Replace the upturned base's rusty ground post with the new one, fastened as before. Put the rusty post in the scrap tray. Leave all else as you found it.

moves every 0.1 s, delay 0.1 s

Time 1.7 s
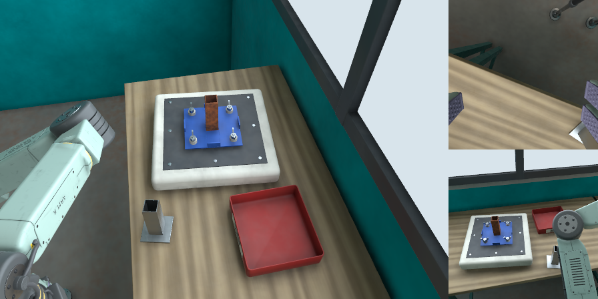C550 R431667287500600500444500583120e430635373

hold
B505501500
B517503500
B534505500
B548506500
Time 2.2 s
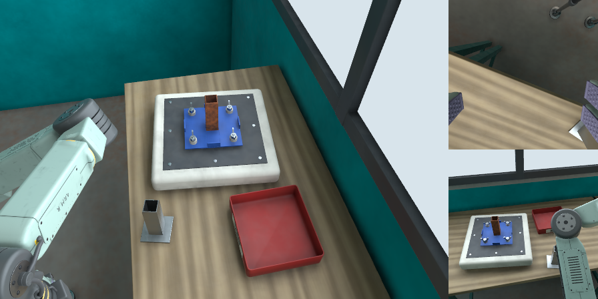C550 R434667290500600500444500583120e431635375

B554507500
B551507500
B543507500
B528504500
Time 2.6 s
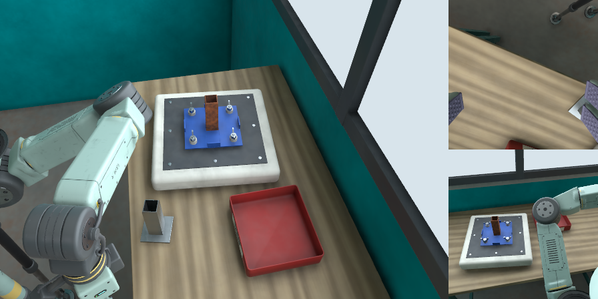C550 R452668306500600500444500583120e450635391

hold
hold
hold
hold
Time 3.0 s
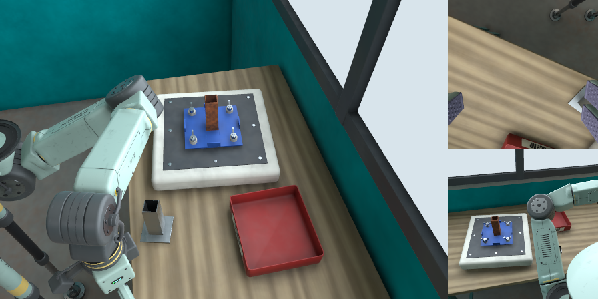C550 R454667307500600500444500583120e452635393

hold
hold
hold
R501502509500494500460
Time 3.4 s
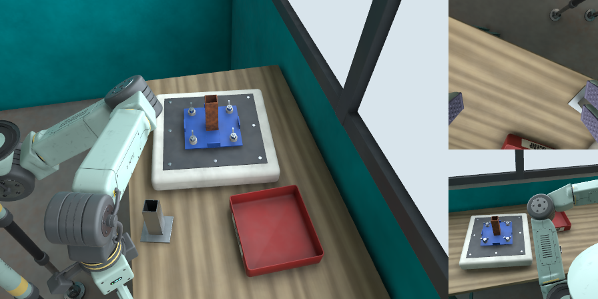C550 R454667307500600500444500583120e452635393

R503504520500488500460
R505507536500485500460
R506509548500485500460
R507511559500485500460
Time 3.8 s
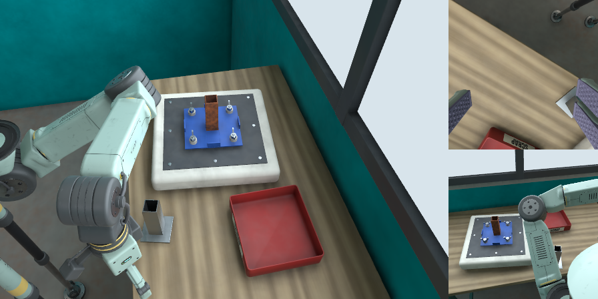C550 R455670318500600500431500573104e450635401

R508512565500485500460
R509513570500485501460
R509514570501485501460
R509514570501485501460e457508556
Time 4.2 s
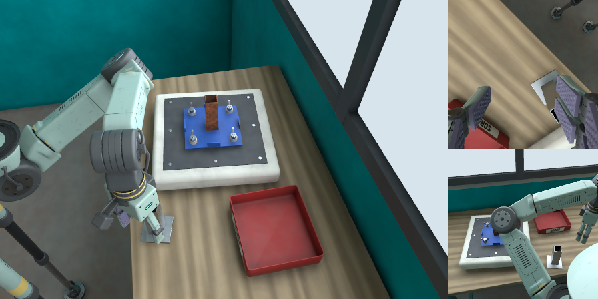C550 R458675345500600499417501556067e441641426

R509513568501485500500e451503551
R508512569501485500500e452508545
R509513570501485500500e447504540
R509514568501486500500e448503533
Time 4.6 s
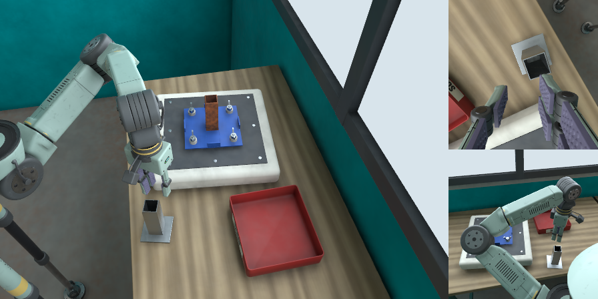C550 R461680373500600499407500537032e423645447

R509514570501485500500e449505528
R509513569500485500500e450500521
R509513568500485500500e455500516
R508511562501485500500
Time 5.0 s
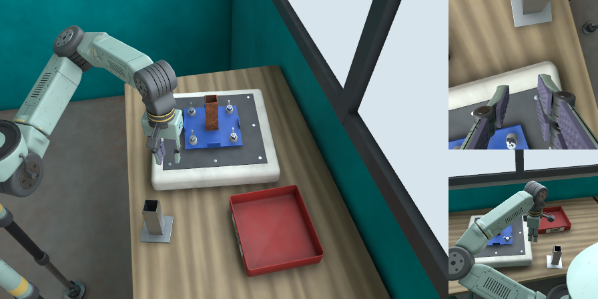C550 R465686402500600499401500517032e401647459

R506510552501485500500
R505508537501485500500
R503505524501486500500
R502502511501492500500
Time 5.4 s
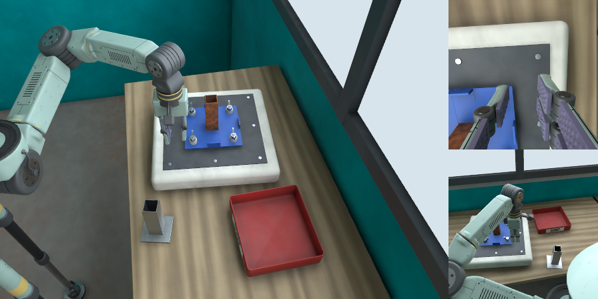C550 R467690421500600499400500495032e390649463

R502501505501497500500
R501500502
hold
hold
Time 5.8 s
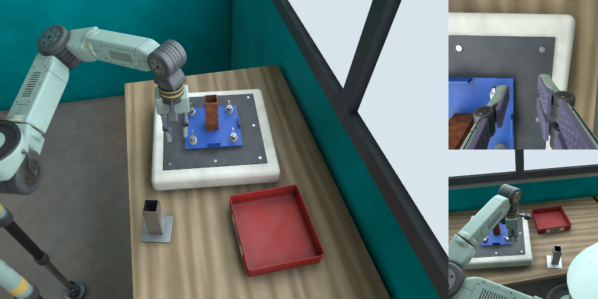C550 R467690424500600500400500490032e389649463

hold
R505504504
R511509509500501500500
R518514515
R521516518500501500500
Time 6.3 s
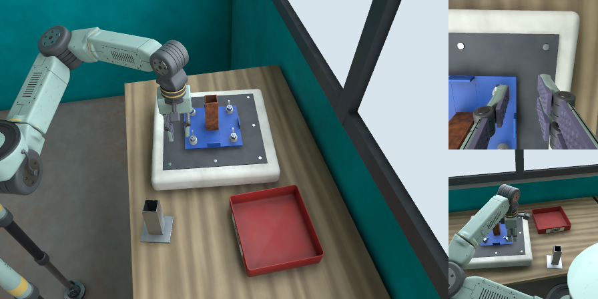C550 R469692425500600500400500491032e390650463

R519514517500501499500
R514510512500501499500
R507505506
hold
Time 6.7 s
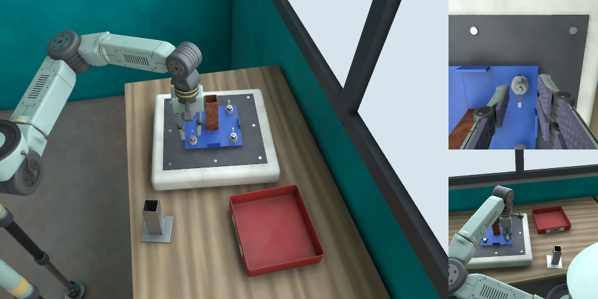C550 R477697432500600500400500492032e394653463

hold
hold
R500506500
R500512501
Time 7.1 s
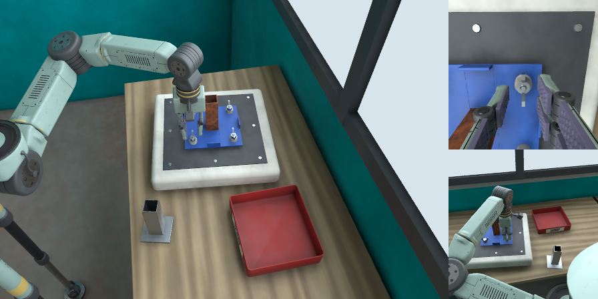C550 R477698432500600500400500492032e394654463

R500516501
R500514500500501500477
R500509500
R500503500500500500500
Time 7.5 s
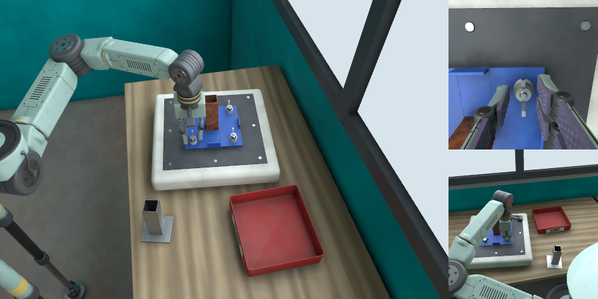C550 R477704432500600500400500493028e394656464

hold
hold
hold
hold
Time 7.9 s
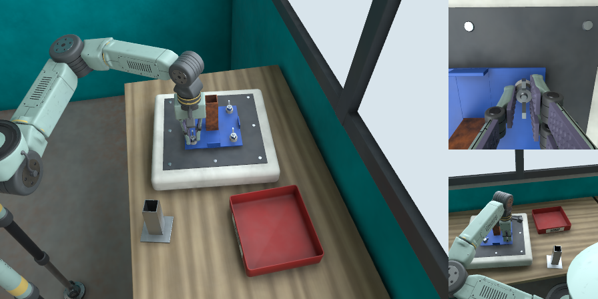C550 R477704432500600500400500493015e394657464

R499500500500500500494
R499500500500497500500
R499500500500478500500
R499500500500457500500
R499500500500445501500
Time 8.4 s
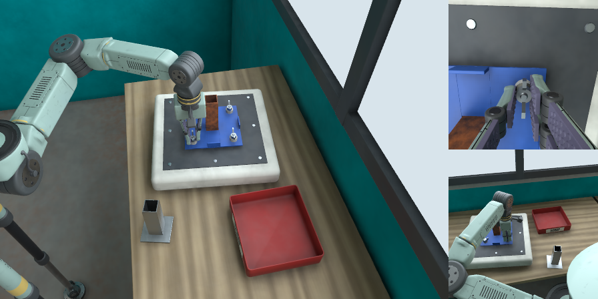C550 R477704432501600500402501482015e393656464

R499500500499446501510
R499500500500465500507
R500500500500486500500
hold
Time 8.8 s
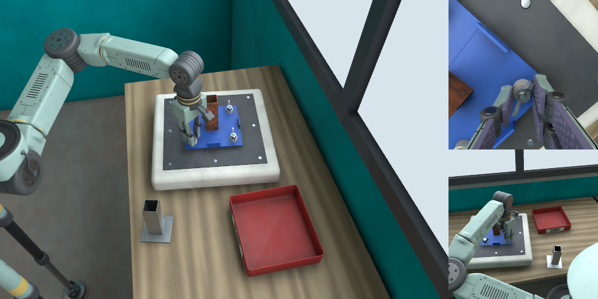C550 R477704432500600500434500425024e392651463

R501498500
R501490500
R501482501500497500478
R504484505500482500500
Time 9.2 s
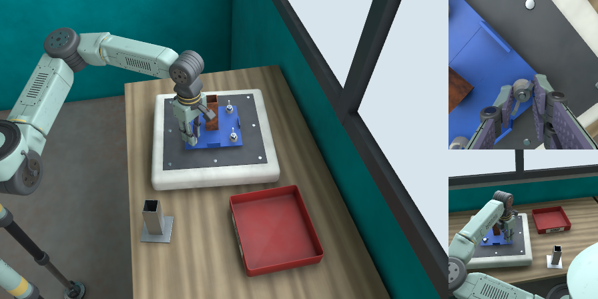C550 R477703432500600500436500423022e392650463

R508491510500465500500
R511498514500455500500
R512500515500454500500
R510501513500454500500
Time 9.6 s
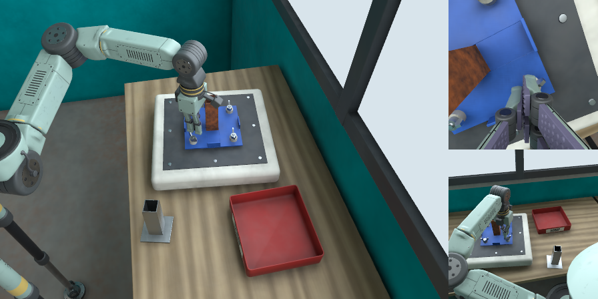C550 R480698436500600500472500404000e393645461

R509504511501456500500e504499498
R505509507501471499500e504514504
R500514502500489500500
R489510498
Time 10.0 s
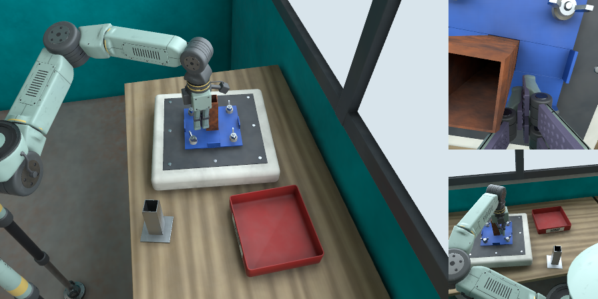C550 R483700440500600500528500404000e395646460

R479504496
R473500494
R472500493500500500500
R474500491
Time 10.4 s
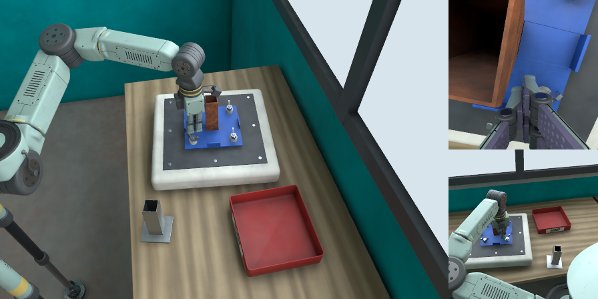C550 R477703439500600500530500405000e389647462

R477499488
R489499480
R503500473
R518500473
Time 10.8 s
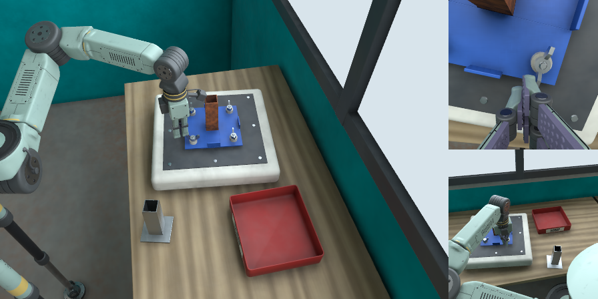C550 R468702434500600500530500405000e382646463

R527500479
R532500493
R532500505
R526501518
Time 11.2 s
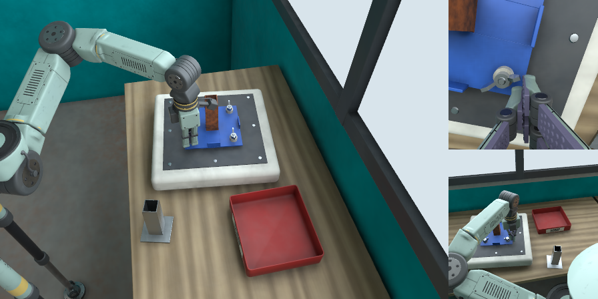C550 R477702426500600500530500405000e394645461

R519501526
R506500532
R495500531
R483500518
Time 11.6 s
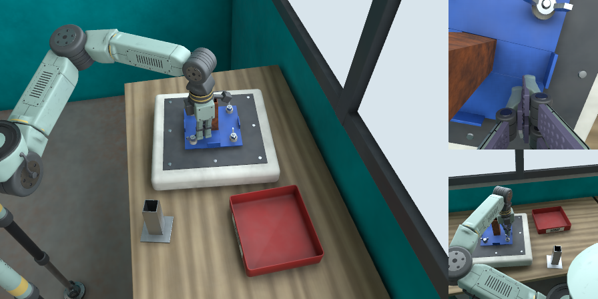C550 R485703437500600499530499405000e397647461

R476500505
R472500495
R471500493
R473499490
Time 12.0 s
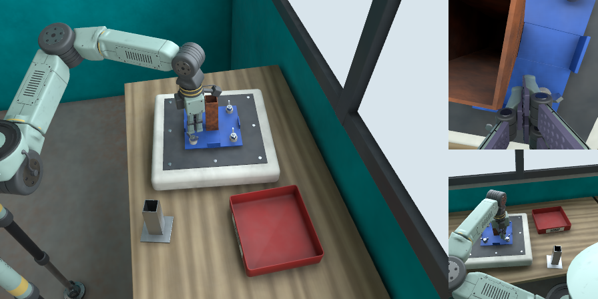C550 R477703439500600500530500405000e389646462

R477500488
R489500480
R503500473
R517500473
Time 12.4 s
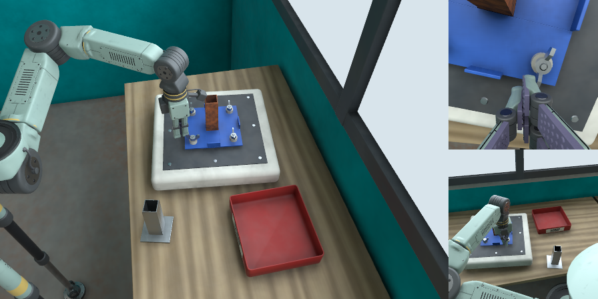C550 R468703434501600500530500405000e382645463

R526500479
R532500492
R533500505
R526500518
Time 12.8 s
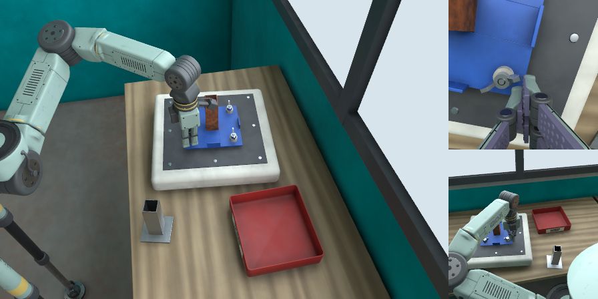C550 R477702426500600500530500405000e394644460

R519500526
R506501531
R495500531
R483500518
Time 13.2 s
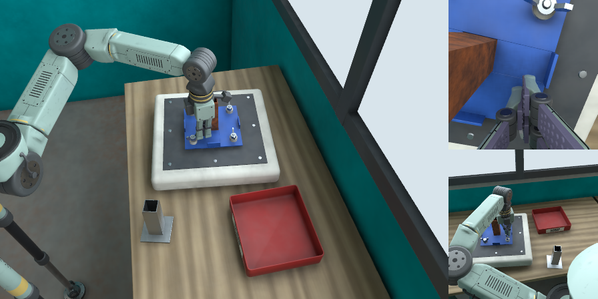C550 R485703436500600499530499405000e397646460

R475500506e476502507
R473500495
R472500492
R473499490
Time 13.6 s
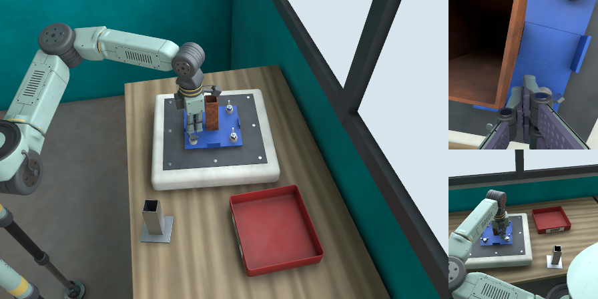C550 R475703439500600500530500405000e386646463

R476500490
R485500493
hold
hold
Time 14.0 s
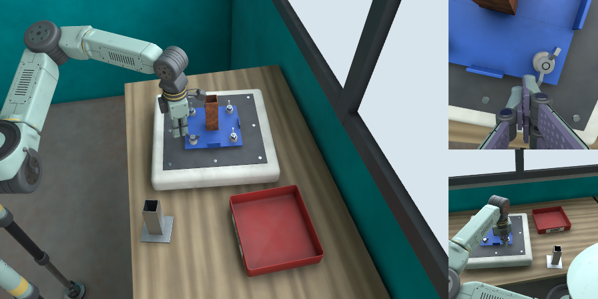C550 R467703435501600500530500405000e381645463

hold
R505500487
R510500475
R520500472
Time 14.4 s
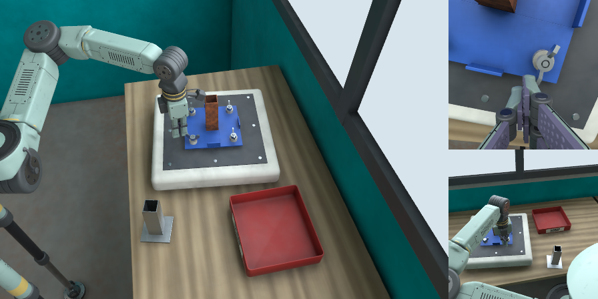C550 R467703434500600500530500405000e382645463

R527501479
R532500492
R531500505
R525500518
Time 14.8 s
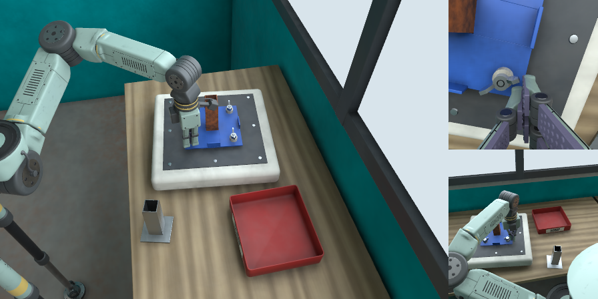C550 R477703426500600500530500405000e394644460

R518500526
R506500531
R495500531
R484500519
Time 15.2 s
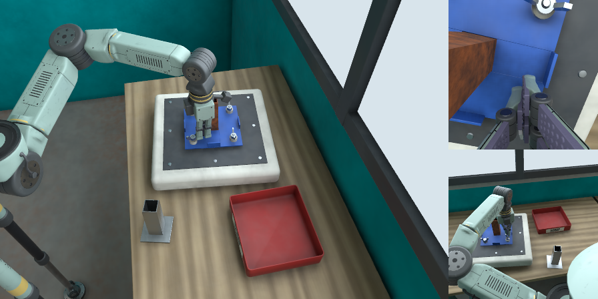C550 R485703435500600500530500405000e398646460

R476500506
R472500495
R472500492
R473500490
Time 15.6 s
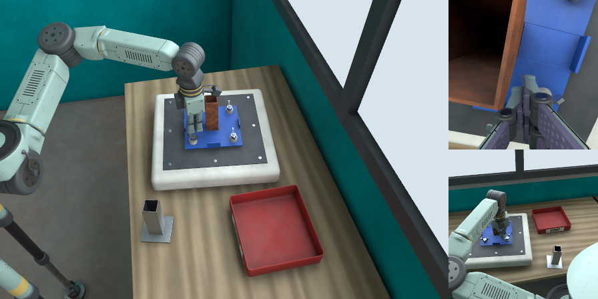C550 R477703439500600500530500405000e389646462

R477500488
R488500480
R503500473
R518500473
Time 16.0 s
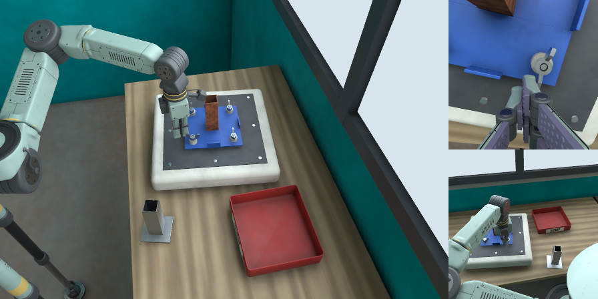C550 R468703434501600500530500405000e382644463

R527500479
R532500492
R532500505
R526500518
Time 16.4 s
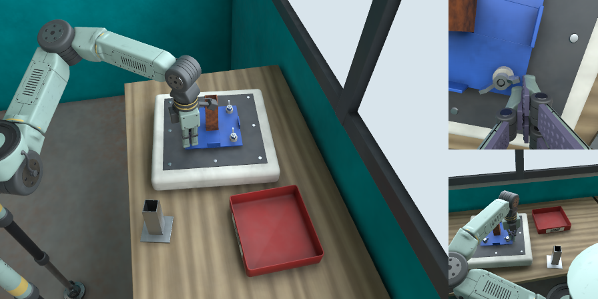C550 R479703426499600500530500405000e396644460

R519500526
R506500532
R495500531
R484500518
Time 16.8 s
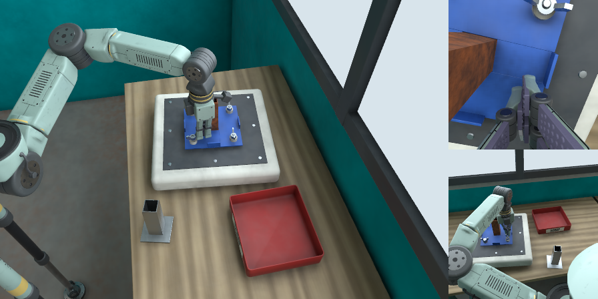C550 R485703435500600500530500405000e398645460

R478499506
R483491498
R493483497500504500532
R499485492500521500500
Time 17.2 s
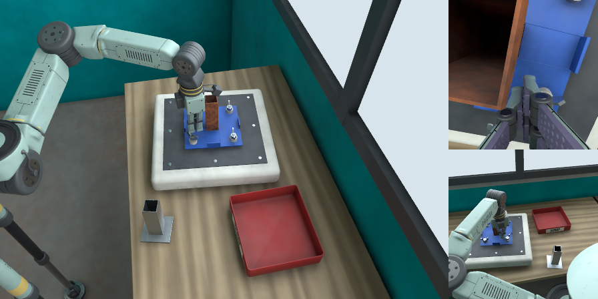C550 R478701440500600500530500405000e390645461

R499492487500540500500
R498499483500551500500
R498503484500551501500
R499509490500533500500
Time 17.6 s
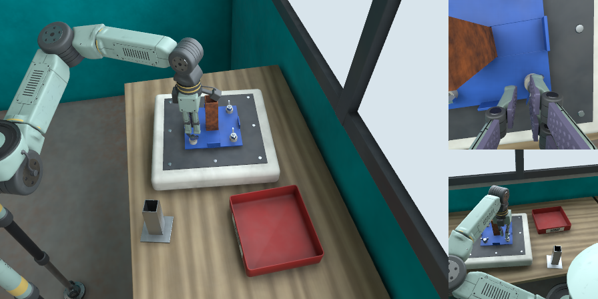C550 R477697435500600500483500401018e391646462

R500513497500513500500
R500513500
R500510500
R500505500
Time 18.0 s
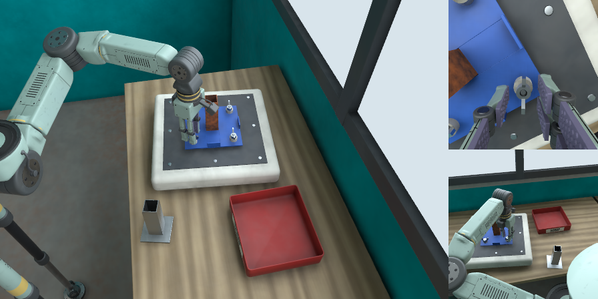C550 R477702432500600500456500410032e392650463

R500502500500500500500
R500500500
hold
R500499500500500500478
hold
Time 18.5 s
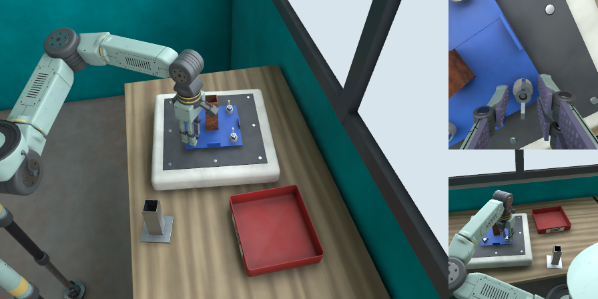C550 R477703432500600500456500410032e392651463

R500500500
hold
hold
hold
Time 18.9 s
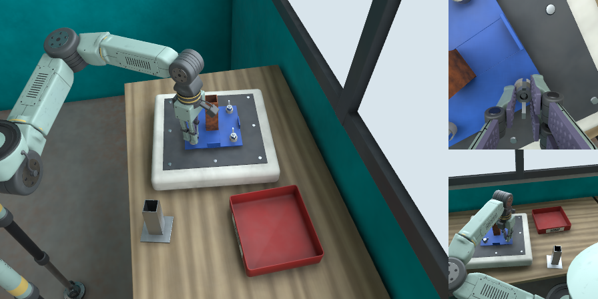C550 R477703433500600500456500410015e392651463

hold
R500498500500500500495
R500495500500500500504
R500494500
R500494500
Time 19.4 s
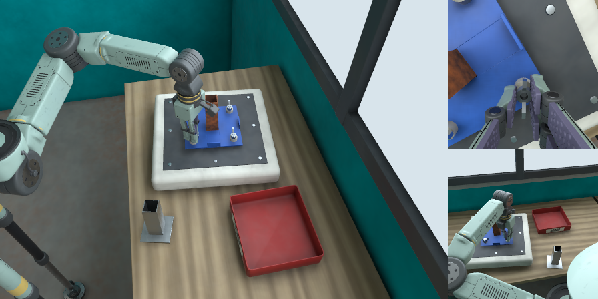C550 R477702433500600500456500410015e392650463

hold
hold
R500500500
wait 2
R500499500
R499498500500497500500
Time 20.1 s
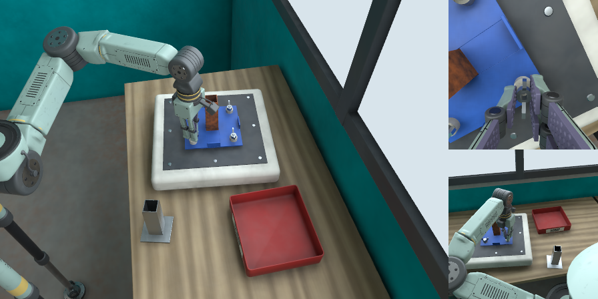C550 R477700432500600500456500410015e392650463

R494494500500483500500e495496500
R488492499500468500500
R480493499500459500500
R473497498500457500500
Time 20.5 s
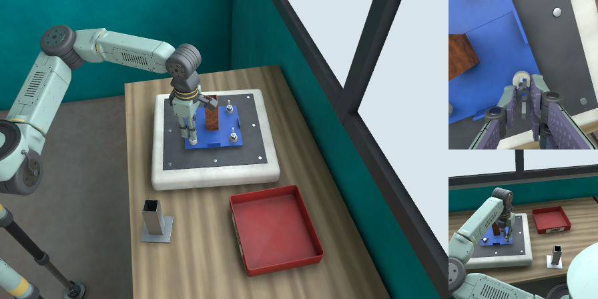C550 R475698432500600500477500403015e390648463

R468505498499457500500e470493501
R469512498499457501500e472506505
R478518499499458501500e481508504
R489520499500460501500e490501501
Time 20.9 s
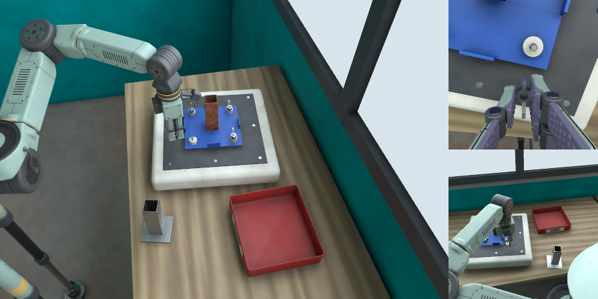C550 R463700431501600500537500407015e378645463

R496521499500474500500
R499518500500490500500
R500511500
hold
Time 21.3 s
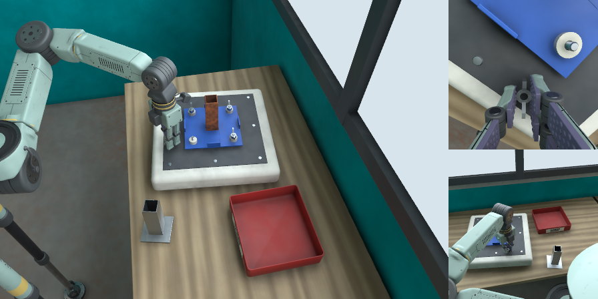C550 R460708431500600500569500428015e375646464

hold
R500500500
R500500500500500500517
hold
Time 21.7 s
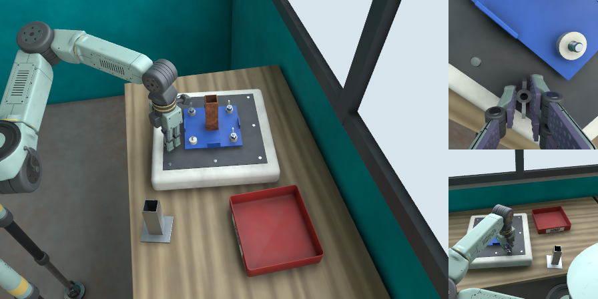C550 R460709431500600500569500428015e376647464

hold
hold
hold
hold
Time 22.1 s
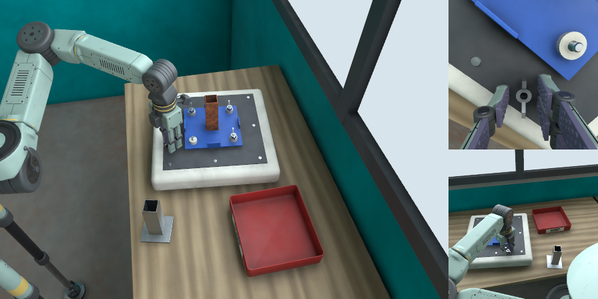C550 R460709431500600500569500428032e376647464

R500498500
R500489500
R501478501500503500504
R507474501500519500500
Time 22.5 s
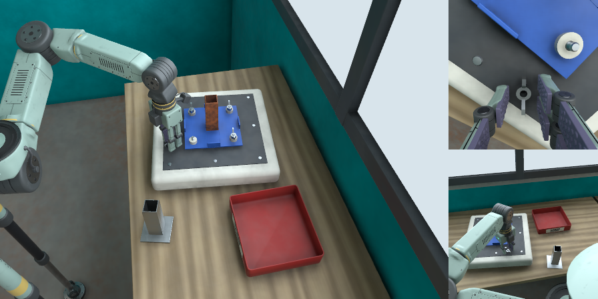C550 R460706431500600500569500427032e375646464

R516478501500537500500
R528487502500547500500
R535495503501548500500
R533503502501548500500
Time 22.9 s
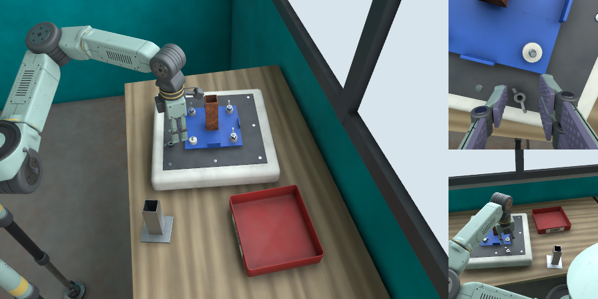C550 R468698432500600500524500403036e382647463

R525509501500545500500
R514515501500529500500
R505517501
R501516500500502499500
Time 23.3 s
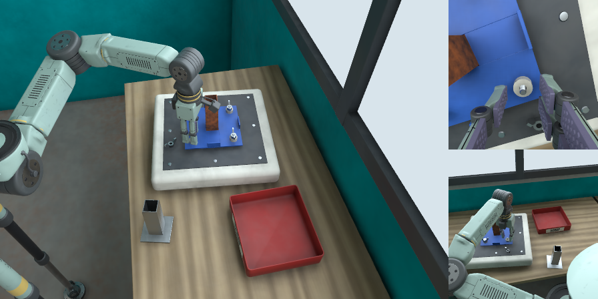C550 R477703433499600500473500404036e393653463

R500512500
R500507500
hold
hold
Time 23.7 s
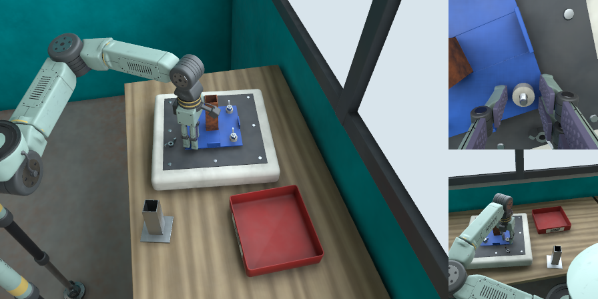C550 R477707433500600500473500404036e393656464

hold
R500500500500500500479
hold
hold
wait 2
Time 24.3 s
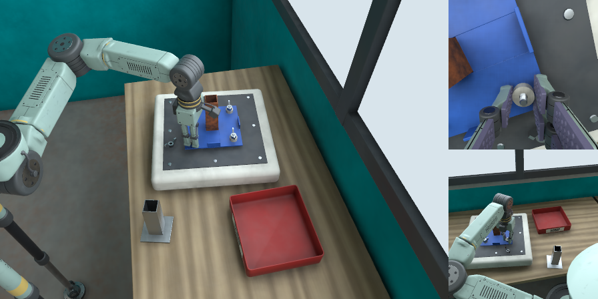C550 R477707433500600500473500404022e393656464

hold
hold
R500500500500500500492
R500497500
R500492500
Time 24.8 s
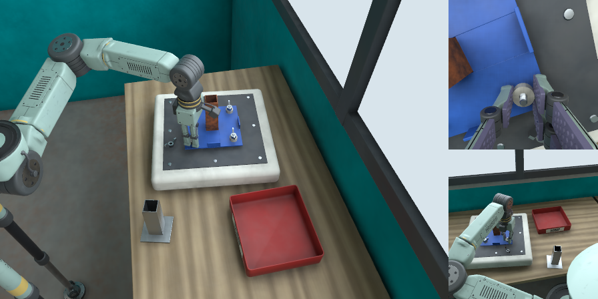C550 R477707433500600500473500404021e393656464

R500486500
R499483500
R500483494500506500500
R501485483501517500500
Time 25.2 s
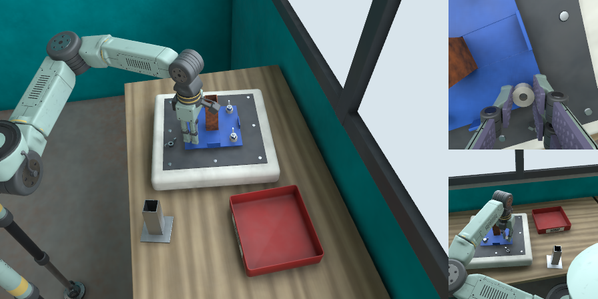C550 R477701432500600500472500404021e393653463

R503492470501525500500
R503502461500528500500
R503512464499529501500
R502521476499529500500
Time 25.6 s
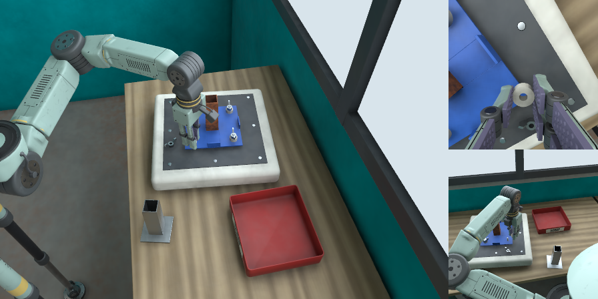C550 R478699422500600501446501416021e398652462

R501524489500523500500
R500522497
R500516499500503500500
R500508500
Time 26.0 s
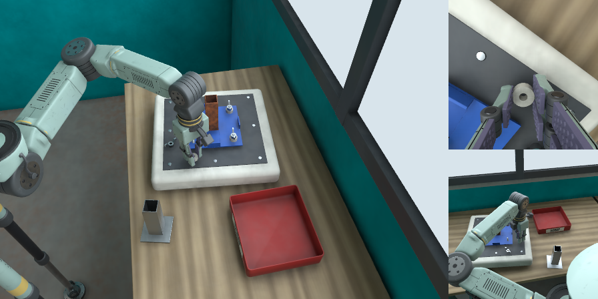C550 R478708416500600500423500437021e402659462

hold
hold
R500500500500500500514
hold
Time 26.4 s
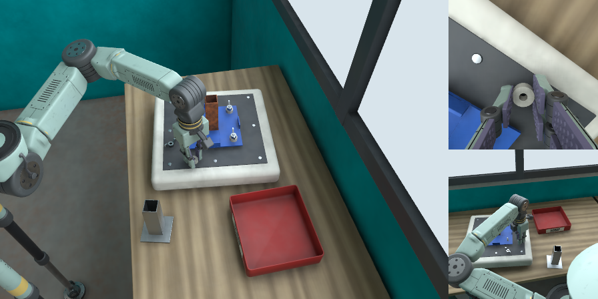C550 R478709416500600500422500437022e402659462

hold
hold
hold
hold
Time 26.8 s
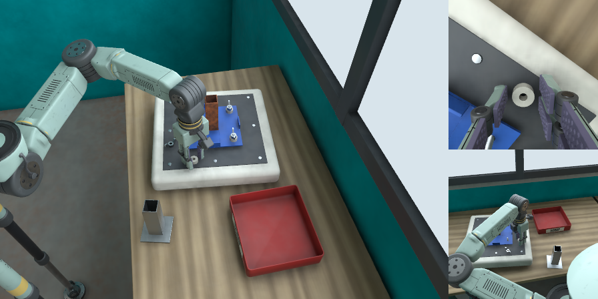C550 R478709416500600500422500437036e402659462

R500496500
R500490500
R500484500
R500480500e502494498
R507479504500504500497
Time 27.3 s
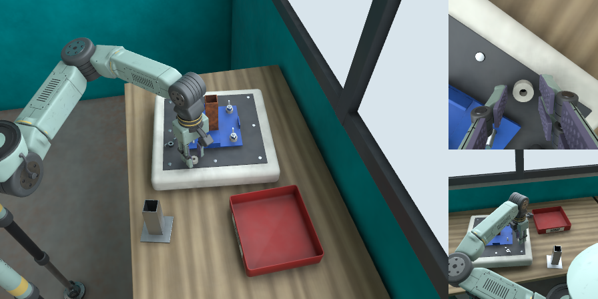C550 R478705416500600500422500437036e402657462

R519481512500512500500
R533487521500519500500e515485490
R545492529500521500500e524487486
R549496531500521500500
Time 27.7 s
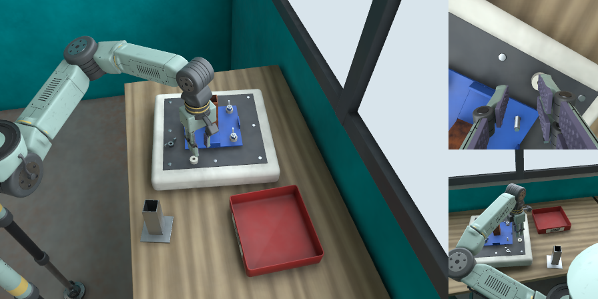C550 R486698420500600500414500449033e406654460

R546500529500521500500
R538502525501522499500
R527501518501521499500
R517500511501517499500
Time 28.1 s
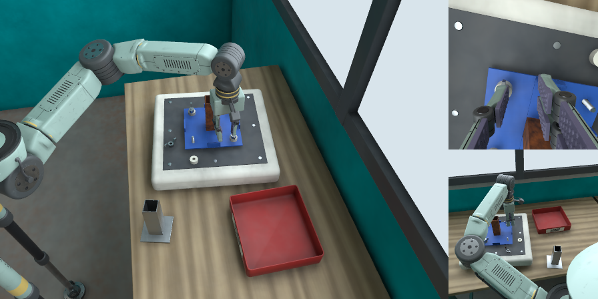C550 R504697432499600499403499477033e418654454

R507501504501509499500
hold
hold
hold
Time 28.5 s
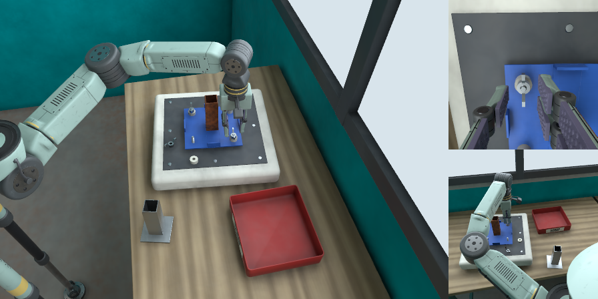C550 R508698435500600500400500493033e421655452

R500507501
R500513501
R500516501
R500514500500500500476
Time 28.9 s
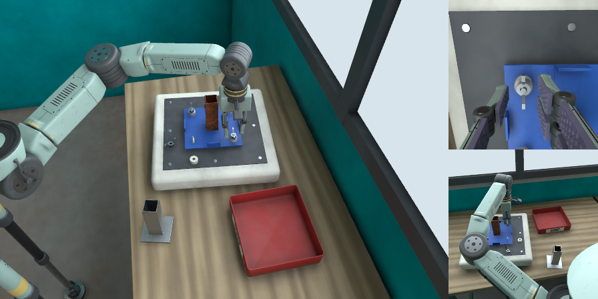C550 R508700435500600500400500493033e421656452

R500508499
hold
hold
hold
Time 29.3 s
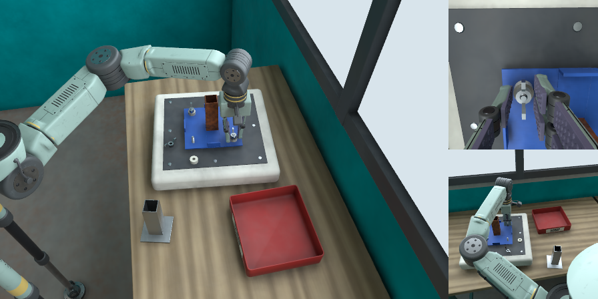C550 R508704435500600500400500493020e421658453

hold
hold
hold
R500500501500496500500
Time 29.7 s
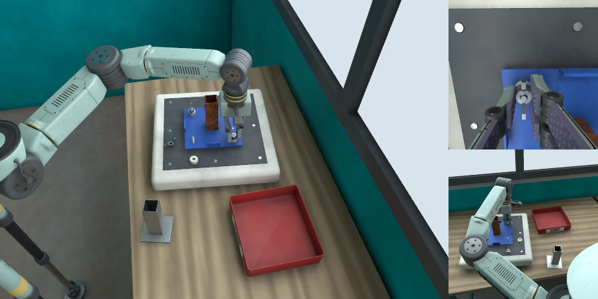C550 R508704435500600500400500493015e421658453

R500500501500478500500
R500500501500457500500
R499500500500446500500
R499500500500447500510
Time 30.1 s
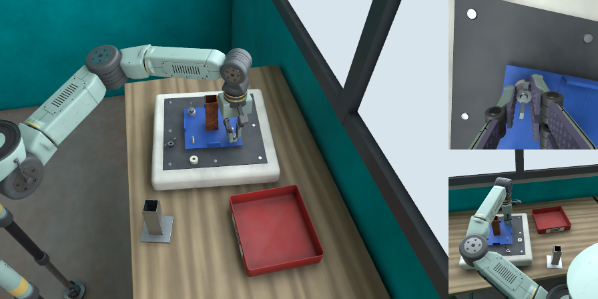C550 R508704435500600500407500464015e421657453

R499500500500466500507
hold
R500500499500498500500
R500499499
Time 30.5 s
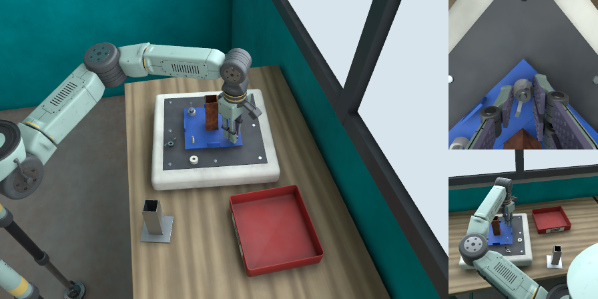C550 R508704435500600500436500423022e420655453

R500491499
R500483499500498500478
R496484494500485500500
R491491489500471500500
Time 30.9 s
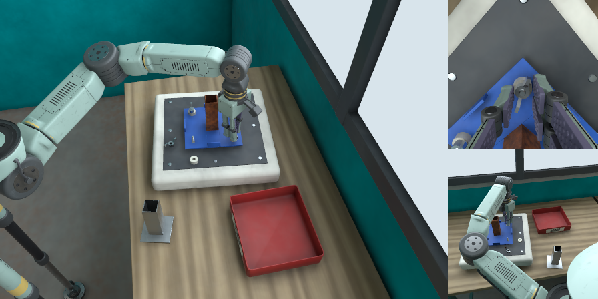C550 R508701435500600500437500422019e420654452

R489499487500464500500
R490503488500464500500
R494509493500477500500
R500513497
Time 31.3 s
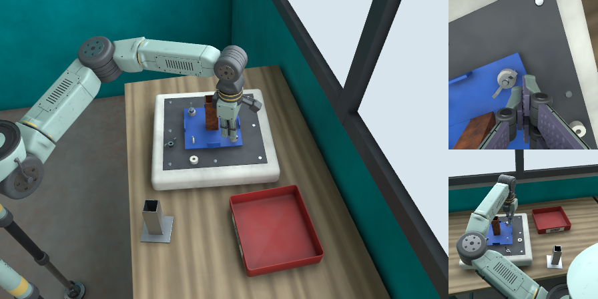C550 R504699430500600501482501402000e417650453

R513511497
R526505497499500500500
R531500505
R528500515
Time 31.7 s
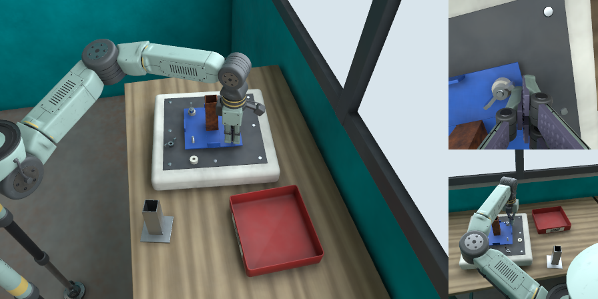C550 R509703429500600500485500401000e422652451

R519500526
R509500530
R493500523
R480500515
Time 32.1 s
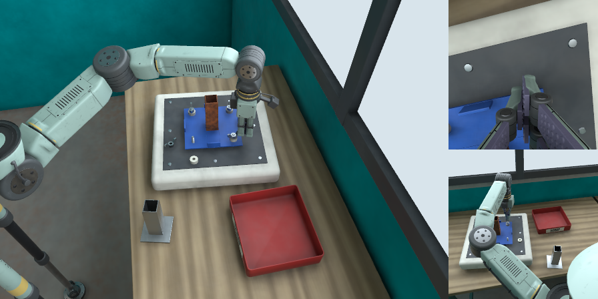C550 R517703437500600499485499401000e428654446

R473500508
R471500506
R471500503
R473500499
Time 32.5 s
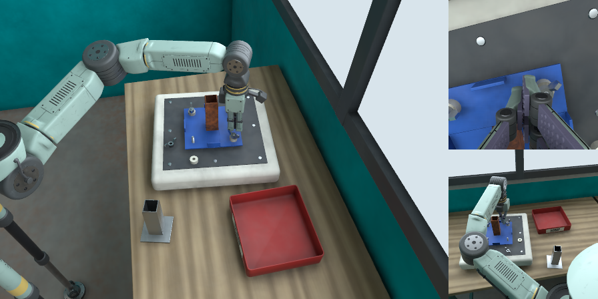C550 R506703442500600500485500401000e415653455

R482500487
R492499474
R504499467
R515500469
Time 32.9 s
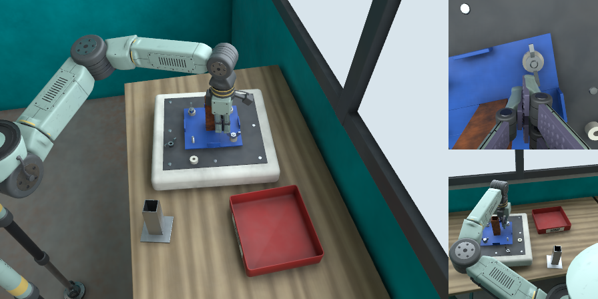C550 R500703438501600500486500401000e412652456

R525500479
R532500490
R531500504
R528500515
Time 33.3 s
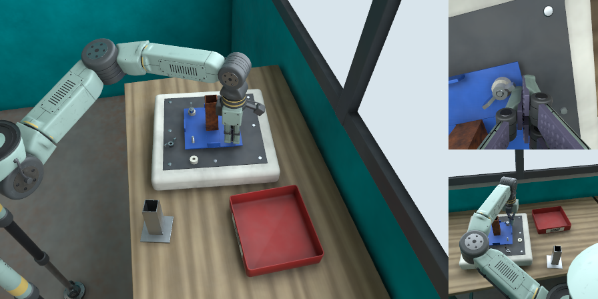C550 R509703429500600500485500401000e422652451

R519500526
R509501530
R493501524
R480501516
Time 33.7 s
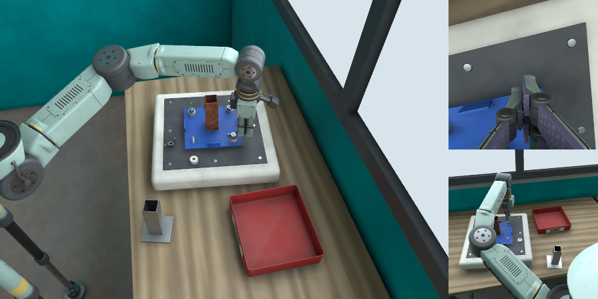C550 R517702437500600499485499401000e428653446

R473500508
R471499506
R472499503
R474500499
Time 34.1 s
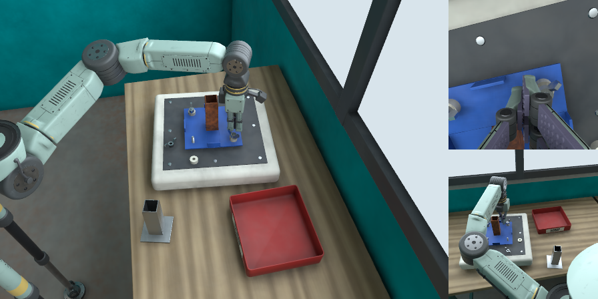C550 R506703442500600500485500401000e415652455

R482500487
R491500474
R504499468
R515500469
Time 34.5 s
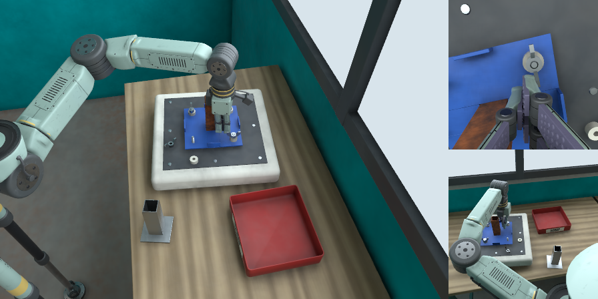C550 R500703438501600500486500401000e412651456

R526500479
R532500490
R531500504
R528500515
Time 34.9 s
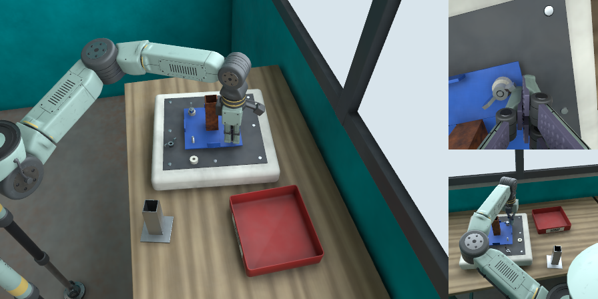C550 R508703429500600500485500401000e421651451

R519501525
R509500530
R493500524
R482500515
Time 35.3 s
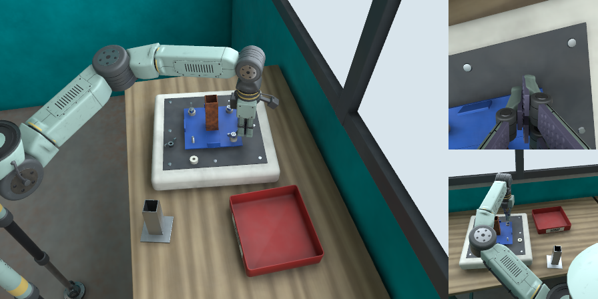C550 R517703437500600499485499401000e428653446

R484500506
hold
hold
hold
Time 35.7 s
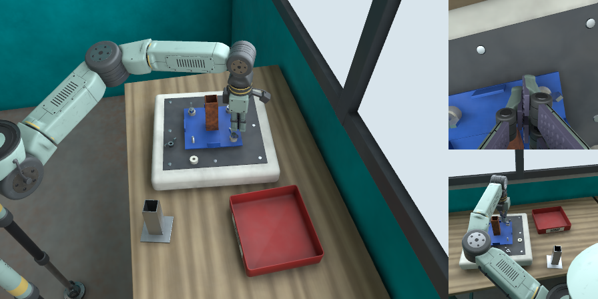C550 R512703441500600500485500401000e422653450

R500500500
hold
R494500501
R484500502
R475500503
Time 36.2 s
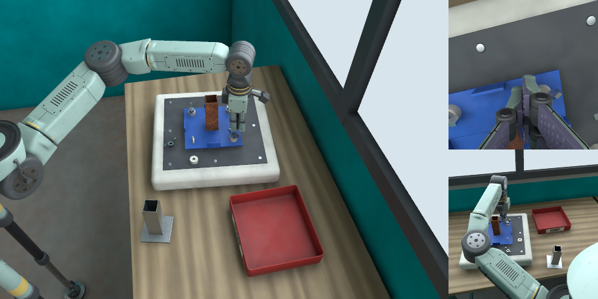C550 R510703441500600500485500401000e422653451

R472499503
R477500494
R486500480
R498500470
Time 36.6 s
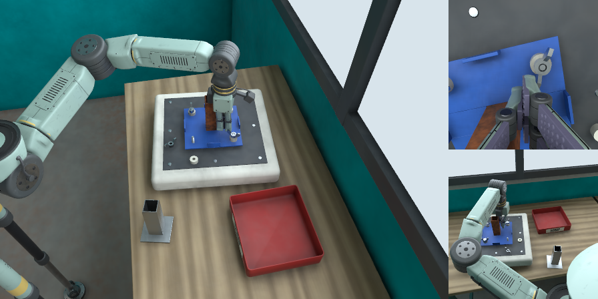C550 R500703440501600500485500401000e412651456

R509500468
R521500474
R529500485
R532501497
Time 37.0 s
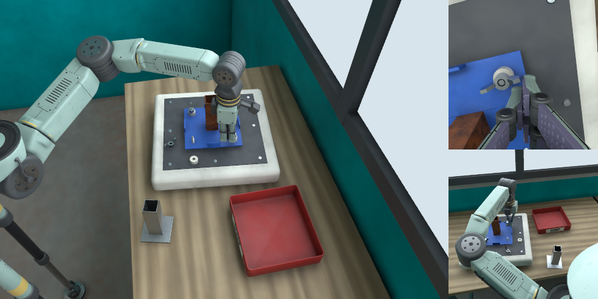C550 R505702429500600500485500401000e417651453

R530501510
R524500521
R514500529
R501500528
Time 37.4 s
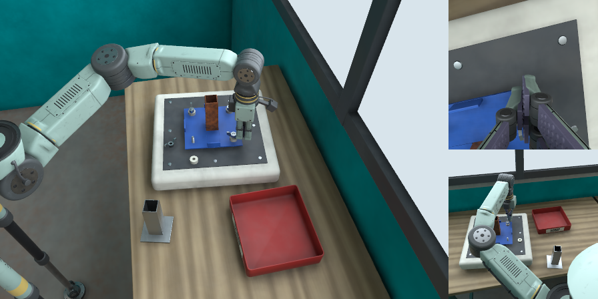C550 R516703434499600499485499401000e427652447

R486500520
R476500512
R472499506
R471500504
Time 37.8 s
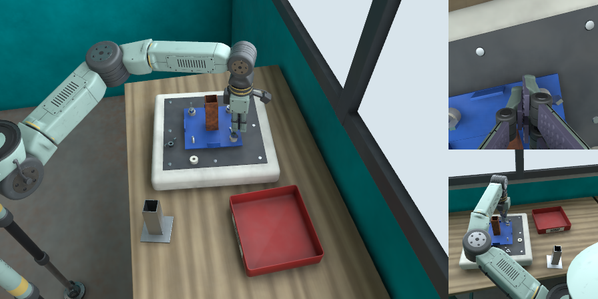C550 R509703441500600500485500401000e420652452

R471500502e475500515
R477500494e481501511
R486500480
R498500470
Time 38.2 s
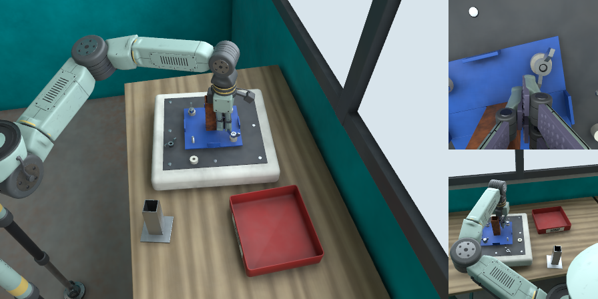C550 R500703440501600500485500401000e412652456

R510500468
R521499474
R529500484
R526495493
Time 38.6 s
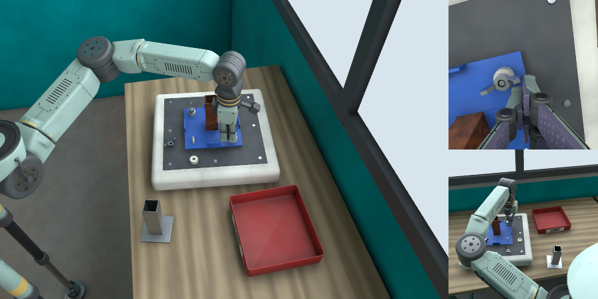C550 R507702429500600500485500401000e420651451

R513487498
R502483504500507499532
R496488511500520499500
R495496516500530500500
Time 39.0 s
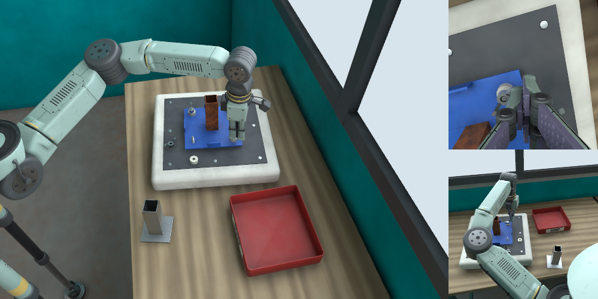C550 R510697430500600500473500404003e422650449

R494501516500533500500
R495506512500527500500
R498511506501515500500
R500513502
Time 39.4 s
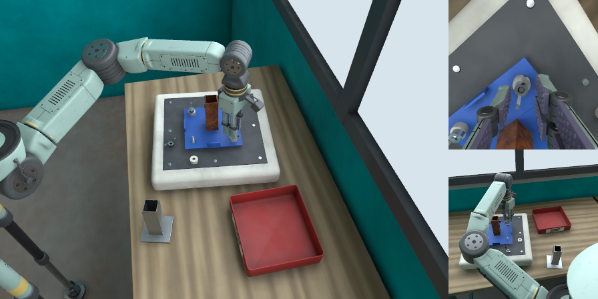C550 R508699435500600500442500419031e420652451

R500512500
R499508500
R500503500
hold
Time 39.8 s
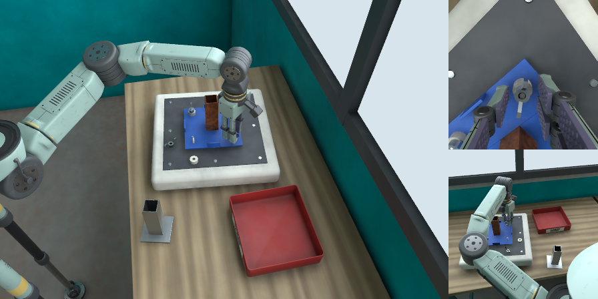C550 R508703435500600500441500420032e420654452

hold
R500500500
R500500500500500500478
hold
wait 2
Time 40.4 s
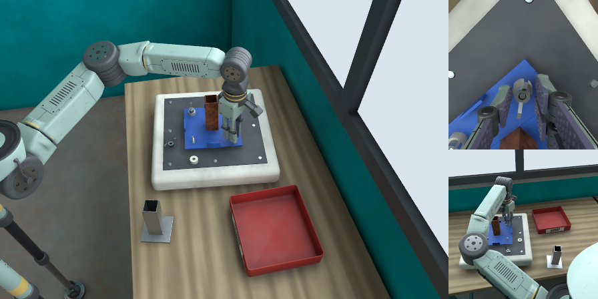C550 R508703435500600500441500419023e420654452

hold
hold
hold
R499500500499500500495
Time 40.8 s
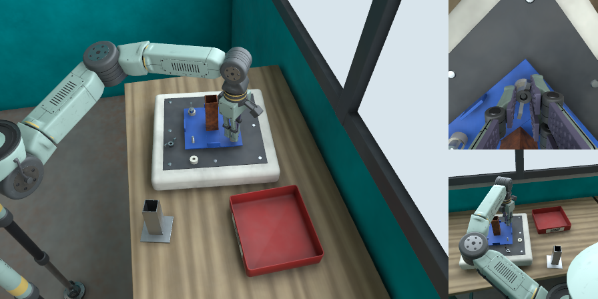C550 R508703435500600501441501419015e420654452

R500499500499500500504
R500496500
R500494499
R499494499
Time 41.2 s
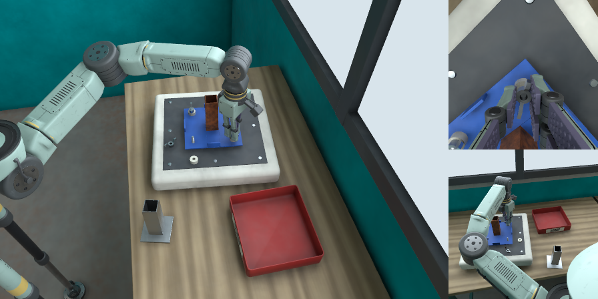C550 R508702435500600500441500419015e420654452

R499496500
hold
R500499500
hold
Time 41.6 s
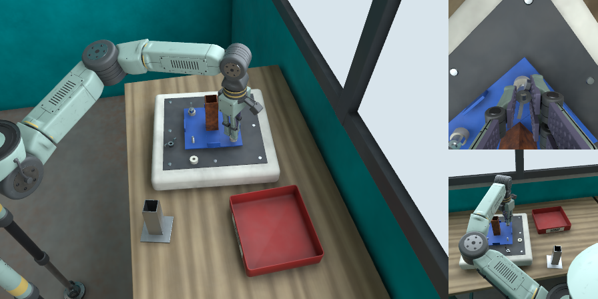C550 R508700435500600500441500419015e420653452

hold
R500499500
R500497499500497500500
R501494495500483500500
R501492489500469500500
R502494480501460500500
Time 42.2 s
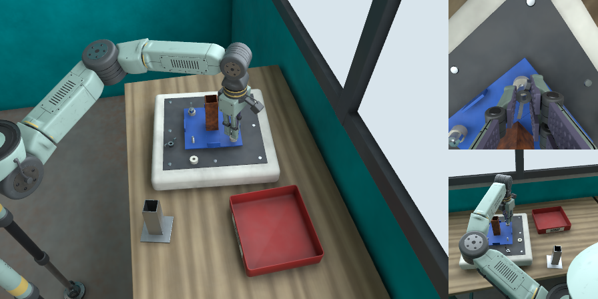C550 R508699434500600500448500415015e420652452

R502497473501458500500
R502505469500459500500
R502511470499459500500
R501518480499459500500
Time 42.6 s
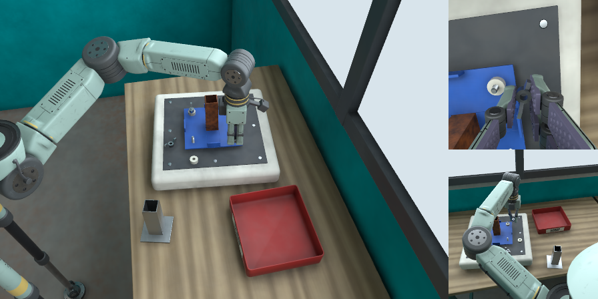C550 R509698424500600501503501400015e423648449

R501521488499460500500
R500520496500475500500
R500518499500490500500
R500511501
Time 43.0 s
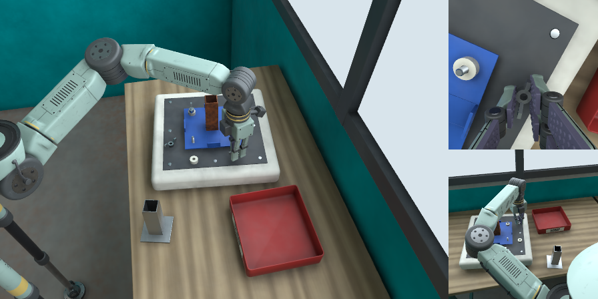C550 R509706418500600500551500414015e424649448

R500504501
R500500500
R500500500500500500500
R500500500500500500517
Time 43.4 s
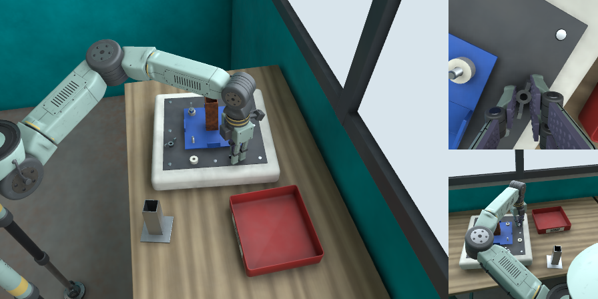C550 R509709418500600500552500415015e424650448

hold
hold
hold
hold
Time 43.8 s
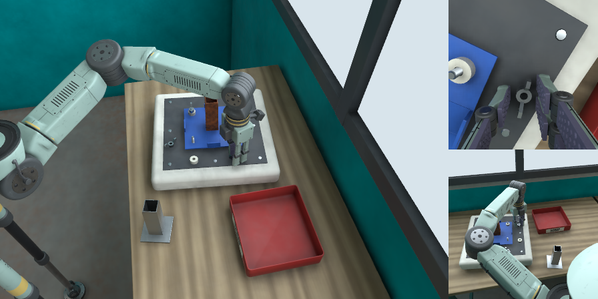C550 R509709418500600500552500415032e424650448

hold
R500498500
R500488500
R500478502500498500504
R499473515500491500500
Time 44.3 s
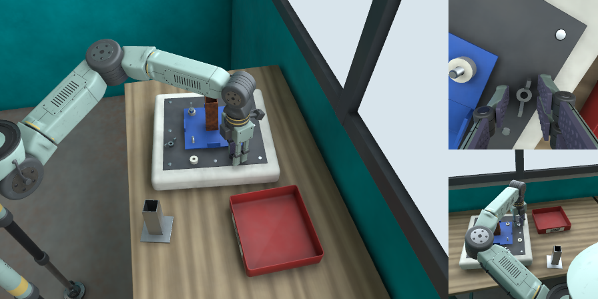C550 R509708419500600500552500415032e424649448

R497476531500483500500
R496489541500478500500
R497504539500479500500
R498515526500486500500
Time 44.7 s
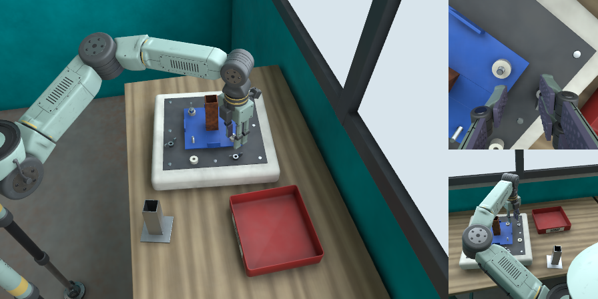C550 R508698429500600500568500427036e420645449

R500518510
R500516500
R500513499
hold
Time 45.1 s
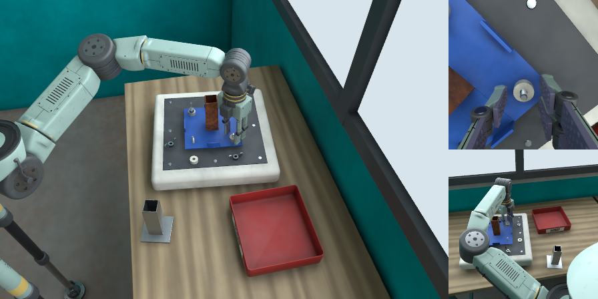C550 R508705435500600500577500436036e419648451

R500503500
hold
hold
R500500500500500500479
hold
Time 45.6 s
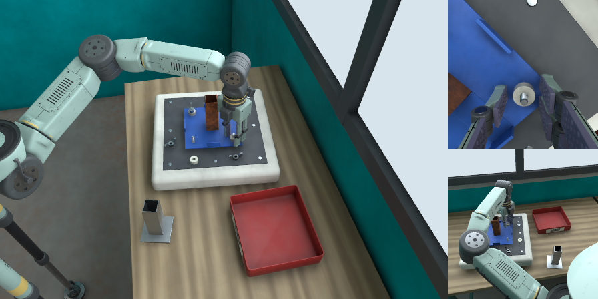C550 R508707435500600500577500436036e419649451

hold
hold
hold
hold
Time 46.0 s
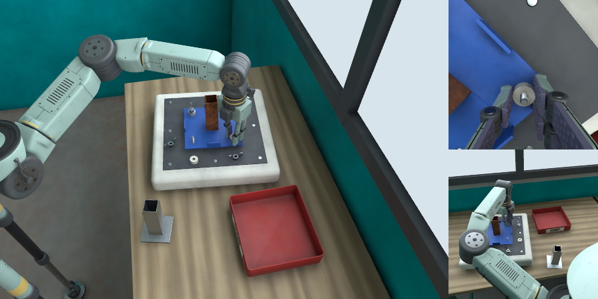C550 R508707435500600500577500436022e419649451

R500500500500500500492
hold
R500497500
R500492500
R500486500
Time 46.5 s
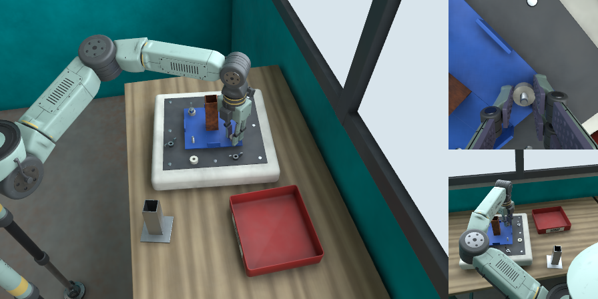C550 R508707435500600500577500436021e419649451

R500482500
R506482500500496500500
R517485501500489501500
R530493502500484501500
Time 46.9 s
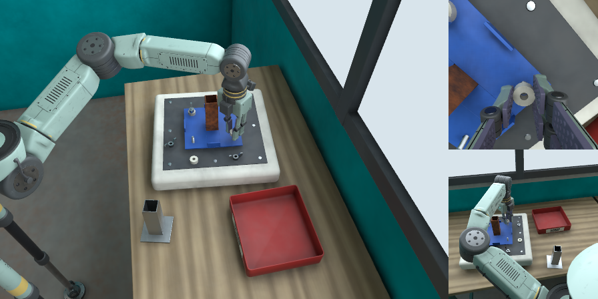C550 R508700435500600500578500437021e419646450

R539502503500482500500
R535513503501482499500
R524521502501481499500
R511524501501485499500
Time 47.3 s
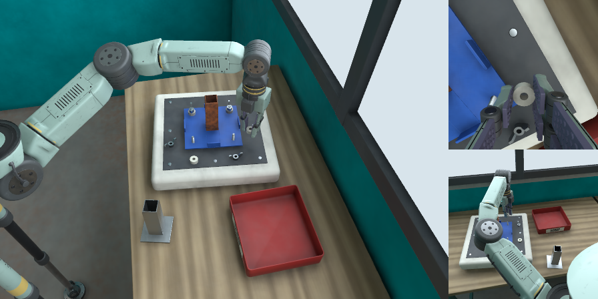C550 R523701436499600500592501460021e434650439

R504523501
R501517501
hold
hold
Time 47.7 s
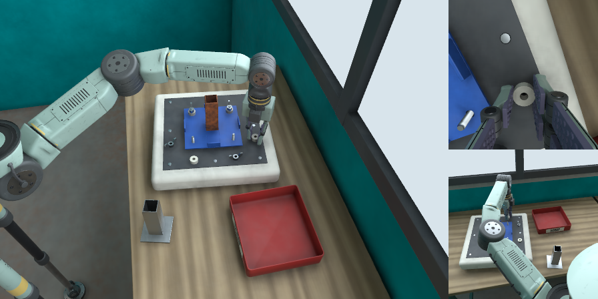C550 R525709437500600500595500470021e435652440

hold
hold
R500500499500500500514
hold
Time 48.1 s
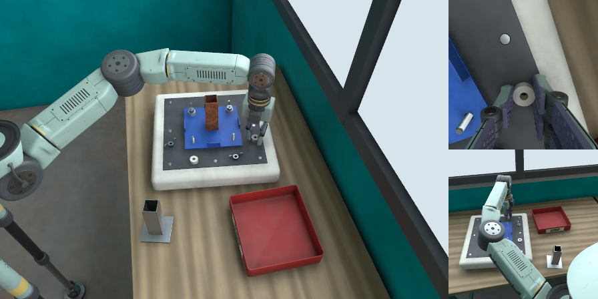C550 R525709437500600500595500470023e434652440

R500500500
hold
hold
hold
R500497500
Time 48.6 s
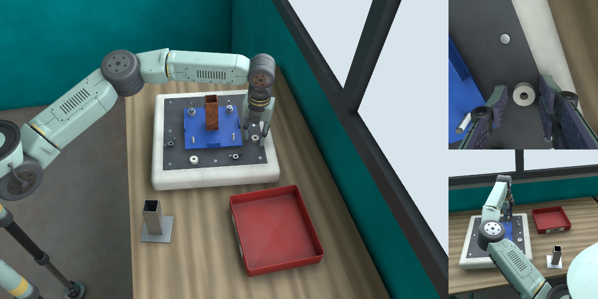C550 R525709437500600500595500470036e434652440

R500491500
R500484500
R500479500
R496478506500497500497
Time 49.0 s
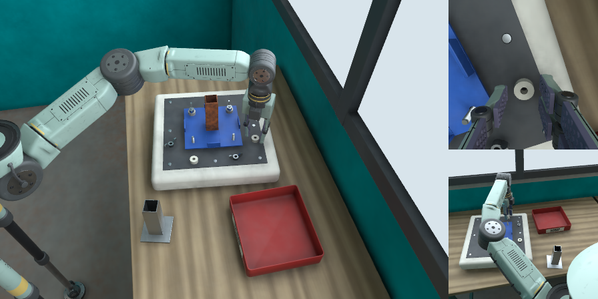C550 R525705437500600500595500470036e435651440

R488481518500492500500
R478486534500487500500
R470492545500486500500
R468496549500486500500
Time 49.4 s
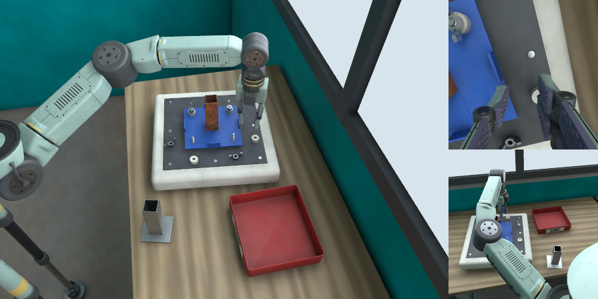C550 R519698446500600500598500482033e430647442

R470499547500487500500
R476500537500487500500
R482501527500486501500
R490501514500489501500
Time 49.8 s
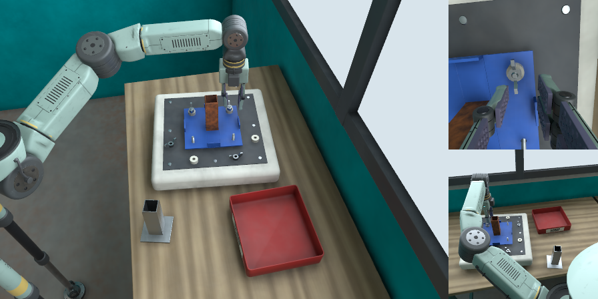C550 R507697464501600500600499501033e418645450

R496500506
R499500502500499500500
hold
hold
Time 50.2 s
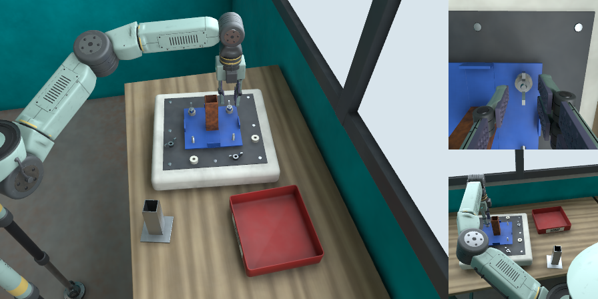C550 R505697466500600500600500509033e416645451

R500506499
R500512499
R500516500
R500514500500500500477
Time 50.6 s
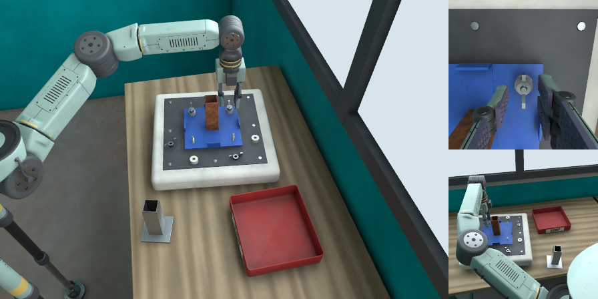C550 R505700466500600500600500508033e416646452

R500509500
hold
hold
hold
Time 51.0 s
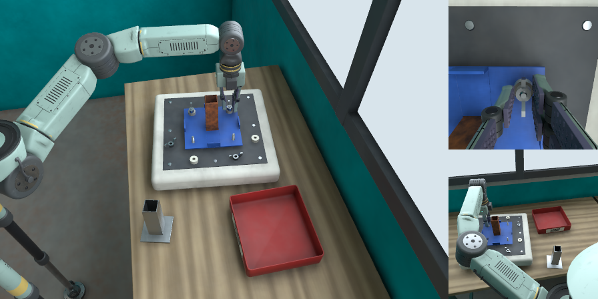C550 R505703466500600500600500508016e416648453

hold
hold
R500500500500500500494
R500500500500496500500
R500500500500477500500
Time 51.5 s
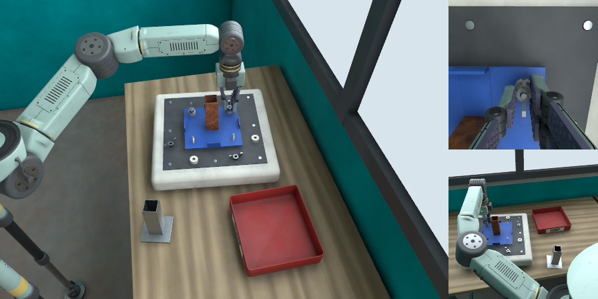C550 R505704466500600500600500509015e416648453

R500500500500457500500
R500500500500447500500
R500500500500447500510
R500500500500465500507
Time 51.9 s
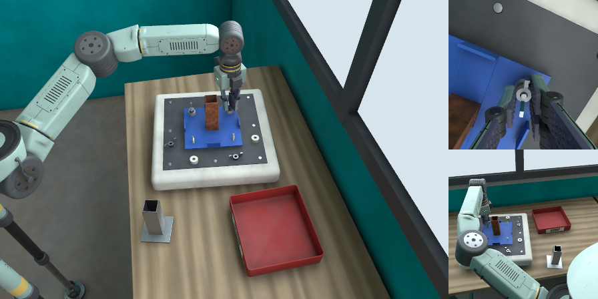C550 R505704466500600500584500555015e416646452

hold
hold
R500498499
R500490500
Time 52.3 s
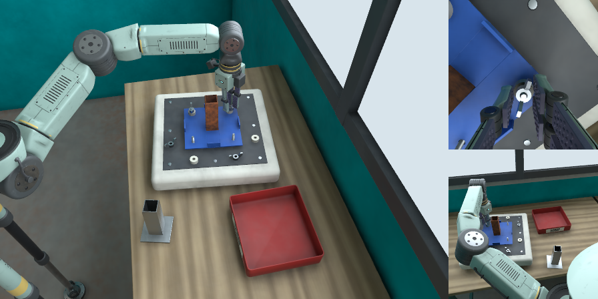C550 R505704466500600500563500578022e416645452

R500483499500503500478
R496485495500519500500
R492492491500536500500
R488497488500546500500
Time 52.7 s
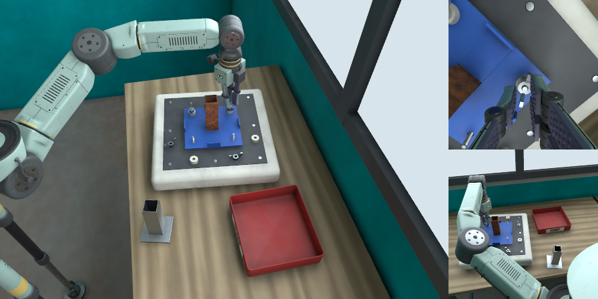C550 R505699465500600500570500571012e415643451

R487499487500548500500
R488501487500549500500
R491504490500545500500
R494510494500530501500
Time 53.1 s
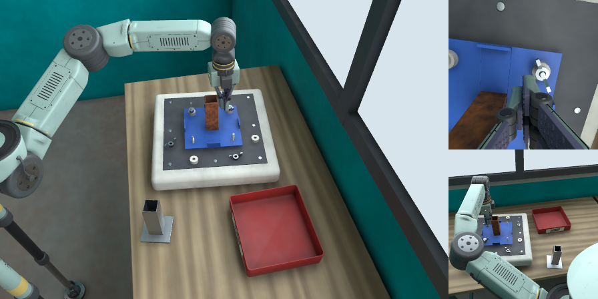C550 R500698460500600500599499512000e410643454

R500513498
R513510498
R526504498
R531501504
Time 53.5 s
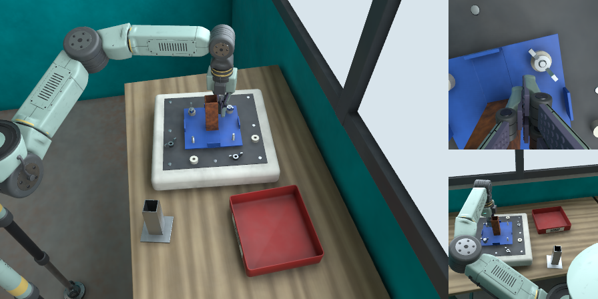C550 R502702458500600500599500486000e414646454

R528501515
R519500526
R508500531500500499500
R496500531
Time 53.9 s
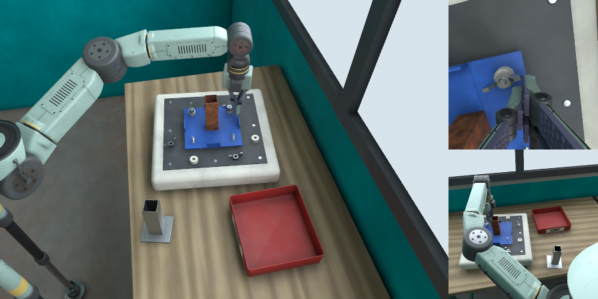C550 R511702464499600500599501486000e423649449

R485500530
R474500520
R469499509
R476499493
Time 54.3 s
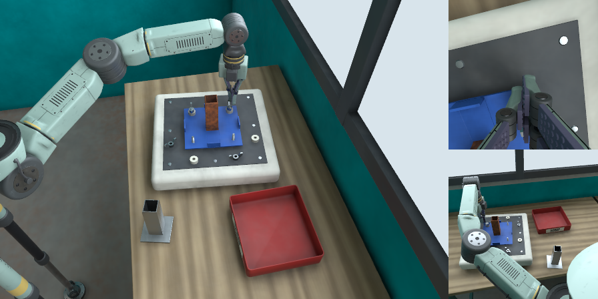C550 R506702474500600500599500486000e419650452

R486500480
R494500473
R496500471
R497499471
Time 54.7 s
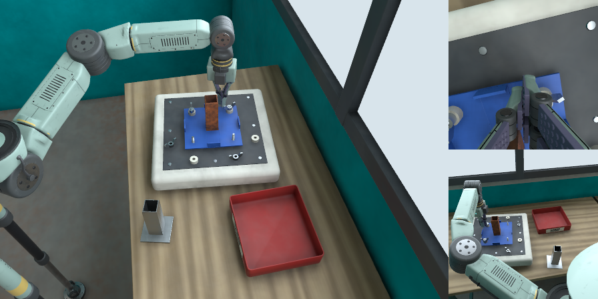C550 R499702469500600500599500486000e409647456

R501500474
R513500482
R526500491
R532500504
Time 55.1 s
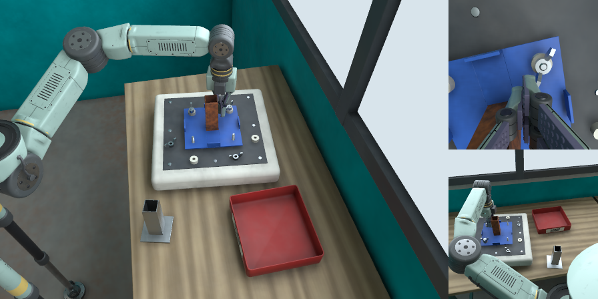C550 R500702459500600500599500486000e410646455

R530500514
R520501526
R509501532
R495500532
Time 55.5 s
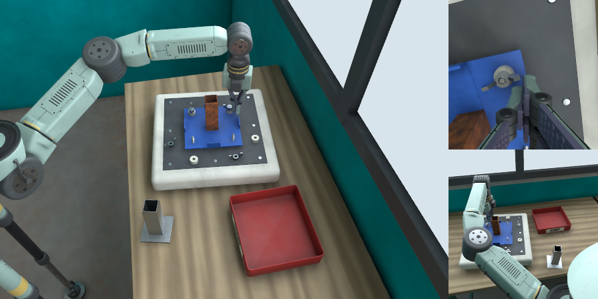C550 R511702463500600500599500486000e422649449

R484500528
R475500519
R471500509
R477499493
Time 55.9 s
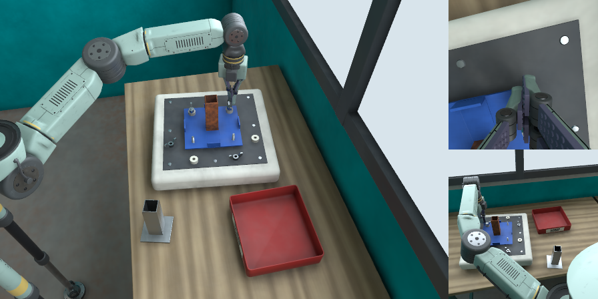C550 R506702474500600500599500486000e419650452

R485499480
R493499472
R495500471
R497500471
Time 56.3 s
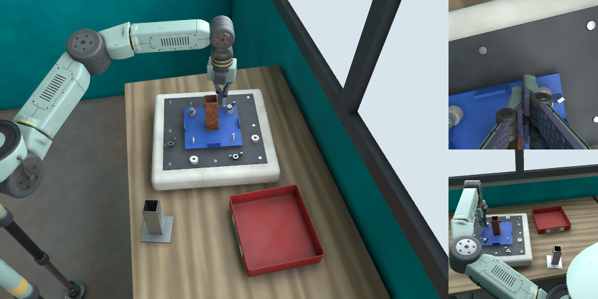C550 R499702469500600500599500486000e409647456

R501500474
R514500482
R526500491
R532500503
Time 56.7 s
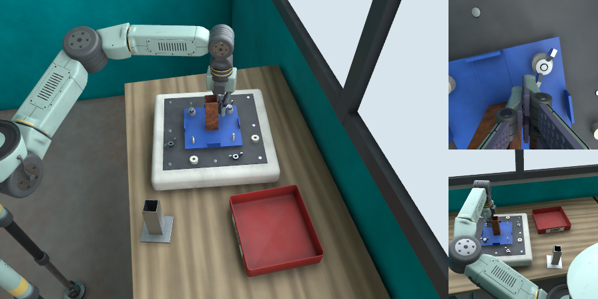C550 R500702459500600500599500486000e410645455

R530501514
R519501526
R510500530
R503500521
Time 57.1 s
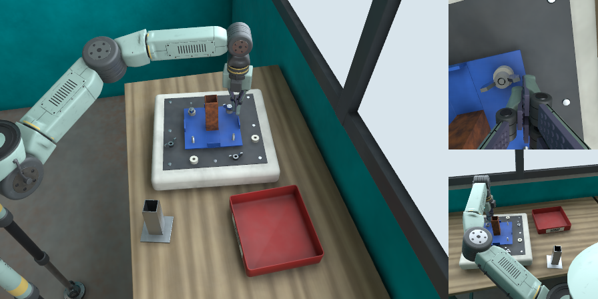C550 R511702463500600500599500486000e422649449

hold
hold
hold
R492500511
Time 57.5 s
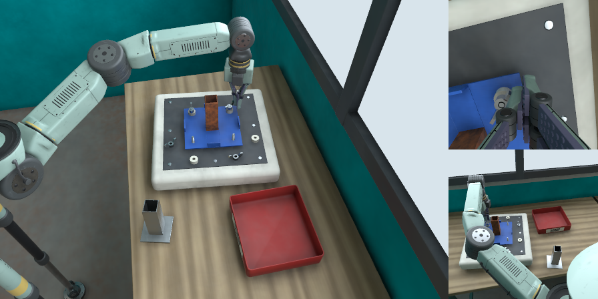C550 R512702469500600500599500486000e424650448

R483500521
R473500521
R470499509
R477499493
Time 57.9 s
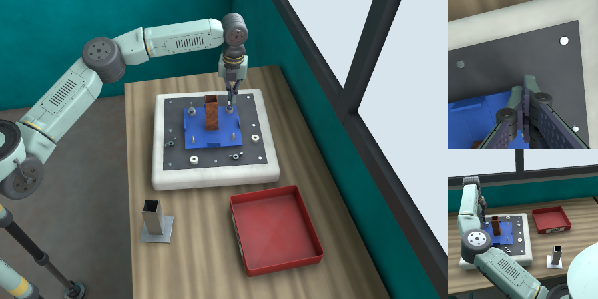C550 R506702474500600500599500486000e419650452

R486500480
R493500472
R495500471
R497500471
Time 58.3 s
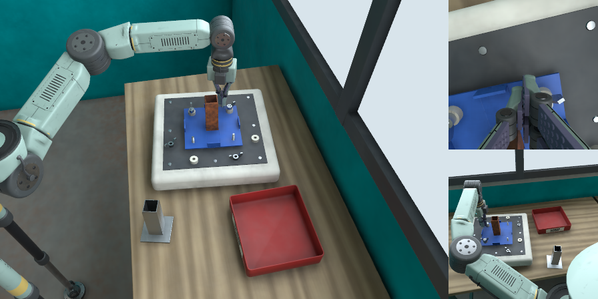C550 R499702469500600500599500486000e409647456

R501500474e501500500
R514500482
R526500492
R532501504
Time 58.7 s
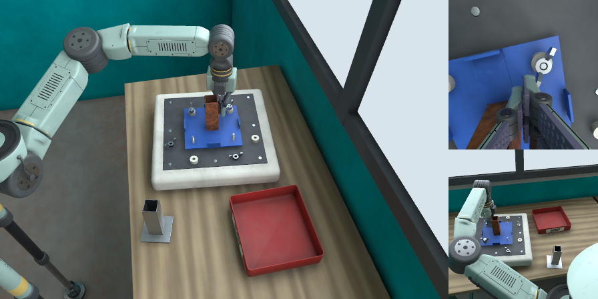C550 R500702458500600500599500486000e410646455

R530501515
R519500526
R508500532
R495500531
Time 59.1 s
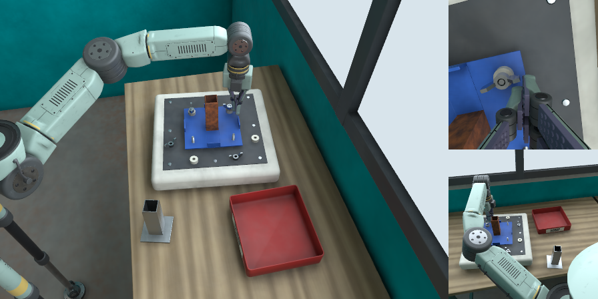C550 R511702463500600500599500486000e423650449

R485500529
R474500520
R470500510
R476499494
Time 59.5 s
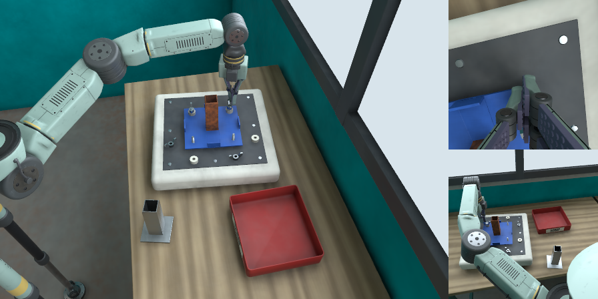C550 R506702474500600500599500486000e419650452

R485500480
R493500472
R496500470
R498499471
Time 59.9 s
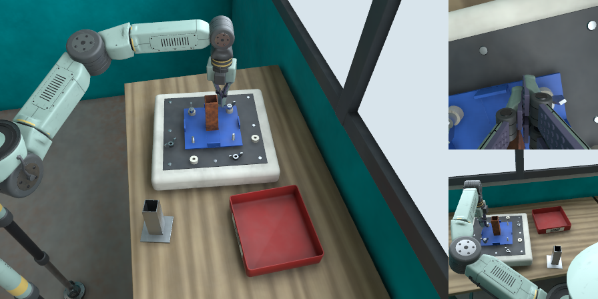C550 R499702467500600500599500486000e409647456

R501500474
R513500482
R524499490
R521491496
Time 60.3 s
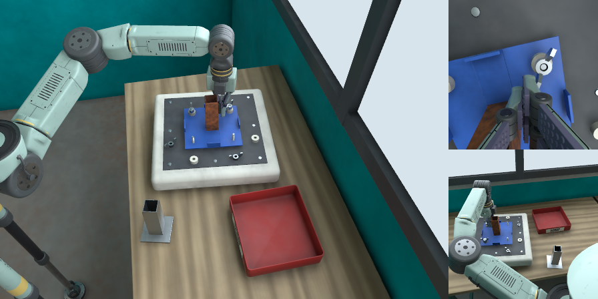C550 R500702459500600500599500486000e410646455

R509484499500497500532
R501484506500480500500
R499491511500461500500
R500498515500450500500
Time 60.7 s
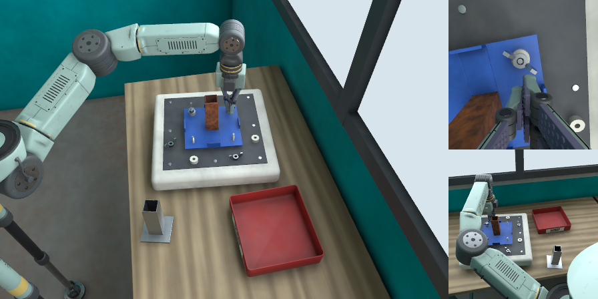C550 R505697458500600500600500496001e416645452

R500500516500448500500
R500501514500449500500
R500503511501453500500
R500508507501470500500
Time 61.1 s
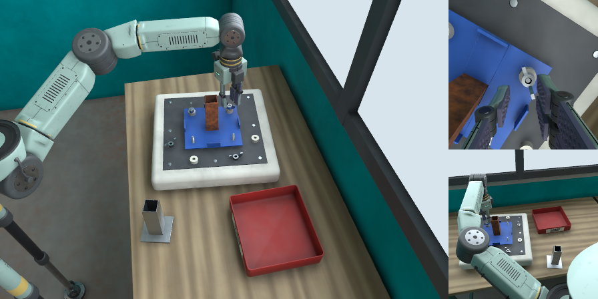C550 R505697465500600500572500570032e417643450

R500513503
R500514501500498500500
R500510500
R500505500
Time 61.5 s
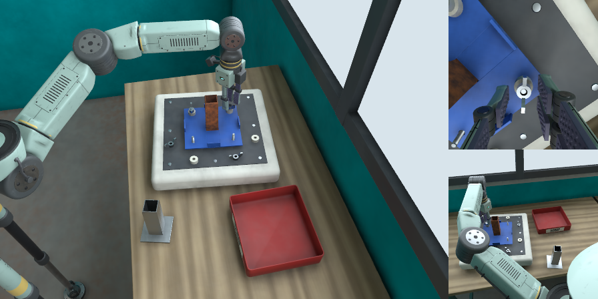C550 R505701466500600500558500581032e416644451

hold
hold
hold
R500500499500500500478
hold
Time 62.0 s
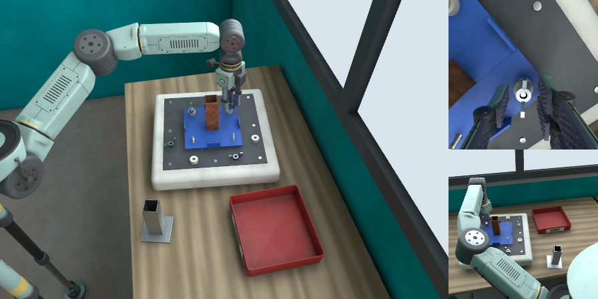C550 R505702466500600500558500582032e416644451

hold
hold
hold
hold
hold
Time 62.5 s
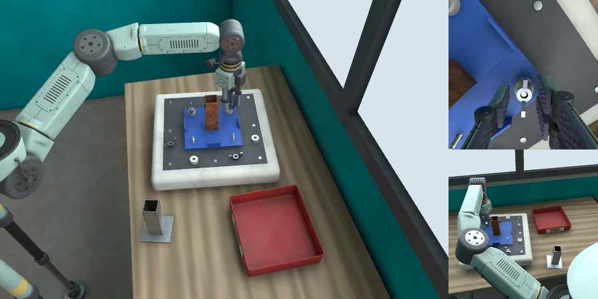C550 R505702466500600500558500582028e416644451

hold
hold
hold
R500499500
R500496500500500500495
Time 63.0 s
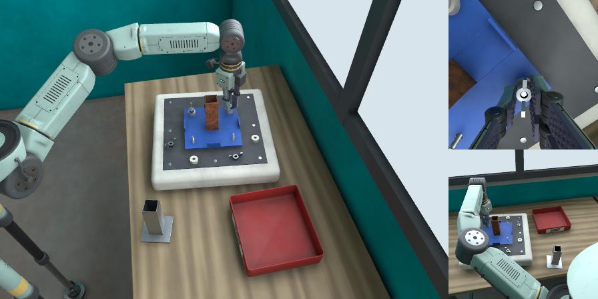C550 R505702466500600500558500582015e416644451

R500494500500500500504
R500494500
R500496500
hold
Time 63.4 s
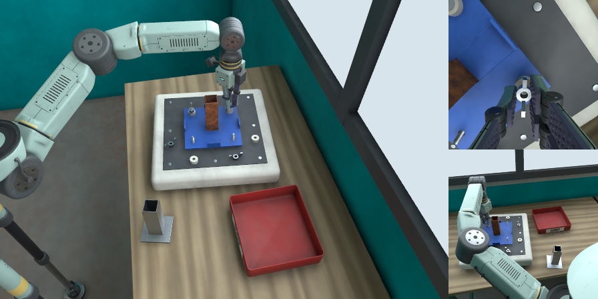C550 R505701466500600500558500582015e416644451

hold
hold
R500498501
R501497501500501500500
R509494501500508500500
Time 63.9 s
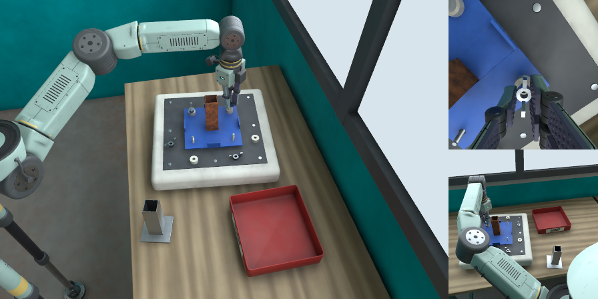C550 R505700466500600500558500581015e416643451

R519493501500514500500
R532497502500517500500
R540504503500518500500
R533516502501519500500
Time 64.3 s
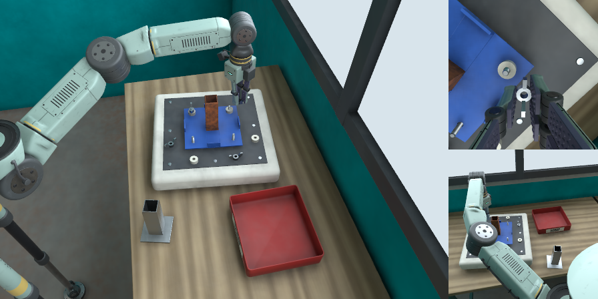C550 R517698467499600499575501566015e431649442

R520525501501517499500
R508526502501511499500
R503520501
R500511501
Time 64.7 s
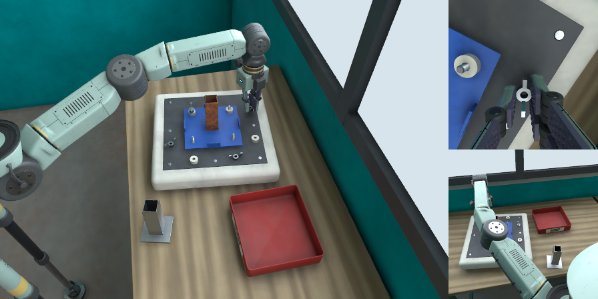C550 R522707467500600500585500553015e437655438

R500504500
hold
hold
hold
R500500500500500500517
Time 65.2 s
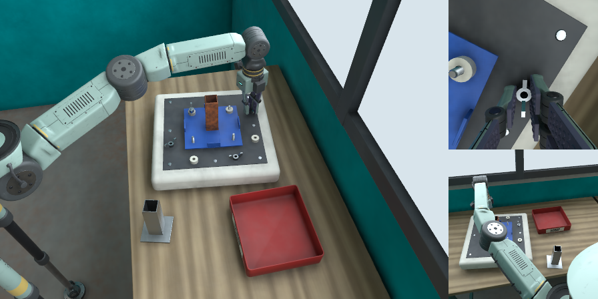C550 R522709468500600500585500553015e437656439

hold
hold
hold
hold
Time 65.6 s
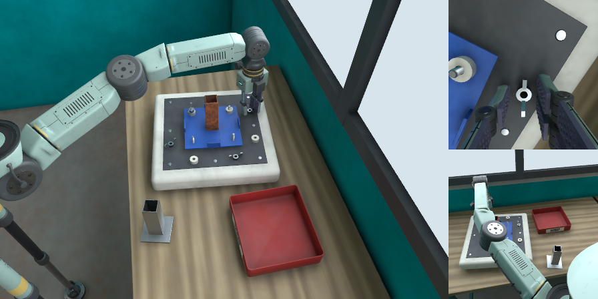C550 R522709468500600500585500553032e437656439

hold
R500498500
R500489500
R499478500500503500504
R496475499500518500500
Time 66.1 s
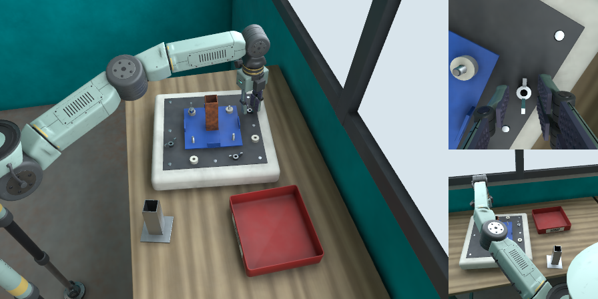C550 R522706468500600500585500553032e437655439

R492479499500533500500
R483487500500542500500
R475491499500544500500
R470496499500545500500
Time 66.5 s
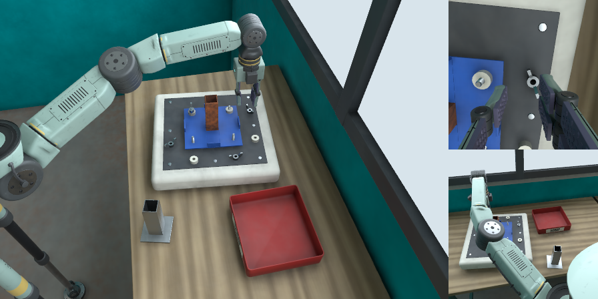C550 R517698467500600500600500509036e433650441

R471500498500545500500
R476505498499545501500
R483509499499540501500
R491514499499526500500
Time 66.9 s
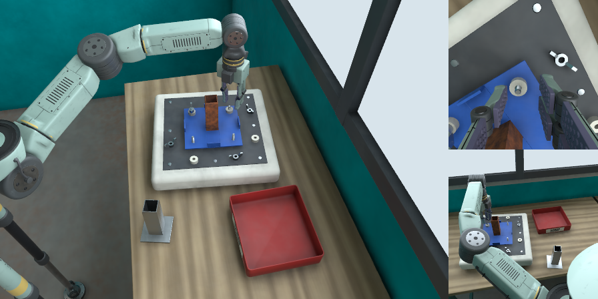C550 R507699466500600500586500449036e419647451

R497517500
R500516500
R500513500
R500508500
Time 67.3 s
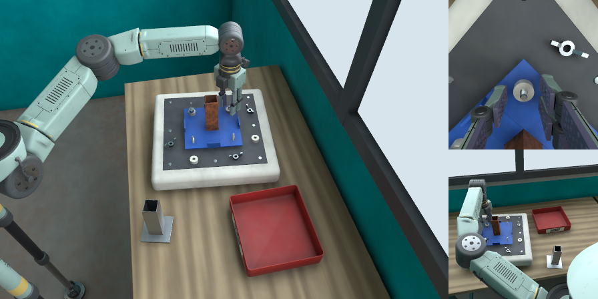C550 R505705466500600500577500436036e416650454

hold
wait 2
R500500500500500500479
hold
hold
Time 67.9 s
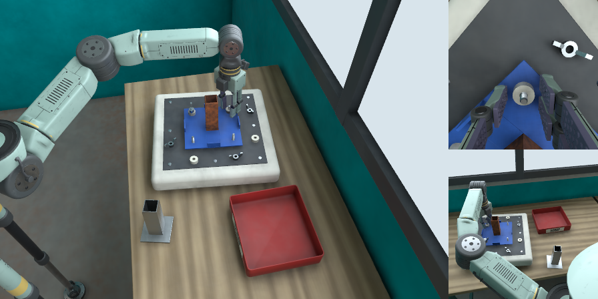C550 R505706466500600500577500436035e416651454

hold
hold
hold
R500500500500500500492
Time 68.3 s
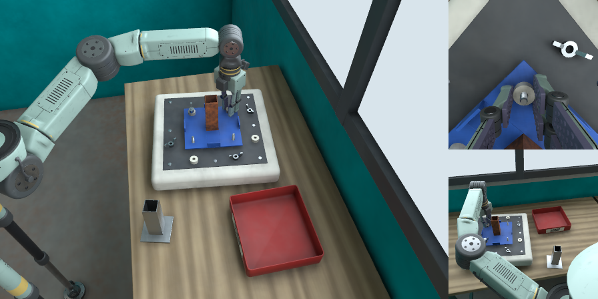C550 R505706466500600500577500436022e416651454

hold
R500497500
R500492500
R500486500
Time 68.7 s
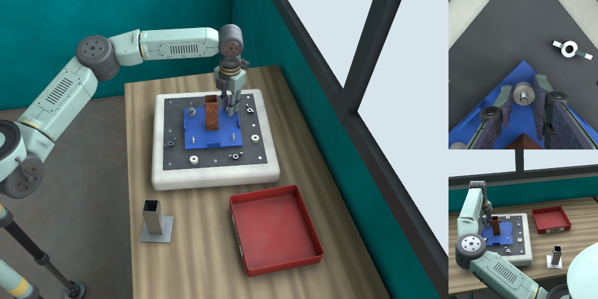C550 R505706466500600500577500436021e416651454

R500482500
R500482504500509500500
R499486511500525501500
R499491520500537500500
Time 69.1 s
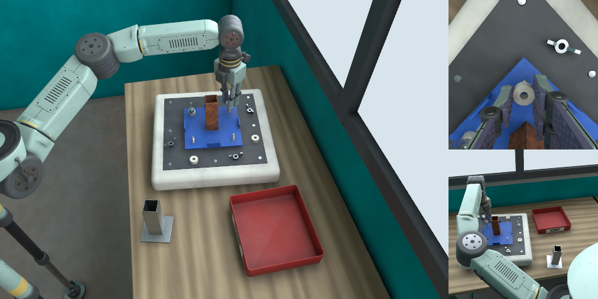C550 R505699467500600500571500429021e416648453

R499496528500540500500
R498503531501540500500
R498511529501542500500
R499516521501542500500
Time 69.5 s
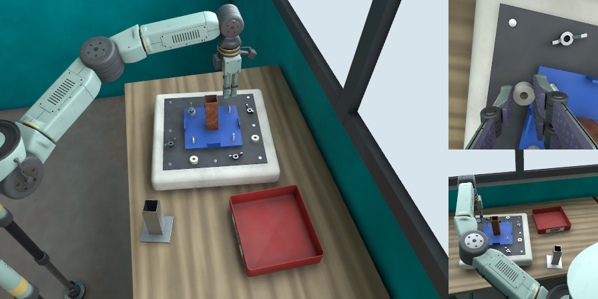C550 R504698478500600500522500402021e419650452

R499519513500542500500
R500519506500533500500
R500520502500517500500
R500515500
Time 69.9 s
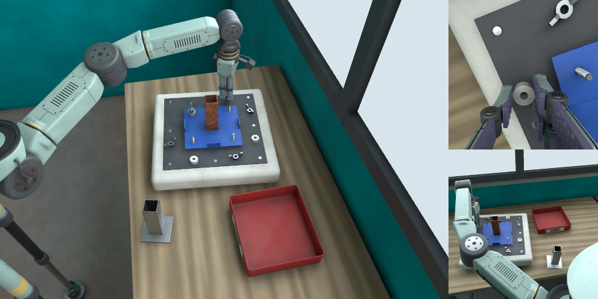C550 R504706483500600500471500404021e420655453

hold
hold
hold
R500500500
R500500500500500500514
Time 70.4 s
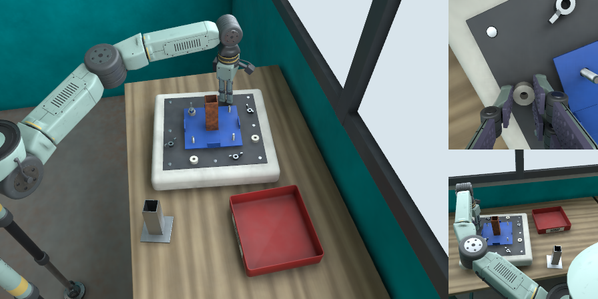C550 R504709483500600500470500405021e419657454

hold
hold
hold
hold
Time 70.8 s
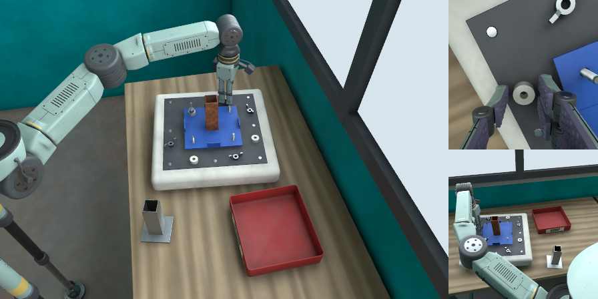C550 R504709483500600500470500405036e419657454

hold
R500499500
R500494500
R500487500
R500481500
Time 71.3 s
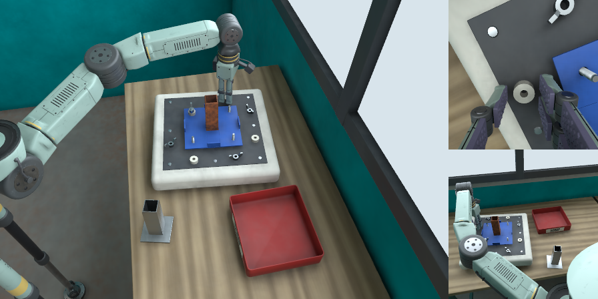C550 R504707483500600500470500405036e419657454

R498479498500503500497
R488480491500516500500
R475483483500531500500
R460488475500540500500
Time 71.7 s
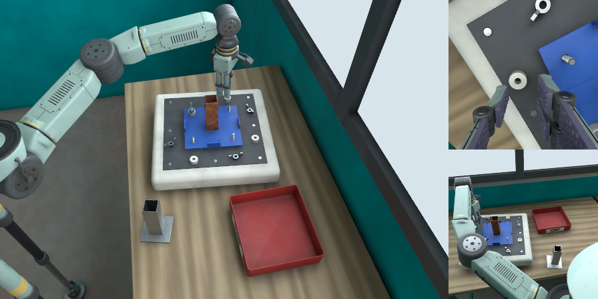C550 R501699481500600500457500410033e418653453

R452493469500542500500
R452498469499541500500
R456500471499542501500
R466501478499542501500
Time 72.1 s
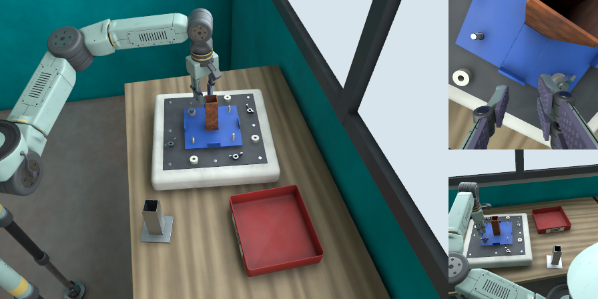C550 R483697469501600501414501449033e395649462

R478501485499538501500
R489501492499525501500
R496501497499511501500
hold
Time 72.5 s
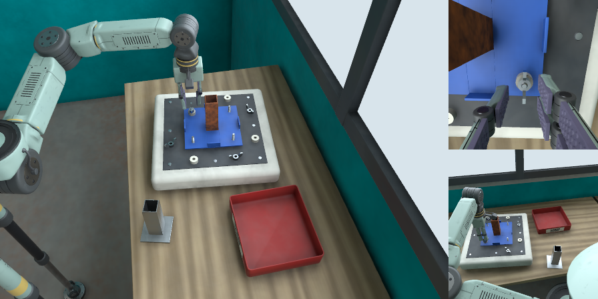C550 R475697463500600501400500491033e385651464

hold
R500507500
R500513500
R500517500
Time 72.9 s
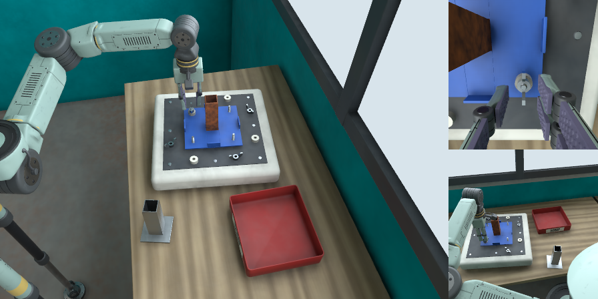C550 R475699463500600500400500492033e385652465

R500514500500500500476
R500509500
hold
hold
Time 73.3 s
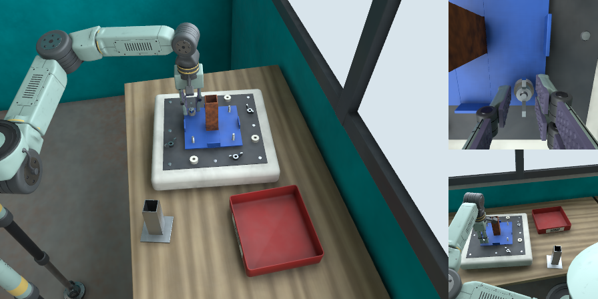C550 R475703463500600500400500492024e385654465

hold
hold
hold
hold
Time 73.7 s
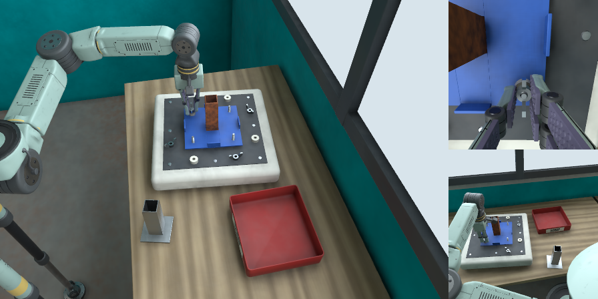C550 R475704463500600500400500491015e385654465

R500500500500496500500
R500500500500478500500
R500500500500457500500
R500500500500445500500
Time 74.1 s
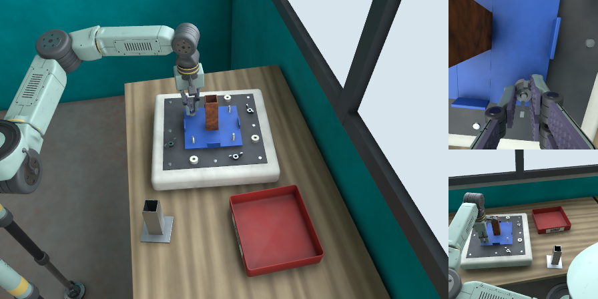C550 R475704463500600500404500472015e385654465

R500500500500447500510
R500500500500465500507
R500500501500486500500
hold
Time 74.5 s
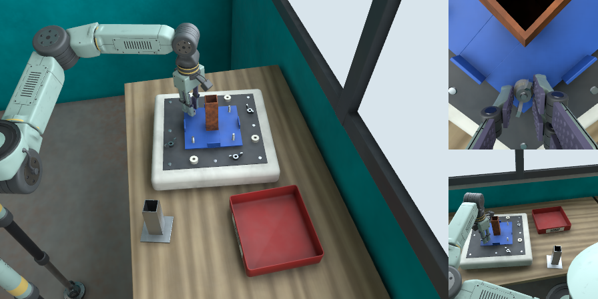C550 R475704463500600500437500423022e385650464

R500498500
R500490499
R500482501500503500478
R503485510500516500500
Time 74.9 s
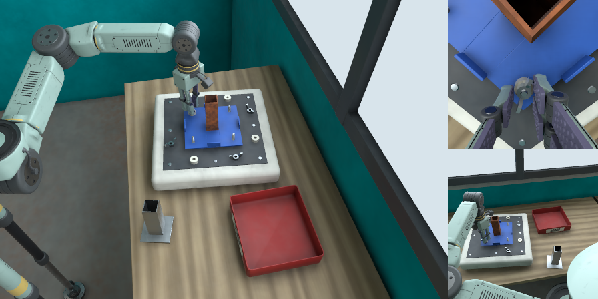C550 R475701463500600500437500422021e385649464

R506492520500531500500
R507500523500539500500
R506503521500538500500
R504509513500524500500
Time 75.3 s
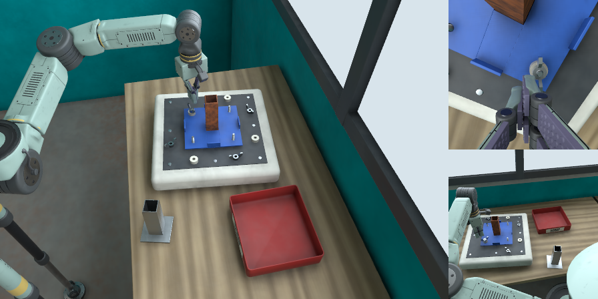C550 R477698471500600500411500455000e387650464

R500513505
R487511496501502500500
R476504490
R474499482
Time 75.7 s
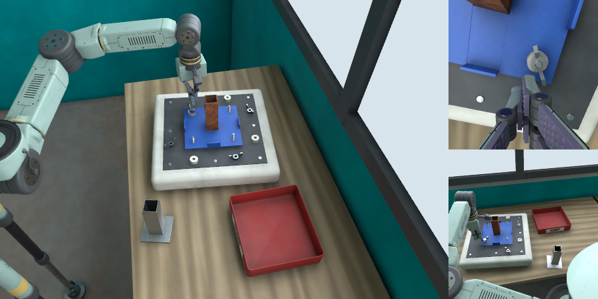C550 R474702472500600500405500469000e387653465

R480499474
R493500468
R506500469499500500500
R518500475
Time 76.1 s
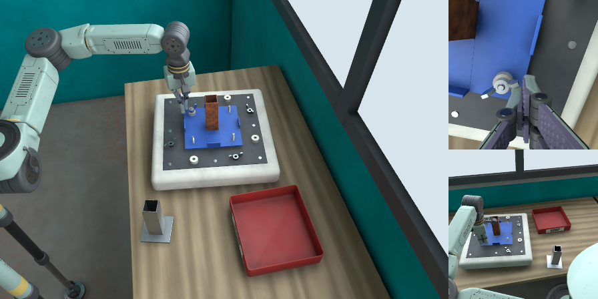C550 R469702460500600501405500469000e379652465

R527500481
R531500493
R530500505
R518500517
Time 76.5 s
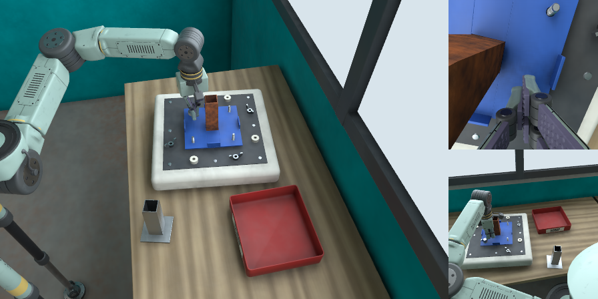C550 R480702456500600500405500469000e391652464

R505500525
R494500528
R491500528
R489501527
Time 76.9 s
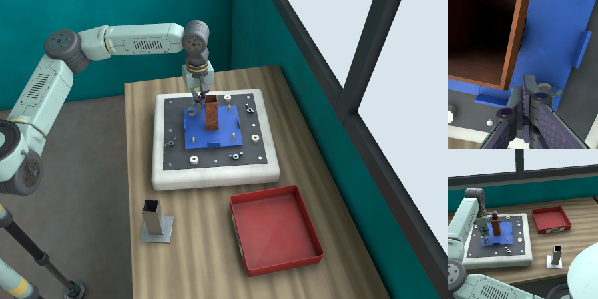C550 R481702465500600500405500469000e392653464

R488500523
R480500511
R474500496
R474500482
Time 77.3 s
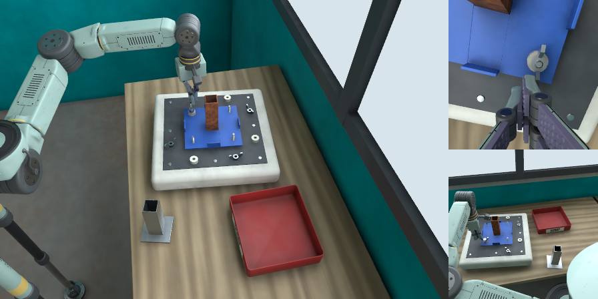C550 R474702472500600500405500469000e386653465

R480500474
R494500469
R506500467
R518500473
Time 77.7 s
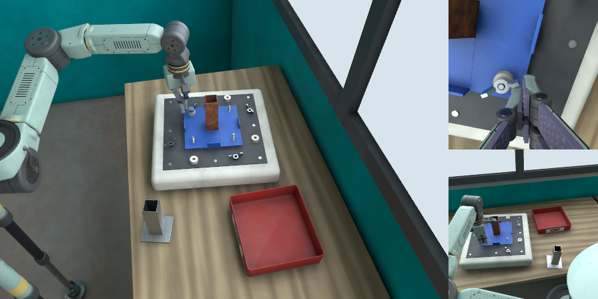C550 R468702462501600501405501469000e378652466

R526500481
R531500494
R531500505
R518500516
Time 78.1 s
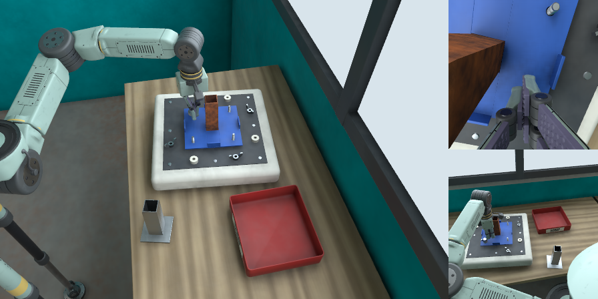C550 R479702456500600500405500469000e388651464

R505500524
R494500528
R491500529
R490501528
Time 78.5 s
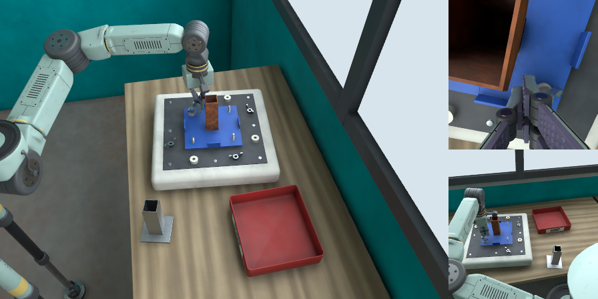C550 R481702465500600500405500469000e392652464

R488500524
R480500510
R473500496
R473500482
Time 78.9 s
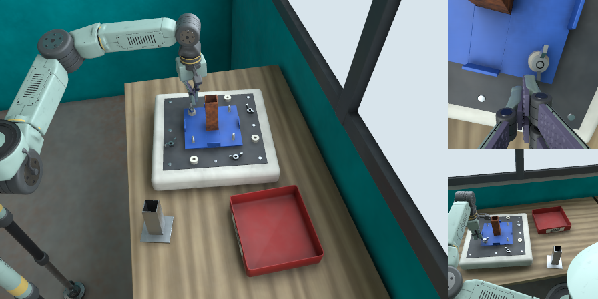C550 R474702472500600500405500469000e386653465

R480500474
R494500468
R506500467
R518500474
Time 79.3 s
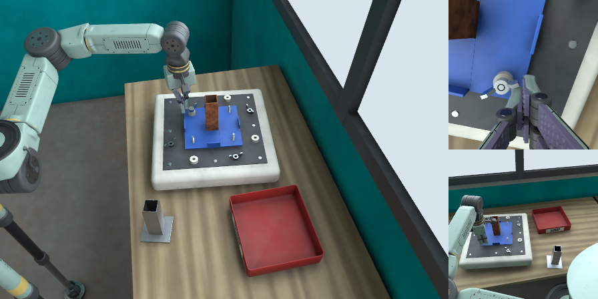C550 R468702462501600501405501469000e378652465

R524500480
R519500489
hold
hold
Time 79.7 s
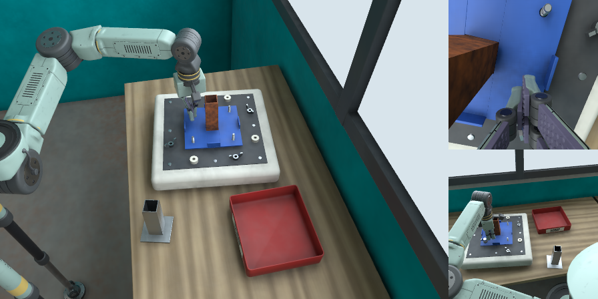C550 R476702455500600500405500469000e387651464

hold
hold
R513500505
R523500510
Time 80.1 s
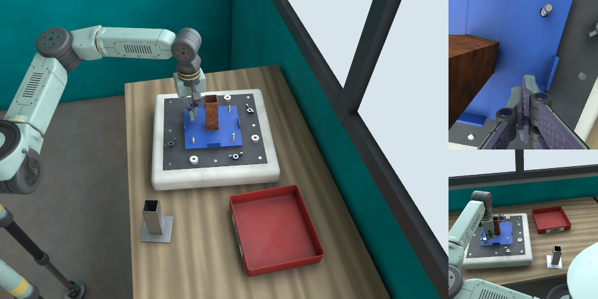C550 R477702456500600500405500469000e388651464

R519501517
R505501523
R495500527
R491499529
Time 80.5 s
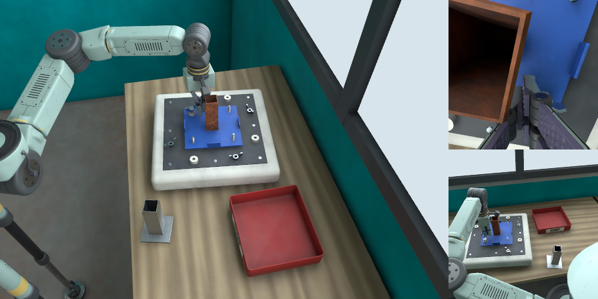C550 R481702464500600500405500469000e392652464

R490500528
R488500523
R480500510
R473500496
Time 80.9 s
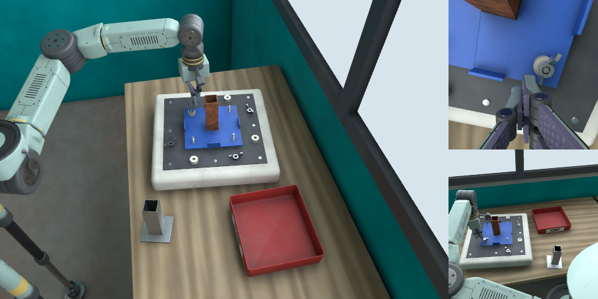C550 R477702473500600500405500469000e388653464

R474500482
R481500474
R494500469
R505500468
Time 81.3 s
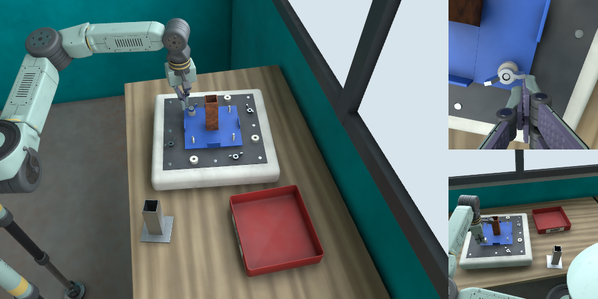C550 R468702463501600500405501469000e378652465

R518500473
R526500481
R532500494
R531500505
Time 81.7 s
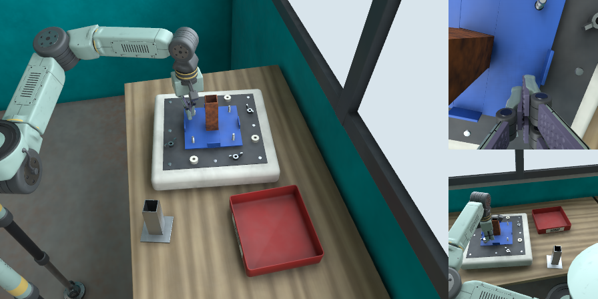C550 R477702456500600500405500469000e388651464

R519500516
R504500524
R494500528
R491500528
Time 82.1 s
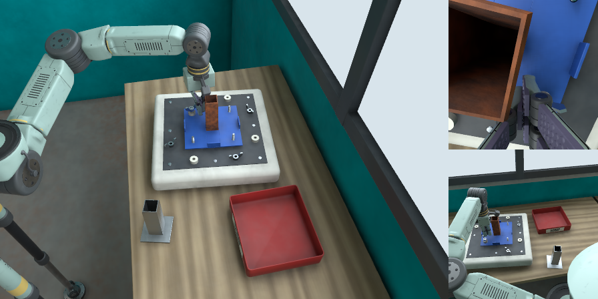C550 R481702464500600500405500469000e392652464

R490501527
R488500523
R480500512
R474498499
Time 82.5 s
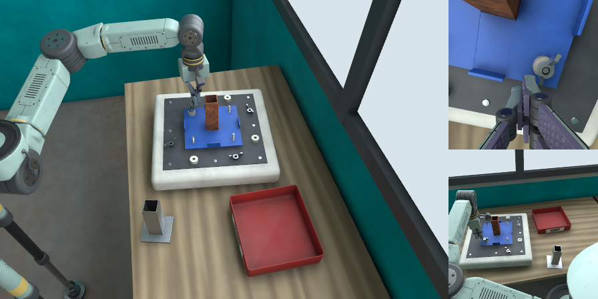C550 R477702472500600500405500469000e388653464

R480491494
R493483496500497500532
R502485494500480501500
R505491491500461501500
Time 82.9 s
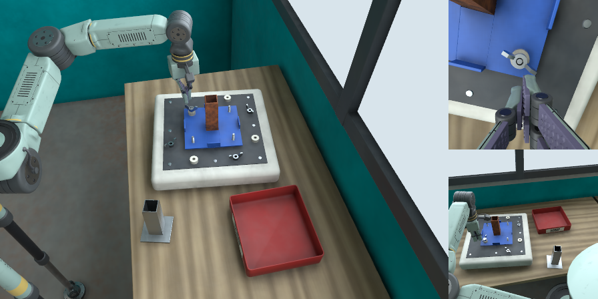C550 R471697470500600500408500460005e382650464

R507497487500450500500
R507500486500448500500
R507502486500448500500
R505503489500453500500
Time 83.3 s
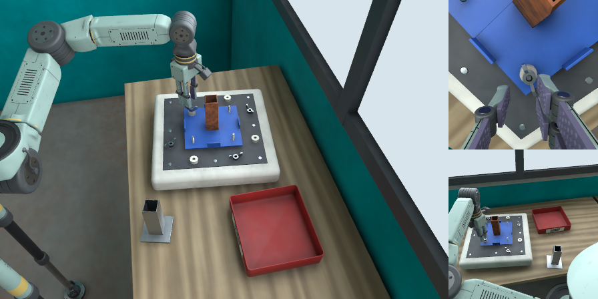C550 R473697466500600500449500414032e383646463

R503508494500469500500
R501512498500487500500
R500513500
R500510500
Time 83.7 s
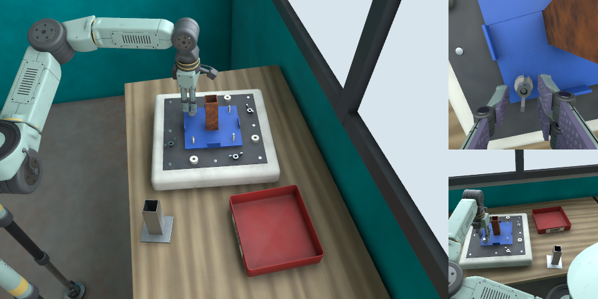C550 R475701463500600500484500401032e384644462

hold
R500502500
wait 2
R500500500500500500478
hold
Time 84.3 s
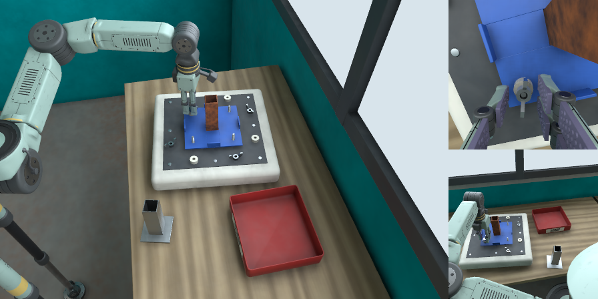C550 R475702463500600500484500401032e384645462

hold
hold
hold
hold
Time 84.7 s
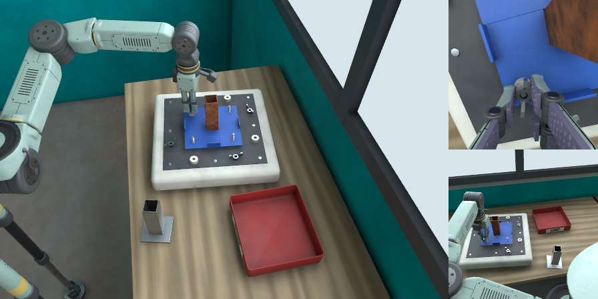C550 R475702463500600500484500401015e384645462

hold
R500498500500500500495
R500495500500500500504
R500493500
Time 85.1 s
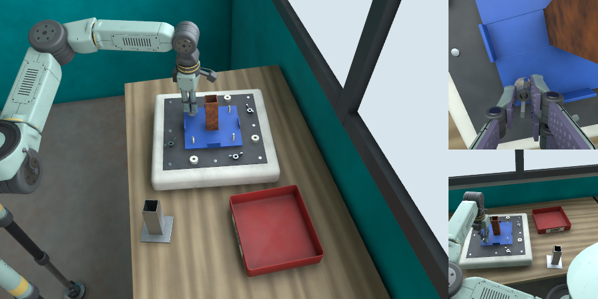C550 R475702463500600500484500401015e384645462

R500494500
hold
hold
hold
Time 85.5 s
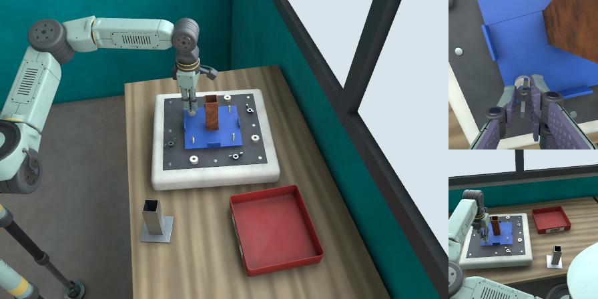C550 R475700463500600500484500401015e384644462

R500499500
R499497502500501500500
R499494509499507500500
R498492518499514500500
R498496531500518500500
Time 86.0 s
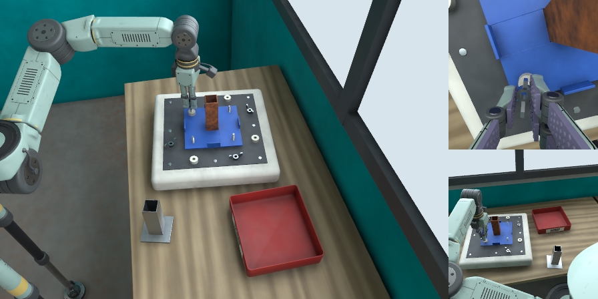C550 R474698467500600499474499403015e384644462

R497504539501518500500
R497516535500518500500
R498525522500517500500
R500526509501511499500
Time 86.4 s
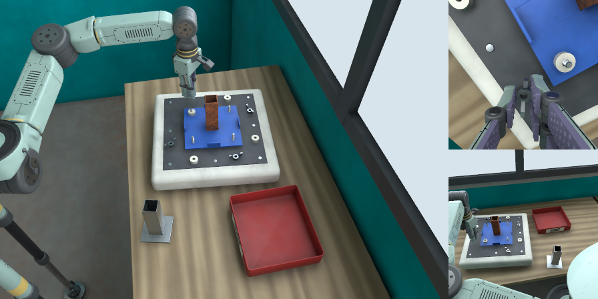C550 R473702479500600499453499412015e385648464

R500521502
R500512500500501500500
hold
R500500499500500500500
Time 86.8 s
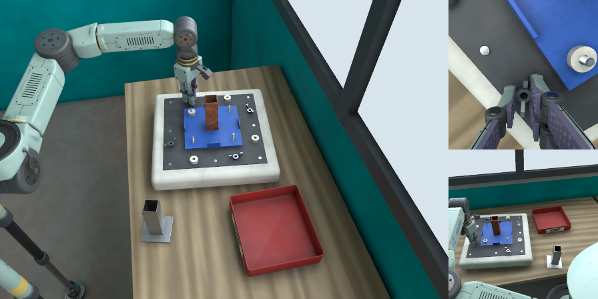C550 R473709481500600500447500415015e384653465

hold
R500500500
R500500501500500500517
R500500500
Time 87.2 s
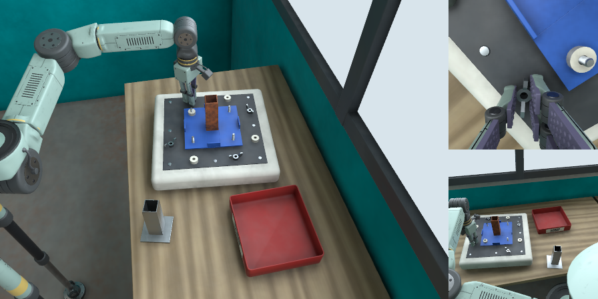C550 R473709481500600500447500415015e384653465

hold
hold
hold
hold
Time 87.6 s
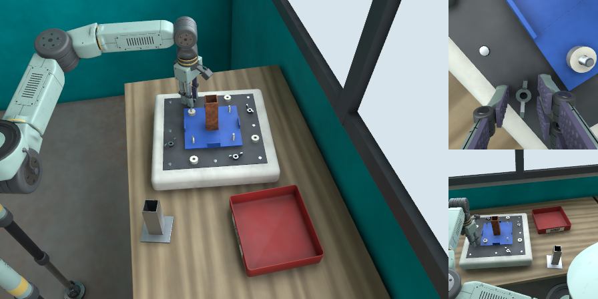C550 R473709480500600500447500415032e384653465

R500498500
R500488500
R500478500500503500504
R501476496500518500500
R501480491500534500500
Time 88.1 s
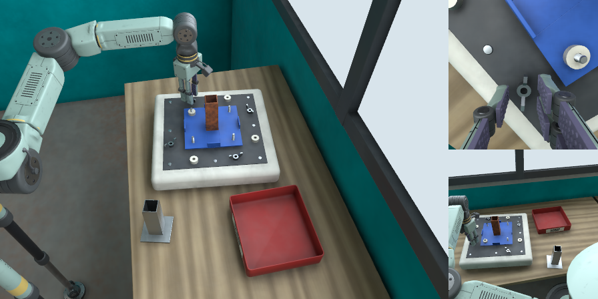C550 R473704481500600500446500416032e384651465

R502487483500542500500
R502491475500544500500
R502496471500544500500
R502501471500545500500
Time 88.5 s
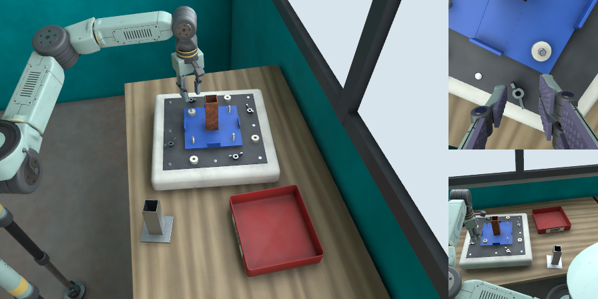C550 R474698474500600500410500455036e384650464

R502506477500544501500
R502509483500542501500
R501513491500527500500
R500517497
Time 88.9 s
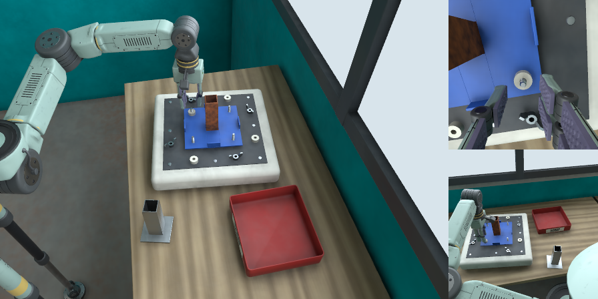C550 R475700464500600501401500517036e385653465

R500516500
R500513500
R500507500
hold
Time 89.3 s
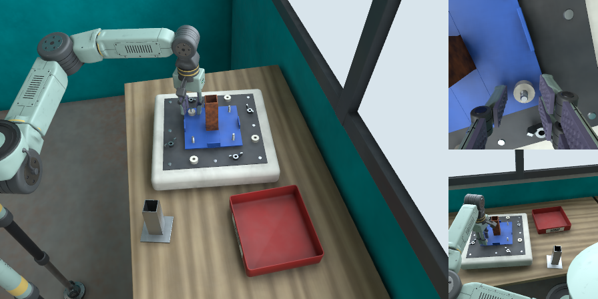C550 R475706463500600500403500526036e385656466

hold
hold
R500500500500500500479
hold
hold
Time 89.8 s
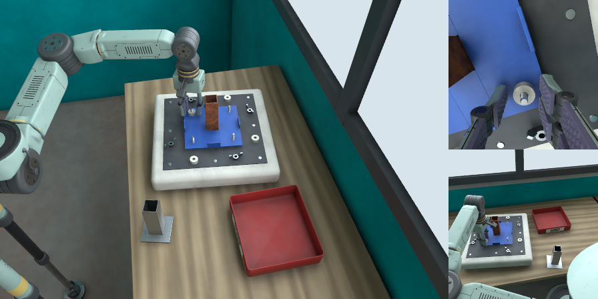C550 R475706463500600500403500526035e385656466

hold
hold
hold
hold
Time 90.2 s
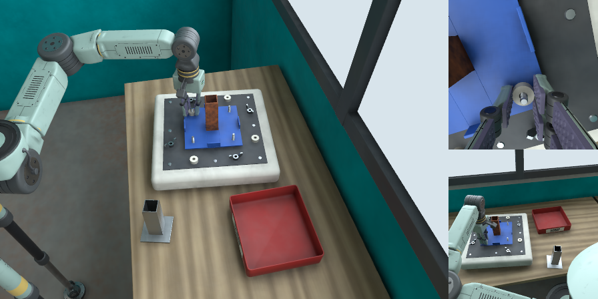C550 R475706463500600500403500526022e385656466

R500500500500500500492
R500497500
R500492500
R500486500
R500482500
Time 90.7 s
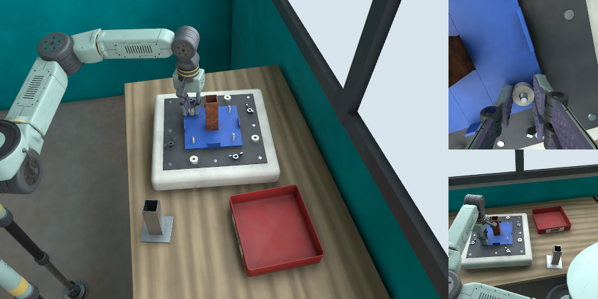C550 R475704463500600500403500526022e385655466

R494482500500498500500
R483486499500495500500
R470492498500493500500
R461501497499492500500
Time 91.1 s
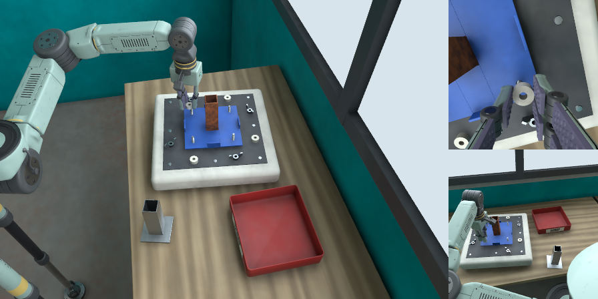C550 R470698463500600501402500521022e379652465

R465512497499492500500
R477521498499492501500
R490524499499494501500
R497523500
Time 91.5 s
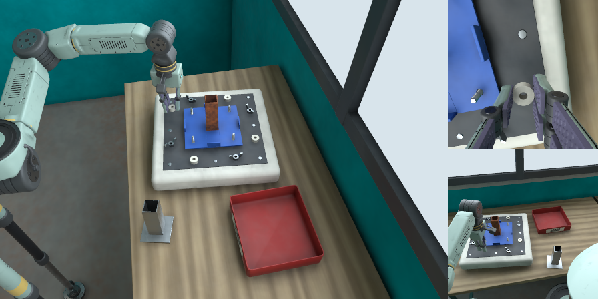C550 R458702462501600500401501512022e369654466

R499516500500499500500
R500507500
hold
hold
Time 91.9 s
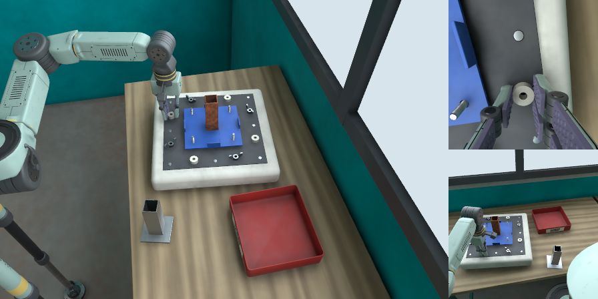C550 R458709462500600500400500509022e368657467

hold
R500500500500500500514
hold
hold
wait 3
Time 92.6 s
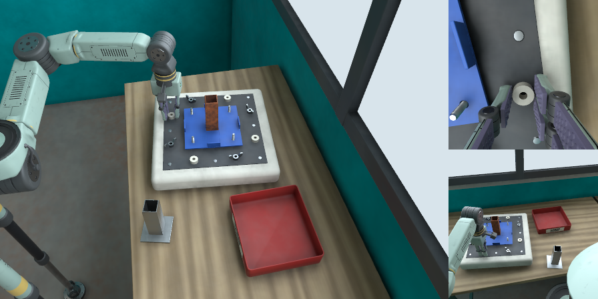C550 R458709462500600500400500509028e368657467

hold
hold
R500497500
R500491500
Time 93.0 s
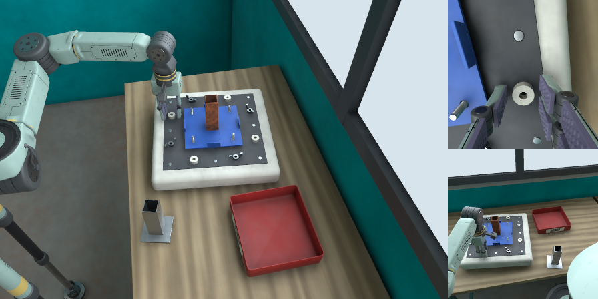C550 R458709462500600500400500509036e368657467

R500485500
R500481500
R505482495500498500486
R513487484500495500500
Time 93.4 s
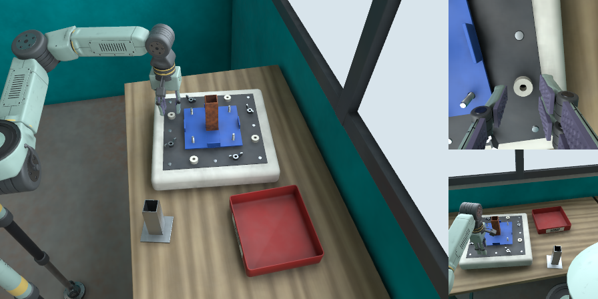C550 R458702462500600500400500508036e368654466

R521493475500493500500
R525497470500492500500
R522500473500492500500
R516501480500492500500
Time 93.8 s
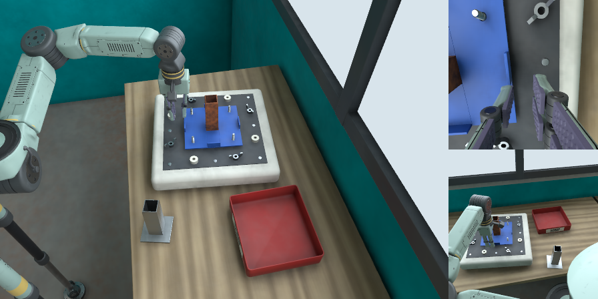C550 R466700452500600500400500498022e376651465

R510501488500494500500
hold
hold
hold
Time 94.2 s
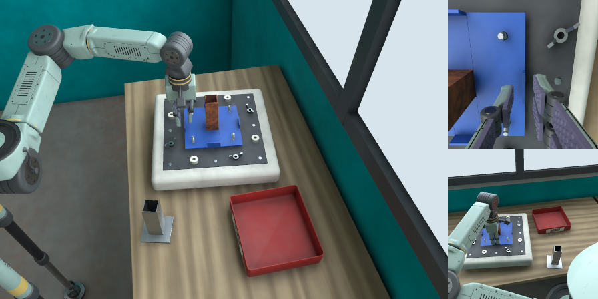C550 R470700447500600500400500492022e382649464

hold
R500507500
R500513500
R500516500
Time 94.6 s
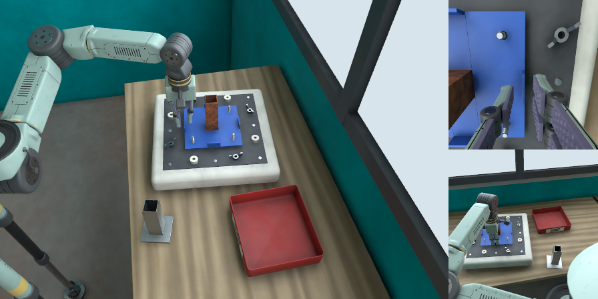C550 R470702447500600500400500492022e382650465

R500514500500500500478
R500510500
hold
hold
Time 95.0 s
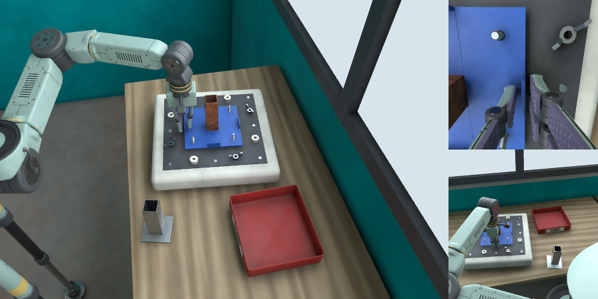C550 R470707448500600500400500492011e381653465

hold
hold
hold
hold
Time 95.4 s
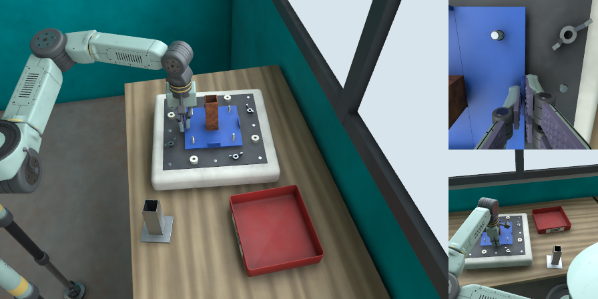C550 R470707448500600500400500491004e381653465

R500498500
R500492500
R500485500
R500480500
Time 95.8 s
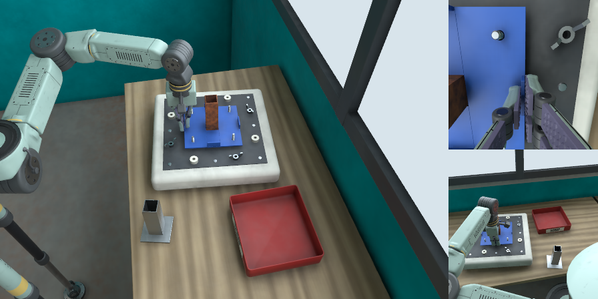C550 R470705448499600500400499492004e382652465

R500477500
R500477500
R500478500
R500475500
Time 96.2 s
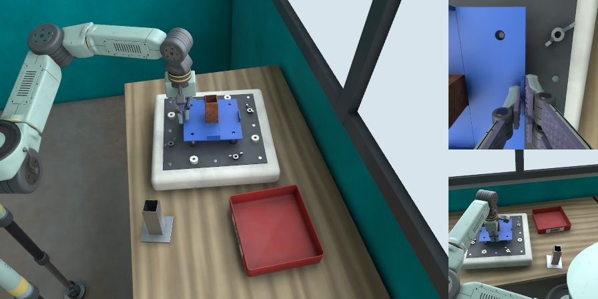C550 R470697448499600500400499492004e382648464

R500469500
R500465500
R500465499
R500465500
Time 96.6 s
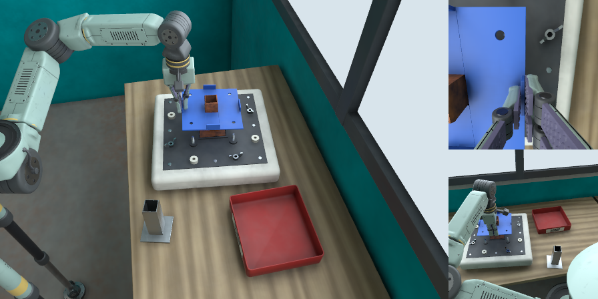C550 R470684448499600500400499492004e383643462

R500467497
R498473480e500483492
R496480460e501482491
R494487443e503484491
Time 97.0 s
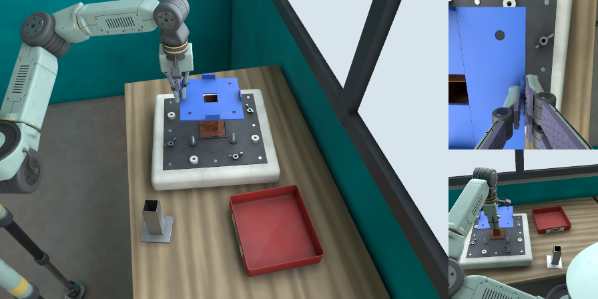C550 R469672442499600500400499491004e384637459

R494492434e511493494
R493495428e519499496
R493497428e524499494
R493498429e531502493
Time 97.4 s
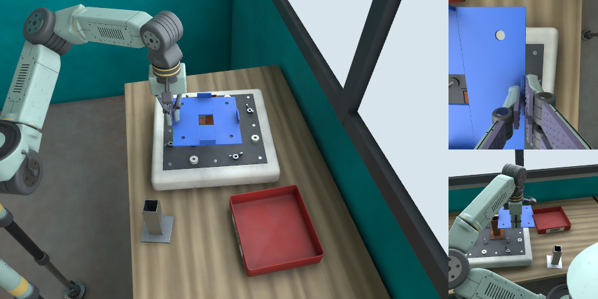C550 R467669415499600501400499492004e389632456

R493498427e535501489
R493499429e541503486
R493500429e542499481
R493503429e548503477
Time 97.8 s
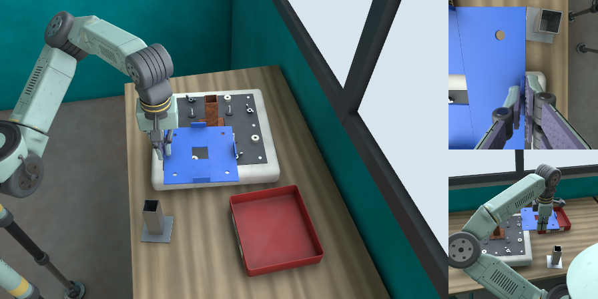C550 R464669386499600501400499491004e403632451

R493507430e551507472
R493514430499501499500e551508467
R494520432e550510463
R494528436e547513462
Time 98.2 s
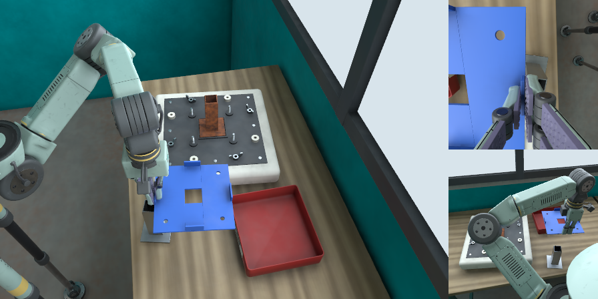C550 R461673357499600501400499492004e424633439

R494537440e540512462
R495547448e539524465
R496555457e535532470
R498561468
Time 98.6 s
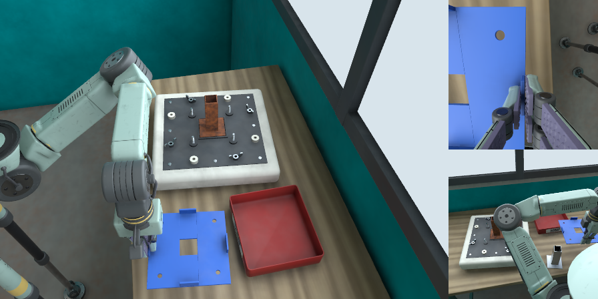C550 R459690334499600501400499492004e442639423

R499563478
R499555489
R500545496
R501529499
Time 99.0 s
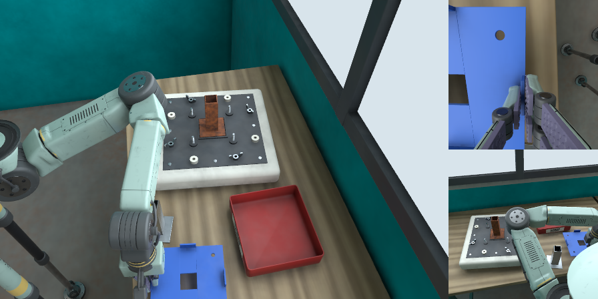C550 R458714326499600500400499492004e451651416

R501517500
R500507500
hold
hold
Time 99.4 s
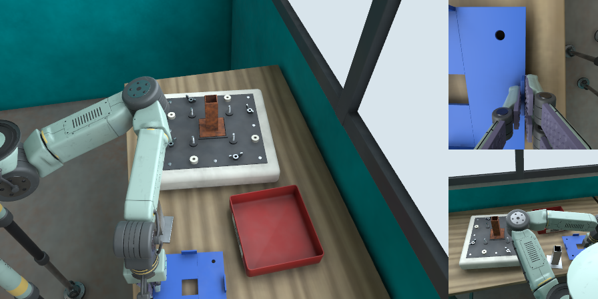C550 R458721326499600500400499492004e452655416

hold
R500500501500501498500
R501502501
R500504500
R500505500
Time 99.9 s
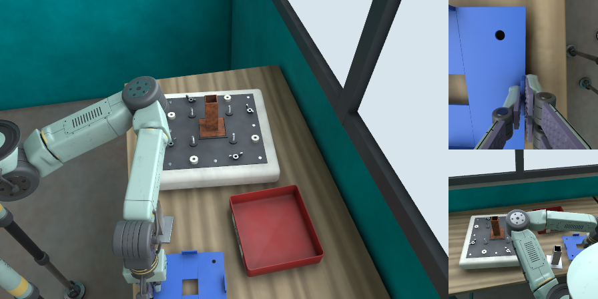C550 R458721326500600500400500493004e452655416

R500505500
R500504500
R500503499
hold
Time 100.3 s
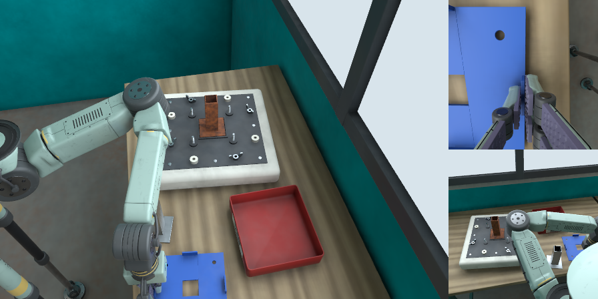C550 R458723326501600500400501493004e452655416

R500500500500500501500
hold
hold
R500501500500500500516
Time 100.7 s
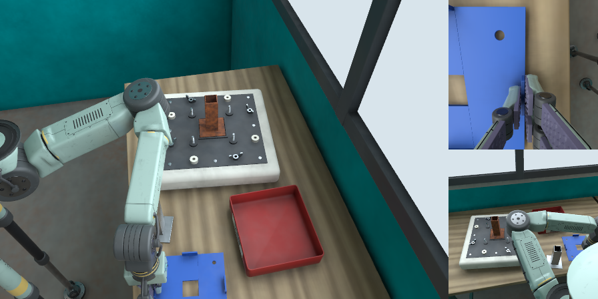C550 R458724326500600500400500493004e453656416

hold
R500500500
hold
hold
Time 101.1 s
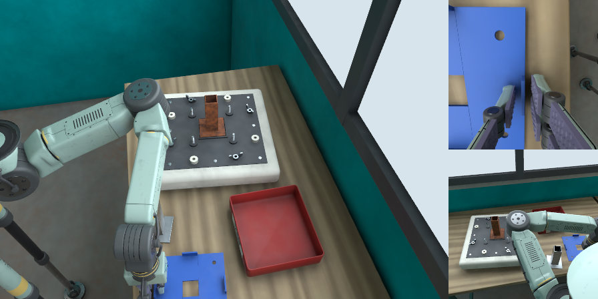C550 R458724326500600500400500493021e453656416

hold
R500494500
R500484500
R501471503500500500534
R502459507
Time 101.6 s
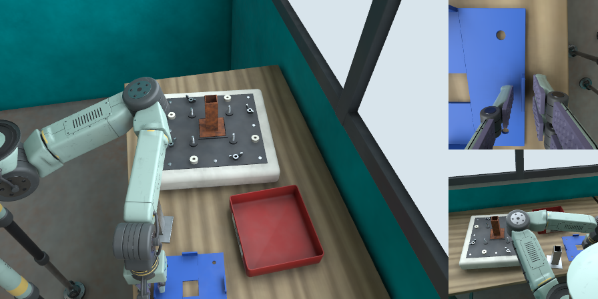C550 R458720326500600500400500493022e452653416

R505450518
R509446531e480484526
R513449545
R515459554
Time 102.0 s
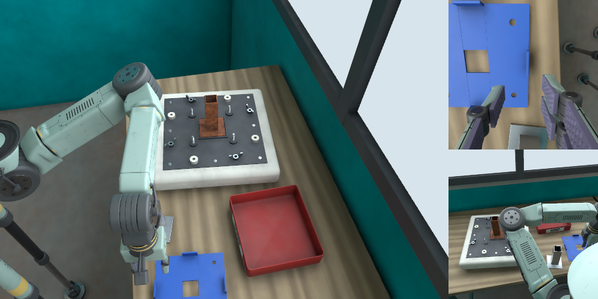C550 R460702333501600500400501493046e446647422

R517467561
R517473564
R518478567501499500500
R519482569e459493533
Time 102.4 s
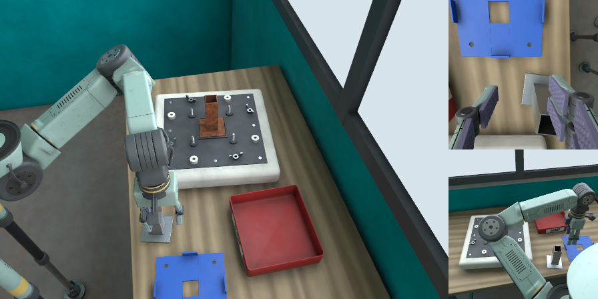C550 R466687356500600499400500493056e434646438

R519485569e461494528
R519487570e465498524
R519491569e466495519
R520493570e469494515
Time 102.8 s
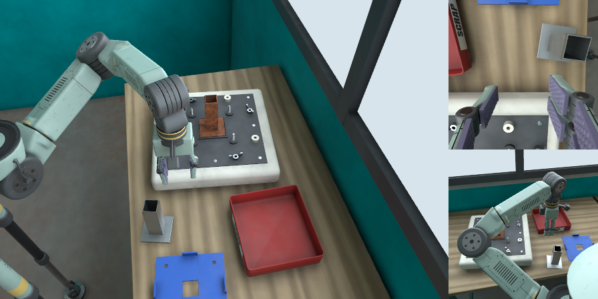C550 R474680384500600499400500492056e418646451

R520493571e476500512
R520495571e480499509
R519497571e482492505
R519497569501499500500e489495503
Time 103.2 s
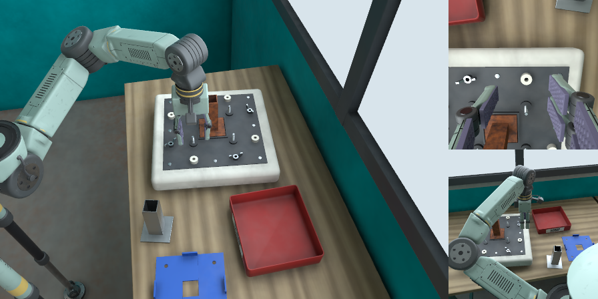C550 R482677413500600499400500492056e407645456

R518498566e497501502
R517500561
R513501547
R510500533
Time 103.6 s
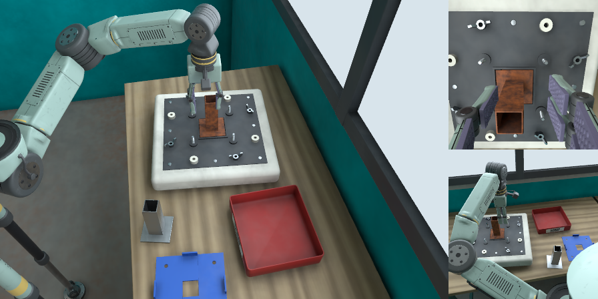C550 R488676440500600499400499491056e405644457

R506501519
R503501507
hold
R501500500
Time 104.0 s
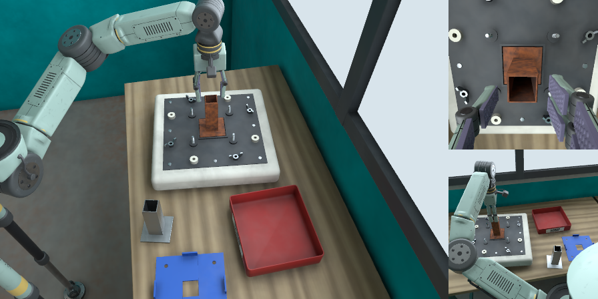C550 R491676449500600500400500491056e406645457

hold
R500504500
R500511499
R500520500
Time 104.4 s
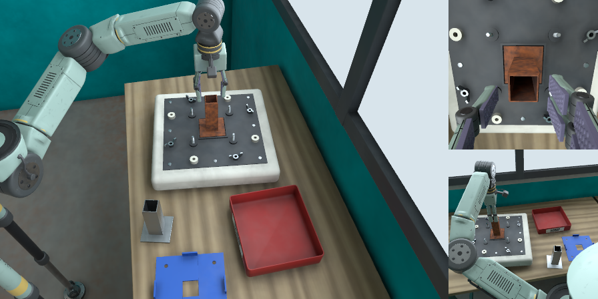C550 R491676449500600500400500491056e406645457

R500528500
R500529500
R500524500
R500514500500500500472
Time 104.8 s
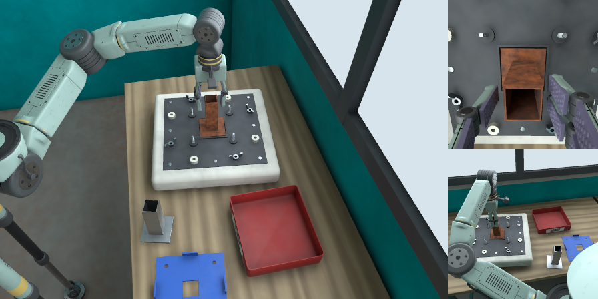C550 R491688449500600500400500491056e404651459

R500506500
hold
hold
hold
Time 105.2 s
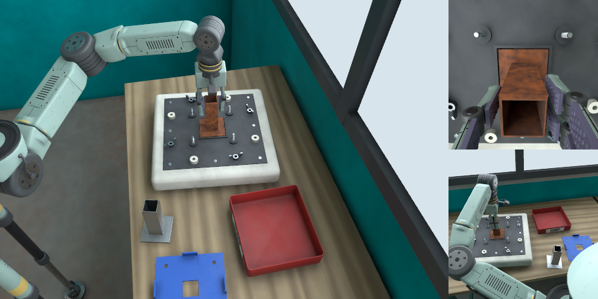C550 R491690449500600500400500491044e404652460

hold
hold
hold
R500497500
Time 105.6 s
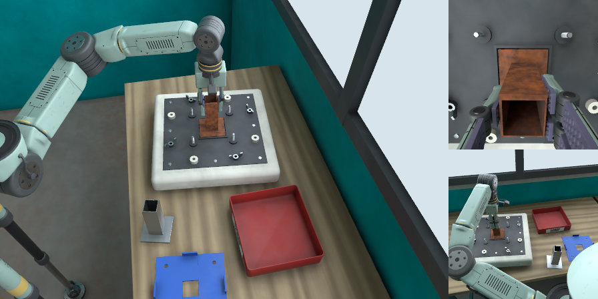C550 R491690449500600500400500491038e404652460

R500491500
R500482500
R500474499
R504470489
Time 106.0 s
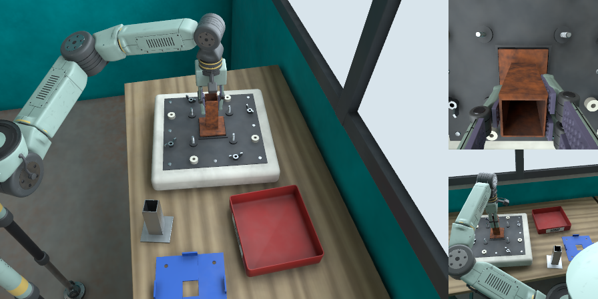C550 R491688450500600500400500491038e405650459

R513473472500501499500
R522481454500502500500
R528488441
R531493434500501500500
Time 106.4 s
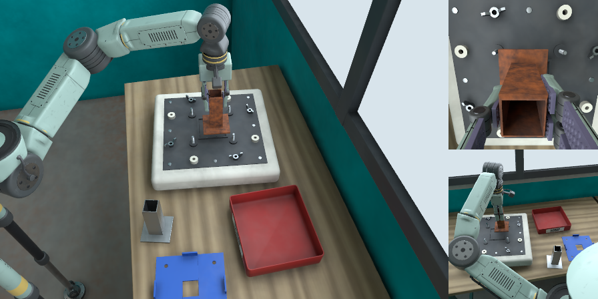C550 R496678440500600500400500493038e411645454

R530495433500501499500
R530497433500502499500
R530498434
R531500434500501500500
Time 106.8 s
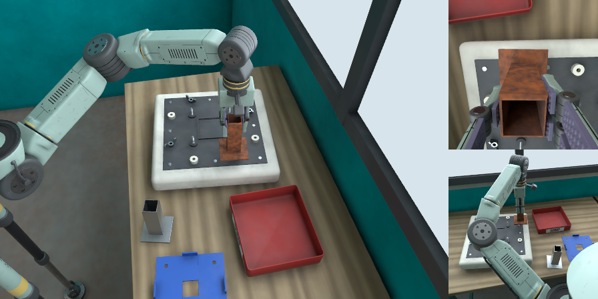C550 R509677412500600500400500494038e428642442

R531502434500501499500
R530507435500502499500
R530513435
R526522446
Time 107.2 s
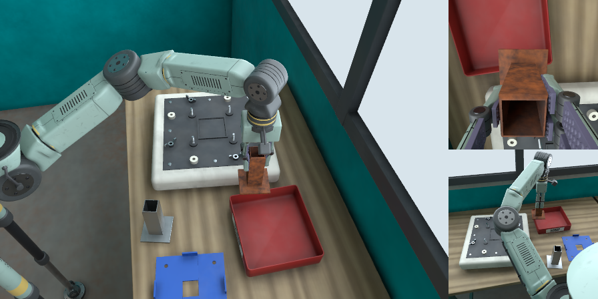C550 R522678385500600500400500496038e444643423

R519531461500501499500
R511537478
R504538491500501500500
R500533499
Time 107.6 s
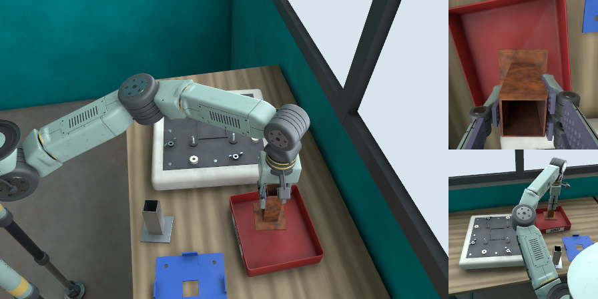C550 R530691367500600501400500498038e453649410

R499525502
R500515501
hold
hold
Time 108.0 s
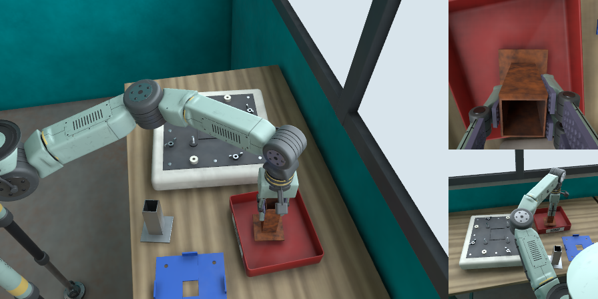C550 R531702367500600500400500498038e454654413

R499497501
hold
hold
hold
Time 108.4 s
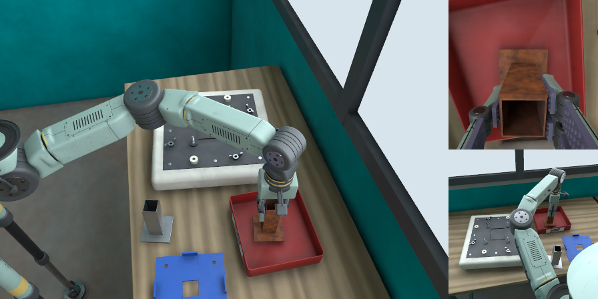C550 R531703367500600500400500498038e454655413

hold
R499497500
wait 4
R500500499
R500502500
R500503500
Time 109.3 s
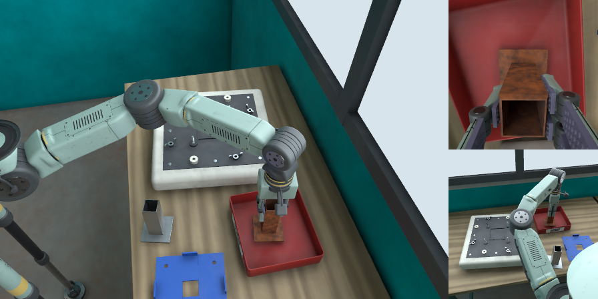C550 R531703367500600500400500498038e454655413

R499502500
R499502500
R499501500
hold
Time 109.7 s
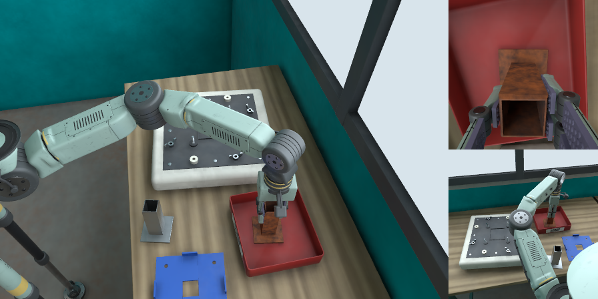C550 R530705367500600500400500498038e454655413

hold
R500502500500500500518
hold
hold
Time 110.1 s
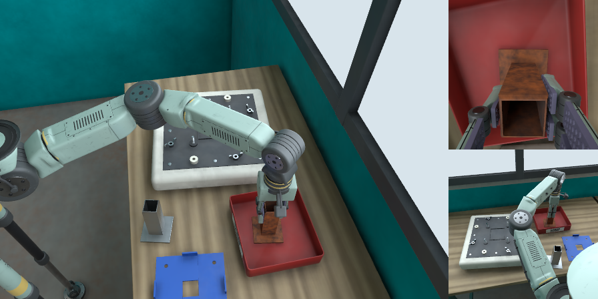C550 R530705367500600500400500498042e454656413

R500500500
hold
hold
R500495500
R500485500
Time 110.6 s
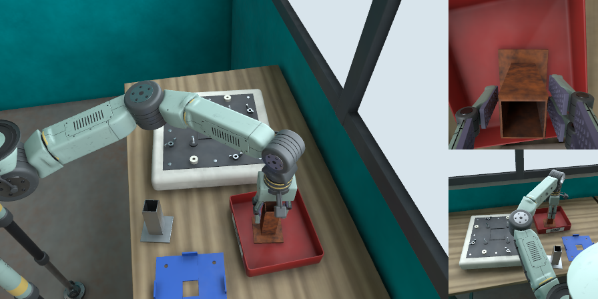C550 R530705367500600500400500498056e454656413

R500474500
R500466500
R488467500
R467476501500501500500
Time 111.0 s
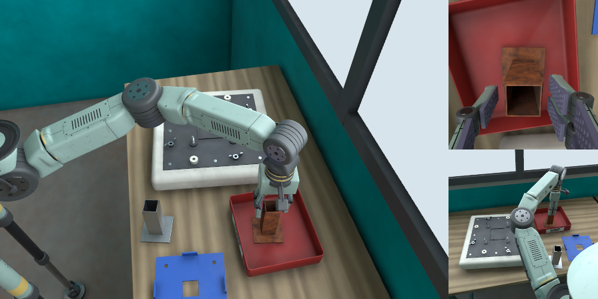C550 R530696367500600500400500498056e453652411

R445488503500502500500
R432495504
R424500504499502501500
R422502503
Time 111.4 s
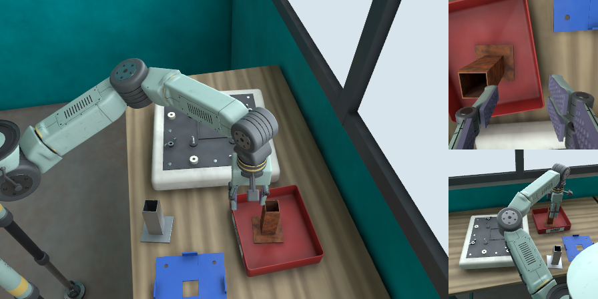C550 R511690368501600500400501500056e444646426

R423503504500501501500
R424504503500501501500
R426504503500502502500
R431504503
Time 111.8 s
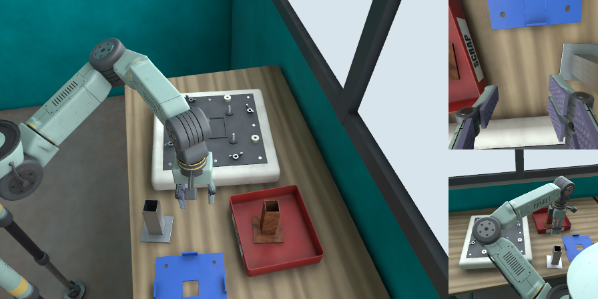C550 R480691369502600500400502502056e428644442

R443504503500502502500
R460503502
R478502501
R490501500
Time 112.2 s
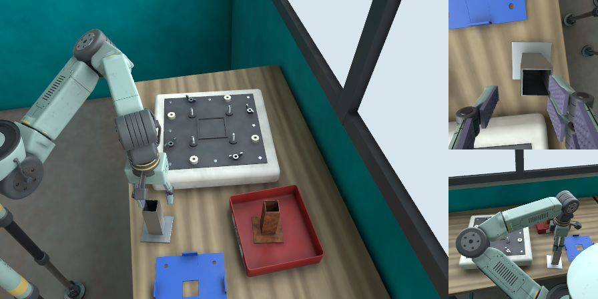C550 R457692370501600501400501504056e417644450

R497501500499501501500
hold
hold
R500500496
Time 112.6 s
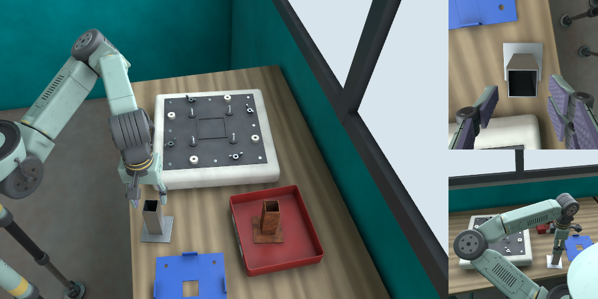C550 R454692370500600500400500505056e416644451

R500501493
R500507494
R500515498
R500524500
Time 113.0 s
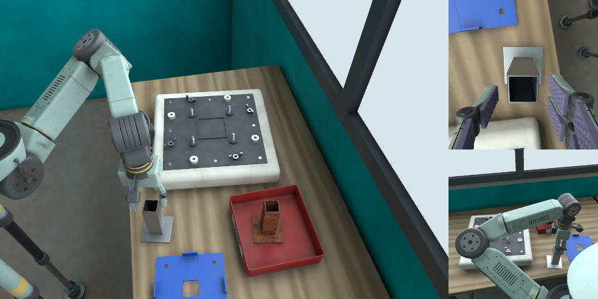C550 R454694368500600500400500505056e418645450

R499528500
R499525500
R500518500500500500472
R500509500
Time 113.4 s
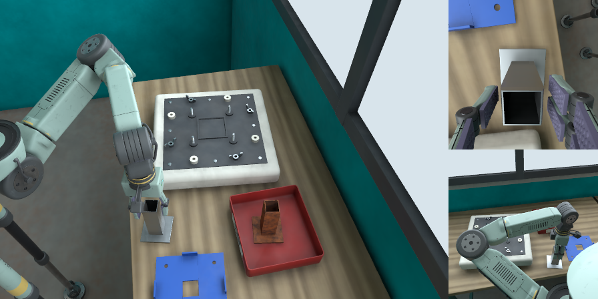C550 R454704368500600500400500505056e419649451

hold
hold
hold
hold
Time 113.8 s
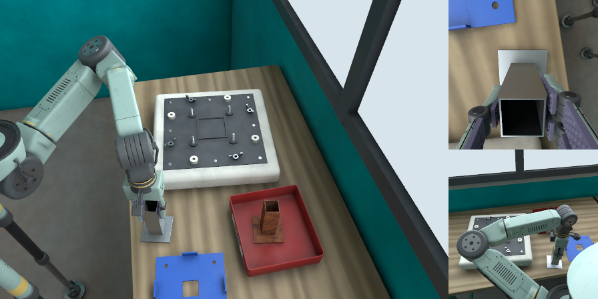C550 R454706368500600500400500505038e419649451

R500500500
hold
R500499500
R500493500
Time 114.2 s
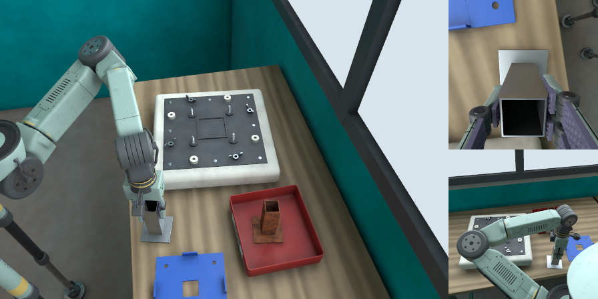C550 R454706368500600500400500505038e419649451

R500483501
R502468503500499500500
R504455509500498500500
R511450522500497499500
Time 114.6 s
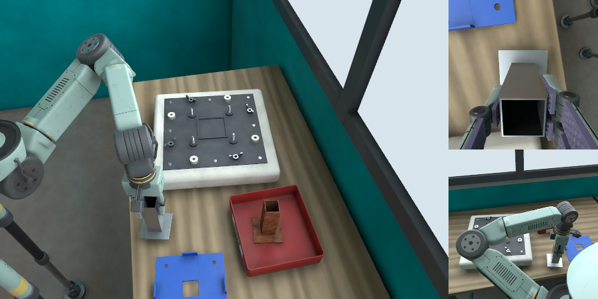C550 R454700369499600500400499505038e418647451

R517451536
R522462549500498500500
R525473555501497500500
R527483559e477499510
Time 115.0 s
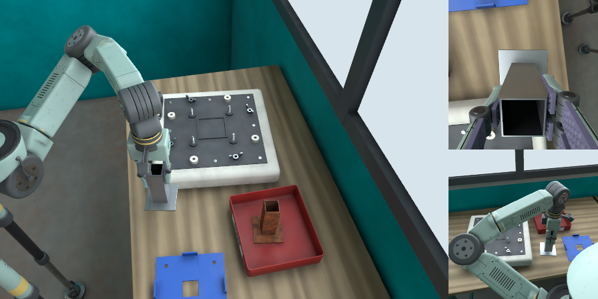C550 R461681382500600499400500502038e411643454

R528489560500498499500e477496508
R529494563500497499500e483501507
R529497562e492507506
R529500562501497500500e495502503
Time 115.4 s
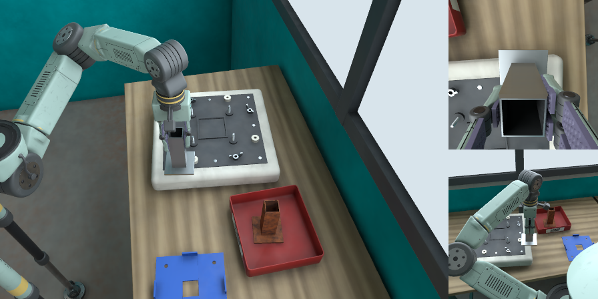C550 R472677406500600499400500498038e402644458

R529501562e495492499
R528502561501497499500e500494498
R528503560e506502498
R524509552501498499500e510507499
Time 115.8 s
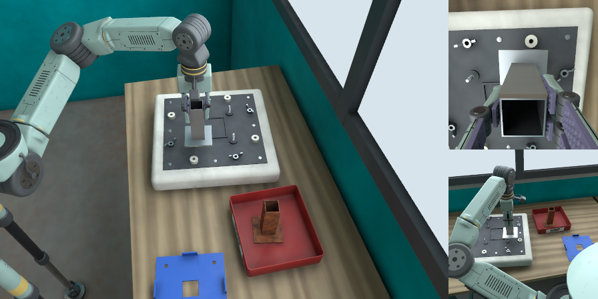C550 R483677432500600499400499494038e401643458

R519514541501498500500
R511518523501498500500
R505519508
R501513500
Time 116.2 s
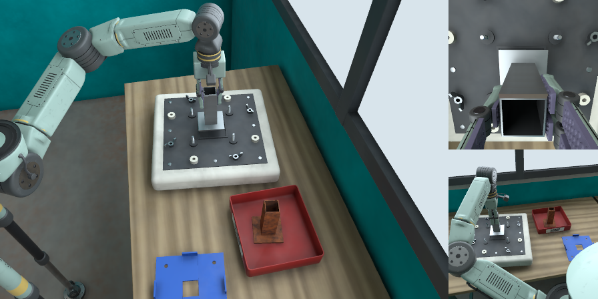C550 R491683449499600499400499491038e405647458

hold
hold
R500498499
hold
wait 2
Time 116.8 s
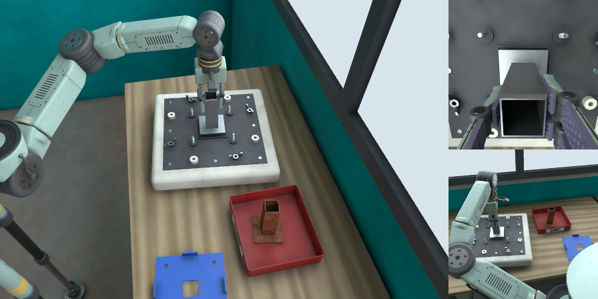C550 R491687449500600500400500491038e404649459

R500498499
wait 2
R500498500
hold
R500499500
R500500500
R499502500
R499502500
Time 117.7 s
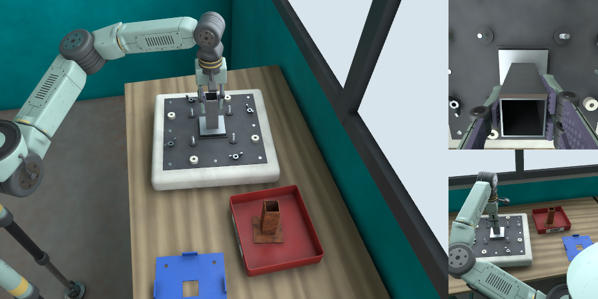C550 R491688449500600500400500491038e404649459

R500502500
R500502500
R500502500
R499502500
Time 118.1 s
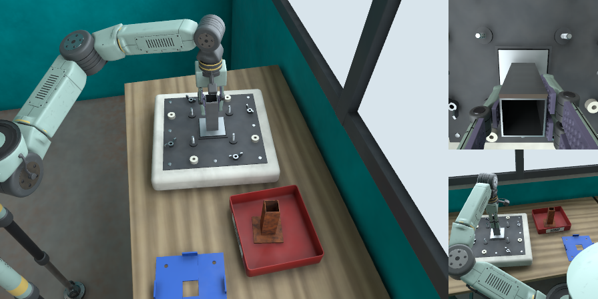C550 R491690449500600500400500491038e404650459

R500501500
hold
hold
R500498500
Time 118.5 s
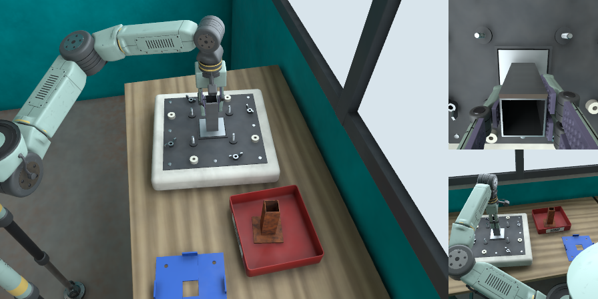C550 R491690449500600500400500491038e404651459

hold
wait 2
R500500500500500500518
hold
hold
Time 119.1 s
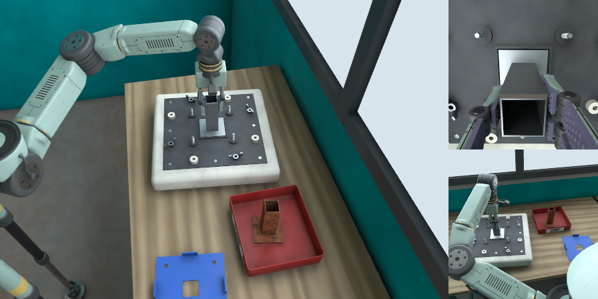C550 R491690449500600500400500491041e404651459

hold
hold
hold
R500496500
R499488499
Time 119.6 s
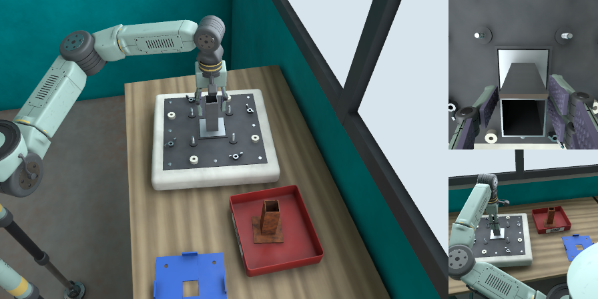C550 R491690449500600500400500491056e404650459

R499478499
R500469499
R498467492500501500466
R493475474
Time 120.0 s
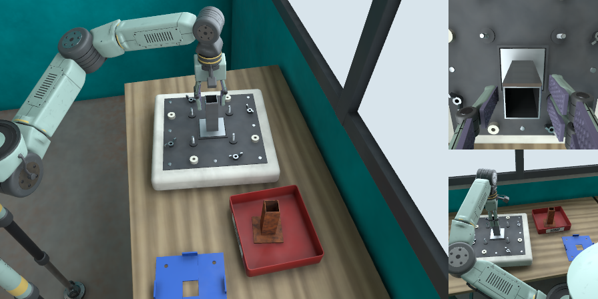C550 R491682449500600500400500491056e405647458

R487491455
R484505440
R482515433
R481521430
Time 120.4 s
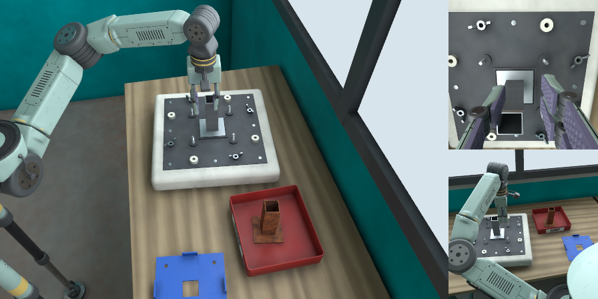C550 R487677433500600500400500492036e404643457

R480523429
R480525429
R481525430
R481526430
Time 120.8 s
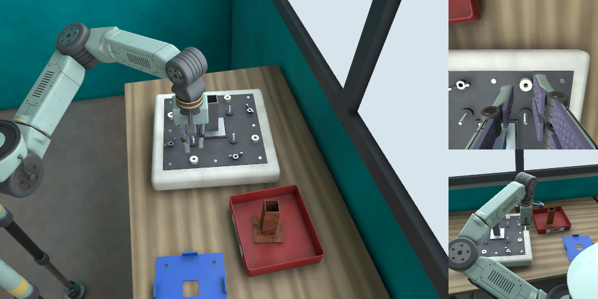C550 R479685405500600501400500492022e407642455

R482526432
R482527433e536509482
R481528431e543515477
R481528431e544511471
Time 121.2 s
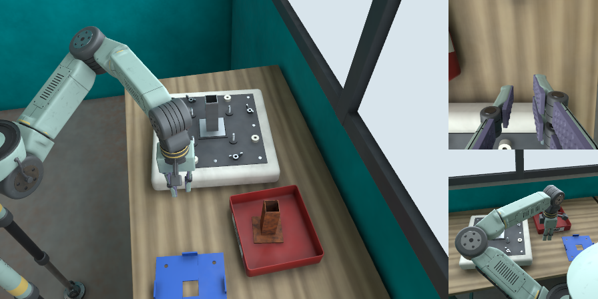C550 R472696377500600501400500492022e418642449

R481527431e543503463
R481527432
R482527435
R484525440
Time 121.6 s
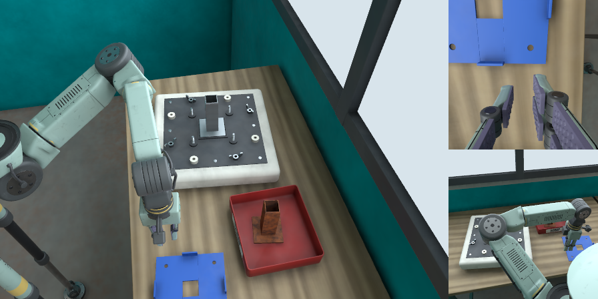C550 R464707349500600501400500492022e436645435

R487520451
R491515463
R494510478
R498504491
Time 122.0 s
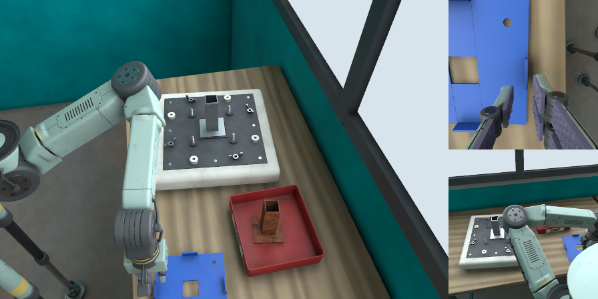C550 R459716328500600501400500492022e449646417

R500501498
hold
R500500500500501500500
hold
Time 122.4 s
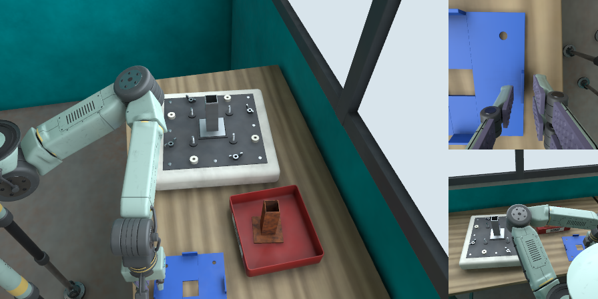C550 R458717326500600500400500492022e450646415

hold
hold
hold
R501500501
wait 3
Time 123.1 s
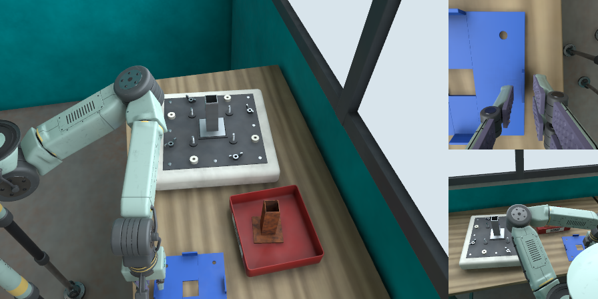C550 R458717326500600500400500493022e450646415

R500507500
R500514500
R500516500
R500514500500500500478
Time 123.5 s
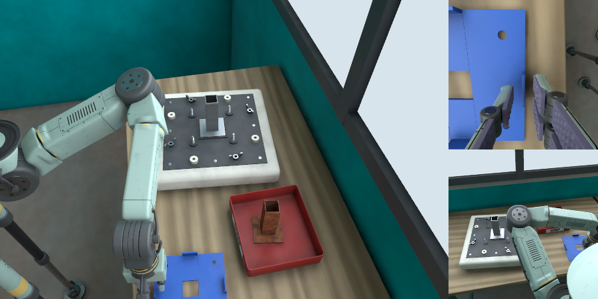C550 R458722326500600500400500493022e451648415

R499509500
hold
hold
hold
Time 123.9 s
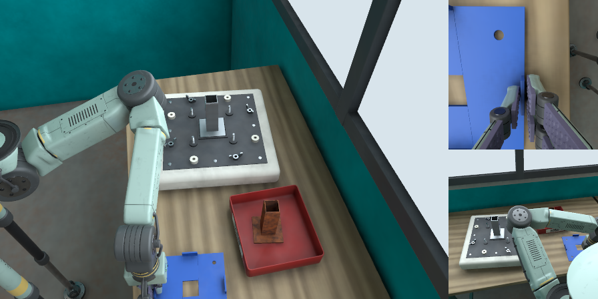C550 R458724326500600500400500493004e451649415

hold
hold
hold
R501498500
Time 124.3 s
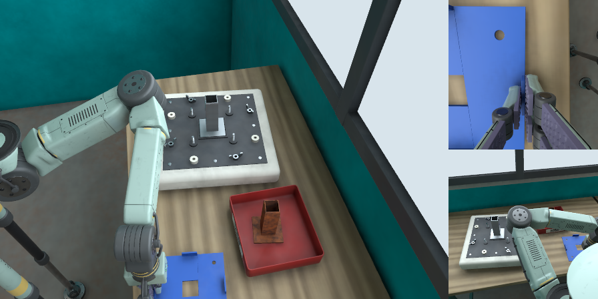C550 R458724326500600500400500493004e451649415

R501492500
R501483500
R500467501e495490504
R500451503e495494507
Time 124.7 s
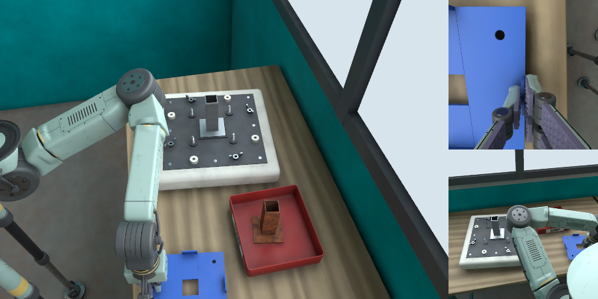C550 R458720326499600500400499493004e451648415

R501437510e491491511
R502432518e485483516
R503433529e479479521
R504438539
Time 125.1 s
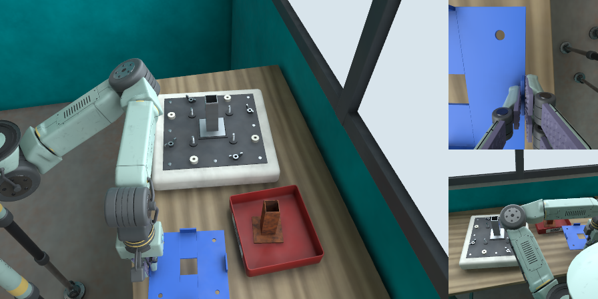C550 R459694331499600500400499493004e447644419

R506446550
R506455558
R507465566e460495542
R507475570501499499500
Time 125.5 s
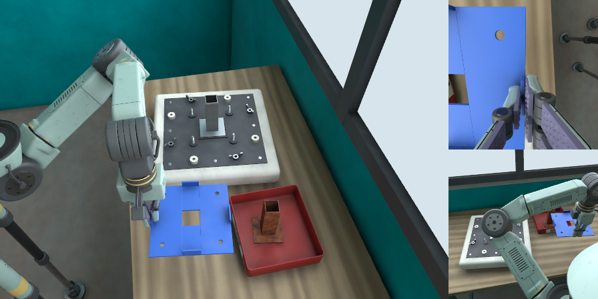C550 R461674352499600499400499493004e435639432

R508483573
R508489574e456507537
R508495573e450498531
R508497574e445492526
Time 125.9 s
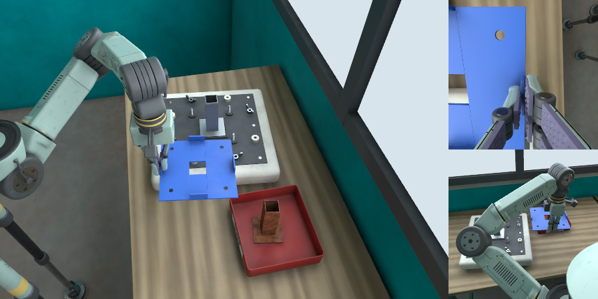C550 R464668382499600499400499492004e418641448

R507499574e451497521
R508500576e454497516
R508502574e461499512
R508502573501499499500e470504510
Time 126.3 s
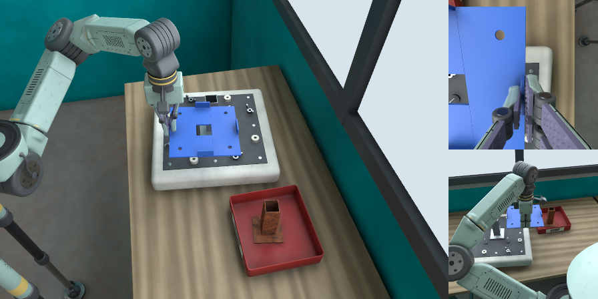C550 R467668415499600499400499492004e395640458

R507504572e474500507
R507506566e479498504
R506508553e487501503
R505510539
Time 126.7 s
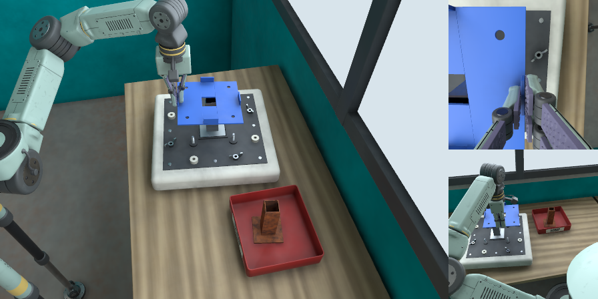C550 R469670440499600499400499492004e388640460

R503510519
R501507506
hold
hold
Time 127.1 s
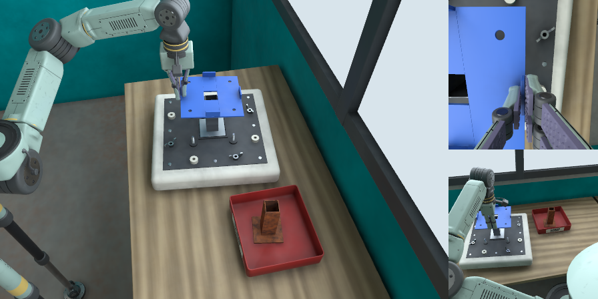C550 R470674448499600500400499492004e386643461

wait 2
R501501500
R501504500500500498500
R501505500
R500505500
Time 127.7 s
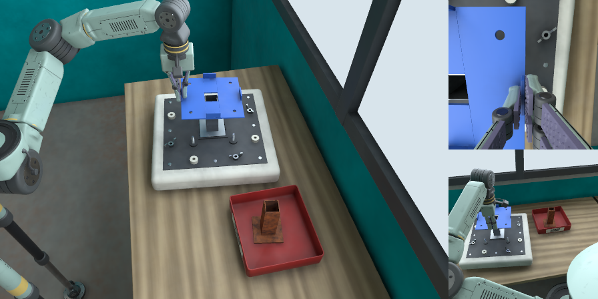C550 R470675448500600500400500491004e386644462

R500504500
R500504500
hold
hold
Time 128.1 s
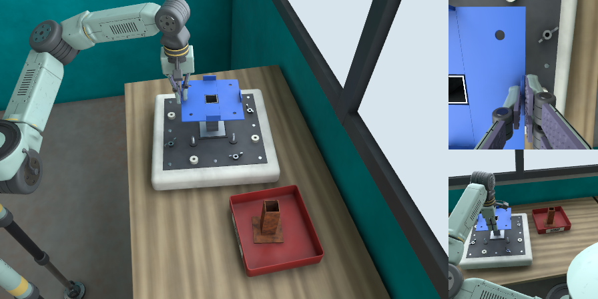C550 R470677448500600500400500491004e385645462

hold
R500505500
R500513500
R500523500
R500529500
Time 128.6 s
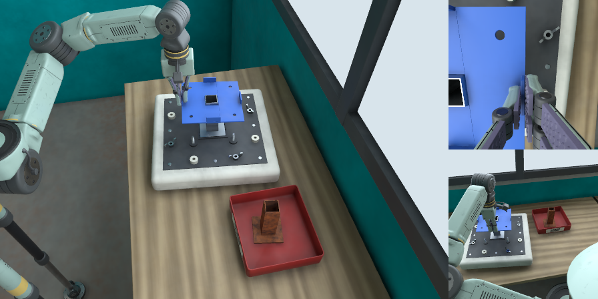C550 R470680448500600500400500492004e385646463

R500532500
R500530500
R500523500
R500515499
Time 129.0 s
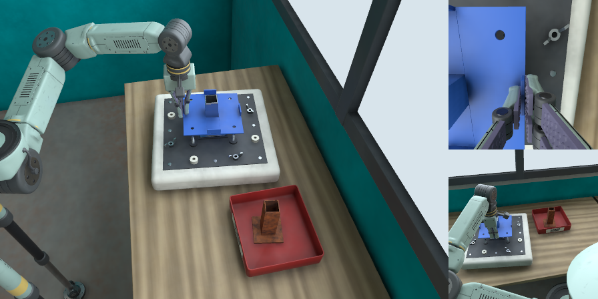C550 R470693448500600500400500491004e384652465

R500507500
hold
hold
hold
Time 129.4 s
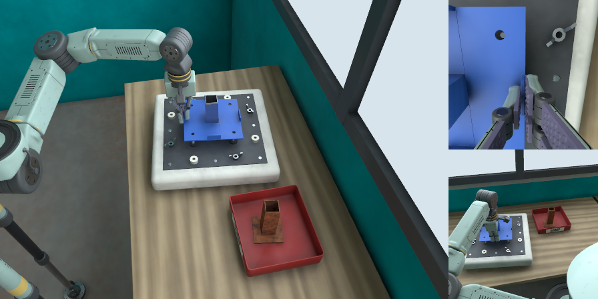C550 R470697448500600500400500491004e383655466

R500499499
R500502500
R500504500
R500505500
R500504500
R500505500
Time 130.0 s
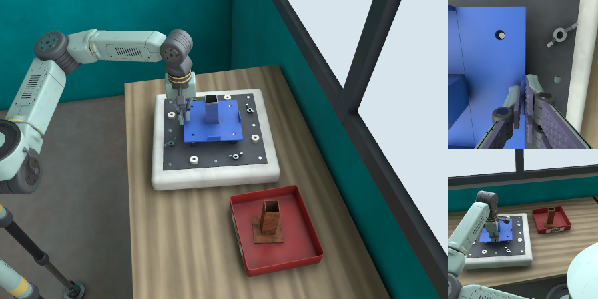C550 R470699447500600500400500492004e383656466

R500505500
R500504500
R500504500
R500504500
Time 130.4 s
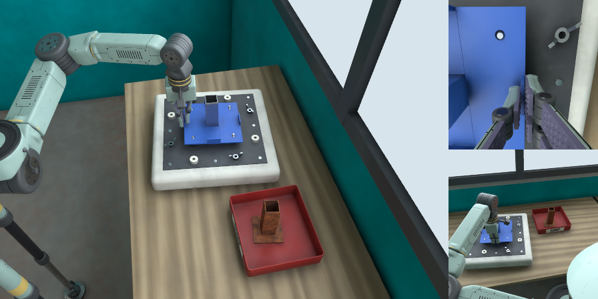C550 R470701447500600500400500492004e383657466

R500505500
R500505500
R500505500
R500505500
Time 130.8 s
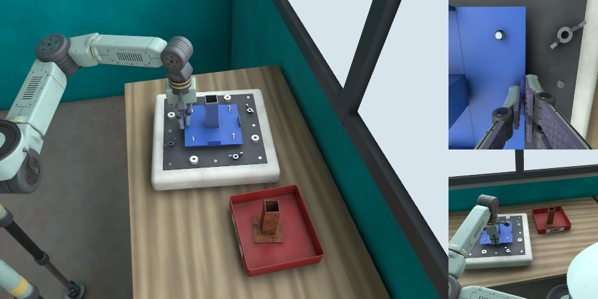C550 R470704448500600500400500492004e383658466

R500504500
R500504500
R500504500
hold
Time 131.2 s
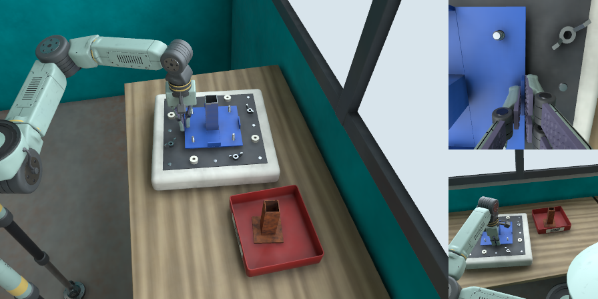C550 R470706447501600500400501492004e382659467

hold
hold
R500500500500500501516
hold
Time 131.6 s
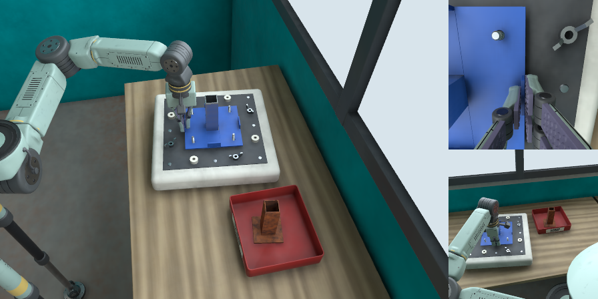C550 R470707448501600500400501492004e382659467

hold
hold
hold
hold
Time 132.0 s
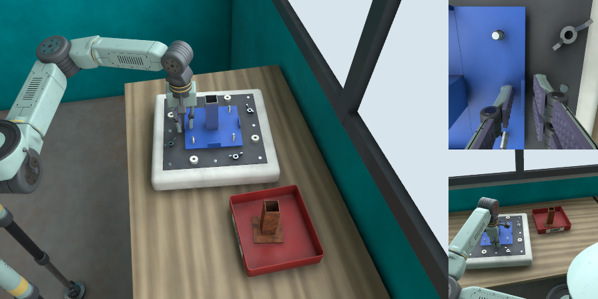C550 R470707448500600500400500492022e383659467

R500494500
R500483500
R495480506500499500514
R487489516500497500500
R479501525500496500500
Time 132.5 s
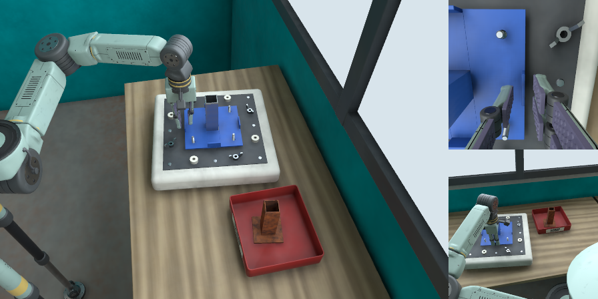C550 R469701449500600500400500491025e380656466

R475508530500495500500
R477509527500495500500
R483508520500496500500
R490505512500497500500
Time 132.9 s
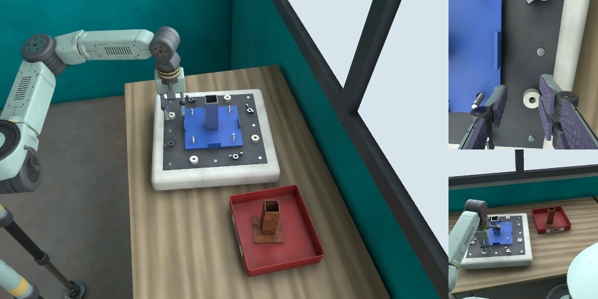C550 R460703459500600500401500484036e371659467

hold
hold
hold
R500504500
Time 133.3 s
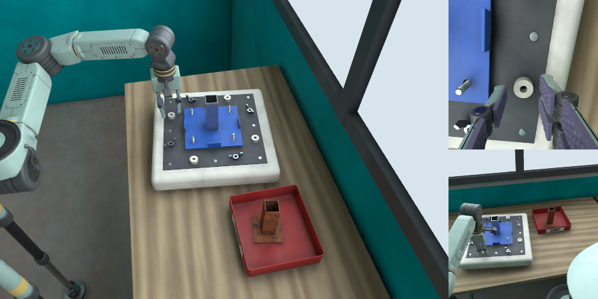C550 R458705462500600500402500482036e369659467

R500509500
R501511500
R501510500
hold
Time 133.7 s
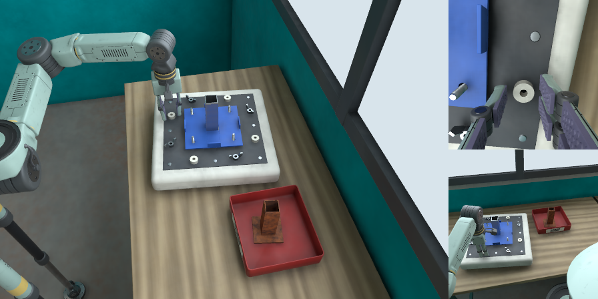C550 R458708462500600500402500482036e368661467

R500502500
hold
R500500500500500500479
hold
hold
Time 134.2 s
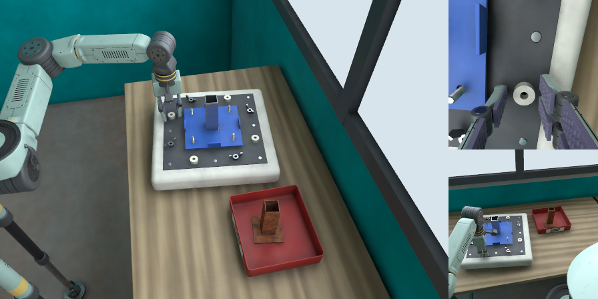C550 R458709462500600500402500482035e368661468

hold
hold
hold
R500500500500500500492
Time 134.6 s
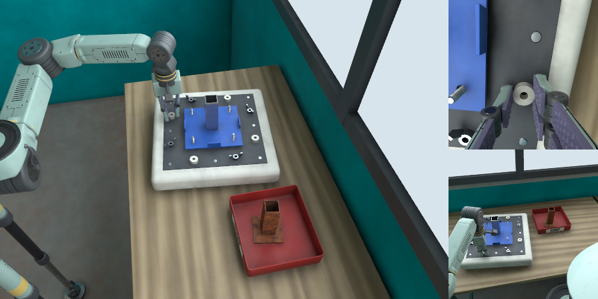C550 R458709462500600500402500482022e368661468

hold
R500497500
R500493500
R500487500
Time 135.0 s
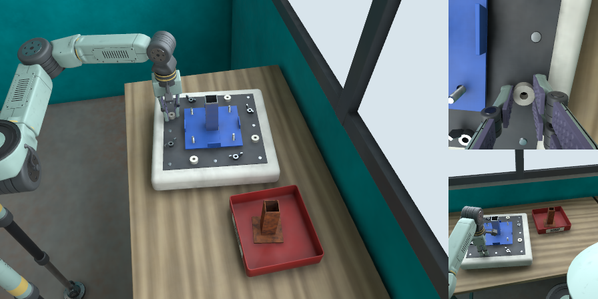C550 R458708462500600500402500482021e369661468

R500483500e501488498
R506482500500499501500e506476495
R517484501500497501500e516477495
R528488502500496500500e527485496
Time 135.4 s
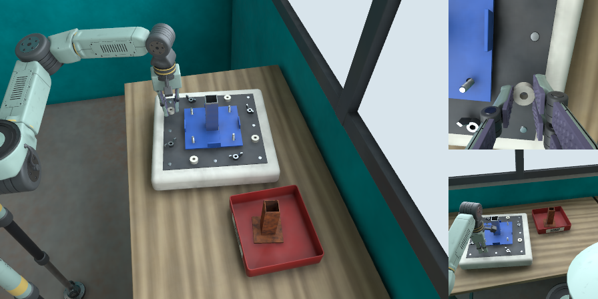C550 R459701462500600500402500481021e372653466

R535493503500496499500e533493497
R532497503501496499500
R524500502501495500500
R514500501
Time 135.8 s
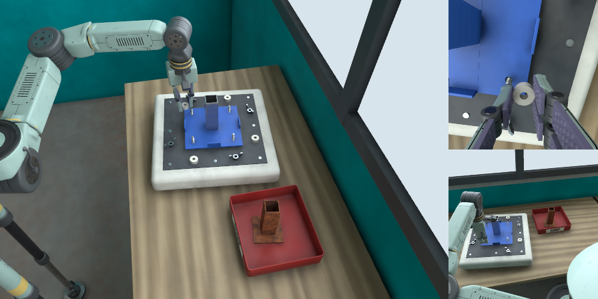C550 R471699463500600500403500476021e382651465

R506500500500498499500
hold
hold
hold
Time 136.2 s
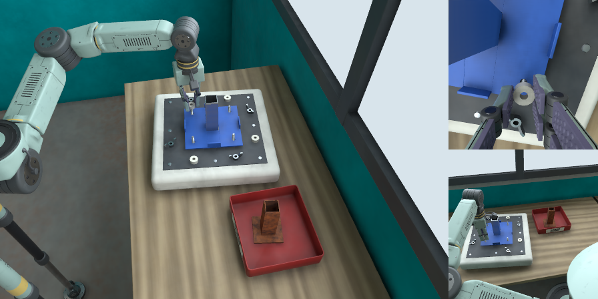C550 R475699463500600500404501472021e385651465

R500501500
R500502500
R500503500500504501500
R499504500500511501500
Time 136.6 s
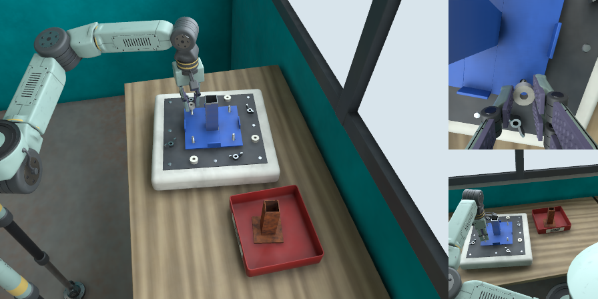C550 R475699463500600500404500473021e385651465

R500504500500517500500
R500504500500519500500
R500504500500519500500
R500504500500519500500
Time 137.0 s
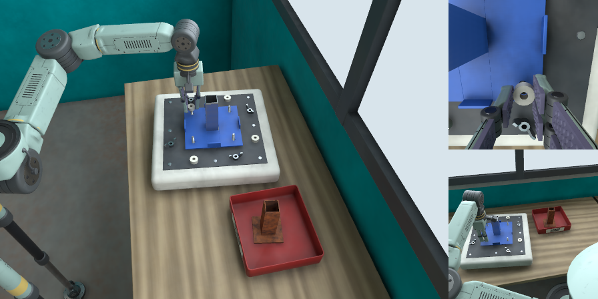C550 R475701463500600500400500495021e385653465

R500504500500519500500
R500505500500518500500
R500505500500515500500
R500505500
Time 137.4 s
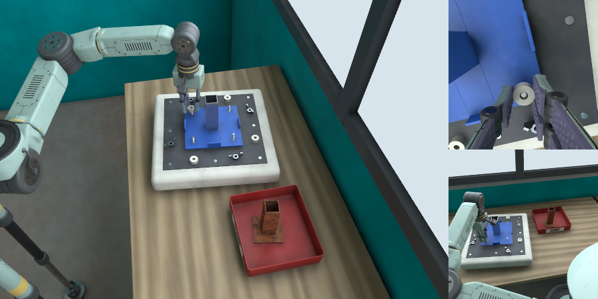C550 R475703463500600500402500522021e385655466

R500505500
R500506500
R500506500
R500505500
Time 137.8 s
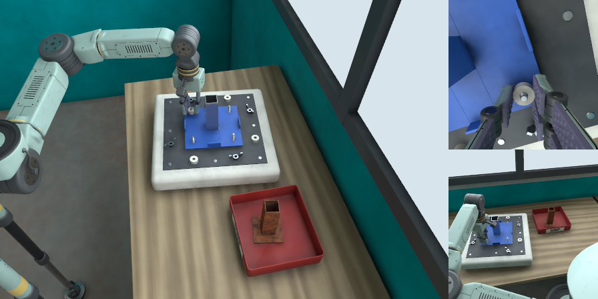C550 R475705463500600500403500526021e385657466

R500504500
hold
hold
R500500500500500500515
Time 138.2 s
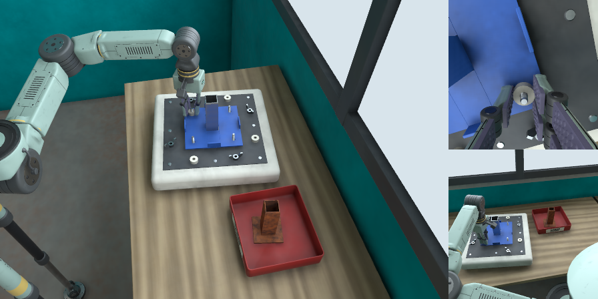C550 R475706463500600500403500526021e385658466

hold
hold
hold
hold
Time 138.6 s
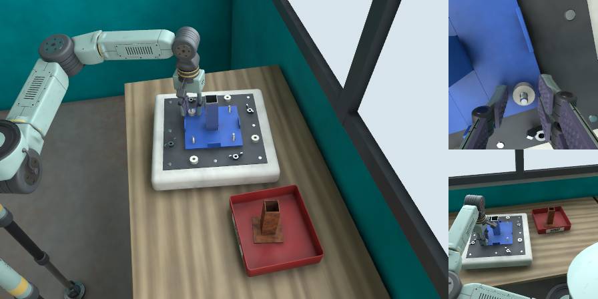C550 R475706463500600500403500526037e385658466

hold
R500499500
R500495500
R500490500
R500486500
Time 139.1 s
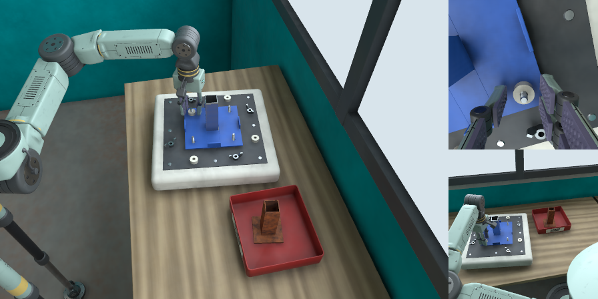C550 R475705463500600500403500526037e385657466

R500484502500497500496
R499488509500483500500
R498493517500466500500
R498501525500457500500
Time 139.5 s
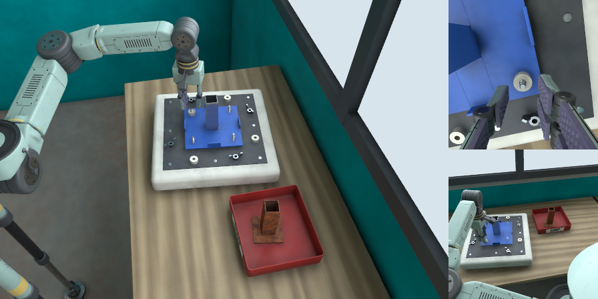C550 R474700465500600500401500511033e385654465

R498504529500455500500
R498506527500456500500
R498506523500456500500
R498505517500455500500
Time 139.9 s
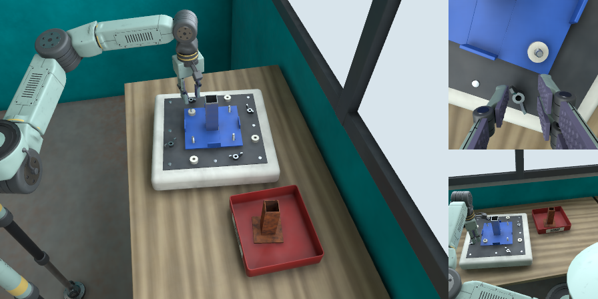C550 R473701476500600500414500449033e385653465

R499503511501458500500
R500501506501472500500
R500500502
hold
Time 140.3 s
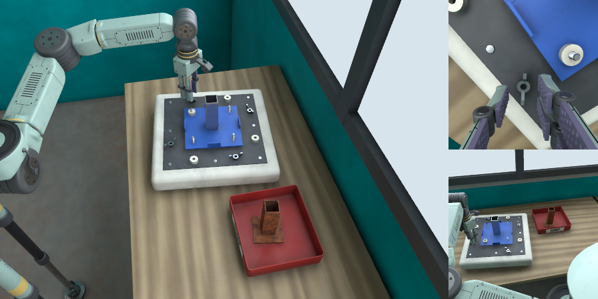C550 R473702481500600500447500415033e385651465

hold
R500506500500503500500
R499513500500505500500
R499517501500504500500
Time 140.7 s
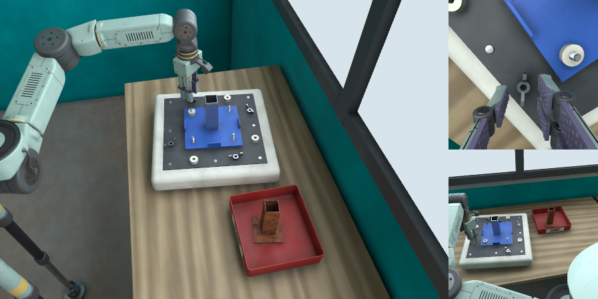C550 R473705480500600500444500417033e384653465

R500514500
R501509499
hold
R500500500
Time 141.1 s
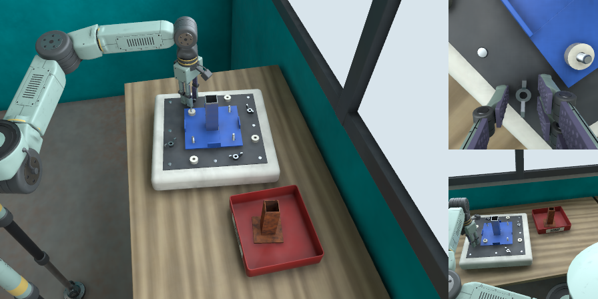C550 R473709480500600500443500418033e384654466

R500499500500500500477
hold
hold
hold
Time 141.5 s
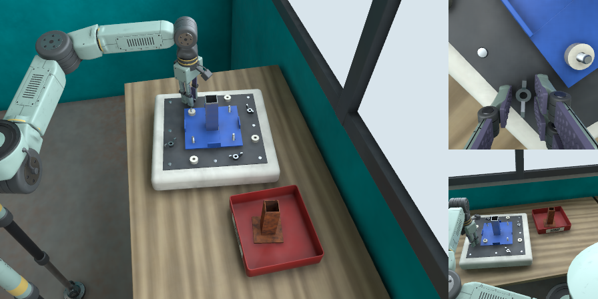C550 R473709480500600500443500418017e384654466

hold
hold
hold
R500495500
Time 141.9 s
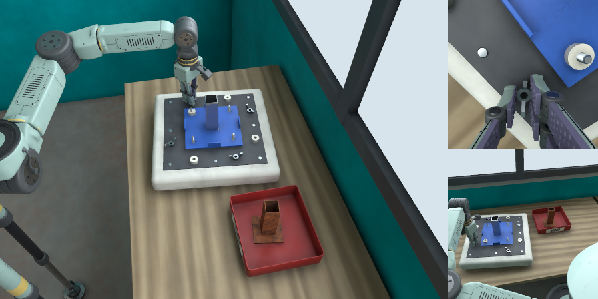C550 R473709480500600500443500418015e384654466

R500490500
R500484500
R500483498500501500500
R501483488500507500500
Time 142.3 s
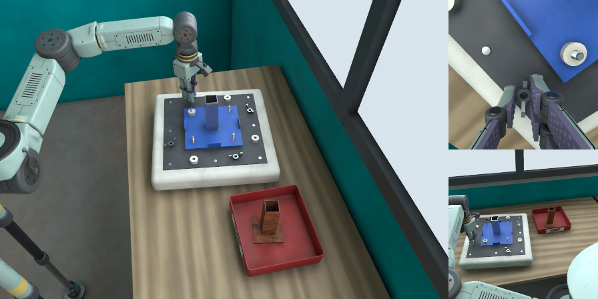C550 R473704480500600500443500418015e384653465

R502485477500512500500
R503490468500515500500
R503495466500515500500
R502499472499516500500
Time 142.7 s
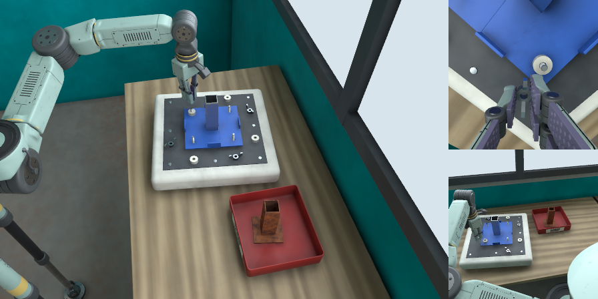C550 R474699469500600501428500430015e384649464

R502499480499515500500
R501500490499509500500
R501500496500503500500
hold
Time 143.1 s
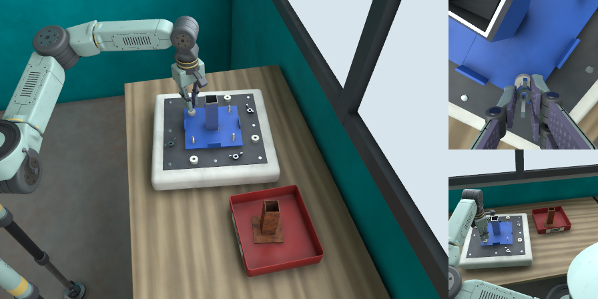C550 R475699463500600500419500441015e385650464

hold
hold
R500502501
R500503500500502500500
R500504500500508500500
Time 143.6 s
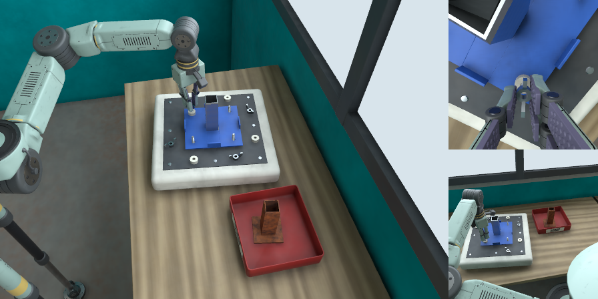C550 R475699463500600500419500442015e385650464

R500504500500514500500
R500504500500518500500
R500503500500519500500
R500503500500519500500
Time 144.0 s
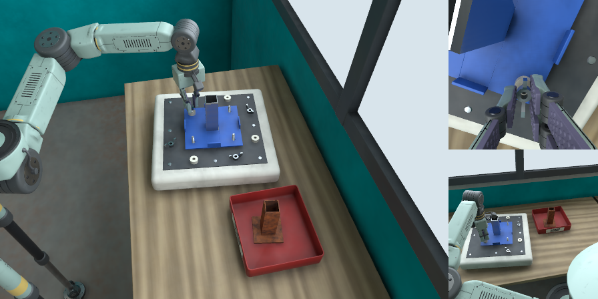C550 R475701463500600500409500459015e385652465

R500503500500519500500
R500504499500519500500
R500503499500517500500
R500502500500511500500
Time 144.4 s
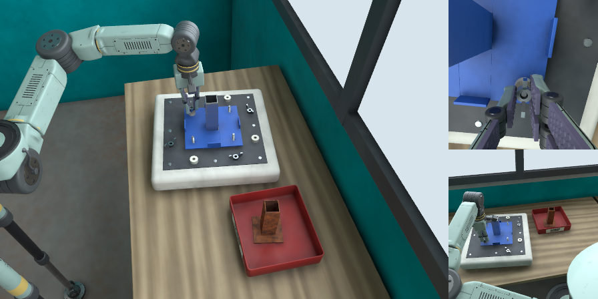C550 R475702463500600500401500485015e385654465

hold
hold
hold
hold
R500501500500522500500
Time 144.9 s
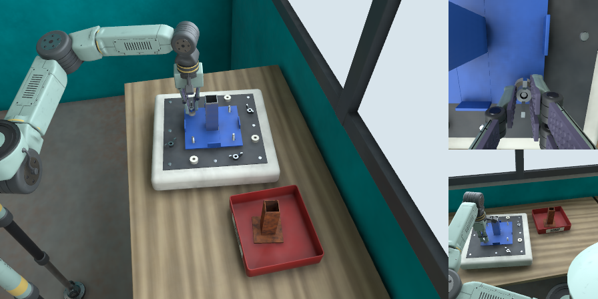C550 R475702463500600500400500491015e385654465

R500501500500545500500
R500501500500557500500
R500501500500553500510
R500501500500534500507
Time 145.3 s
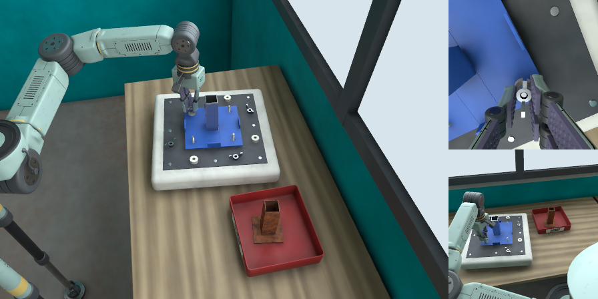C550 R474702463500600500413500549015e385657466

R500500500500514500500
hold
R500498500
R500490500
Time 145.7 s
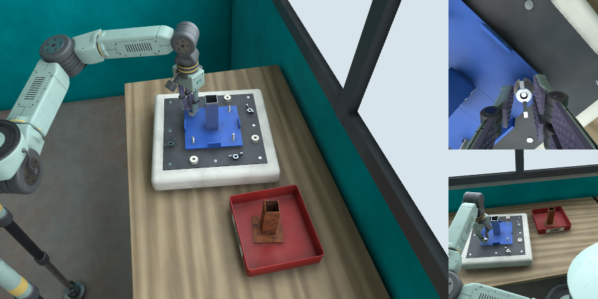C550 R474702463500600500425500566022e386658466

R501482499500496500478e502484496
R505483496500481500500e505482495
R510491493500464500500e509486495
R514498490500454500500e512487494
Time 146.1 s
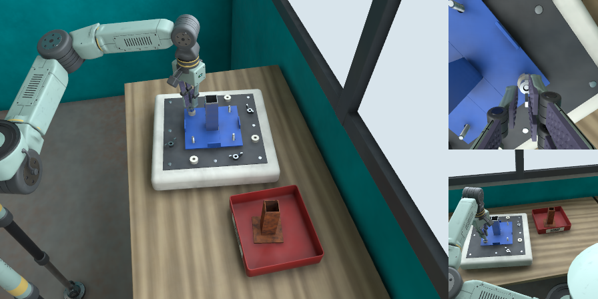C550 R476697462500600500415500552008e386653465

R515500489500451500500e513489494
R513501489500452500500
R510504492500455500500
R506512495500470500500
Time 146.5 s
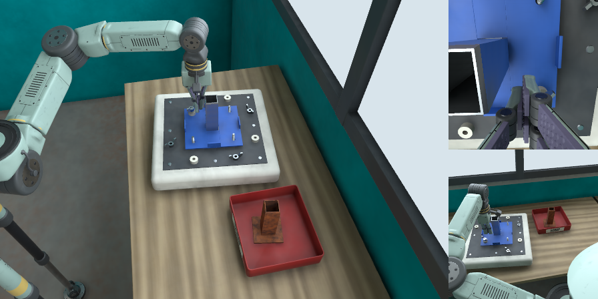C550 R481697458500600500401500486000e392649463

R500517498
R487514496
R475506494
R469500500
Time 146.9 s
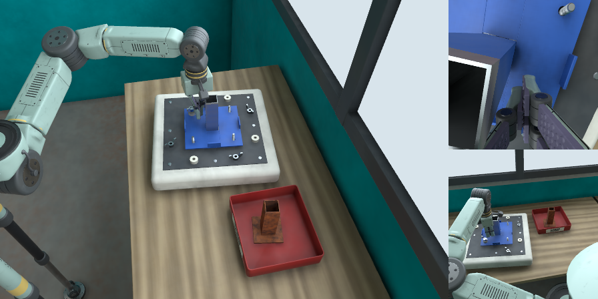C550 R479702456500600500405500469000e391650463

R471499510
R477500522
R485500530
R499500532
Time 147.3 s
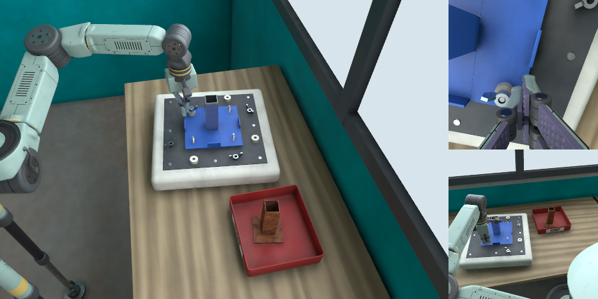C550 R468702463500600500405500469000e378650465

R511501530
R523501522
R528500513
R525499497
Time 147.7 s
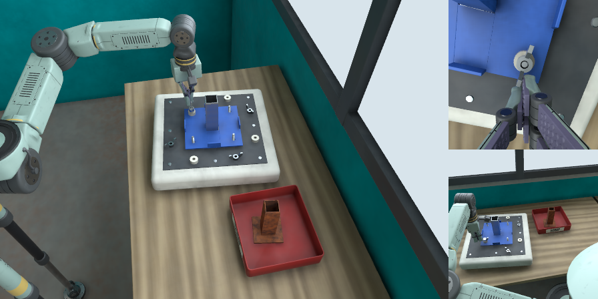C550 R475702473499600499405499469000e386652465

R518500483
R512500474
R510500471
R508499471
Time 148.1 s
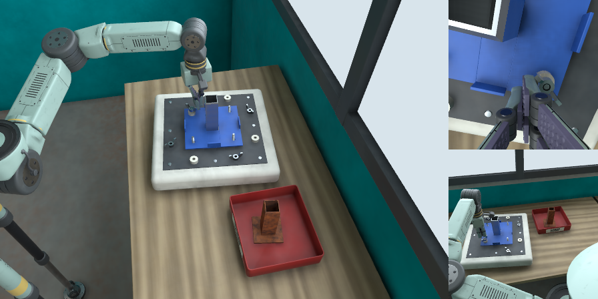C550 R480702466500600500405500469000e390651464

R503499473
R490500480
R476500487
R468500500
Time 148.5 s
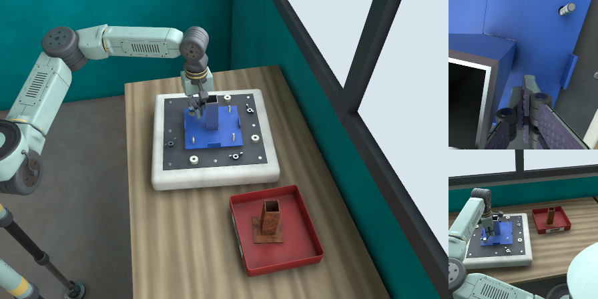C550 R478702456500600501405500469000e388650464

R469500511
R476500523
R486501530
R499501532
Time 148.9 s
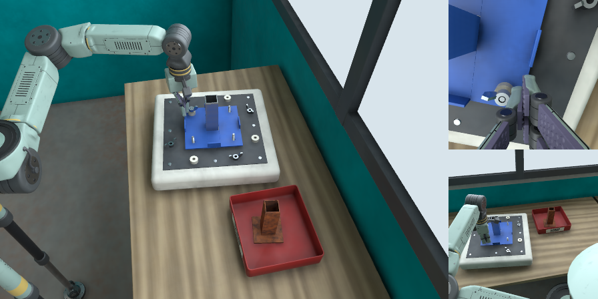C550 R469702461500600500405500470000e379650465

R510500531
R522500523
R528500512
R525500496
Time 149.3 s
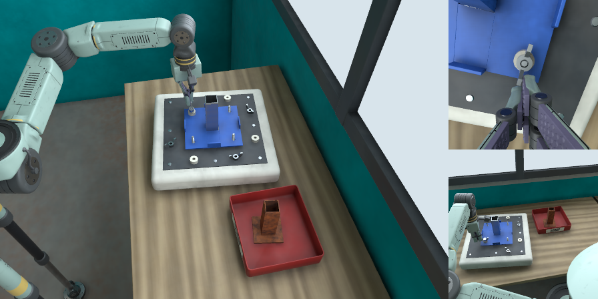C550 R475702473499600499405499469000e386652465

R518500483
R512500474
R510500472
R508500471
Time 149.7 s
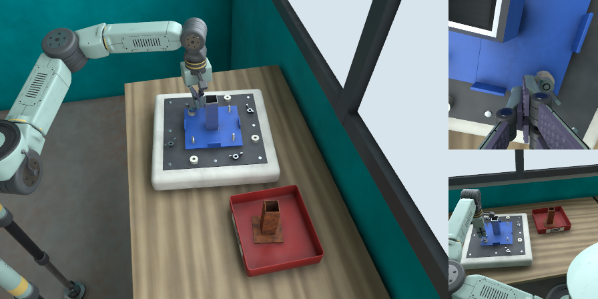C550 R480702466500600500405500469000e390651464

R503500474
R490499480
R476500488
R468500500
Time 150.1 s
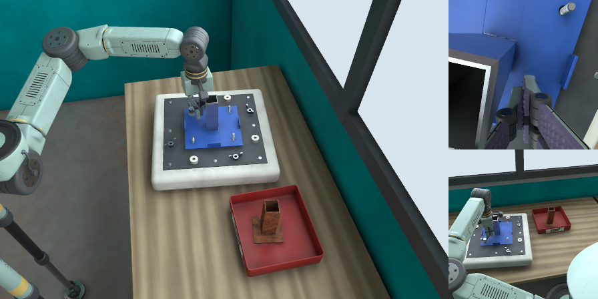C550 R480702456500600500405500469000e391650463

R468499510
R477500522
R486501530
R499501532
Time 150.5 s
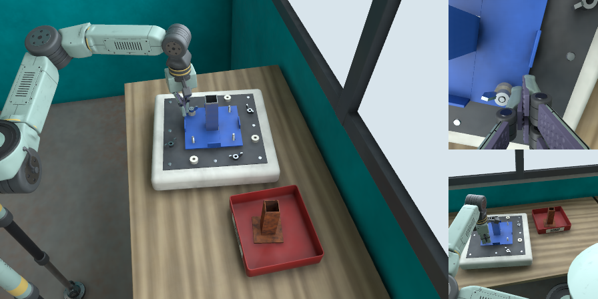C550 R469702461500600500405500470000e379650465

R510500531
R523500523
R528500513
R525500496
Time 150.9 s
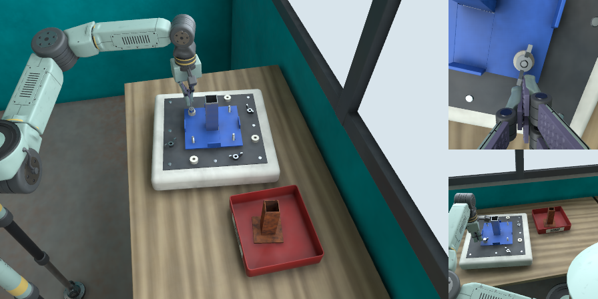C550 R473702472499600499405499469000e383652465

R518500484
R509500485
hold
R500500498
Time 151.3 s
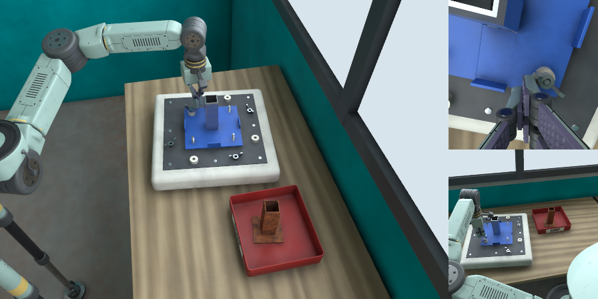C550 R480702468500600500405500469000e390652464

hold
R500500497
R503500489
R507500479
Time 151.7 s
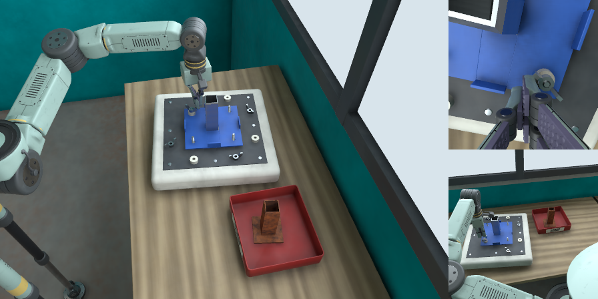C550 R480702468500600500405500469000e390652464

R507500473
R503500474
R490500480
R477499488
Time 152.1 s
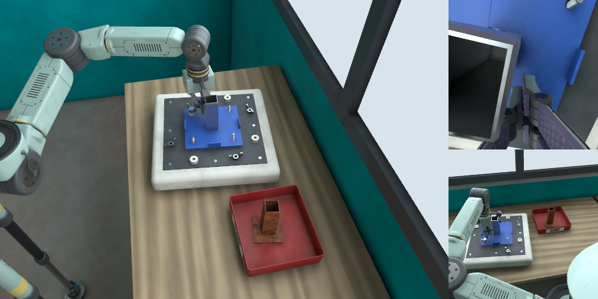C550 R482702457500600500405500469000e392651463

R468499500
R469499511
R476501522
R486501530
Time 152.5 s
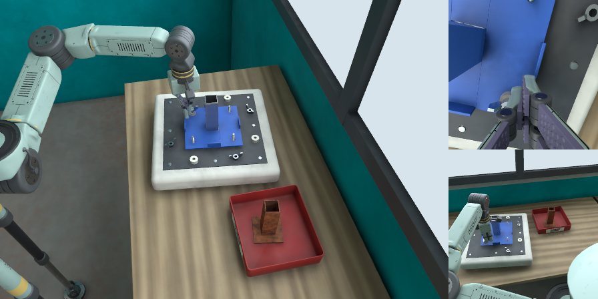C550 R469702460500600500405500469000e379651465

R500500532
R510500532
R522500522
R528501513
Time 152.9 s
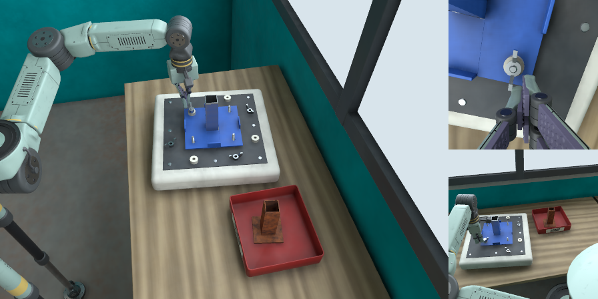C550 R472702472500600499405499469000e383652465

R525500496
R517499484
R508492485
R503486492500497499532
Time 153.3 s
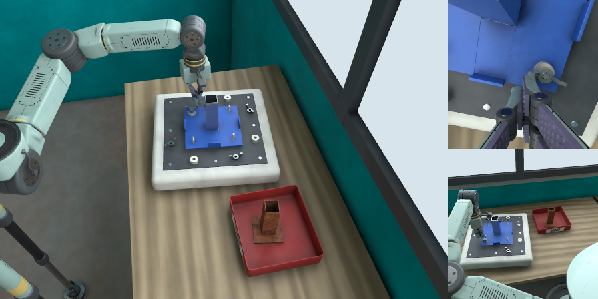C550 R479702469499600500405499469000e390652464

R497487496500485499500
R493493495500472500500
R491498492500466500500
R491499491500464500500
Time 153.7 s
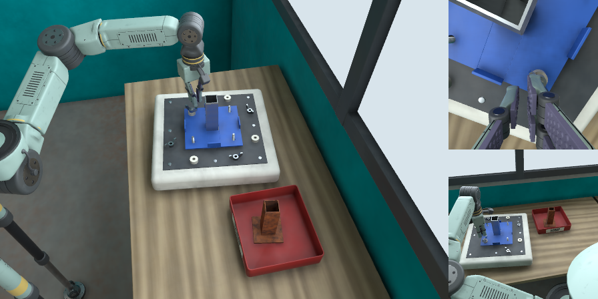C550 R477698466500600500420500441018e388648463

R491501492500464500500
R492504494499465500500
R496509497499478500500
R498513499
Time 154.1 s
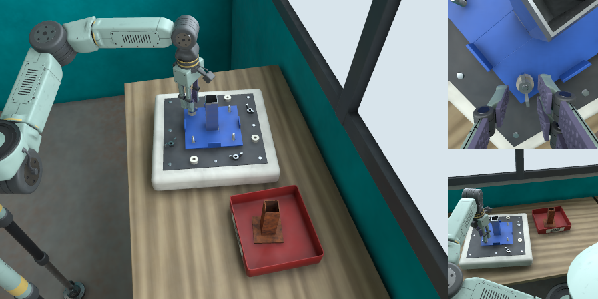C550 R475699464500600500451500413032e385645463

R500513500
R500510500500500500500
hold
R500502500
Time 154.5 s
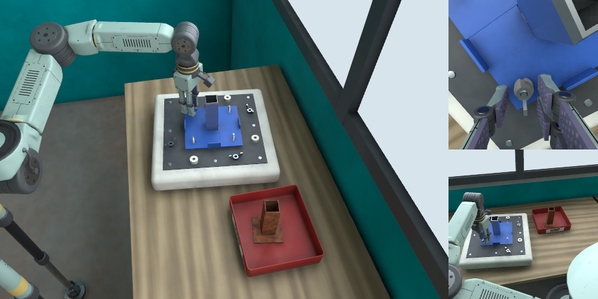C550 R474703464500600500454500411032e384647463

hold
hold
R500500500500500500477
hold
hold
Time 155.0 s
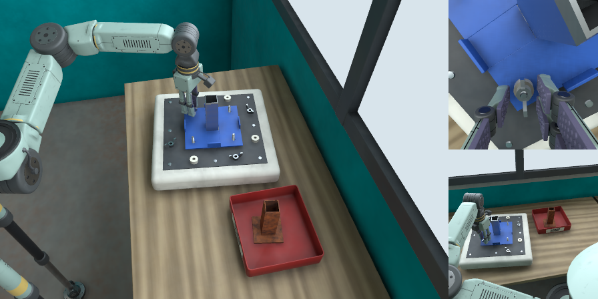C550 R474703464500600500454500411028e384647463

hold
hold
hold
R500500500500500500494
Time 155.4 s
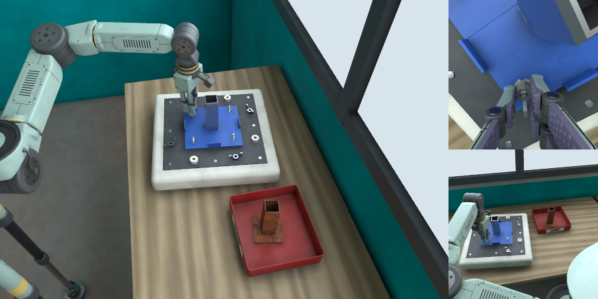C550 R474703464500600500454500411015e384647463

hold
R500500500500511500500
R500500500500531500500
R500500500500546500500
R500500500500552500500
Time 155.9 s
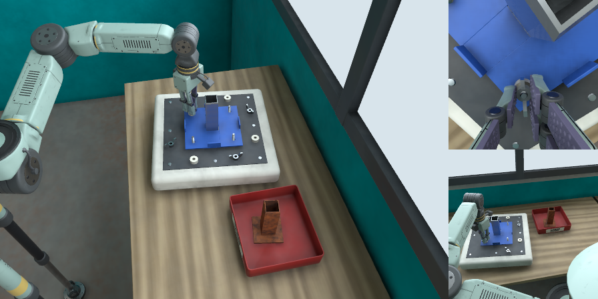C550 R474703464500600500438500421014e384649464

R500500500500553500500
R500499500500553500500
R500499500500547500500
R500499500500540500500
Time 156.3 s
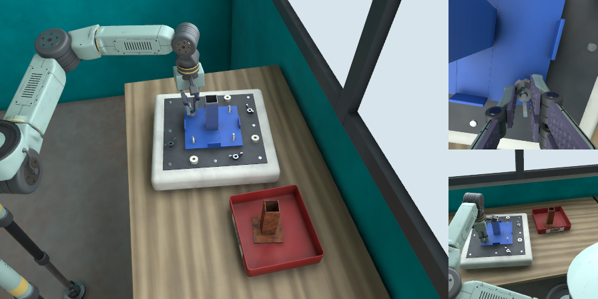C550 R475703463500600500401500483014e385653465

R500499500500532500500
R500500500500530500500
R500500500500526500500
R500500500500519500500
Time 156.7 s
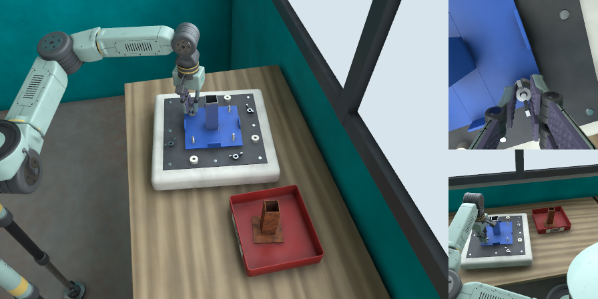C550 R475703463500600500406500533015e385655466

R500500500500493500500
hold
hold
hold
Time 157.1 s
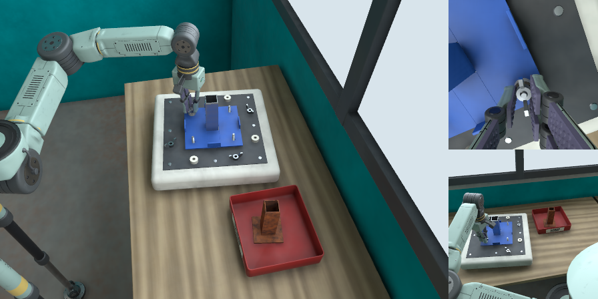C550 R475703464500600500406500535015e385656466

hold
R500500500500500500517
hold
hold
hold
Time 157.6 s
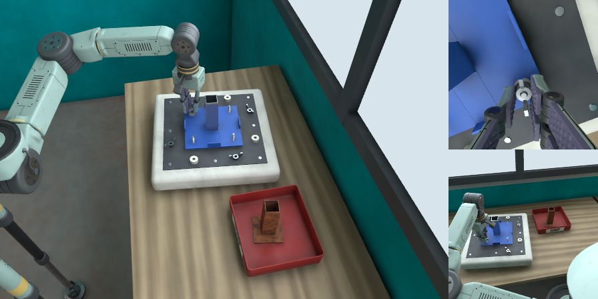C550 R475703463500600500406500535022e385656466

hold
hold
R500495500
R500485500
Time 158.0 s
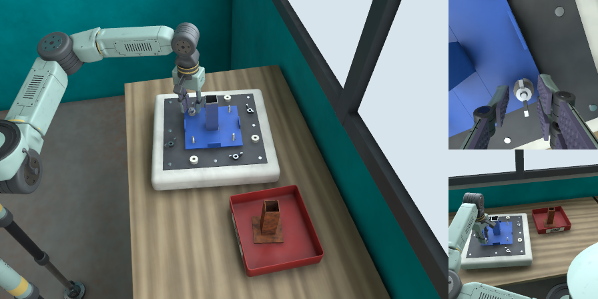C550 R475703463500600500406500535032e385656466

R504480503500492501504
R513485508500476501500
R524495515500463500500
R534504522501458500500
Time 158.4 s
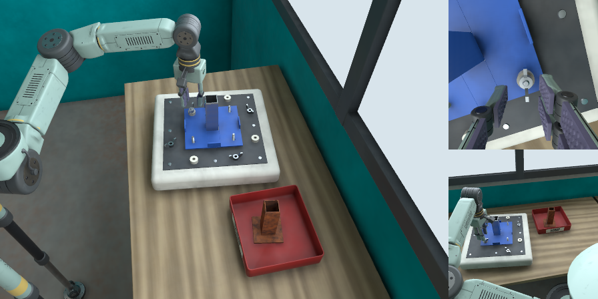C550 R477697465499600500402499521036e388652464

R539509526501456500500
R540512527501457500500
R538513526501457499500
R533512522501457499500
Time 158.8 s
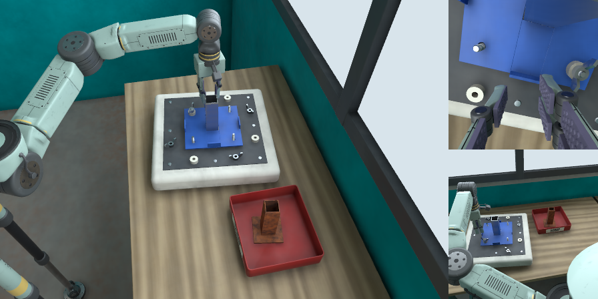C550 R491700475499600499408499461036e404652460

R526510517501457499500
R518507512501457500500
R511505508501464500500
R505502504501480500500
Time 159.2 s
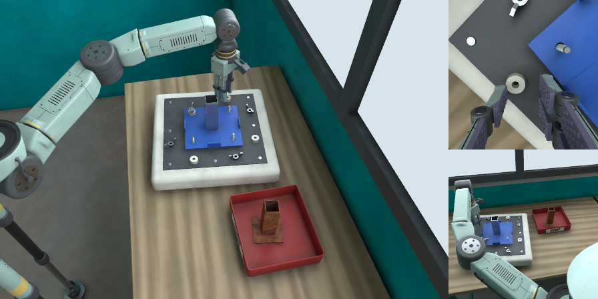C550 R503704483499600499454499411036e420655453

hold
hold
hold
R501505499500501499500
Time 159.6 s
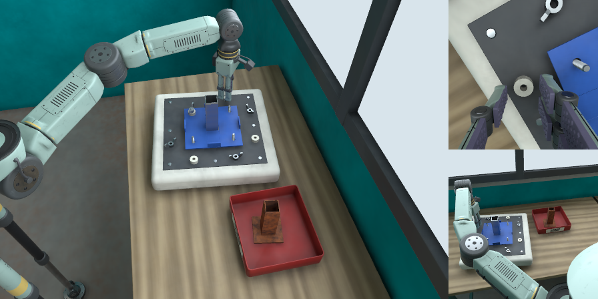C550 R504704483499600500463499407036e420655453

R501509499
R501511499
R501510500500500500479
R500506500
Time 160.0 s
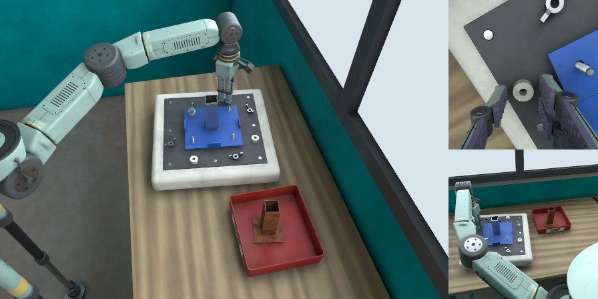C550 R504708483500600500462500407036e419657454

hold
hold
R500500500
hold
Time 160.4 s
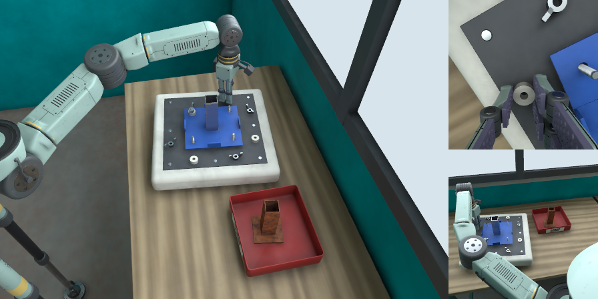C550 R504709483500600500462500407022e419657454

hold
R500500500500500500492
R500499500
R500495500
R500490500
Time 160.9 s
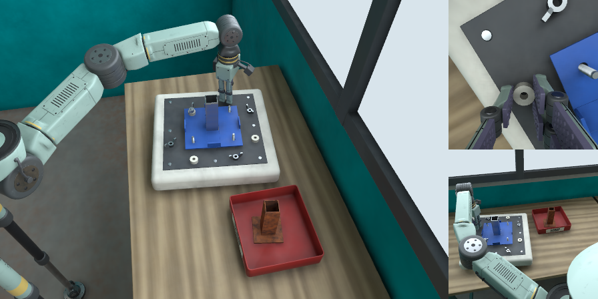C550 R504709483500600500462500407021e419657454

R500485500
R500483499500497500500
R501484495501483500500
R501487489501468500500
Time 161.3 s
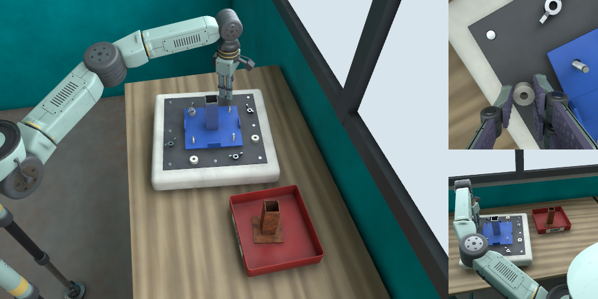C550 R504703483500600500464500407021e420655453

R501492482500459500500
R501494477499456500500
R501497475499456500500
R501498477500456500500
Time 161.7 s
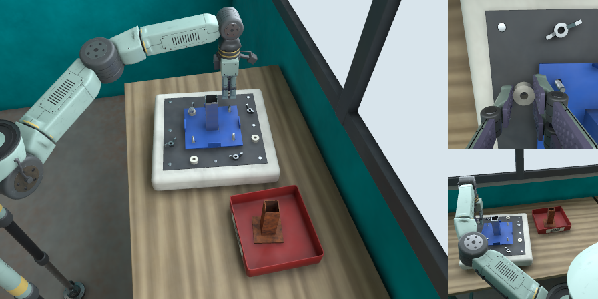C550 R504699476500600500514500401021e418651453

R501499481500457500500
R501499484500457500500
R501500488499457500500
R501500492499459500500
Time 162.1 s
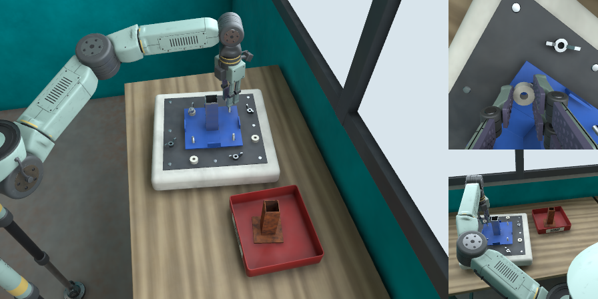C550 R505699468500600501569500427021e416648453

R501500496499473500500
R500500498500490500500
hold
hold
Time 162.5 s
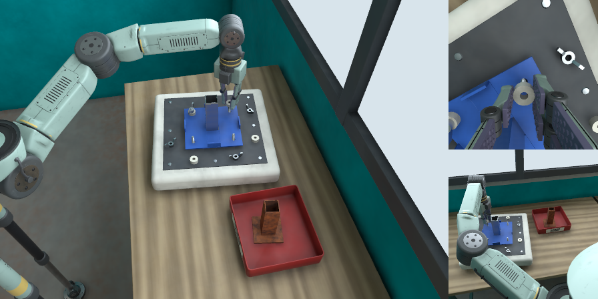C550 R505699466500600500591500459021e416647452

R500500501
R500501501
R500503501500501500500
R500504501500507500500
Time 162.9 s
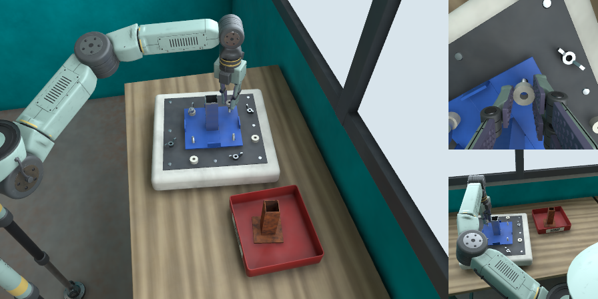C550 R505699466500600500591500459021e416647452

R500504500500514500500
R500504500500518500500
R500504500500519500500
R500503500500519500500
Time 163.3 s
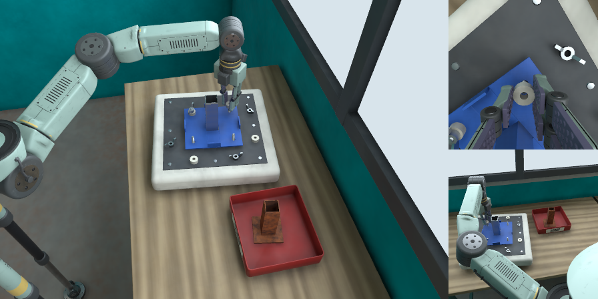C550 R505701466500600500583500445021e416648453

R500503500500519500500
R500504500500519500500
R500505500500517500500
R500506500500511500500
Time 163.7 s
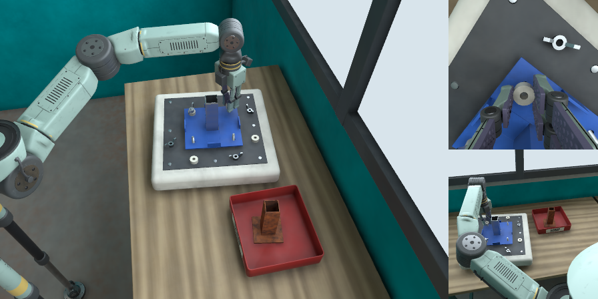C550 R505702466500600500565500424021e416650453

R500506500
R500506500
R500505500
R500505500
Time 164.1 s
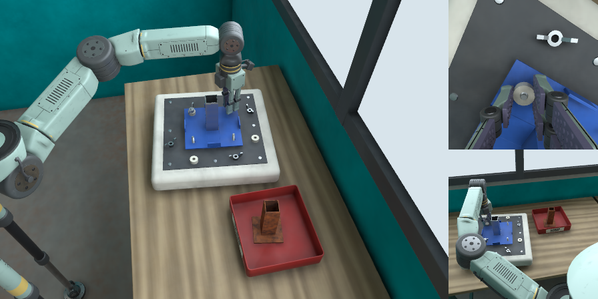C550 R505704466500600500557500418021e416651454

R500505500
hold
hold
R500500501
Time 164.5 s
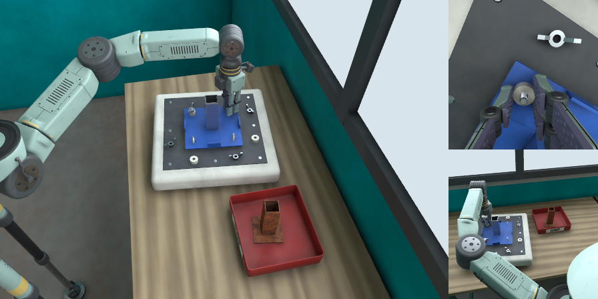C550 R505706466500600500558500418021e416652454

hold
hold
hold
R500500500500500500515
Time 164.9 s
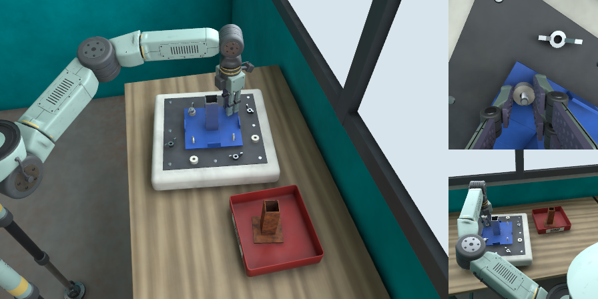C550 R505706466500600500558500418021e416652454

hold
hold
hold
hold
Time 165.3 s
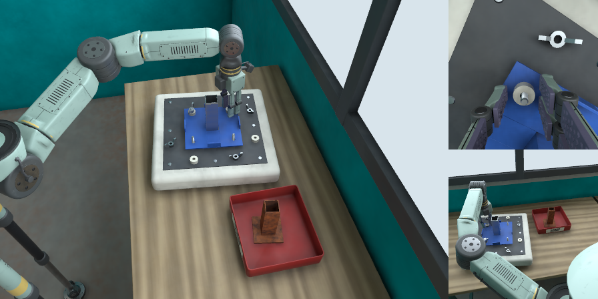C550 R505706466500600500558500418037e416652454

hold
R500497500
R500493499
R500488499
R500484500
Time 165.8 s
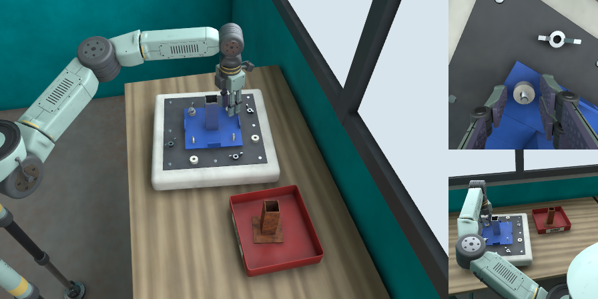C550 R505705466500600500558500418037e416651454

R505485501500489500496
R513490501500469500500
R521498500500454500500
R528503501500447500500
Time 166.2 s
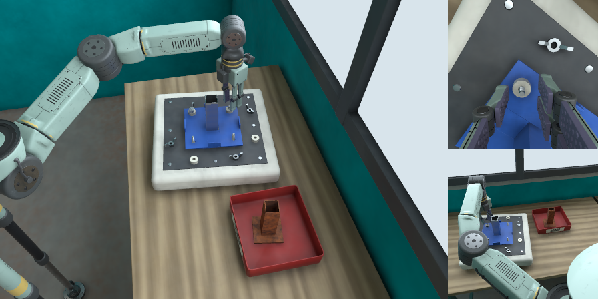C550 R507699467500600500571500430033e419649451

R529506502500446500500
R526507502501446500500
R520505501501446500500
R513504501501446500500
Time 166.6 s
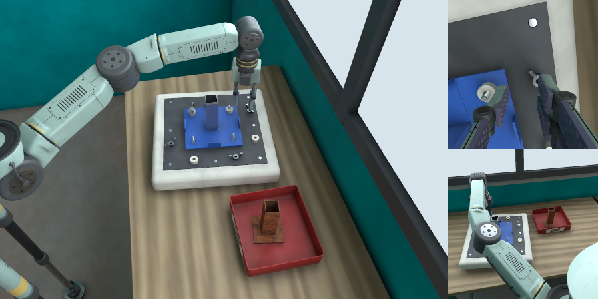C550 R519702467499600500600501508033e435653440

R508502501501458499500
R504501500501477499500
R501500500
hold
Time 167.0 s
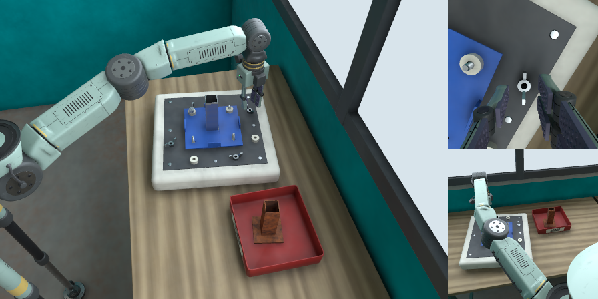C550 R522702467500600500585500553033e438653437

hold
R500506500499504500500
R500513501499507500500
R500517501500506500500
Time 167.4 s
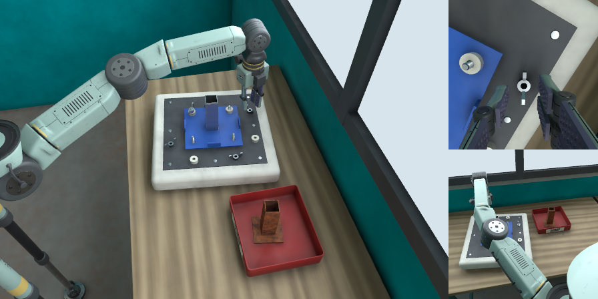C550 R522704467500600500586500550033e437654438

R500515500
R500509499
hold
hold
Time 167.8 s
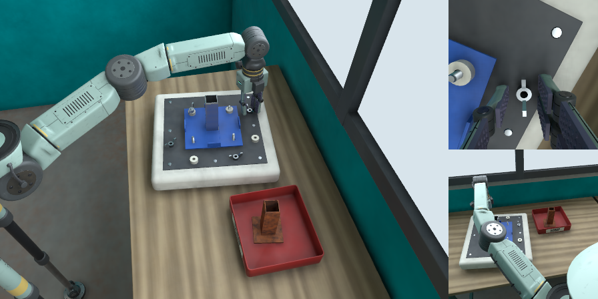C550 R522709468500600500588500547033e436656440

R500499500500500500477
hold
R500500500
hold
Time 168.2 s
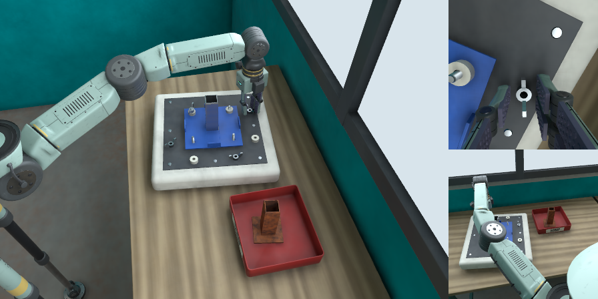C550 R522709468500600500588500547025e436656440

hold
hold
R500499500
R500495500
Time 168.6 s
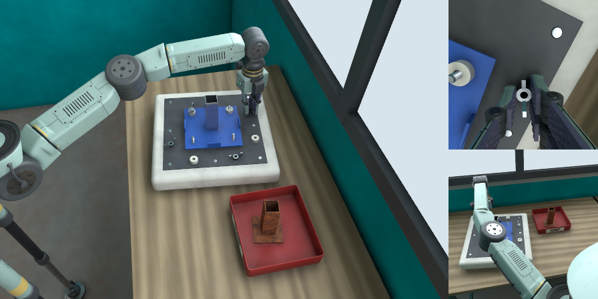C550 R522709468500600500588500547015e436656440

R500490500
R500485500
R499482500
R489482499500502500500
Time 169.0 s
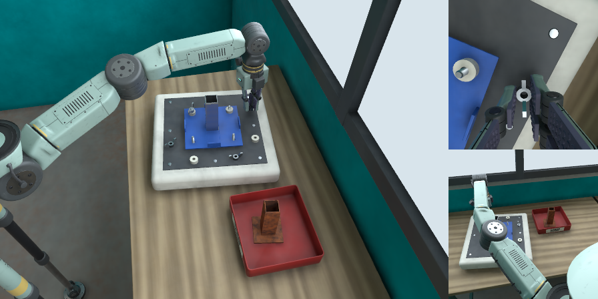C550 R522704468500600500588499547015e437654439

R477485498500504501500
R467490498499506500500
R464495497499506500500
R470498498499506500500
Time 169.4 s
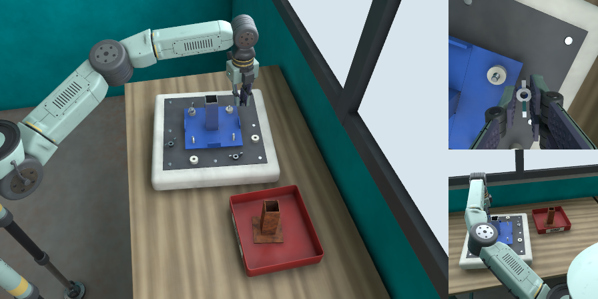C550 R510699467501600501591499541015e422647449

R480499498499505501500
R490500499500504501500
hold
hold
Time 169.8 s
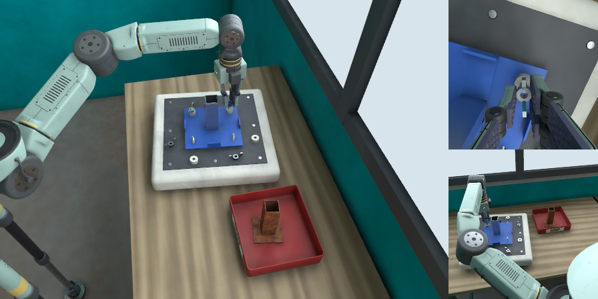C550 R505699466500600500593500536015e416645452

hold
R500501500
R500502500
R500504500499504500500
R500504500499511500500
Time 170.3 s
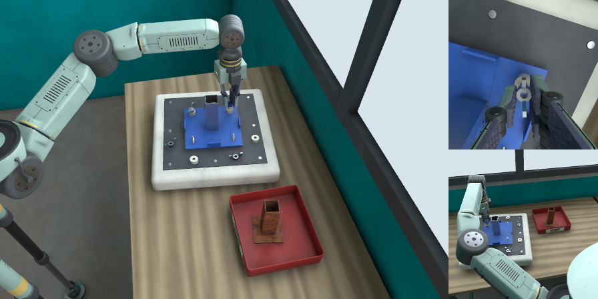C550 R505699466500600500594500535015e416646452

R500504500500516500500
R499504500500519500500
R500504500500519500500
R500504500500519500500
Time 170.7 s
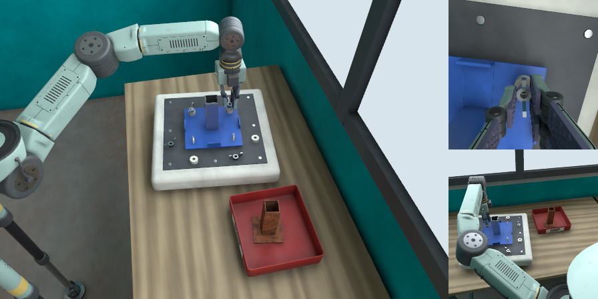C550 R505701466500600500599500513015e416647453

R500503500500519500500
R500503500500519500500
R500502500500515500500
hold
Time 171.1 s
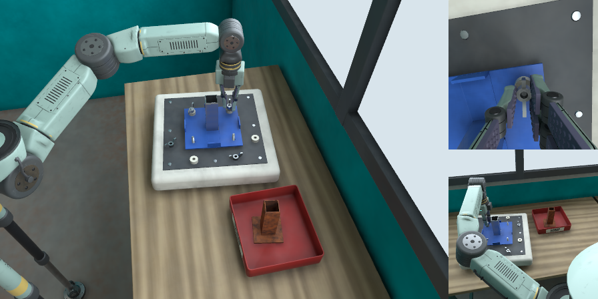C550 R505702466500600500599500489015e416648453

R500501500500502500500
hold
hold
R500501500500522500500
R500501500500545500500
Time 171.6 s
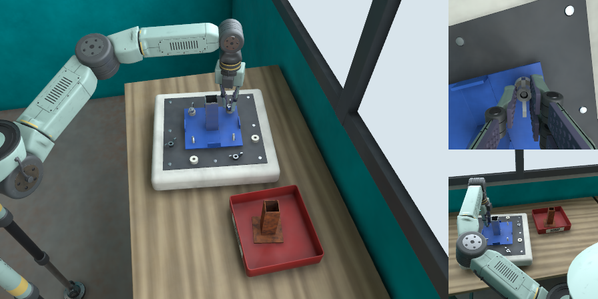C550 R505702466500600500598500483015e416649453

R500501500500555500500
R500501500500554500510
R500501500500534500507
R500501500500514500500
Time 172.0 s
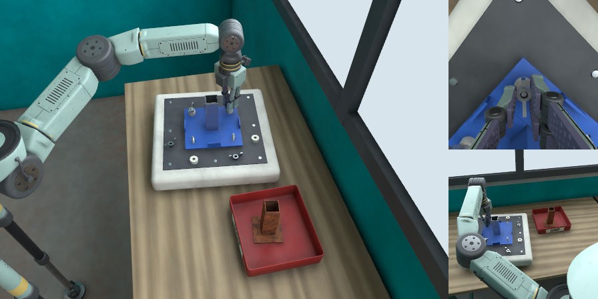C550 R505702466500600500566500425015e416651454

hold
R500498500
R500489500
R500481501500498500478
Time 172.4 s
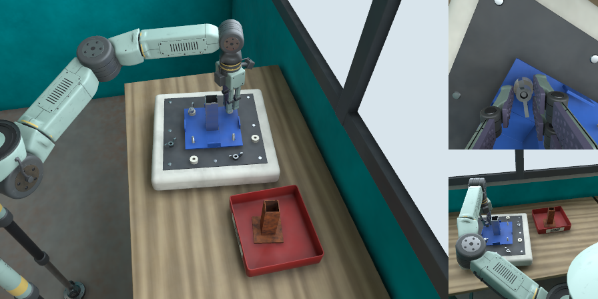C550 R505702466500600500556500417022e416651454

R497483506500485500500
R495492511500470500500
R493498516500462500500
R492500517500460500500
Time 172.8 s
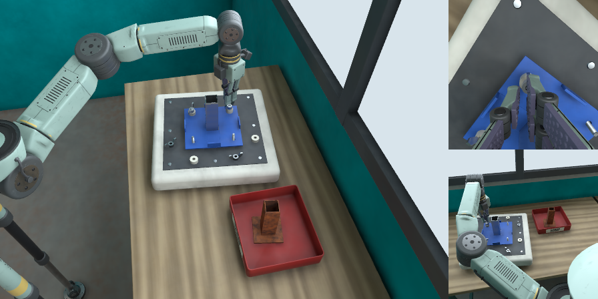C550 R504697468500600500571500430003e416648453

R492501516500461500500
R494504513500464500500
R497511507500476500500
R501517502
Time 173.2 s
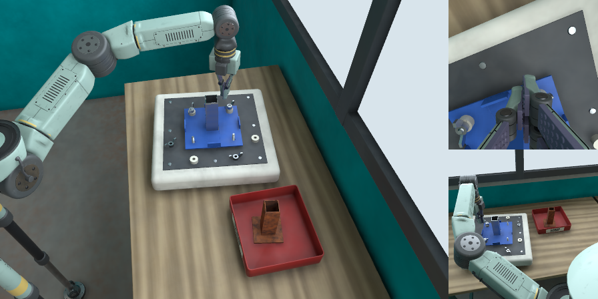C550 R501697475500600500597500477000e414647454

R513514498
R525507495
R529501485
R523500477
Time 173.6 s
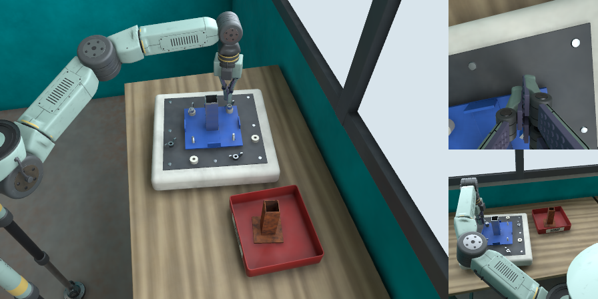C550 R506702475500600499599500486000e419650452

R512499469
R500499467
R486499472
R477499478
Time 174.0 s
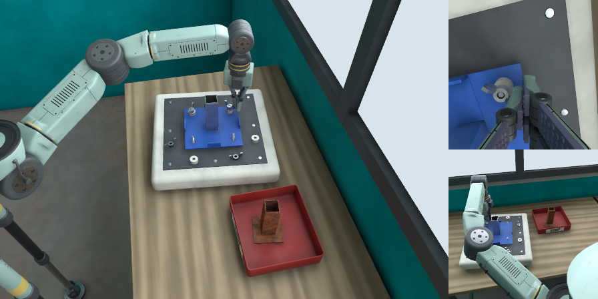C550 R511702464500600500599500486000e422650449

R469500490
R469500501
R479500514
R491500524
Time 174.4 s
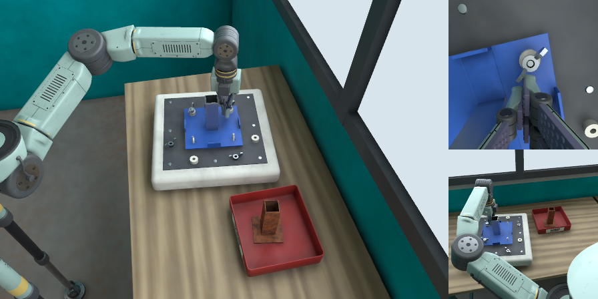C550 R501702458501600500599499486000e410646455

R500500529
R503501530
R506501529
R509500524
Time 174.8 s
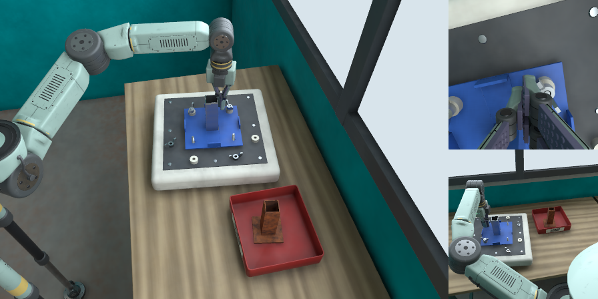C550 R499702469500600499599500486000e410648456

R518500514
R527500500
R529500486
R524500476
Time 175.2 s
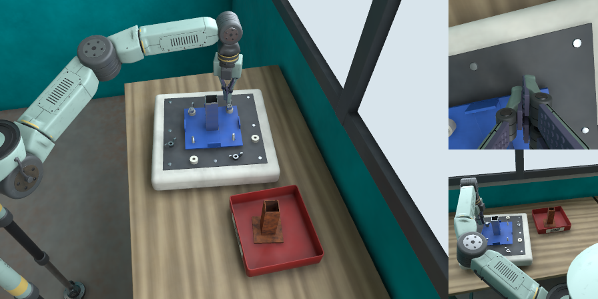C550 R505702475499600499599500486000e419650452

R513500469
R501500467
R487499471
R477499477
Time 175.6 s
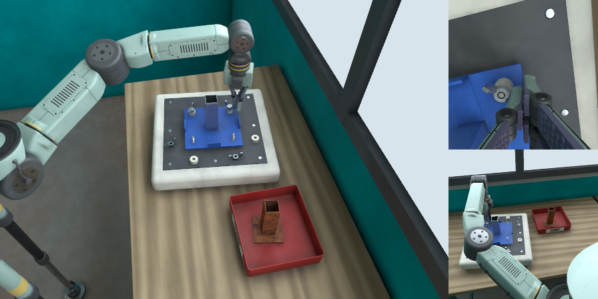C550 R511702464500600500599500486000e422650449

R469500489
R469500501
R479500514
R492500524
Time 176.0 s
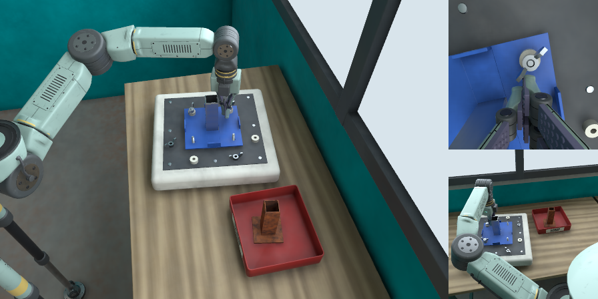C550 R501702458500600500599500486000e410646455

R501500529
R503500530
R505500528
R509500524
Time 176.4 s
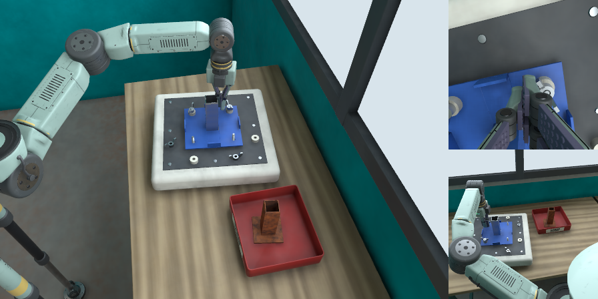C550 R499702468500600499599500486000e410648456

R518501513
R527501501
R529501487
R525500476
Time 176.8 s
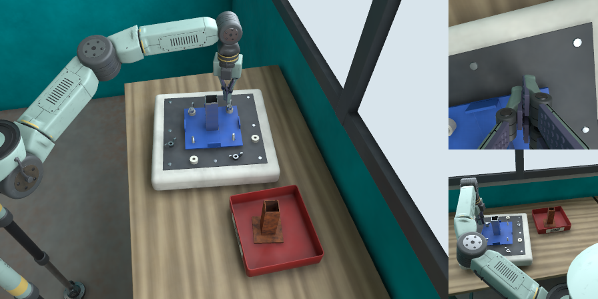C550 R505702475499600499599500486000e418650452

R513500469
R501499466
R487499472
R477499477
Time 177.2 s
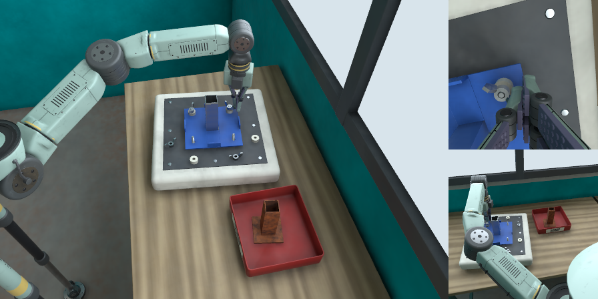C550 R511702464500600500599500486000e422650449

R469500489
R469500500
R479499514
R490500522
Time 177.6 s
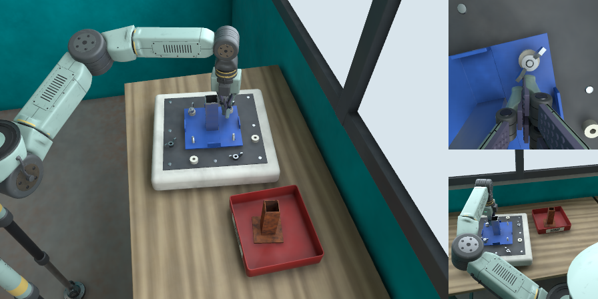C550 R501702458500600500599500486000e410646455

R499500518
hold
hold
hold
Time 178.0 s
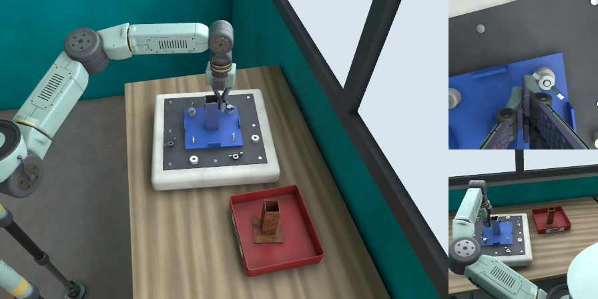C550 R498702464500600500599500486000e408647456

R502500511
R504500522
R506501529
R509501524
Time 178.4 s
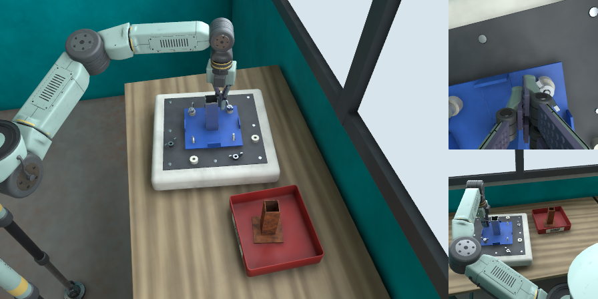C550 R499702470500600500599500486000e411648456

R518500513
R527500500
R529500487
R524500477
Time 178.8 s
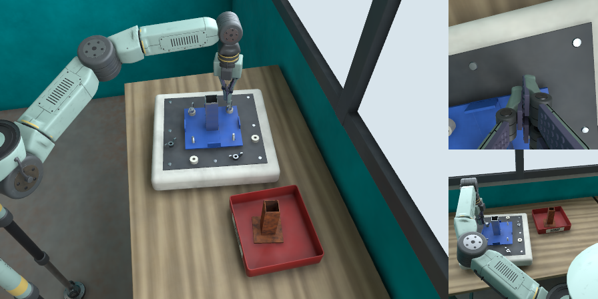C550 R505702475499600499599500486000e419651452

R513500469
R500499466
R486499470
R477499477
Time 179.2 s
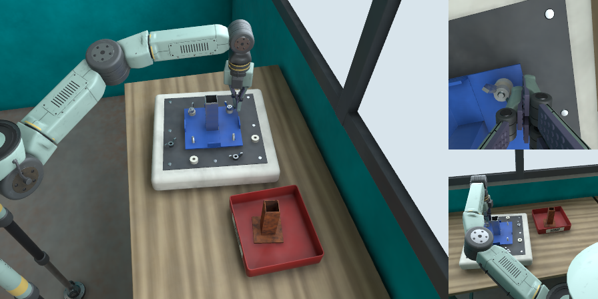C550 R511702464500600500599500486000e422650449

R470500489
R470500501
R479500514
R490499522
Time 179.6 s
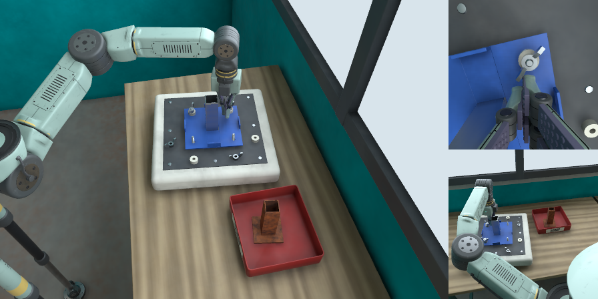C550 R501702458501600500599500486000e410646455

R499493518
R501487510500496501532
R507486504500479500500
R513493503501459500500
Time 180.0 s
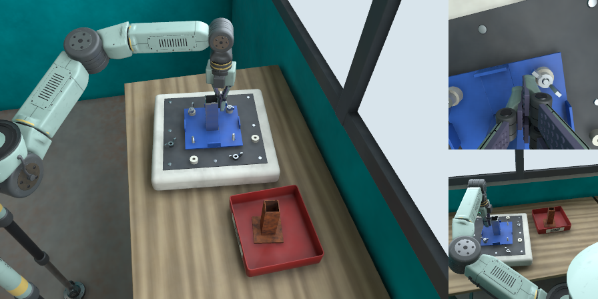C550 R499699464500600499599500487000e409646456

R516500504501449500500
R516503504500450500500
R510508503500467500500
R504513501500487500500
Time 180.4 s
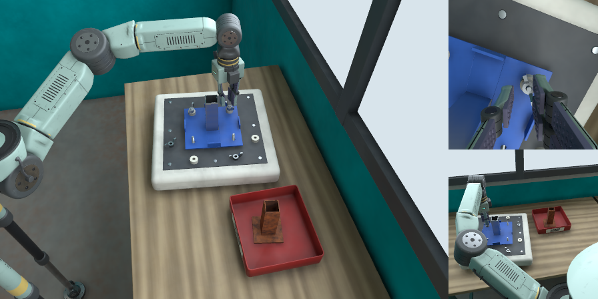C550 R504698466500600500587500548026e415644452

R500513500
R499510500
hold
hold
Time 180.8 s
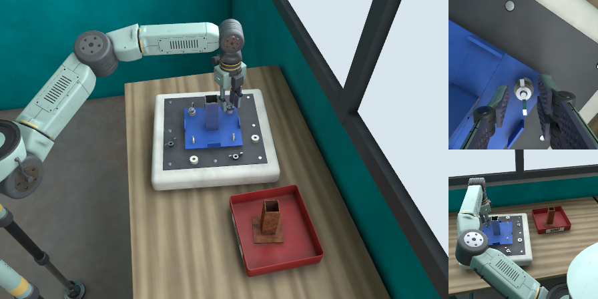C550 R505703466500600500581500558032e416646452

hold
R500500500500500500477
hold
hold
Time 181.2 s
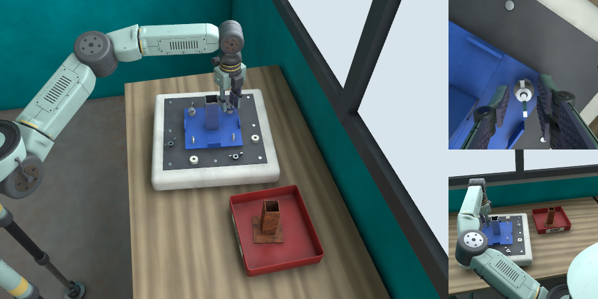C550 R505703466500600500581500558029e416646452

hold
hold
hold
hold
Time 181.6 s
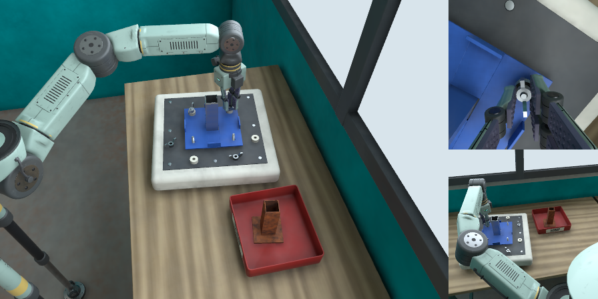C550 R505703466500600500581500558015e416646452

R500500500500500500494
R500500500500504500500
R500500500500522500500
R500500500500541500500
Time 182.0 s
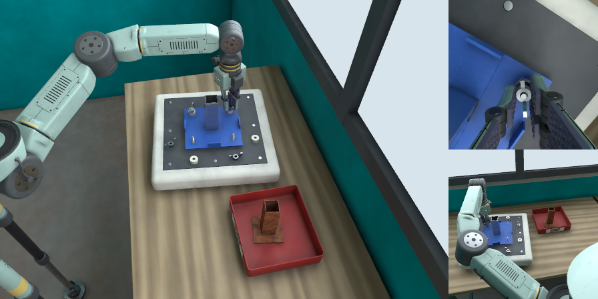C550 R505703466500600500584500555015e416646452

R500500500500552500500
R500500500500552500500
R500500500500545500500
R500500500500536500500
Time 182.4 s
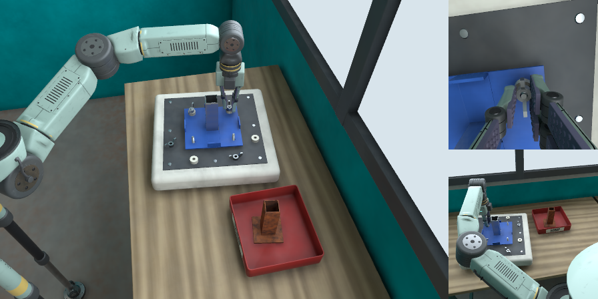C550 R505703466500600500598500481015e416649453

R500500500500530500500
R500500500500529500500
R500500500500522500500
R500500500500515500500
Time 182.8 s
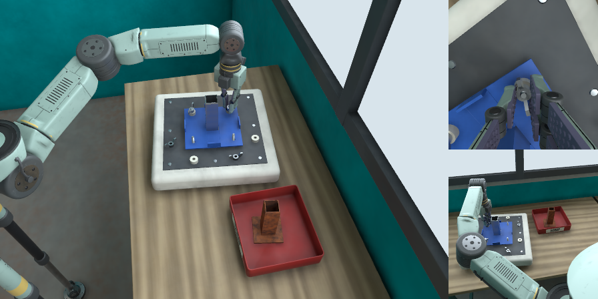C550 R505703466500600500586500448015e416650453

R500500500500498500500
hold
hold
hold
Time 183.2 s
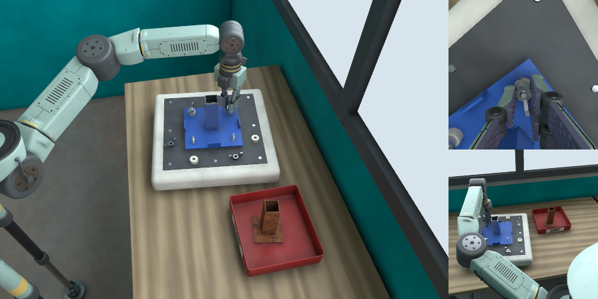C550 R505703466499600500585501447014e416650453

hold
R500500500500499500518
hold
hold
hold
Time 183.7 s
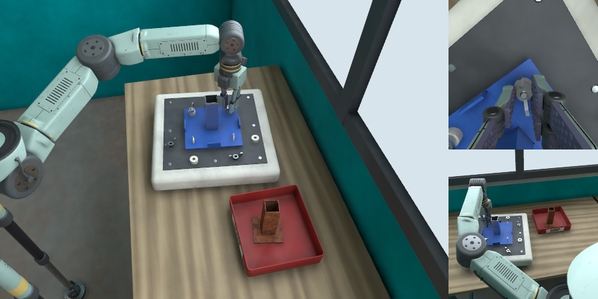C550 R505703466499600500585501448022e416650453

hold
hold
R500498500
R500490500
R502482498500500499504
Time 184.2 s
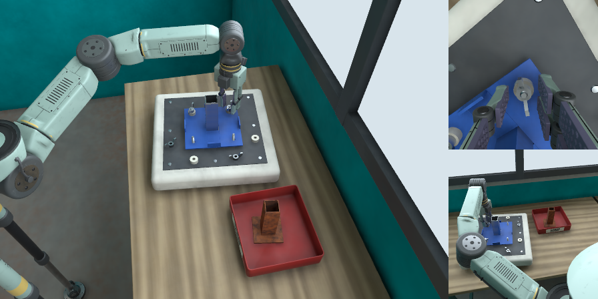C550 R505703466499600500585501448033e416650453

R509483487
R518492473
R527503459500501500500
R532511453
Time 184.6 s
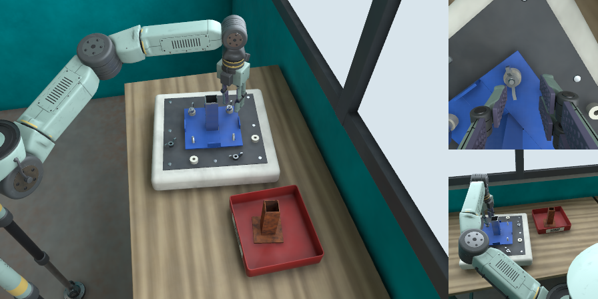C550 R510697459500600500585500448037e422648449

R532515452500501500500
R528514458
R520511470
R514507479
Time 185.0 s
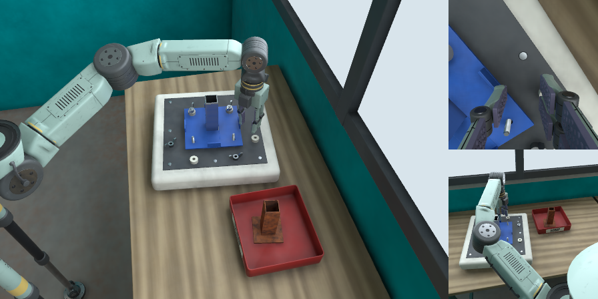C550 R521702443500600500585500447037e431650442

R507504490
R503502496500501500500
hold
hold
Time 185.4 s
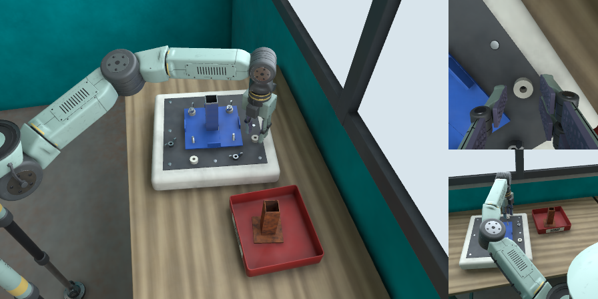C550 R525704437500600500584500446037e435651439

R499504500
R499508500
R499511500
R499510500
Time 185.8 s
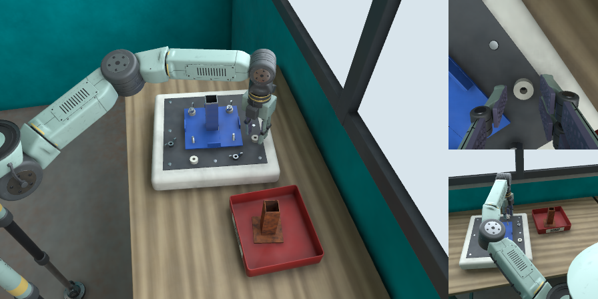C550 R525706437500600500584500446037e435652440

R500506500
hold
hold
R500500500500501500479
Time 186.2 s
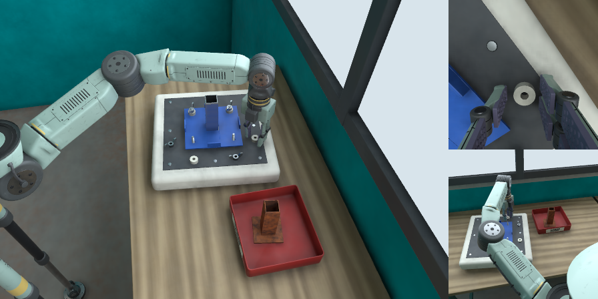C550 R525709437500600500584500446037e435653440

hold
hold
hold
hold
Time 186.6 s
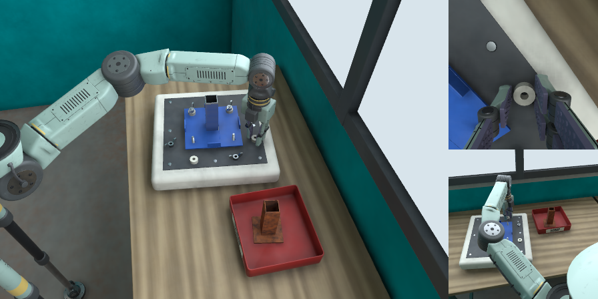C550 R525709437500600500584500445022e435653440

hold
R500499500500500500492
R500495500
R500490500
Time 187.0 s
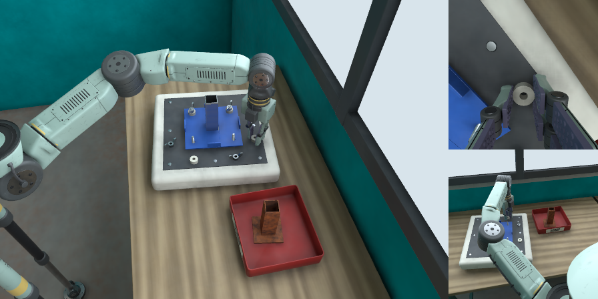C550 R525709437500600500584500445021e435653440

R500484500
R498482499
R488483499
R476486498
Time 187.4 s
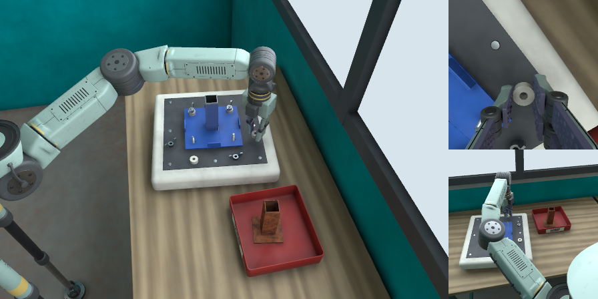C550 R525703437500600500584500445021e434651440

R467490498
R465495497499501500500
R472498498
R480500498499501501500
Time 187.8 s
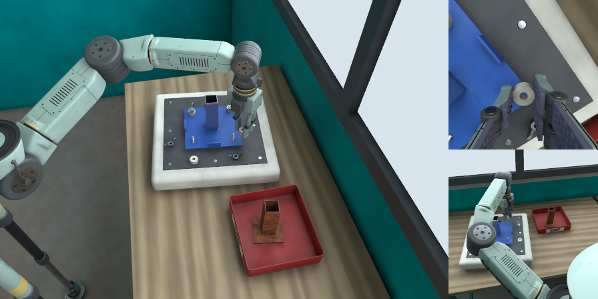C550 R513699436501600501584500445021e423646447

R490500499
hold
R500500500
hold
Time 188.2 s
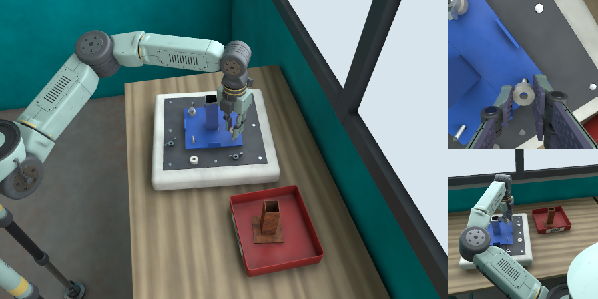C550 R508699435500600500583500444021e418645450

hold
hold
R500501500
R501502500
R501503500500504500500
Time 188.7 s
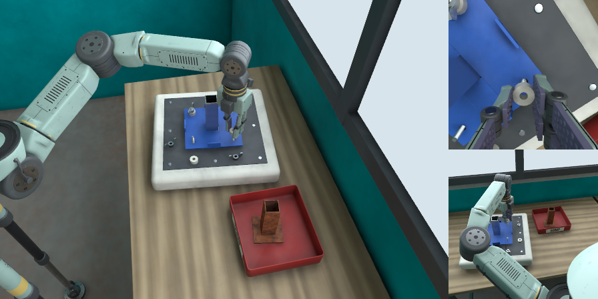C550 R508699435500600500583500444021e419645450

R500504500500511500500
R500504500500517500500
R500504501500519500500
R500504500500519500500
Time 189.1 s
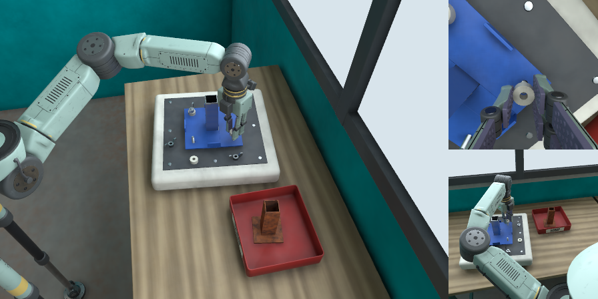C550 R508700435500600500572500431021e419646450

R500504500500519500500
R500504500500519500500
R500504500500519500500
R500505500500515500500
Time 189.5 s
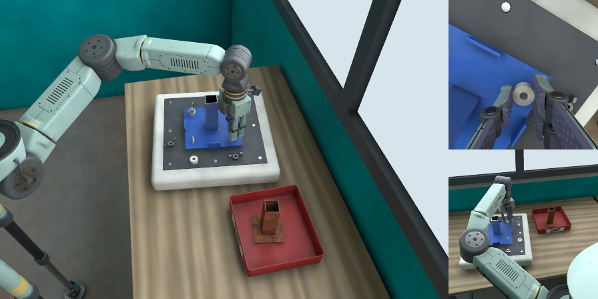C550 R508702435500600500548500413021e419649451

R500506500
R500506500
R500505500
R500505500
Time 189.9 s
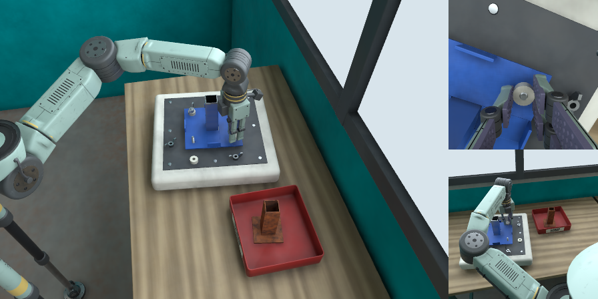C550 R508704435500600500542500409021e419650451

R500505500
R500504500
R500502500
hold
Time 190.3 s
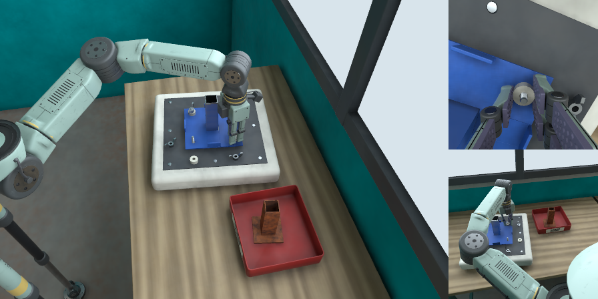C550 R508706435500600500543500410021e419650452

hold
R500500500500500500515
hold
hold
hold
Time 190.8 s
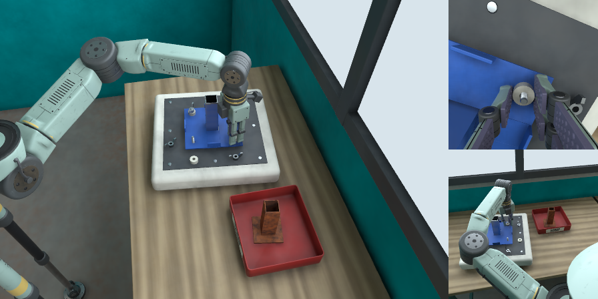C550 R508706435500600500543500410027e419651452

hold
hold
R500498500
R500488500
R500478498500500500496
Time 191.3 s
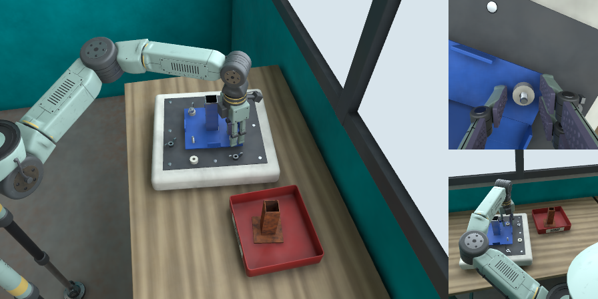C550 R508706435500600500543500410037e419650452

R501481487500498500500
R502493475500496500500
R503503466500495500500
R503506467500495500500
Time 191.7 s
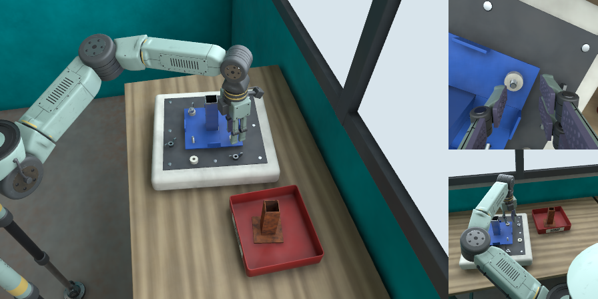C550 R508700430500600500545500411036e420647450

R502506473500495500500
R501505482500495500500
R500503491
R500501497
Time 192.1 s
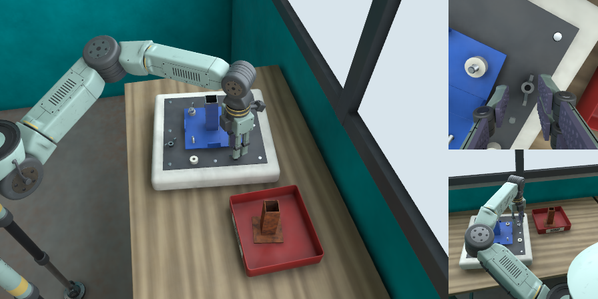C550 R509702419500600500552500415033e424647447

hold
hold
R500500500500514500500
R500501500500526500500
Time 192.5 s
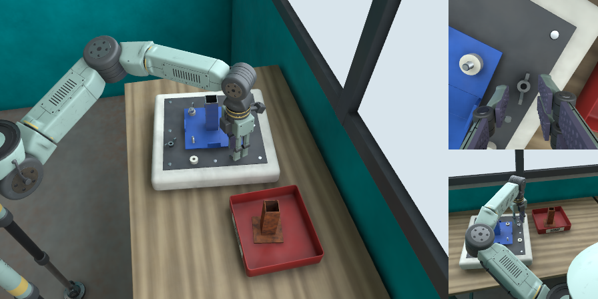C550 R509702418500600500547500412033e424647447

R500507500500522500500
R500513500500510500500
R500516500
R500514500
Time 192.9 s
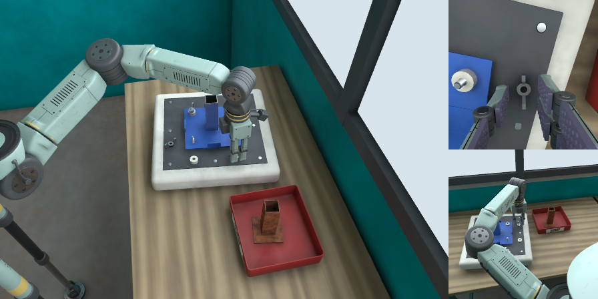C550 R509706418500600500528500404032e424649448

R500508500
R500503500
hold
R500500500500500500478
hold
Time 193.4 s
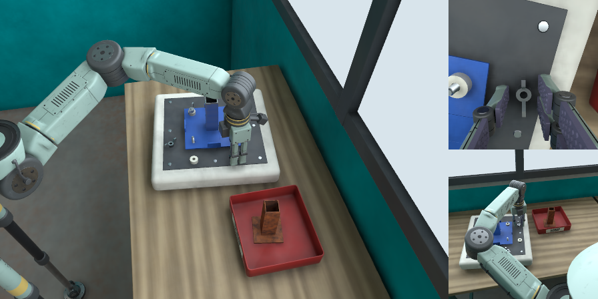C550 R509709418500600500528500404032e424651448

hold
hold
hold
hold
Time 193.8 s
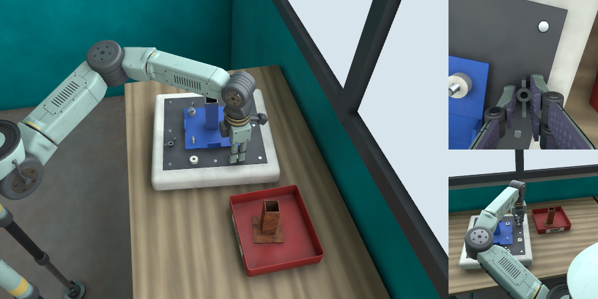C550 R509709418500600500528500404015e424651448

hold
R500500500500500500495
R500498500500500500504
R500493500
R500487500
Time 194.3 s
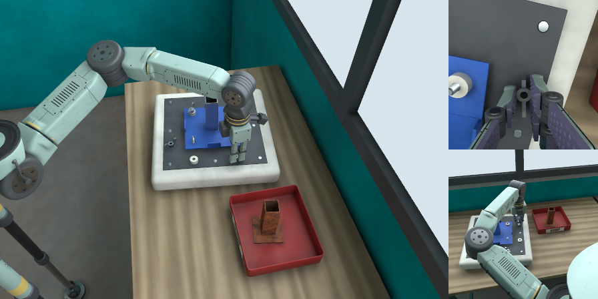C550 R509708418500600500528500404015e424651448

R500483500
R499482506500499500500
R499483518500497500500
R498488529500496500500
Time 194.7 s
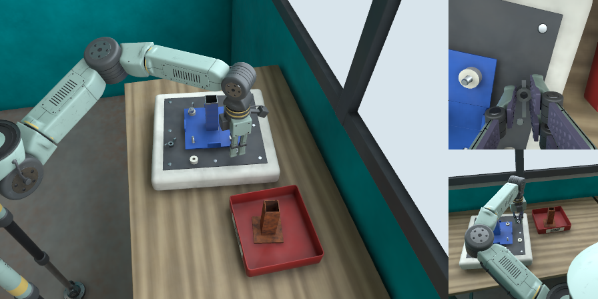C550 R509701420500600500529500404015e424648448

R497493535500496500500
R497497533500497500500
R498499524500497500500
R499500514500497500500
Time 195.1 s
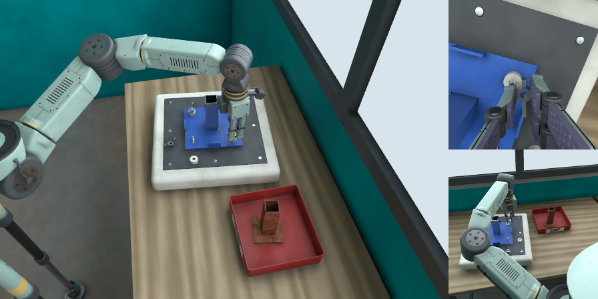C550 R508699434500600500535499406015e420647450

R500500506
hold
hold
R500500500
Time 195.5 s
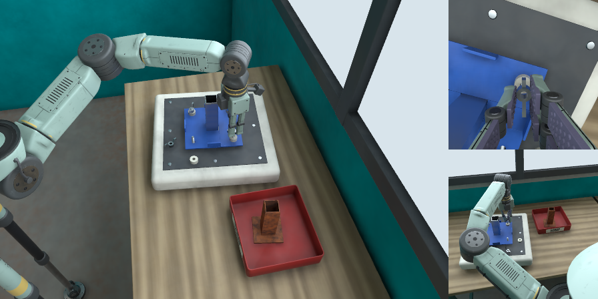C550 R508699435500600500536500407015e419647451

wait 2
R500502500
R500503500500504500500
R500504500500511500500
R500504500500517500500
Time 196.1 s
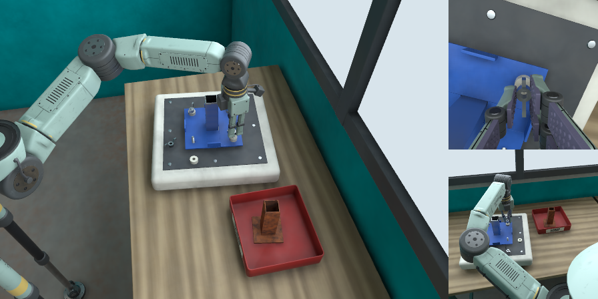C550 R508700435500600500533500406015e419648451

R500504500500519500500
R500504500500519500500
R500503500500519500500
R500503500501519500500
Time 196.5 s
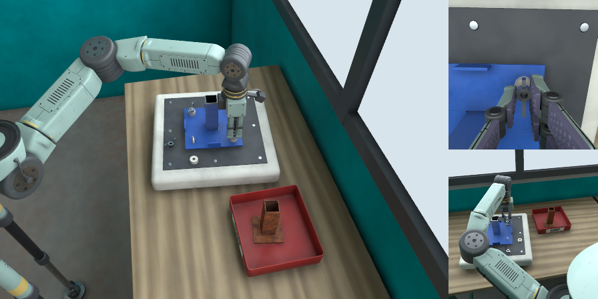C550 R508701435500600500506500400015e419650451

R500503500500519500500
R500503500500514500500
R500502500500507500500
R500501500
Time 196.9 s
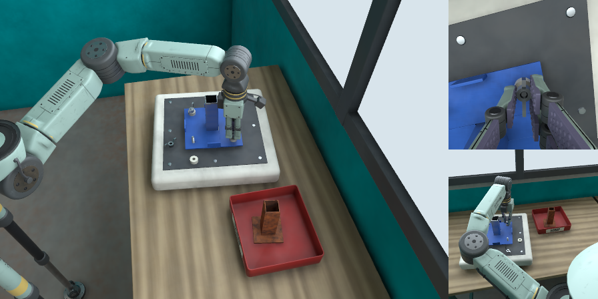C550 R508702435500600500484500401015e420651452

hold
hold
R500501500500522500500
R500501500500545500500
R500501500500556500500
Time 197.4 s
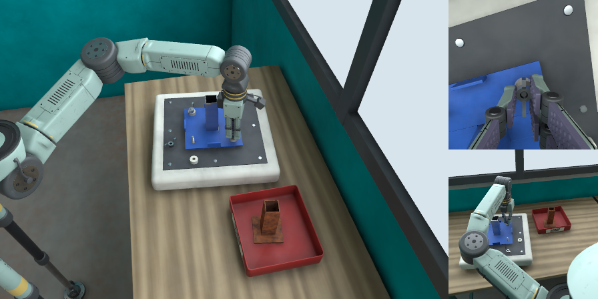C550 R508702435500600500464500407015e420652452

R500501500500553500510
R500501500500535500507
R500500500500514500500
hold
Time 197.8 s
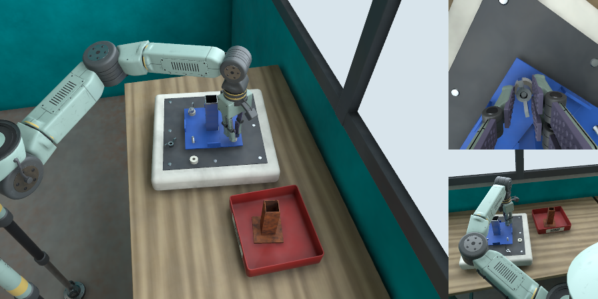C550 R508703435500600500417500444022e420654452

R500498500
R500490500
R499482500500497500478
R495484500500484500500
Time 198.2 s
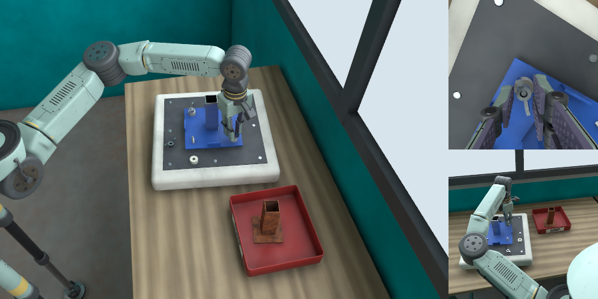C550 R508700435500600500417500444021e420652452

R490491500500470500500
R486498500500463500500
R484499500500460500500
R485501500500461500500
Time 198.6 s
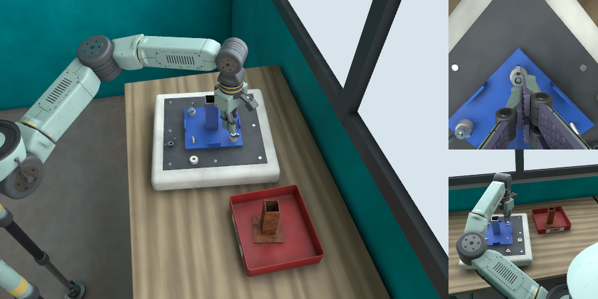C550 R505696435500600500441500419000e417650453

R487504500500463500500
R493512500499476500500
R498518502499491500500
R502514513
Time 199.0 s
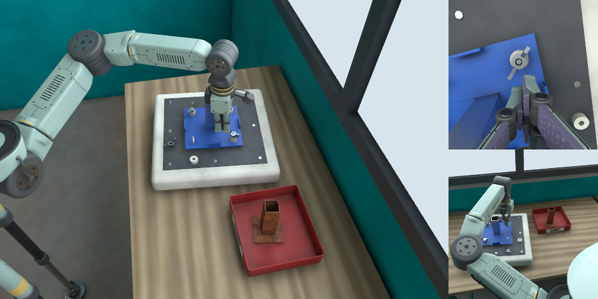C550 R499698435501600500485500401000e411648455

R505506523
R513500520
R522500509
R528500498
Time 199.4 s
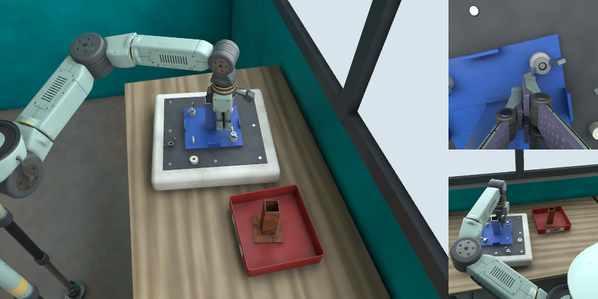C550 R502702442500600500486500401000e413650455

R530500496501499500500
R528500494
R525500491
R514500482
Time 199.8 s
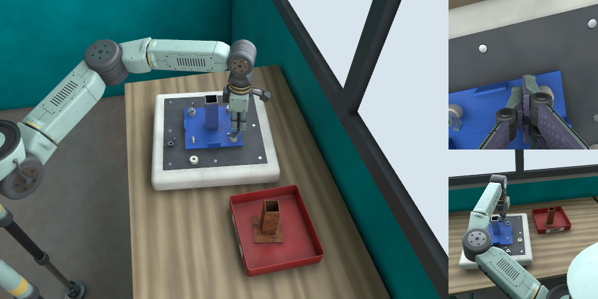C550 R514702441500600500487500401000e426652447

R501500473
R487500471
R477499476
R470499489
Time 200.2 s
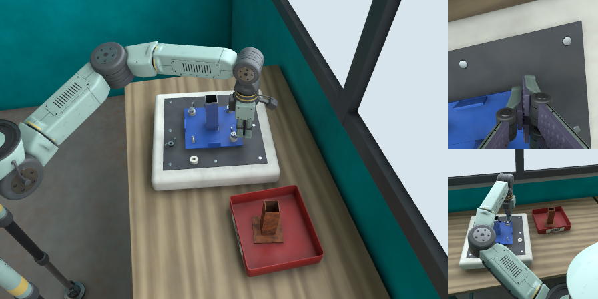C550 R515702432500600501486501401000e426651447

R467500501
R471500514
R478500523
R489500531
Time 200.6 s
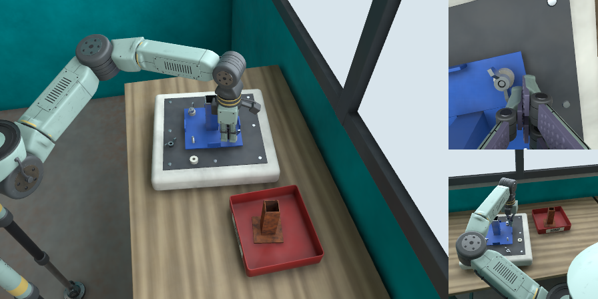C550 R503702431501600501486501401000e415649454

R500500532
R513500521
R523500509
R528501498
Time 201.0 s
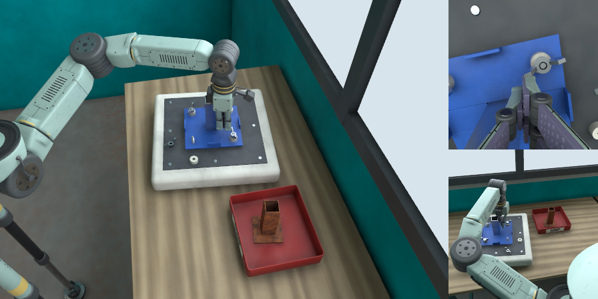C550 R502702442500600500487500401000e413650455

R530501496
R529501494
R525500491
R514499482
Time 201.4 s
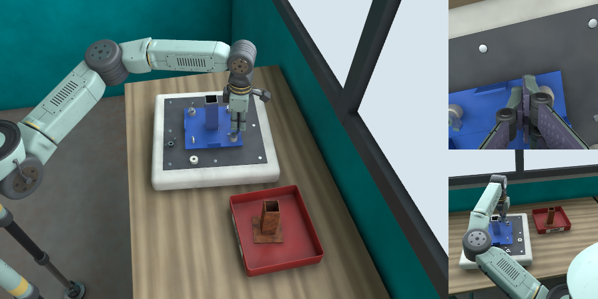C550 R513702441500600500487500401000e424652449

R501499472
R487500471
R477499476
R470500489
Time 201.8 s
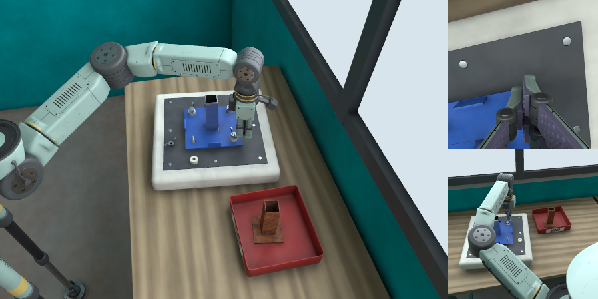C550 R515702432500600501486501401000e426651447

R467500500
R472500514e473502517
R477500524
R489500531
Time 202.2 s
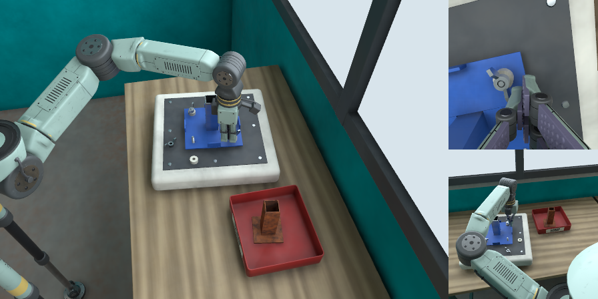C550 R503702431501600501486501401000e415649454

R500500531
R513500521
R522501509
R528501499
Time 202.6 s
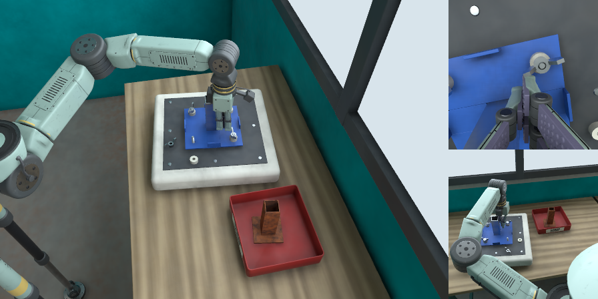C550 R503702442500600500487500401000e415651454

R530500496
R529500493
R525500491
R514500482
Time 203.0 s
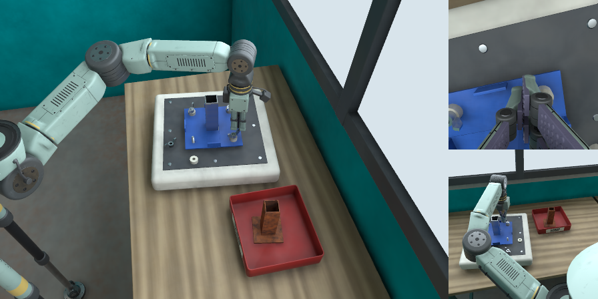C550 R513702441500600500487500401000e424652449

R501500473
R487499471
R479499476
R483500487
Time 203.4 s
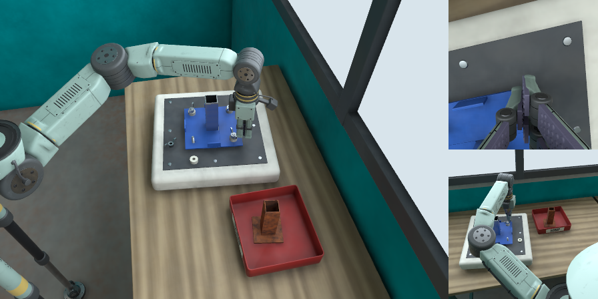C550 R515702432500600501486501401000e426652447

R492500495
R499500499
hold
R498500500
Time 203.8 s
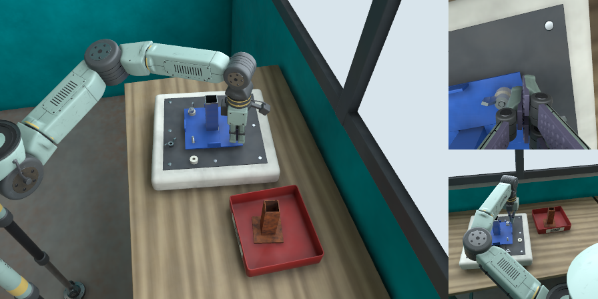C550 R511702429500600501487501401000e423651449

R487500502
R475500506
R472500515
R477500523
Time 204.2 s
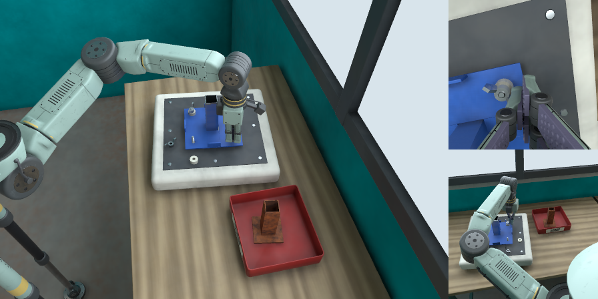C550 R506702429500600500486500401000e418650452

R489500530
R500500531
R513500521
R523501508
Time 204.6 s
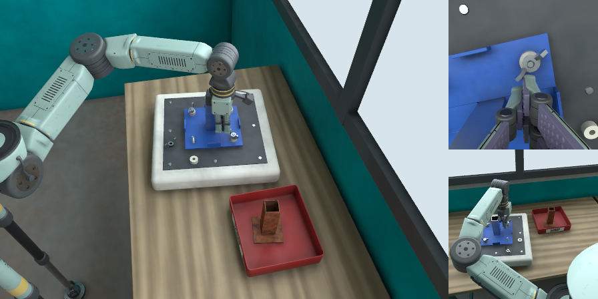C550 R500702440500600500486500401000e412651456

R528501498
R529501496
R528500494
R525500491
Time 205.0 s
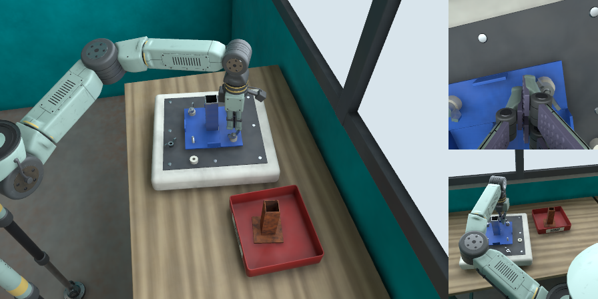C550 R510702442500600500487500401000e421652451

R514500482
R502500473
R487499471
R479498474
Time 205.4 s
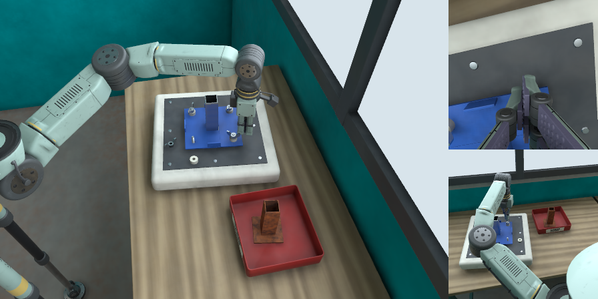C550 R516702436500600501487501401000e427652446

R483492486
R492487496499497500532
R498488502499483500500
R498493506499467501500
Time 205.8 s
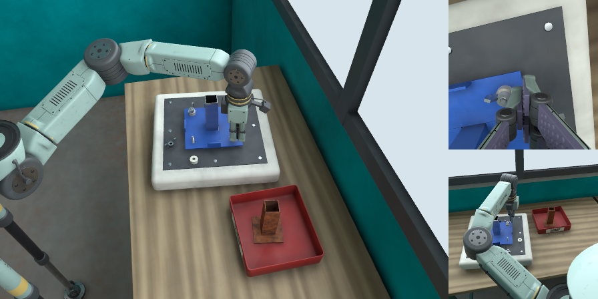C550 R511699429501600500488500401000e423649449

R497497509500457501500
R496499510500455500500
R496500510500455500500
R496501509500455500500
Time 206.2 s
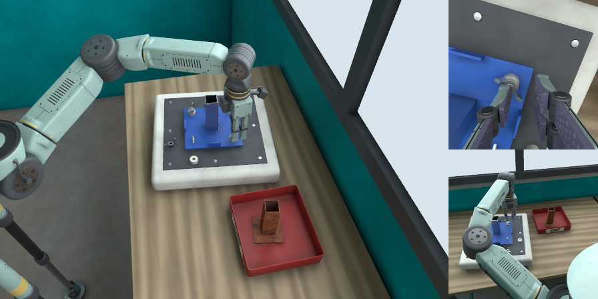C550 R509697432500600500547500412032e420646449

R497502508500455500500
R497504506500458500500
R498507504500473500500
R499512501500490500500
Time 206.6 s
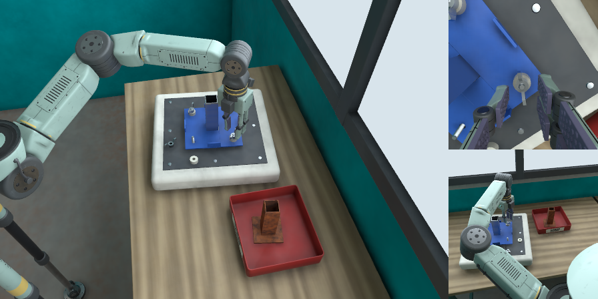C550 R508698435500600500587500450032e419644449

R500513500
R501510500
R501506500
hold
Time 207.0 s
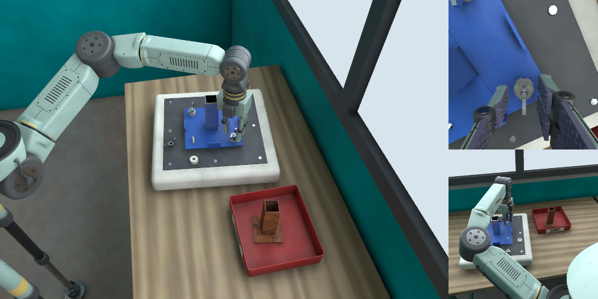C550 R508703435500600500591500458032e419645450

hold
hold
R499499500500500500477
hold
R500500500
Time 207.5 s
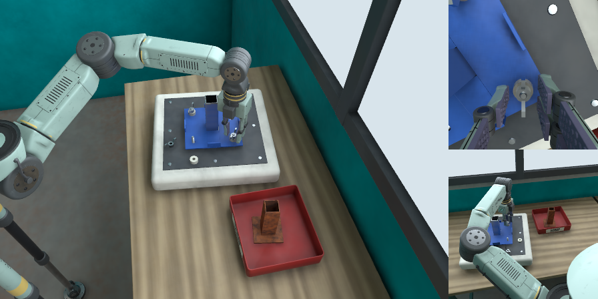C550 R508703435500600500591500458031e419645450

hold
hold
hold
hold
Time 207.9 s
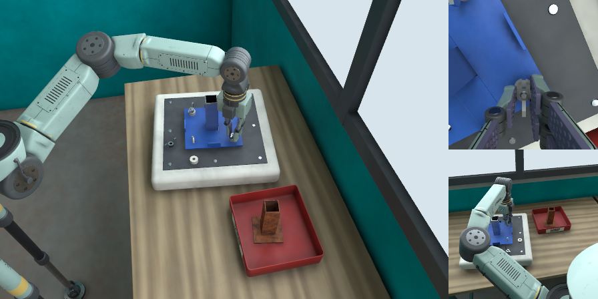C550 R508703435500600500591500458015e419645450

R500500500500500500494
R500500500500509500500
R500500500500525500500
R500500500500537500500
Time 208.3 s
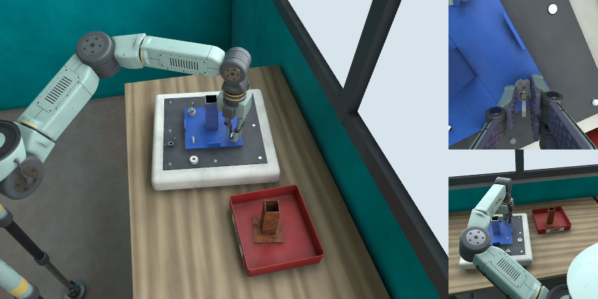C550 R508703435500600500589500454014e419645450

R500500500500542500500
R500500500500543500500
R500500500500542500500
R500500500500543500500
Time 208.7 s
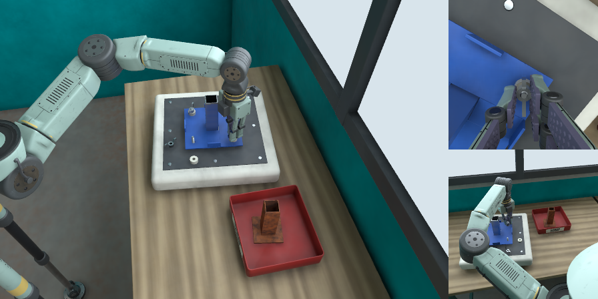C550 R508703435500600500551500414014e419648451

R500500500500543500500
R500500500500540500500
R500500500500535500500
R500500500500531500500
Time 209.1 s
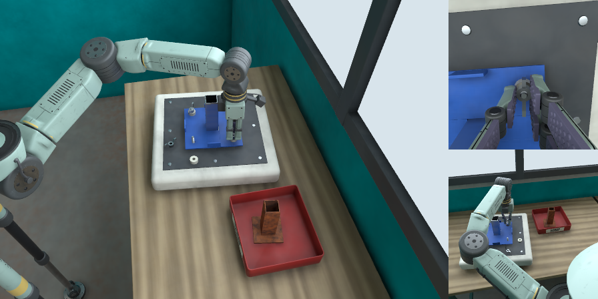C550 R508703435500600500494500400014e419651452

R500500500500530500500
R500500500500526500500
R500500500500519500500
R500500500500513500500
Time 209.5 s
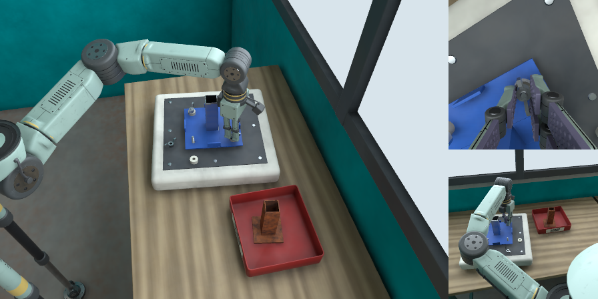C550 R508703435500600500455500411015e420652452

R500500500500511500500
R500500500500497500500
hold
hold
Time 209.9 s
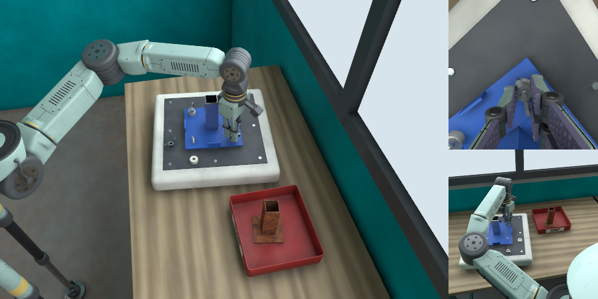C550 R508703435500600500448501414015e419653452

hold
hold
R500500500500499500518
hold
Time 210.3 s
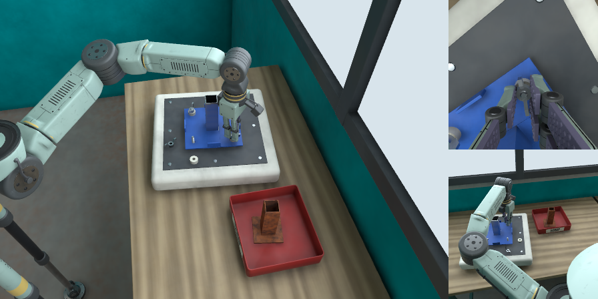C550 R508703435500600500449501414015e419653452

hold
hold
hold
hold
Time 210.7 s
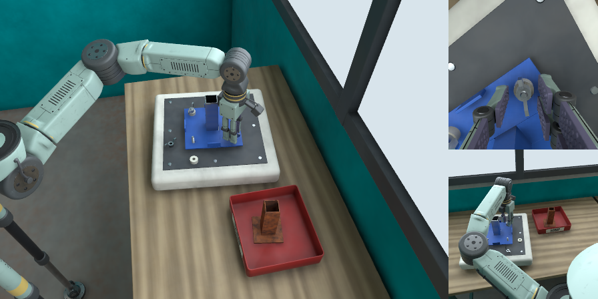C550 R508703435500600500449501414033e420653452

R500495500
R500486500
R494481496499503500504
R482486488499509500500
R468497478500514500500
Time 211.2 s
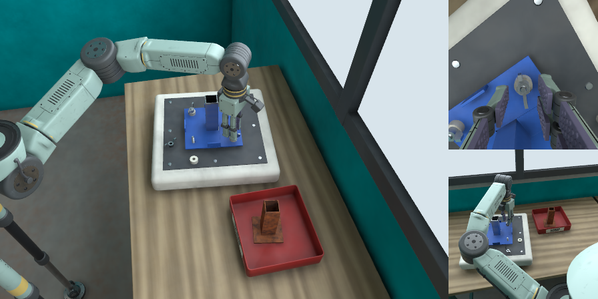C550 R507699435500600500448500414034e419650452

R456506470500516500500
R452512468500516501500
R453515469500517501500
R461514474499517501500
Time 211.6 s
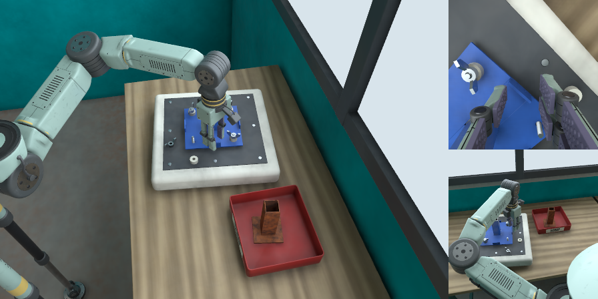C550 R492700424501600500432501427037e408650457

R472511481499516501500
R483507488499513501500
hold
hold
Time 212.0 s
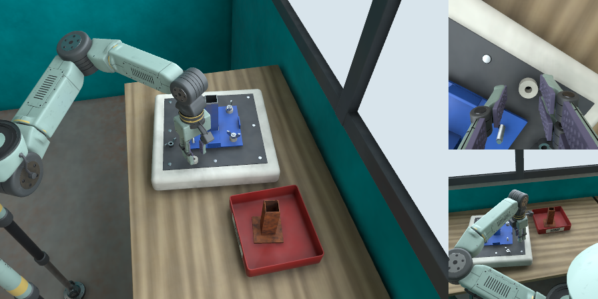C550 R479704415500600500417500445037e401652461

R500500500500501500500
hold
hold
R500505501
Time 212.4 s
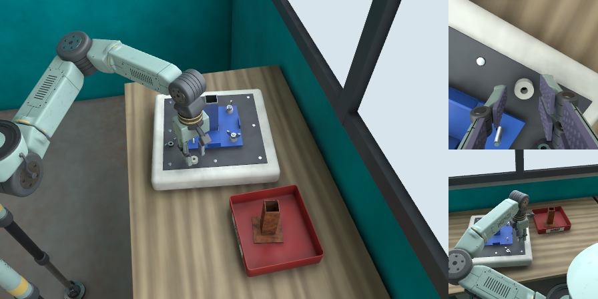C550 R479704415500600500416500446037e401652461

R499509501
R499511501
R499510500500500500478
R500506500
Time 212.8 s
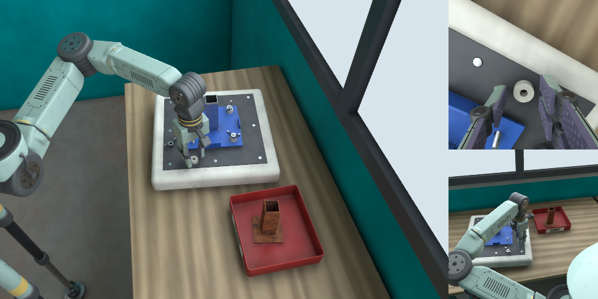C550 R479707416500600500416500446037e401653461

R500502500
hold
hold
hold
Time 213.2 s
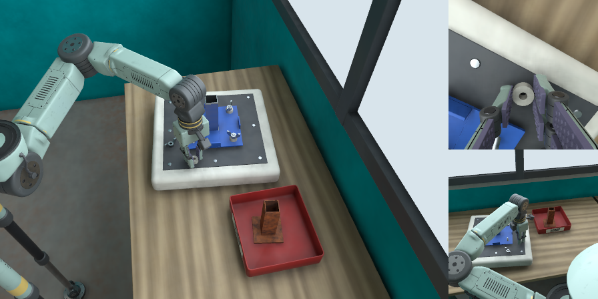C550 R479709416500600500416500446023e401654462

hold
hold
R500499500
R500495500
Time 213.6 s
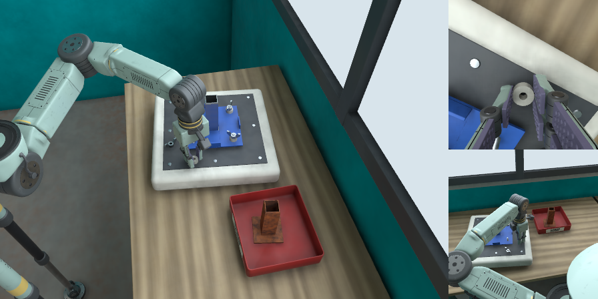C550 R479709416500600500416500446022e401654462

R500490500
R500485500
R500482502500502500500
R499483512500509500500
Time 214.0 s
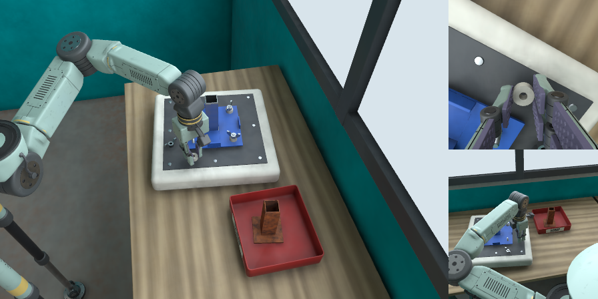C550 R479704416500600500416500446022e401653461

R498486523500516500500
R498491532500520500500
R498495535500522500500
R498499528500522501500
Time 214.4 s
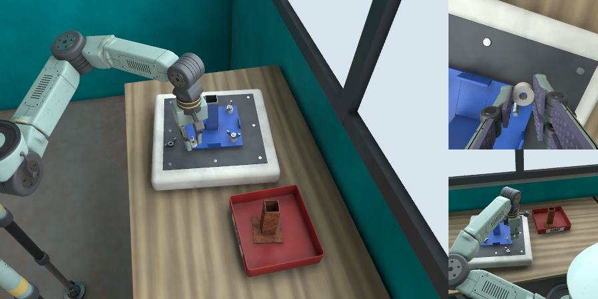C550 R478699426500600500406500467022e397652462

R499499519500520500500
R500500509501512500500
R500500503501505500500
hold
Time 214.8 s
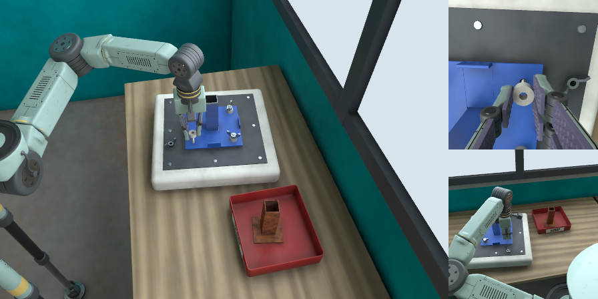C550 R477699433500600500401500489022e394655464

hold
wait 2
R500501500
R499502500
R499503500500504500500
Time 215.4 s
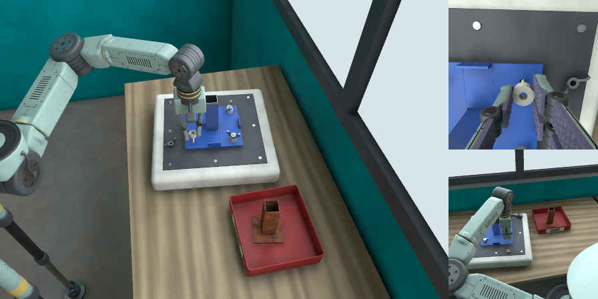C550 R477699432500600500401500489022e394655464

R500504500500511500500e498494499
R500504500500517500500e496491499
R500503500500519500500
R500504500499519500500
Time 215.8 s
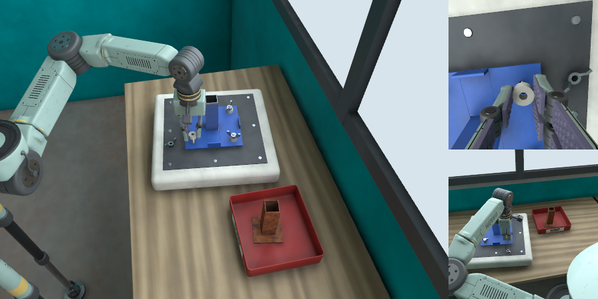C550 R477701432500600500400500506022e394654463

R500504500499519500500
R500504500500519500500
R500504500501519500500
R500505500500514500500
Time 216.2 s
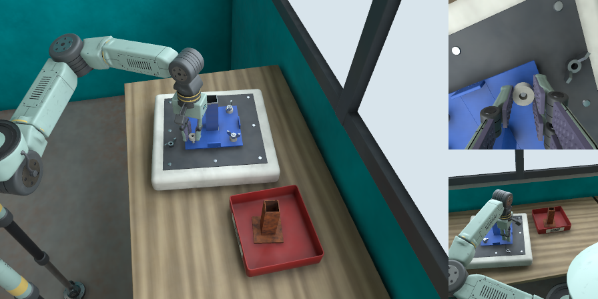C550 R477702432500600500406500533022e394656464

R500506500500507500500
R500506500
R500505500
R500505500
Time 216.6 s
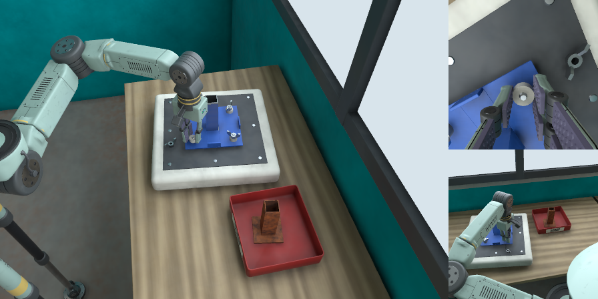C550 R477705432500600500409500542022e394658464

R500505500
R500504500
R500502500
hold
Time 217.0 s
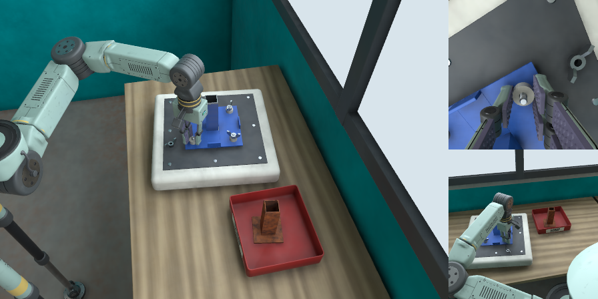C550 R477706432500600500409500542022e394659465

hold
R500500500500501500514
hold
R500500500500500500500
hold
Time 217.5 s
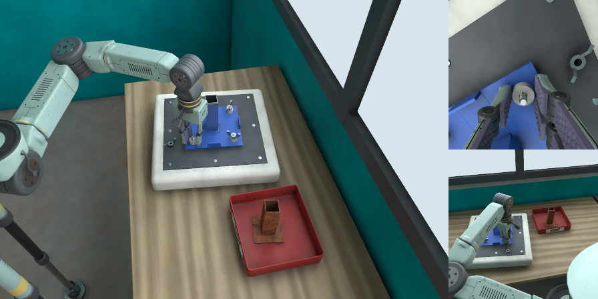C550 R477706432500600500409500542029e394659465

hold
hold
R500498500
R500493500
R500487500
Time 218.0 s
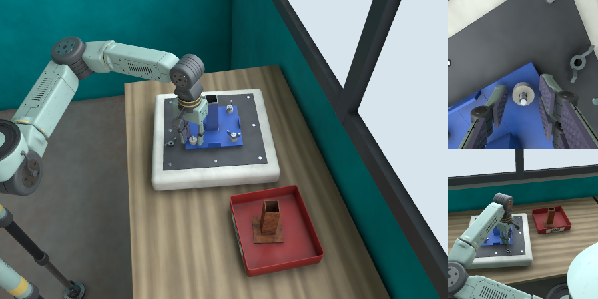C550 R477706432500600500409500542036e394659465

R500483500
R493486499500504500496
R481492498500510500500e483496503
R470499498500515500500e471489503
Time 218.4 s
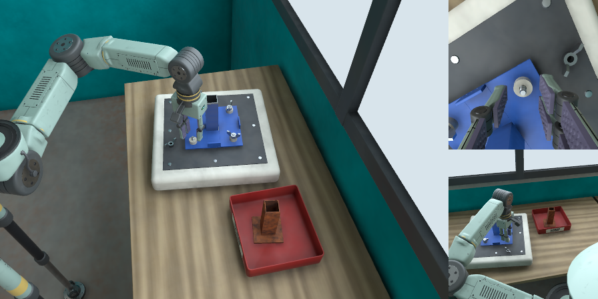C550 R476700432500600500410500544036e393656464

R466505498500516500500e465492504
R469507498500516500500e471501504
R478506498499517500500e480508504
R486504499499514501500
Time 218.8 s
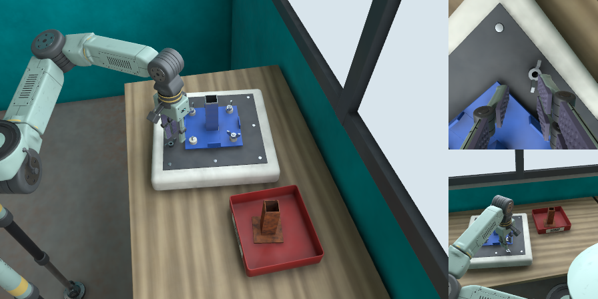C550 R464701431501600500422500562032e381654466

hold
hold
R501500500500500500500
hold
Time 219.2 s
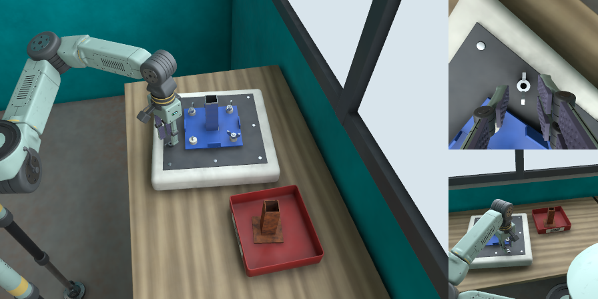C550 R460702431500600499430500571032e378656466

R500503500500502500500
R499510499500505500500
R499515499500506500500
R500515500
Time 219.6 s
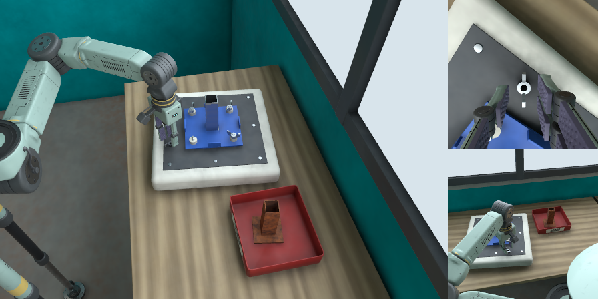C550 R460705431500600499433500574032e378657467

R500512500500501500478
hold
hold
hold
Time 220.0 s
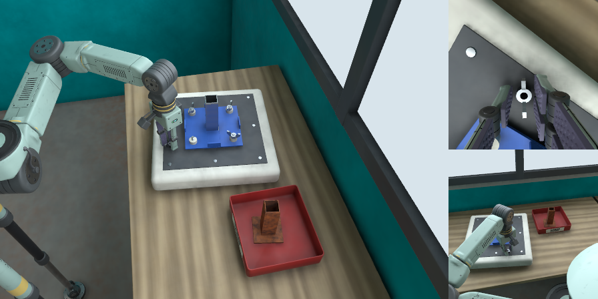C550 R460709431500600499435500576016e378659467

hold
hold
R500497500500500500495
R500493500500500500504
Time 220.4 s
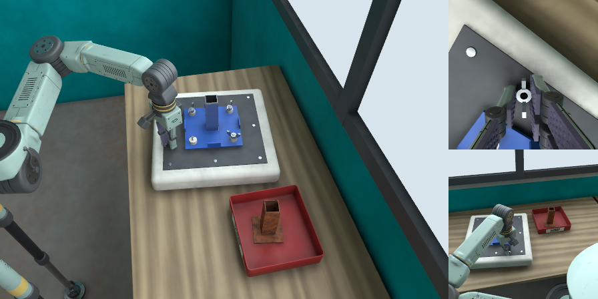C550 R460709431500600499435500576015e378659467

R500488500
R500484500
R504482501501491500500
R512485501500475500500
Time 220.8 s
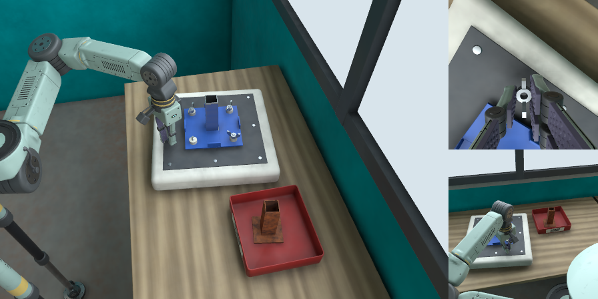C550 R460703431500600500434500575015e378657467

R520489502500462500500
R527493503500458500500
R529496503500457500500
R526498502500458500500
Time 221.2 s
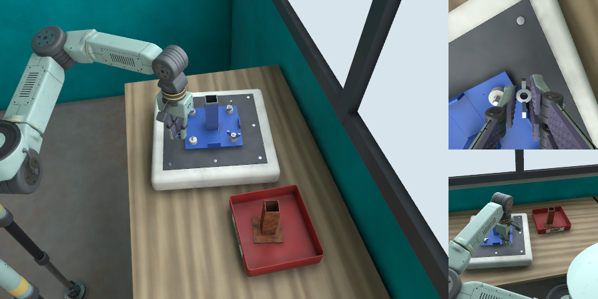C550 R469699432500600500405500532015e384650464

R521499502500457500500
R514499501501457499500
R508500501500466499500
R504500501500482499500
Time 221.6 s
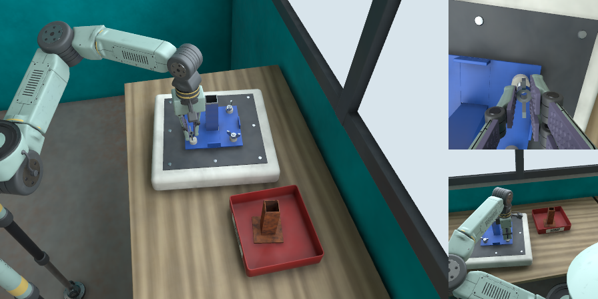C550 R477699432500600500404500472015e391645461

R501500501500495500500
R500500500
hold
hold
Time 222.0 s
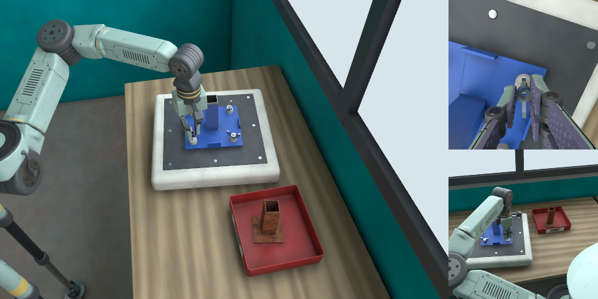C550 R477699433500600500407500464015e391643461

R500502499
R500503499500504500500
R500504499500511500500
R500504500500517500500
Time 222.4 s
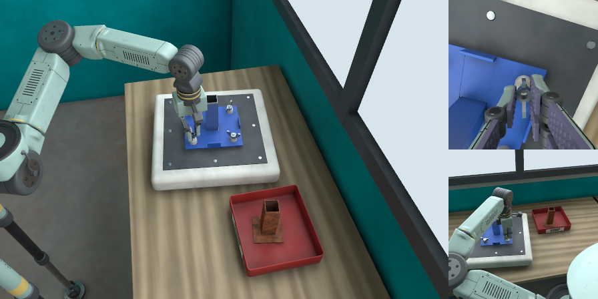C550 R477700432500600500405500468015e392644461

R500504500500519500500
R500503500500519500500
R500503500500519500500
R500504500500519500500
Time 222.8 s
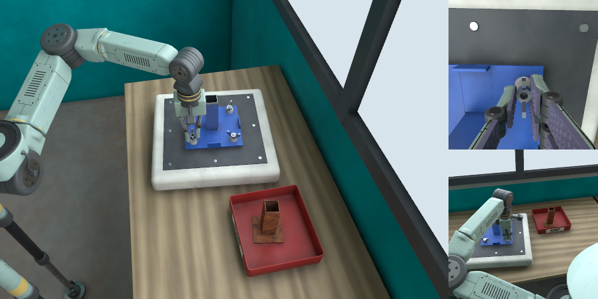C550 R477701432500600500400500498015e392648462

R500504500500518500500
R500502500500514500500
R500501500500508500500
hold
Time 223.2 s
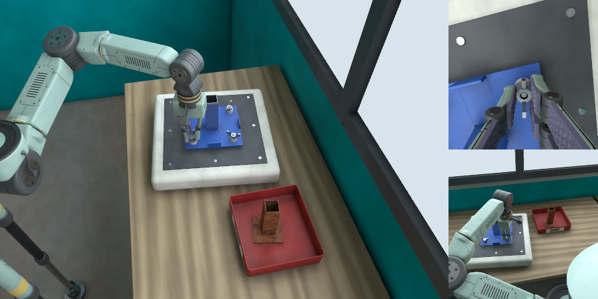C550 R477702432500600500401500517015e392650463

hold
R500501500500522500500
R500501500500544500500
R500500499500556500500
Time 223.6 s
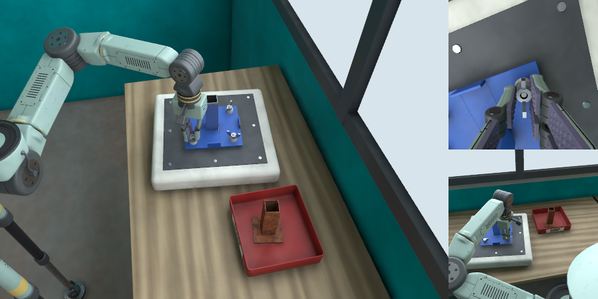C550 R477702432500600500407500536015e393651463

R500501499500554500510
R500500499500535500507
hold
R500500500
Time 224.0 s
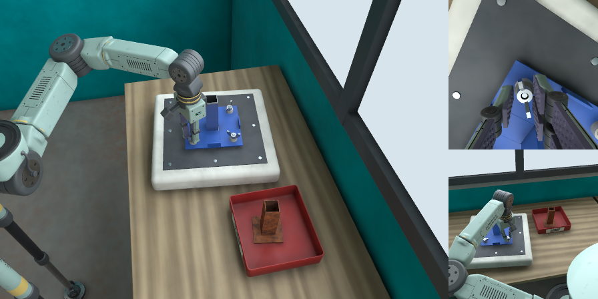C550 R477702432500600500444500583022e394656464

R500499501
R500490500
R500482501500497500478
R500483505500485500500
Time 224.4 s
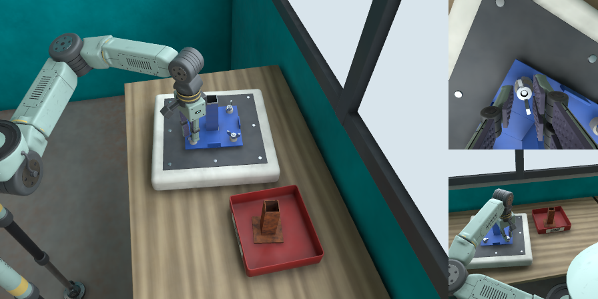C550 R477700432500600500444500583021e394655464

R500491511500471500500
R500498515500462500500
R500500516500461500500
R499501516500460500500
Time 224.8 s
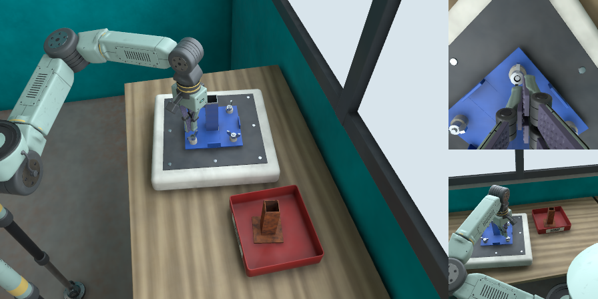C550 R477697438500600500412500547000e392650463

R500504513500464500500
R500512507500476500500
R502518502
R513514498
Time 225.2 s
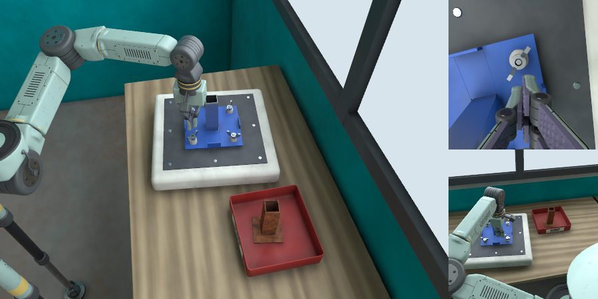C550 R477700441500600500401500514000e390649463

R524505495500500500500
R519500486
R508500477
R499500472e506493496
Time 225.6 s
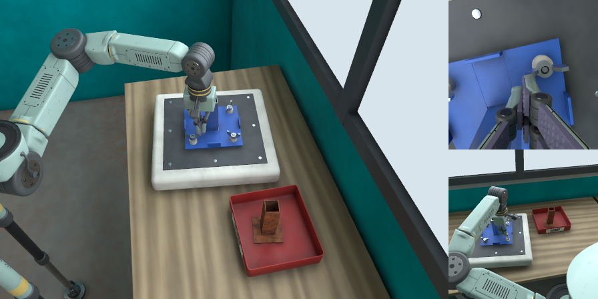C550 R484702438499600500401499514000e397650462

R497499470
R495499471
R491500475
R482500486
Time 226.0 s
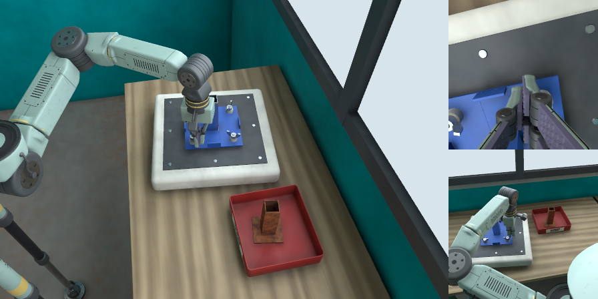C550 R482702426500600500401500514000e399648460

R473500500
R471499514
R476499523
R489500530
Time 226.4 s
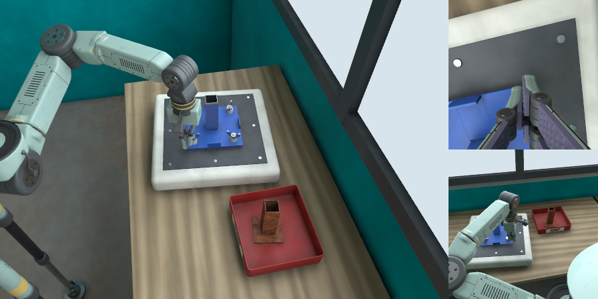C550 R473702427500600500401500514000e391648462

R501501533
R513501529
R522500523
R530500510
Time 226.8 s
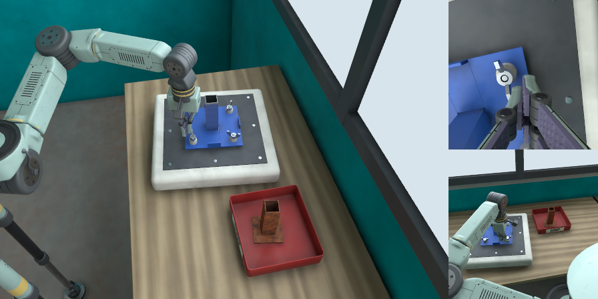C550 R474702439500600500401500514000e387650464

R531500499
R521500486
R508500477
R499500472
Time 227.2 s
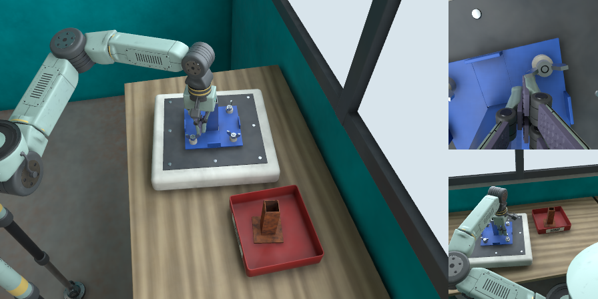C550 R484702438499600500401499514000e397650462

R497500470
R495500471
R491500475
R482499487
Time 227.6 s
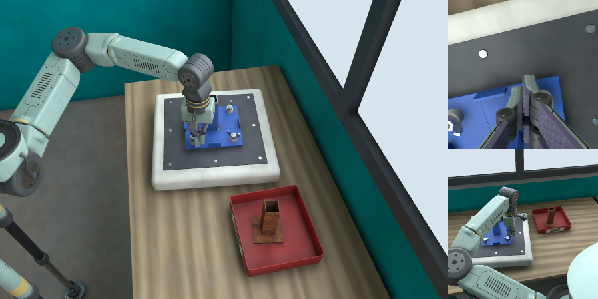C550 R482702425500600500401500514000e399648460

R473500499
R471500513
R476500523
R488500531
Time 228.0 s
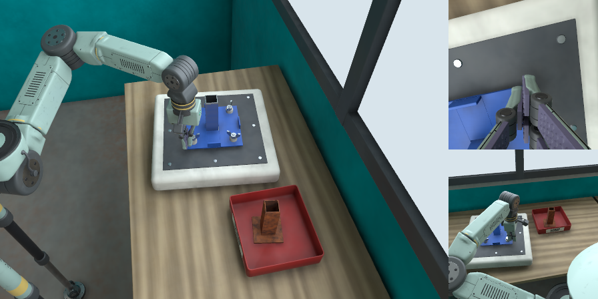C550 R473702427500600500401500514000e392648462

R500500533
R513500529
R523500523
R531501511
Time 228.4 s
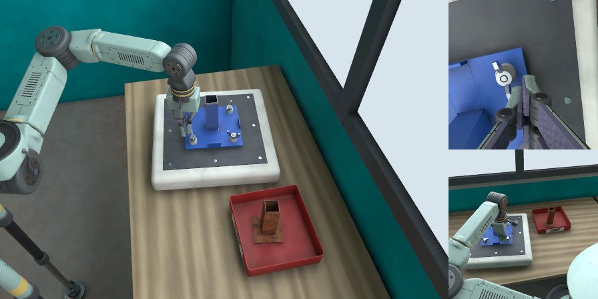C550 R474702439500600499401500514000e387650464

R531501499
R521500486
R508499477
R499499472
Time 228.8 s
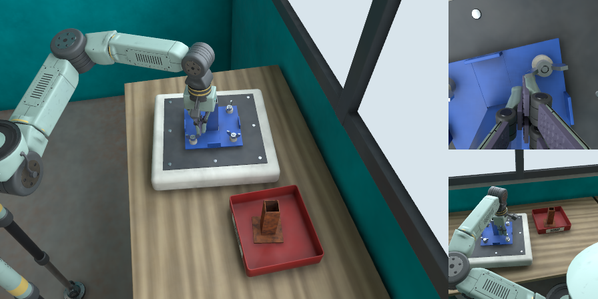C550 R484702438499600500401499514000e397650462

R496499470
R495500471
R492500475
R482500487
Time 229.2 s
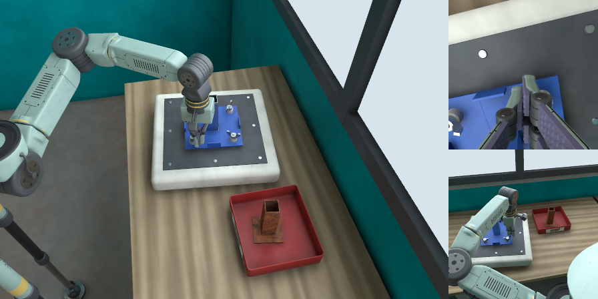C550 R482702426500600500401500514000e399649461

R472500499
R471500514
R476500521
R487500517
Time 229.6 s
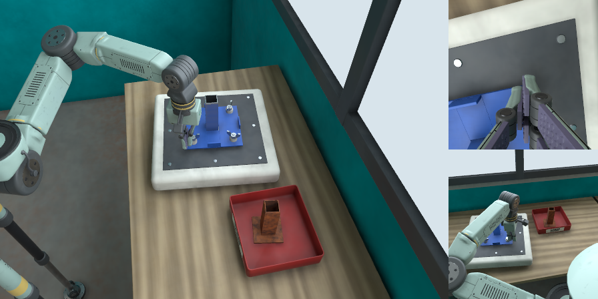C550 R473702427500600500401500514000e392649462

R495501508
hold
R500500500
hold
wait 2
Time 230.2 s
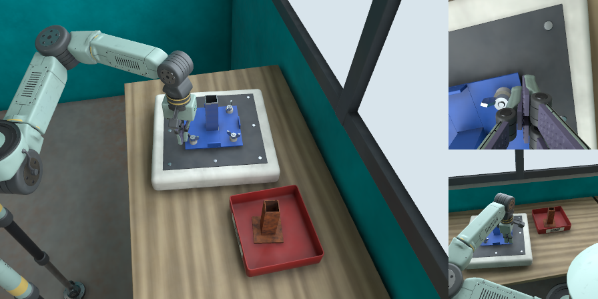C550 R470702430500600500401500514000e387649464

R500499500
hold
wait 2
R502500513
R506500526
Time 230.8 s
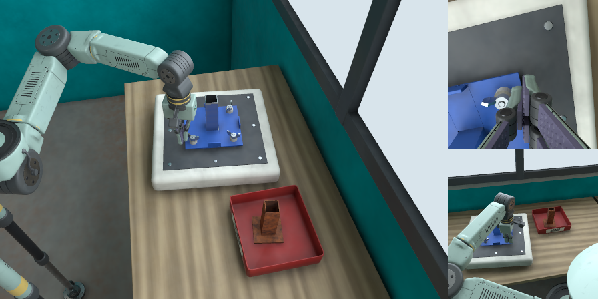C550 R470702430500600500401500514000e387649464

R514501529
R523501523
R530500510
R531500499
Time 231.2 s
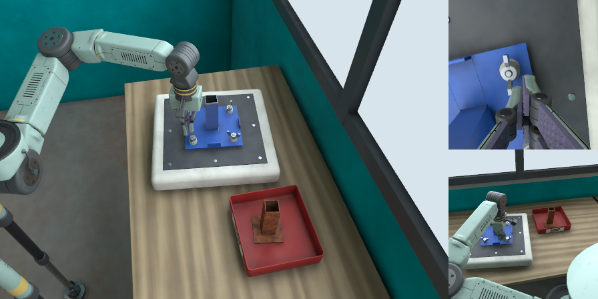C550 R475702440499600499401499514000e389651464

R521500487
R508500477
R499499472
R496499471
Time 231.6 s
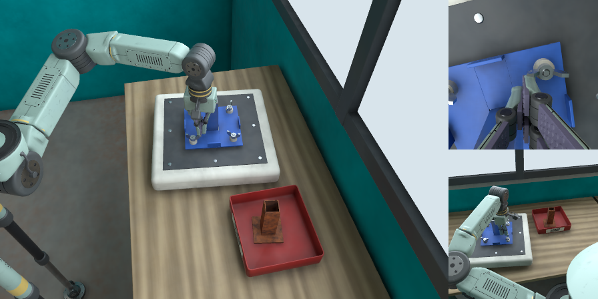C550 R484702436499600500401499514000e398650461

R494500471
R491500475
R482500486
R473500499
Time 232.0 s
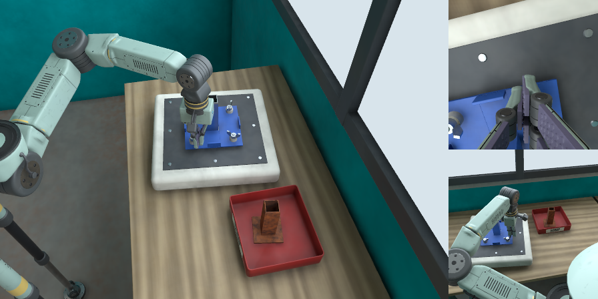C550 R482702425500600500401500514000e399649461

R472500514
R476499521
R486493517
R495487508500497500532
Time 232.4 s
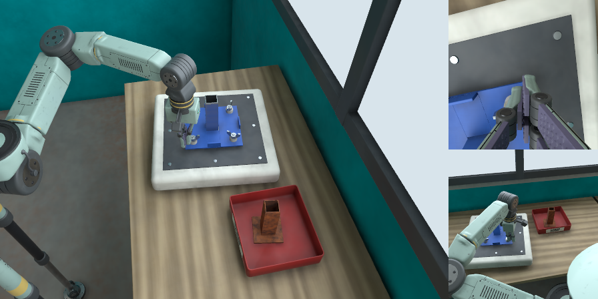C550 R472702428500600500401500514000e389649463

R503488502500482500500
R506493503500465500500
R508498504500456501500
R509499504500454500500e507496497
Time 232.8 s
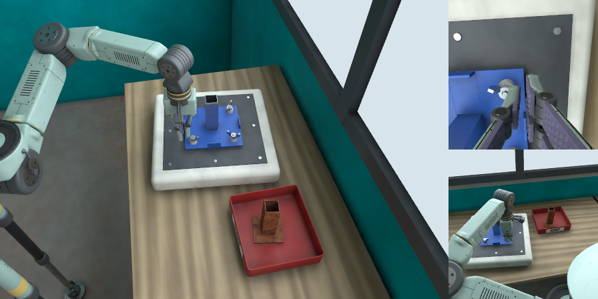C550 R472698430500600500401500489010e387646462

R510500504500454500500e508499498
R510501503500454500500e506495497
R508501503500454500500e506500499
R506503502500456500500e505505501
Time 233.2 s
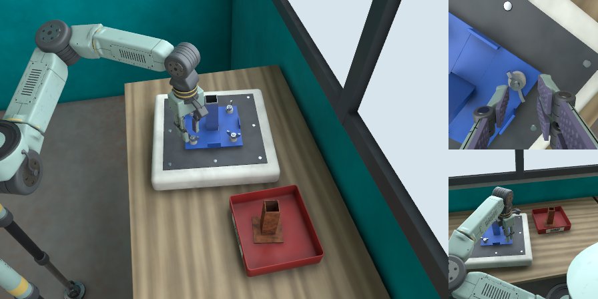C550 R475698432500600500427500432032e390643461

R503508502500473500500e503507502
R501513501500489500500
R500513500
R500510500
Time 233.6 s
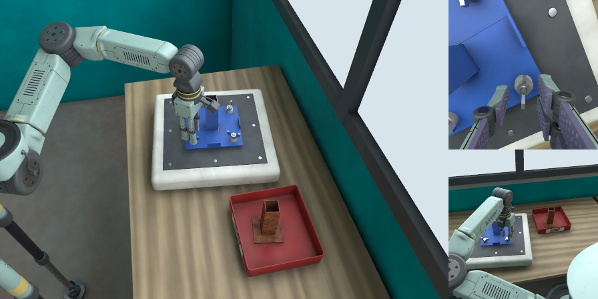C550 R477701433500600500461500408032e392646462

R500505500
R500502500
hold
hold
R500500500500500500477
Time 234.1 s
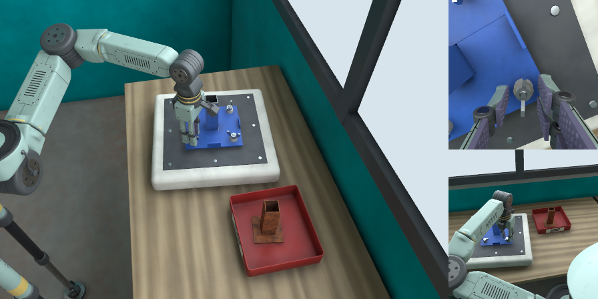C550 R477703433500600500461500408032e392647462

hold
hold
hold
hold
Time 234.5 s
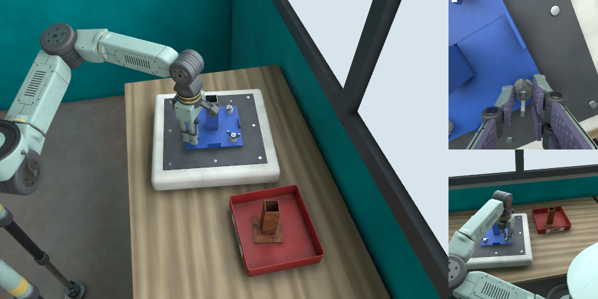C550 R477703433500600500461500408015e392647462

hold
hold
R500500499500500500494
R500500499500512500500
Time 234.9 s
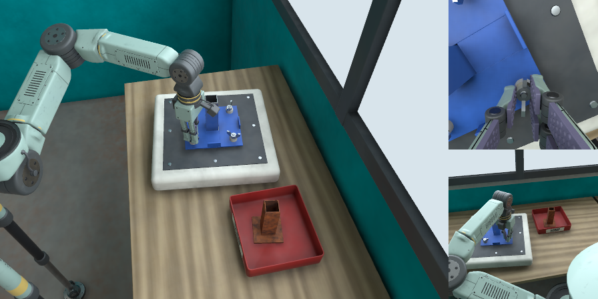C550 R477703433500600500461500408014e392647462

R500500499500533500500
R500500499500550500500
R500500499500556500500
R500500499500557500500
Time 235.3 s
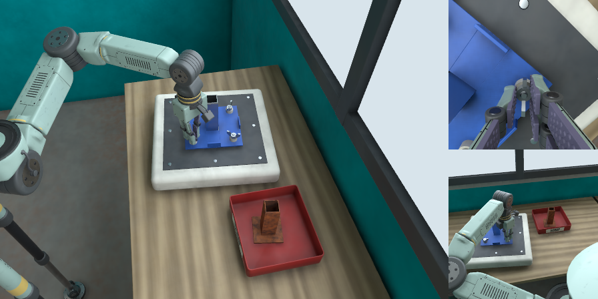C550 R477703433500600500422500437014e392650463

R500500499500557500500
R500500500500551500500
R500500500500540500500
R500499500500533500500
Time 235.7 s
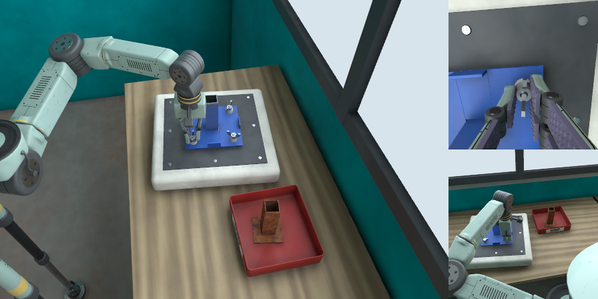C550 R477703432500600500400500506014e394655464

R500499500500531500500
R500500499500526500500
R500500499500519500500
R500500500500512500500
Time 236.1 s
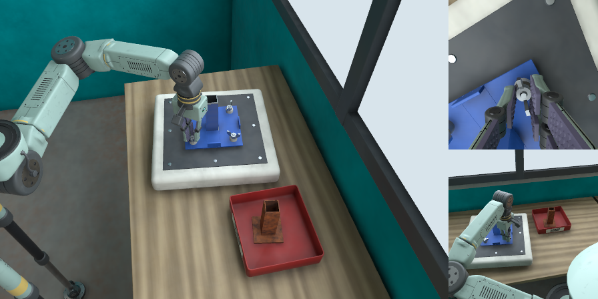C550 R477703433500600500411500546015e394658465

R500500500500510500500e499495499
R500500500500511500500
R500500500500498500500e502503500
hold
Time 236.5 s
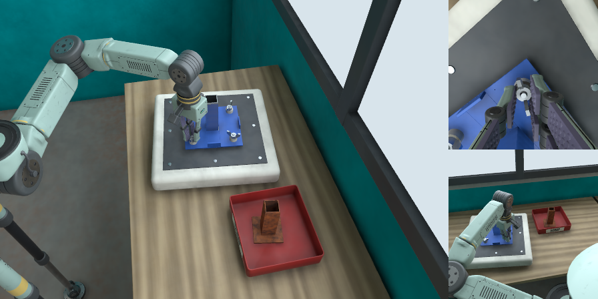C550 R477703433500600500416500555015e394657464

hold
hold
hold
R500500500500499500518
hold
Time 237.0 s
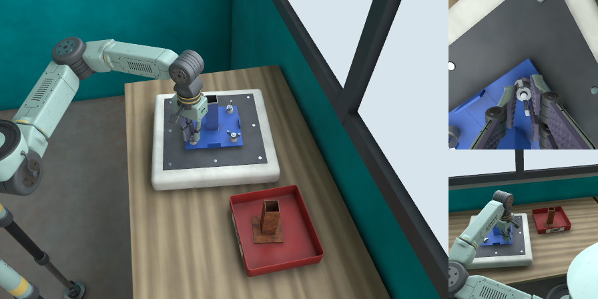C550 R477703433500600500413500550014e394659465

hold
hold
hold
hold
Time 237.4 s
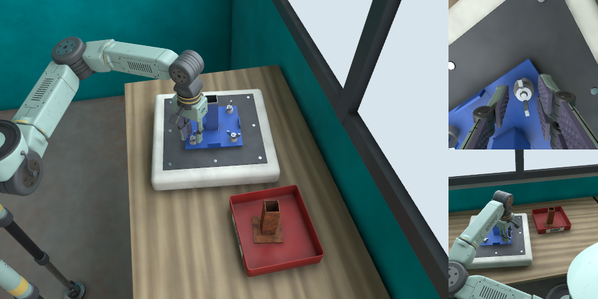C550 R477703433500600500413500550033e394659465

R500496500
R500486500e498483497
R500476499e497471494
R499468499e497472493
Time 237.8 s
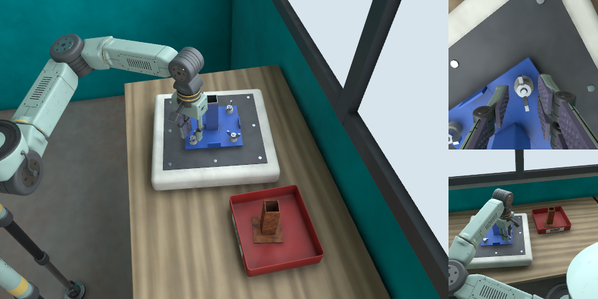C550 R477700433500600500413500550033e394656464

R496463496499500500527
R490457489
R485457481
R480468475
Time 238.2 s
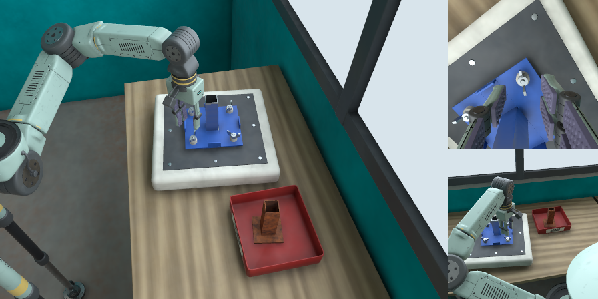C550 R475684429501600500413501550043e393646461

R478480474
R482491479
R488497486500500501500
hold
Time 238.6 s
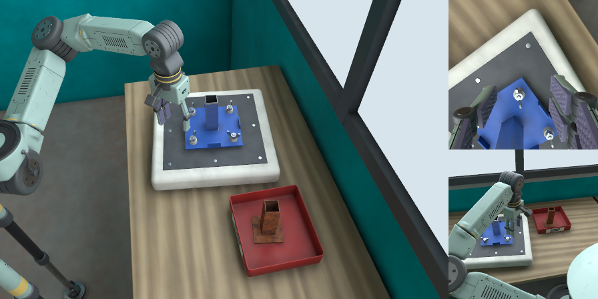C550 R467676420501600500413501549060e390640460

R498501498
hold
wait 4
R500501500
hold
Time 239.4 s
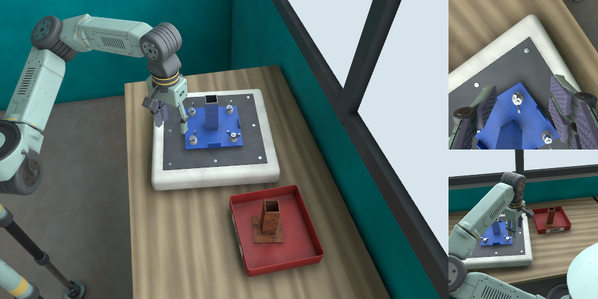C550 R466676419500600500413500549060e389640460

hold
hold
hold
hold
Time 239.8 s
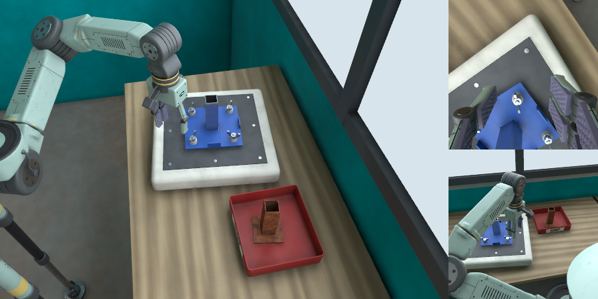C550 R466677419500600500413500549060e389640460

hold
hold
hold
hold
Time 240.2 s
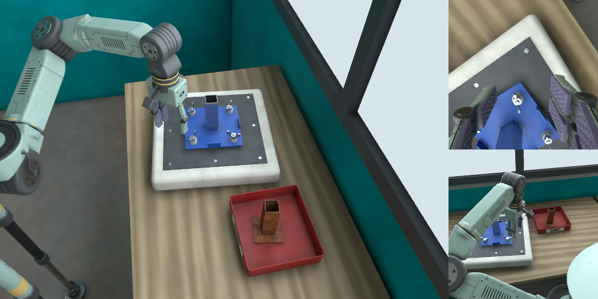C550 R466677419500600500413500549060e389640460

done
